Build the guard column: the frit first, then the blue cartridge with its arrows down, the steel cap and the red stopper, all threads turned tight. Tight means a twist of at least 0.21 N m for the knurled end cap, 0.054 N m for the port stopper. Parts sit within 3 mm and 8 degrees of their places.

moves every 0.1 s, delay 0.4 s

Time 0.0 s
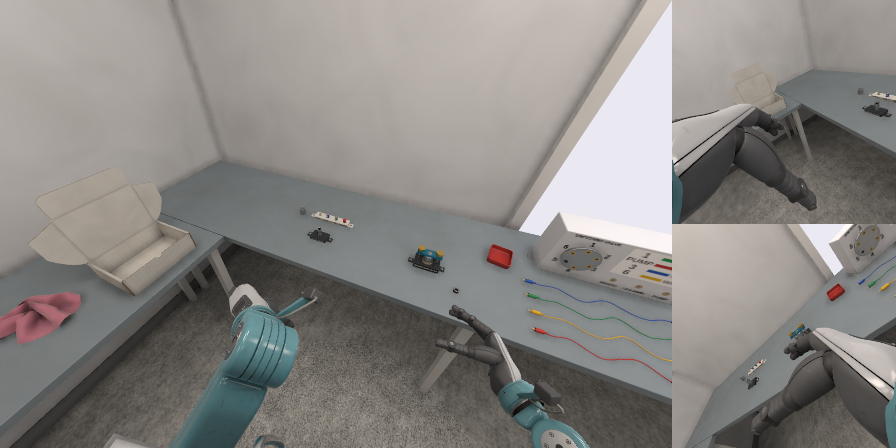C541 R560624317423509563563524574096t515488623i521606624m504606625e582605197 L462610320513591540582513445096t515512623i521394624m504394625e435614246

hold
B502501501
B507504502
B514509505
B521513507
B527517510
B533521512
B539525514
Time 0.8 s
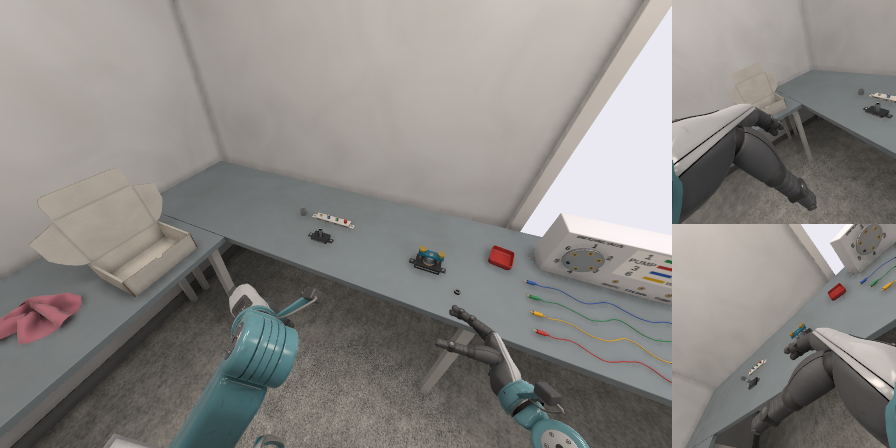C540 R560624317423509563563524574096t515488623i521606624m504606625e582605198 L462610321512591540582513445096t515512623i521394624m504394625e435614247

B544529515
B548531517
B551533518
B554535519
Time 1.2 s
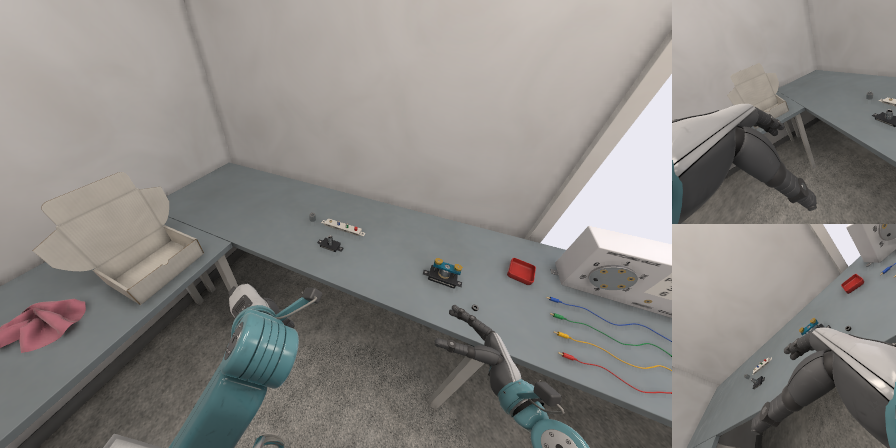C540 R560624317423509563563524574096t515488623i521606624m504606625e582605195 L462610321513591540582513445096t515512623i521394624m504394625e436614245

B557537520
B559538521
B559539521
B559539521
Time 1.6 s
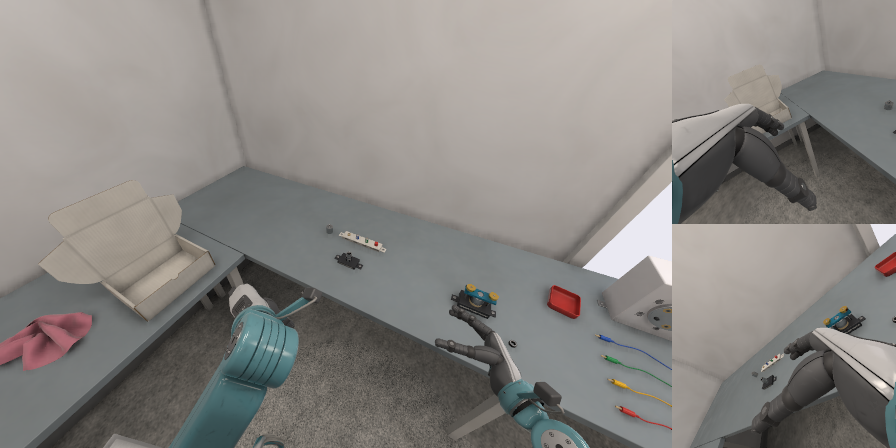C540 R560624317423509563563524574096t515488623i521606624m504606625e582605198 L462610320513591540582513445096t515512623i521394624m504394625e435614247

B558538521
B556536520
B553535519
B550533518
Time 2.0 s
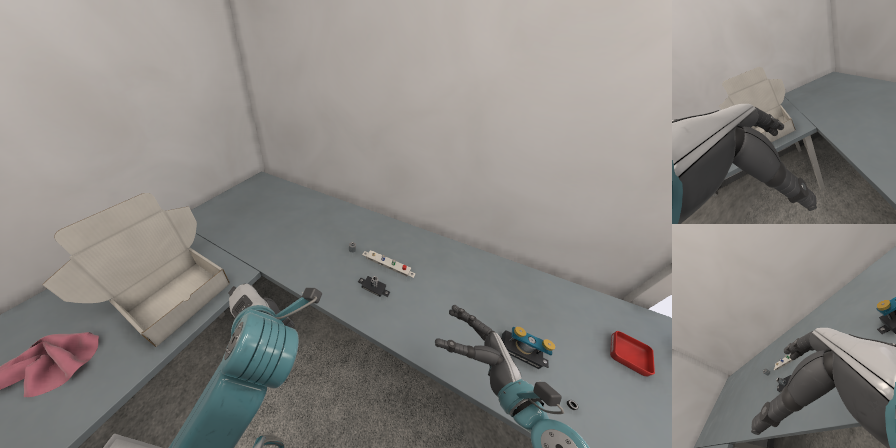C541 R560624317423509563563524574096t515488623i521606624m504606625e582605197 L462610320513591540582513445096t515512623i521394624m504394625e435614246

B546530516
B542527515
B537523513
B531520511
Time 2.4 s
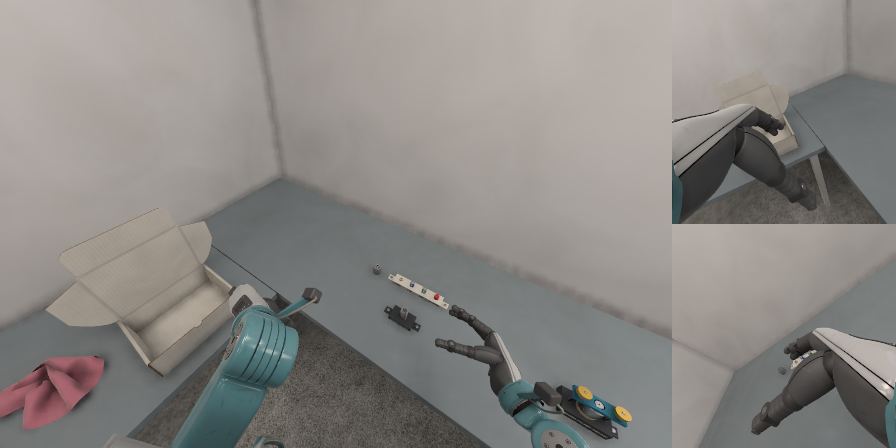C541 R560624317423509563563524574096t515488623i521606624m504606625e582605197 L462610320513591540582513445096t515512623i521394624m504394625e435614246

B525516509
B518512507
B511507504
B505503501
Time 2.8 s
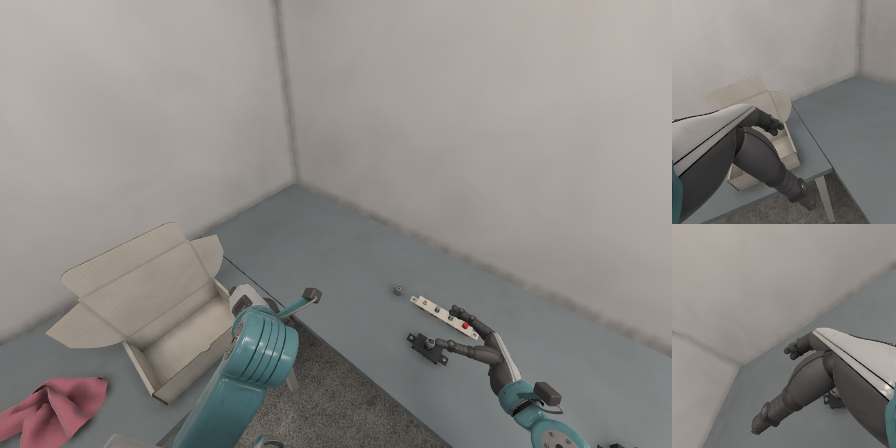C541 R560624317423509563563524574096t515488623i521606624m504606625e583605195 L462610320513591540582513445096t515512623i521394624m504394625e436614244

hold
hold
hold
hold
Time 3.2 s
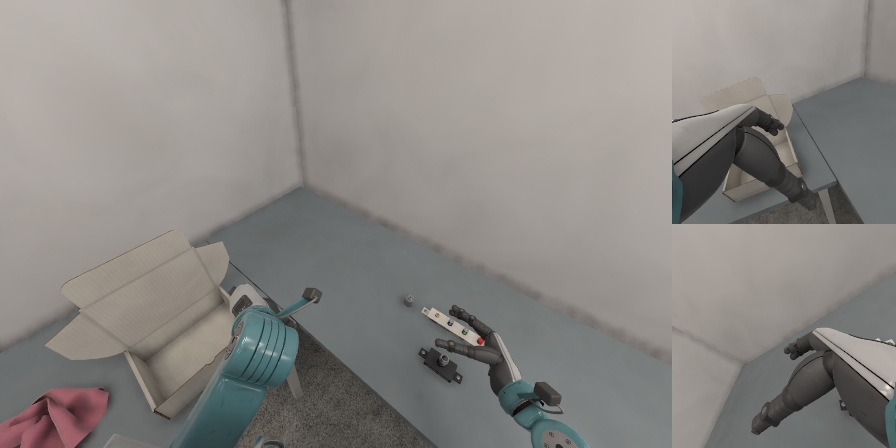C541 R560624317423509563563524574096t515488623i521606624m504606625e582605197 L462610320513591540582513445096t515512623i521394624m504394625e436614246

hold
Ri499500500m500495500
Ri497500500m500471496
Ri495500500m501447477
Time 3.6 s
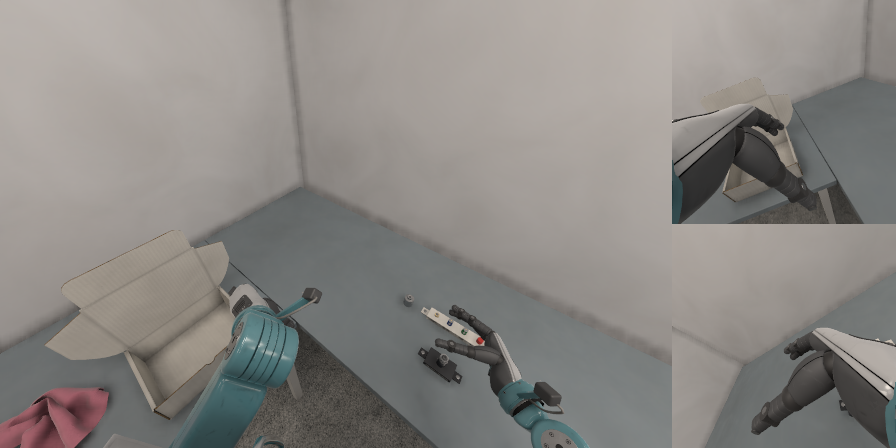C541 R560624317423509563563524574096t515488623i521606624m504606625e582605197 L462610320513591540582513445096t515512623i521394624m504394625e435614246

Ri495500500m502448460
Rm502469456
hold
Rm501498488
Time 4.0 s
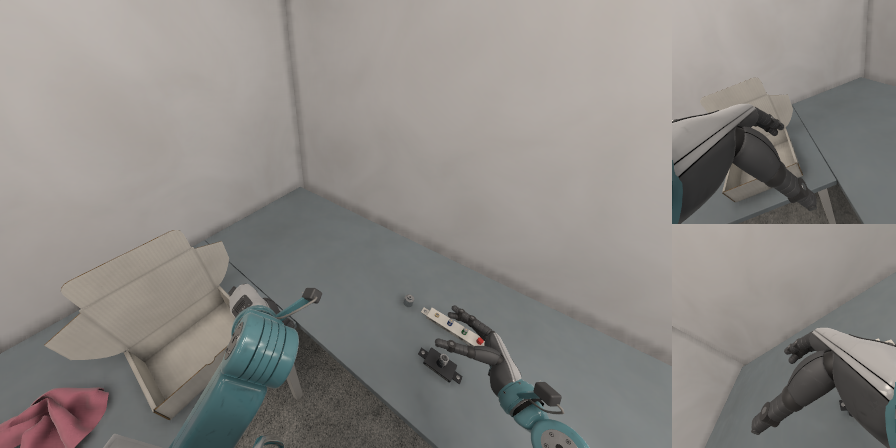C541 R560624317423509563563524574093t515488623i519606624m504587624e582605197 L462610320513591540582513445096t515512623i521394624m504394625e435614247

Rm500499496
hold
Rm500500499
hold
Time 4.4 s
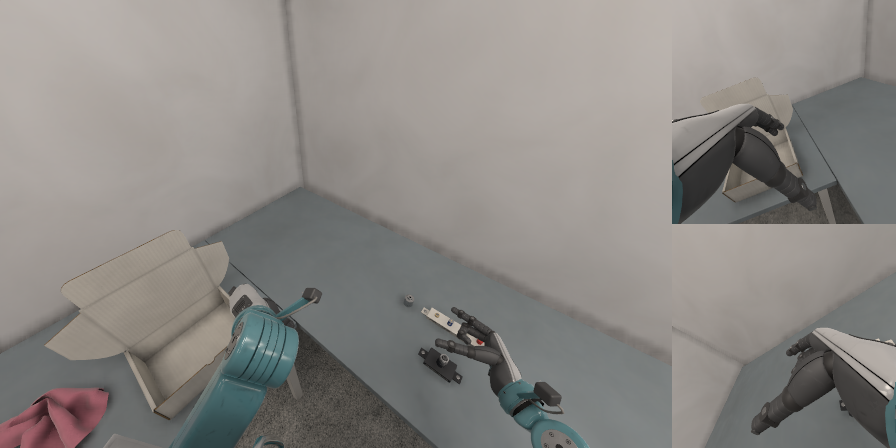C541 R560624317423509563563524574072t515488623i515605624m506544576e582605197 L462610320513591540582513445096t515512623i521394624m504394625e435614247

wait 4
R499500500
R495499502500498500500
R487497505500495499500
R479494508500492498500e506502513
R470492510500489497500e510502518
R463492511500485496500e512502524
R458492510500483494500e512502529
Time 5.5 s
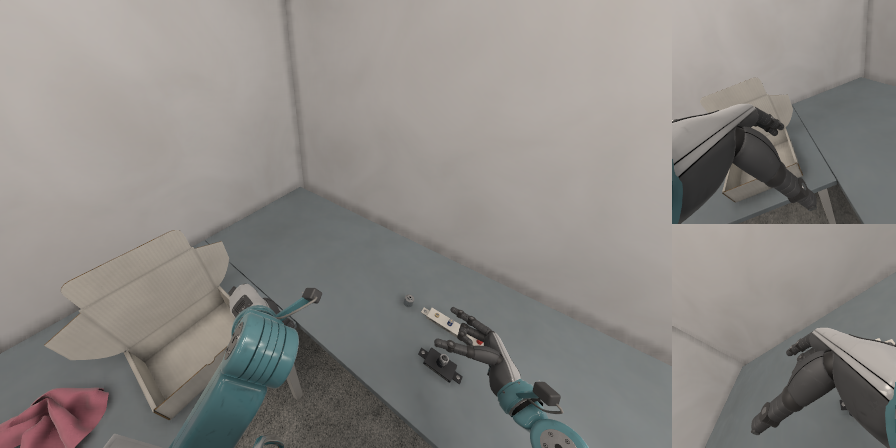C540 R558624318421509561561524575072t515488623i515605624m506544574e582606199 L462610320513591540582513445096t515512623i521394624m504394625e435614247

R455493508499481491500e514500533
R455496505498480488500e516498537
R457499503497480485500e518495540
R463503501497482481500e519492543
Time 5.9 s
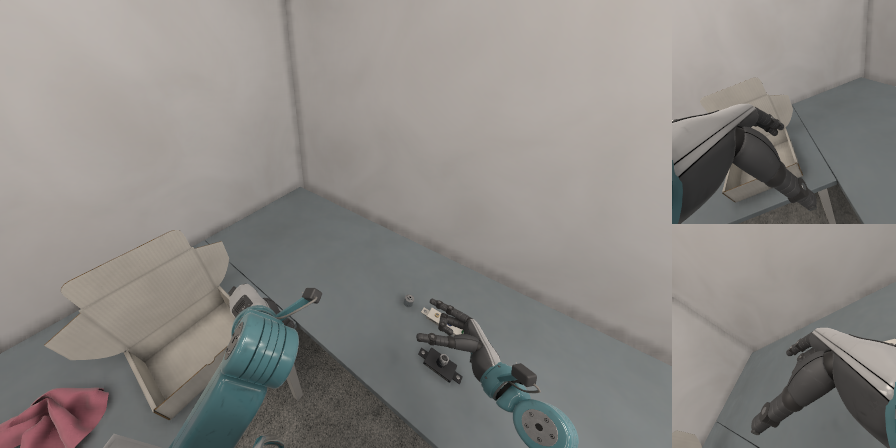C541 R547621321414512549551522583072t515488623i515605624m506544574e585607205 L462610320513591540582513445096t515512623i521394624m504394625e435614247

R472507501497483478500e520487544
R483511501498486475500e521483544
R495514503499490472500e521478543
R508515506500494469500e521475541
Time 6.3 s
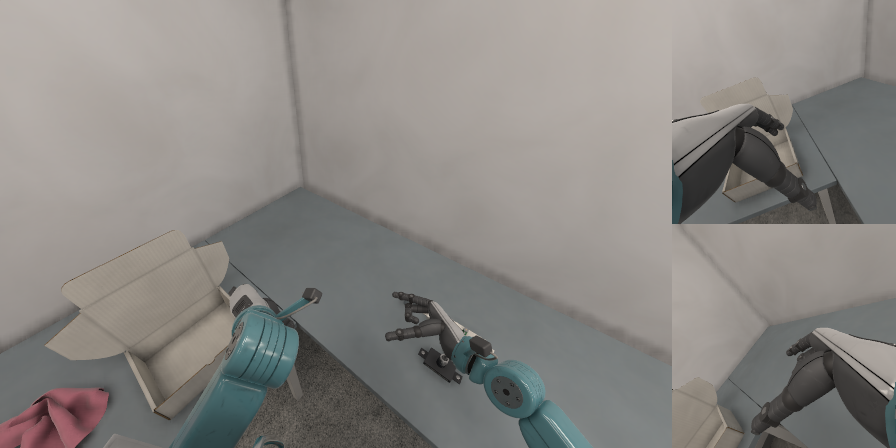C541 R526620322407531520526517595072t515488623i515605624m506544574e593605224 L462610320513591540582513445096t515512623i521394624m504394625e435614246

R522513511501498468500e520471538
R533510515503502468500e519469534
R542504519506505469500e519466530
R549497521509508471500e518465526
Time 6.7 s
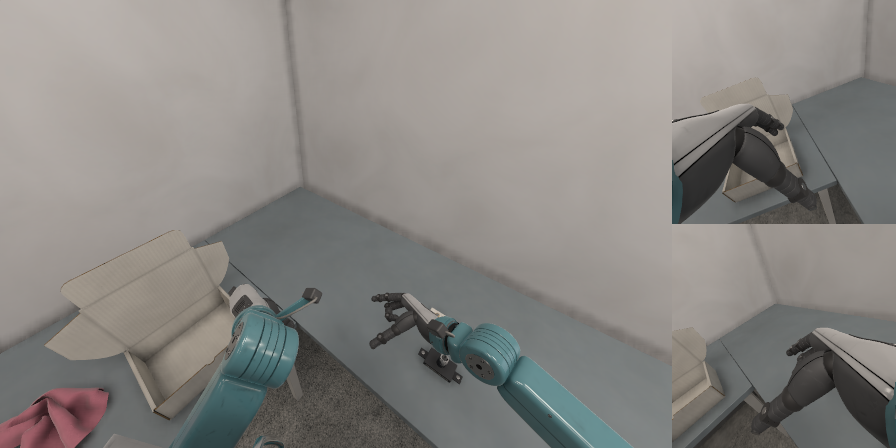C541 R521627322423564504515512598072t515488623i515605624m506544574e601597242 L462610320513591540582513445096t515512623i521394624m504394625e435614246

R554489523511510473500e517465521
R555482523512511475500e515466517
R553477521513511477500e513467514
R550474519514511480500e511469510
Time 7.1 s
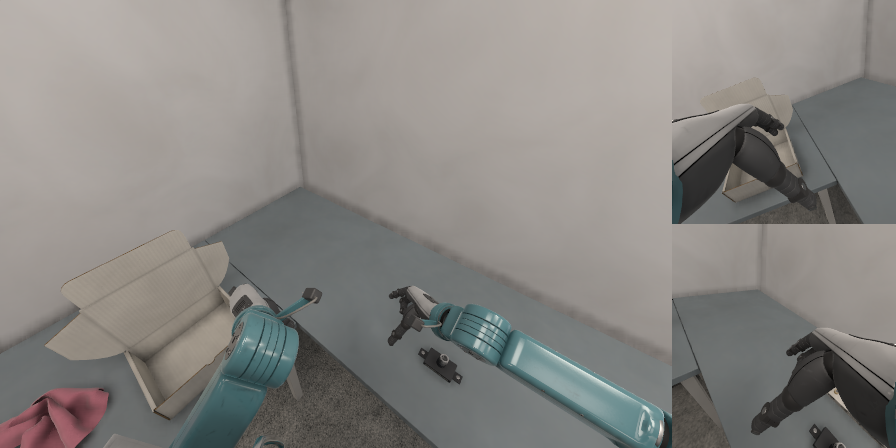C541 R537631329460591511522498598072t515488623i515605624m506544574e609583255 L462610320513591540582513445096t515512623i521394624m504394625e435614246

R545472516514510483500e510472507
R540472513513509486500e508476505
R533474509511508489500e507481502
R526477507510506491500e505485501
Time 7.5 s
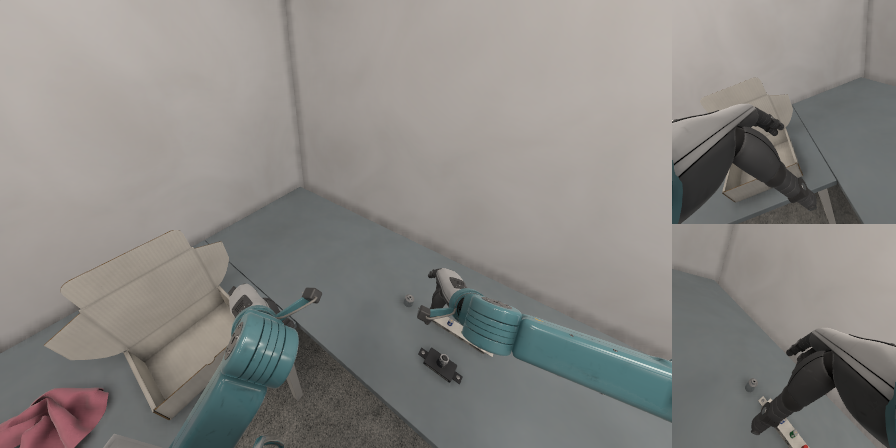C541 R561623339496595532532471590072t515488623i515605624m506544574e615569260 L462610320513591540582513445096t515512623i521394624m504394625e435614246

R519483504508504493500e504488501
R513489502505503496500e503492500
R506495501
hold
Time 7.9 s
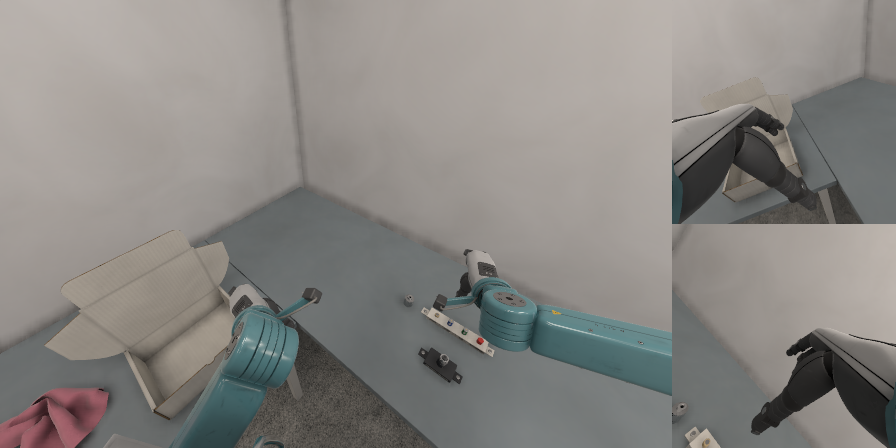C541 R578612345518586547535449579072t515488623i515605624m506544574e618561262 L462610320513591540582513445096t515512623i521394624m504394625e435614246

hold
hold
hold
hold
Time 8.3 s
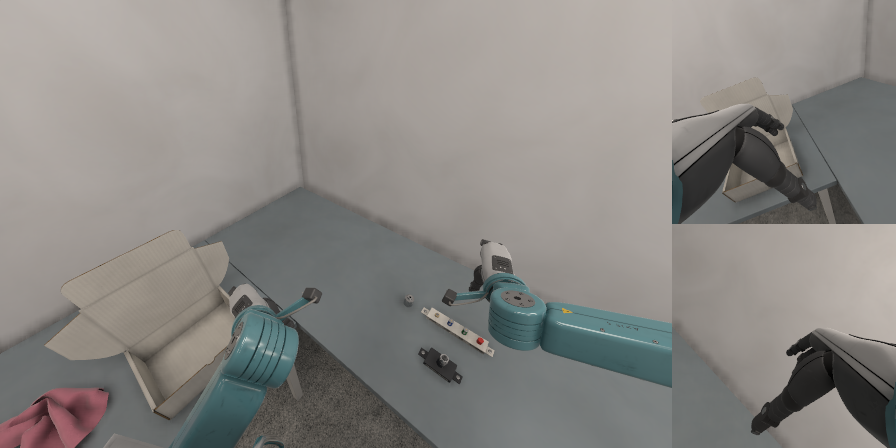C541 R582607346524582552535443574072t515488623i515605624m506544574e619559261 L462610320513591540582513445096t515512623i521394624m504394625e435614246

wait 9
L499496503
L497490507
L495482513
L493477518
L493474520e517496529
L493474519e523495525
L495479515e521496518
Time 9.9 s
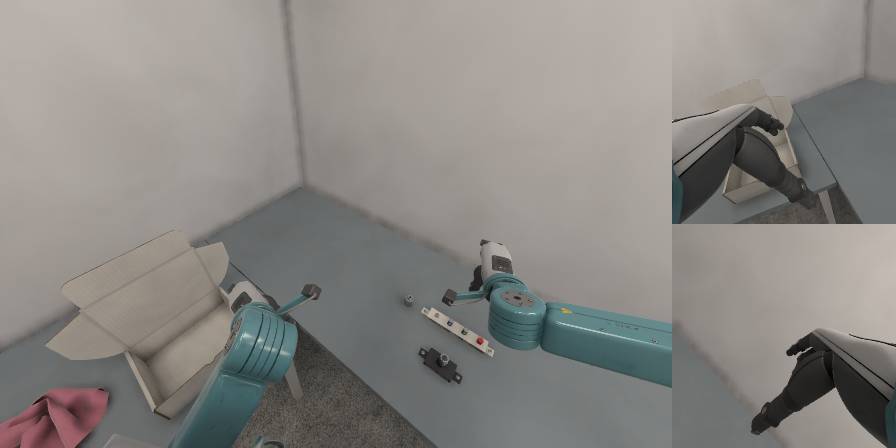C540 R582607346524582552535443574072t515488623i515605624m506544574e619559262 L461607322513591540582513445096t515512623i521394624m504394625e437614251

L496487510e515497511
L497494505
L499498501
hold
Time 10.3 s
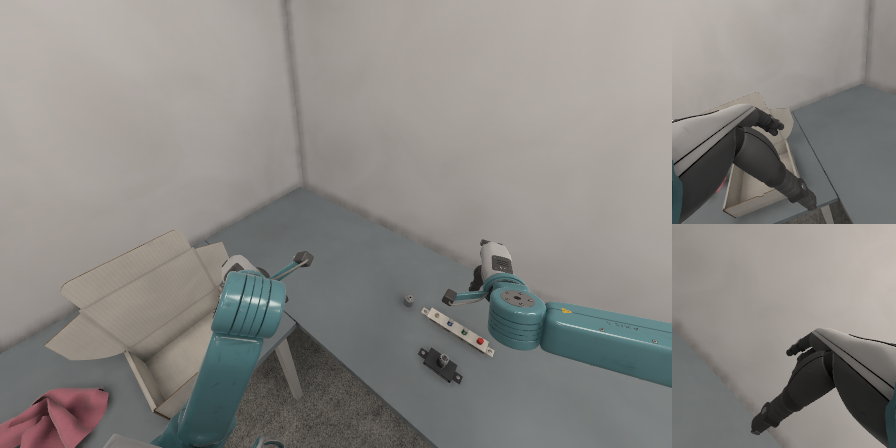C541 R582607346524582552535443574072t515488623i515605624m506544574e619559261 L459597330513591540582513445096t515512623i521394624m504394625e445613261

hold
L500500500
hold
hold
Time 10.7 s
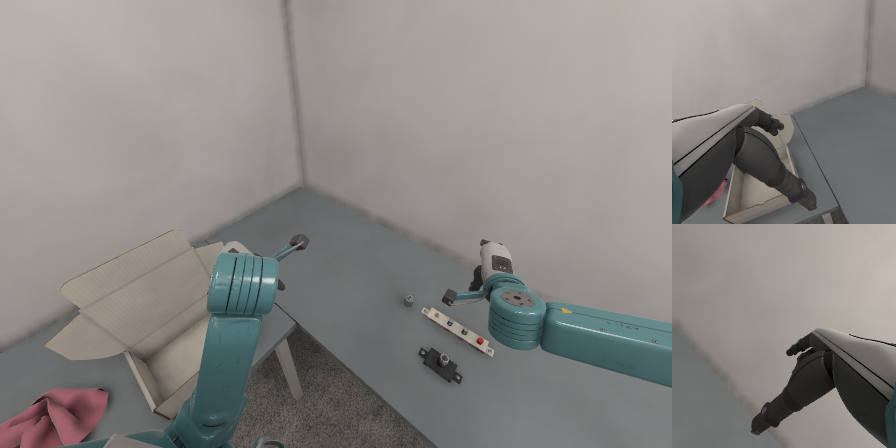C541 R582607346524582552535443574072t515488623i515605624m506544574e619559262 L458594332513591540582513445096t515512623i521394624m504394625e447612263

hold
R500503501e500509497 L500503500
R500508501e500524492 L500508500e504508498
R500515500e500536489 L500514501e506514498
R500520500e499541489 L500519501e505519498
R500524500e498543490 L500524500e503522496
R500527500e497543491 L500528500e502524494
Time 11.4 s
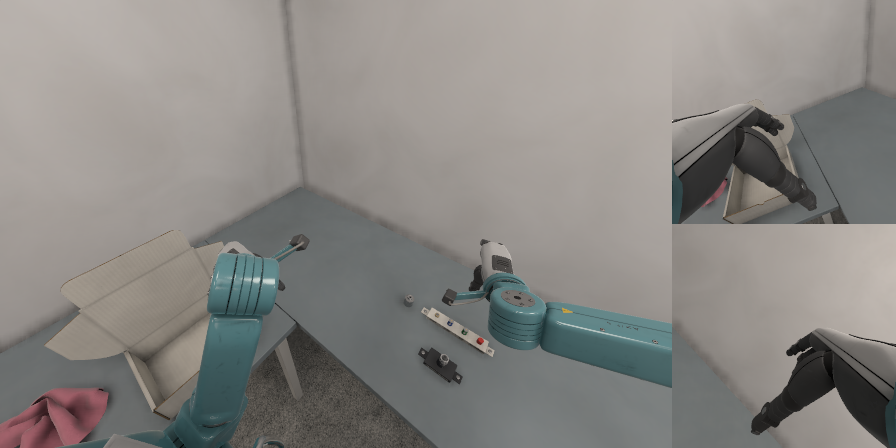C540 R582607346524582552535443574072t515488623i515605624m506544574e619562260 L458594332513591540582513445096t515512623i521394624m504394625e447613262

R500526500e497540492 L500527500e502524496
R500524500e498536494 L500523500e503523499
R500524500e497535495 L501523501e506522498
R499522500e498533496 L501522501499500500500e507522499
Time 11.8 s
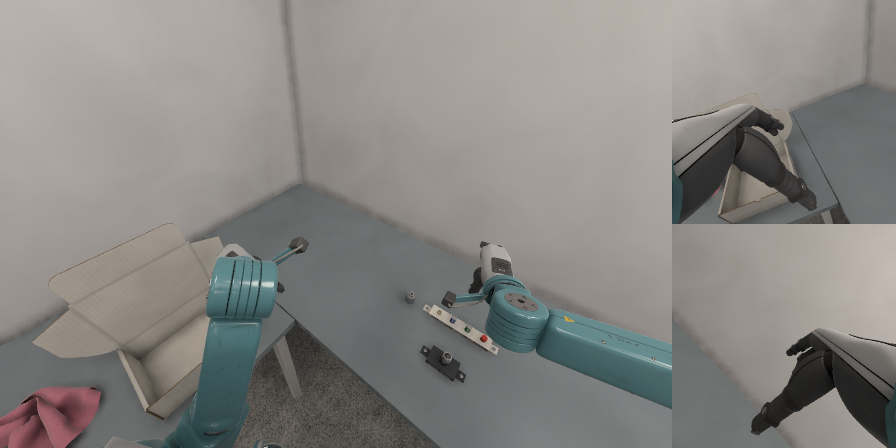C541 R582609345524582552535443575072t515488623i515605624m506544574e618572254 L457595331513591540582513445096t515512623i521394624m504394625e448614259

R499521500e498532496 L500524501e505522499
R500521500e498532496 L500525501499500500500e502522500
R500522500e497533496 L500527502499500501500e501523500
R500522500e497533496 L501526502498500501500e501523502
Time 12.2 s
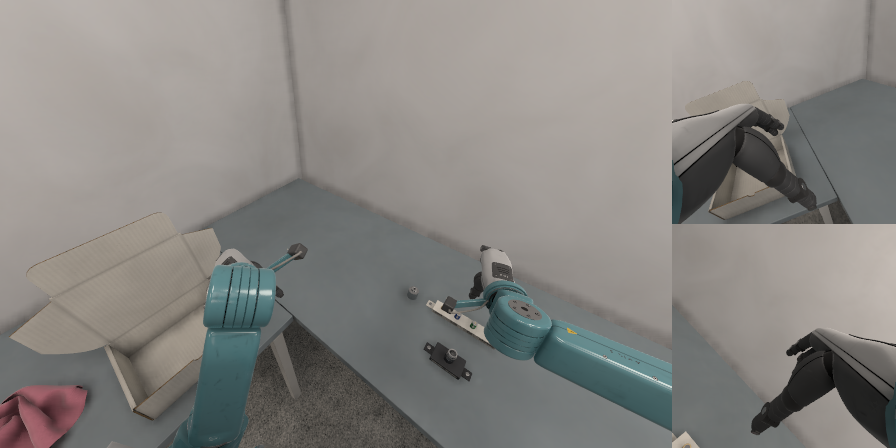C541 R582610343524582552535443574072t515488623i515605624m506544574e616577250 L457596329513591540582513445096t515512623i521394624m504394625e450614256

R500523500e496533496 L501527502e501522501
R500521500e497532496 L501526502498500500500e500522501
R500520500e496532496 L500526502e500522501
R500520500e495533496 L500526502498500500500e500522502
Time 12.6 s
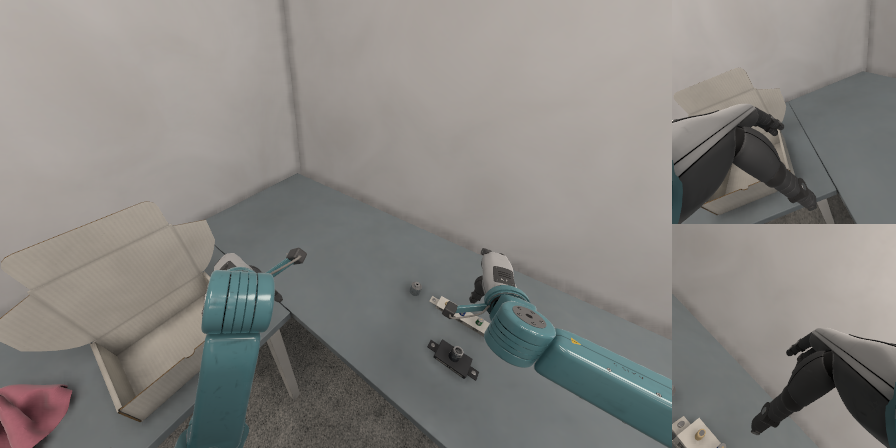C541 R581609341524582552535443574072t515488623i515605624m506544574e615579247 L457598327512591538582512445096t515512623i521394624m504394625e450613254

R500521500e494535495 L500526502e501522502
R500518500e493536494 L500524502498500501500e502522504
R500514500e492536495 L500519502e503521507
R500508500e490529494 L501512501e502514506
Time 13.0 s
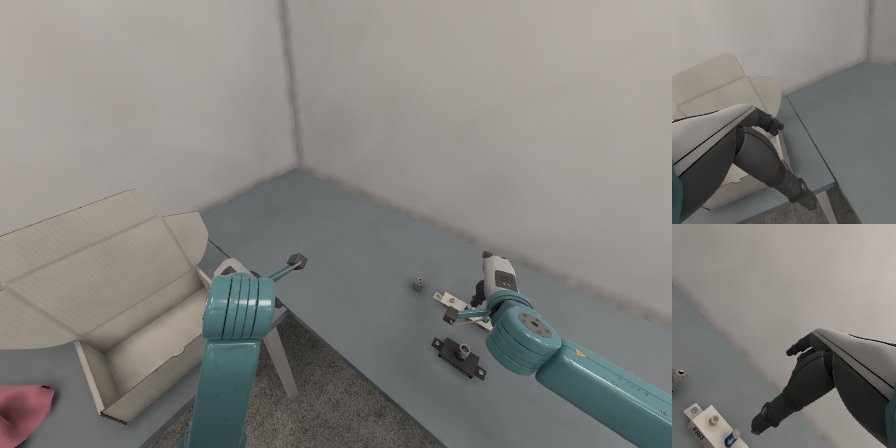C541 R581609338524582552535443574072t515488623i515605624m506544574e613586242 L457600325512593536582511444096t515512623i521394624m504394625e450614251

Re490518494
hold
hold
hold
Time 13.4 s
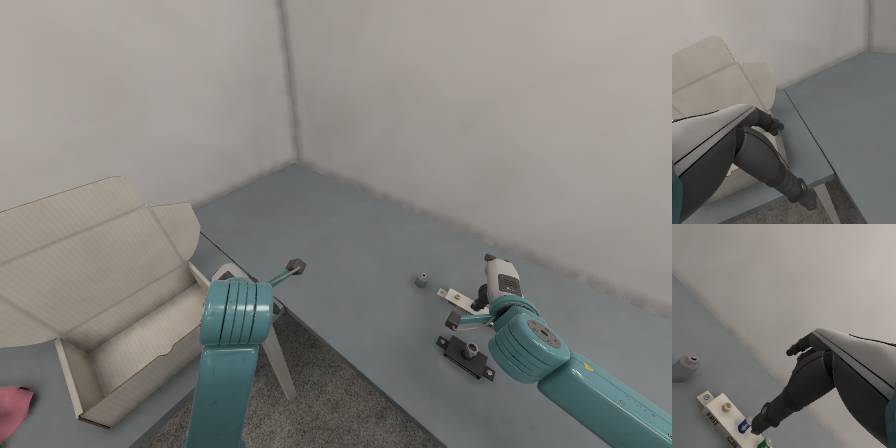C541 R580608335524582552535443574072t515488623i515605624m506544574e610589237 L456600323511593534582510444096t515512623i521394624m504394625e450613250

hold
hold
hold
hold
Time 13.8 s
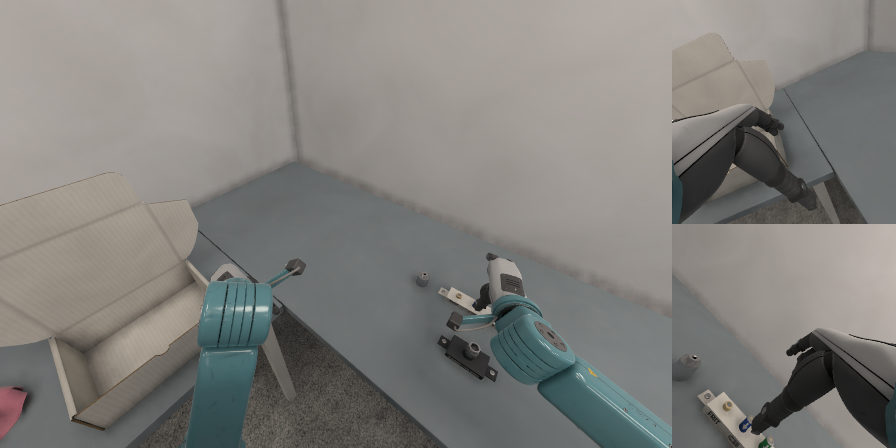C540 R580607334524582552535443574072t515488623i515605624m506544574e607593235 L456600322511593534582511444096t515512623i521394624m504394625e450613250

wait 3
R501503501497500501500t500502501i500494502
R502506503494500503500t500507502i500487502
R503510505488500505500t500512501i500484498
R504514507483500507500t500512501i500488496
R504518509480500509500t500509500i500491489
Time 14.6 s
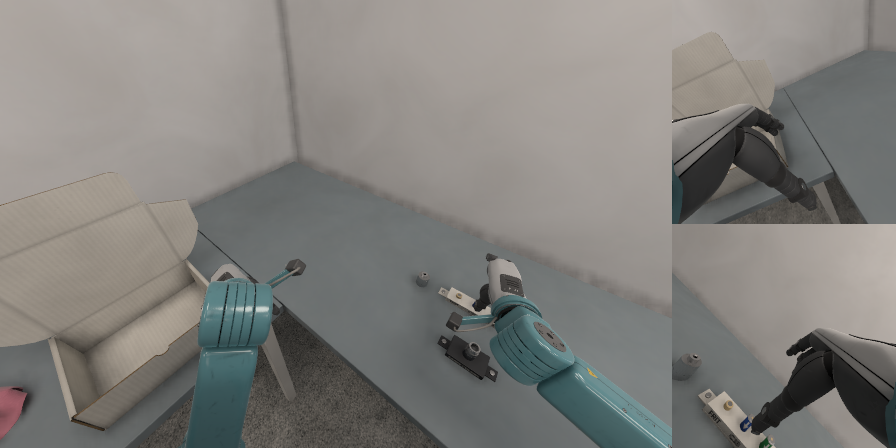C541 R580607334523583551535444575071t515488623i515604624m506544574e607592235 L456600322511594534582511444096t515512623i521394624m504394625e450613250

R504520510478500510500i501489484
R504519510478500510500t500503496i501490487
R504517509481500509500t500507491i501490493
R503513506486500507500t500511483i501491499
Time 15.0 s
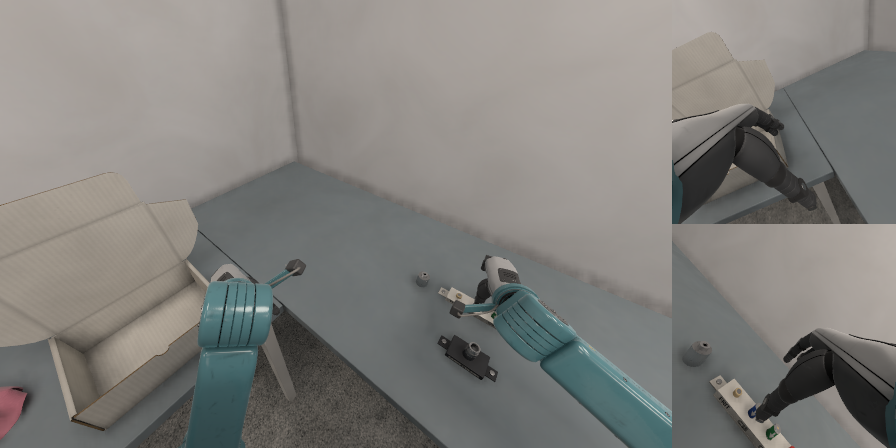C541 R581614336515594531540465585047t515502626i515585620m506544574e607591241 L456600322511593534582511444096t515512623i521394624m504394625e450613250

R502508504491500505500t501511485i501495500
R501504502495500502500t501510490i501495500
Rt501509496i500496500
R500501500500500500500t501511499
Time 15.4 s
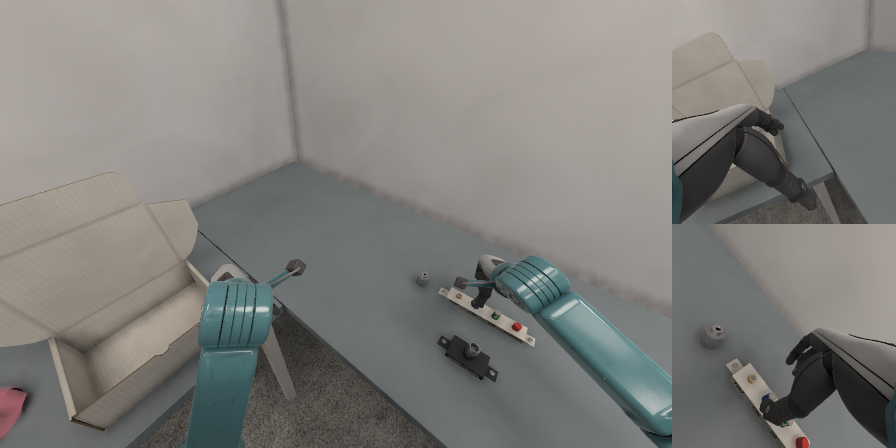C541 R582620339504600506542493590034t516509619i516573608m506544574e605589249 L456600322511594534582511444096t515512623i521394624m504394625e450613250

Rt500503499i500496498m500500499
Rt500497500i500499500m499500500
Rt500501500
Ri500501501m500500501
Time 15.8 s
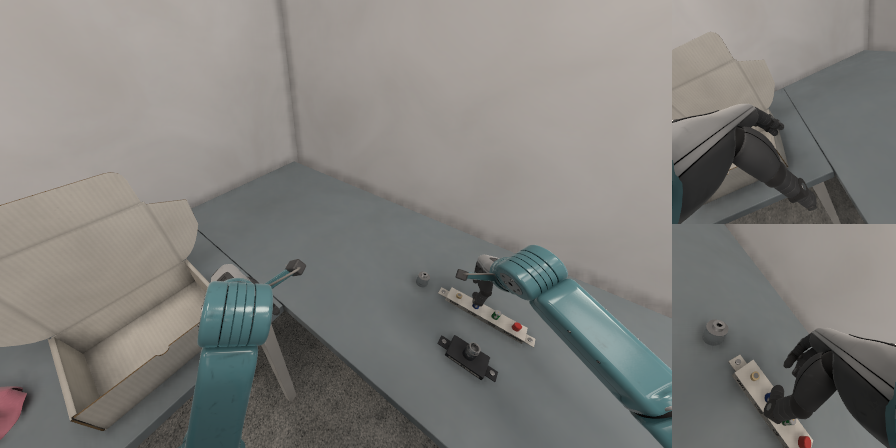C541 R583622339501600500542500591016t517523606i517566608m506544574e604588252 L456600322511594534582510444096t515512623i521394624m504394625e450613250

Rt501504500
Rt500502499i500497499
Rt500507497i501492496m500500497
Rt500501500i500501500m500501500
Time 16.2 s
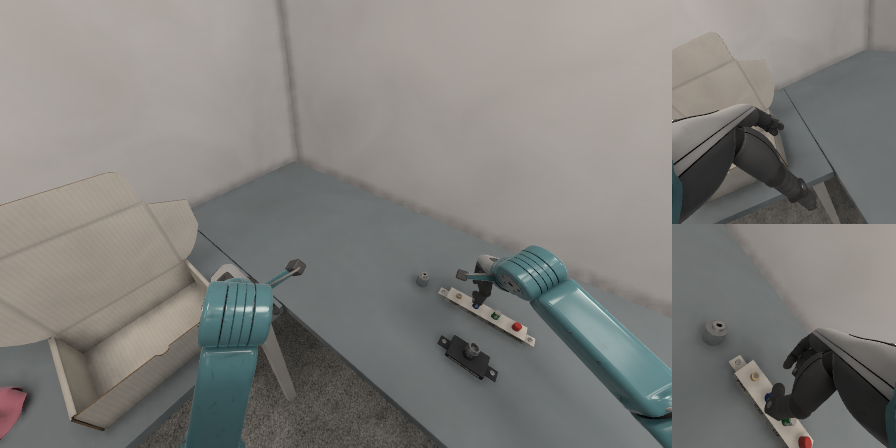C541 R583622339501600500542499591014t517525607i518565608m506543574e604588252 L456600322511594534582510444096t515512623i521394624m504394625e450613250

Rm500500501
hold
R499501500t500499501
R498503501
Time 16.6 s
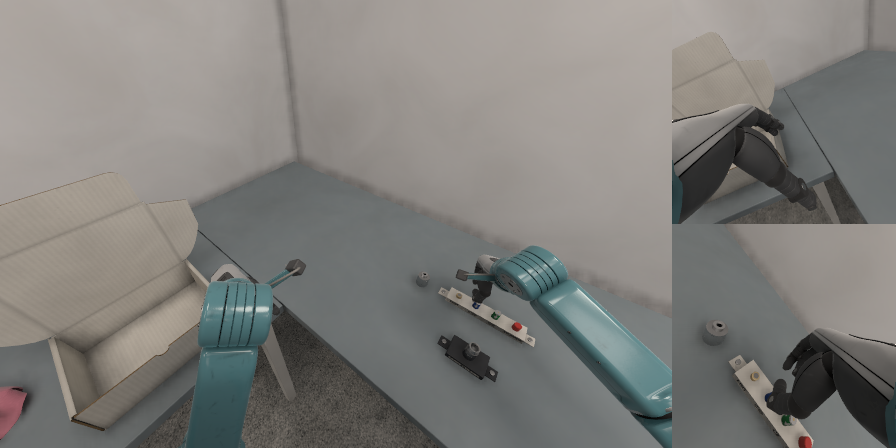C541 R583622339501600500542499591007t517530605i518561606m506544573e604588252 L456600322511594534582510444096t515512623i521394624m504394625e450613250

R495507502
R493511504
R492514504
R492515504
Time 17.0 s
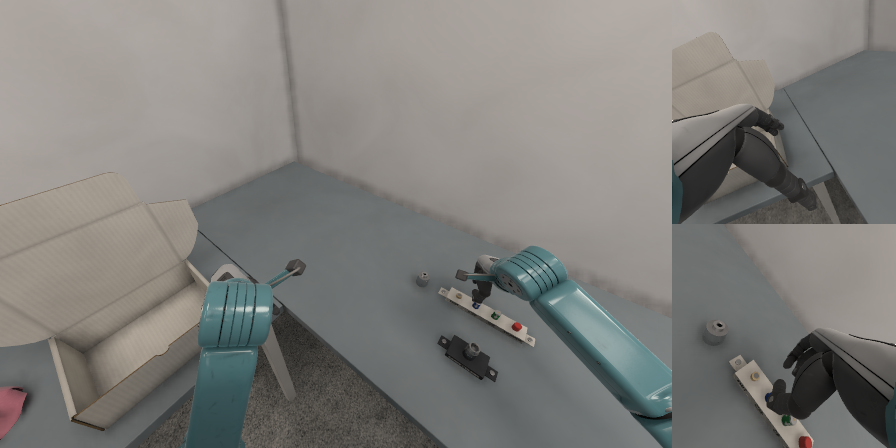C541 R582623339501600500542499591011t517528607i518566608m506543575e604589252 L456600322511594534582510444096t515512623i521394624m504394625e450613250

R493515503
R496514502
R498511501
R500507500
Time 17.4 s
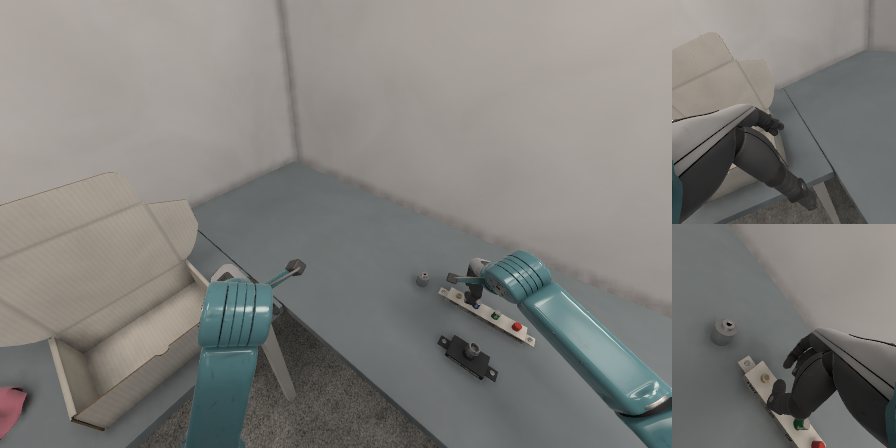C541 R579628341501600500542500591011t517528607i518566608m506543575e601591253 L456600322511594534582510444096t515512623i521394624m504394625e450613250

R500504500
hold
hold
hold
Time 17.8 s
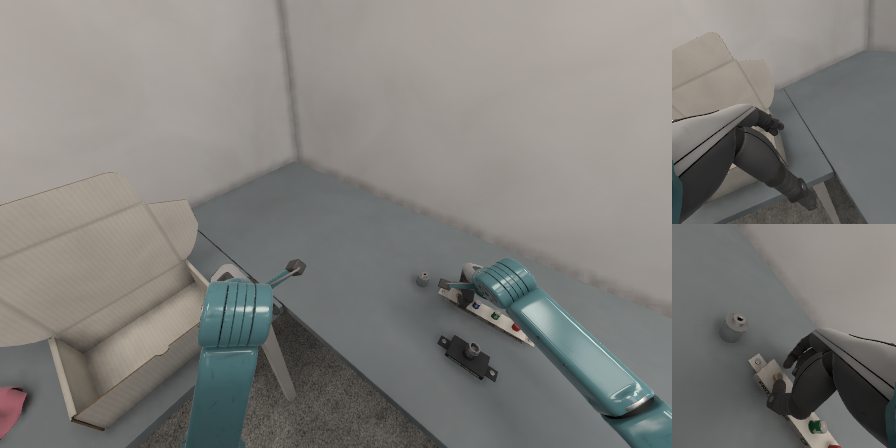C541 R578632341501600500542499591011t517528607i518566608m506543575e599592253 L456600322511594534582510444096t515512623i521394624m504394625e450613250

Rt500505500i500495500
hold
Ri500495500
Ri501495500
Ri501495500
Rt501502500i501495500
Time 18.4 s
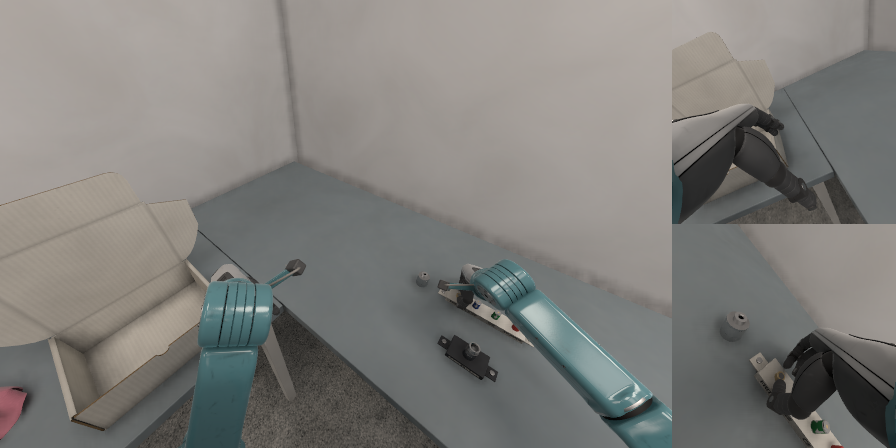C541 R578633341501600500542499591010t517529607i518565608m506543575e599592253 L456600322511594534582510444096t515512623i521394624m504394625e450613250

Rt500503500i500495500
Rt500500499i500499499m500500499
Rt500502497i500497497m500500497
Rt501504497i501496497
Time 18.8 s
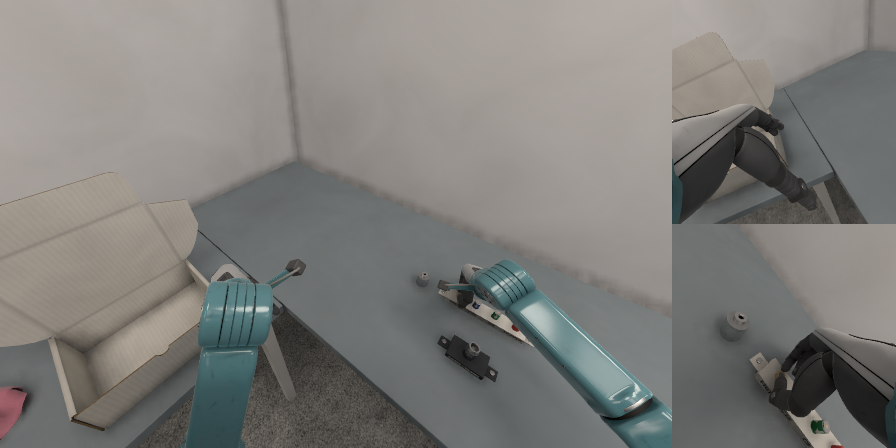C541 R578633341501600500542499591002t517533607i519558608m506543575e599592253 L456600322511594534582510444096t515512623i521394624m504394625e450613250

R500499500t501505498m500500497
R500497500i501495498m500500497
R500493499m500500497
R499488497m500500497e506495501
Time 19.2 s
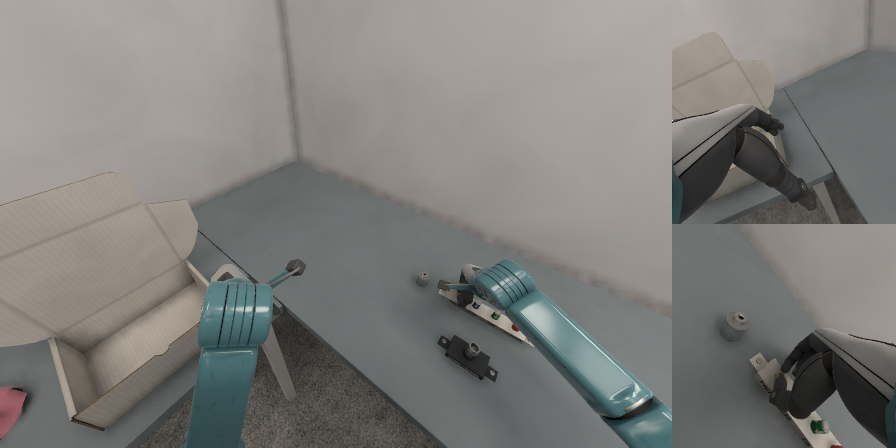C541 R578633341501600500542499591002t517533606i518557608m506543573e599592253 L456600322511594534582510444096t515512623i521394624m504394625e450613250

R497483491500497500500
R496478483500494500500m500500497
R494477473500491500500
R491478464499487500500m500500497
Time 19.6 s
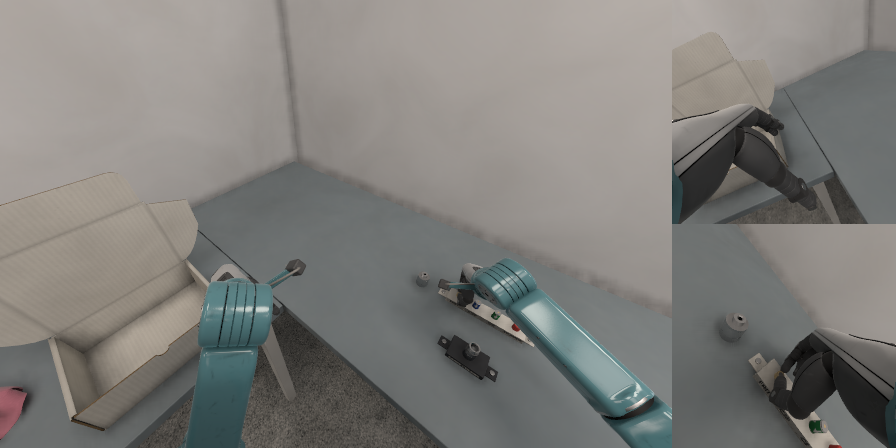C541 R578631341501600500542499591002t518533607i519557608m506544569e600591253 L456600322511594534582510444096t515512623i521394624m504394625e450613250

R489483459499482500500
R489488456499478500500
R489494457499477500500m500501498
R490498460499477501500
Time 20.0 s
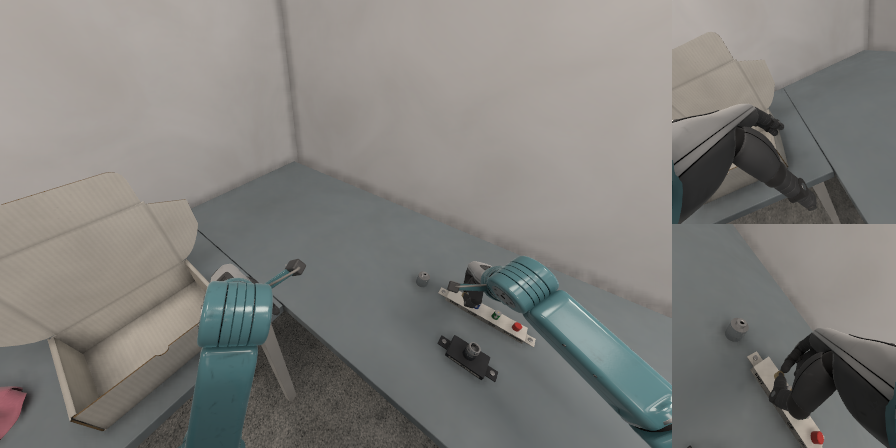C541 R576622333501600501533499594002t518533607i519557608m506544566e607589246 L456600322511594534582510444096t515512623i521394624m504394625e450613250

R491500467499480501500
R494501477500486501500
R496501487500492500500
R499501495
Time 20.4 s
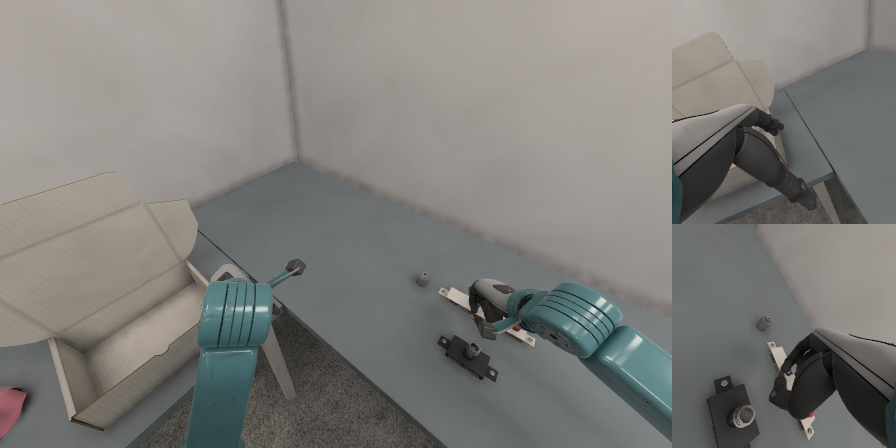C540 R571618315501600500503500600002t518533607i519557608m506544563e617582233 L456600322511594534582510444096t515512623i521394624m504394625e450613250

hold
hold
hold
hold
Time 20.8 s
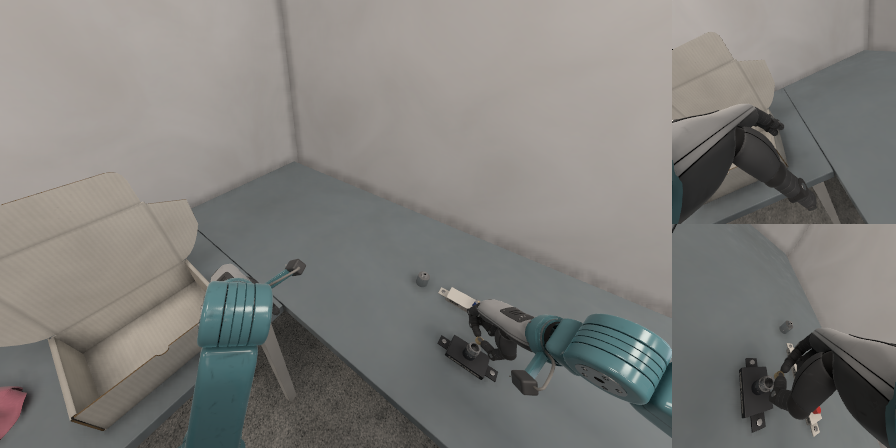C540 R569618306501600501485499599002t518533607i519557608m506545563e620578227 L456600322511594534582510444096t515512623i521394624m504394625e450613250

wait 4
R500503500
R500505500500499500500
R500509501
R501511501
R501512500
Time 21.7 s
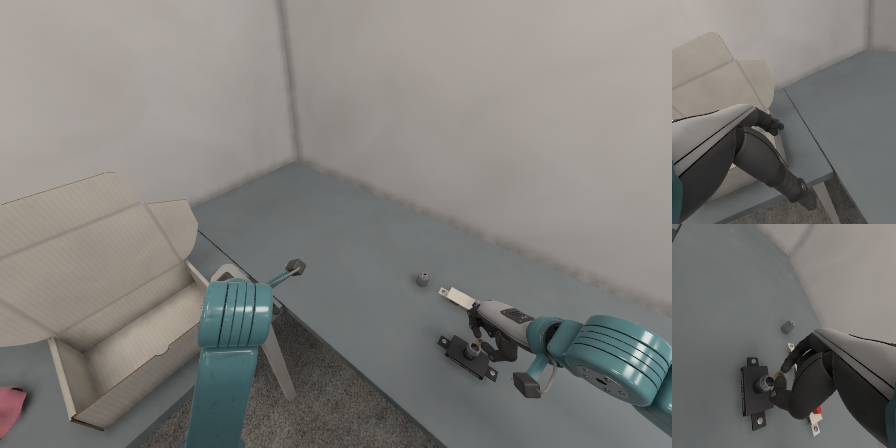C541 R569618306501600500485500599002t518533607i519557608m506545563e620578227 L456600322511594534582510444096t515512623i521394624m504394625e450613250

R500510500
R500507500t499504497i501495497e500500500
R500505500e501499500
hold
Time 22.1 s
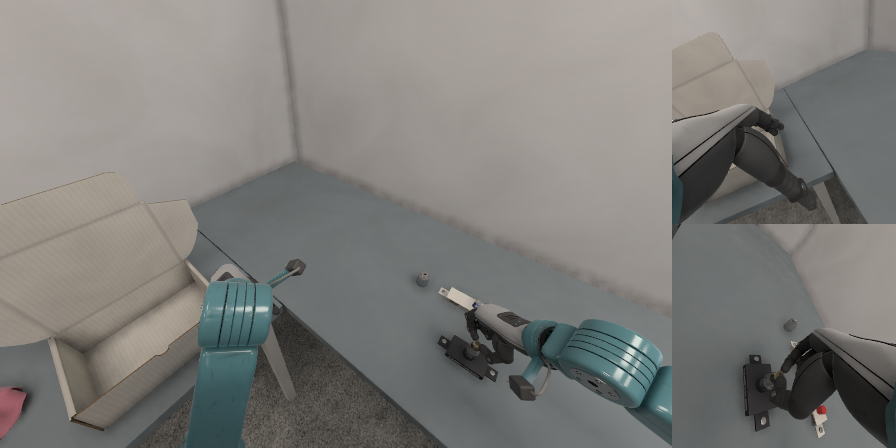C541 R569622306501600500484500599002t518533607i519557608m506545563e620579226 L456600322511594534582510444096t515512623i521394624m504394625e450613250

R500501500
hold
hold
Rt500502499i501497499
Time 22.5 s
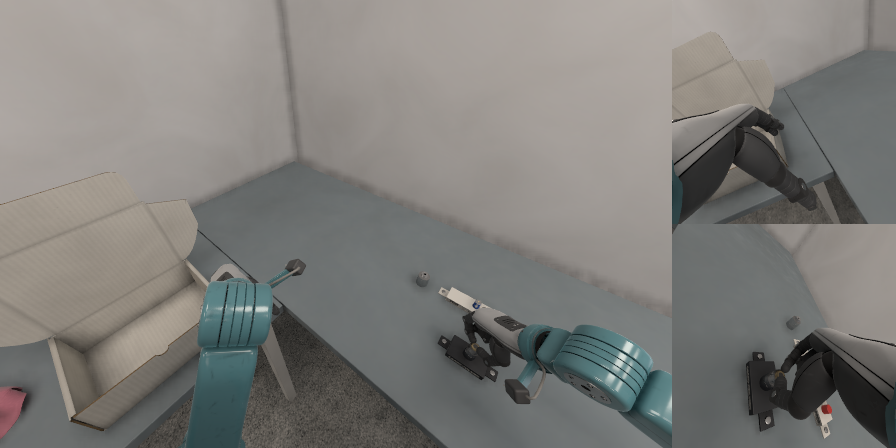C541 R569624306501600500484500599002t517533607i519557608m506545563e620579226 L456600322511594534582510444096t515512623i521394624m504394625e450613250

Rt500501500i500499500
Rt500499500i500501500
Rt500498500i499502500
Rt500497500i499503500
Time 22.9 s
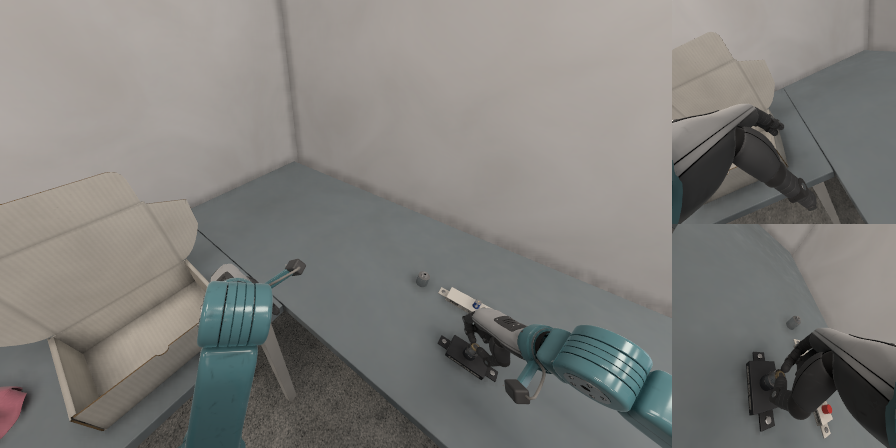C541 R569624307501600500484500599002t517533607i519557608m506545563e620579226 L456600322511594534582510444096t515512623i521394624m504394625e450613250

Rt500497500i499504500
Rt500495500i499509500m500499504
Rt500498500i499509500m500498507
Ri499504500m500498507
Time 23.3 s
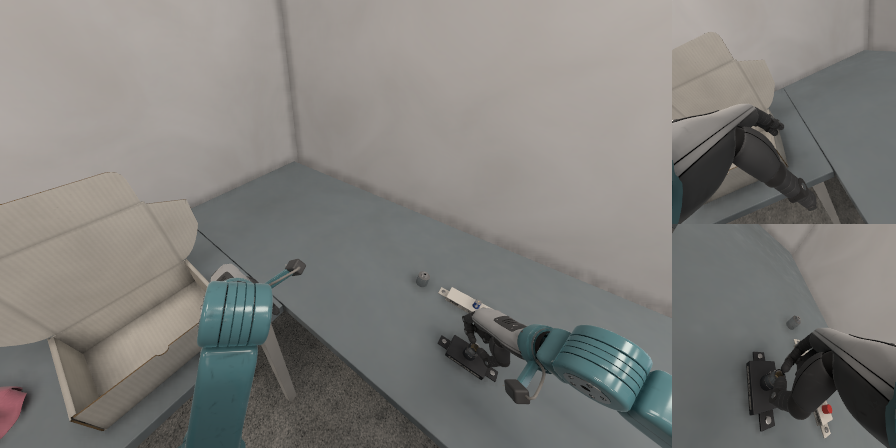C541 R569624306501600500484500599005t517531607i518558608m506545563e620579226 L456600322511594534582510444096t515512623i521394624m504394625e450613250

Rm500500506
R501498501i500498500m500501505
R501495501500501500500i500499500
R504492505500503500500
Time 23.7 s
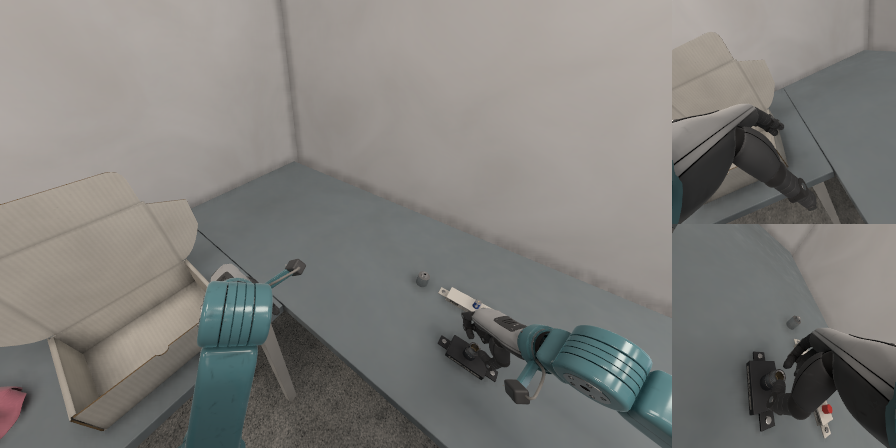C541 R569625306501600500484500599012t517528607i517567608m506542569e620579226 L456600322511594534582510444096t515512623i521394624m504394625e450613250

R508490511500507500500
R514491520500513500500
R520493528500518500500
R525497534500521500500
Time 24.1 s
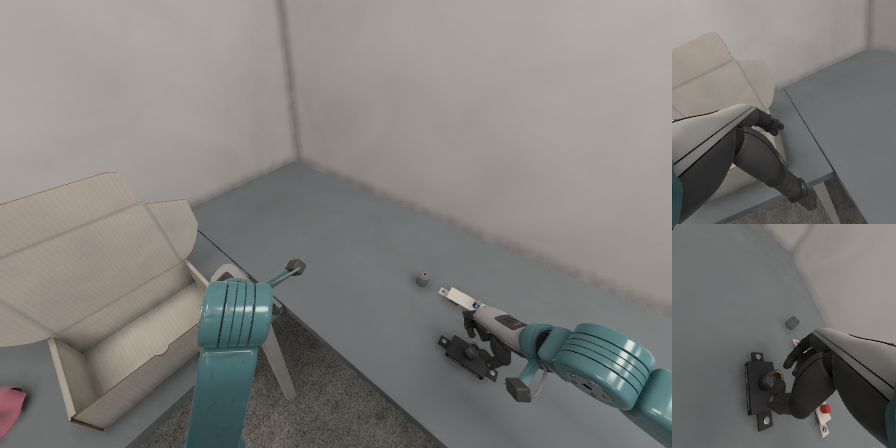C541 R570623307501600500486500599011t517528607i517566608m506543574e620579227 L456600322511594534582510444096t515512623i521394624m504394625e450613250

R526500535500522500500
R524503533501522500500
R522504531501520499500
R518504525500516499500
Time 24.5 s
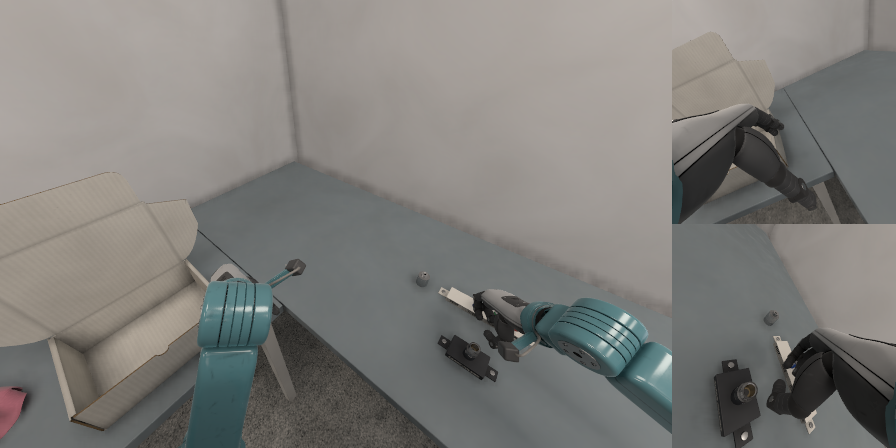C541 R578620318500600500509500600011t517528607i517566608m506543574e617582234 L456600322511594534582511444096t515512623i521394624m504394625e450613250

R513503517500511499500
R507502510501506500500
R503501504501503500500
hold
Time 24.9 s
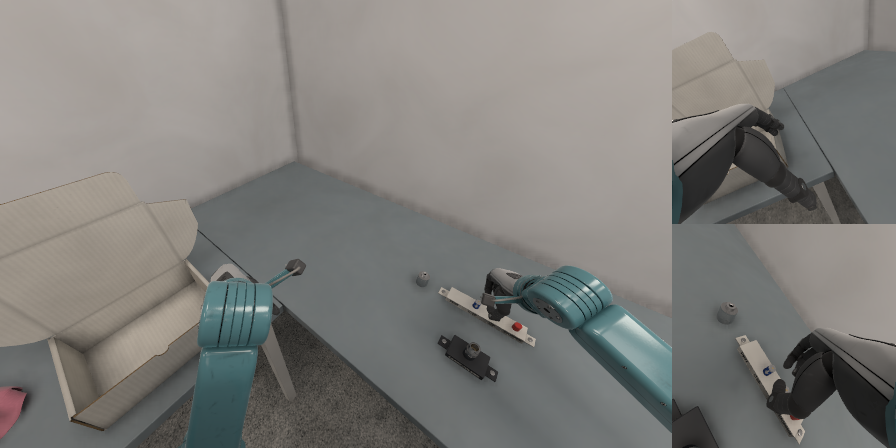C541 R587621331500600500537500593011t517528607i517566608m506543574e610586243 L456600322511594534582511444096t515512623i521394624m504394625e450613250

hold
hold
hold
hold
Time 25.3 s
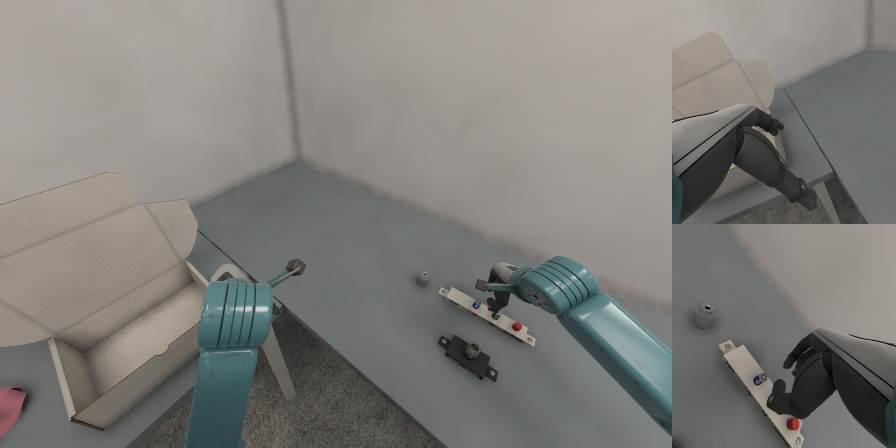C541 R589622333500600500543499590011t517528607i517566608m506543574e609587245 L456600322511594534582510444096t515512623i521394624m504394625e450613250

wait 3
R498502501
R496505502
R495509503
R494512503
R495513502
R497512501
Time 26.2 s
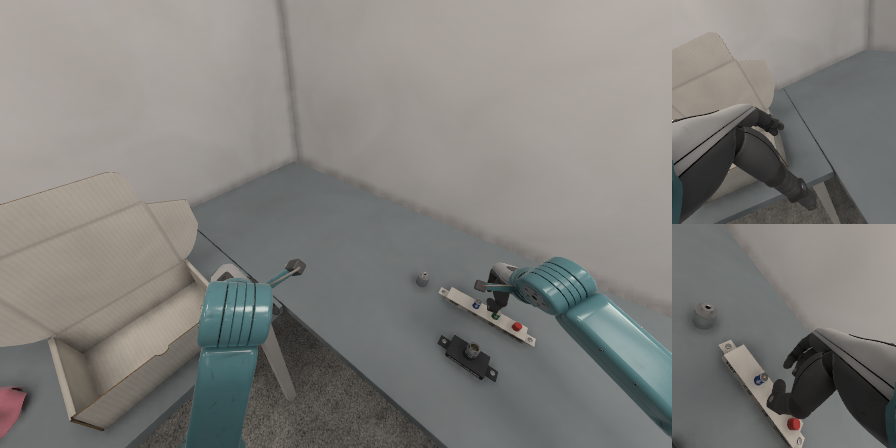C541 R588623334500600501543499591011t517528607i517566608m506543574e608588246 L456600322511594534582510444096t515512623i521394624m504394625e450613250

R499509500
R499506500
R500503500
hold
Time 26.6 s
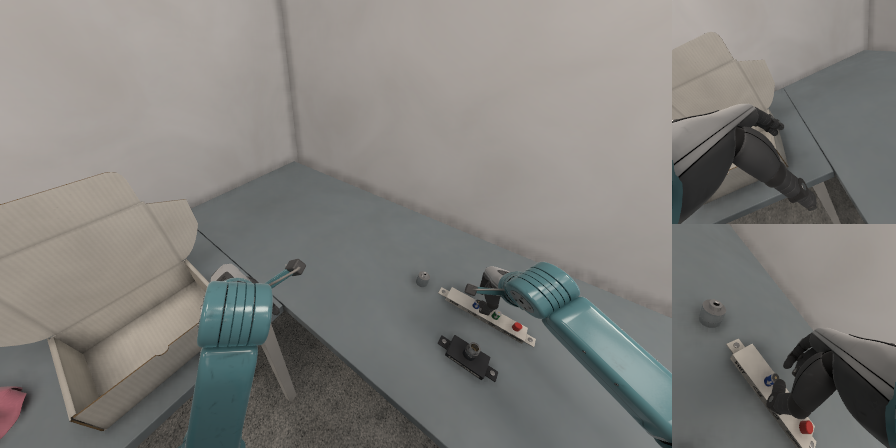C541 R586628334500600500543500591011t517528607i517566608m506543574e606590246 L456600322511594534582510444096t515512623i521394624m504394625e450613250

hold
hold
hold
Rt500502500i500497500
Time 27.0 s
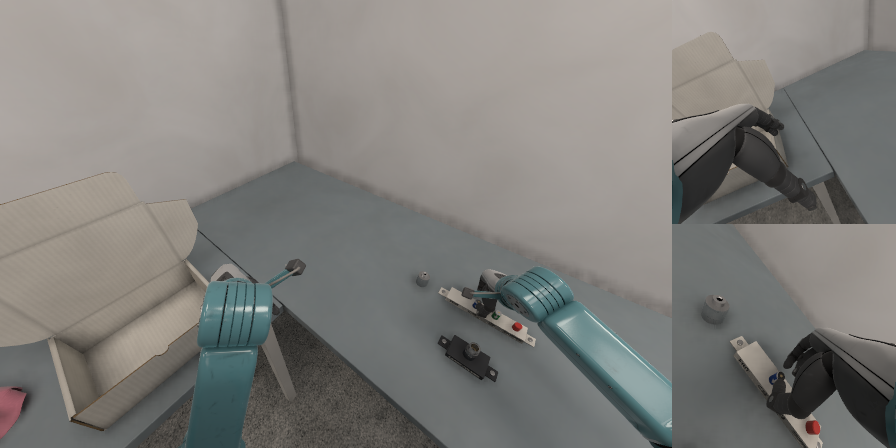C541 R586629335500600501542499591011t517528607i517566608m506543574e606590245 L456600322511594534582510444096t515512623i521394624m504394625e450613250

Rt501505500i501495500
Ri501495500
Ri501495500
Ri501495500
Rt499502500i500495500
Rt499502500i500495500
Rt500499499i500499499
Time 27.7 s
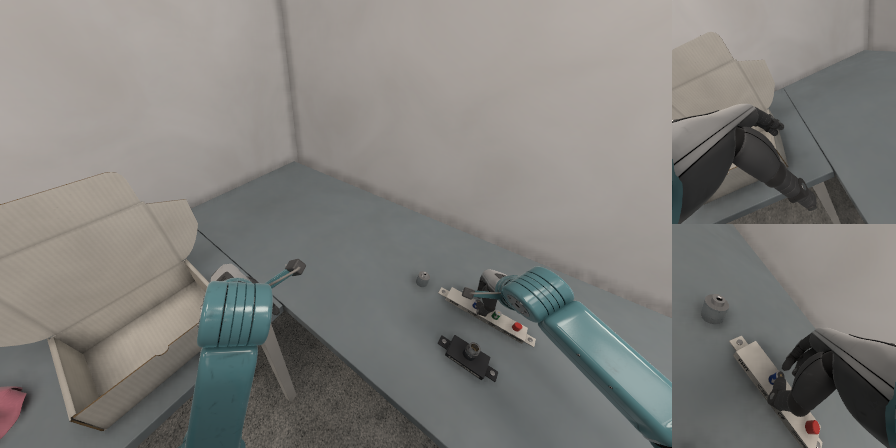C541 R586629334500600501542499591004t518533607i518560608m506543574e606590245 L456600322511594534582510444096t515512623i521394624m504394625e450613250

Rt501501498i501497498m500500499
Rt501504497i501496497m500500497
hold
R500498500t500506497i501495497m500500497
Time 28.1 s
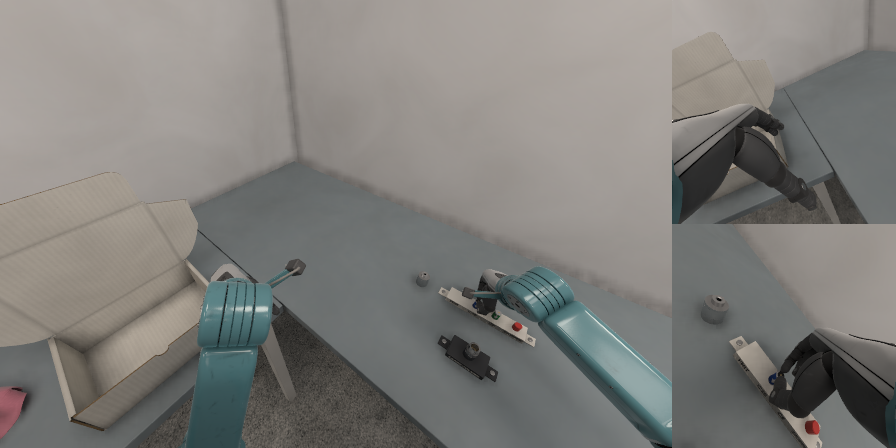C541 R586629335500600501542499591002t517533607i518557609m507543574e606590245 L456600322511594534582510444096t515512623i521394624m504394625e450613250

R500495500m500500497
R500490500m500500497
R499487499500499500500i501494497m500500497
R497482495500498500500e507492501
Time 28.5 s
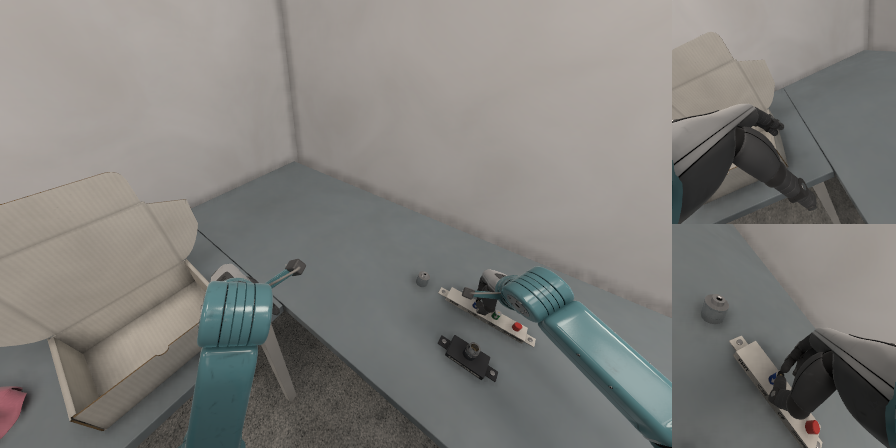C541 R586629334500600500542499591002t518533607i519557608m507544571e606590245 L456600322511594534582510444096t515512623i521394624m504394625e450613250

R493479489500496500500m500500497
R487477480500491500500
R482479471499486500500m500500497
R479482464499480500500
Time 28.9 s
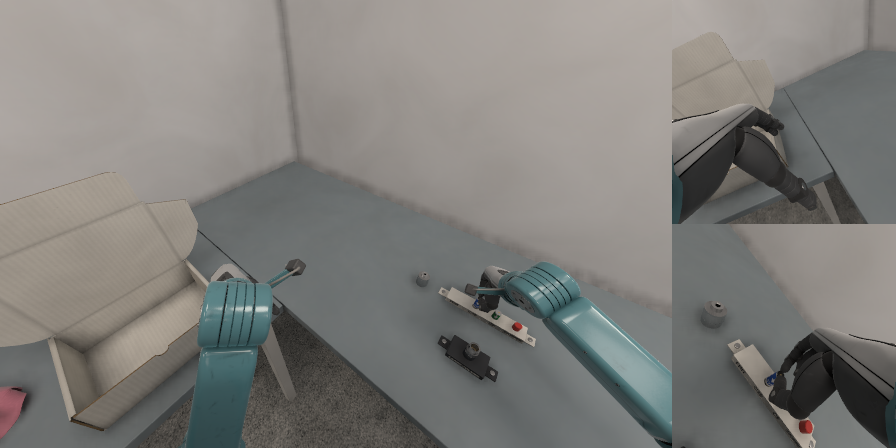C541 R586625334500600500542499591002t518533607i519557608m507544567e607589246 L456600322511594534582510444096t515512623i521394624m504394625e450613250

R477488461499476500500
R477493461500475500500m500501499
R479497465500476500500
R484500474499480501500
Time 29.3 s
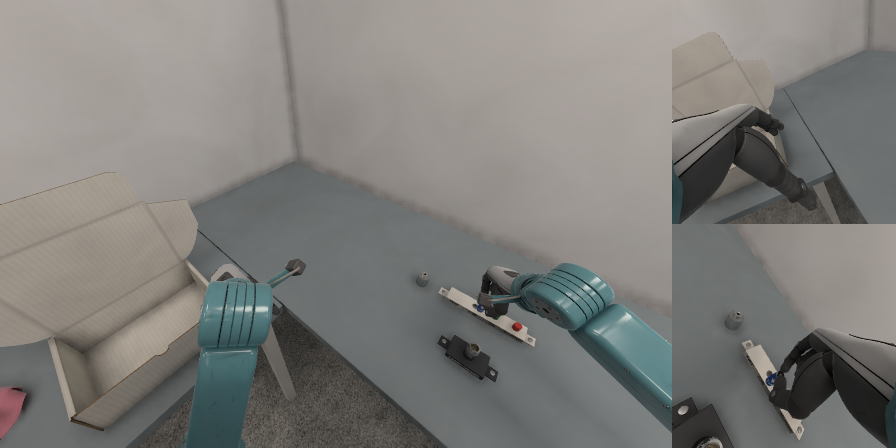C541 R579615323501600500523499597002t518533607i519557608m507544564e613584240 L456600322511594534582510444096t515512623i521394624m504394625e450613250

R490502484499486501500
R495502492
hold
hold
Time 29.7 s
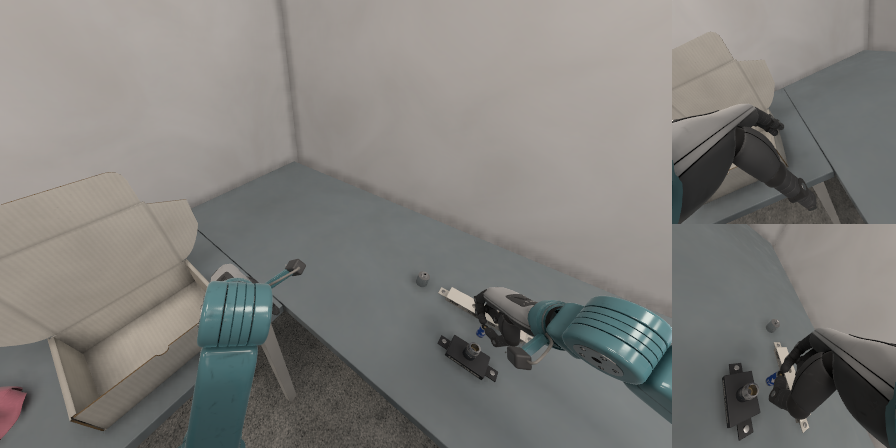C540 R571613310501600501493499600002t518533607i519557608m507545563e619580231 L456600322511594534582510444096t515512623i521394624m504394625e450613250

hold
hold
hold
hold
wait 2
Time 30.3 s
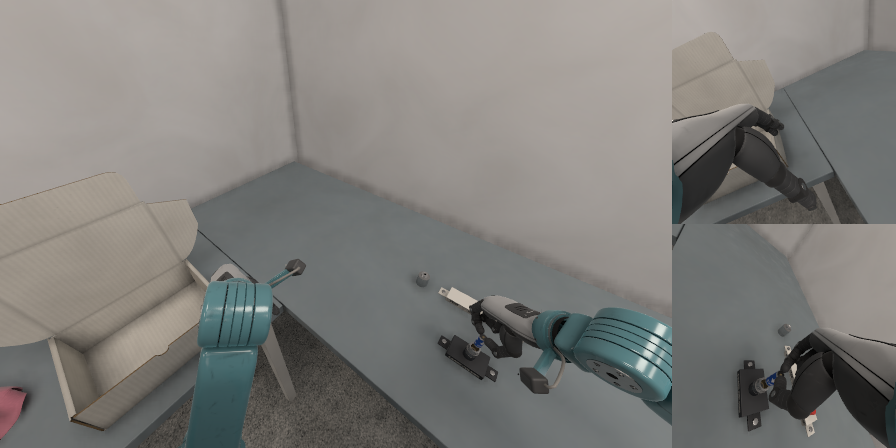C541 R569614306500600500485500599002t518533607i519557608m507545563e621577228 L456600322511594534582510444096t515512623i521394624m504394625e450613250

R500502500
R501505500501499501500
R501509500
R501510500501500501500
R500511500
R500510500
R500508500
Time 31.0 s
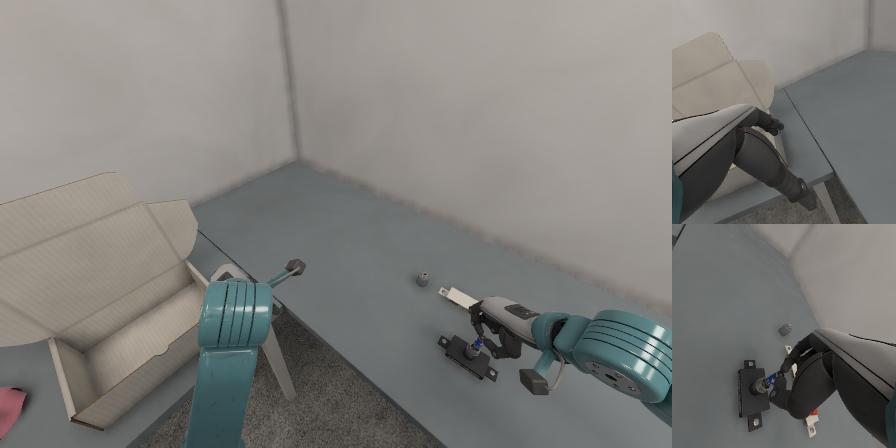C541 R569616307500600501484499599002t518533607i519557608m507545563e621577227 L456600322511594534582510444096t515512623i521394624m504394625e450613250

R500506500
hold
hold
hold
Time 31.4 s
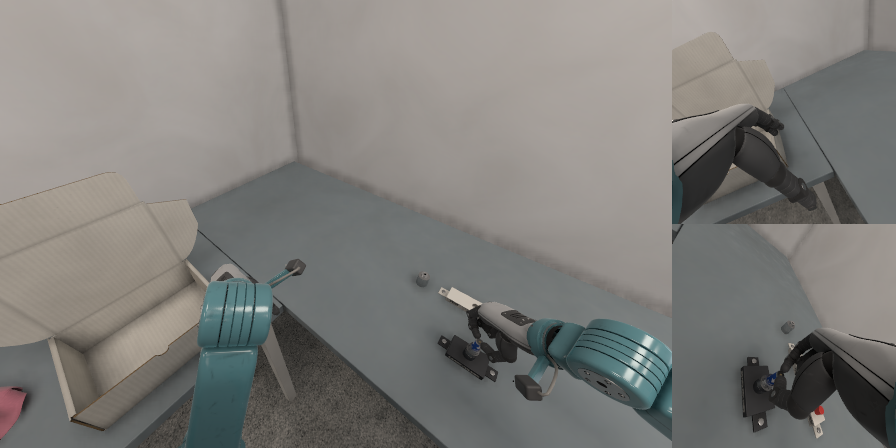C541 R569620307499600502484498599002t518533607i519557608m507545563e620579226 L456600322511594534582510444096t515512623i521394624m504394625e450613250

Rt500504499i500495499
Rt501498507i498506510m500498511
Rt498481517i497526518m498505537
Rt495466517i500543515m497539558
Rt498463509i504539504m495555549
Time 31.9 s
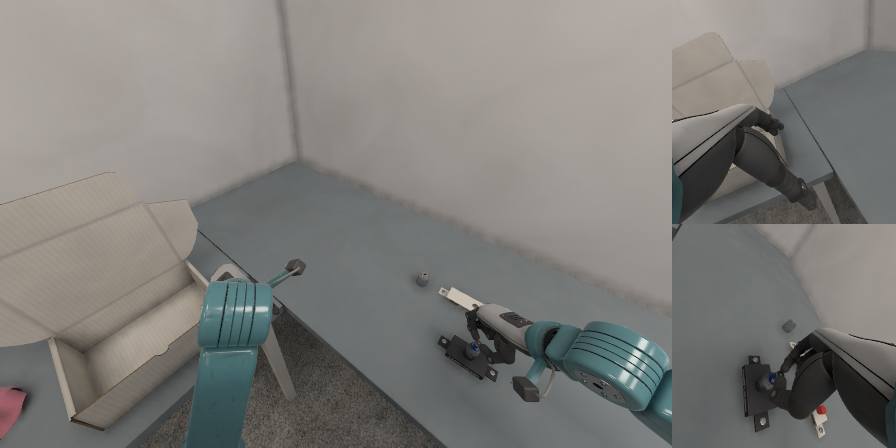C541 R569621307499600502484498599002t518533607i519557608m507545563e620579225 L456600322511594534582510444096t515512623i521394624m504394625e450613250

Rt500475501i505522498m498550524
Rt500485498m502530504
Ri501503499m502515499
hold
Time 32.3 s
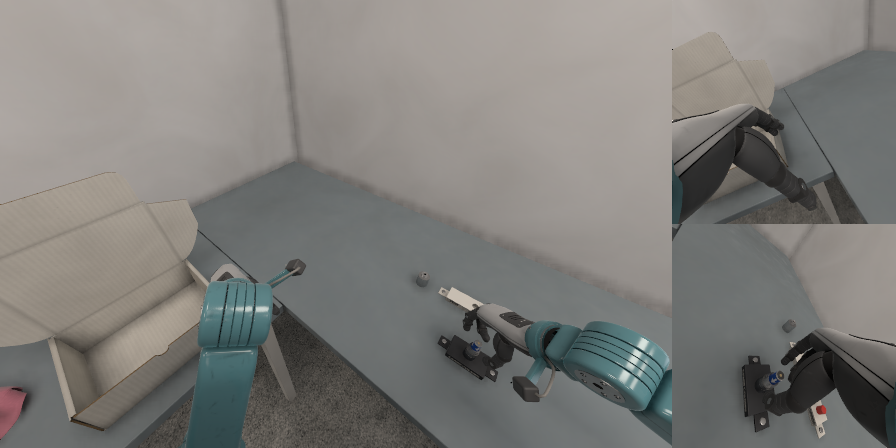C541 R569621307499600502484498599068t515503625i518597626m502574622e620579225 L456600322511594534582510444096t515512623i521394624m504394625e450613250

hold
hold
hold
hold
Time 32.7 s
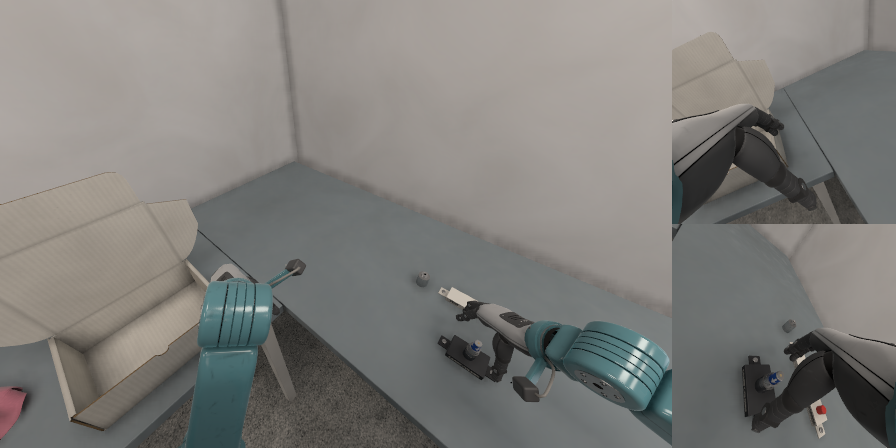C541 R569621307499600502484498599096t515489623i521604625m504604626e620579225 L456600322511594534582510444096t515512623i521394624m504394625e450613250

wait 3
R500496500t500504501i501501500m500499500
R500491500t500512502i501496500m500493500
R500485502t500517501i500491500m500488500
R499482507500499500500i500489500m500488500
R496483519500498500500t500511500i500490500m500488500
R494488530499497499500t500511500i500490500m500488500
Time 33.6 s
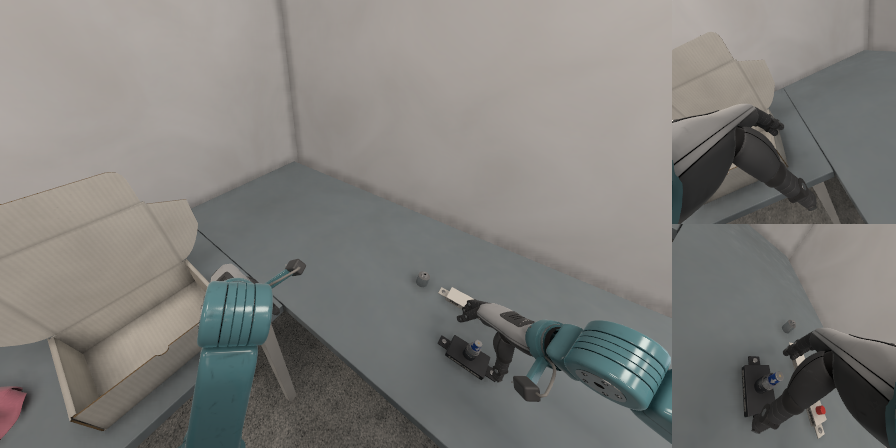C541 R569619307499600502484498599095t515492624i521601626m504604625e620578226 L456600322511594534582510444096t515512623i521394624m504394625e450613250

R492493541499496499500t500508500i500490500m500488500
R491497547499495499500t500506500i500491500m500489500
R490501549500495499500t500503500i500496500m500495500
R490505547500495499500m500499500
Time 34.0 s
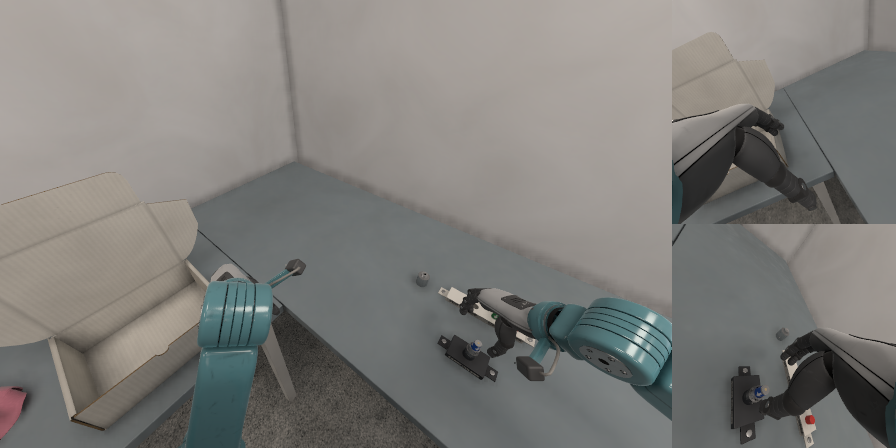C540 R568613312499600502483498598067t515507624i521588626m504590625e620579230 L456600322511593534582511444096t515512623i521394624m504394625e450613250

R491509545500495500500t501511499i500492499m500497499
R492512543501496500500t500501500i500498500m500499500
R493514540501496500500t500507499i500494499m500496499
R493513536501497500500t500496500i500503500m500500501
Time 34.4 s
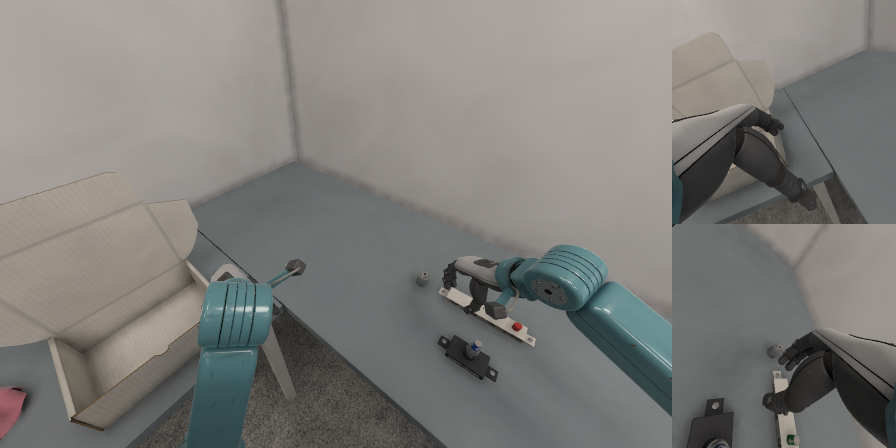C541 R564613333501600500475500597049t515515624i521579626m504579625e609583252 L456600322511594534582511444096t515512623i521394624m504394625e450613250

R495510528501497500500
R497507519m500501500
R499504509
hold
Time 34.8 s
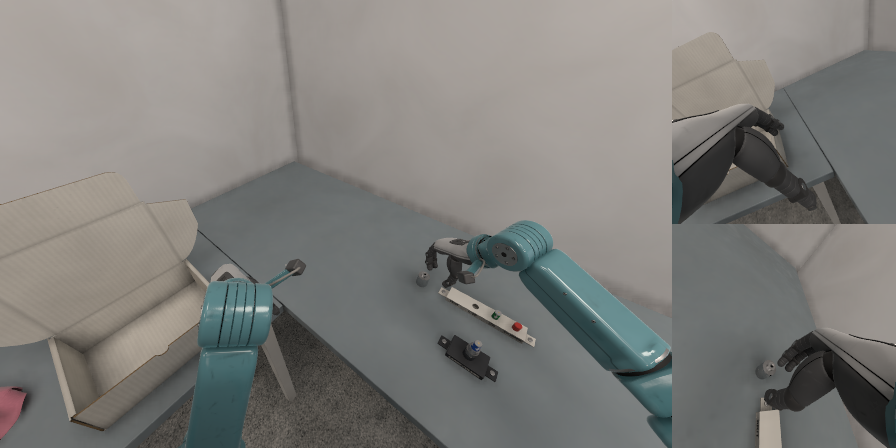C541 R561618350500600499469501595039t515521624i521574625m504576625e600583264 L456600322511594534582511444096t515512623i521394624m504394625e450613250

R500500500
hold
hold
hold
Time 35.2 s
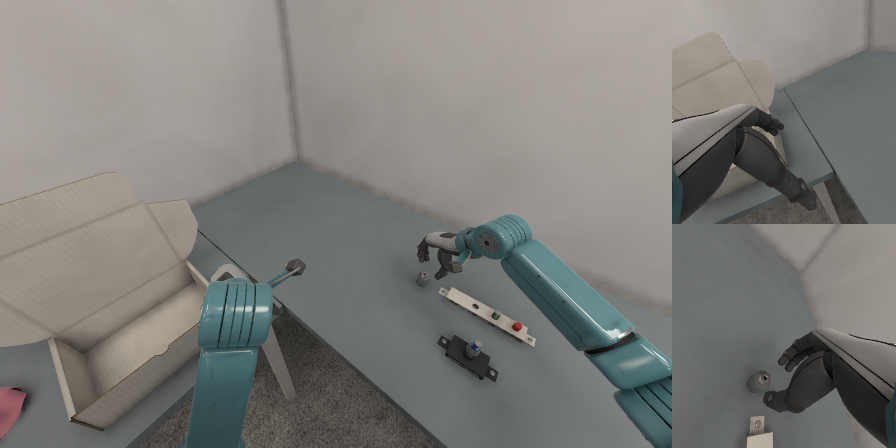C541 R560619355501600500468500595045t515517624i521577625m504577625e596582267 L456600322511594534582511444096t515512623i521394624m504394625e450613250

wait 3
R498502499
R496505499
R494508498
R494511497
R495513498
R497513499
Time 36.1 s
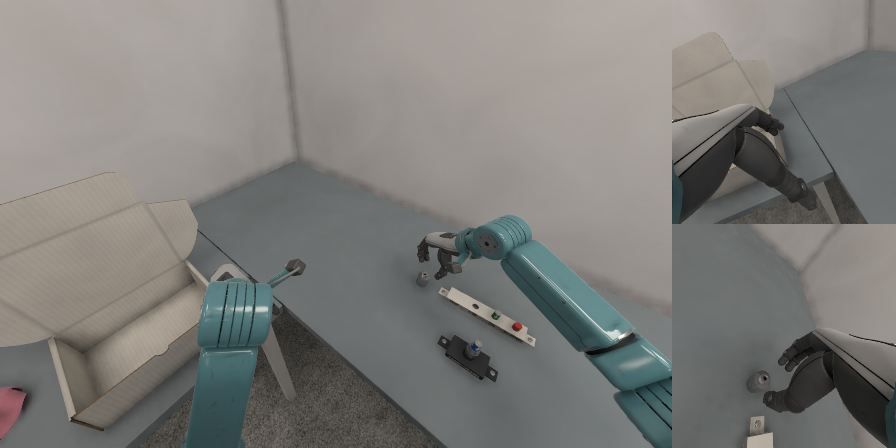C541 R560620355500600500468500595045t515517624i521577625m504577625e596583267 L456600322511594534582510444096t515512623i521394624m504394625e450613250

R498513500
R500513500
R500510500
R500506500
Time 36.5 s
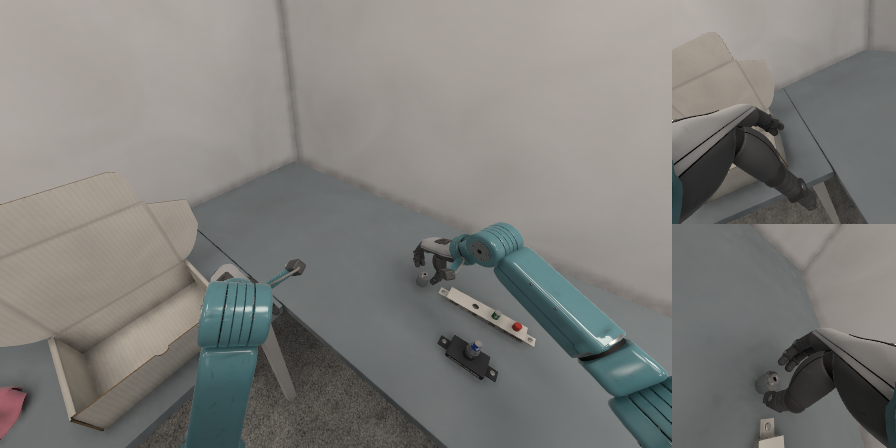C541 R557625354500600500468500595045t515517624i521577625m504577625e595585266 L456600322511594534582510444096t515512623i521394624m504394625e450613250

hold
hold
hold
Rt500506500i500494500m500495500
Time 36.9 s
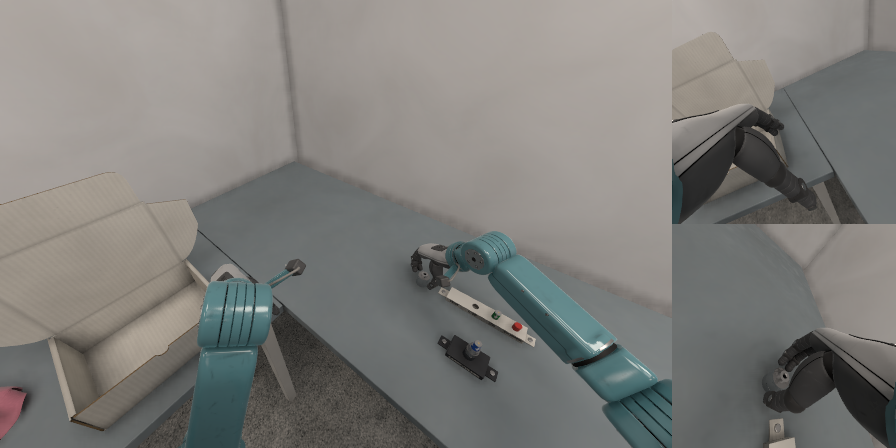C541 R557629354500600500468500595045t515517624i521577625m504577625e594586266 L456600322511594534582510444096t515512623i521394624m504394625e450613250

Rt500511500i500489500m500489500
Rt500508500i500491500m500492500
Rt500508499i500495499m500498500
Rt500499500i500498500m500499500
hold
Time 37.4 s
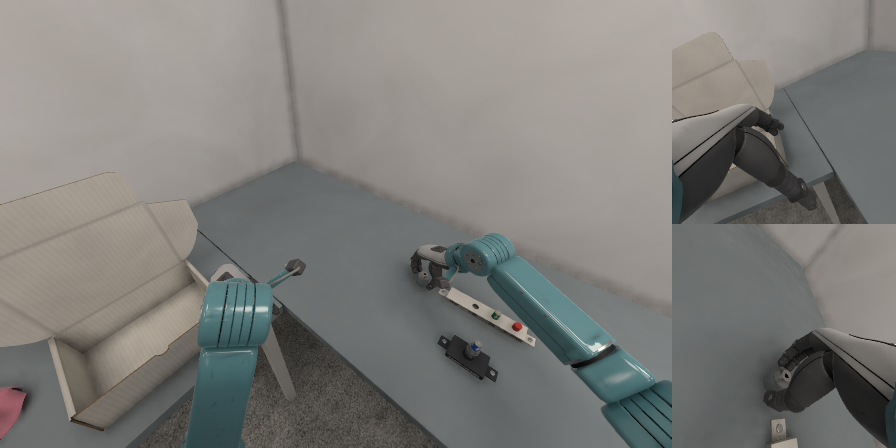C541 R557630354500600500468500595040t516519624i521574625m504574625e594586266 L456600322511594534582510444096t515512623i521394624m504394625e450613250

Rt500509498i500493498m500496499
Rt501517495i500488496m500494498
Rt501517495
Rt501513497i499491498
R500499500t502515496i499490497
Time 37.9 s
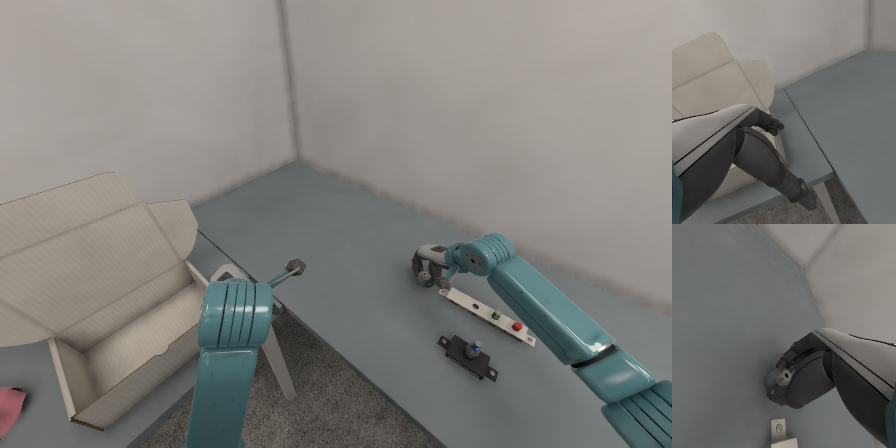C541 R557630354500600500468500595027t515525624i521567625m504568625e594586265 L456600322511594534582510444096t515512623i521394624m504394625e450613250

R500496500t502516495i499489497m500495498
R500492499500499500500t502517495i499488496m500493498
R501487498500498500500i499488497e507492502
R502482493500492500500
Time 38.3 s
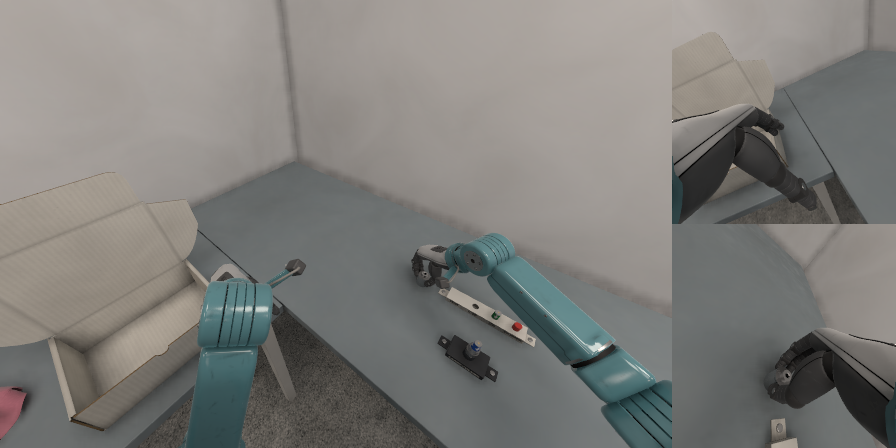C541 R557630354500600500468500595022t515528623i521565625m504566625e594586265 L456600322511594534582510444096t515512623i521394624m504394625e450613250

R504476485500482500500
R506474477500470500500
R508473471499460500500
R508478468499453500500t502515496i500489496m501495498
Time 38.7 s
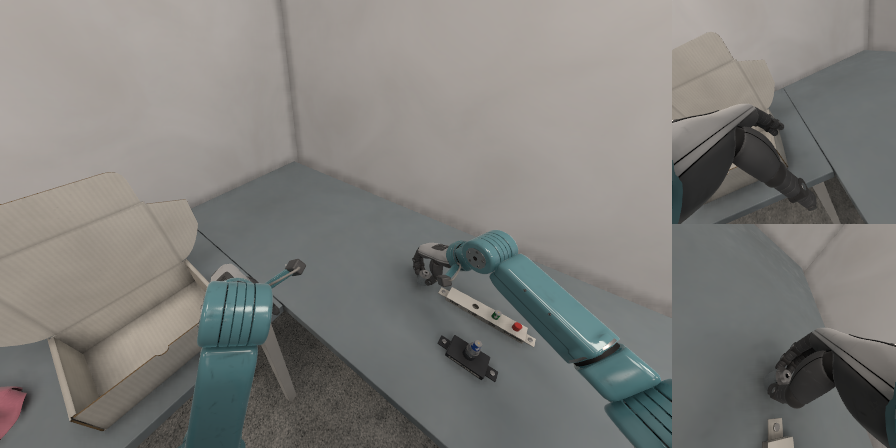C541 R557626354501600500465500594022t515528623i521565625m504566625e597584266 L456600322511593534582510444096t515512623i521394624m504394625e450613250

R507484470499448500500i500490497
R507489472499445500500t501513497
R506492474499444501500
R505494474499444501500i499491498m500496499
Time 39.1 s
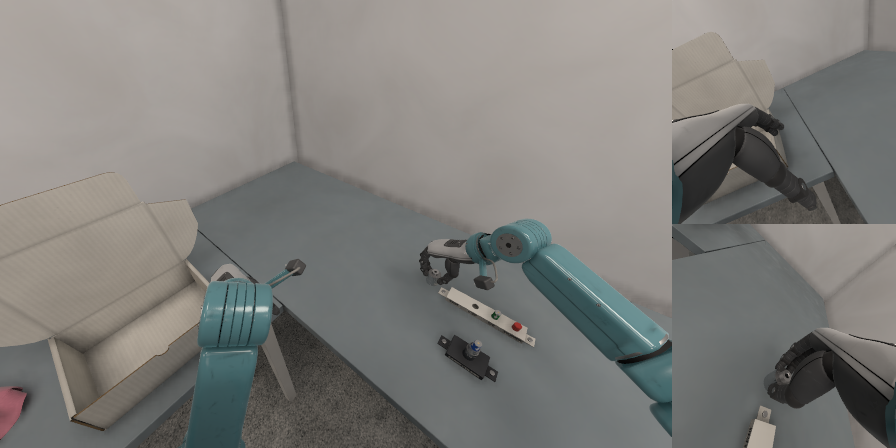C541 R560616344501600500427501569022t515528623i521564625m504566625e605577263 L456600322511594534582510444096t515512623i521394624m504394625e450613250

R506494474499444500500i499492498
R506494475499444499500t502513497e490479521
R505495475499444499500t502511497i499492497e496469520
R506497476499444500500t501510498i499493498m500496499e498464518
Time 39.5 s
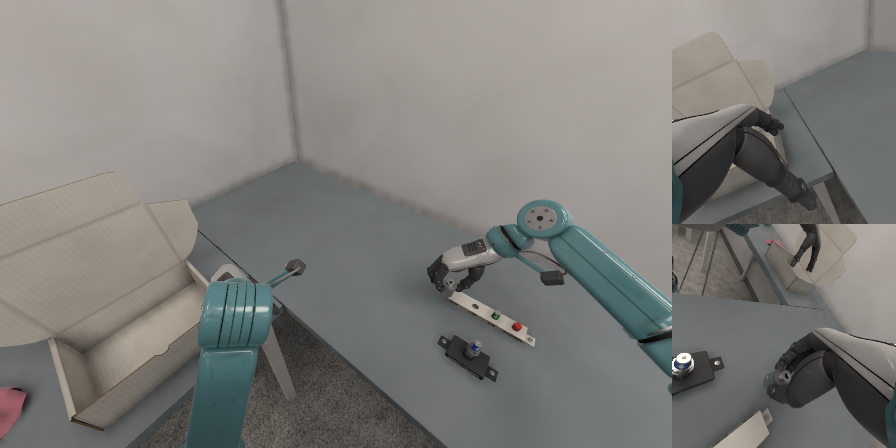C541 R563611332500600501400500498022t515527624i522564625m505566625e603572269 L456600322511594534582511444096t515512623i521394624m504394625e450613250

R506499478499444500500t501509498i499494498m500497499e497464516
R506500479499445499500e497464514
R505500479499445499500e497462512
R505500480499446500500e496459510
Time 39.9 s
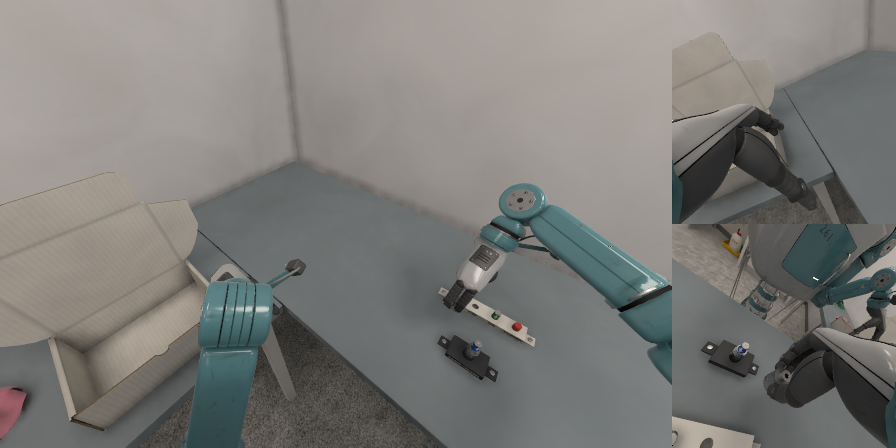C541 R565609321501600501432501427022t516528624i521564625m504566625e601561277 L456600322511594534582511444096t515512623i521394624m504394625e450613250

R505501481499448500500e496464506
R505501484499457499500e497471503
R504501488499469500500e499481501
R502501493499482500500
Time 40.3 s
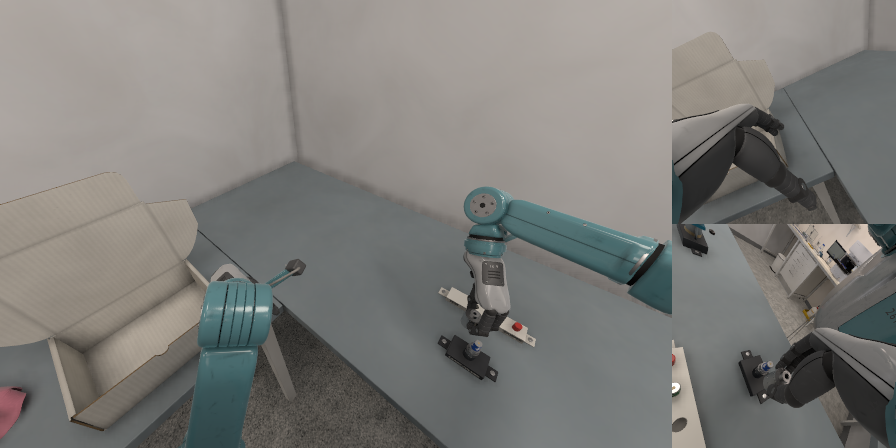C541 R567609313500600501505501400023t516527624i521565625m504566625e600545281 L456600322511594534582511444096t515512623i521394624m504394625e450613250

hold
R500499500500498500500
R500499501500500500500
hold
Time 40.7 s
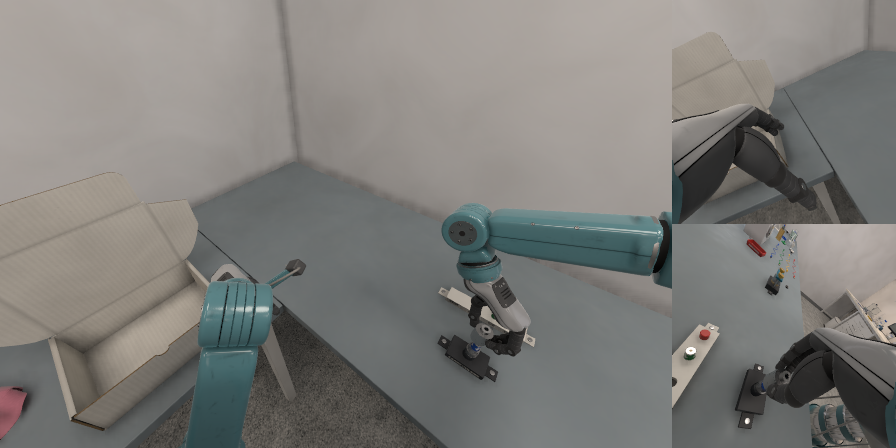C541 R569610307500600500557500418023t516527624i521565625m504566625e600537282 L456600322511594534582510444096t515512623i521394624m504394625e450613250

hold
hold
hold
hold
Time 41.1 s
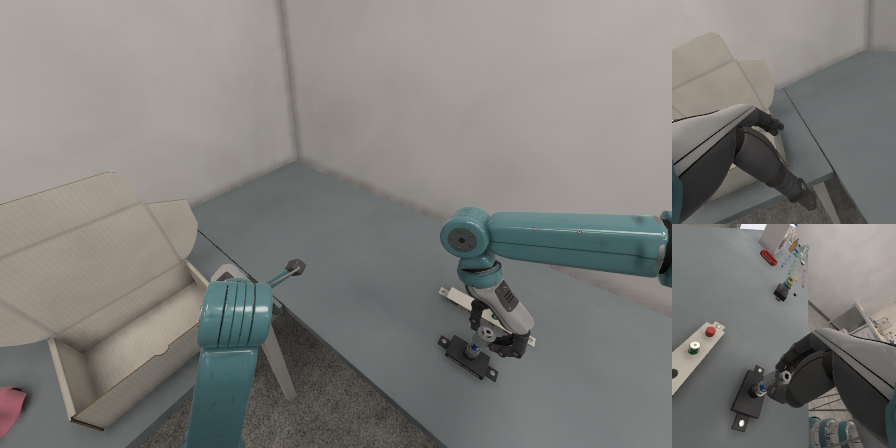C541 R569610306500600500561500420023t516527624i521565625m504566625e600536282 L456600322511594534582510444096t515512623i521394624m504394625e450613250

hold
R500502499
R500504499
R500507499
R500508499
R500509500
R500509500
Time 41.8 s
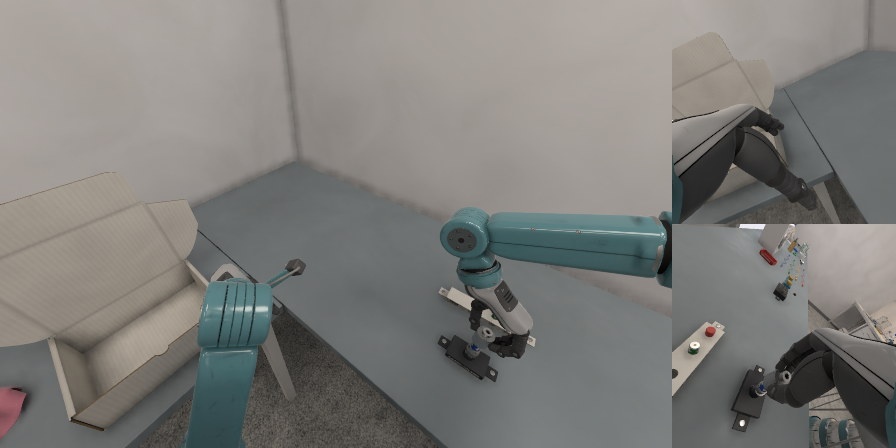C541 R569610306500600500560500420023t516527624i521565625m504566625e600537282 L456600322511594534582510444096t515512623i521394624m504394625e450613250

R500509500
R500508500
R500507500
R500505500
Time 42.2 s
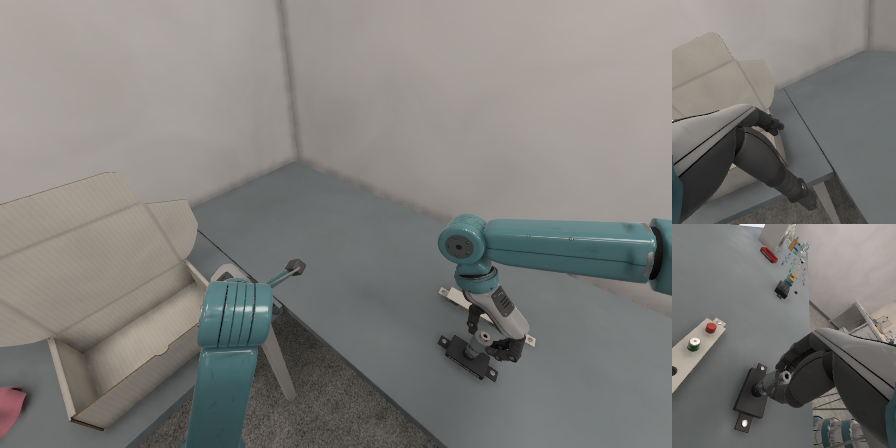C541 R569614306500600500560500420023t516527624i521565625m504566625e599539282 L456600322511594534582510444096t515512623i521394624m504394625e450613250

hold
Rt500510498
hold
hold
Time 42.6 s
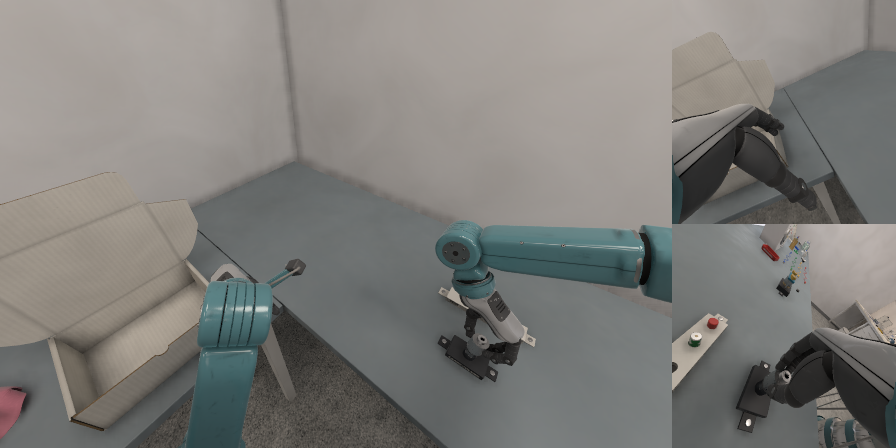C541 R569618306500600500560500420023t516527624i521565625m504566625e599541283 L456600322511594534582510444096t515512623i521394624m504394625e450613250

R500500499500523500500t500515495i500491497m500495498
R500500498501545500500t501517495i500490497e509506493
R500501498500555500500t501518495i500489497m500493498 L500500500
R500500498500556500500e519505485
R499500498500557500500t502518495
R499500498501557500500
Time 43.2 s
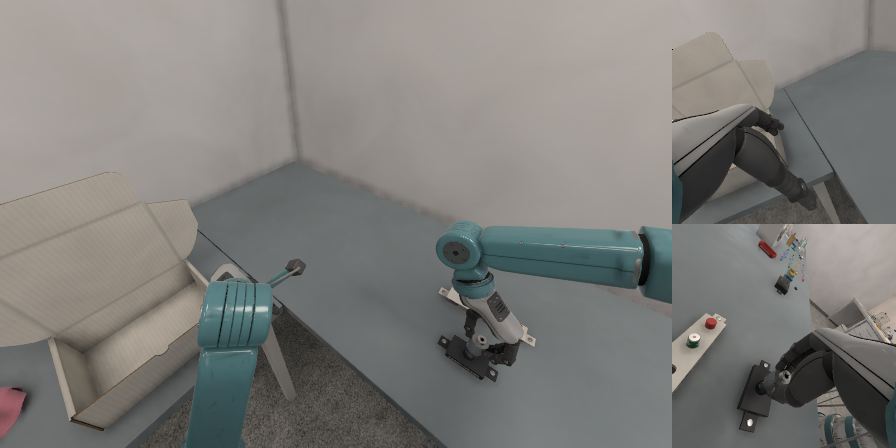C541 R569618306501600500551500414022t515527624i521564625m504566625e600542282 L456600322511594534582510444096t515512623i521394624m504394625e450613250

R499500498501556500500e529501470
R499500498501556500500
R498501499500556501500e529497461
R498501499500556501500
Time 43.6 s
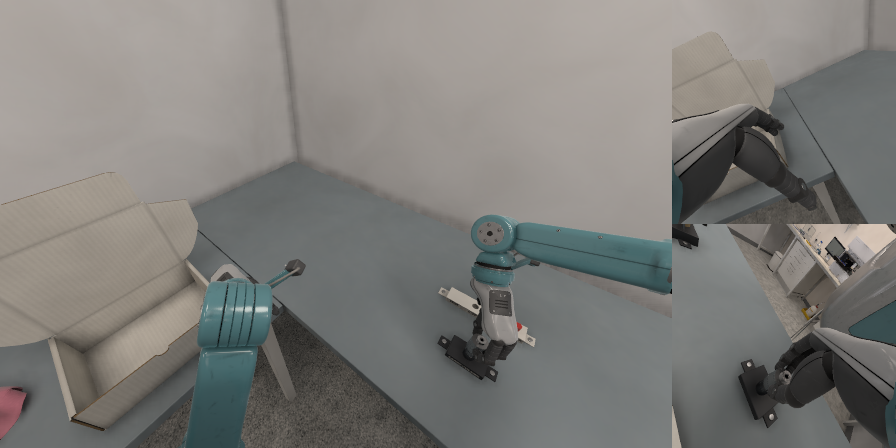C541 R569618305501600500463500407022t514527624i522563625m504565625e610545273 L456600322511594534582510444096t515512623i521394624m504394625e450613250

R498500499501556500500t503517495i499491497m501495498
R498501499501555500500e519493461
R499501500501548500500
R499501500500540500500
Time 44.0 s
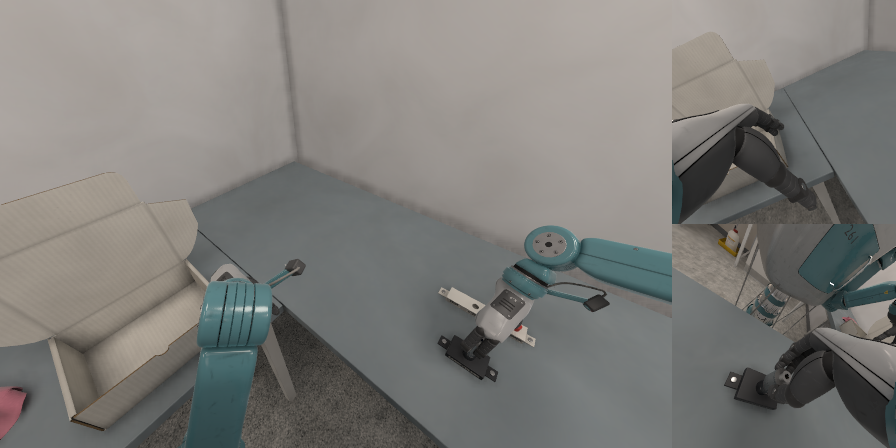C541 R568618305501600500407501463021t514527624i522563625m504565625e622544258 L456600322511594534582510444096t515512623i521394624m504394625e450613250

R499501500500535500500t504519495i499490497m500493498
R499501500500533500500
R499501500500533500500e504508486
R499501500500533500500
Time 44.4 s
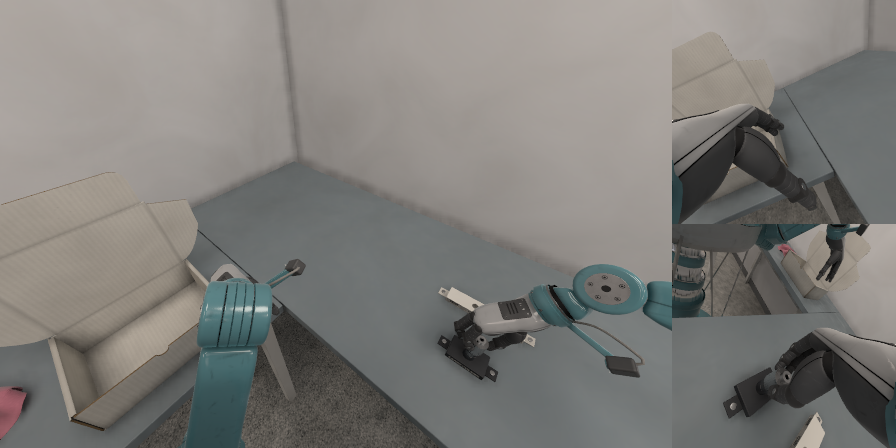C540 R568618305502600500406501535022t514527624i522563625m504565625e628541244 L456600322511594534582510444096t515512623i521394624m504394625e450613250

R499501500501535500500t505517495i499491497
R499501500501539499500
R499501501500542499500t506516496i499491498m500494498
R499501502500547499500t505515496
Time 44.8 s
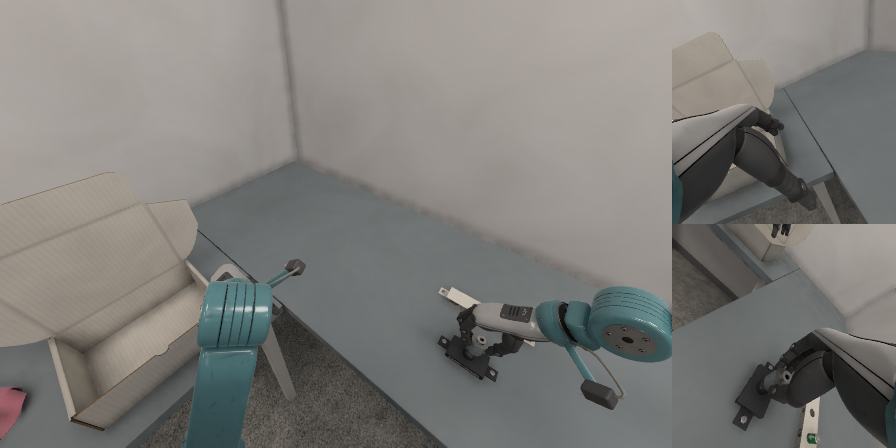C541 R568618305501600499434501575021t513528624i521563625m504566625e629543239 L456600322511594534582510444096t515512623i521394624m504394625e450613250

R500501502501553499500t505515496e485519536
R500501502501557499500t504514496
R500501502501557499500t504513496i499491497
R501501502501557499500e466524547
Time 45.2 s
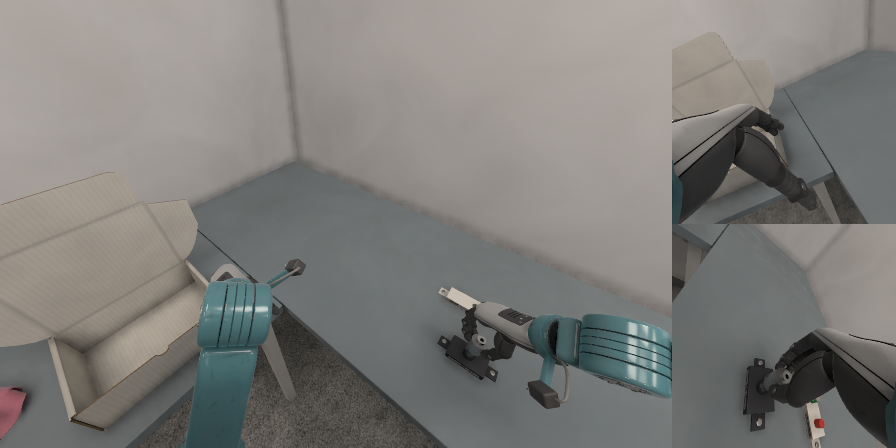C541 R567618306501600499484501599022t515528624i521564625m504566625e628549242 L456600322511594534582511444096t515512623i521394624m504394625e450613250

R501501501500557499500e464516545
R501501501500557499500t503515496i500491497e465502543
R501500501500557499500t503518495i500489497m501494498e468488540
R500500501500541498500e477485528
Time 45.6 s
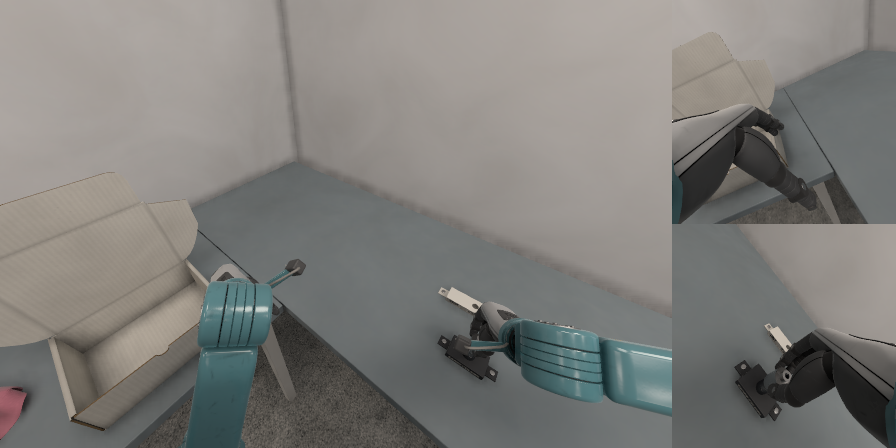C541 R568618306500600500551500586022t515528624i521564626m503565625e621556255 L456600322511594534582511444096t515512623i521394624m504394625e450613250

R500500501499519498500
Ri499488496
hold
R500500501500500500500
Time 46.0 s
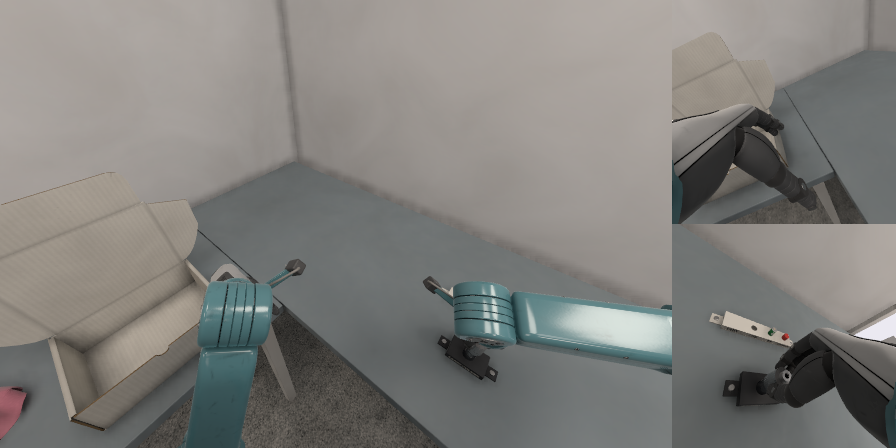C540 R568618307499600501598500522022t516528624i521564625m504565625e608557272 L456600322511594534582511444096t515512623i521394624m504394625e450613250

Rt501511497i499493498m500496498
R500500500500499500500t500503500i500498500m500499500e500495502
R500500500500496500500t500499500i500501500m500501500e500491503
R499500500500492500500t500499500i500501500m500502500e501487503
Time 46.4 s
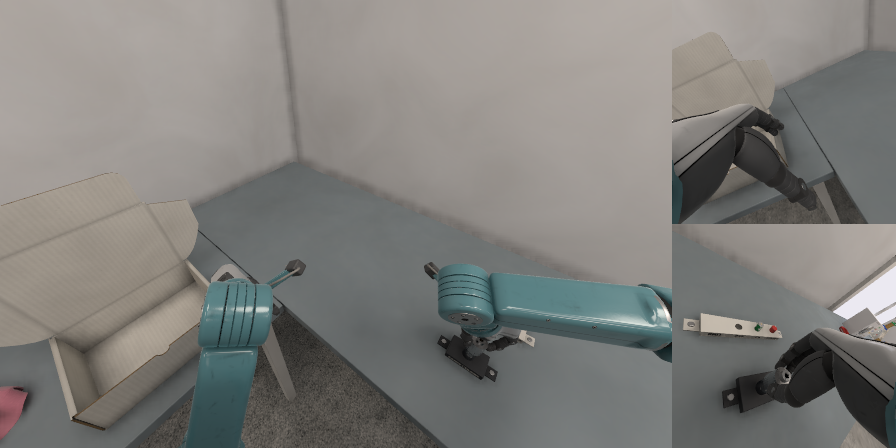C541 R568618307501600500600499505021t516528624i522564625m504565625e605556275 L456600322511594534582510444096t515512623i521394624m504394625e450613250

R499501500500483500500t500498500i500502500m500502500e503480501
R499501500499466500500t500498500i500502500m500502500e511477494
R499501500499451500500t500495500i500506500m500505500
R500501499499445500500t500496500
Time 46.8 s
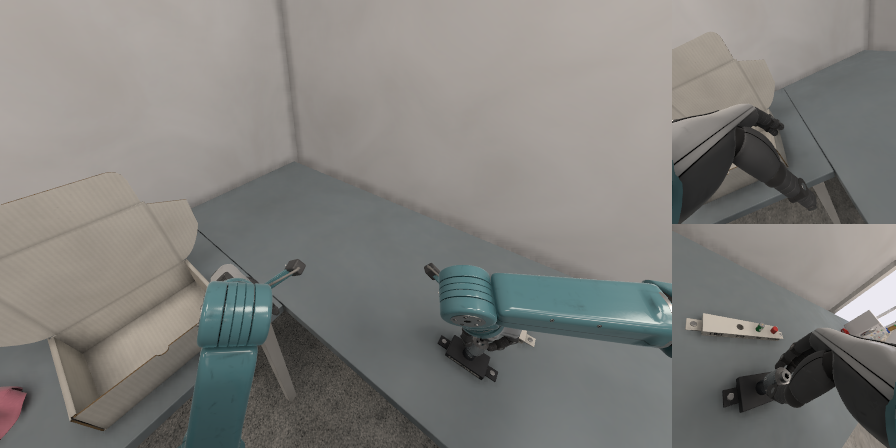C541 R568618306501600500599499511025t516526624i522566626m504567625e606552276 L456600322511594534582510444096t515512623i521394624m504394625e450613250

R500500498500444500500
R499500498500443500500
R499500498499443500500
R500500499499444500500i499500500e527496447
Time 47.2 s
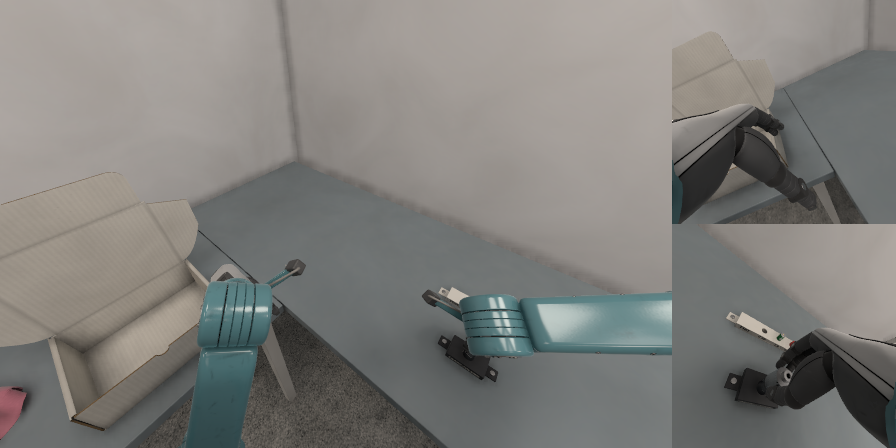C541 R568619306501600500575500566034t516522624i522571626m504572625e613544270 L456600322511594534582510444096t515512623i521394624m504394625e450613250

R501500499499445501500
R502501499499450501500e510487473
R501500500500454501500e501474495
R501500501500462501500
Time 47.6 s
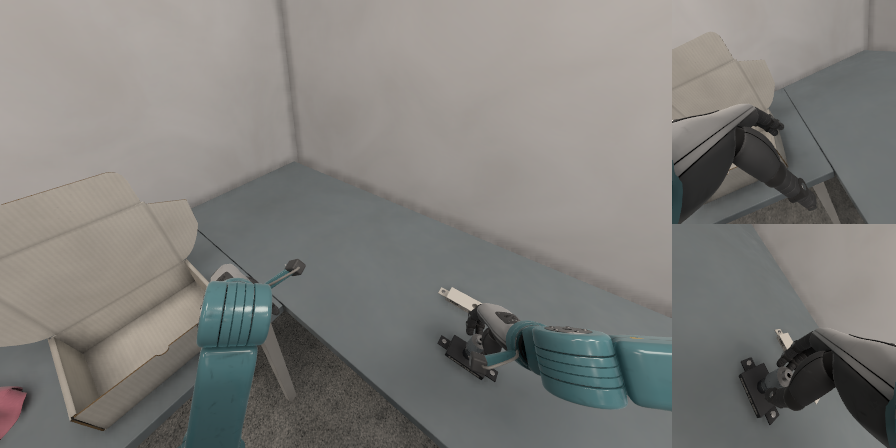C541 R567619306502600499503501600036t516521624i521573626m504573625e626540250 L456600322511593534582510444096t515512623i521394624m504394625e450613250

R501499502500472501500e492473515
R501499502500479501500
R501500500500480500500e496493508
R501500501500480500500e500508502
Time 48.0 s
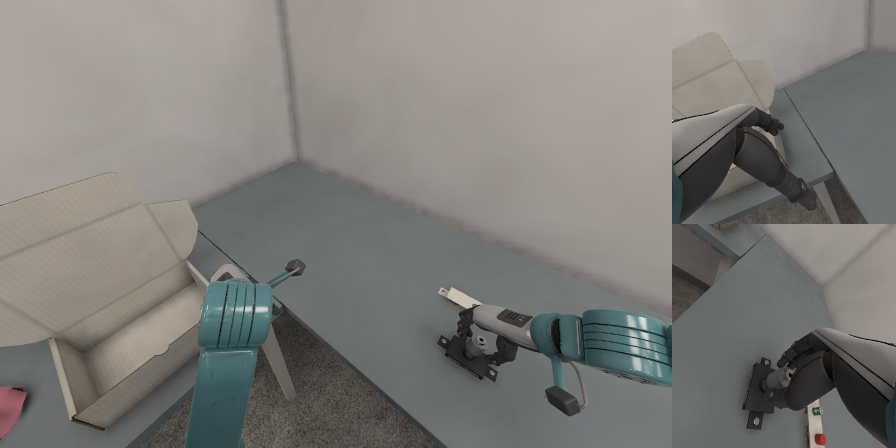C541 R568619305501600499440501580036t516521624i521573626m504573625e627531246 L456600322511594534582511444096t515512623i521394624m504394625e450613250

R500501500500479500500
R500501499500472500500e504529497
R500500499499464500500
R501500499499457500500
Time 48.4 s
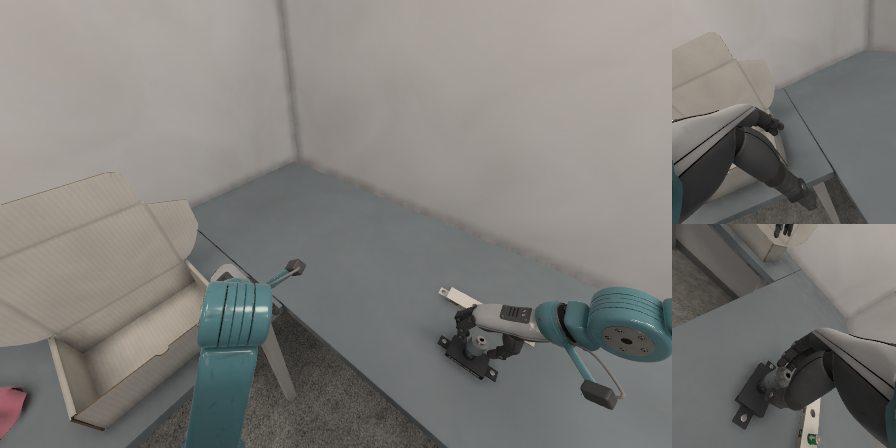C541 R568619306501600500420501559036t516521624i521573626m504573625e626528249 L456600322511594534582510444096t515512623i521394624m504394625e450613250

R500500501500450501500
R500500501500446501500
R500501500500444500500e474506542
R500501500500443499500
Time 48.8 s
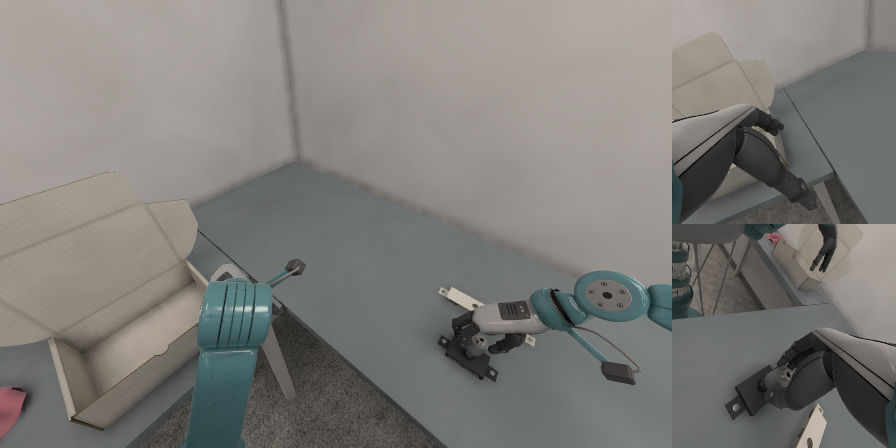C540 R568619305501600499403502523036t516521624i521573626m504573625e626536249 L456600322511593534582511444096t515512623i521394624m504394625e450613250

R500500501500443499500
R500501501499443499500e467500535
R501501500499443499500
R501500500500443499500e471493525
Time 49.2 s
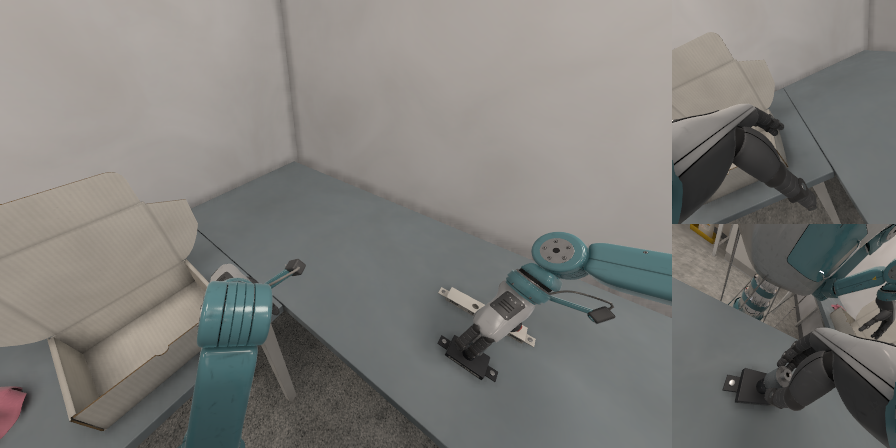C541 R568619306500600501420501440036t516521624i521573626m504573625e616541267 L456600322511594534582511444096t515512623i521394624m504394625e450613250

R500501500500443499500
R500501501500444499500
R500501501500444499500e483491512
R500500500500450500500
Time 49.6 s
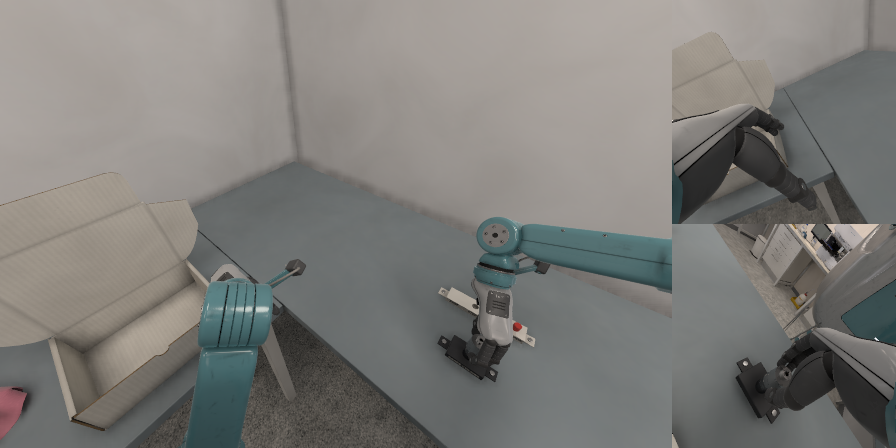C541 R568620306500600500489500401036t516521624i521573626m504573625e603541280 L456600322511594534582511444096t515512623i521394624m504394625e450613250

R499500499500471500500
R500500500500491500500
hold
hold
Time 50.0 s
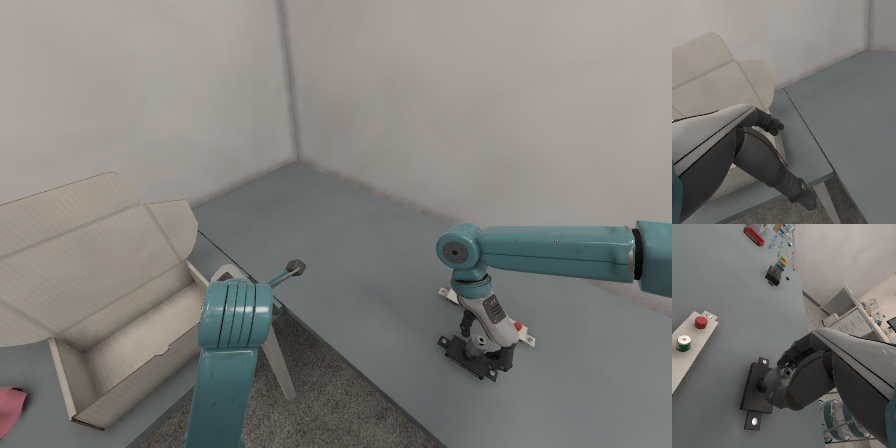C541 R568620306501600500563500422036t516521624i521573626m504573625e596538284 L456600322511594534582510444096t515512623i521394624m504394625e450613250

R499500500500500500500t500501500i500498500m500498500
Rt500505500i500494500m500495500
R500500500i500494500m500495500
Rt499504500i500494500m500495500
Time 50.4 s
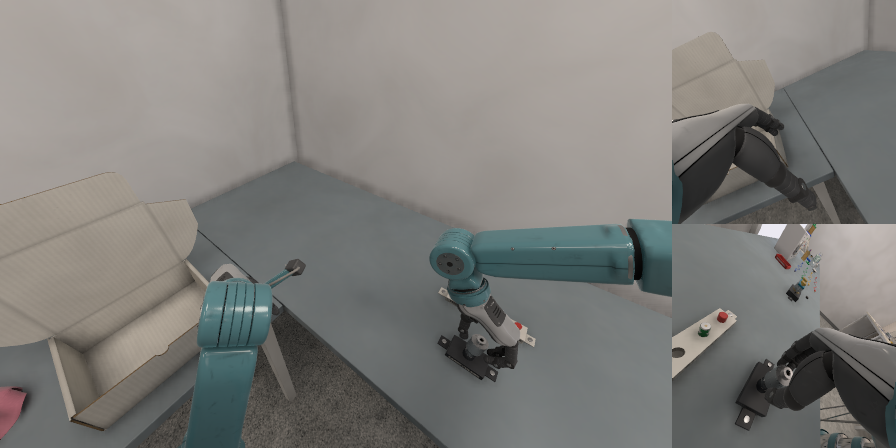C541 R568620306501600500569500428036t516521624i521572626m504573625e596537285 L456600322511594534582510444096t515512623i521394624m504394625e450613250

Rt499504500i500498500m500495500
R500500500t500501500
Rt501505499i500494498m500499499
Rt501511497i500490497m500498498
R500500500500501500500t501512497i500489497m500497498
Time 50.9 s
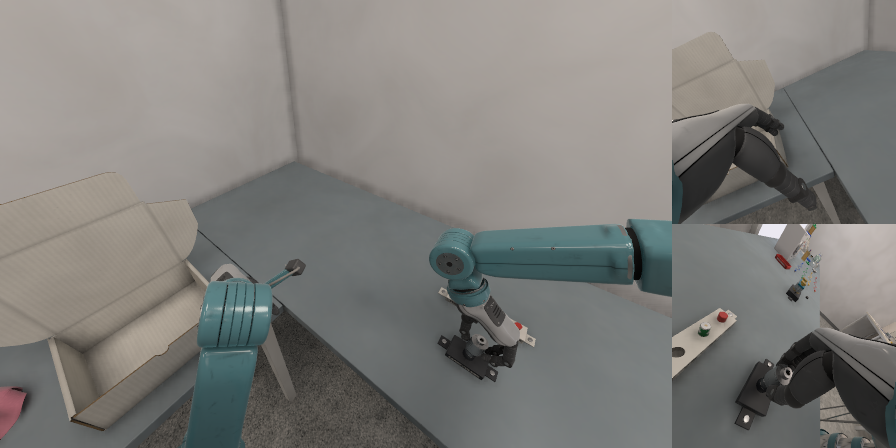C541 R568620306501600500569500428026t515526624i521567626m504567625e596537285 L456600322511594534582510444096t515512623i521394624m504394625e450613250

R500500500500516500500t501509498i500492498m500498499
R500500500500536500500t501510497i499490497e505506497
R500500500500549500500t502511497
R500500500500553500500
R500500500501554500500e520506485
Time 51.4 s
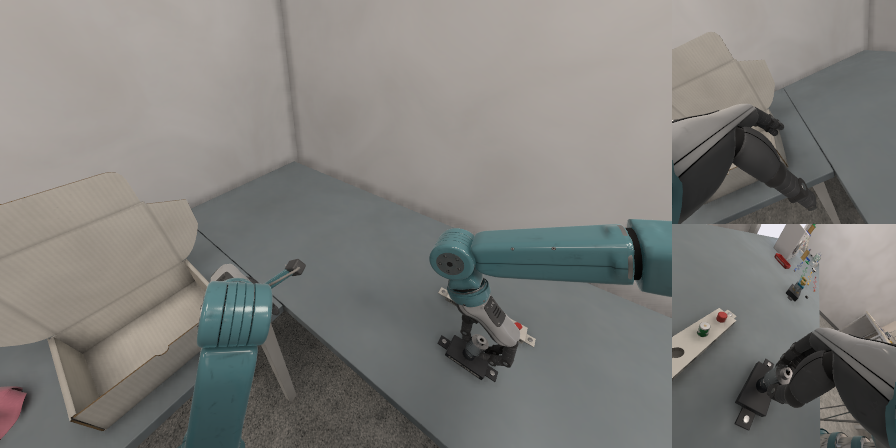C541 R568620306501600500567500426023t515527624i521566626m504564624e596538285 L456600322511594534582510444096t515512623i521394624m504394625e450613250

R500500500501553500500
R500500500501553500500e526502478
R501500500500553500500
R501500500500554500500e530499468
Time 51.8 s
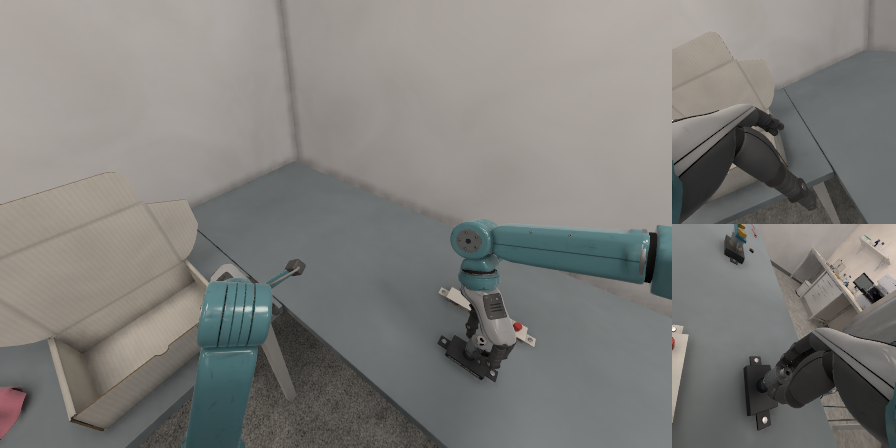C541 R568620306501600500494500400023t515527624i521566625m504564624e602542280 L456600322511594534582510444096t515512623i521394624m504394625e450613250

R500500499501554501500
R500500499501553500500t503514496i500489497e528496462
R500500499501553500500t503516496i500488497m501497500
R500500499501552500500t504517495i499487496m501497499e521492463
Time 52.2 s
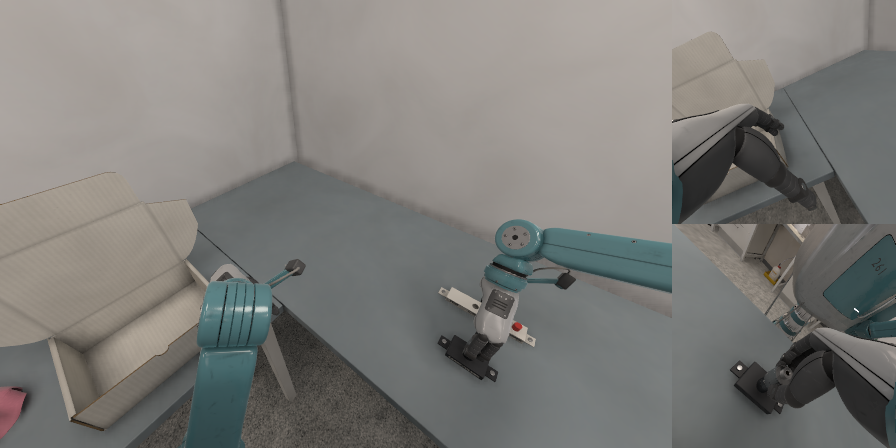C541 R568620306501600500426501433023t515527624i521566625m504564624e613542270 L456600322511594534582510444096t515512623i521394624m504394625e450613250

R501501499501552500500
R501501499500545500500
R500500499500536500500e506485485
R500500499501529500500e504489489
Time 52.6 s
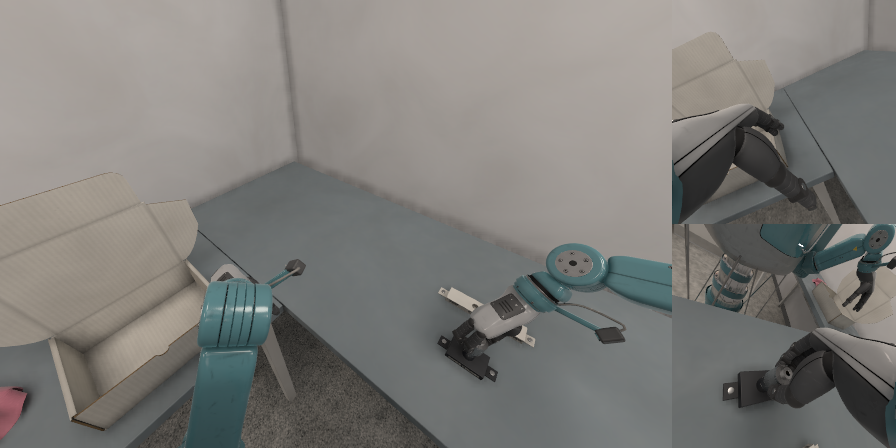C541 R568620306502600500400502494022t514527624i522566625m504564625e622541258 L456600322511594534582510444096t515512623i521394624m504394625e450613250

R499500498501527500500e504499488
R499500498500527500500t503516496
R499501498499528500500t503515496
R499501499500529500500t504516495
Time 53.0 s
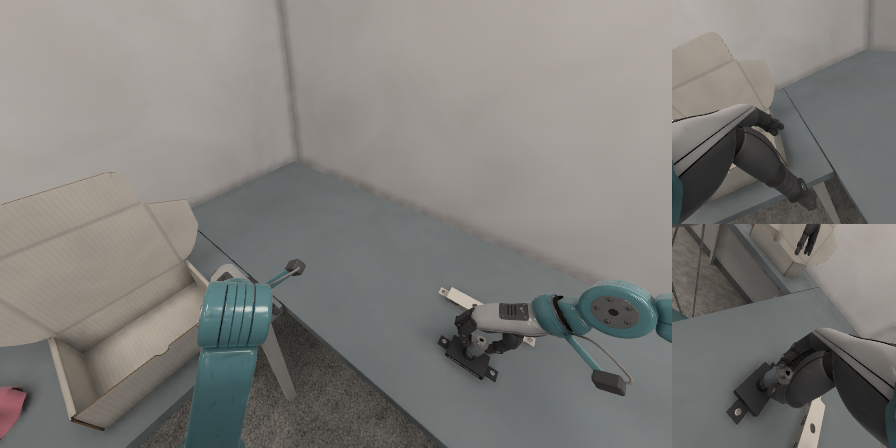C541 R569620306501600500417501556022t515528624i521566625m504564624e627535246 L456600322511594534582510444096t515512623i521394624m504394625e450613250

R500500499500531500500
R500501499500538500500t505517495
R499501499500545499500
R499500499501550499500e490517527
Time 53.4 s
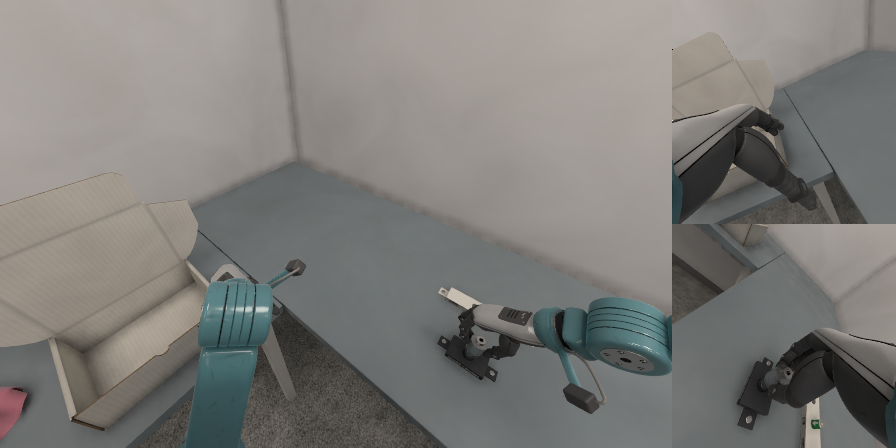C541 R568620306501600500445501583022t514528624i521566625m504564624e629540241 L456600322511594534582510444096t515512623i521394624m504394625e450613249

R499500500501553500500
R499500500500554500500
R499500500500555499500e472520547
R499500500500555499500
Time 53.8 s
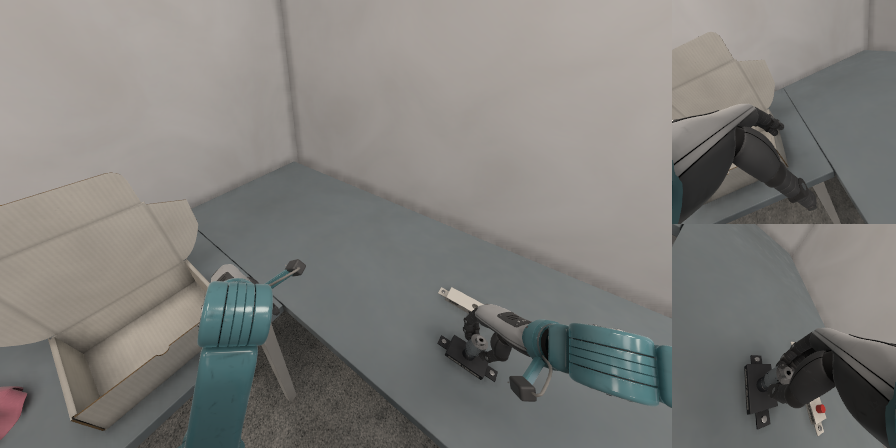C540 R568620306501600500502500600022t515528624i521566625m504565624e627547245 L456600322511594534582511444096t515512623i521394624m504394625e449613250

R499500500500554499500e466517540
R499500500499554499500e467503539
R499500500499553499500e468489537
R499500500499537498500e478488525
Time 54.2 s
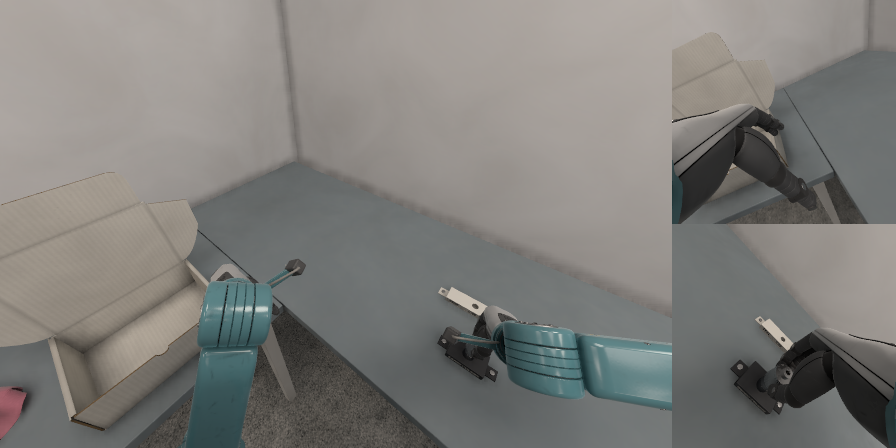C541 R568620306500600500572500569022t515528624i521566625m504564624e617555263 L456600322511593534582511444096t515512623i521394624m504394625e450613250

R499499500500516499500
hold
hold
R500500500499500499500t504512497i500489497m500499500
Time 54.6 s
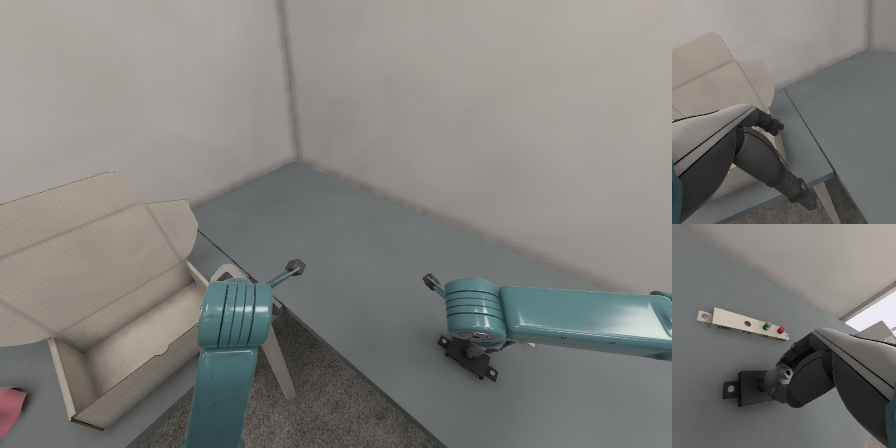C541 R568620306500600501600500508022t515528624i521566625m504564624e606553276 L456600322511593534582511444096t515512623i521394624m504394625e450613250

Rt504511497i500490497
Rt502507499i500494499
R500500501500499500500t500501500i499499500m500499500e499495502
R500500501500496500500t499500500i499501500m500501500e500490502
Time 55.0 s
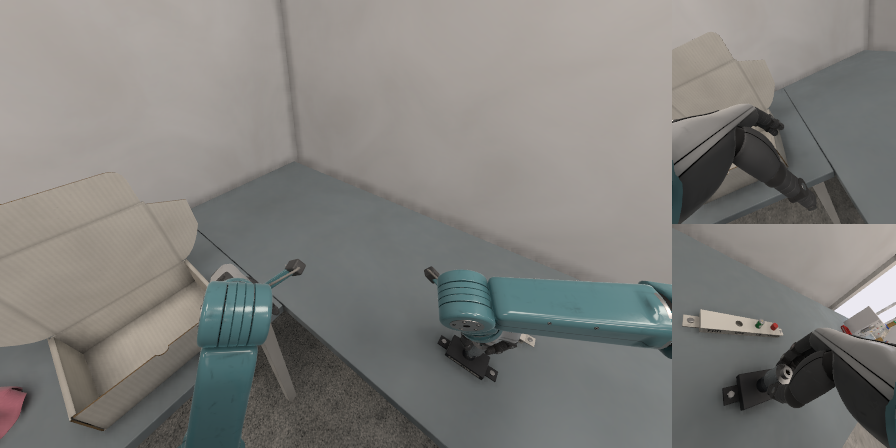C541 R568620306501600501600499505022t515528624i521566625m504564624e605553276 L456600322511594534582511444096t515512623i521394624m504394625e450613250

R500500500500491500500t500499500i499501500m500502500e501488501
R500500500499481500500t500498500i500502500m500502500
R500500500499464500500t500498500i500502500m500503500
R500500500499451500500t500496500i500504500m500504500
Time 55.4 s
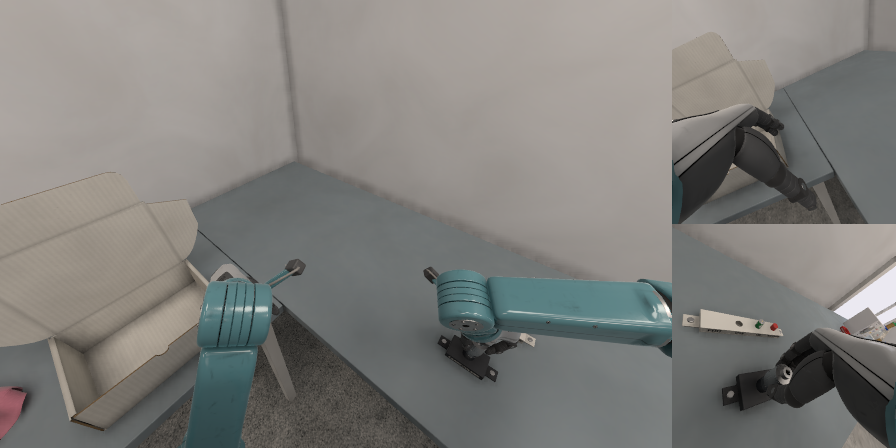C541 R568620306501600500600499508024t515526624i521567626m504565625e605551277 L456600322511593534582510444096t515512623i521394624m504394625e450613250

R501500499499445500500t500497500
R501500499499444501500m500503500e533481462
R500500500500443501500t500499500
R500500500500443501500t500499500e532495445
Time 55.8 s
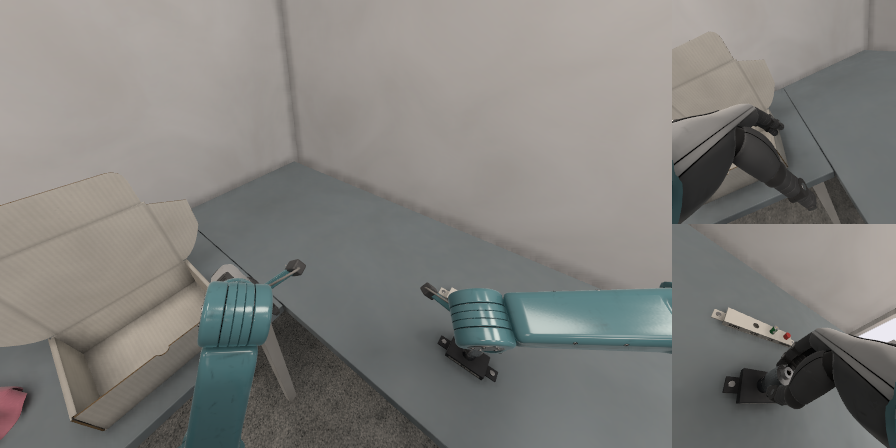C541 R568620306501600500586499552030t515524624i521570626m504569625e611547272 L456600322511594534582510444096t515512623i521394624m504394625e450613250

R500500499499443500500m500501500
R501500500499445500500i501500499
R501500501500449501500
R500500501500453502500e498471501
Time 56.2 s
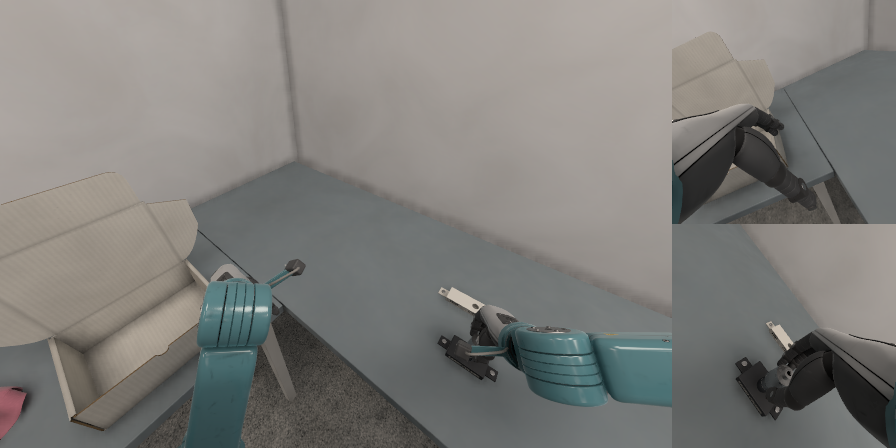C541 R568620305501600499521500598035t515522624i520573626m504571625e624541254 L456600322511594534582510444096t515512623i521394624m504394625e450613250

R501499501500463501500e493467513
R502498503500474500500e493477513
R501499502500480500500e496490508
R501500501500480500500e498499505
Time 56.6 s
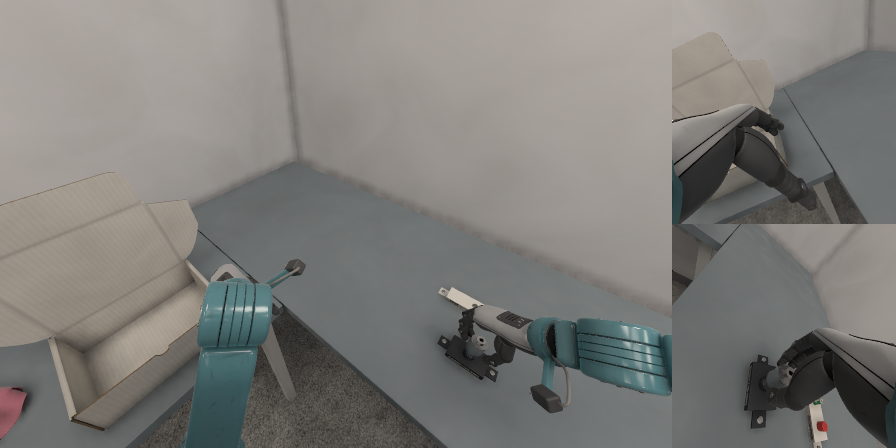C540 R568621305501600499448501586035t515522624i521572625m504572625e628534245 L456600322511594534582511444096t515512623i521394624m504394625e450613250

R500500501500480500500
R499500500500478500500e504520496
R499501499499470500500e504530497
R500500499499461500500
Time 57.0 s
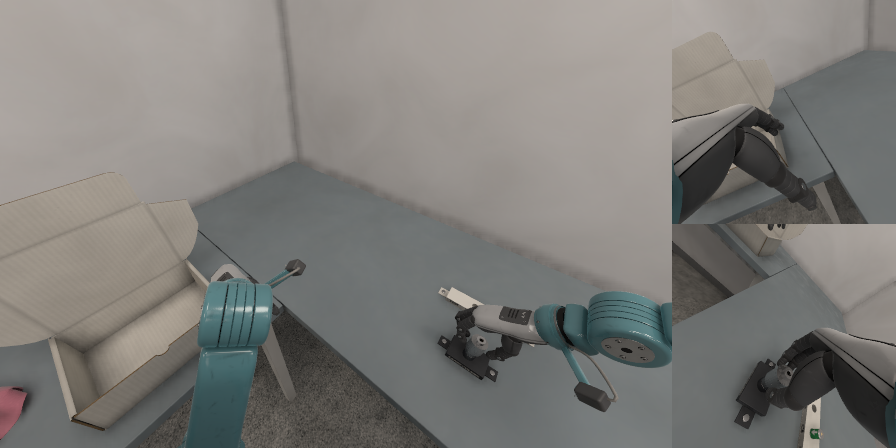C541 R569620306501600500423501564035t515522624i521573625m504572625e625528249 L456600322511594534582511444096t515512623i521394624m504394625e450613250

R500500500500454500500
R499499501500448500500
R499500500499444500500e477508540
R499500500499443500500
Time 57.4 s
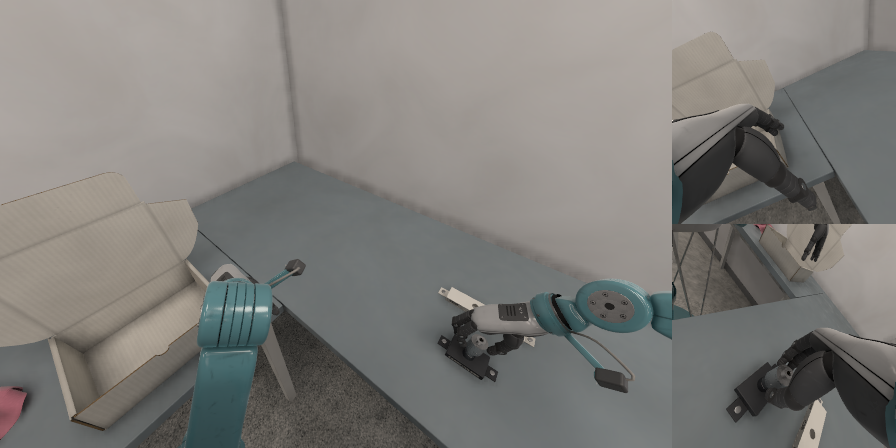C540 R569620306501600499404502527035t515522624i521573625m504572625e626538250 L456600322511594534582511444096t515512623i521394624m504394625e449613250

R500500500499443500500e469502541
R500500500500443500500
R501500501500443499500e468498533
R501501500500443499500
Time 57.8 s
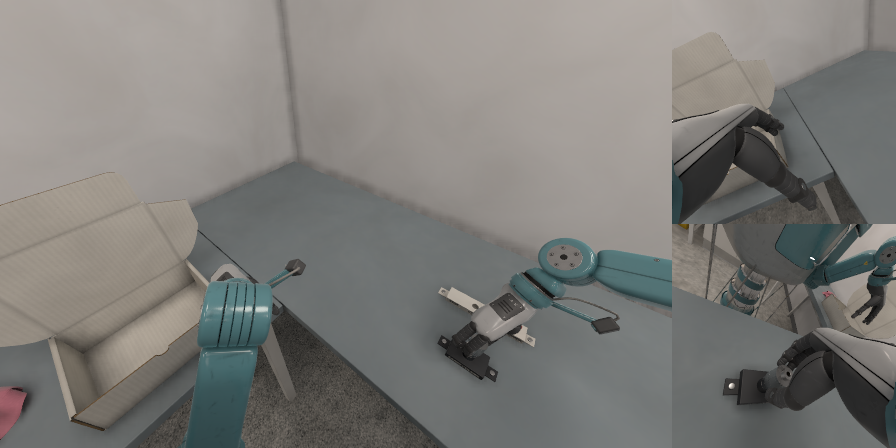C541 R568620306501600500412501452035t515522624i521573625m504572625e618542264 L456600322511594534582511444096t515512623i521394624m504394625e450613250

R501500500500444499500e473494523
R500500500500444499500
R500500500500444499500e479489515
R500500500500444499500
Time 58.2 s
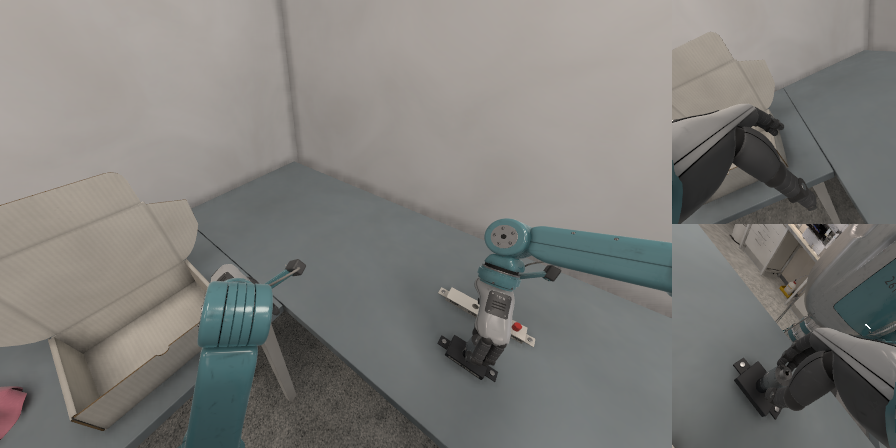C541 R568620306500600500475500403035t515522624i521573625m504572625e605542278 L456600322511594534582511444096t515512623i521394624m504394625e450613250

R500500500499456499500
R500500500499477500500
R500500500500494500500
hold
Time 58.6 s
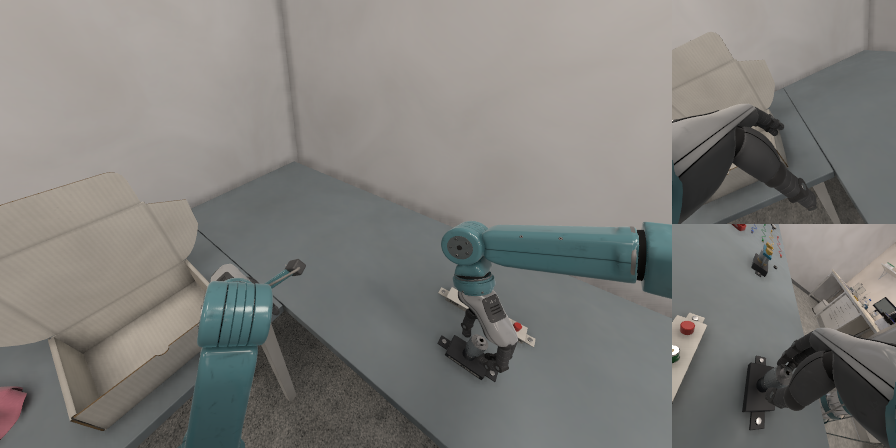C541 R568620306501600500553500415035t515522624i521573625m504572625e597539284 L456600322511594534582510444096t515512623i521394624m504394625e450613250

hold
Rt500502500i500499500m500498500
Rt500504500i500493500m500496500
Rt500504500i500491500m500496500
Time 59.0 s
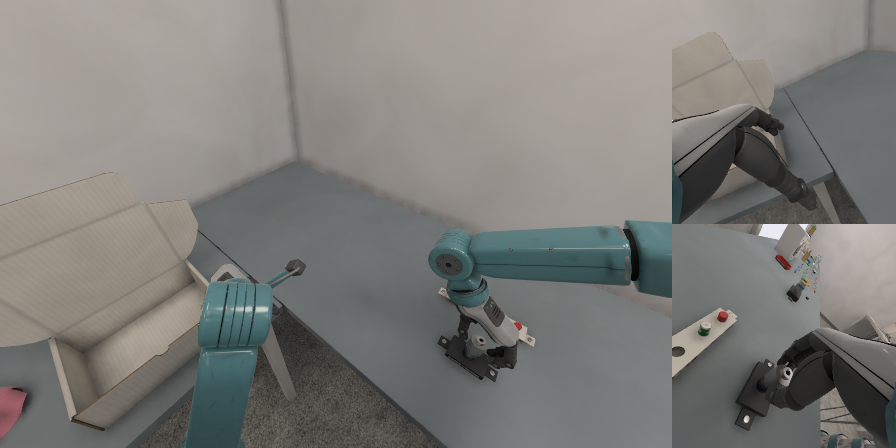C541 R568620306501600500569499428035t515522624i521573625m504572625e596538285 L456600322511594534582510444096t515512623i521394624m504394625e449613250

Rt500504500i500497500m500496500
Rt500503500i500502500m500496500
Rt500499500m500496500
Rt500505499i499495499m500500499
Rt501511497i499490498m500499499
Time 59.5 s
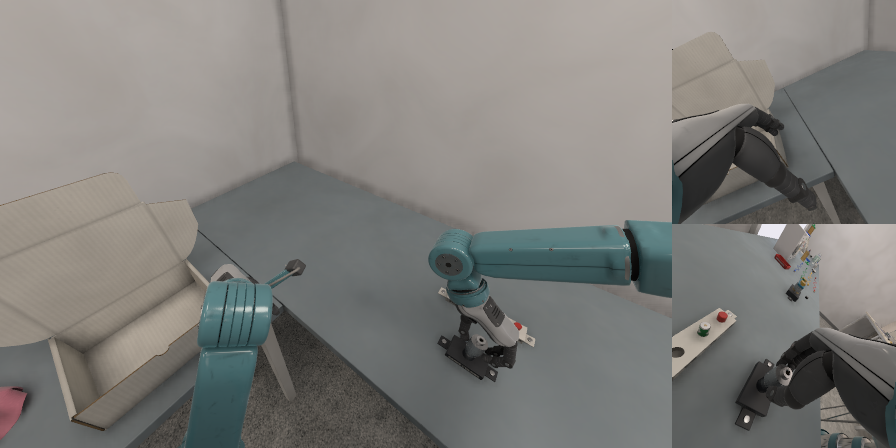C541 R568620306501600500569499428028t515525624i521568625m504569625e596538285 L456600322511594534582510444096t515512623i521394624m504394625e450613250

R500500500500503500500t501512497m500498499
R500500500500521500500t501508498i500494499m500499500
R500500500501541500500t501509498i500492499m500499500e508507495
R501500500501552500500t501510498i500491498m500498500
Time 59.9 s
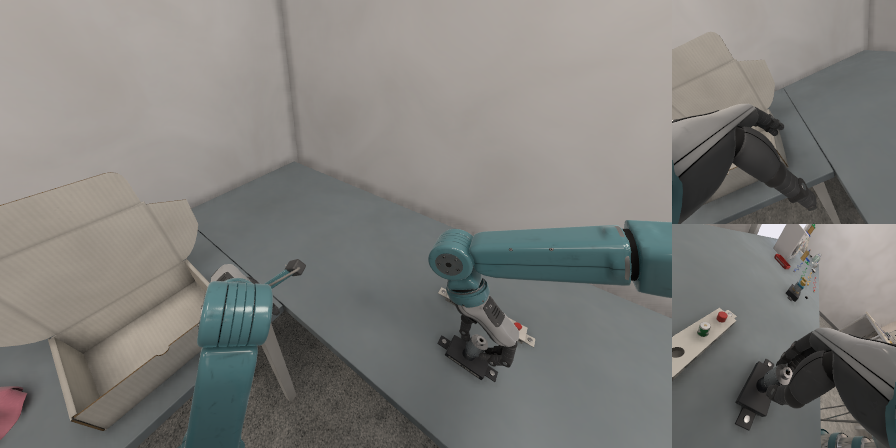C541 R568620306501600500569499428025t515527624i521567625m504566624e596538285 L456600322511594534582510444096t515512623i521394624m504394625e450613250

R501500500501554500500t502511498e517507488
R500501500500553501500t502513497i499490497m500496499
R500500500501553501500t503514497e524504481
R500501500501553500500t503515496i499489497
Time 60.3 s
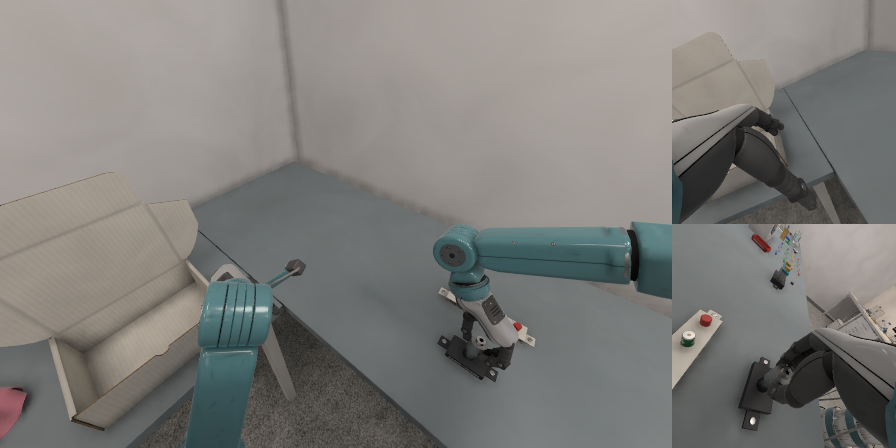C541 R568620306501600500536500407023t515528624i521567625m504565624e599541283 L456600322511594534582510444096t515512623i521394624m504394625e450613250

R500500500500553500500t503517495i499488497m500496499e529500472
R501500499500554501500
R501501499501554500500t504518495e530497463
R500501499501553500500
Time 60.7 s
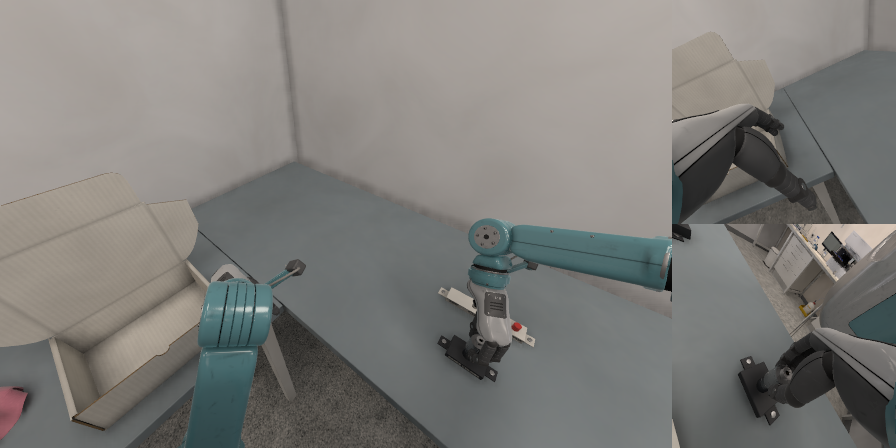C541 R568620306501600500461501408022t514528624i521566625m504564625e608543275 L456600322511594534582510444096t515512623i521394624m504394625e449613250

R500501499501553500500
R501501499500552500500e520492463
R501501499500550500500t504516496
R500501499501542500500
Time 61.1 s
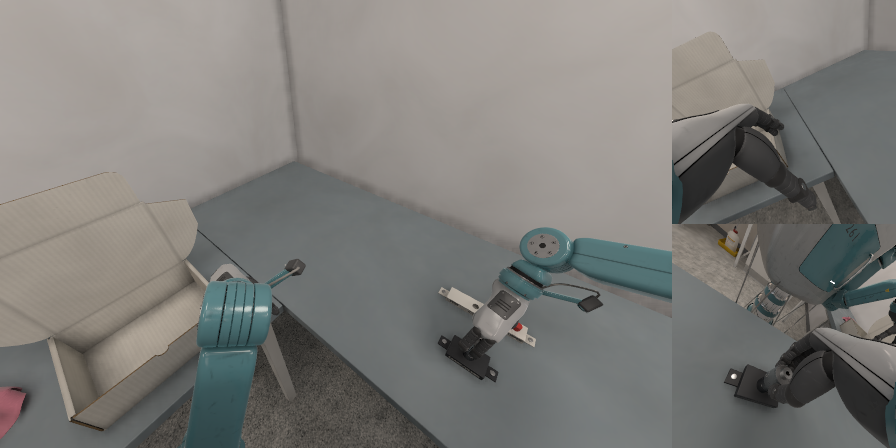C541 R568620306501600500407501462022t514528624i521566625m504564625e620542260 L456600322511593534582510444096t515512623i521394624m504394625e450613250

R500501499501534500500e505486487
R500501499500528500500t504515496i499489497m501497499e503492491
R499501498500527500500e504501489
R499501498500528500500t503514496
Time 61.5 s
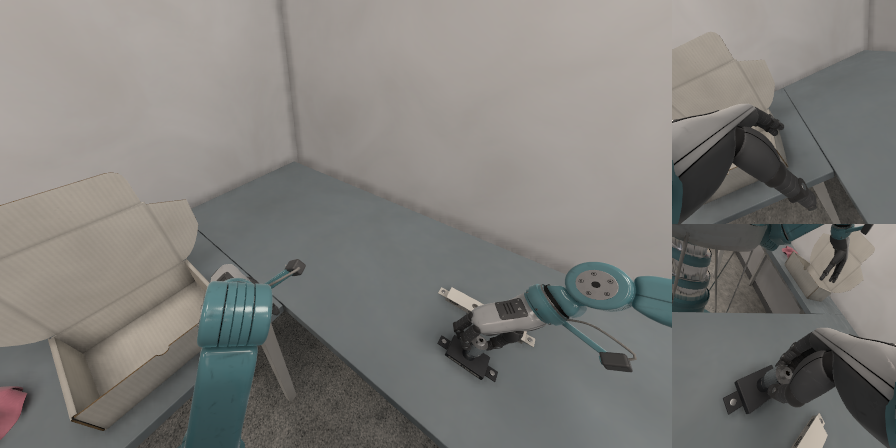C541 R569620306501600500406501534022t515528624i521566626m504564625e627538247 L456600322511593534582510444096t515512623i521394624m504394625e450613250

R499501499500528500500
R500501499500529500500
R500501499500532499500
R500501499500540499500t505515496m500496498
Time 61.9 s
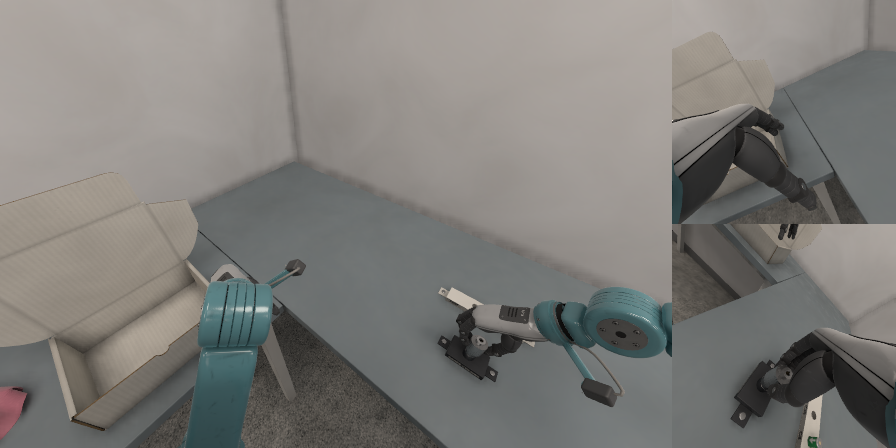C541 R569620306501600500425501566022t515528624i521566626m504564625e628536244 L456600322511594534582510444096t515512623i521394624m504394625e450613250

R499501499500547499500
R499501500501552500500e487518531
R499501500501553500500
R499501500501554499500t505516495i499488496
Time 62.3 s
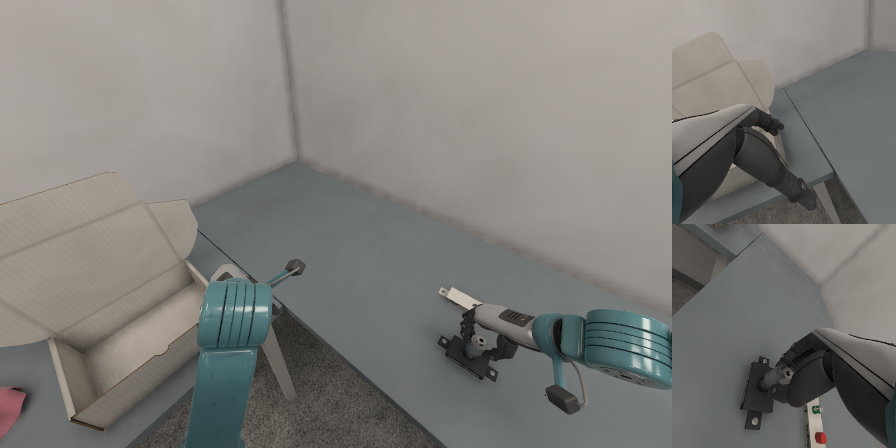C541 R568620306501600500465501594022t514528624i521566626m504565625e629544241 L456600322511594534582510444096t515512623i521394624m504394625e450613250

R499501500500554499500e470522546
R499501500500555499500
R499501500499554499500t504517495i500487496e466514540
R499501500499554499500e467499539
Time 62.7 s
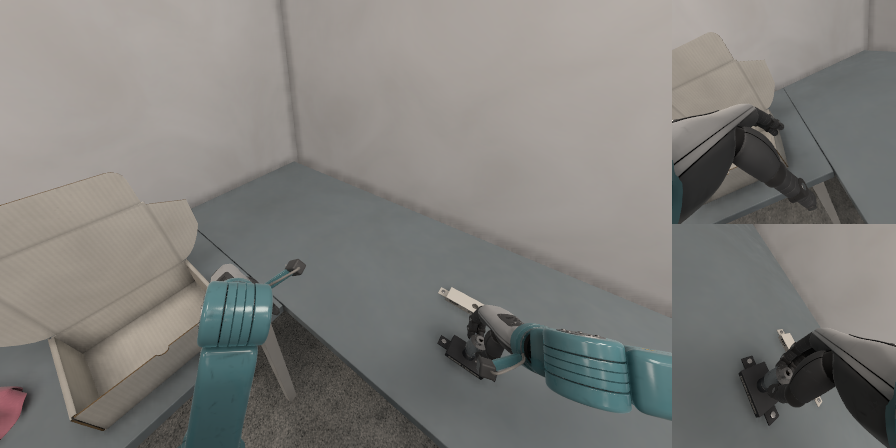C540 R568620306500600500536500593022t515528624i521566626m504564625e622552255 L456600322511593534582511444096t515512623i521394624m504394625e449613250

R499500500500549499500e471487534
R499500500500531498500
R499500500499512499500
hold
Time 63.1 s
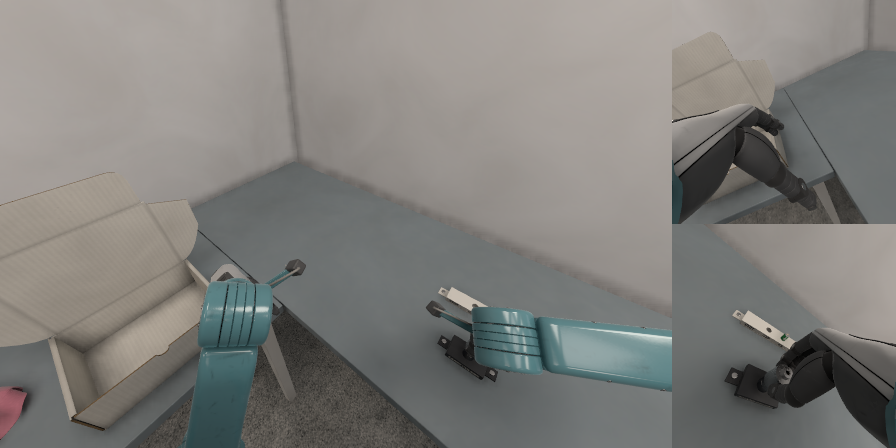C540 R568620306499600500591500541022t515528624i521566625m504564624e610556271 L456600322511594534582511444096t515512623i521394624m504394625e450613250

hold
Rt504516496
R500500500500499500500t502508498i499494498m500498499e499494502
R500500500500497500500t500499500i500501500m500501500e499490503
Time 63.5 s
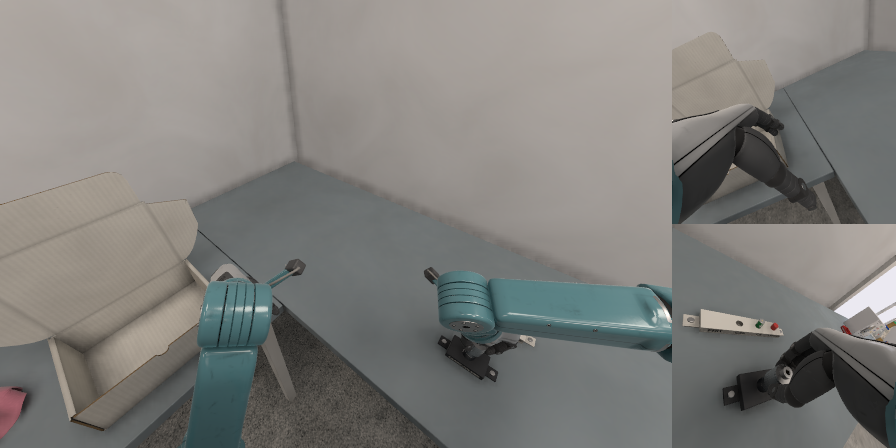C540 R568620306501600501600499505022t515528624i522566625m504564624e605554276 L456600322511594534582511444096t515512623i521394624m504394625e450613250

R500500501500493500500e499488503
R500500500500486500500t500498500i500501500m500502500
R500500500499469500500t500498500i500501500m500502500
R501500500499453500500t500497500i500503500m500503500e520483483
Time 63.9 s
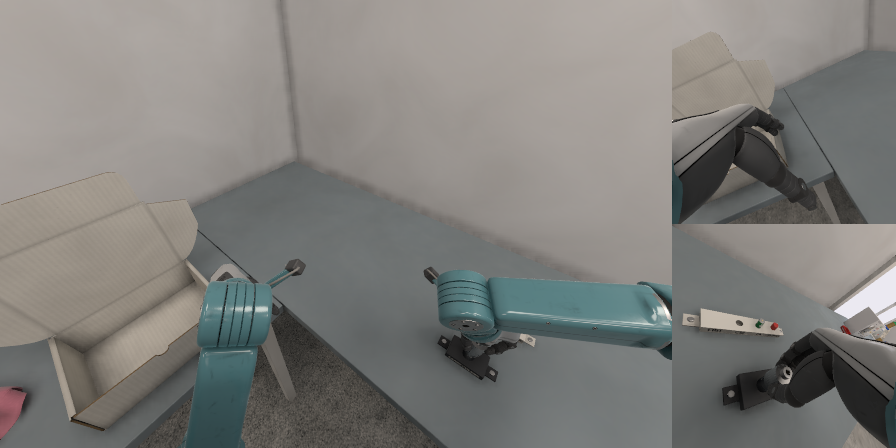C541 R568620306501600500600499507023t515528624i521567625m504565624e605552276 L456600322511593534582510444096t515512623i521394624m504394625e450613250

R501500500500445500500t500496500i500504500m500505500
R500500499500444500500i500503500
R500500499499444500500m500503501
R500500500499444500500e533495447
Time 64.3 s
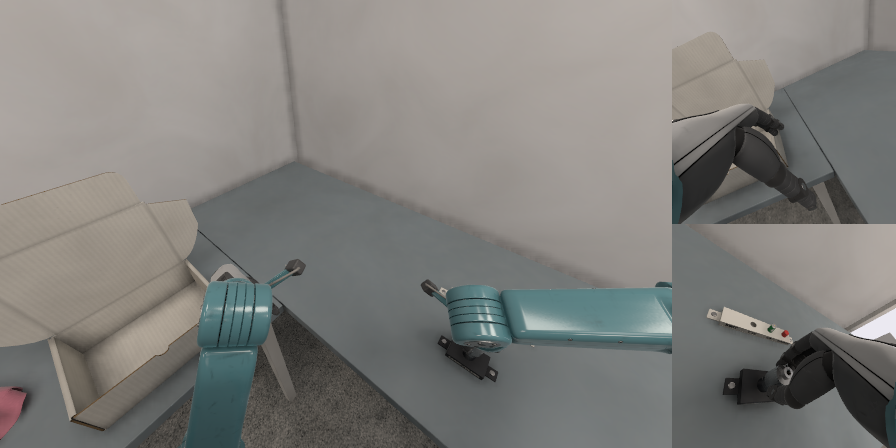C541 R568620306501600500588499547028t515525624i522569625m504568625e610547273 L456600322511594534582510444096t515512623i521394624m504394625e450613250

R501500500499444501500t500499500
R501500500500444501500
R501500500500447501500
R500500500499450501500e501474495
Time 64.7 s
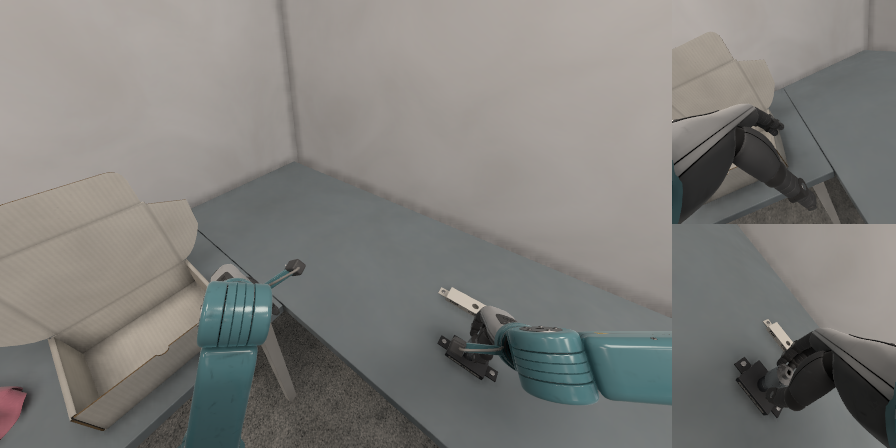C541 R568620306501600499527500596035t515522624i522572625m504572625e623542256 L456600322511594534582510444096t515512623i521394624m504394625e450613250

R500499502500460501500
R501498503501472501500e492473515
R502499502500479500500e494485511
R501500501500481500500e496495508
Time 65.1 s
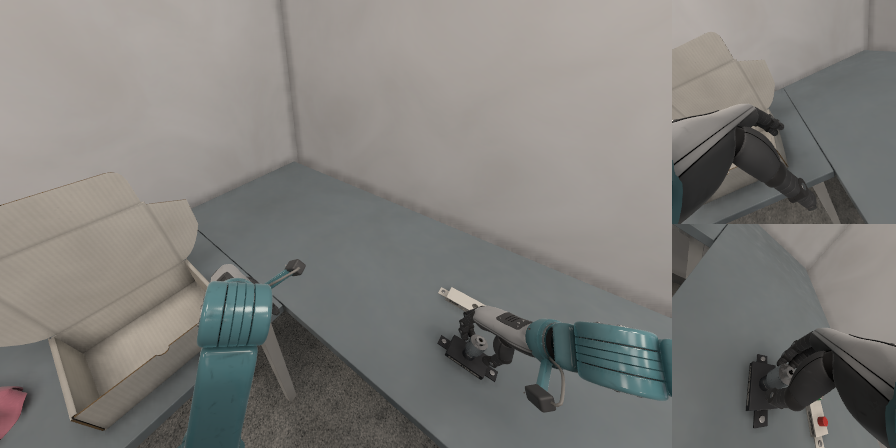C540 R568621305502600499460501592035t515522624i522572625m504572626e628539244 L456600322511593534582510444096t515512623i521394624m504394625e449613250

R500501501500481500500
R500500501500480500500e502515499
R500500500499473500500e505529495
R500500499499464500500
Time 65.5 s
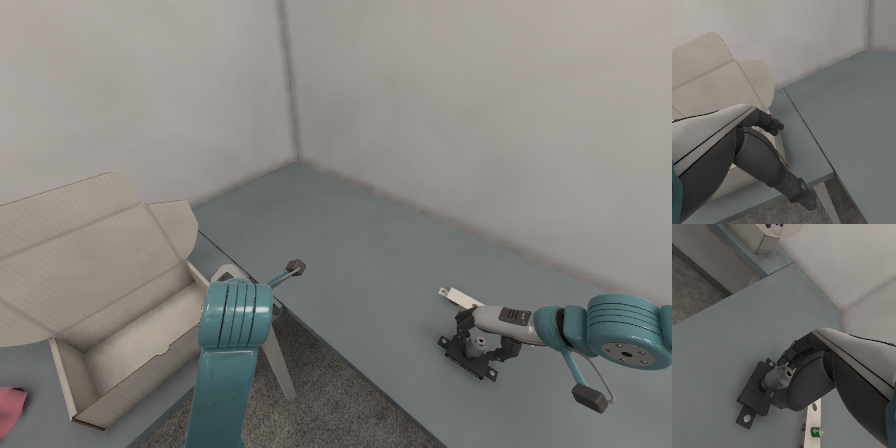C540 R569621306501600500425501566035t515522624i522572625m504572626e625528249 L456600322511594534582511444096t515512623i521394624m504394625e449613250

R500500500500457500500
R499499501500450500500
R499500500500446500500
R499500500499444500500e474507541
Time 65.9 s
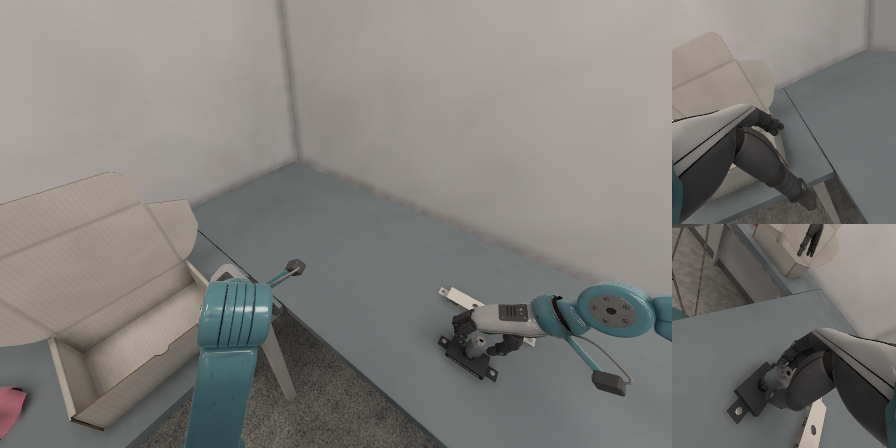C540 R569620306501600499406501533035t515522624i522572625m504572626e626537249 L456600322511594534582511444096t515512623i521394624m504394625e449613250

R500500500499443500500
R500500500499443500500e468501539
R500501499500443499500
R500500500500443499500e469496530
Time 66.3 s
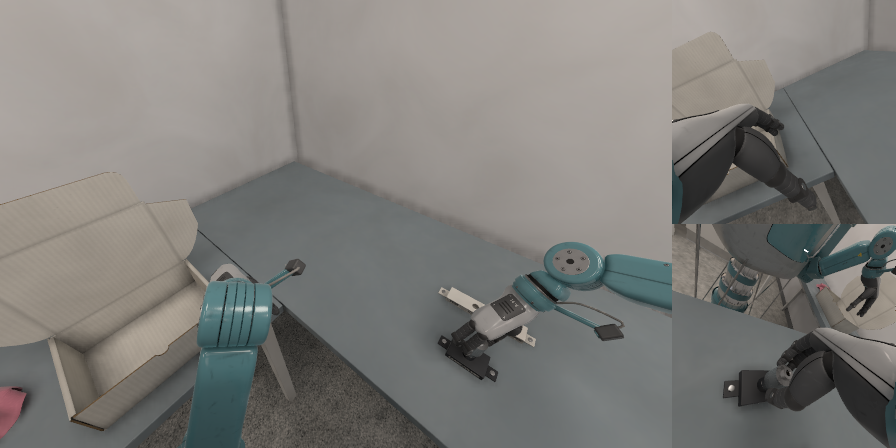C541 R568620306501600500408501460035t515522624i522572625m504572626e619542263 L456600322511594534582511444096t515512623i521394624m504394625e450613250

R500500500500443499500
R501500501500444499500e474494521
R501500500500444499500
R500499500500444499500e483490512
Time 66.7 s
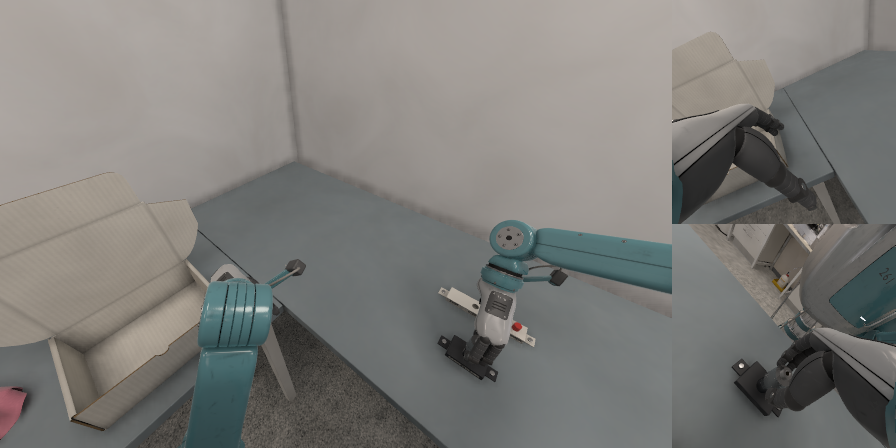C541 R568620306500600500467500406035t515522624i522572625m504572626e606542277 L456600322511594534582511444096t515512623i521394624m504394625e450613250

R500500499499449499500
R500500500499468500500
hold
hold
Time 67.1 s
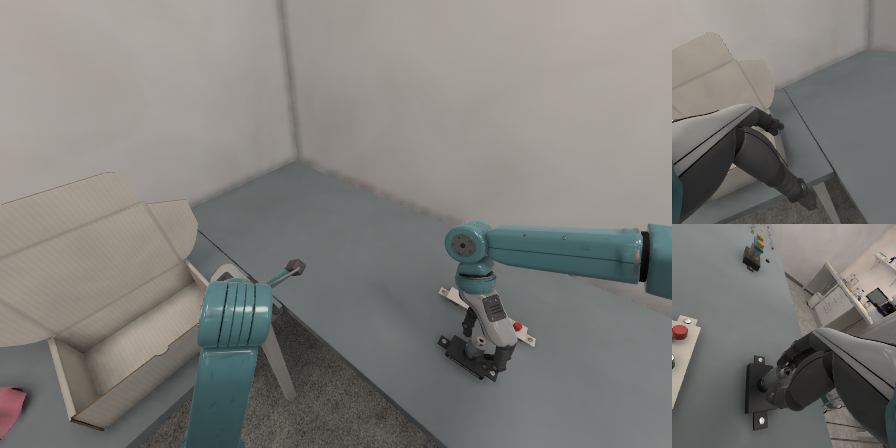C541 R568620306501600500546500411035t515522624i522572625m504572626e597539284 L456600322511594534582511444096t515512623i521394624m504394625e450613250

hold
Rt500503501i500496500m500496500
Rt500504501i500495500m500494500
Rt500505500i500495500
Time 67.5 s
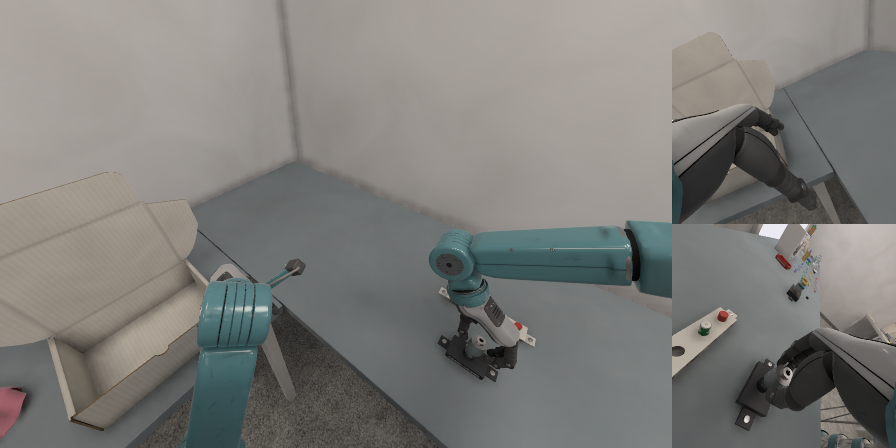C541 R568620306501600500569499428035t515522624i522572625m504572626e596538285 L456600322511594534582510444096t515512623i521394624m504394625e450613250

Rt500506500i500495500m500495500
Rt500503499i499498499m500499499
Rt501507498i499496499m500498499
Rt501510497i499494498m500498499
hold
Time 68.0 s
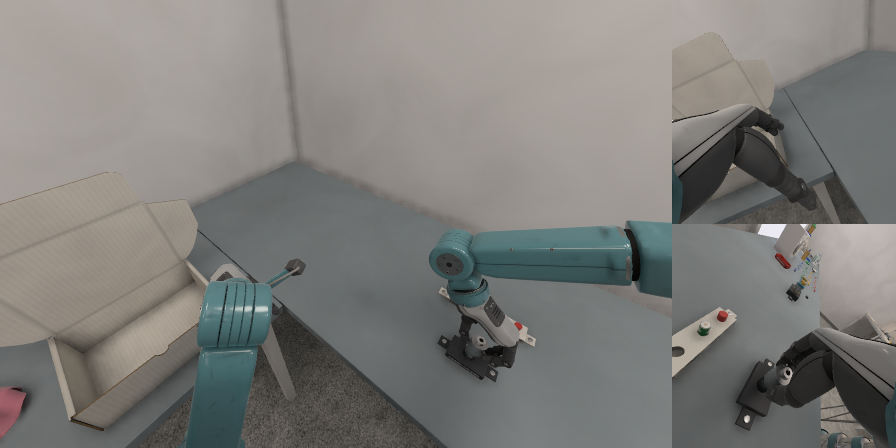C541 R568620306501600500569499428026t515526625i522568626m504567626e596538285 L456600322511594534582510444096t515512623i521394624m504394625e450613250

R500500500500505500500t501511497i500492498m500497499
R500500500501523500500e503502498
R500500499501542500500t501512497i500491498
R500500499500552500500
R500500500500554500500e517507488
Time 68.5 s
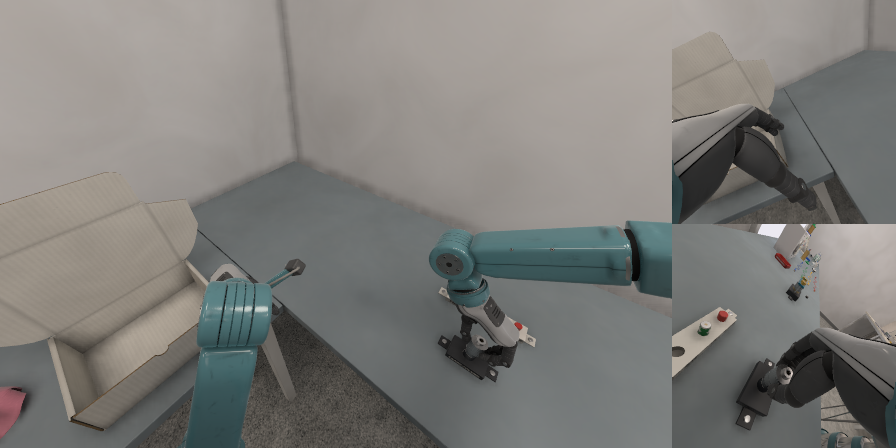C541 R568620306501600500567499426023t515528624i521567625m504565625e596538285 L456600322511594534582510444096t515512623i521394624m504394625e450613250

R500500500500553500500t502514497m501497499
R500500500501553500500t502516496i499490497m501496499
R500500499501554500500t502512497i499492498m500497499e528502475
R500500499501554500500
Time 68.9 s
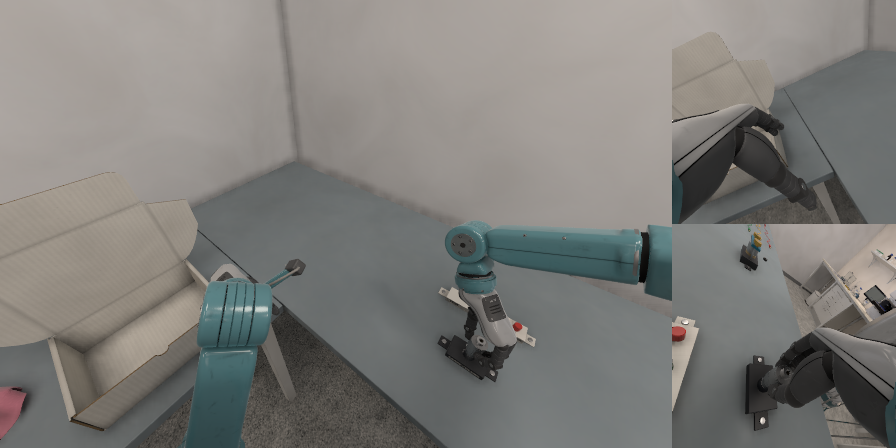C541 R568620306501600500506500400022t514528624i522566625m504564625e601541281 L456600322511594534582510444096t515512623i521394624m504394625e450613250

R500500499500553501500t502513497e529498468
R500500499500553501500t502515496i499491498m500497499
R500500499501553500500t502513497i499492498
R500500499501553500500t503515496i499491498e524494461
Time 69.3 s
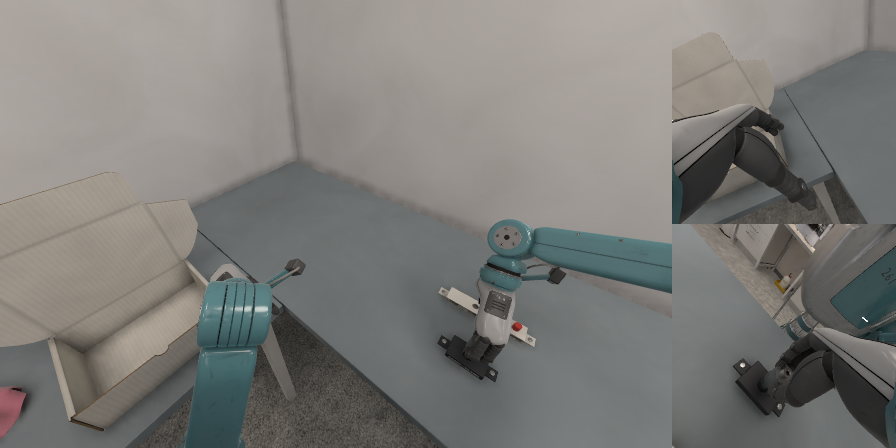C541 R568620306502600500434501425022t515528624i522566625m504564625e612543271 L456600322511593534582510444096t515512623i521394624m504394625e450613250

R500500500501552500500t503517495i499490497m501496499
R501501500500550500500
R500500500501542500500e508487480
R500500499501533500500i499489497
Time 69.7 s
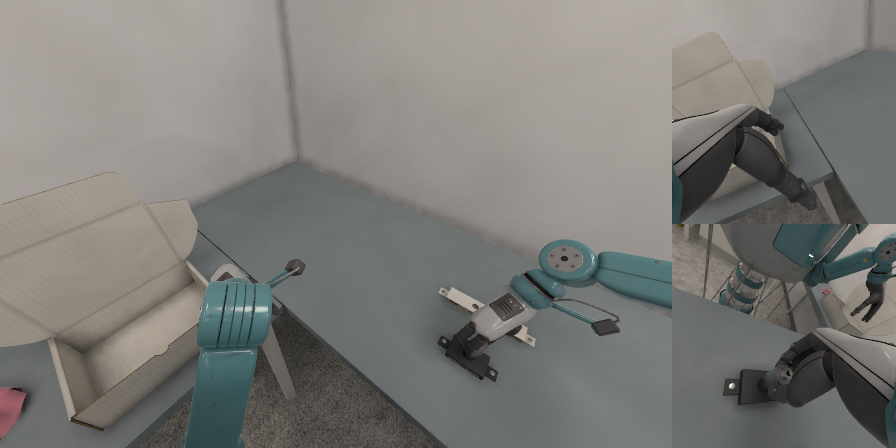C541 R568620306501600500400501492022t514528624i522566625m504564625e623541256 L456600322511594534582510444096t515512623i521394624m504394625e449613250

R500500499500528500500e503492491
R499501499500528501500t503514496i499491497m500496498e505505487
R499501499500529501500t503512497i499492498m500497499e506517483
R500500499500531500500t504514496i499491497m500496498
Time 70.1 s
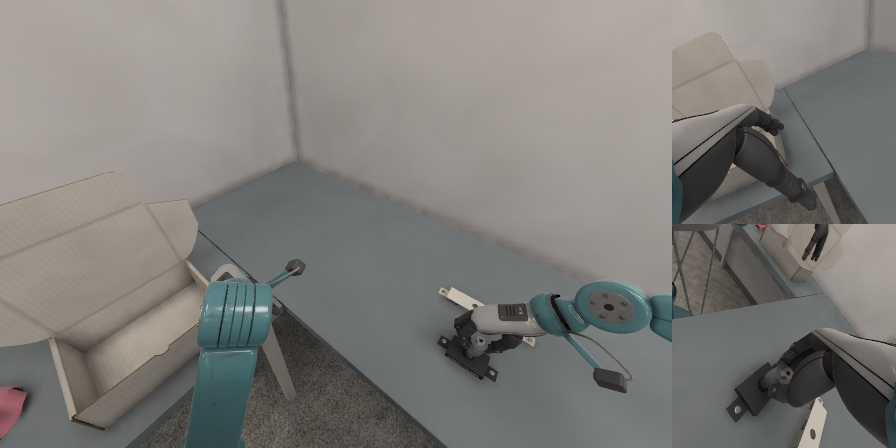C541 R569621306502600500414501550022t514528624i522566625m504564625e627536247 L456600322511593534582510444096t515512623i521394624m504394625e449613250

R500500500500533499500t504517495i499490497m500495498
R500501500500538499500i499489497
R500500500500544500500
R500500500501549500500t504516495
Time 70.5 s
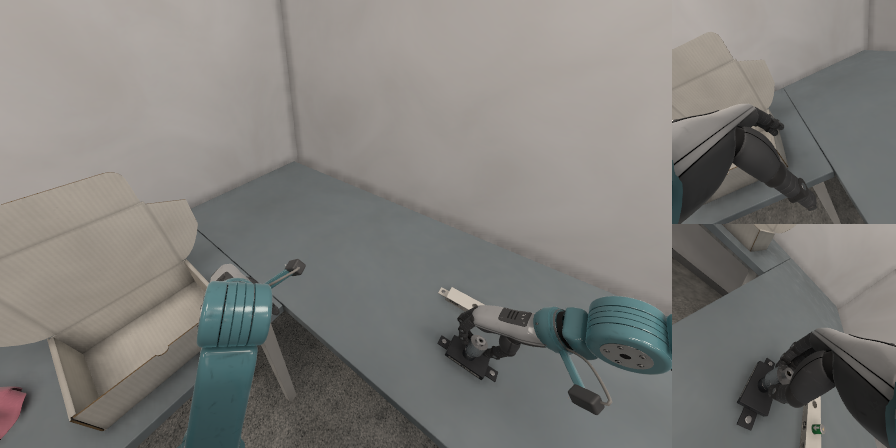C541 R568621306501600500441500581022t514528624i521566625m504565625e629541241 L456600322511594534582511444096t515512623i521394624m504394625e449613250

R500500500501552500500e485518534
R500500500501554500500
R500500500500555499500
R500500500500555499500e468523545
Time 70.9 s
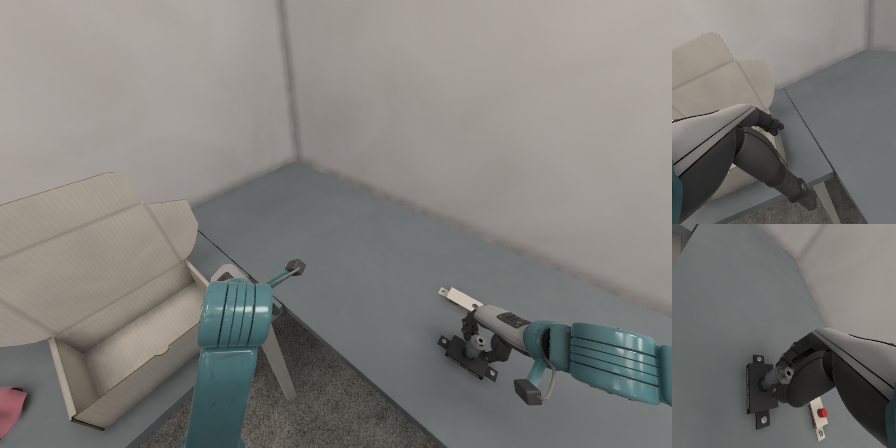C541 R568621306501600500497500600022t514529624i521567625m504565625e628548244 L456600322511594534582510444096t515512623i521394624m504394625e449613250

R500500500500555499500
R500500500499555499500e466510538
R500500500499554499500e468493538
R500500500499543499500e476486529
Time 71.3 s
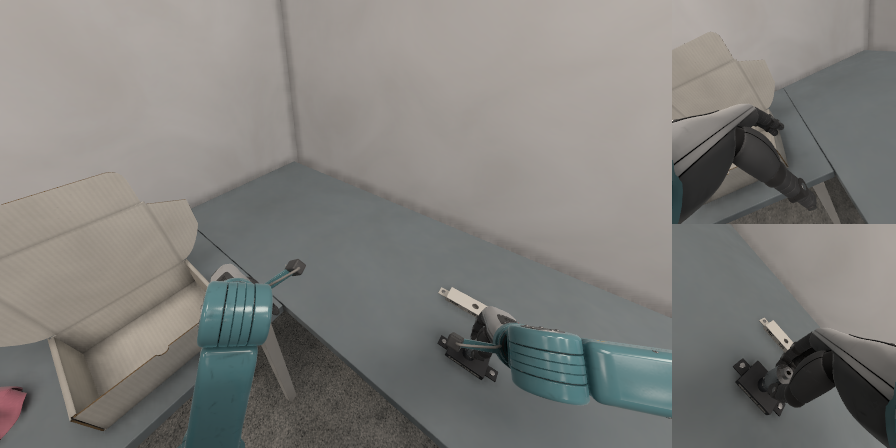C541 R568621306500600501567500574021t515529624i521567625m504564625e618556260 L456600322511594534582511444096t515512623i521394624m504394625e450613250

R500499500500522499500
Rt502513497i499490497m501496499
Rt502511498i500492498m501497499
hold
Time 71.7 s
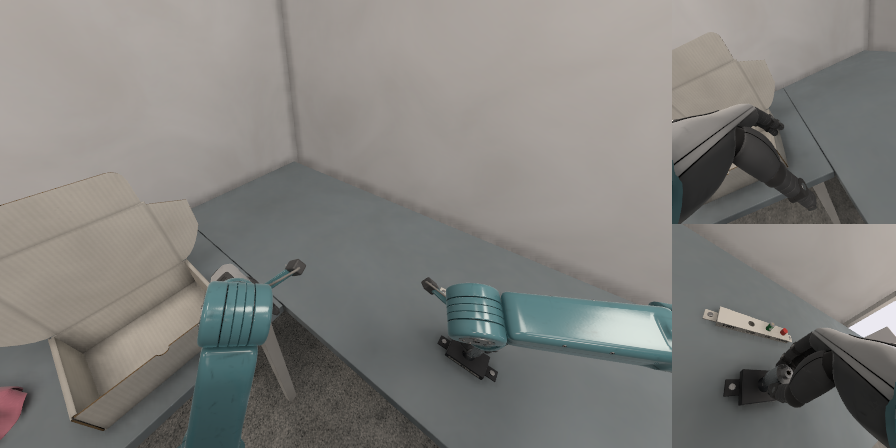C541 R568621306500600500599500511021t515529624i521567625m504564624e606556274 L456600322511594534582511444096t515512623i521394624m504394625e450613250

Rt501509498i500494498m500498499
R500500500t500503499i499498499m500499499e500496502
R500500500500498500500t500499500i499500500m500501500e500492503
R500500500500493500500t500499500i499501500e501488502
R500500500499485500500t500498500i500502500m500502500
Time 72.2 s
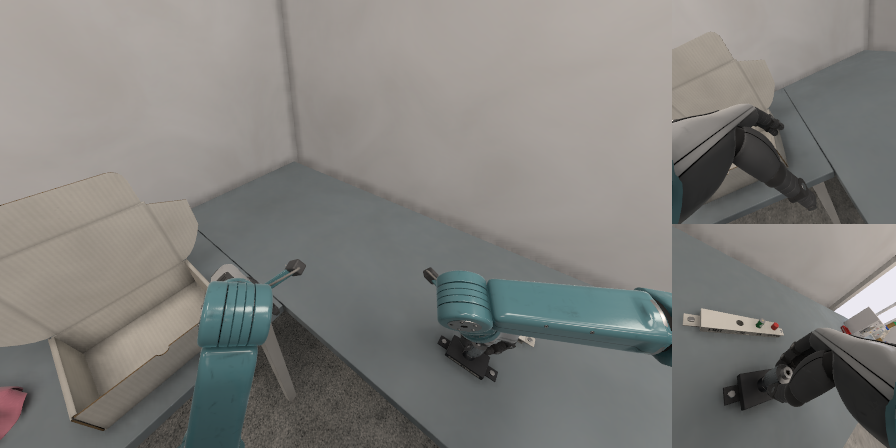C541 R568621306501600500600499506022t516528624i522567625m504564625e605556275 L456600322511594534582510444096t515512623i521394624m504394625e449613250

R500500500499469500500t500498500i500502500m500503500
R500500500499453500500t500495500i500504500m500506500e521483483
R501500500500445500500i500503500m500506500
R501500499500444500500t500497500m500504500
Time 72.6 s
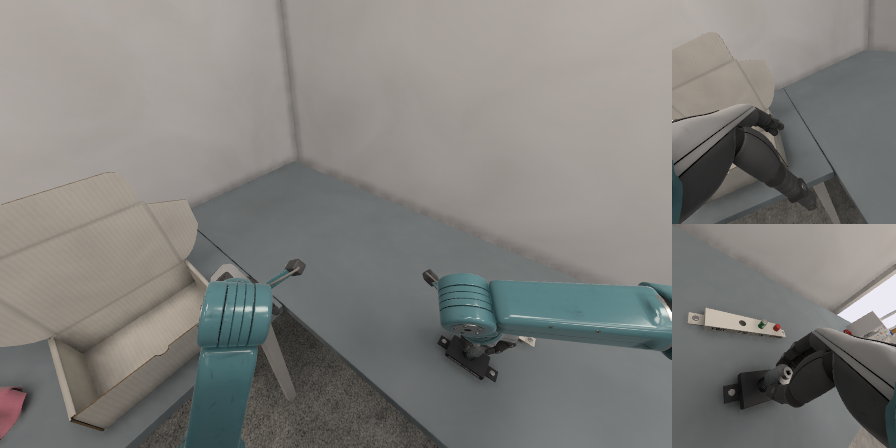C541 R568621306501600500599499516026t516526624i521569625m504566625e606552276 L456600322511593534582510444096t515512623i521394624m504394625e450613250

R500500499499444500500
R500500500499443501500
R500500500499443501500e528492447
R501500499499444501500
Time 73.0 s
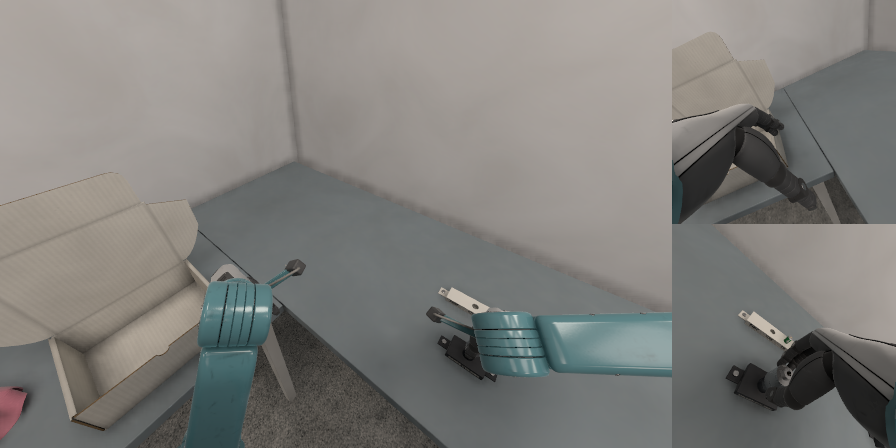C541 R568621306501600500570499571035t515522624i521572625m504572625e613547269 L456600322511594534582510444096t515512623i521394624m504394625e449613250

R501500500500448501500
R500500501500453501500
R500499502500461501500
R501498502500471501500
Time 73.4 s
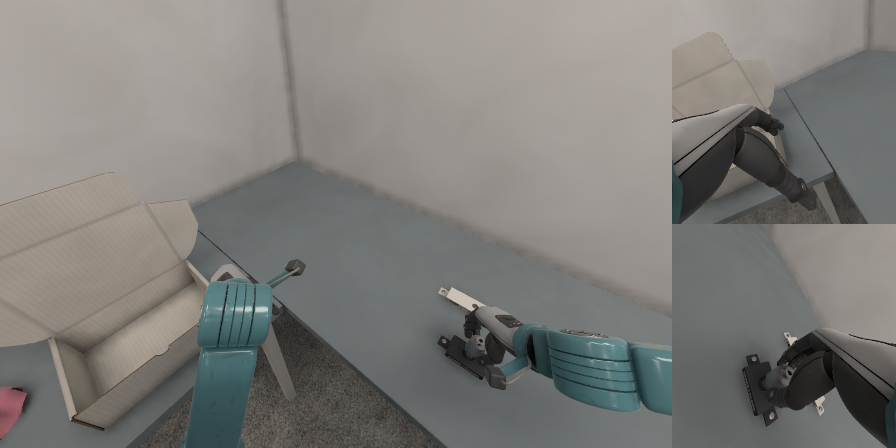C540 R568621305502600499486502599036t515522624i521572625m504573625e627541246 L456600322511594534582510444096t515512623i521394624m504394625e449613250

R501499502500478500500e492476516
R501500501500481500500e495488510
R501500501500481500500
R500500501500481500500
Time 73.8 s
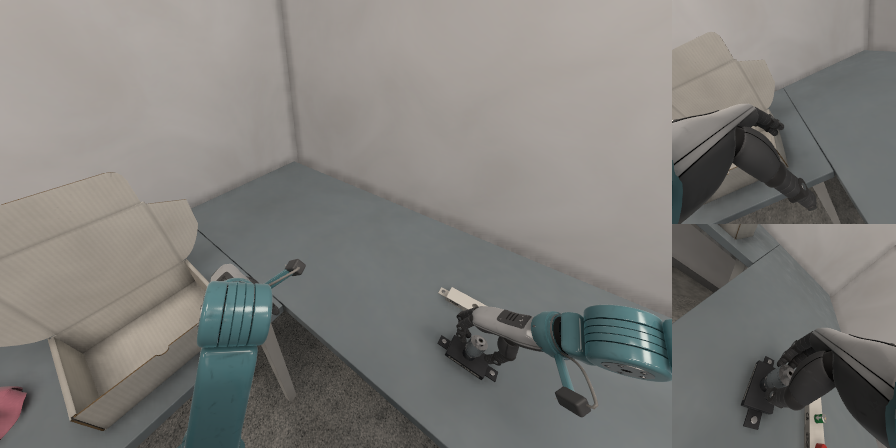C541 R568621305501600499438501578036t515522624i521572625m504573625e628534245 L456600322511593534582510444096t515512623i521394624m504394625e450613250

R499500500500476500500e504526496
R499501499499467500500e502533500
R500500499499459500500
R499500500500452501500
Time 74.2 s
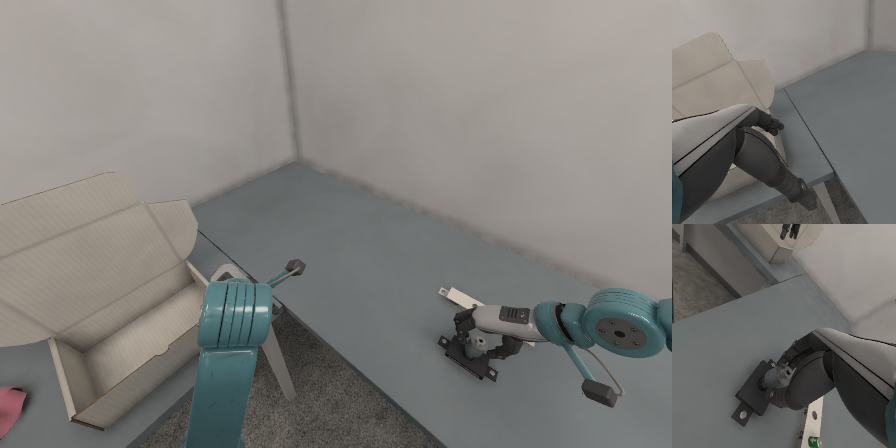C541 R569621306501600500417501555036t515522624i521572625m504573625e626530250 L456600322511593534582510444096t515512623i521394624m504394625e450613250

R499499501500447501500e481510536
R500500500500444500500
R500500500500443500500e471503542
R500500500499442499500
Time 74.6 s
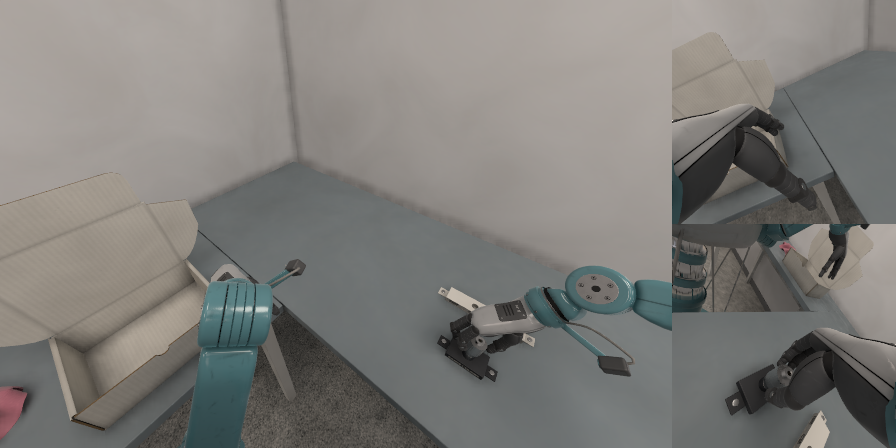C540 R569621306502600500401502513036t515522624i521572625m504573625e625539251 L456600322511594534582511444096t515512623i521394624m504394625e449613250

R500500500500442499500
R500500500500443499500e469498531
R501500500500443499500
R501500501500443499500e473493522
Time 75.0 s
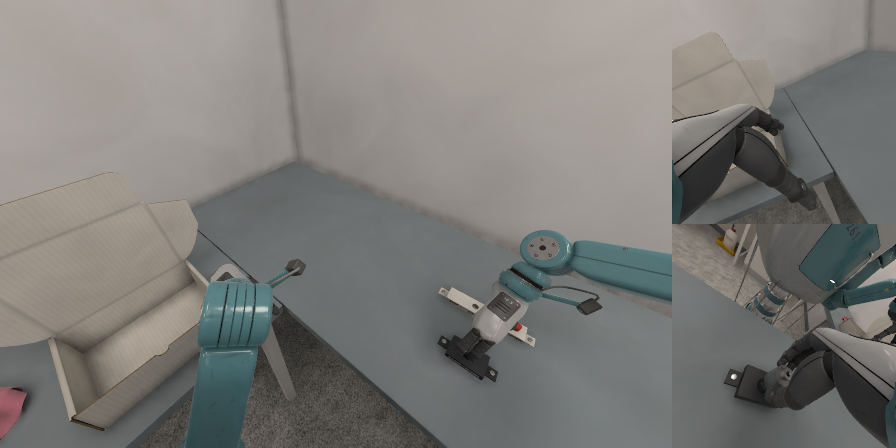C541 R568621306500600500429500430036t515522624i521572625m504573625e613543270 L456600322511593534582511444096t515512623i521394624m504394625e449613250

R500500500500444499500
R500500500500444499500e482490513
R500500500500445499500
R500500500499462499500
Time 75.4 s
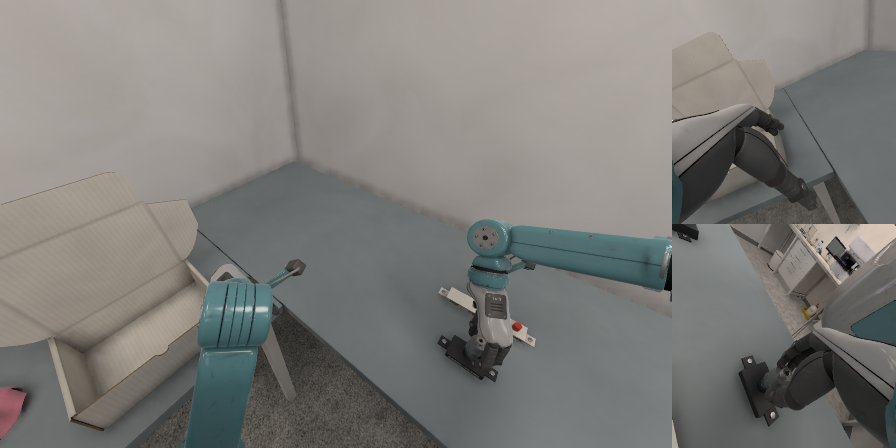C541 R568621306500600500493500400036t515522624i521572625m504573625e604542279 L456600322511594534582511444096t515512623i521394624m504394625e450613250

R500500500499484500500
hold
hold
hold
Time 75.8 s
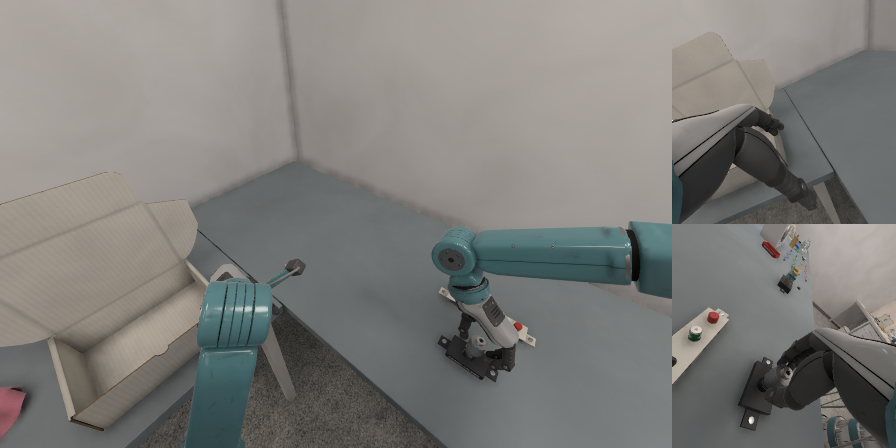C541 R568620306501600500569499427036t515522624i521572625m504573625e596538285 L456600322511594534582510444096t515512623i521394624m504394625e450613250

Rt500505500i500496500m500497501
Rt500506500i500490500m500491501
Ri500493500m500490500
Rt500505500i500498500m500494500
Rt500504499i500497499m500500499
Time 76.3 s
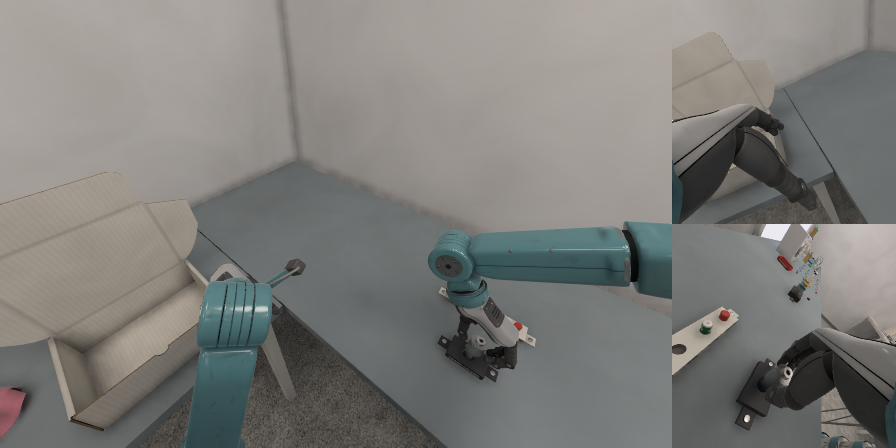C541 R568620306501600500571499429034t515522624i521571625m504572625e596538285 L456600322511594534582510444096t515512623i521394624m504394625e450613250

Rt501514496i500490497m500497498
R500500500t501520493i499485495m500494497
hold
R500500500500508500500t502519494i499485496
R500500500501529500500e504503497
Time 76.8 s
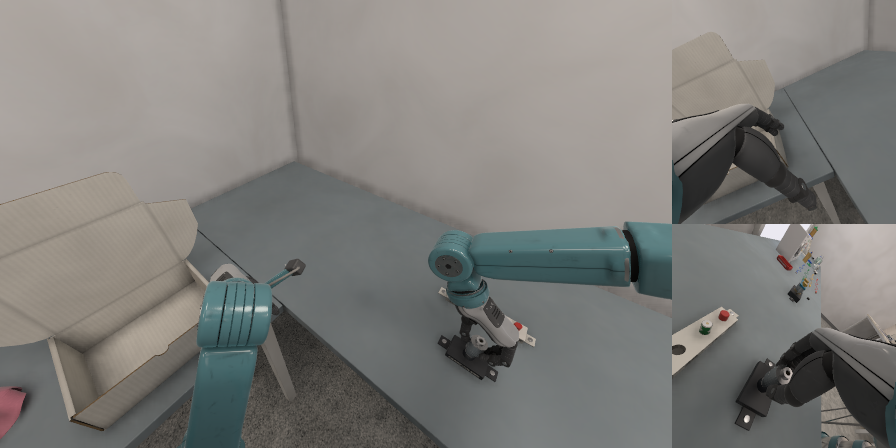C541 R568620306501600500570499429023t515528624i522566625m504565625e596538285 L456600322511594534582510444096t515512623i521394624m504394625e450613250

R500500499501547500500
R500500500501555500500t502520494
R500500500500556500500t503523493i499484495m501494498e519507486
R500500500501557501500t503525492i499483494
R500500500501557500500m501493498e528502476
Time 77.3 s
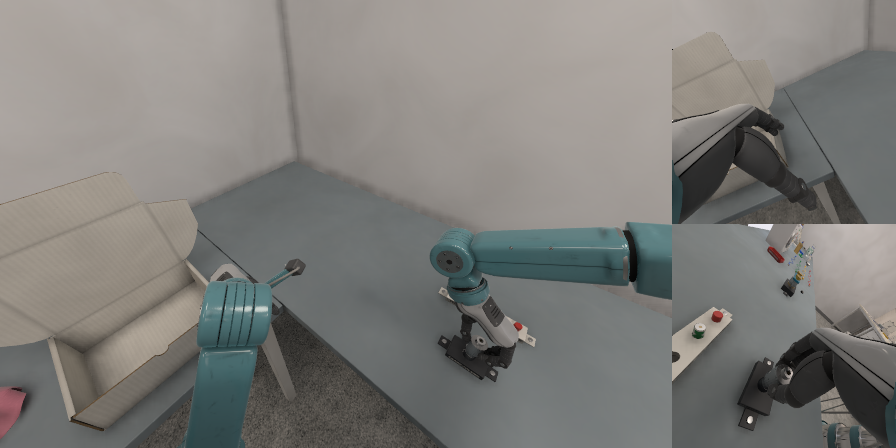C541 R568621306501600500549500413022t515528624i522566626m504564625e598540284 L456600322511593534582510444096t515512623i521394624m504394625e450613250

R500500500501556500500i498483494
R500500500501556500500e531499468
R500500500501556501500
R500500500501556501500t505524492i498484495m500494498e530496460
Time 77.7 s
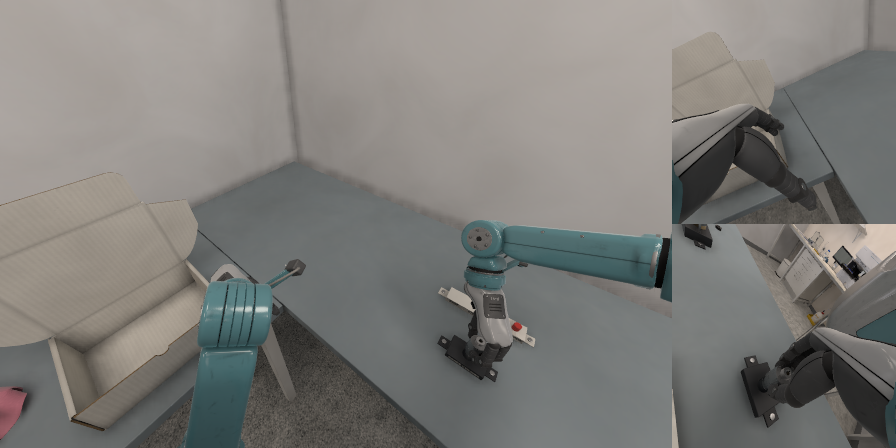C541 R568621306501600500470501405021t514528624i522565625m504564625e607543276 L456600322511594534582510444096t515512623i521394624m504394625e449613250

R500500500501556500500
R500500500500554500500
R500500500500548500500t504523493i499485495e516490468
R501501500501543500500t504522493m500495498
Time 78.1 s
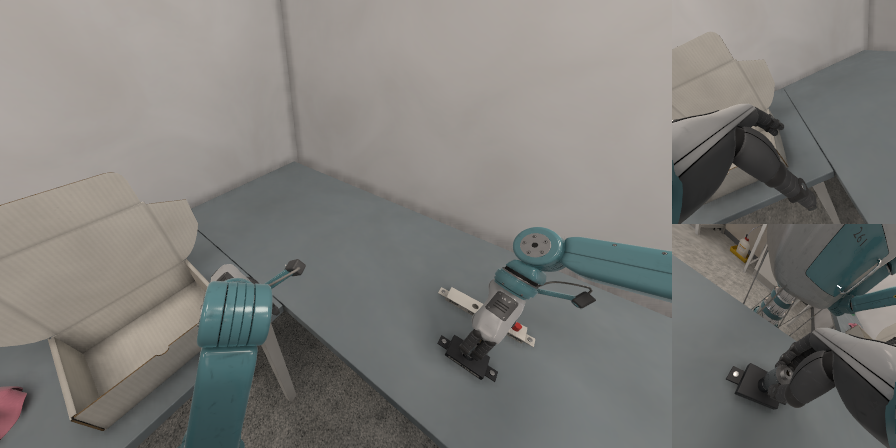C541 R568621306501600500410501456021t514528624i522565625m505564625e620542262 L456600322511594534582510444096t515512623i521394624m504394625e449613250

R500501500501538500500
R500500499500532500500t504521493
R500500500500527500500
R500501499500526500500
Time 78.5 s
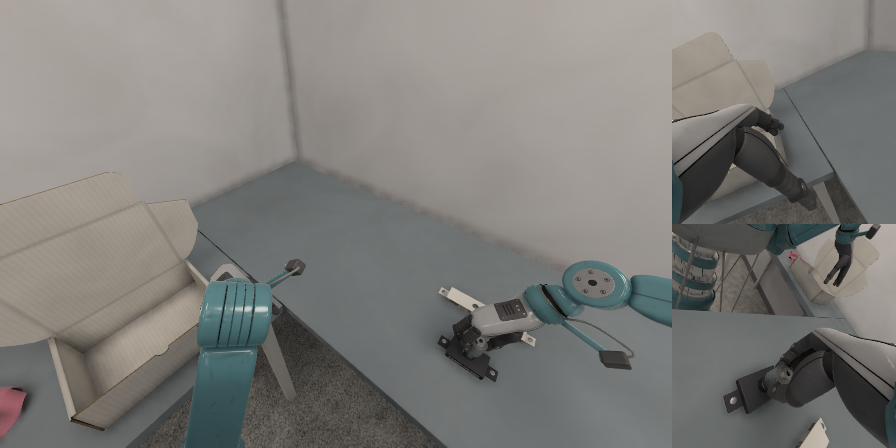C540 R568621306501600500402501521021t515528624i521565625m504564625e626540250 L456600322511594534582510444096t515512623i521394624m504394625e449613250

R500500499500527500500
R500501499500531500500
R500501500500535500500
R500501500500538499500
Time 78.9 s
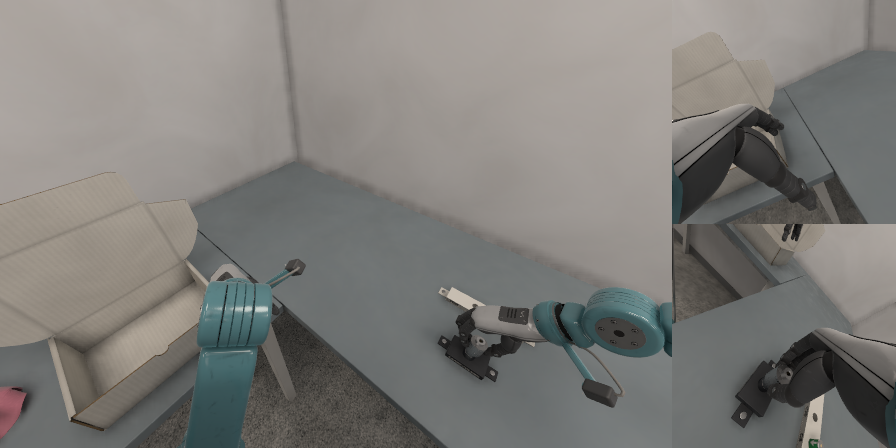C541 R568621306501600500423501563021t515528624i521565625m504564625e628535245 L456600322511594534582510444096t515512623i521394624m504394625e450613250

R500500500500545499500
R500500500500553500500e488517529
R500500500501557500500
R500500500501558499500
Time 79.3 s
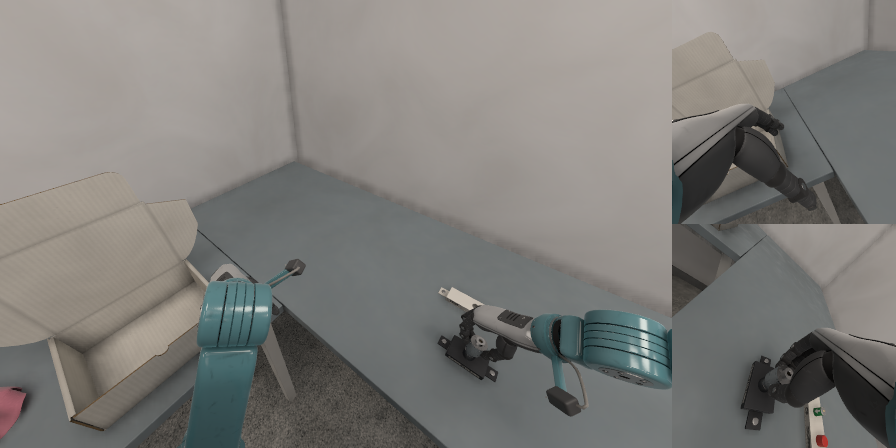C541 R568621306501600500462500593021t514528624i521565625m504564625e629543241 L456600322511594534582510444096t515512623i521394624m504394625e449613250

R500500500500558499500e469522548
R500500500500556499500t506521493
R500500499500548499500e470517533
R500500499499539499500e476506526
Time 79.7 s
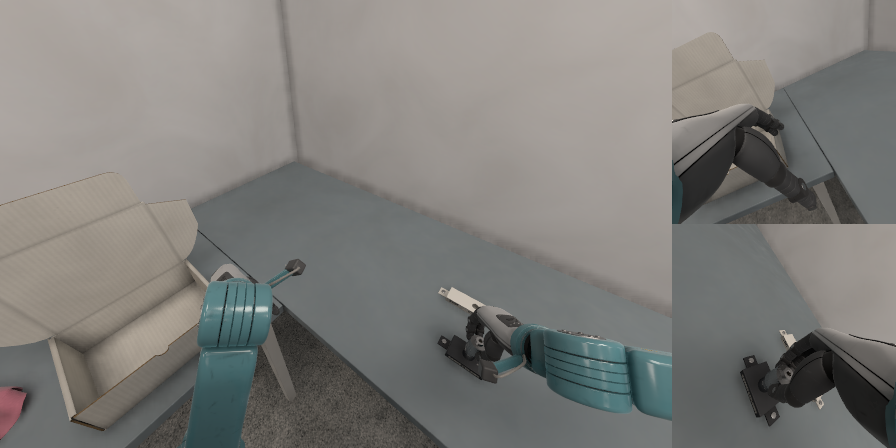C541 R568621306500600500535500594021t514528624i521565625m504564625e622552255 L456600322511594534582511444096t515512623i521394624m504394625e449613250

R500500498499530499500t509521493m501493498e482497521
R500500498499523499500e487494516
R501500498499513500500
hold
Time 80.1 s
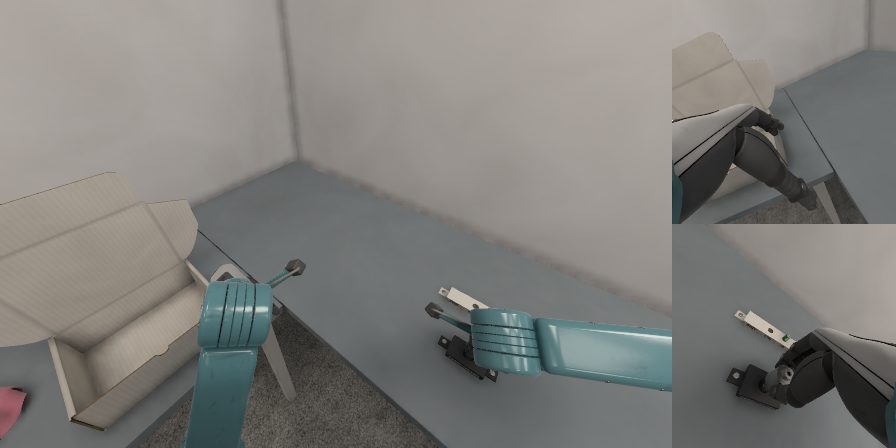C541 R568621306500600501588499547021t512529624i522565625m504565625e611558269 L456600322511594534582511444096t515512623i521394624m504394625e450613250

Rt511521493m500492497
hold
hold
Rt512521493
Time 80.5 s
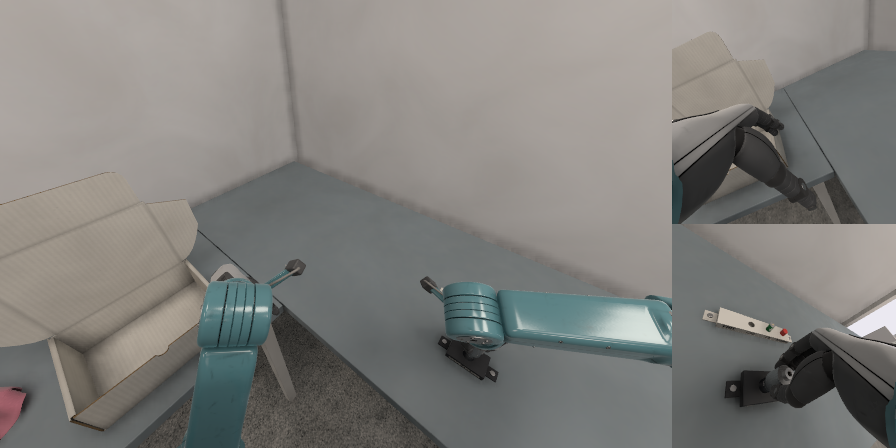C541 R568621306501600501597499522021t512529624i522564625m505566626e607556273 L456600322511594534582510444096t515512623i521394624m504394625e450613250

hold
hold
Rt513521493i498485495
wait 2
R500500498500509500500e496497505
R500500498500516500500e492495508
R500500498499513500500
hold
Rm500491497
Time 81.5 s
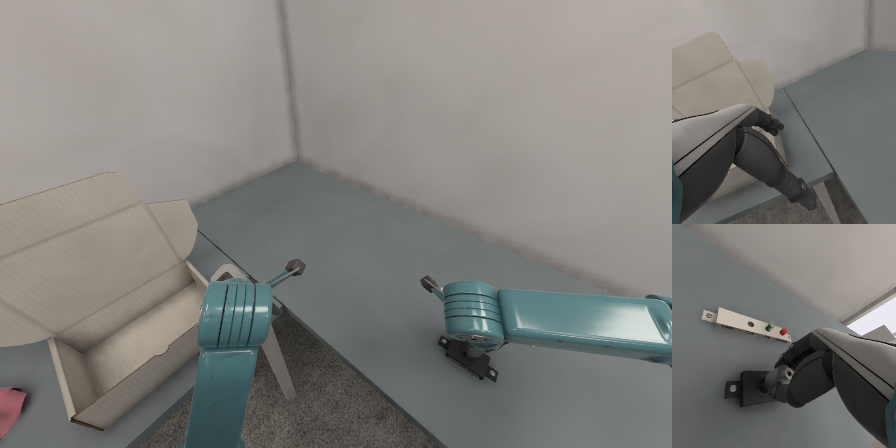C541 R568621306501600501598499519021t514528624i523564625m504566626e607556274 L456600322511594534582510444096t515512623i521394624m504394625e450613250

Rt498515495i498486495m500490496
Rt496513496
Rt495512496i498487495
hold
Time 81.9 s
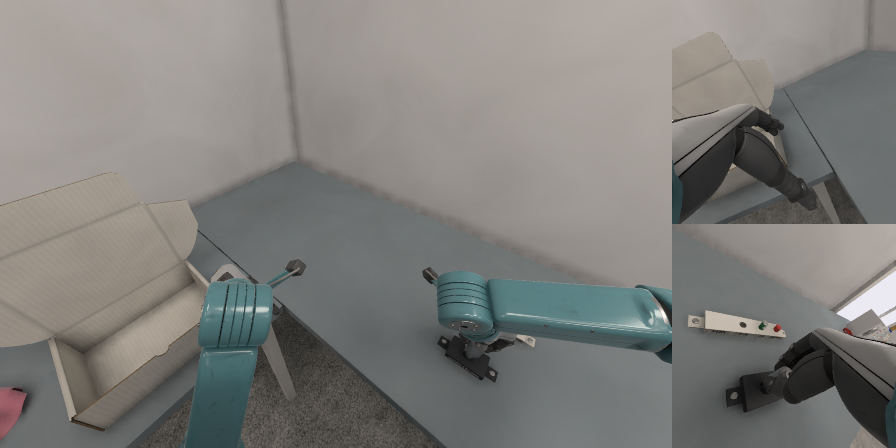C541 R568621307501600501600499508014t526534623i522562625m504566625e605555275 L456600322511594534582510444096t515512623i521394624m504394625e449613249

Rt494512497i499488496
Rt493511497
R499500494t493511496i499489496m501491497
Rt492511496
Ri499490496
Rt491511496
Rt495505498i499495498m500496498
R499500494499498500500t501500500i499500500m499500500e500495502
R499500494499494500500t500499500i500501500m500501500e501489503
R499500495498490500500t499499500i500501500m500501500e502488501
R500500496498478500500t498498500i500501500m501502500e508488495
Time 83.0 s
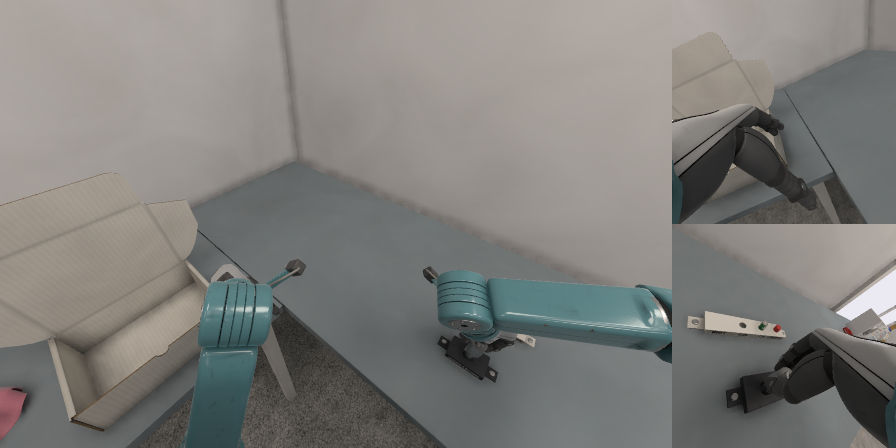C541 R568621307501600501600499507016t524533623i522562625m504565625e605555275 L456600322511594534582510444096t515512623i521394624m504394625e449613249

R500501497499461500500t498497500i500501499m500503499e517485487
R501501497499449500500t494492501i499506500m500506500
R501500498499445500500t491490501i499507500m500504500
R500500499499444500500t489491501
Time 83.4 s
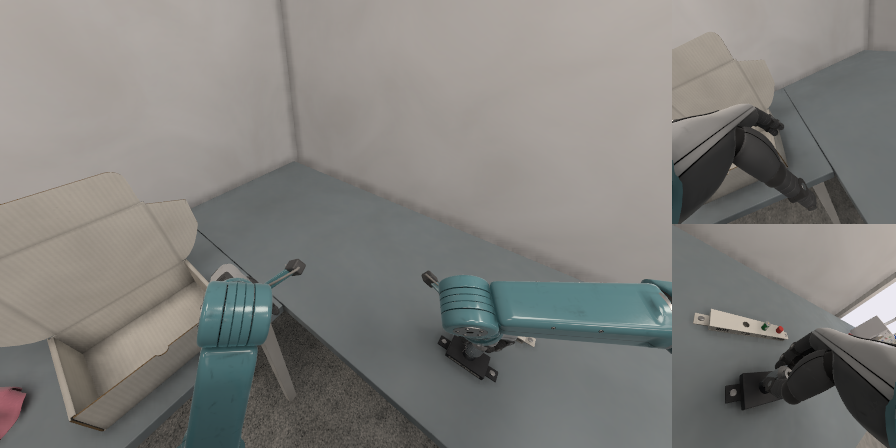C541 R568621306501600501597499523021t526531623i522566626m504567626e607550276 L456600322511593534582510444096t515512623i521394624m504394625e450613250

R500500500499443500500t495497500i500502500
R500500499499443500500e531494446
R500499499500443500500i500499500
R500499500501456500500
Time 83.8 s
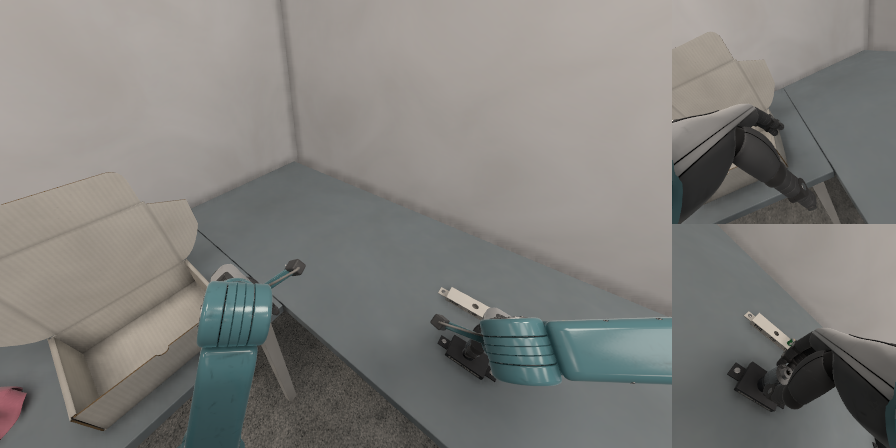C541 R568621306501600500556500583036t517521624i521573625m504572625e618544264 L456600322511594534582510444096t515512623i521394624m504394625e449613250

R500498501501477501500
R500499501
hold
hold
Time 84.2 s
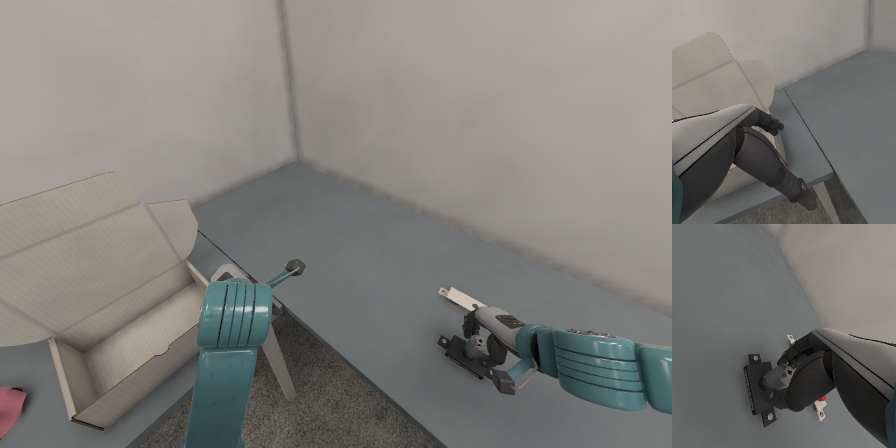C540 R568621306501600500485500599036t515521624i521572625m504572625e627541246 L456600322511593534582510444096t515512623i521394624m504394625e449613250

hold
hold
Rt500504501i500495500m500494500
Rt500510501i500490500m500490500
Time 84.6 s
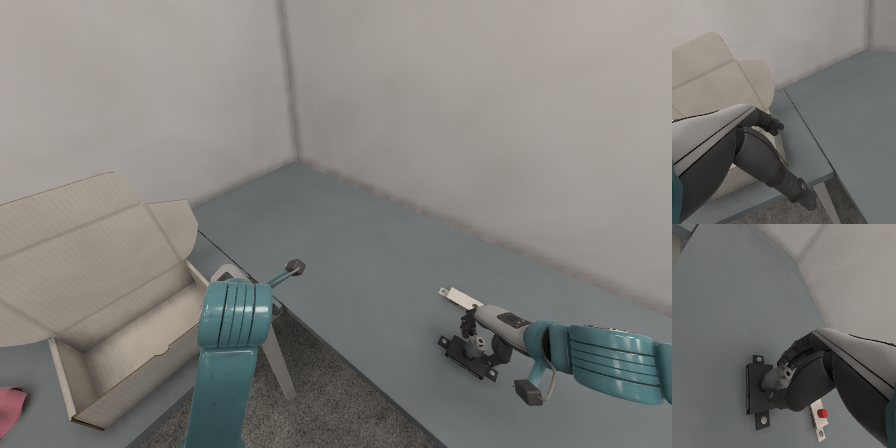C541 R568621306500600500479500598036t515521624i521572625m504572625e628540245 L456600322511594534582510444096t515512623i521394624m504394625e449613250

Rt500503500i500498500m500499500
Rt501512497i500492498m500496499
Rt502521493i499486495m500494497
Rt503527491i499482494m500491497
R500500500500501500500t503525491i499482494
R500500500500504500500t503526491i499481494m501491497
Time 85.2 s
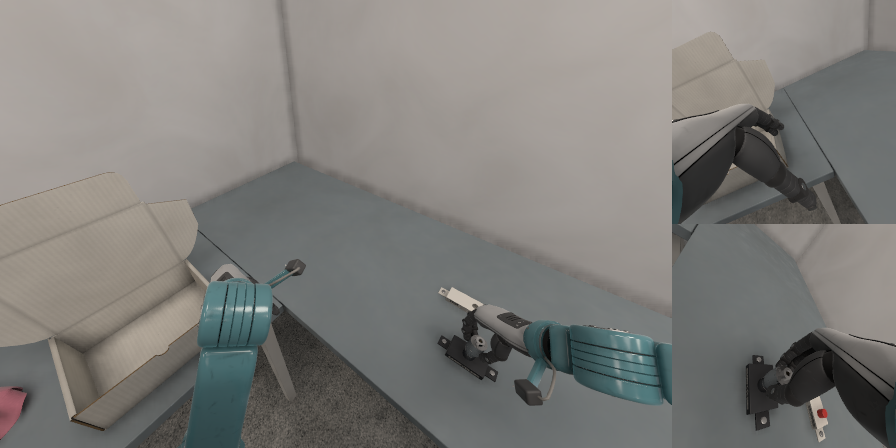C541 R568621306500600500479500598025t515527624i521567625m504567625e628540245 L456600322511594534582510444096t515512623i521394624m504394625e449613250

R500500500500512500500m501492497
R500500500500523499500
R500500500500528499500
R500500500501525500500
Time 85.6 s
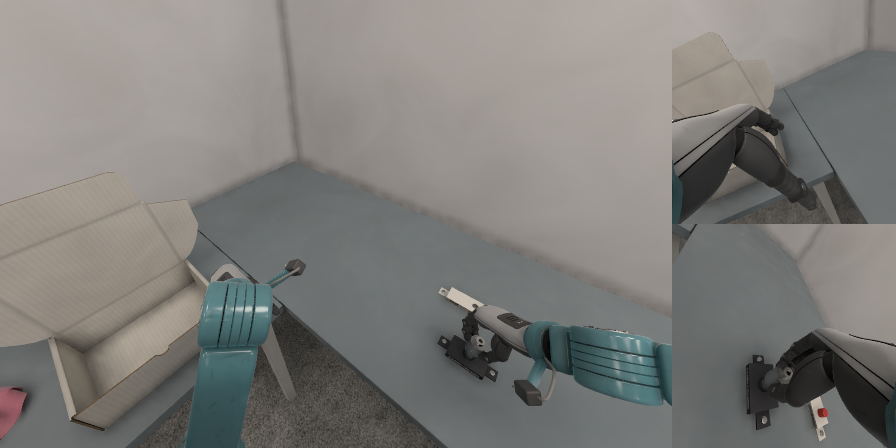C541 R568621306500600500481500598021t515529624i521566625m504565625e628540245 L456600322511594534582510444096t515512623i521394624m504394625e449613250

R501500500501517500500t509525491i499483494
R502500500500509500500
Rt511524492i498485495
hold
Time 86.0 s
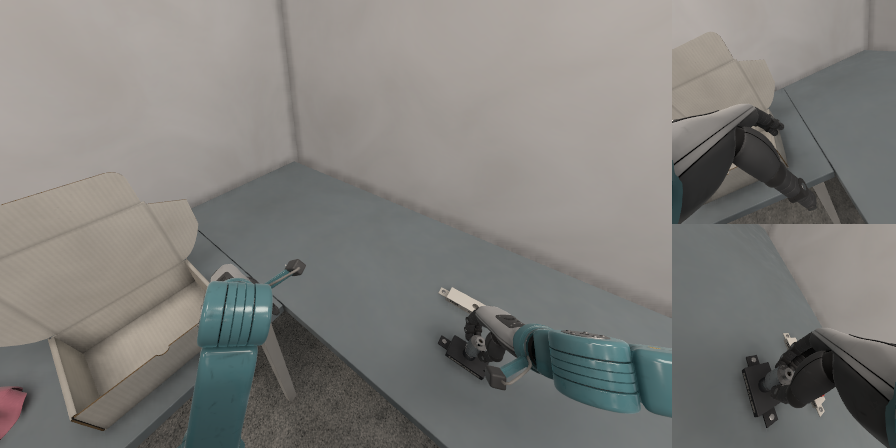C541 R568621306501600500511500599021t510529624i522564625m504565625e626543249 L456600322511594534582510444096t515512623i521394624m504394625e450613250

Rt512524492
Rt512524492
Rt513523492i497486495
hold
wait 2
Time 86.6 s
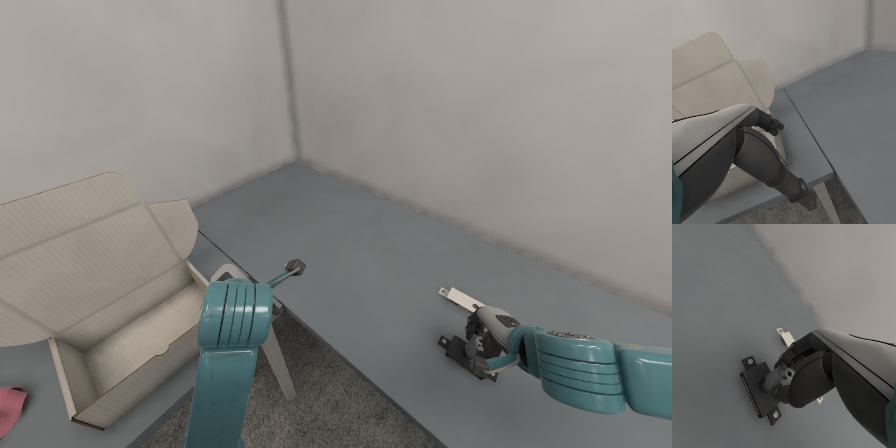C541 R568621306500600500522500598021t512529624i522564625m505565625e625545252 L456600322511594534582510444096t515512623i521394624m504394625e450613250

R502500499500508499500e496500508
R502500499500515499500
R502500499500512500500
hold
R503500499t512524491m500490496
hold
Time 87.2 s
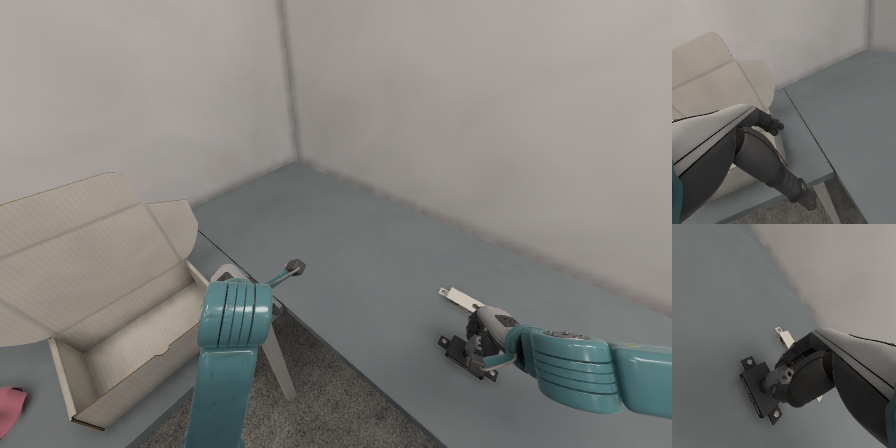C541 R568621306501600501531499595021t513529624i522564625m504566625e623546255 L456600322511594534582510444096t515512623i521394624m504394625e450613250

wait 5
Rt507512497i499492498m500495498
Rt500500501i500499500m500499500
Rt500499500i500501500m500501500
Rt500499500i499502500m500502500
Rt501499500i499502500m500502500
Rt500498500i500501500m500503500
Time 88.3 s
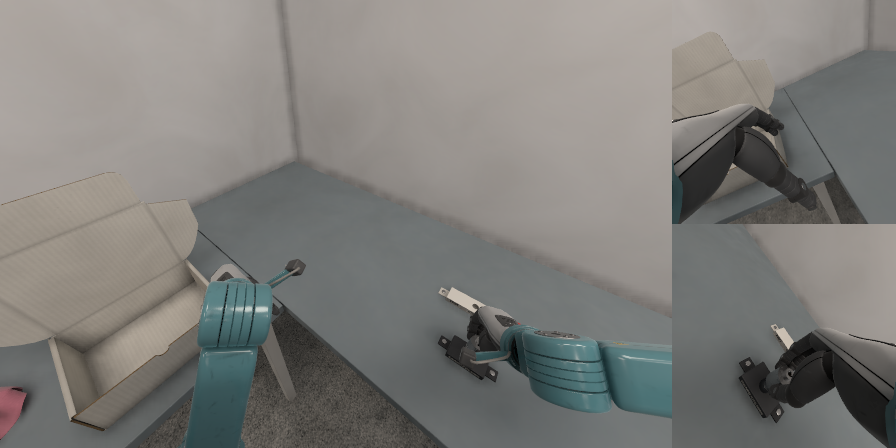C541 R568621306500600501534499594023t513528624i522565625m504567625e623546256 L456600322511594534582510444096t515512623i521394624m504394625e450613250

Rt501494500i500505500m500504500
Rt502495500i500505500
Rt502497500
Ri499501500
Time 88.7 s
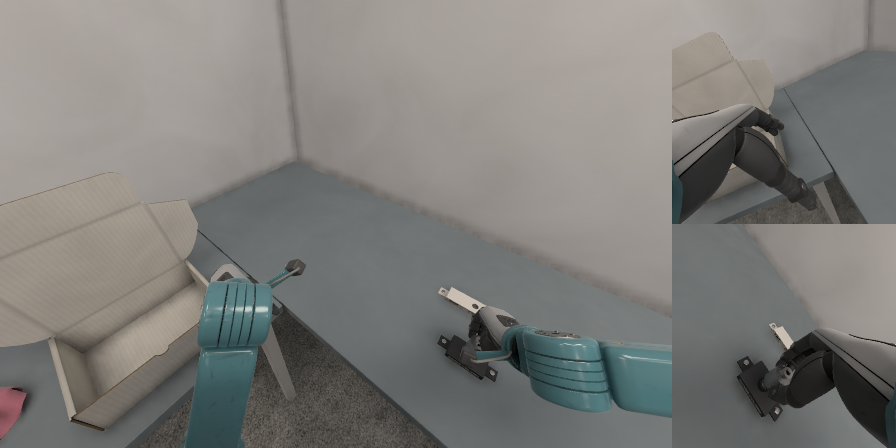C541 R568621306501600501535499594027t513526624i522568626m504569625e623546256 L456600322511594534582510444096t515512623i521394624m504394625e449613250

R500498500
R500495500i500499500
R500489500
R500483500
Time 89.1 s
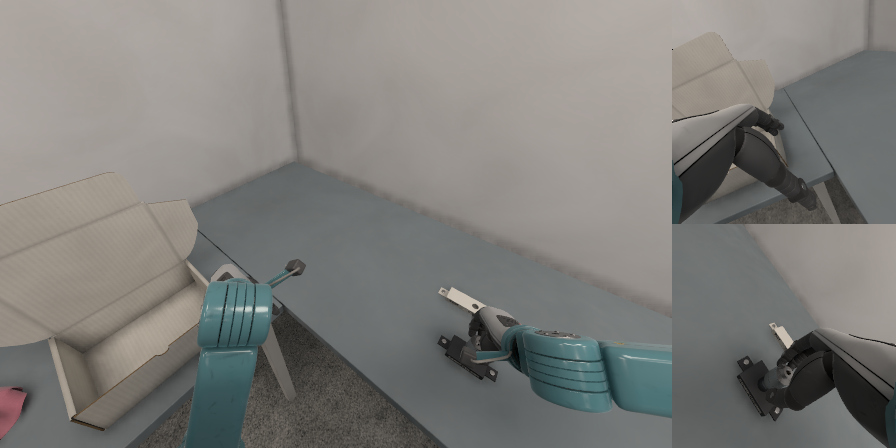C541 R568621306501600500535499594036t515521624i522573626m504572625e623546256 L456600322511594534582510444096t515512623i521394624m504394625e449613250

R504481502
R511481505500498500500
R522485508499496500500e510486478
R532491512500493500500e512488470
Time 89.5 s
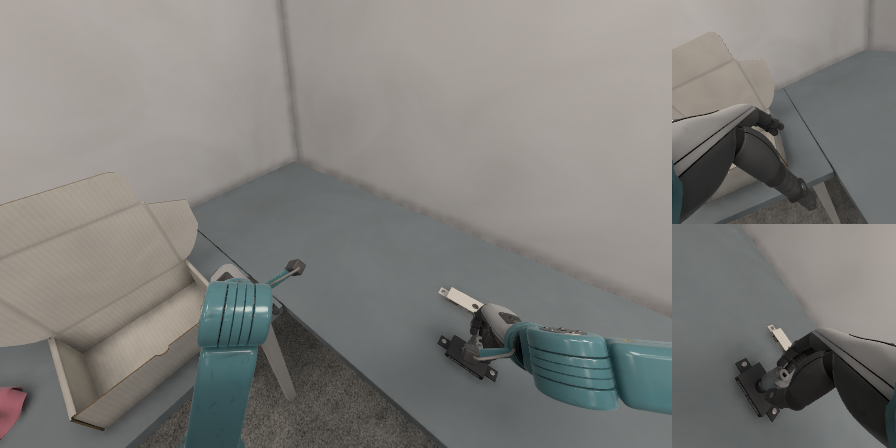C541 R568618306500600500535499594036t515521624i521572626m504572625e623545255 L456600322511594534582510444096t515512623i521394624m504394625e449613250

R538498515500492500500
R540504516500492500500
R539510515500492500500
R536516513500493500500
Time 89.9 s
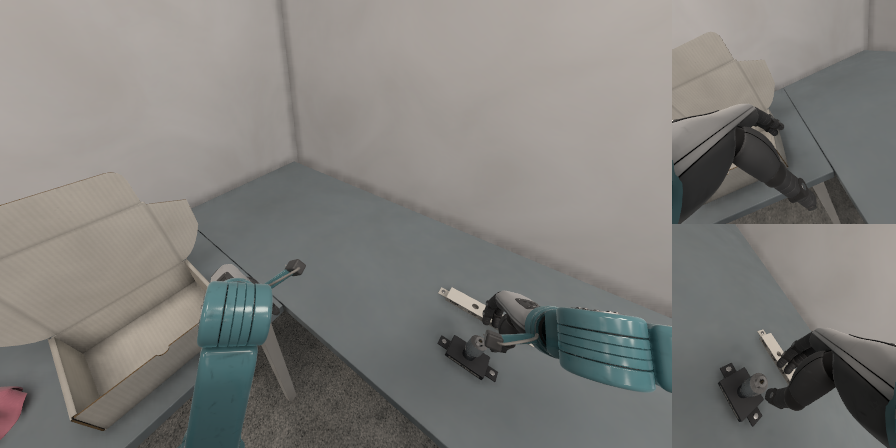C541 R577610309501600500530500595036t515521624i521572626m504572625e627539246 L456600322511593534582510444096t515512623i521394624m504394625e450613250

R533519512500493500500
R530520512500494500500
R525517510501495500500
R517512507501496500500
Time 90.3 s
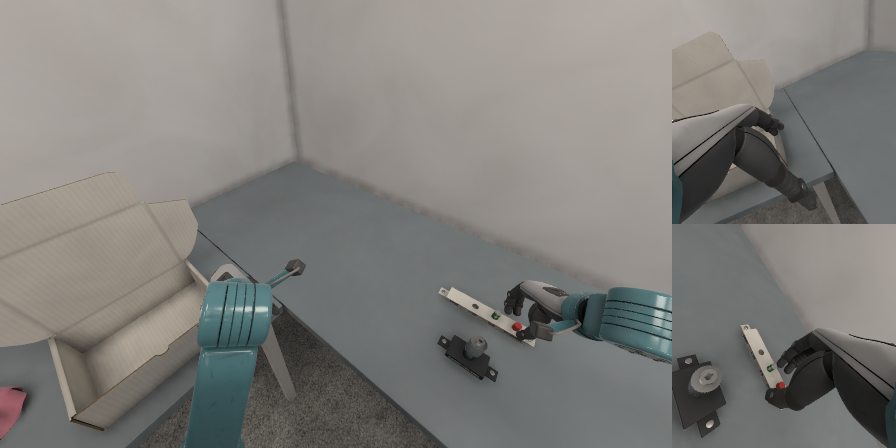C540 R592614315500600500519500598036t515521624i521572626m504572625e630540237 L456600322511594534582510444096t515512623i521394624m504394625e449613250

R510507503
R504502502
hold
hold
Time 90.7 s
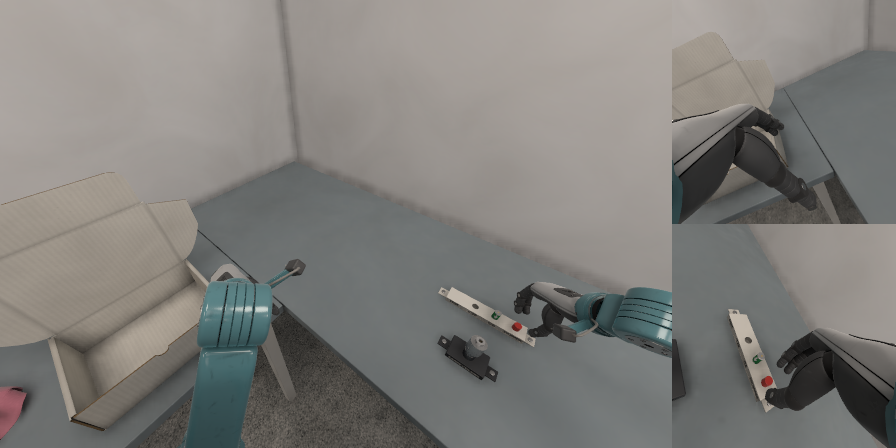C541 R603621319500600500511500599036t515521624i521572626m504572625e630541236 L456600322511594534582510444096t515512623i521394624m504394625e449613250

hold
hold
hold
hold
hold
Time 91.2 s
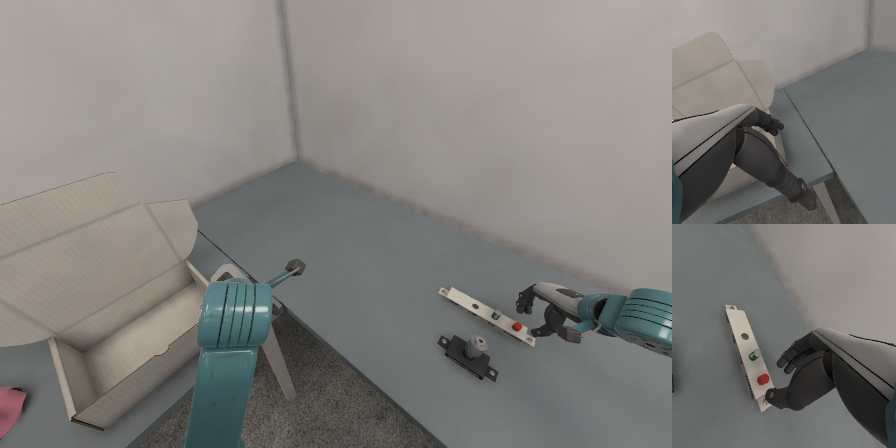C541 R604622320500600501511499599036t515521624i521572626m504572625e630541236 L456600322511594534582510444096t515512623i521394624m504394625e450613250

hold
R498503500t500501500i500499500
R496506500t501508499i500494499m500497499
R494509501t500502500i500497500m500498500
R494512501t501505499i500496499m500498500
R495513501t501513497i499491498m500495499e498502508
R497513500t500501500i500499500m500499500
R499509500t500505499i500496499m500498499
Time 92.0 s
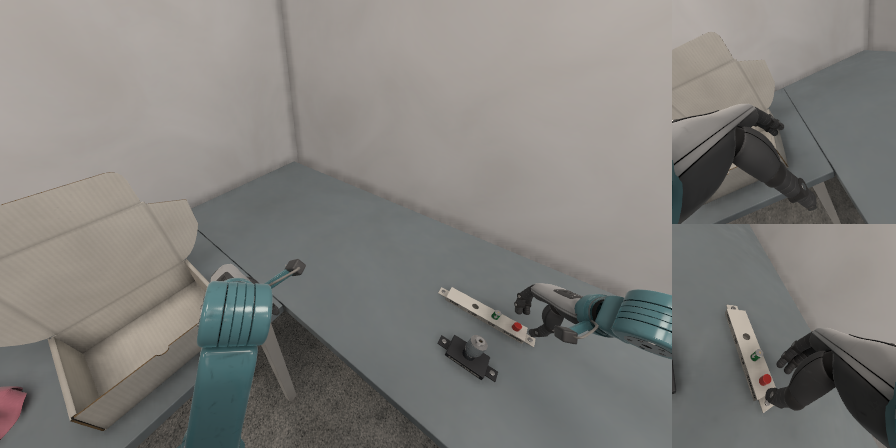C541 R603623320500600501511499599030t515525624i521569625m504571625e630542237 L456600322511594534582510444096t515512623i521394624m504394625e450613250

R499507499t499493502i500505501m500501501
hold
R500501500
hold
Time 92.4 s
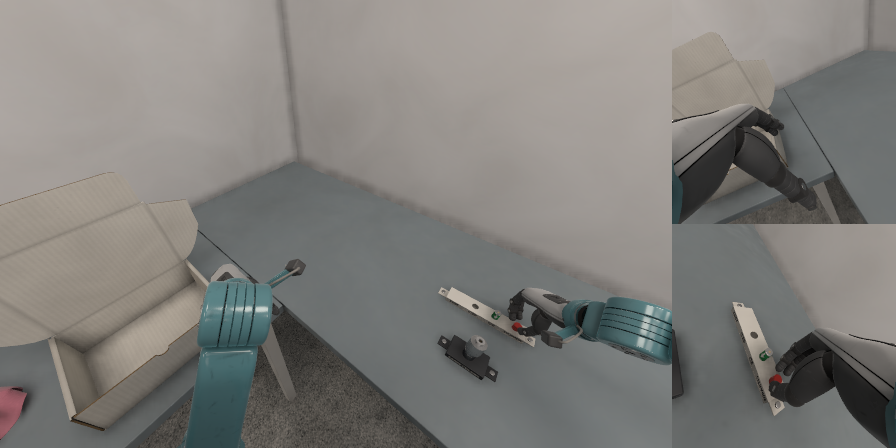C541 R601628320500600500511500599020t516531623i521564624m504568625e629544240 L456600322511594534582510444096t515512623i521394624m504394625e450613250

hold
Rt500504500i500498500m500497500
Rt500506500i500493500m500495500
Rt500506500i500496500m500495500
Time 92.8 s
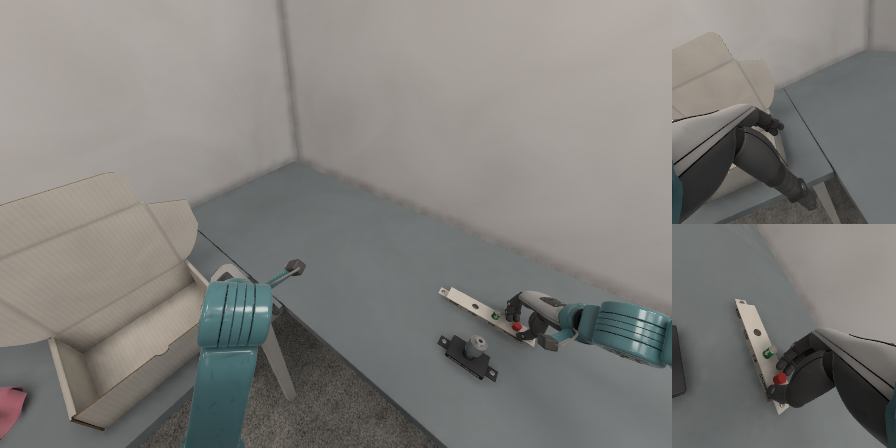C541 R601630320500600501511499599027t515526624i521568625m504568625e629544241 L456600322511594534582510444096t515512623i521394624m504394625e449613250

Rt500505500i500496500m500495500
Rt500502500i500498500m500497500
Rt501513496i500492498m500496498
Rt503525490i499484494m500492496
Rt503525490i499484494m500491497
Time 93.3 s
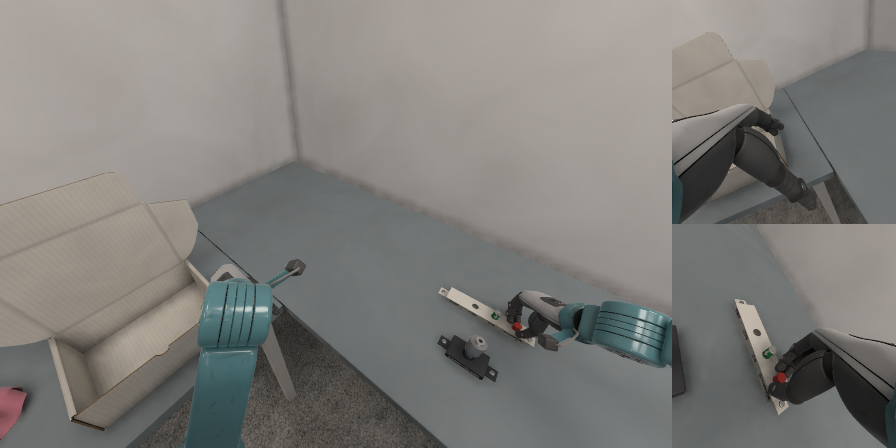C541 R601629320500600501511499599016t515531625i521563625m504563626e629544241 L456600322511594534582510444096t515512623i521394624m504394625e449613250

Rt501515495i500490497m500494498
R500498500t501512496i500492497
R500495500t500508497i500495498m501496498
R500490500500499500500t500506498i499496499
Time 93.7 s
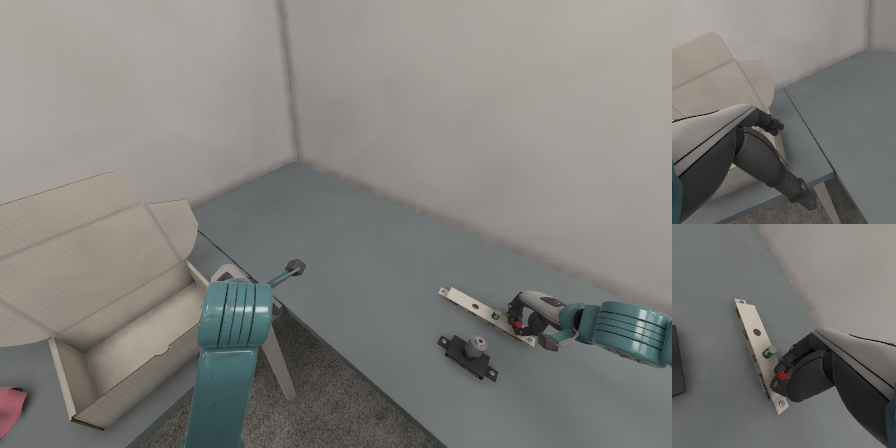C541 R601630320500600500511499599007t516538623i521558624m504560624e629544240 L456600322511594534582510444096t515512623i521394624m504394625e449613250

R498485499500496500500t500505498i500497499m500497499
R493479497500487500500
R489475495499478500500
R486475494499471500500t500507498i499496499e503490488
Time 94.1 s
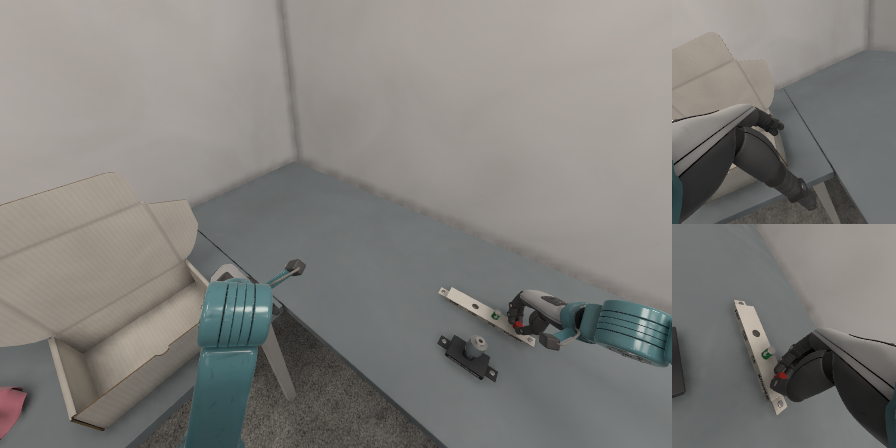C541 R601627320500600501510499599008t516537623i521558624m504560625e629543240 L456600322511594534582510444096t515512623i521394624m504394625e449613250

R485478494500467500500t500509498i499495499m501496499e501492494
R485481494500465500500t500511497i499493498m501495498
R487485495500465500500e499498503
R488491495499464500500t500509497i500494498e499508505
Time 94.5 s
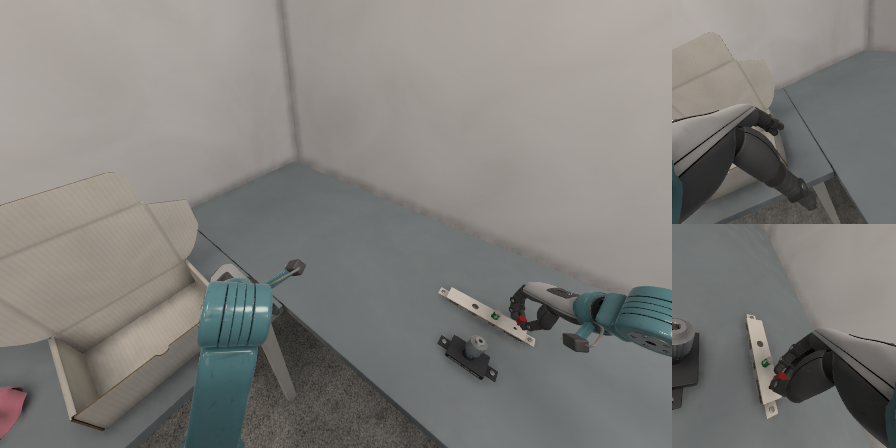C541 R598619318500600500488500599008t516536623i521558624m504560625e630540237 L456600322511594534582510444096t515512623i521394624m504394625e449613250

R488493495500463500500t500507498i500496499m500496499e498513509
R487494495500457500500t500506498e496512517
R485494495500450500500t500505499i500497499e492508529
R484494494500446500500t500504499i500498499m500497499e488505537
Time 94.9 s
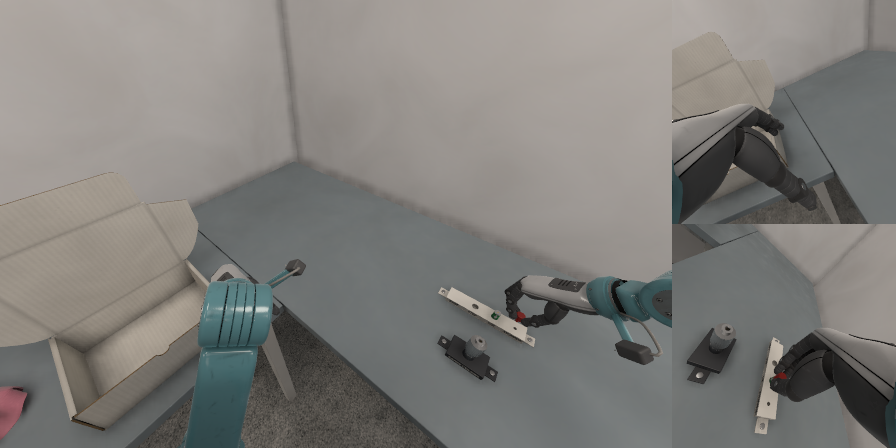C540 R592612316501600500437501578007t515537624i521558625m504560625e630539236 L456600322511593534582510444096t515512623i521394624m504394625e449613250

R484494494500445500500t500503499i500499499m500498499e484502542
R484495493499444500500t500503499e480502544
R484496494499444500500e477501544
R485497494499444500500t500504499e475500540
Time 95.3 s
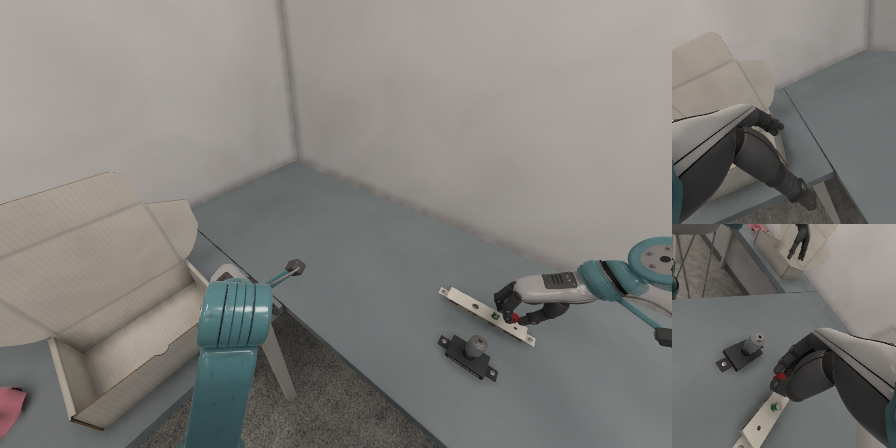C541 R587609314501600500405501531008t515536624i521558625m504560626e629541242 L456600322511594534582511444096t515512623i521394624m504394625e449613250

R487498494500445499500t500506498i499498499m500497498e473496539
R488499495500445499500i499497499e472494535
R488500495500445499500t500507498i500496499m500496498e474495529
R488501495500445499500t500509497i500495498m501495498e476496524
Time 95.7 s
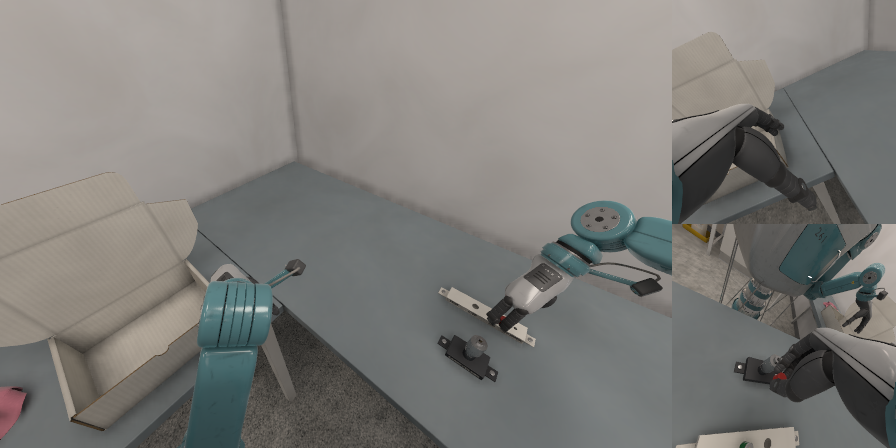C541 R579607311500600500417500444009t515535624i521558625m504560625e619542263 L456600322511594534582511444096t515512623i521394624m504394625e449613250

R488502495500445499500t500510497i500494498e478495520
R488501496499447500500e480495517
R489501496499450500500e483491514
R492501496500461500500e487486510
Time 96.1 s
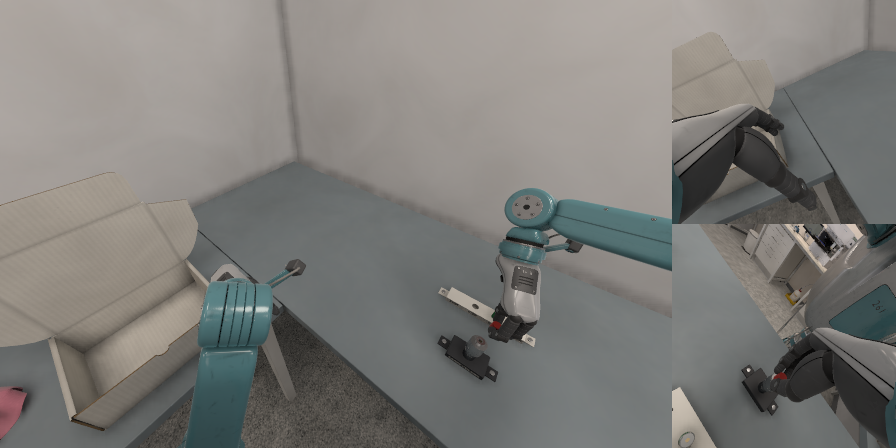C541 R574607309500600501482501402008t515536624i521558624m504560625e608541275 L456600322511594534582511444096t515512623i521394624m504394625e449613250

R494501497500473500500e491487506
R497500499500486500500
R499501500500495500500i499496499
R500500500
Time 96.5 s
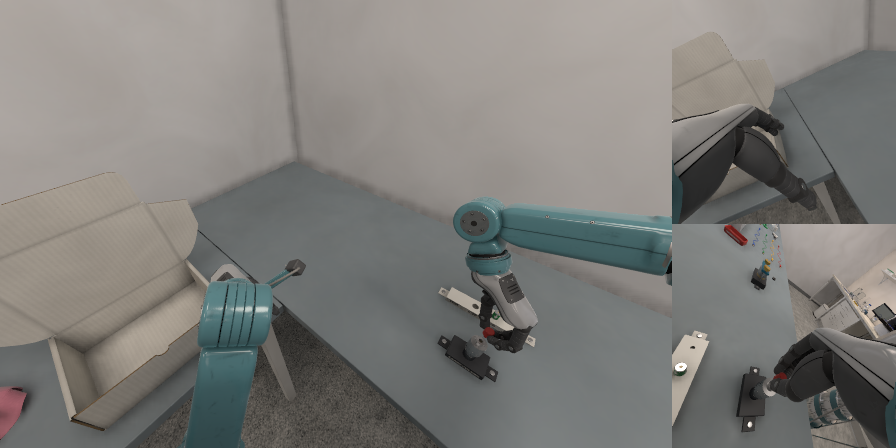C541 R570608307500600500549500413007t515536624i521557624m505560625e601537281 L456600322511594534582510444096t515512623i521394624m504394625e450613250

Rt500509497
Rt500508498i500496499
hold
R500500500500500500500t500507498
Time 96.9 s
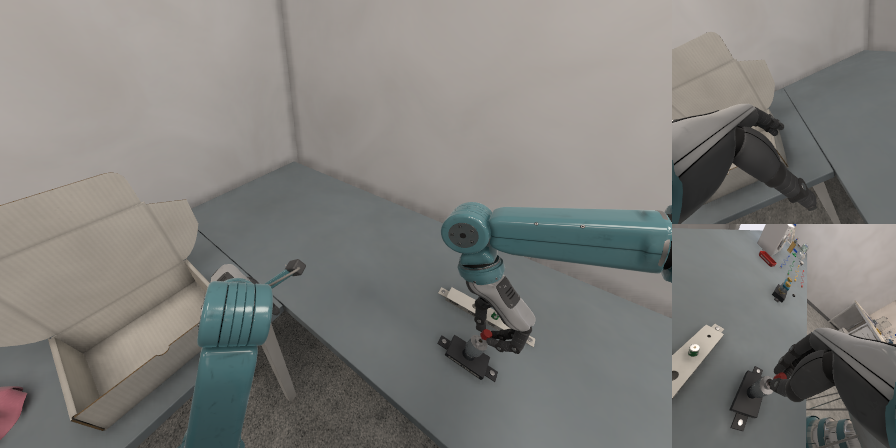C541 R569608307500600500560500420007t515536624i521558624m505560625e600535282 L456600322511594534582510444096t515512623i521394624m504394625e449613250

Ri500497499m500496499
Rt500506498i500498499m500497499
Rt500505498i500499499
Rt500504499
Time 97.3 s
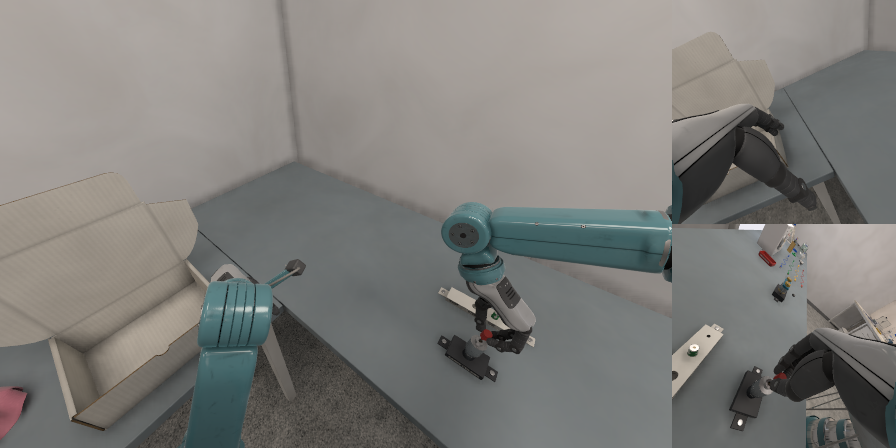C541 R569608307500600500560500420008t515536624i521557625m505560625e600535282 L456600322511594534582510444096t515512623i521394624m504394625e449613250

hold
Rt500507498i499497499m500496498
R500501500t501509497i499496499m500495498
R500504501t501508497
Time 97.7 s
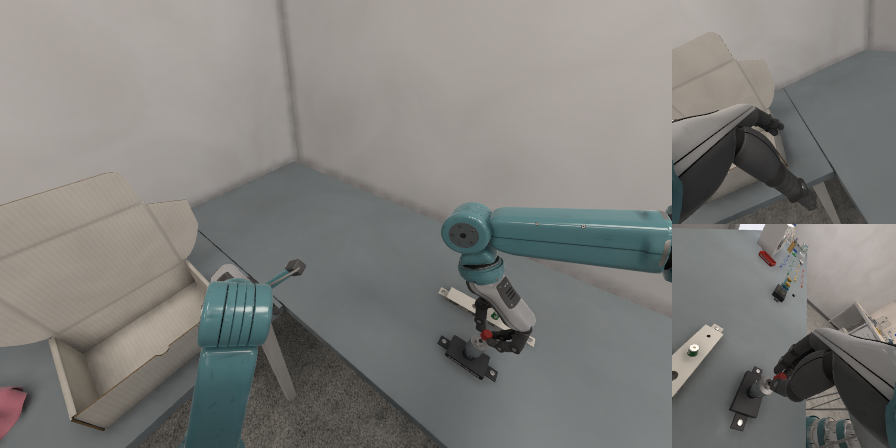C541 R569608307500600500560500420008t515536624i521558624m504560625e600535282 L456600322511594534582510444096t515512623i521394624m504394625e449613250

R500506501
R500508501t500507498
R500509500t500508498
R500508500t500509498i500496499
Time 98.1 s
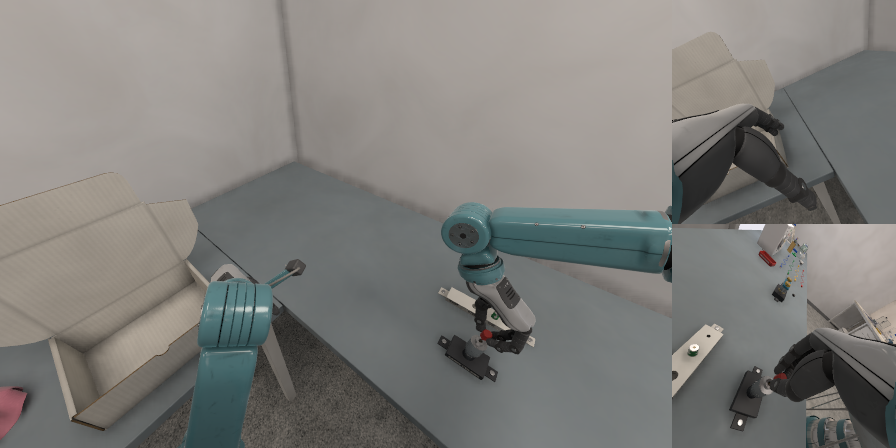C541 R569608307500600500560500420008t516536624i521558624m504560625e600535282 L456600322511594534582510444096t515512623i521394624m504394625e449613250

R500505500
Rt500508497
Rt500506498i500497499m500497499
R500501500t499504499i500498500
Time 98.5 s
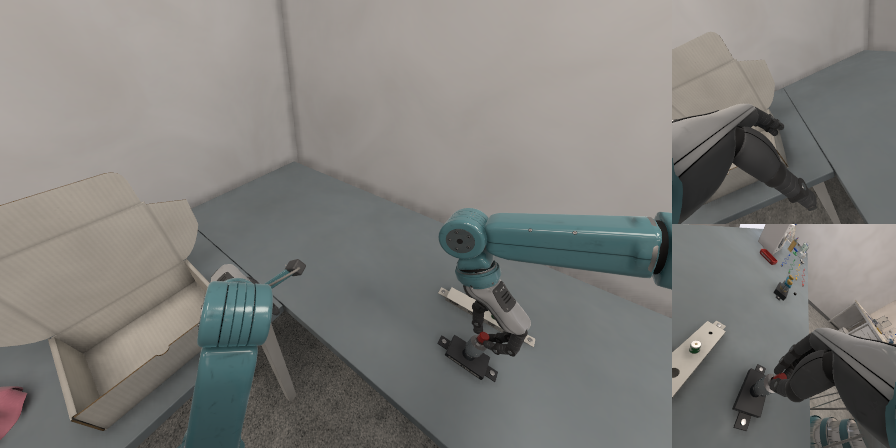C541 R569612307500600500560500420008t516536624i521558625m504560625e599537283 L456600322511594534582510444096t515512623i521394624m504394625e449613250

hold
Ri500499500
Rt499503499m500498499
R500501500500501500500i500500499
R500501500500518500500t500506498i500497499m501496499
R501501499501540500500t500508497i499496498
R501501499501553500500t500511496i499494498m501494498e514506490
R501501498500557500500t500511496i499494498
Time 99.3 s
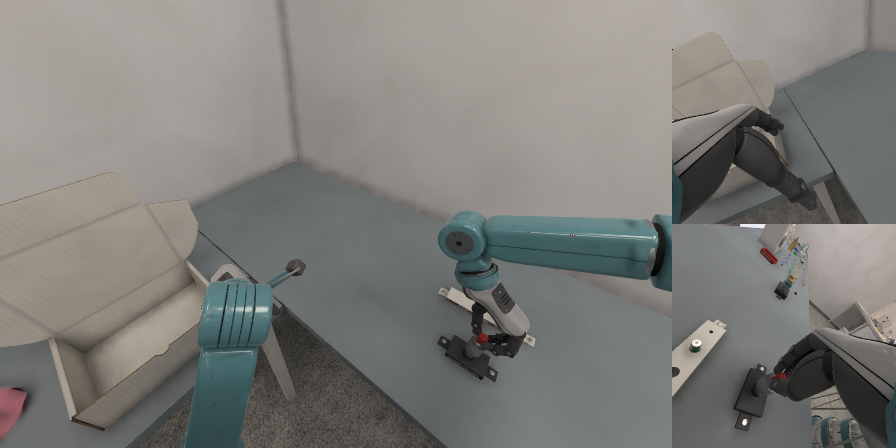C541 R569612307501600500560500420008t515536624i521558625m504560625e599538283 L456600322511594534582510444096t515512623i521394624m504394625e449613250

R501500498500557501500t501513496i500493498
R500501498501557501500m500493497e528503474
R500501498501557500500
R499500498500557500500i499495498
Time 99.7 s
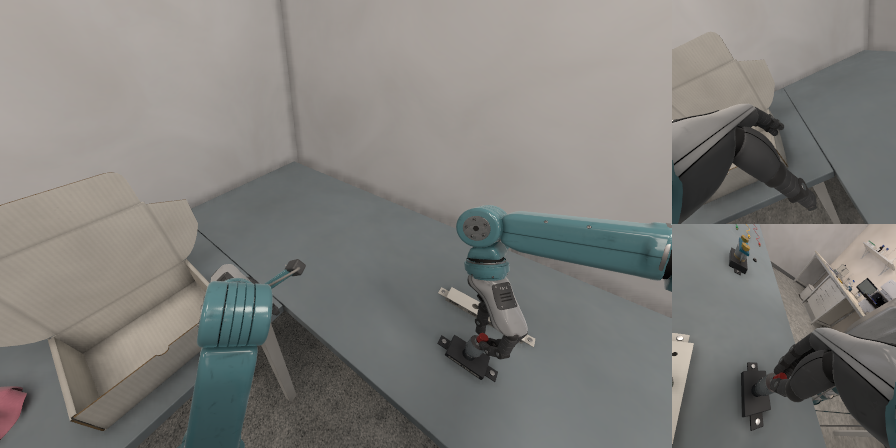C541 R569612306501600501497501400007t515536624i521557624m505560625e604540279 L456600322511594534582510444096t515512623i521394624m504394625e450613250

R499501498500557501500e530499459
R499501498501556501500t501511496m500495498
R498501499501556500500i500496498
R498501499501556500500e520493458
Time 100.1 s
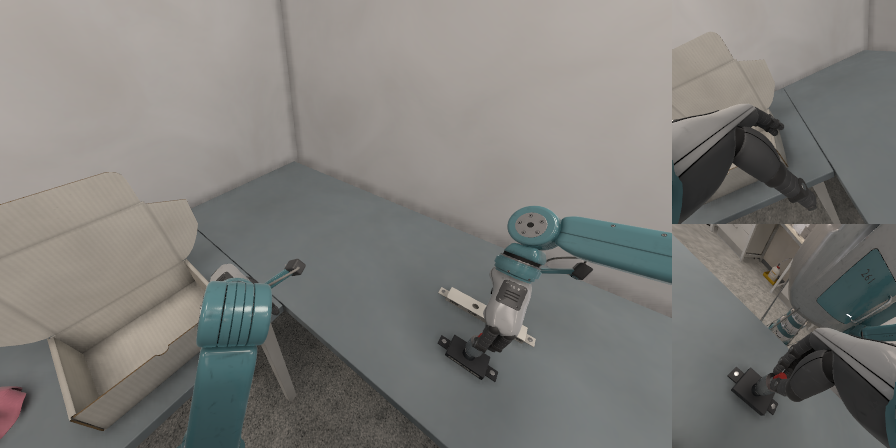C541 R569612305502600500425501434007t515536624i521556624m504560625e616542266 L456600322511594534582510444096t515512623i521394624m504394625e450613250

R499501500501550501500i500495498
R499501500500543501500t501513496m500494498
R499501500500538501500i499494498
R498501500500536500500
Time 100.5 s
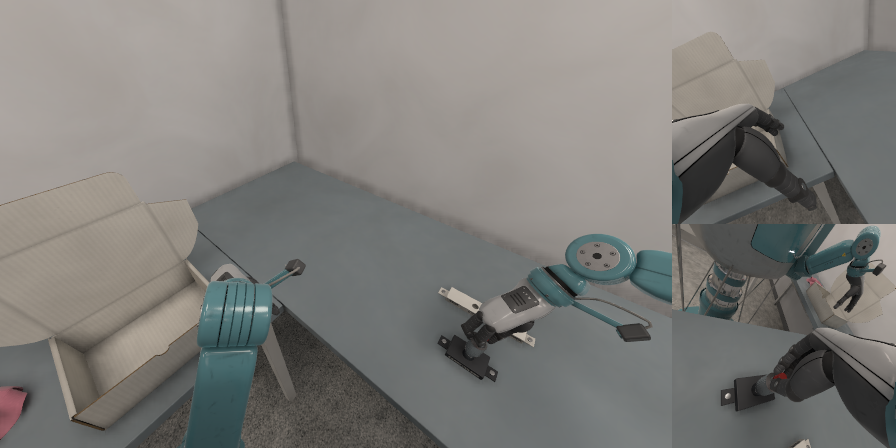C540 R569612305502600500400502509007t515536624i521557624m504560625e626540249 L456600322511594534582510444096t515512623i521394624m504394625e449613250

R498501500500535500500m501493497e503507487
R498501500500535500500
R499501500500537500500
R499501501500540500500t501511496i499495498m500494497
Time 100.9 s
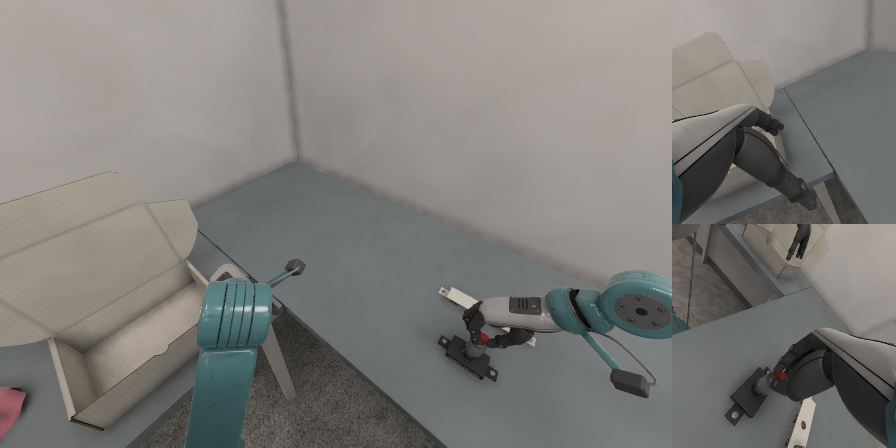C540 R568612305501600500421501562006t515537624i521557624m504560625e630538239 L456600322511593534582510444096t515512623i521394624m504394625e450613250

R499501502501543500500
R499501502501548500500
R500501503501553500500e484514542
R500501503501556500500t502512496i500494498m501493497
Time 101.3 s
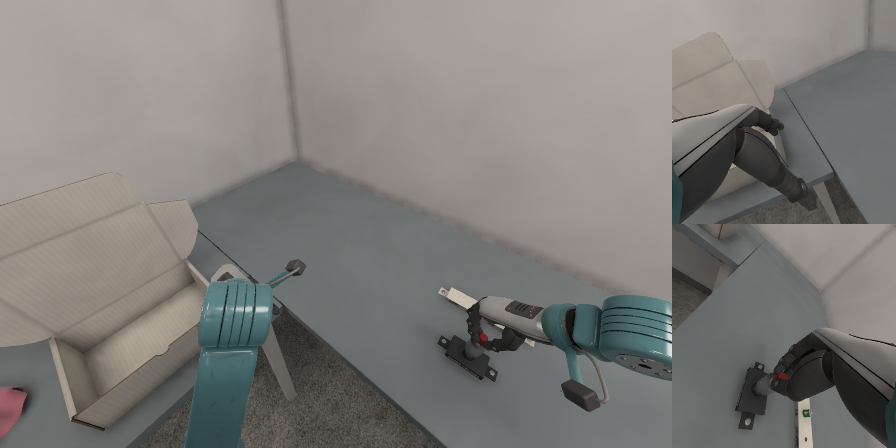C541 R567612305501600500463501593007t515537624i521557624m504560625e630542238 L456600322511594534582510444096t515512623i521394624m504394625e449613250

R500500503501557500500
R501500502500558499500e466518551
R501501502499558499500e463505550
R501501502499557499500e464490546
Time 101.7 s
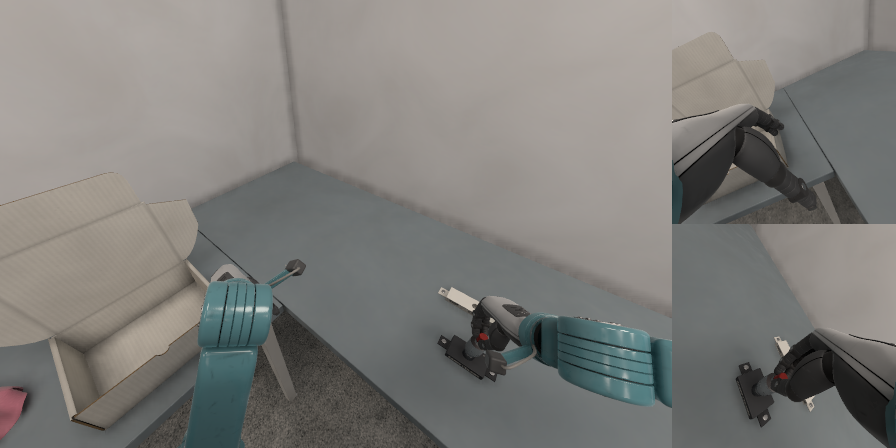C540 R567612306500600501534500594007t515537624i521557624m504560625e624548252 L456600322511594534582511444096t515512623i521394624m504394625e449613250

R501500501500556499500e467481538
R501500501500539499500e478484524
R500500500499517499500
R500500500
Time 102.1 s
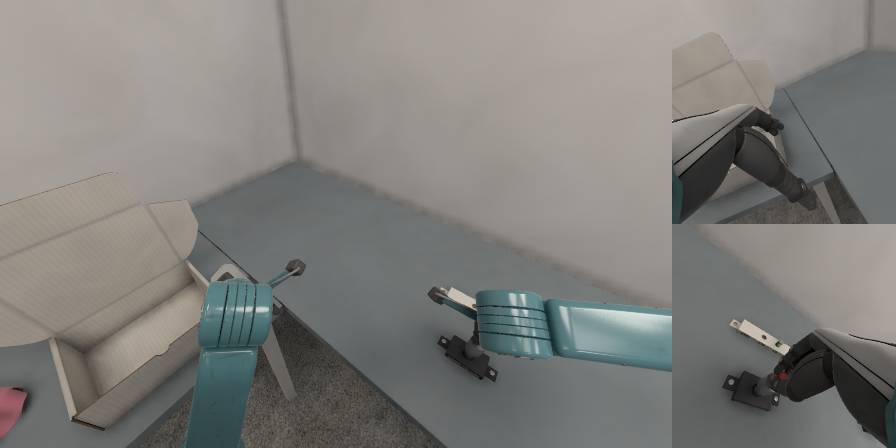C540 R567613307500600501588500548007t515537624i521557624m504560625e614552267 L456600322511594534582511444096t515512623i521394624m504394625e449613250

hold
hold
Rt501508498i500497499m500496499
R500500500500498500500t500501500i500499500m500499500e499492501
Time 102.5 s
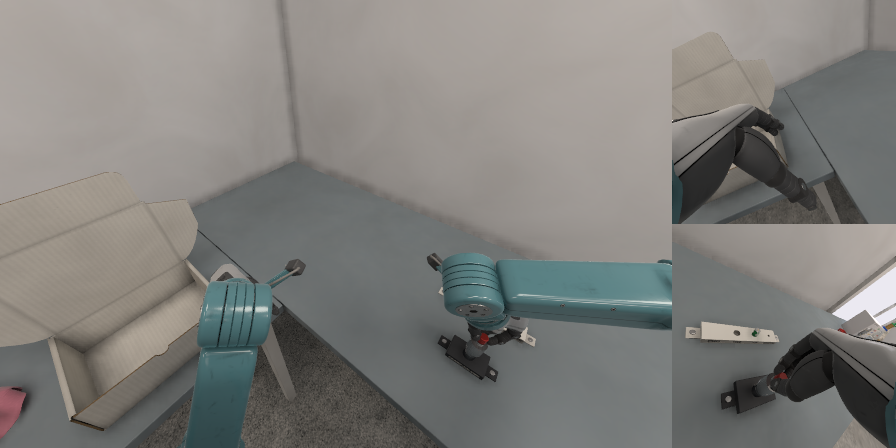C541 R568612307500600501600499506007t515537624i521557624m504560625e605546277 L456600322511594534582511444096t515512623i521394624m504394625e449613250

R500500500500493500500t500499500i500501500m500501500e500486501
R499500499500485500500t500499500i500502500m500502500
R499501499499469500500t500498500i500502500
R499501499499454500500t500497500i500502500m500502500e520486482
R500500498500446500500t500496500i500503500m500503500
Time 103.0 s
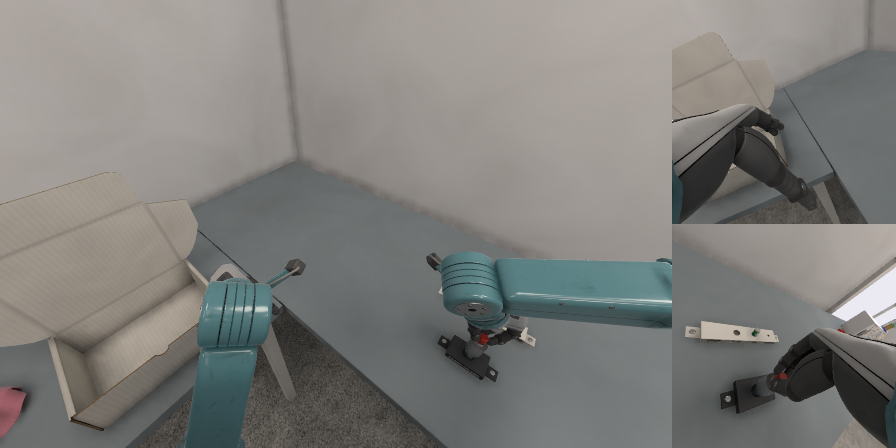C541 R568612307501600501600499508008t515536624i521557624m504561625e605544278 L456600322511593534582510444096t515512623i521394624m504394625e449613250

R500499498500444500500t500496500
R500500497499444500500t500497500i500503500m500501500
R500500498499444500500t500498500i500503501e535498444
R500500498500444500500t500498500e530504441
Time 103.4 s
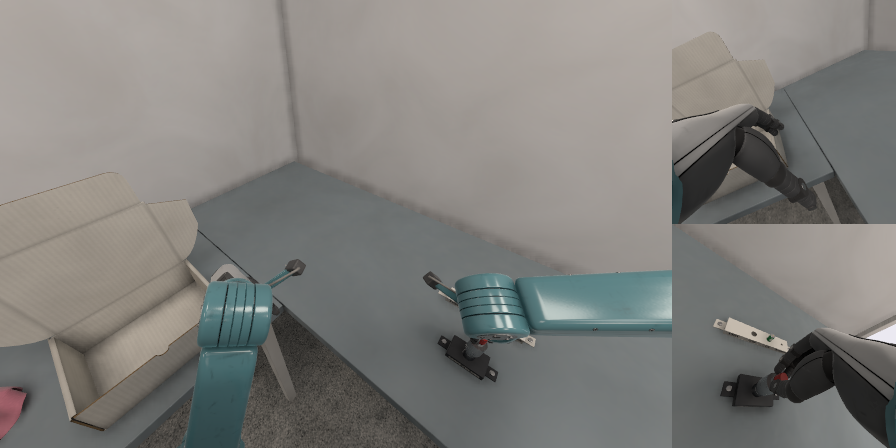C541 R567613307501600500583499555013t515533624i521560624m504563625e613538271 L456600322511594534582510444096t515512623i521394624m504394625e449613250

R502500498500445500500
R502500499500451500500i500501500
R502500501500458501500
R501500501499462501500e499481499
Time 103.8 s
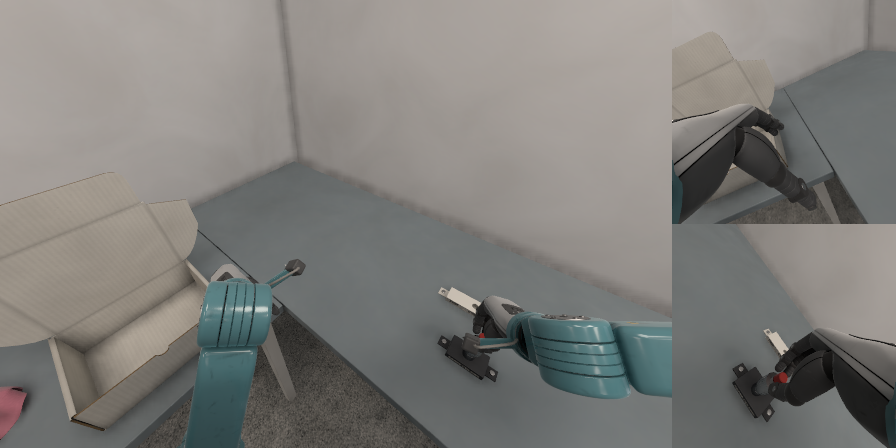C541 R567613306501600499528500596019t515530624i521563625m504565625e623537256 L456600322511594534582510444096t515512623i521394624m504394625e449613250

R501499501500467501500
R502499501500472500500
R502500501500475500500e496493508
R501500501500475500500e500511503
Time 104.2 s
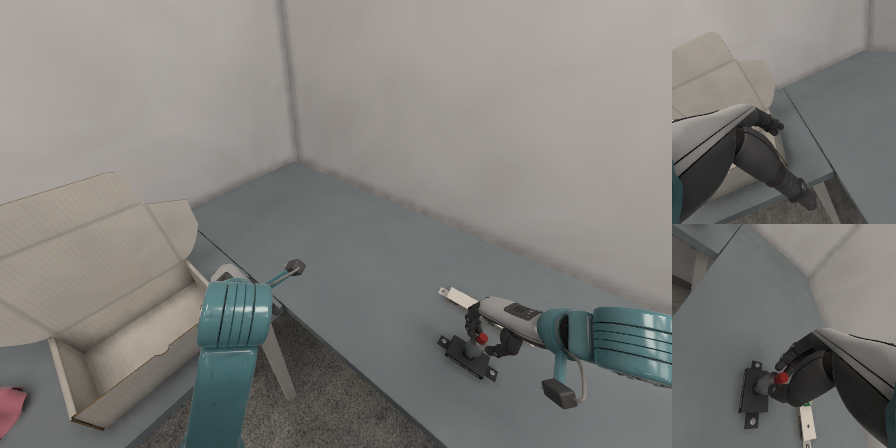C541 R568613305501600500452501588021t515528624i521565625m504565625e629533241 L456600322511593534582510444096t515512623i521394624m504394625e449613250

R500501500499470500500e501523504
R501500499499462500500e499526509
R500499500500457500500
R500500500500451500500
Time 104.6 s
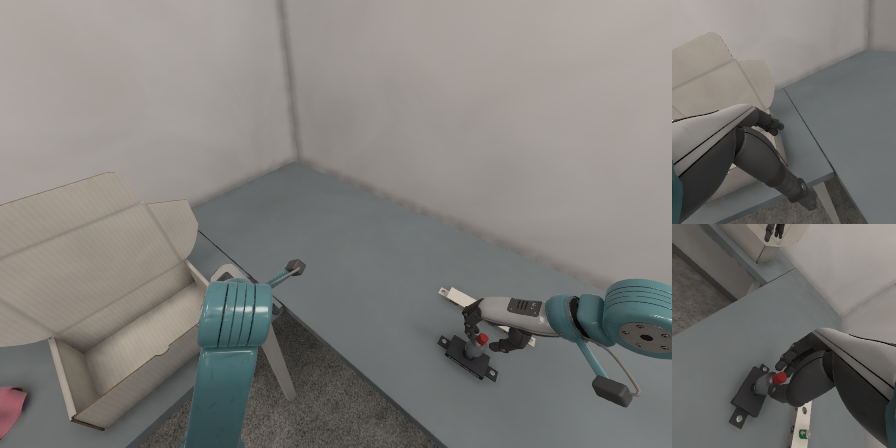C541 R569613305501600500422501562021t515528624i521565625m504565625e628530244 L456600322511594534582510444096t515512623i521394624m504394625e450613250

R500500501500446500500
R500500501499444500500
R500500501499443500500e471502545
R500500501500443500500
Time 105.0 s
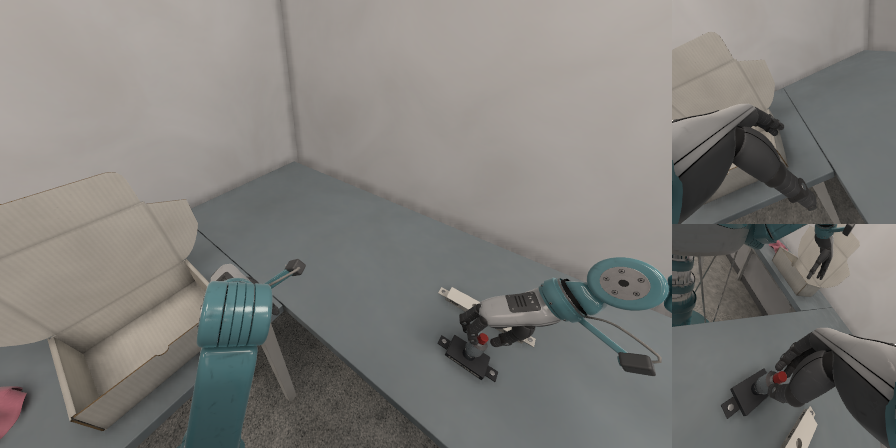C540 R569612305501600500401501512021t515528624i521565625m504565625e625538251 L456600322511594534582511444096t515512623i521394624m504394625e449613250

R500500501500443499500e468498538
R500501501500444499500
R500500501500444499500e470492528
R500500500500444499500
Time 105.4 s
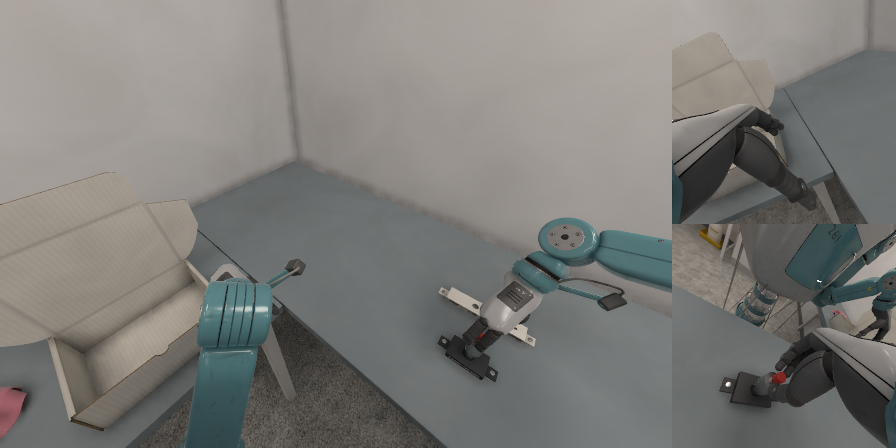C541 R569613306500600500423500437021t515528624i521565625m504565625e615540268 L456600322511594534582511444096t515512623i521394624m504394625e449613250

R500500501500447498500e478491517
R500501501500466499500
hold
R500500500500498500500
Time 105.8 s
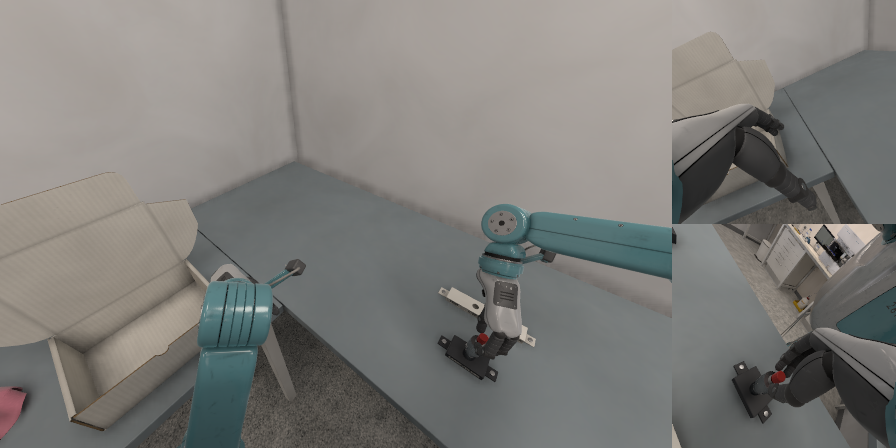C541 R568613306500600500493500400021t515528624i521565625m504565625e603538280 L456600322511594534582511444096t515512623i521394624m504394625e449613250

R500500499
hold
hold
hold
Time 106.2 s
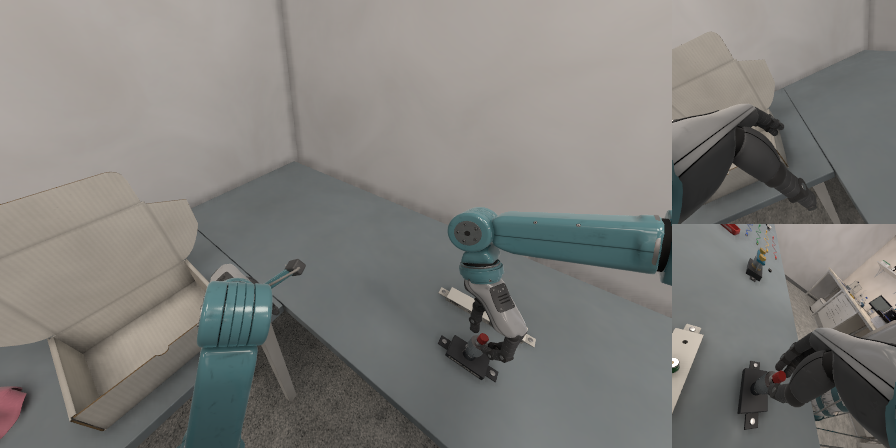C541 R568613306501600500533500406021t515528624i521565625m504565625e600537282 L456600322511594534582511444096t515512623i521394624m504394625e449613250

Rt500502500i500498500m500498500
Rt500504500i500495500m500495500
Rt500504500
Rt500504500i500495500m500495500
Rt500503500
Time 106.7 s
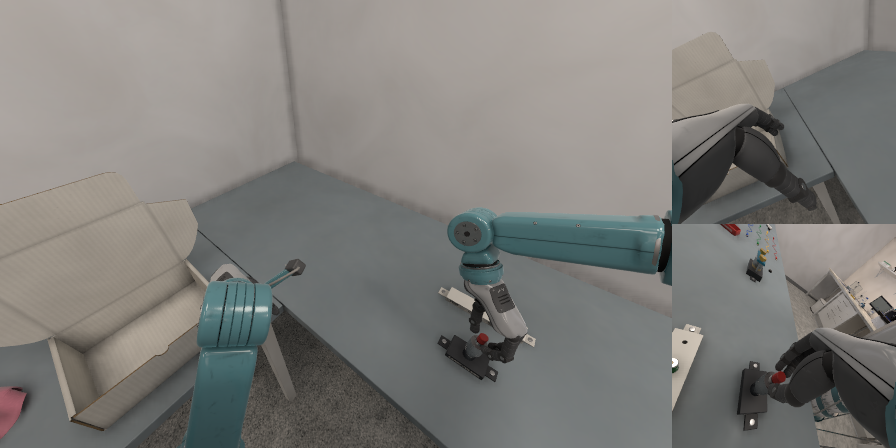C541 R568613306501600500533500406021t515529624i521565625m504565625e600536282 L456600322511594534582510444096t515512623i521394624m504394625e449613250

Rt500499500i500499500m501500500
Rt501503499i499497499m500500499
Rt501506498i499496498m500499499
R500500501500504500500
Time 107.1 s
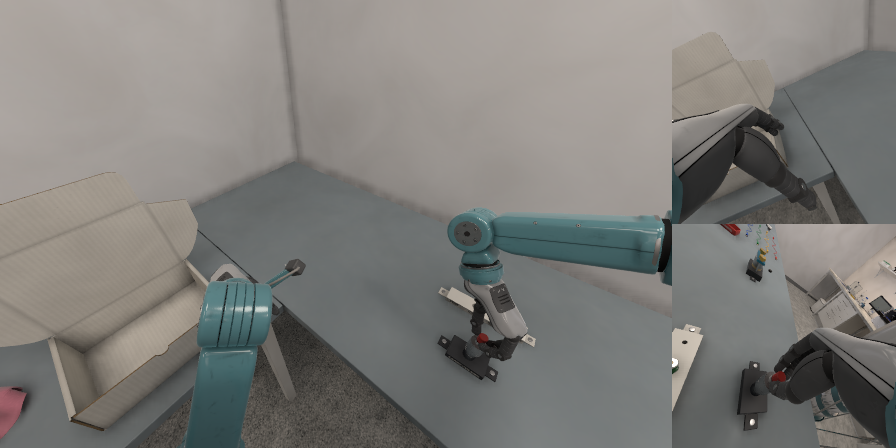C541 R568613306501600500533500406011t515533624i521560626m504558625e600537282 L456600322511594534582510444096t515512623i521394624m504394625e449613250

R500500500500522500500i500495499m500498500e506501496
R500500500500541500500t500505499i500494499
R500500500501551500500t501507498i500493498m500498499
R500500500501553500500t501509498i499493497m500498499e524503479
R500500499501553501500i499493497
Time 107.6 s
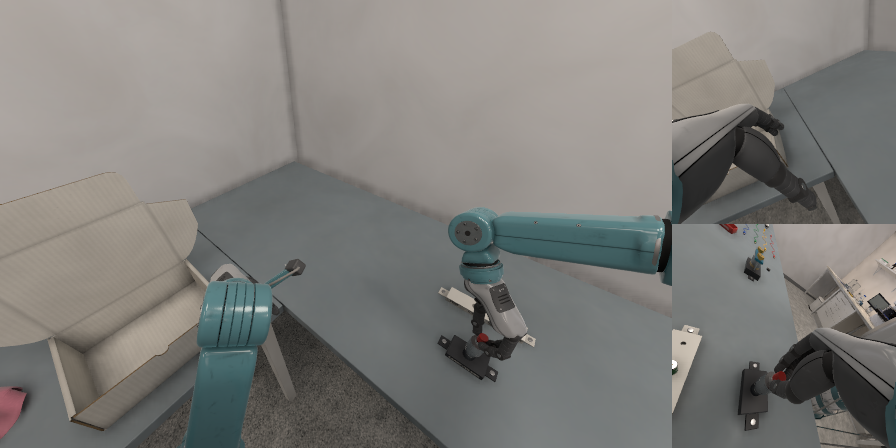C541 R568613306501600500521500402010t515534624i521560625m504558625e601537281 L456600322511594534582510444096t515512623i521394624m504394625e450613250

R500500500501553501500t501509497i499493497m500498499e528501471
R500500499500553501500
R500500500500552501500t502510497i500492498e527497464
R500500500500552500500
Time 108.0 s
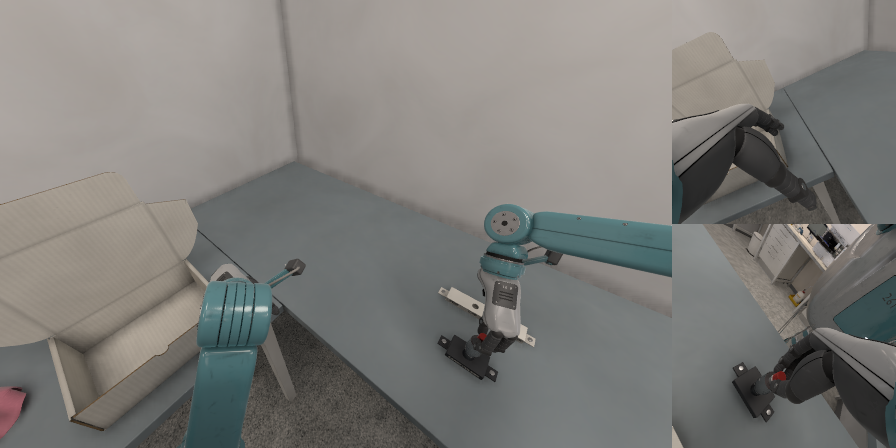C541 R569613306501600501448501414008t515535624i521559625m504558624e610539273 L456600322511593534582510444096t515512623i521394624m504394625e449613250

R500500500501553500500t502509498
R500500500501553500500t502510497i499492497m500497499e519494461
R500500500501551500500t502512496i499490497
R500500500501544501500
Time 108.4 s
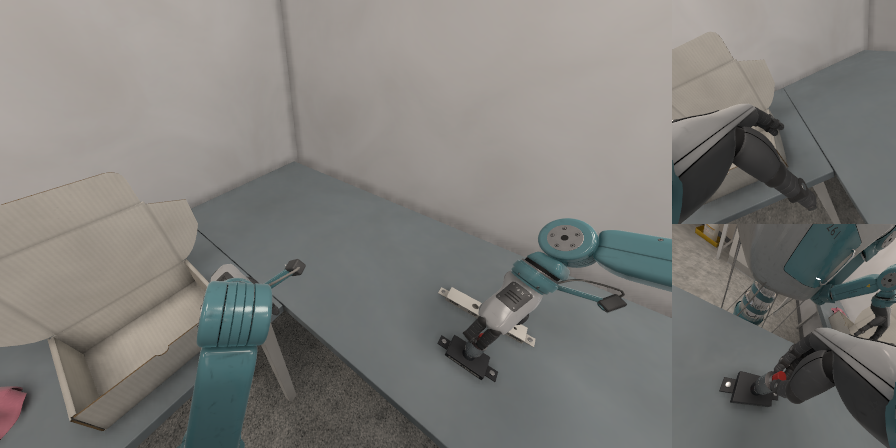C541 R569613306501600500404501473008t515535624i522559625m504557624e622538258 L456600322511594534582510444096t515512623i521394624m504394625e449613250

R500500500501536501500i499491496
R499501500500532501500t502510497
R499501500500531500500e504505488
R499500500500532500500
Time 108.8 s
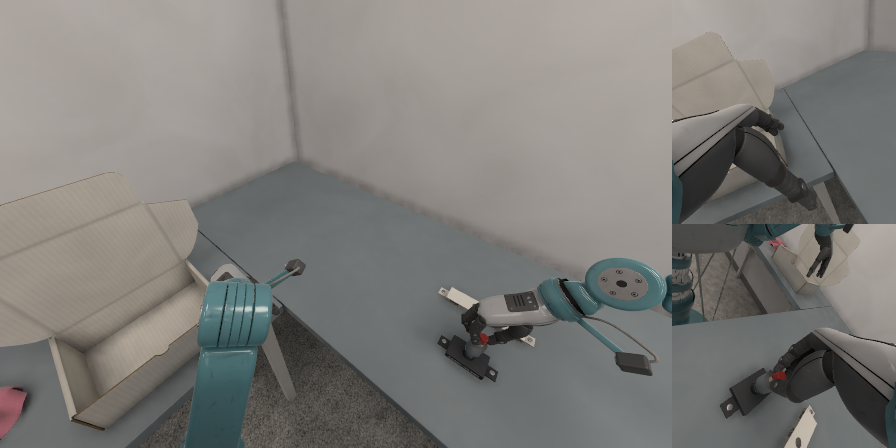C540 R569613306502600500410501543007t515535624i522559626m504557624e628535244 L456600322511593534582510444096t515512623i521394624m504394625e450613250

R500500500500533500500t503512496
R500500500500535500500
R500500500500540500500
R500500501501546500500
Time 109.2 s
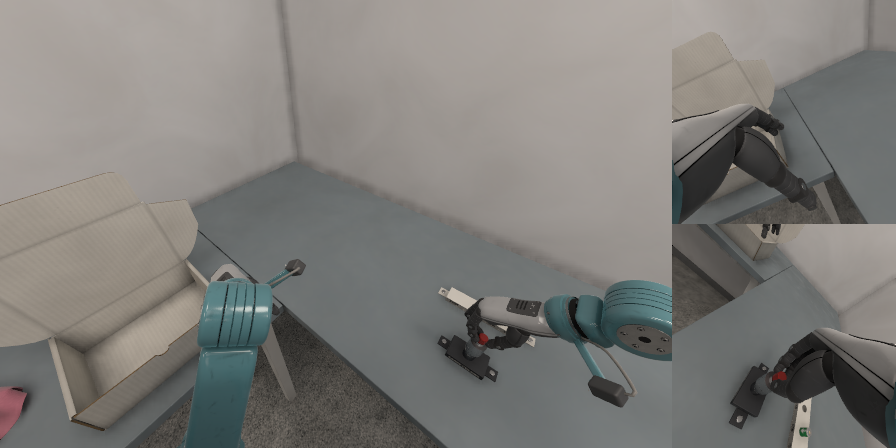C541 R568613305501600500433501574007t514535624i522558625m504557624e629535240 L456600322511594534582510444096t515512623i521394624m504394625e449613250

R500500501501551500500e488511535
R500500501501553500500
R500500501501554499500
R500500501501554499500e469514551
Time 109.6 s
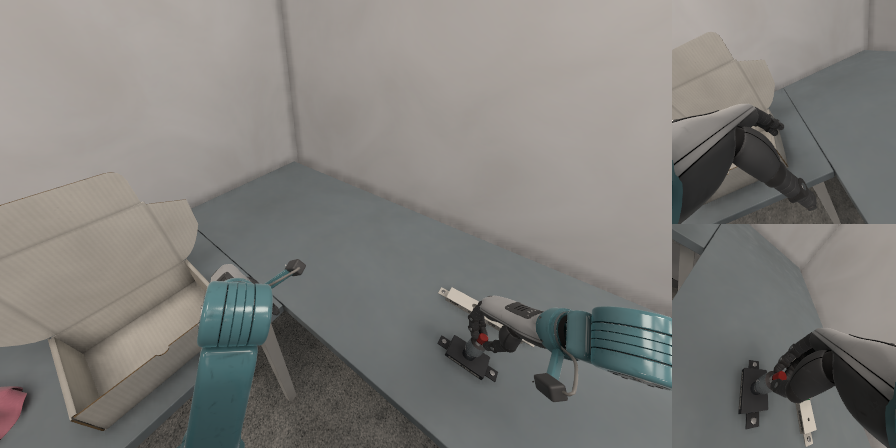C541 R568613305501600499489501599007t514536623i522559625m504557624e629541242 L456600322511594534582511444096t515512623i521394624m504394625e449613250

R500500501500554499500
R500500501500554499500e466505543
R500500501499554499500t503513496i499490497m501496498e467489540
R500499501499551499500e469478534
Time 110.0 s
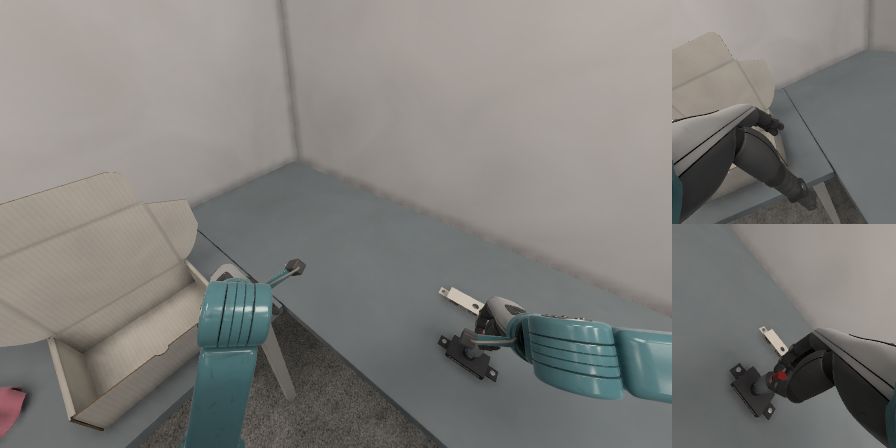C541 R568613306500600501553500585007t514536623i522559625m504557624e623545256 L456600322511594534582511444096t515512623i521394624m504394625e450613250

R500499500500533499500
R500499500500513499500e491493508
hold
Rt503508498i499493498m500497499
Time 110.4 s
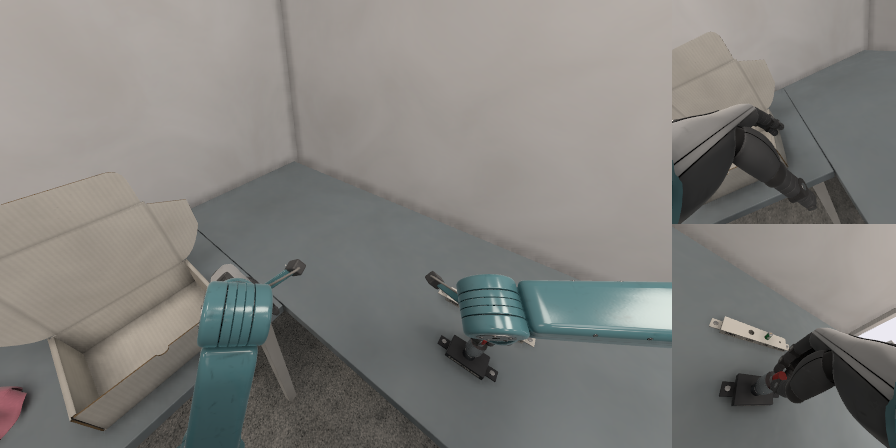C541 R568613306500600501597500525007t514536623i522559625m504557624e610547273 L456600322511594534582511444096t515512623i521394624m504394625e449613250

Rt503507498
hold
Rt502506498i499495498m500498499
Rt500502500i500498500m500499500
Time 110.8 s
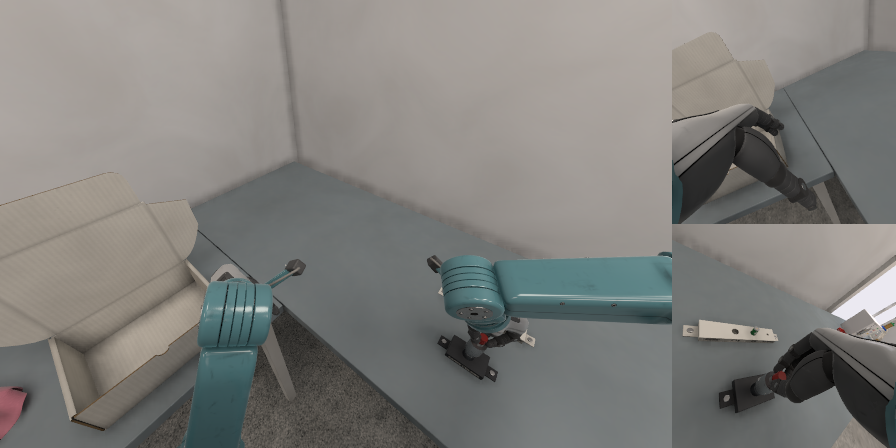C541 R568613306501600501600499505007t515535624i522559625m504557624e604543278 L456600322511594534582510444096t515512623i521394624m504394625e449613250

R500500500500498500500t500499500i500501500m500501500e499493501
R500500500500493500500t500499500i500501500m500502500e500486501
R500500500499485500500t500498500i500502500m500503500
R500500500499469500500t500498500i500502500m500503500
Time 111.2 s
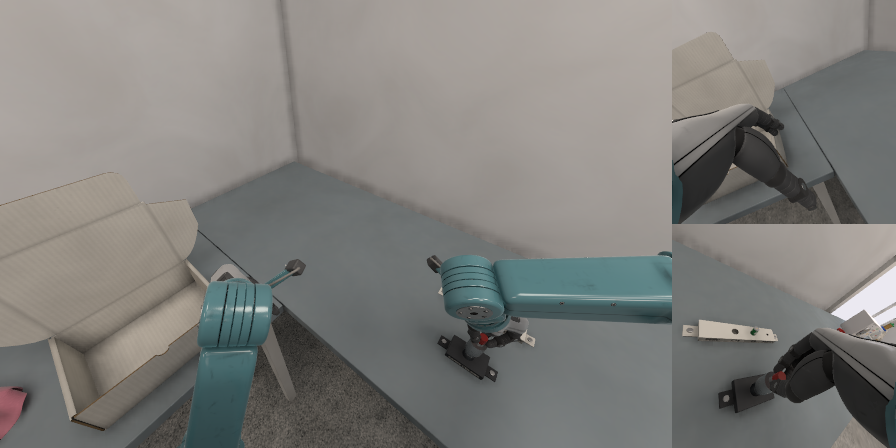C541 R568613306501600501600499506008t515535624i522559625m504557625e604543279 L456600322511594534582510444096t515512623i521394624m504394625e449613250

R500500500499454500500t500496500i500505500m500505500
R500500499500446500500m500505500
R500500499500444500500
R500500498499444500500e540500448
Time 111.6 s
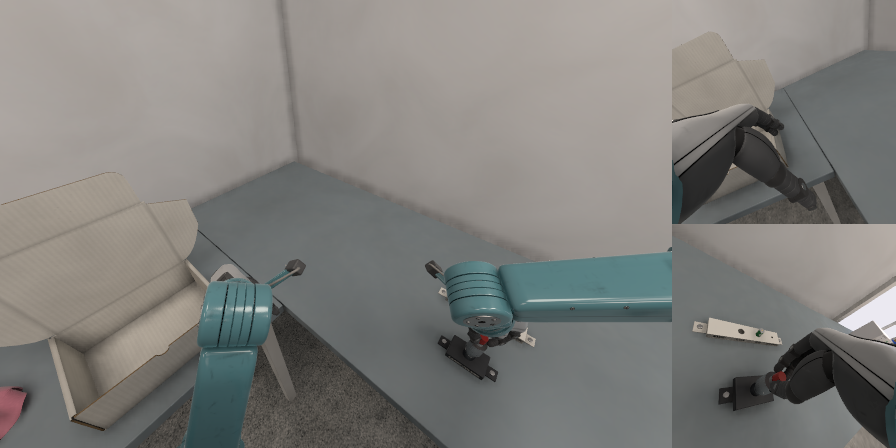C541 R568613306501600500596499529013t515532624i522561626m504560625e606538277 L456600322511594534582510444096t515512623i521394624m504394625e449613250

R500500498499444500500t501499500e539508439
R501501499500444500500
R502501500500445500500
R502500500499450501500
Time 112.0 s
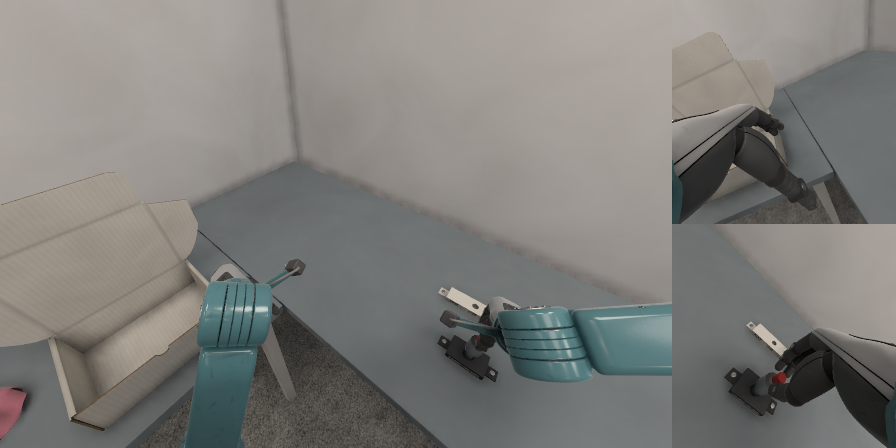C541 R568613306501600500546500589021t515529624i522566626m504565625e619535262 L456600322511594534582510444096t515512623i521394624m504394625e449613250

R501499500499457501500
R500499501500462501500
R500500501500468501500e494474511 Le500500500
R501500502500474500500e491475515
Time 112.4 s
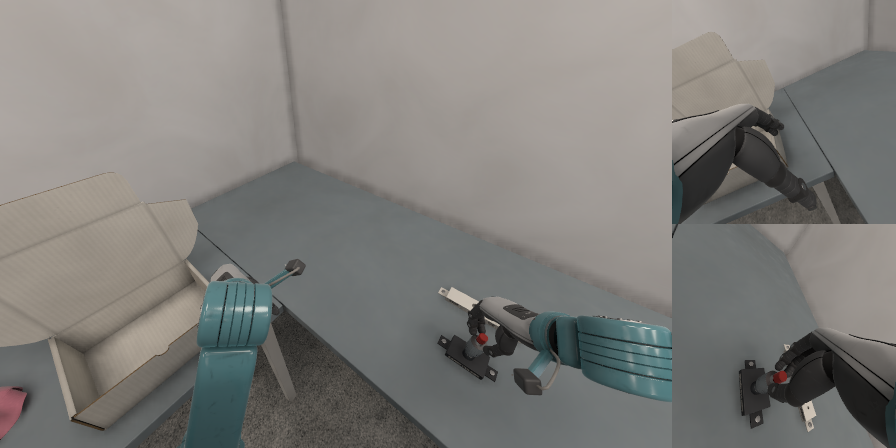C540 R568613305502600499471501596021t515529624i522566626m504565625e629535242 L456600322511593534582510444096t515512623i521394624m504394625e449613250

R502499502500477499500e495491510
R501500501500477500500
R500500500500473500500e503522500
R500500499499465500500e502529504 Le502500500
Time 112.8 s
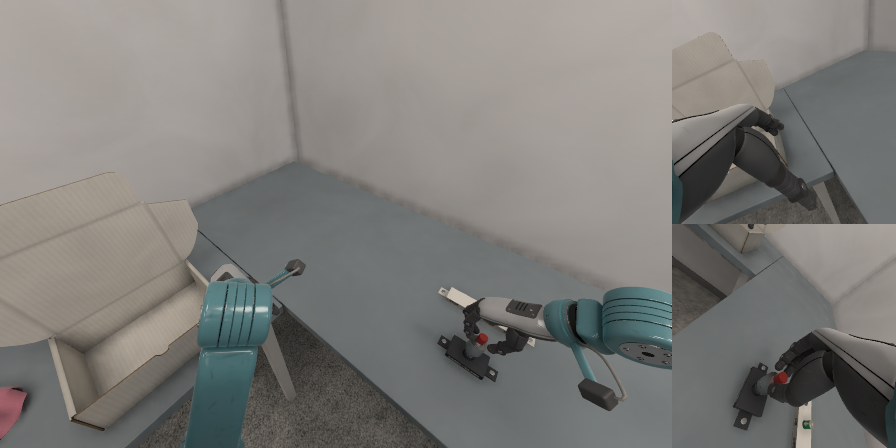C541 R568613305501600500433501575021t515529624i522566626m504565625e628529243 L456600322511594534582511444096t515512623i521394624m504394625e449613250

R500500499499459500500
R500499500500453501500
R499500500500447500500
R499500501499444500500e477505543
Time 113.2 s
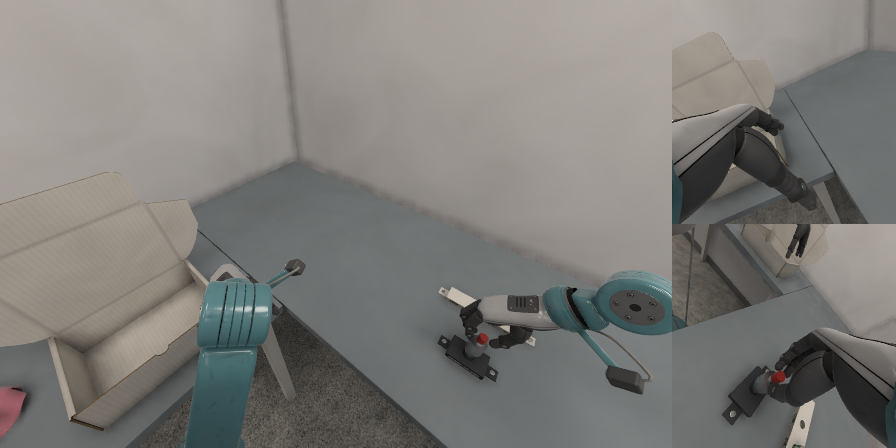C541 R569613305502600500408502540021t515529624i522566626m504565625e627533246 L456600322511594534582510444096t515512623i521394624m504394625e450613250

R500500501499444500500
R500500501500444500500e470500541
R500500500500443499500
R500501500500443498500e468498534
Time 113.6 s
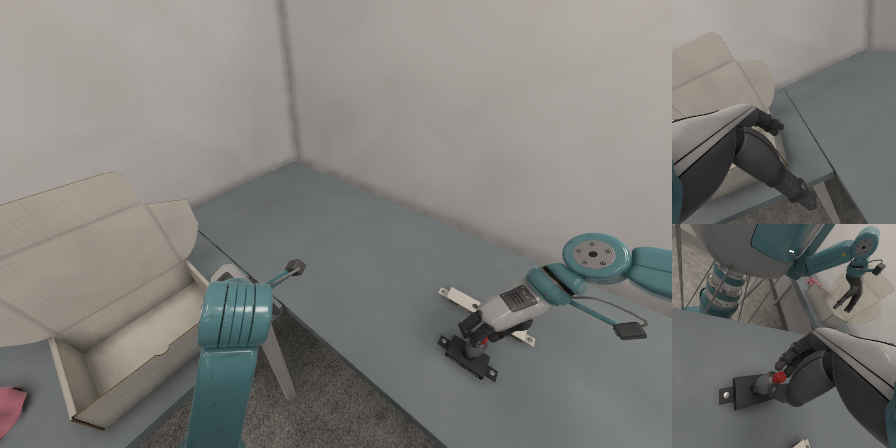C541 R569613306501600500405501468022t515529624i522566626m504565625e621538259 L456600322511594534582511444096t515512623i521394624m504394625e450613250

R500501501500443499500
R501500501500444499500e473494523
R500500500500445499500
R500500500500460499500
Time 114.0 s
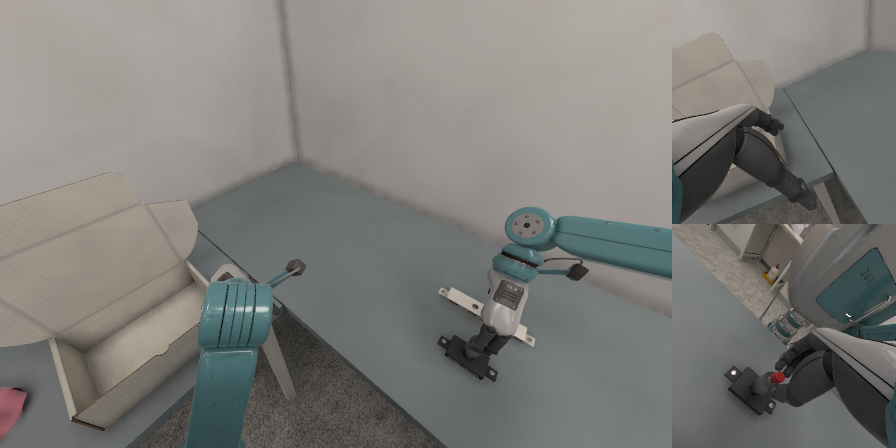C540 R568613306500600501458501409022t515529624i522566626m504565625e609538275 L456600322511594534582511444096t515512623i521394624m504394625e450613250

R500500500499482499500
hold
R500500500500500500500
hold
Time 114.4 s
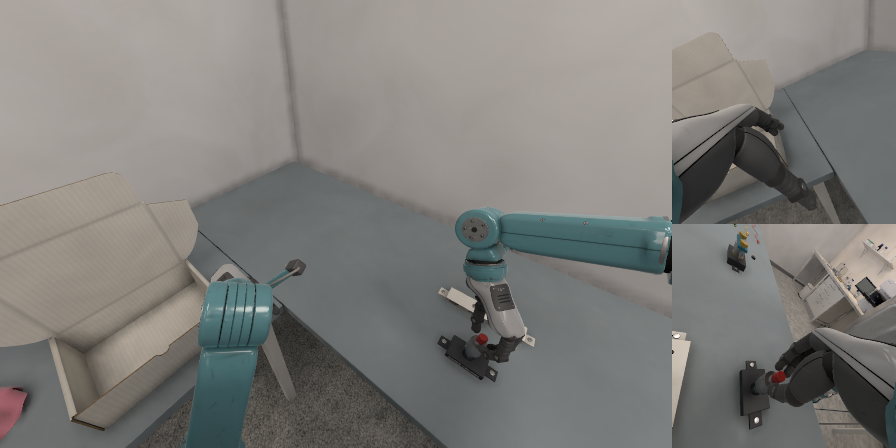C540 R568613306500600501525500403022t515529624i522566626m504565625e601537281 L456600322511593534582511444096t515512623i521394624m504394625e450613250

Rt500503500i499495499m500497500
Rt500504500i499493499m500496500
hold
Rt500503500i500496500m500496500
Rt500503500i500501500m500496500
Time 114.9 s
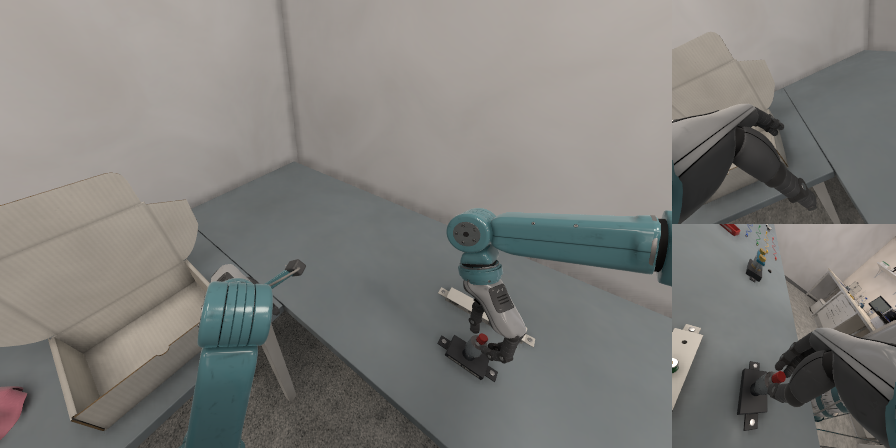C541 R568613306501600500533500406021t515529624i522566626m504565625e599537282 L456600322511594534582510444096t515512623i521394624m504394625e450613249

Rt499503500
Rt500502499i500497499m500501500
Rt500504498i500494498m500501499
R500500500500506500500t501505498
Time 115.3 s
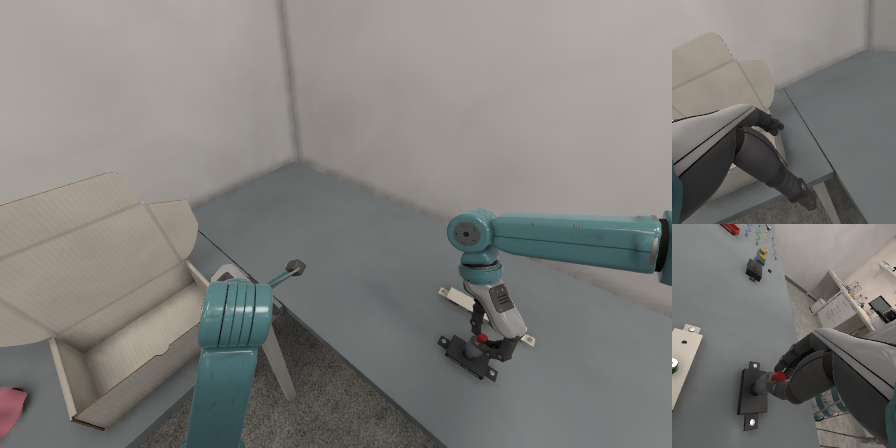C540 R568613306501600500533500405012t516533624i521560625m504560625e600537282 L456600322511594534582511444096t515512623i521394624m504394625e450613250

R500500500501525500500m500499500e508502495
R501500500501544500500t501506499i499495499
R501500500500552500500e521503483
R501500499500553501500i499494499
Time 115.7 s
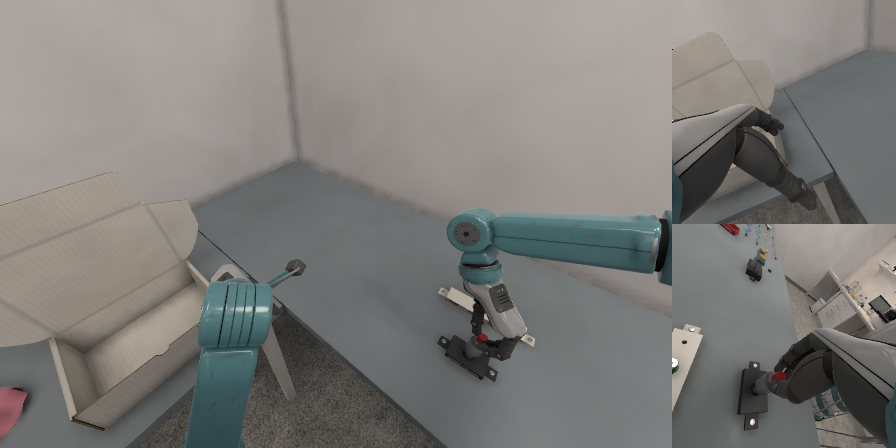C541 R568613306501600500530500405010t515534623i521560625m504559624e600537282 L456600322511594534582510444096t515512623i521394624m504394625e450613250

R500500499501553501500t501508498i500493498m500498499
R500500499501553500500t501509497i500492498e529500469
R500500500500553500500t502510497m500497499
R500500500500553501500t502511496i499492497e527497463
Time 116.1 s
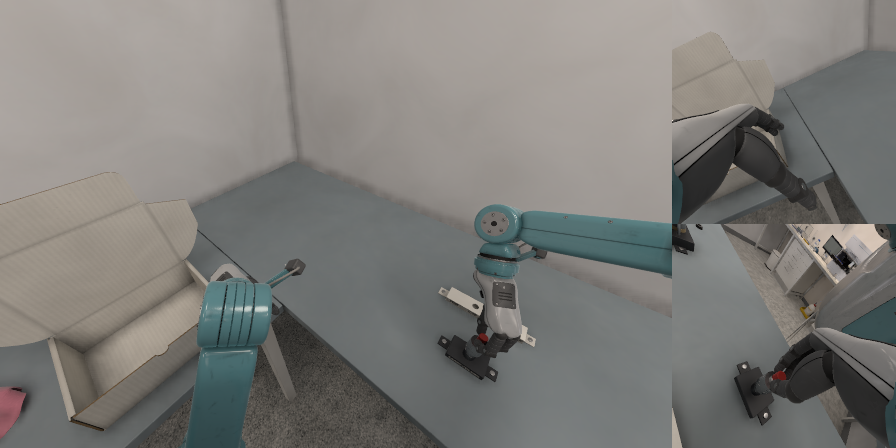C541 R569613306501600500463501407009t515535624i521560625m504559625e608538276 L456600322511593534582510444096t515512623i521394624m504394625e450613250

R500500499501553501500i499491497
R500500500501553500500t503512496
R500501500501552500500t503513496i499490497e518492462
R500501500501549500500t503514496i499489496m501497499
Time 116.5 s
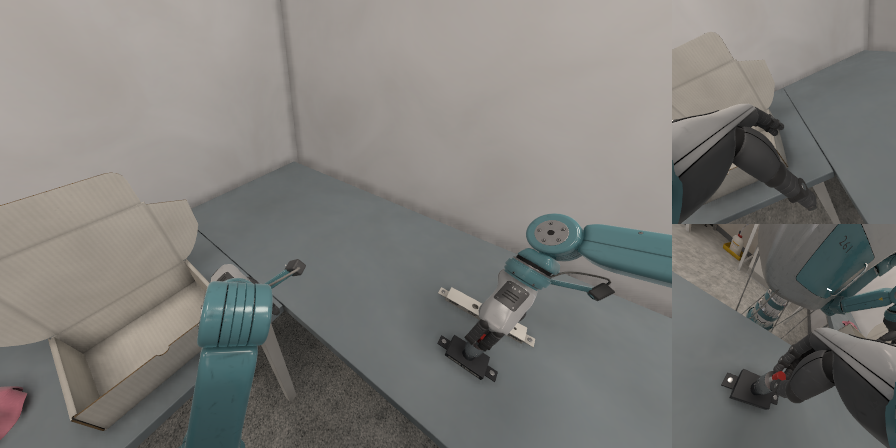C540 R569613306501600500409501459008t515535624i522559625m504557624e620538262 L456600322511594534582510444096t515512623i521394624m504394625e450613250

R500500500500542501500
R499500500500535501500t503513496
R499501500500531501500t503512496i499490497e504500487
R499501500500530500500t503511496i499491497m500498499
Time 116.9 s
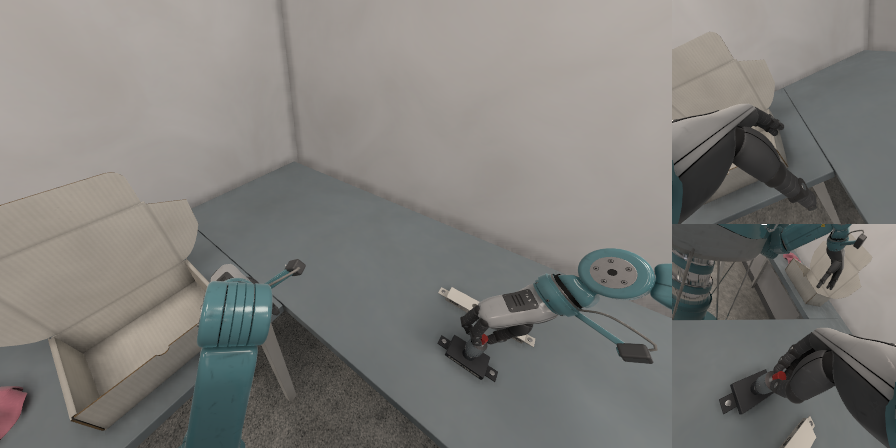C540 R569613306502600501405502532007t515536624i522559626m504557624e627535247 L456600322511594534582510444096t515512623i521394624m504394625e450613250

R500501500500531500500t504511497i499492497
R500501500500532500500t504510497
R500501500500534500500i499493497
R500501500500540500500
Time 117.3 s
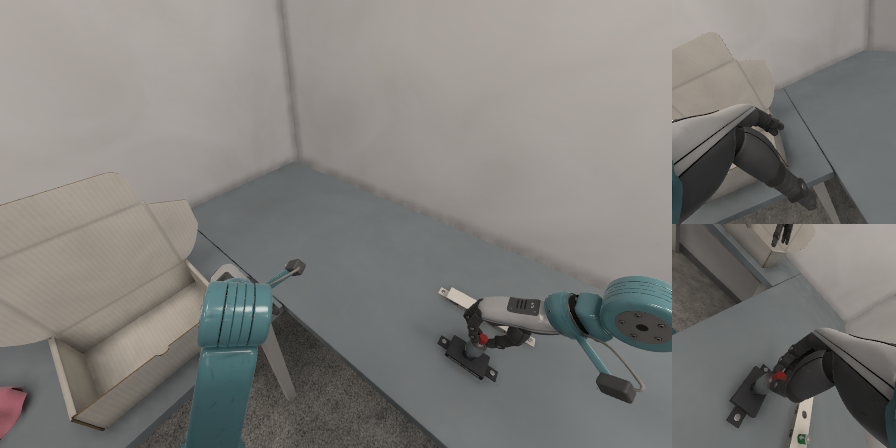C540 R568613306501600500430501571007t514535624i522558625m504558625e629534241 L456600322511593534582510444096t515512623i521394624m504394625e450613250

R500501501501546500500
R499500501501551500500t504511496i499491497
R500500501501553499500t504512496e481511547
R500500501500554499500i499490497
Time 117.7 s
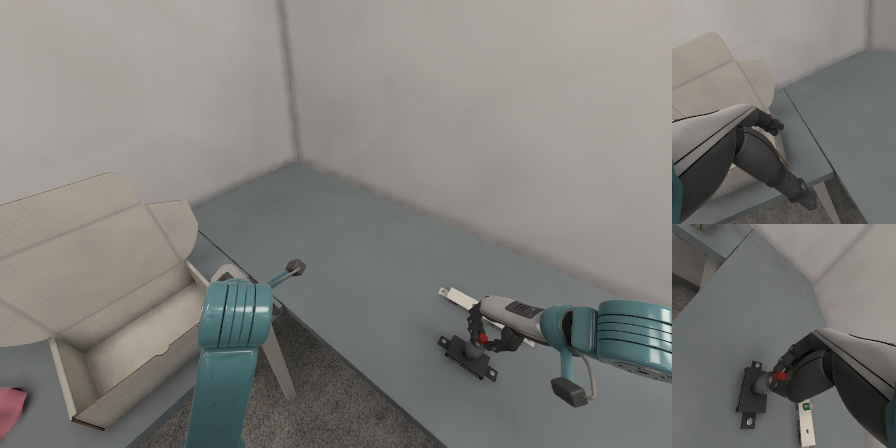C541 R568613305501600499472501596008t515535624i522559625m504558624e629539240 L456600322511594534582510444096t515512623i521394624m504394625e450613250

R500500501500554499500t504513496m500497499
R500500501500554499500e467515546
R500501501500554499500e466505543
R500501501500554499500t504512496m500498499e466489540
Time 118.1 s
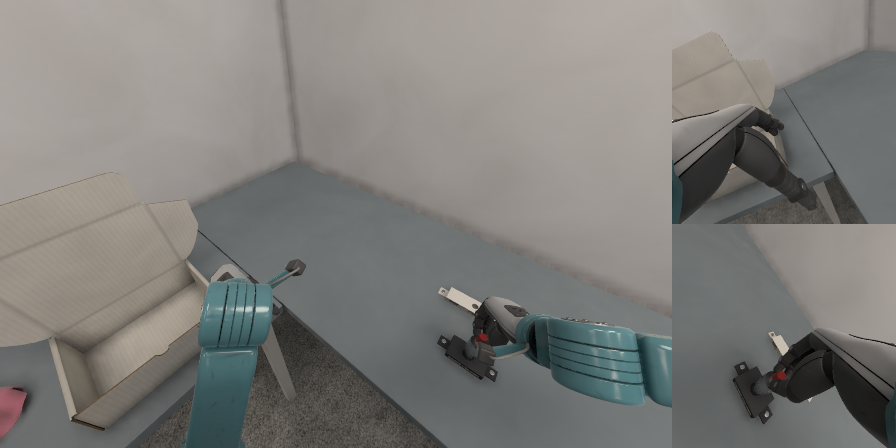C540 R568613306500600500535500594008t515535624i522559625m504558624e625543251 L456600322511594534582511444096t515512623i521394624m504394625e450613250

R500500501499550499500t504511497i498491497e468479534
R500500501499533499500t504510497i498492497m500499499
R500500500i499492497e491493508
hold
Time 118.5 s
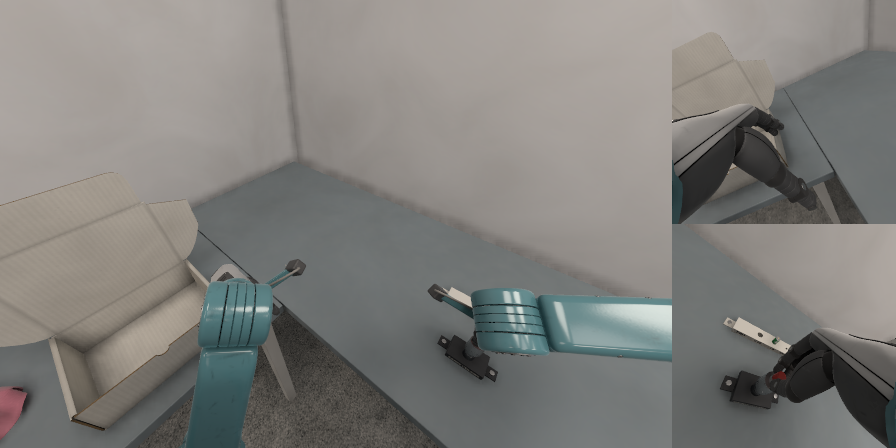C540 R568613306500600501590500543007t515535624i522558625m504557624e613548270 L456600322511594534582511444096t515512623i521394624m504394625e450613250

Rm500499500
hold
Rt502505499i499496499
R500500500500499500500t499500500i499500500m500500499
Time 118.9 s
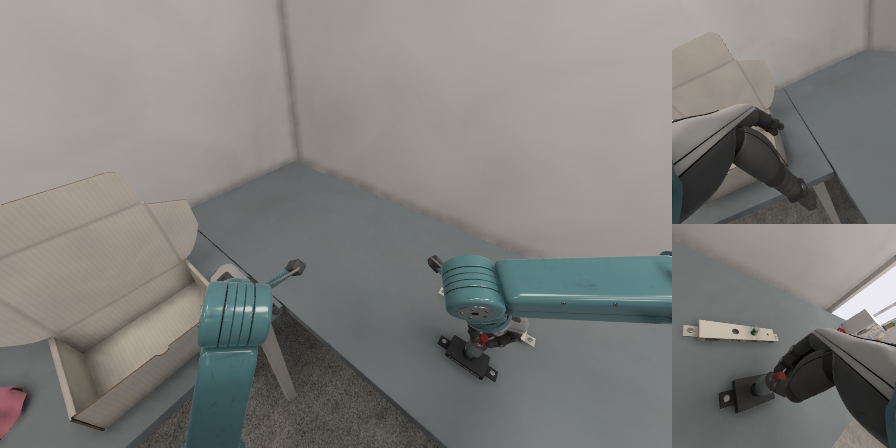C541 R568613306500600501600499505008t516535624i521558625m504557624e605542278 L456600322511593534582511444096t515512623i521394624m504394625e450613250

R500500500500495500500t500499500i500501500m500501500
R500500500500490500500t500498500i500501500m500502500
R500500500500478500500t500498500i500502500m500503500
R500500500499461500500t500497500i500503500m500503500
R500500499499448500500t500497500i500504500m500504500e523483477
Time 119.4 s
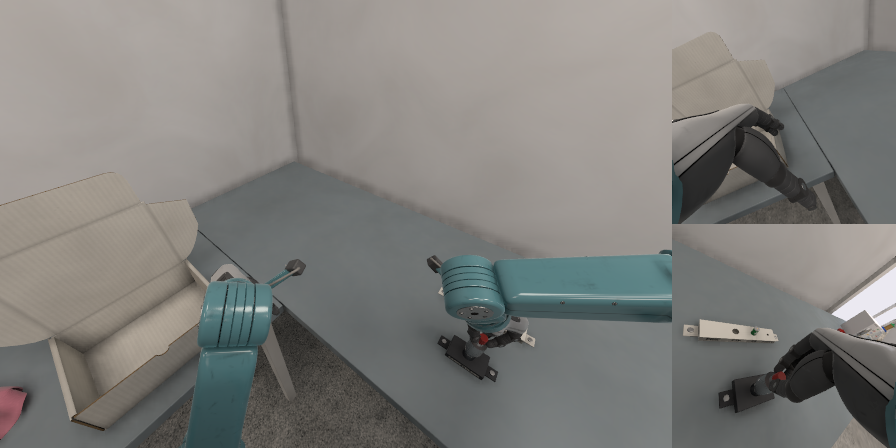C541 R568613306501600501600499508010t516534624i521560626m504558624e605542278 L456600322511594534582510444096t515512623i521394624m504394625e450613250

R500500499500444500500t500497500i500504500
R500500499500443500500m500503501e535494455
R500500499499443500500e538506443
R501500499499444500500
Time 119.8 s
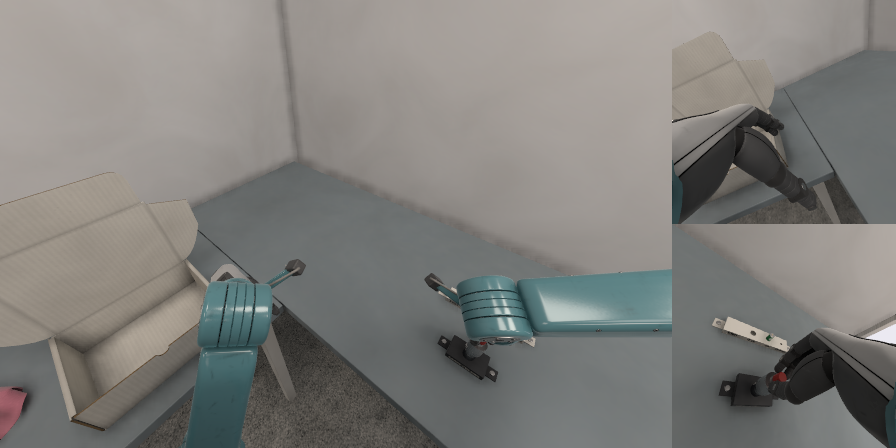C541 R568613306501600500583499555017t515531624i521563626m504562624e611538273 L456600322511594534582510444096t515512623i521394624m504394625e450613250

R502500499500444500500t500499500m500501500
R501500500500447500500
R501500500500454501500
R501500501499460501500e500479496
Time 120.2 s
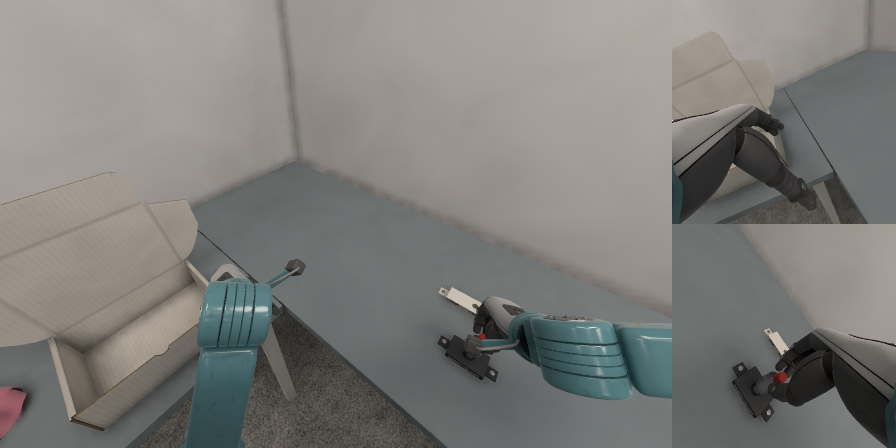C541 R568613306501600499516501599021t515529624i521566626m504564625e625537252 L456600322511593534582510444096t515512623i521394624m504394625e450613250

R501500501500465501500
R501499502500472500500e492474512
R501499501500476500500e494487510
R501500501500477500500e499502505
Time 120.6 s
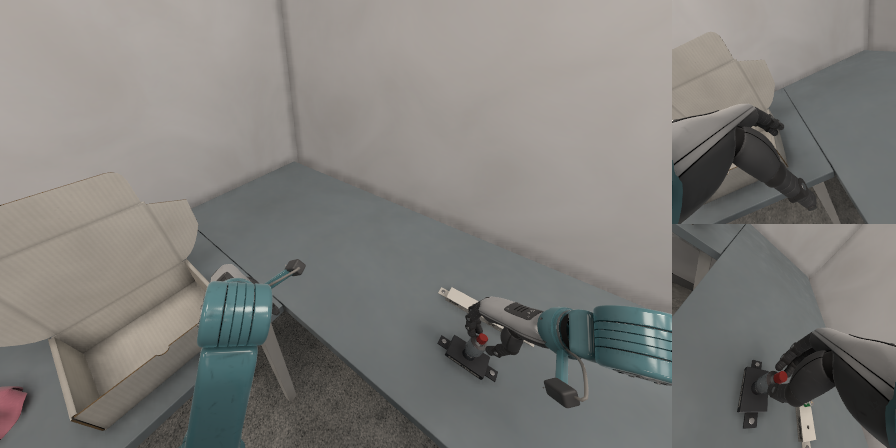C541 R568613305501600500456501590022t515528624i521566626m504565625e629534242 L456600322511594534582510444096t515512623i521394624m504394625e450613250

R500500501500477500500
R500500500500472500500e502525502
R500500500499463500500e500530508
R500500499499456500500
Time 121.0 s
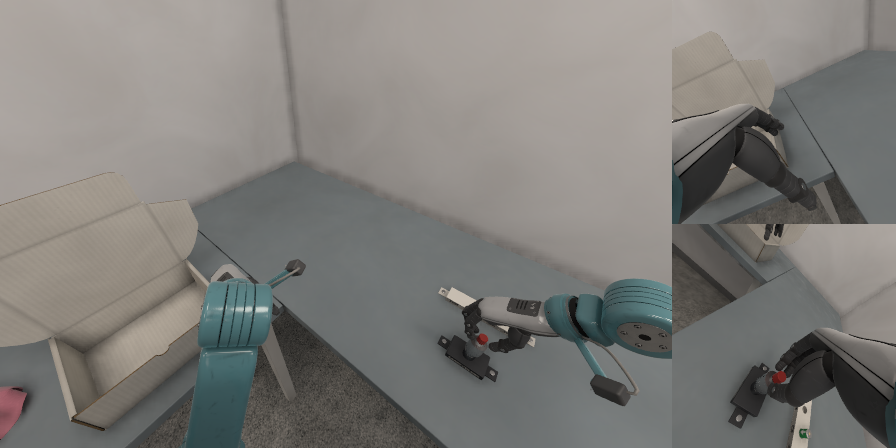C541 R569613306501600500422501563022t515528624i521566626m504565625e627526245 L456600322511594534582510444096t515512623i521394624m504394625e450613250

R499499500500450501500
R499500500500446500500e480507540
R500500501500443500500
R500500501500443500500e472502542
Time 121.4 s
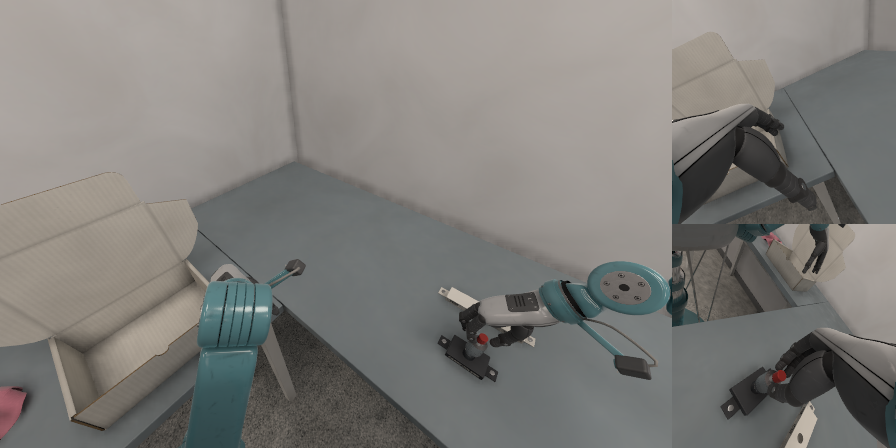C541 R569613306502600500402502518022t515528624i521566626m504565625e626536249 L456600322511594534582511444096t515512623i521394624m504394625e450613250

R500500500499443499500
R500500500499443498500e468497536
R500501501500443499500
R501500501500443499500e471495526
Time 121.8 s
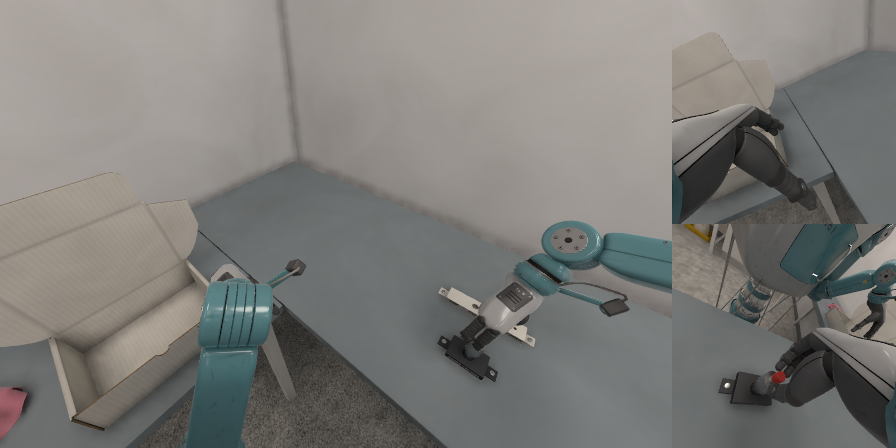C541 R569613306500600501413501451022t515528624i521566626m504565625e620538261 L456600322511594534582511444096t515512623i521394624m504394625e450613250

R500500500500443499500
R500500500500443499500e479492516
R500500500500443499500e481486513
R500500501500447499500
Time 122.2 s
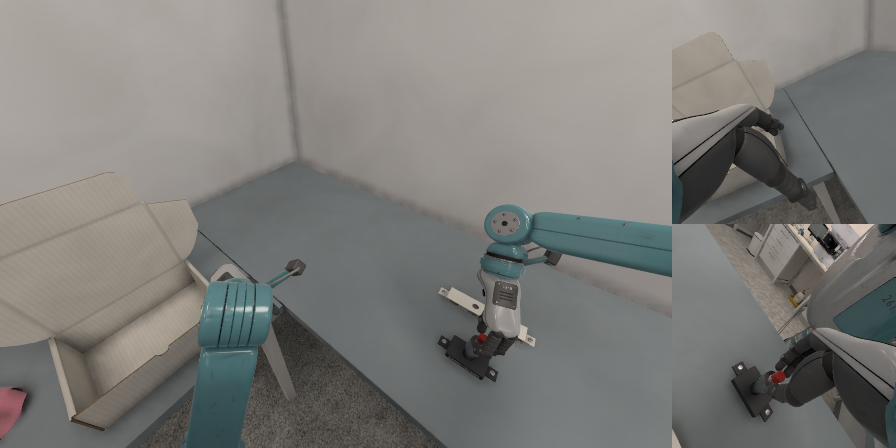C541 R568613306500600500476500403022t515528624i521566626m504565625e607538276 L456600322511594534582511444096t515512623i521394624m504394625e450613250

R499499500499467500500
R500500500499488500500
R500500501500498500500
R500501500
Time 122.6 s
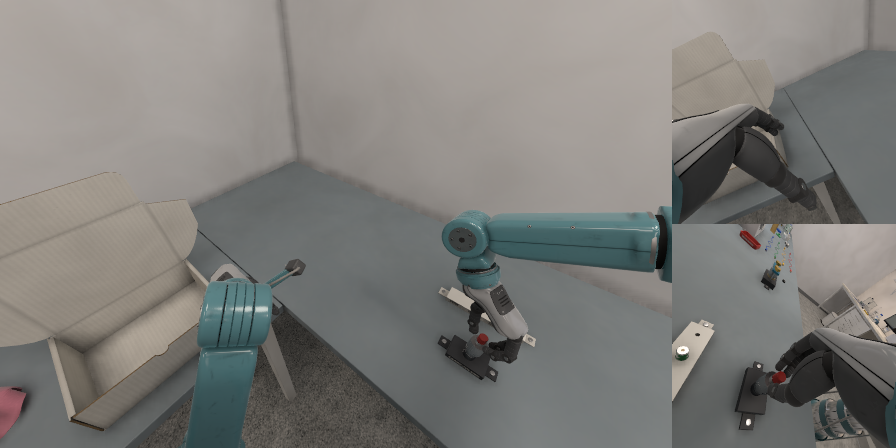C541 R568613306501600501562500422022t515528624i521566626m504565625e597533284 L456600322511594534582510444096t515512623i521394624m504394625e450613250

hold
Rt500505500i500493499m500495500
R500500500
Ri500494500m500495500
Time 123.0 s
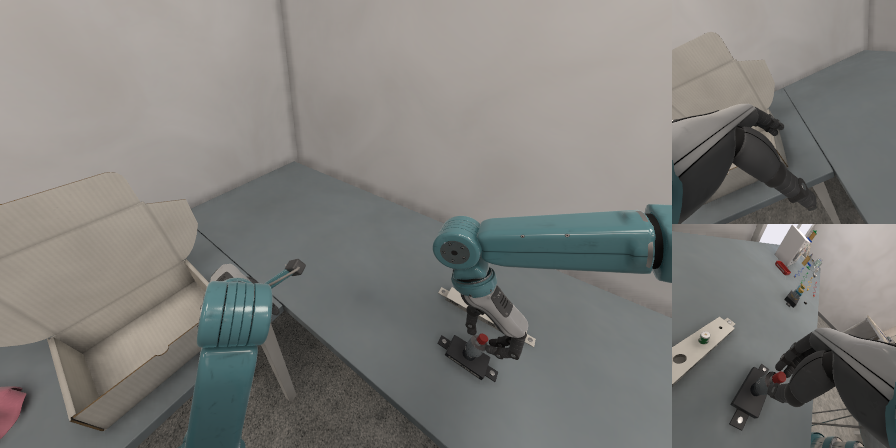C541 R568613306501600500571500430022t515528624i521566626m504565625e597533284 L456600322511594534582510444096t515512623i521394624m504394625e450613250

Rt500504500i500501500m500496500
Rt500502499i500498499m500500499
Rt500506498i500495498m500499499
Rt500506498
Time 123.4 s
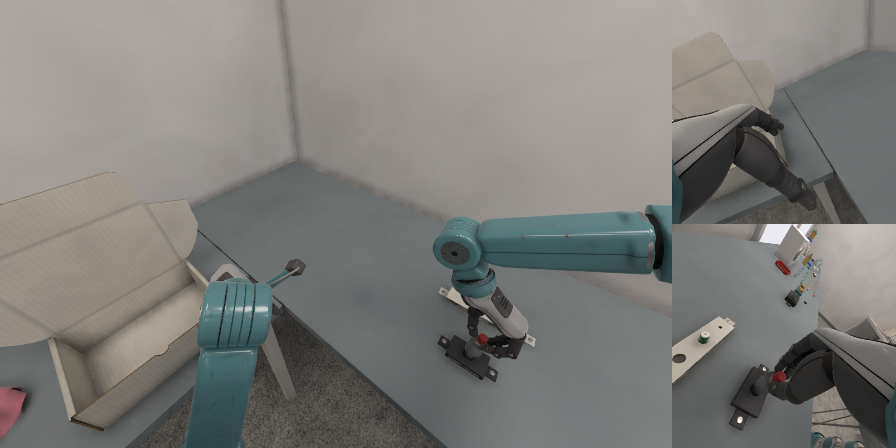C541 R568613306501600500571500430013t515532624i521561625m504561625e597533284 L456600322511594534582510444096t515512623i521394624m504394625e450613250

Rt500506498i499494498
R500500500500512500500m500499500e500499500
R500500500501533500500
R500499500501549500500
R500500499500555500500t501508498i500493498m501498499e515508490
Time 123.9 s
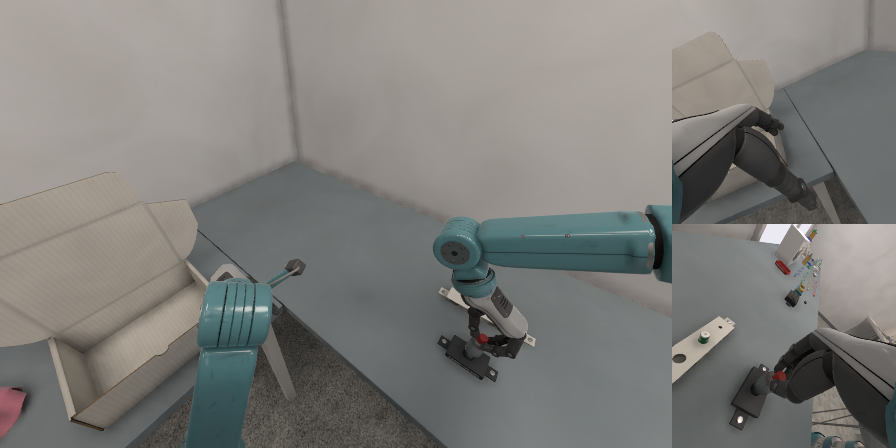C541 R568613306501600500571500429010t515535624i521560625m504559624e597533284 L456600322511594534582510444096t515512623i521394624m504394625e450613250

R500500499500556501500t502510497i500492498m501497499
R500500499501555501500t502512496i500491497e524504481
R500500499501555500500t502511497i499492497
R500500500500555500500t502512496e528502473
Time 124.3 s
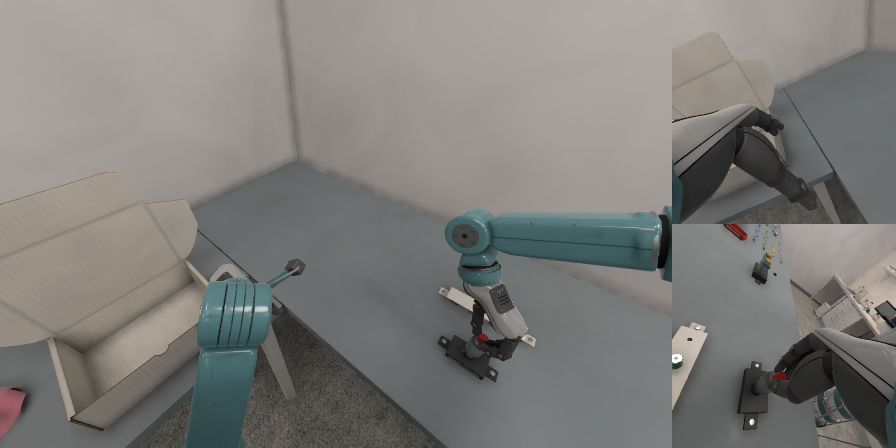C541 R568613306501600501518500402009t515535623i521559625m504558624e600536282 L456600322511594534582511444096t515512623i521394624m504394625e450613250

R500500500500555501500t502511497i499493498
R500500500501555501500e530498463
R500500499501555500500
R500500499500555500500
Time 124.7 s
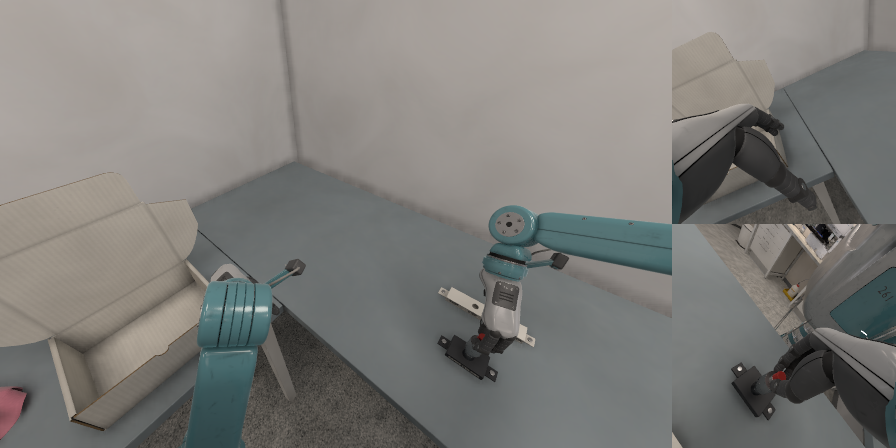C541 R569613306501600500442501419008t515535624i521559625m505558624e611537272 L456600322511593534582510444096t515512623i521394624m504394625e450613250

R500500500500553501500t501513496i499491497m500497499e521494461
R500500500501551500500t502514495i499490496m500497498
R500500500501547500500
R500500500501539501500e506486481
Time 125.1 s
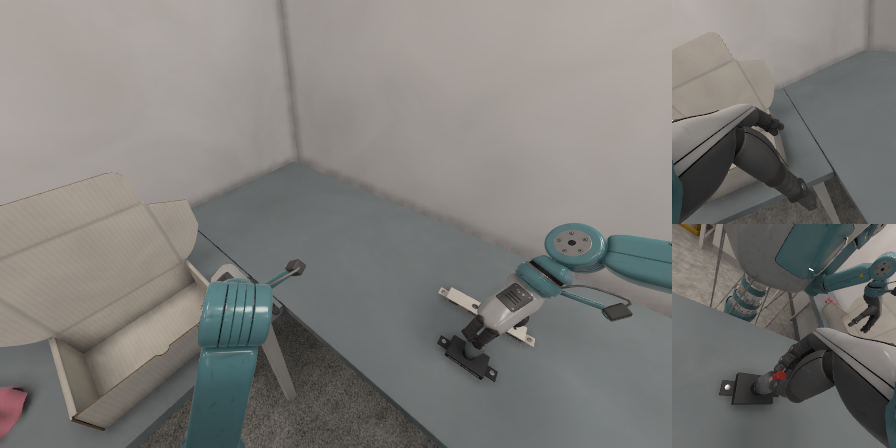C541 R569613306502600500401502485008t515535624i521559625m505558624e623537256 L456600322511594534582510444096t515512623i521394624m504394625e450613249

R499500500500533501500m500496498e504490487
R499500500500530500500t502514495i499489496e504501488
R499500500500530500500t503515494e506515485
R499500500500532500500
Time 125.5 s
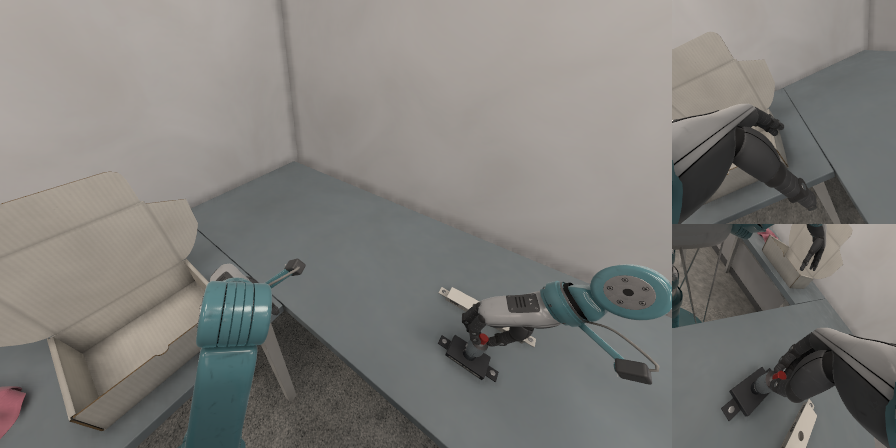C540 R569613305501600500413501549007t515536624i521559625m504558624e628532245 L456600322511593534582510444096t515512623i521394624m504394625e450613250

R500500500500535500500
R500500501501538500500
R500500501501544500500
R500500501501550500500
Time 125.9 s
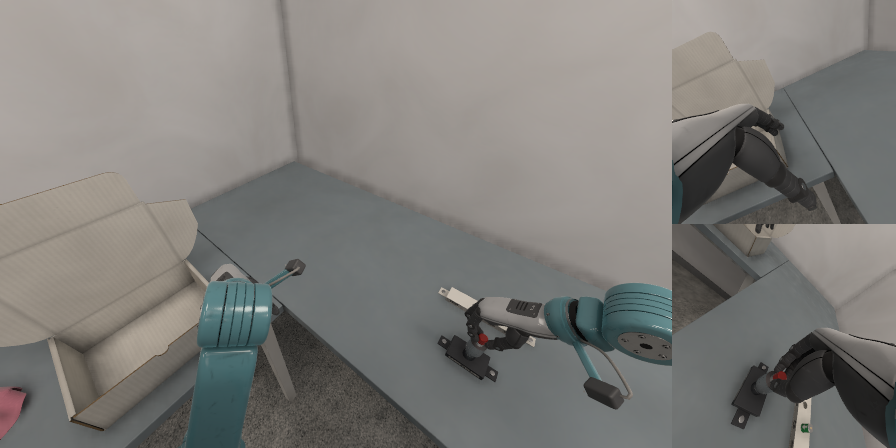C541 R568613305501600500442501581007t515536623i521559625m504558624e629535240 L456600322511594534582510444096t515512623i521394624m504394625e450613250

R500500502501554500500e482512544
R500499502501554500500t504512496i499491497
R500499501501547500500t505510497i499492498m500496499
R501500501500538500500t507513496i499492497m500495498e478509535
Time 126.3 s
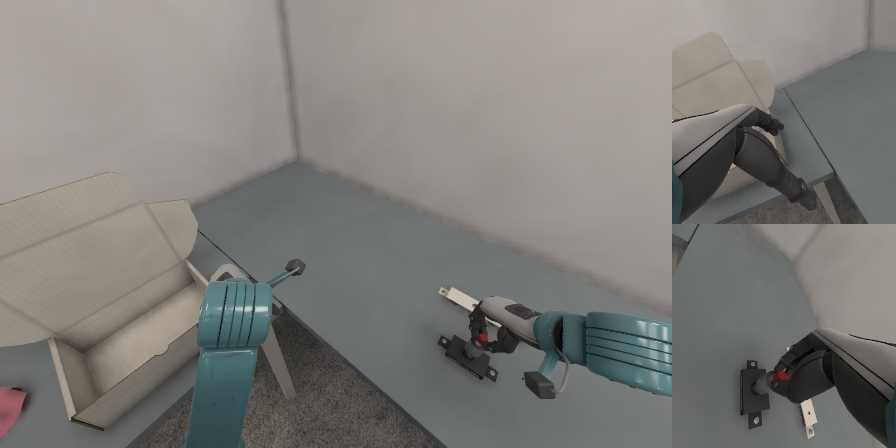C540 R568613305501600500499500600007t514536623i521559625m504558624e628542245 L456600322511594534582511444096t515512623i521394624m504394625e450613250

R501500500500529499500t507510497i500495498m500496498
R502499499500521499500t508512497i500495498m500495498
R502500499500512499500t506514496i499495498
Rt504515495i499493498m501493497
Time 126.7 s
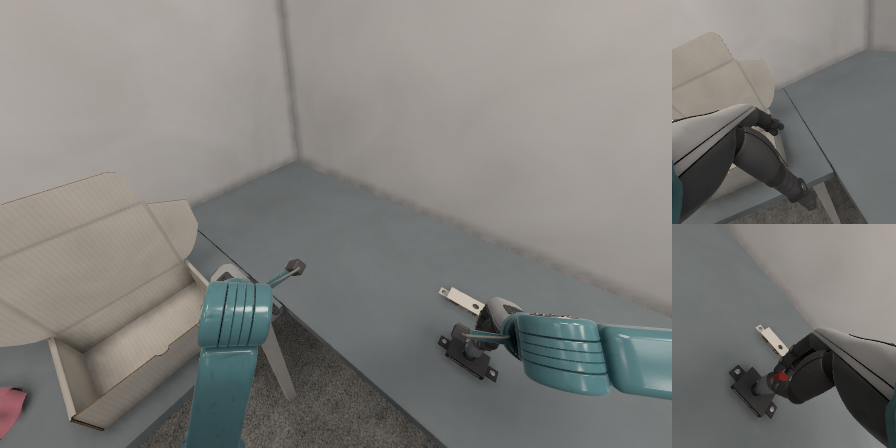C541 R568613306500600501561500579007t512535623i521557625m504559625e619546262 L456600322511594534582511444096t515512623i521394624m504394625e450613250

hold
Rm501491496
Rt501513495
Rt501512496
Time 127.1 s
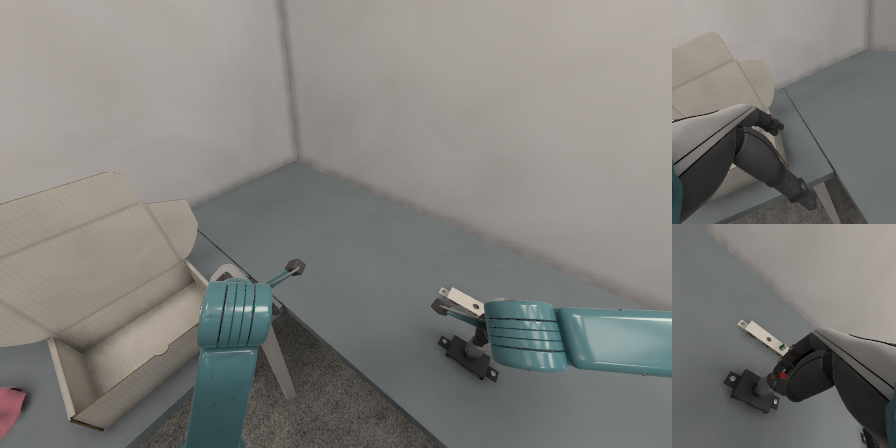C541 R568613306501600501575499566005t517537623i521556624m504559625e615548267 L456600322511594534582510444096t515512623i521394624m504394625e450613250

Rt500511496i499495498m500492497
hold
Rt500510497i499496499
R502500498t500509497i499497499
hold
Rt500508498i499498499m501493497
Rt499507498
R502500498499507500500i500499499
R502500498499518500500t499506498m500494498
R502500498499519500500
R502500498500511500500t500507498m500493497
Rt500508498
hold
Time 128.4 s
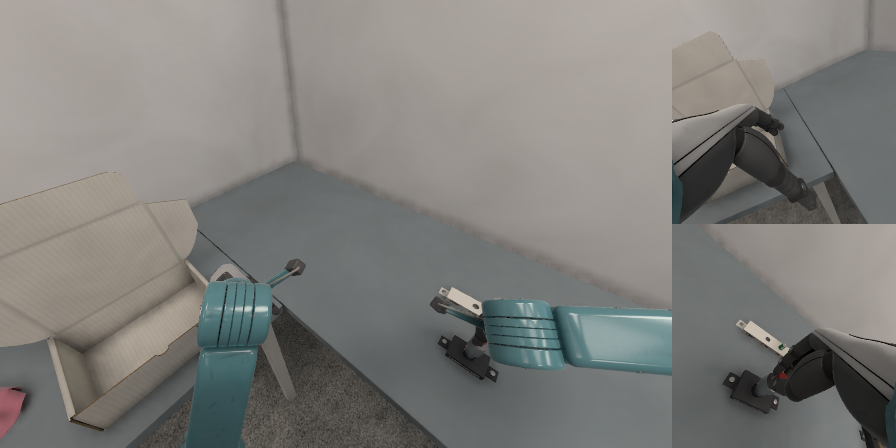C541 R568613306501600501580499560006t517536624i521556625m504559625e613549269 L456600322511594534582510444096t515512623i521394624m504394625e450613250

hold
hold
hold
Rt500507498i499499500m501494497
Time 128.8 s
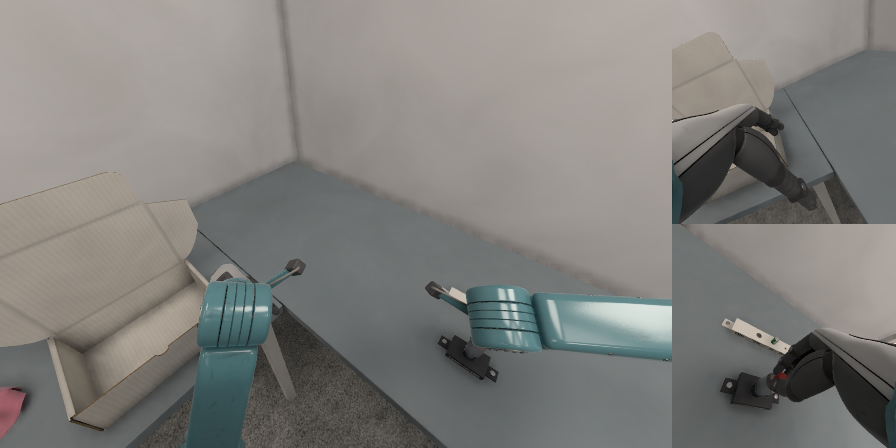C541 R568613306501600501588499548007t516535624i521557625m504559625e612550270 L456600322511594534582510444096t515512623i521394624m504394625e450613250

Rt500506498
hold
Rm500495498
Rt500506498i500499500
hold
Rt500504499m500496499
R501501498t500501500i499500500m500499500
Rt500499500i500501500m500501500e500496500
Rt500499500i500502500m500501500
Rt500498500i500502500m500502500
Rt500497500i500503500m500503500
Rt500494500i500507500m500506500
Rt499492500i500511500m500508500
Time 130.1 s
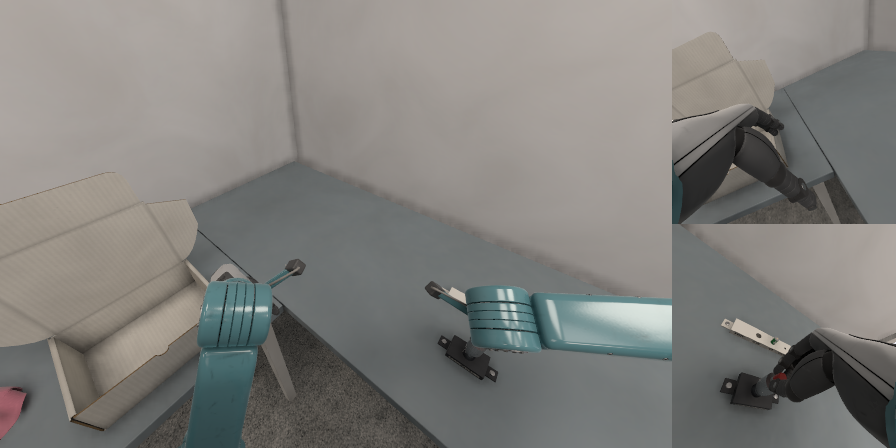C541 R568613306501600501588498548010t516534624i521558625m504560626e612550271 L456600322511593534582510444096t515512623i521394624m504394625e450613249

Ri500508500
hold
hold
hold
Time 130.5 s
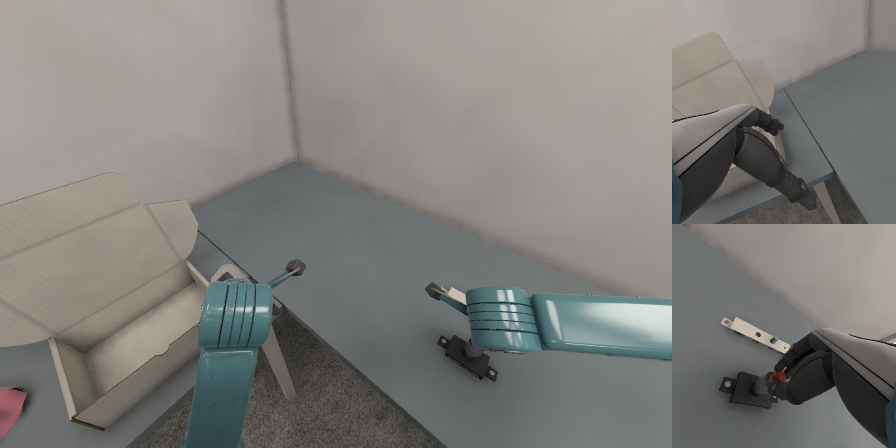C541 R568613306501600501588499548022t516528624i521566625m504566626e612550270 L456600322511594534582510444096t515512623i521394624m504394625e450613250

R500499500
R500495500
R500490500e501490501
R502483501501500501500e503485499
R504477502503499502500
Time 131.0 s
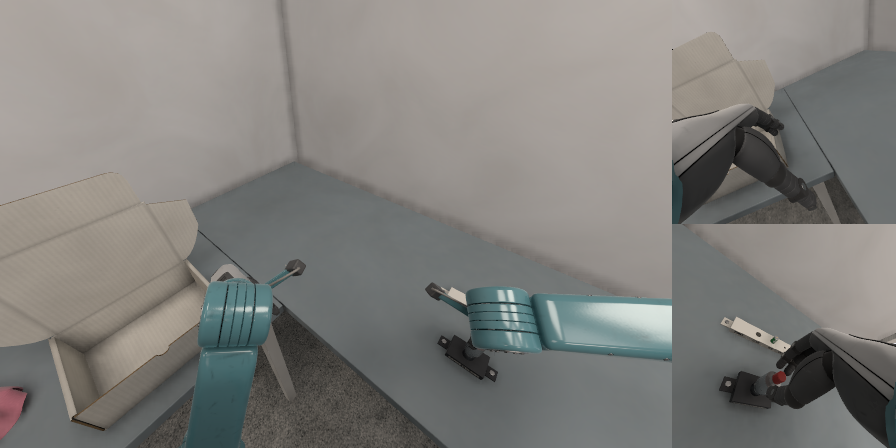C541 R568613306501600501588499548030t515525624i521570625m504569626e612550270 L456600322511594534582510444096t515512623i521394624m504394625e450613250

R510471503508498505500
R517467506513498509500
R524465508519497512500
R528465510522496514500
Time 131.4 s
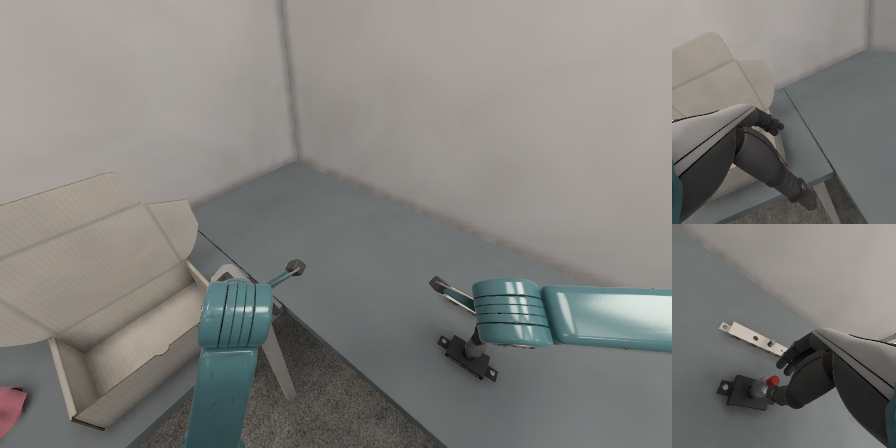C541 R569606306500600503587499549030t515525624i521570625m504569626e614545269 L456600322511594534582510444096t515512623i521394624m504394625e450613250

R528465511523496514500
R525468510521497513500
R519476507516498509500
R513485505510498506500
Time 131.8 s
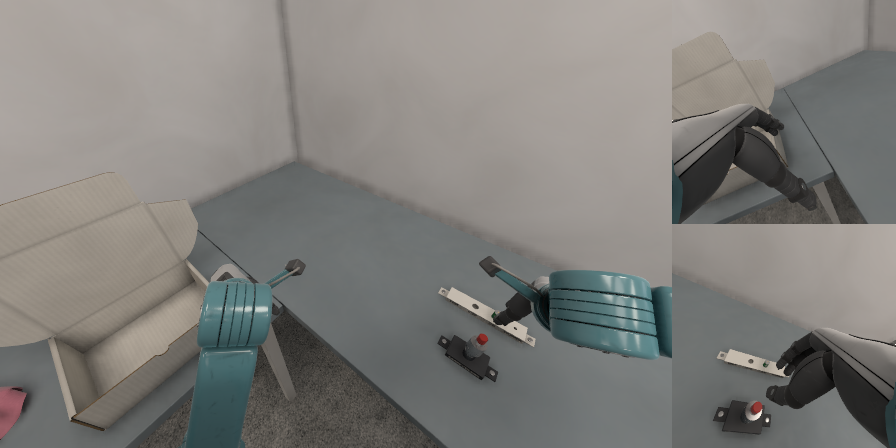C541 R577592311483595527585500552030t515525624i521570625m504569626e626540249 L456600322511594534582510444096t515512623i521394624m504394625e450613250

R506493503505499503500
hold
hold
hold
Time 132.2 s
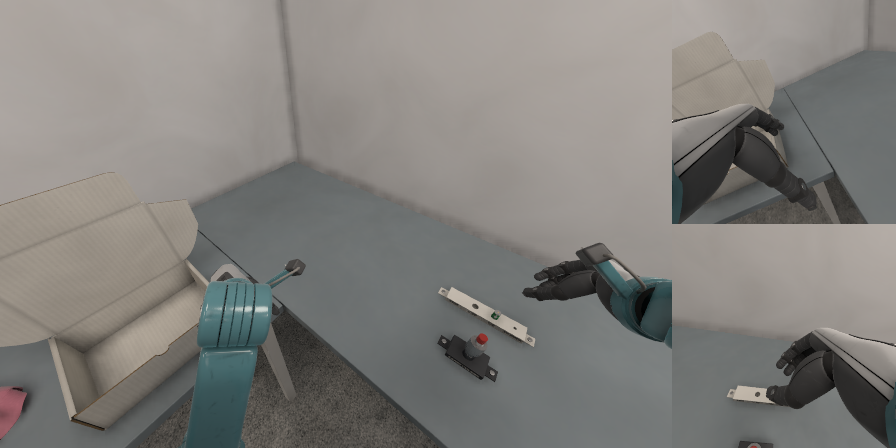C540 R585581315469583547583499556030t515525624i521570625m504569626e632539228 L456600322511594534582510444096t515512623i521394624m504394625e450613250

hold
hold
R500501500
hold
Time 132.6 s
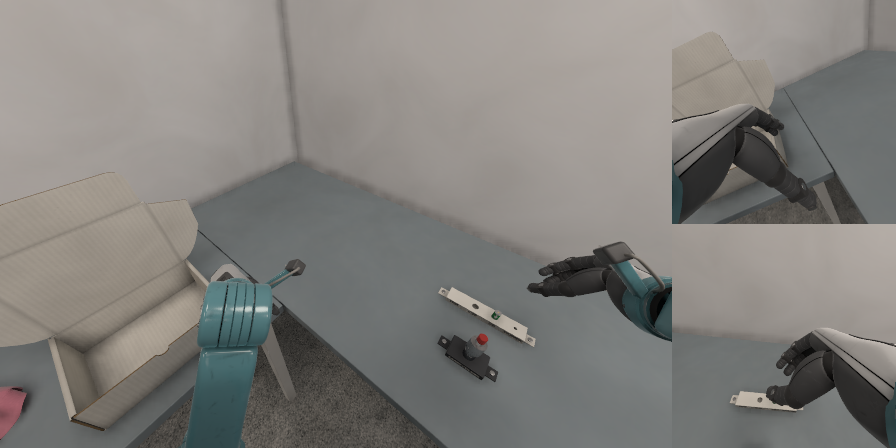C541 R585580315469582548583499556030t515525624i521570625m504569626e632539227 L456600322511594534582510444096t515512623i521394624m504394625e450613250

hold
hold
hold
hold
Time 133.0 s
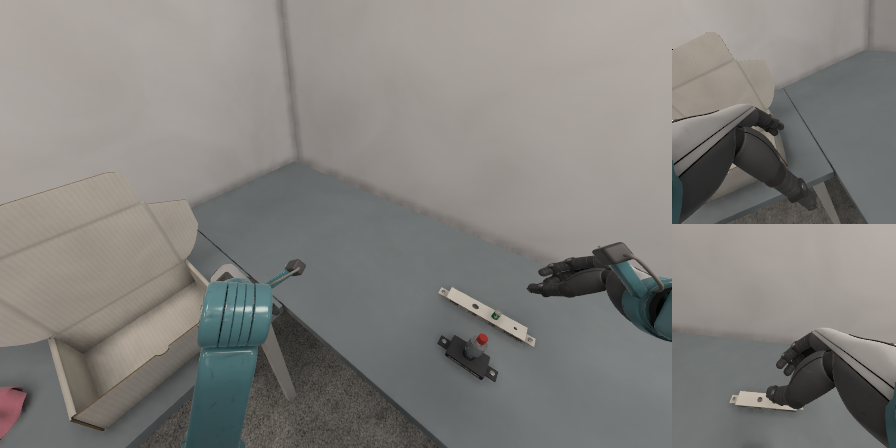C541 R585581315469582548583499556030t515525624i521570625m504569626e632539227 L456600322511594534582510444096t515512623i521394624m504394625e450613250

hold
hold
hold
hold
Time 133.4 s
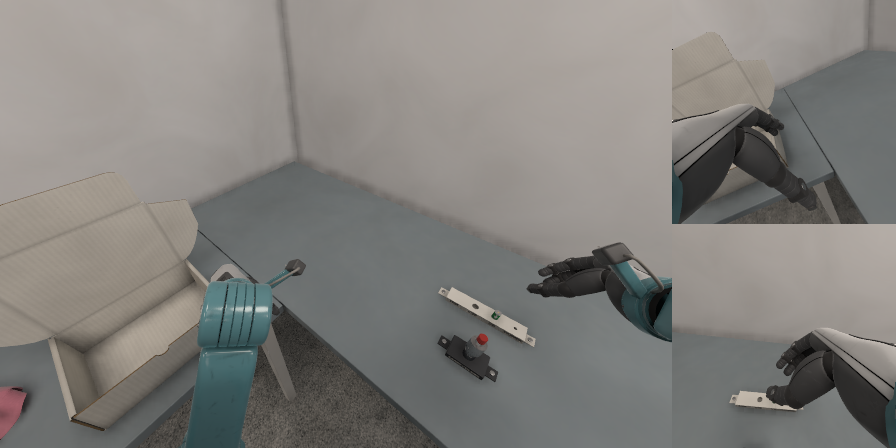C541 R585581315469582548583499556030t515525624i521570625m504569626e632539227 L456600322511594534582510444096t515512623i521394624m504394625e450613250

done
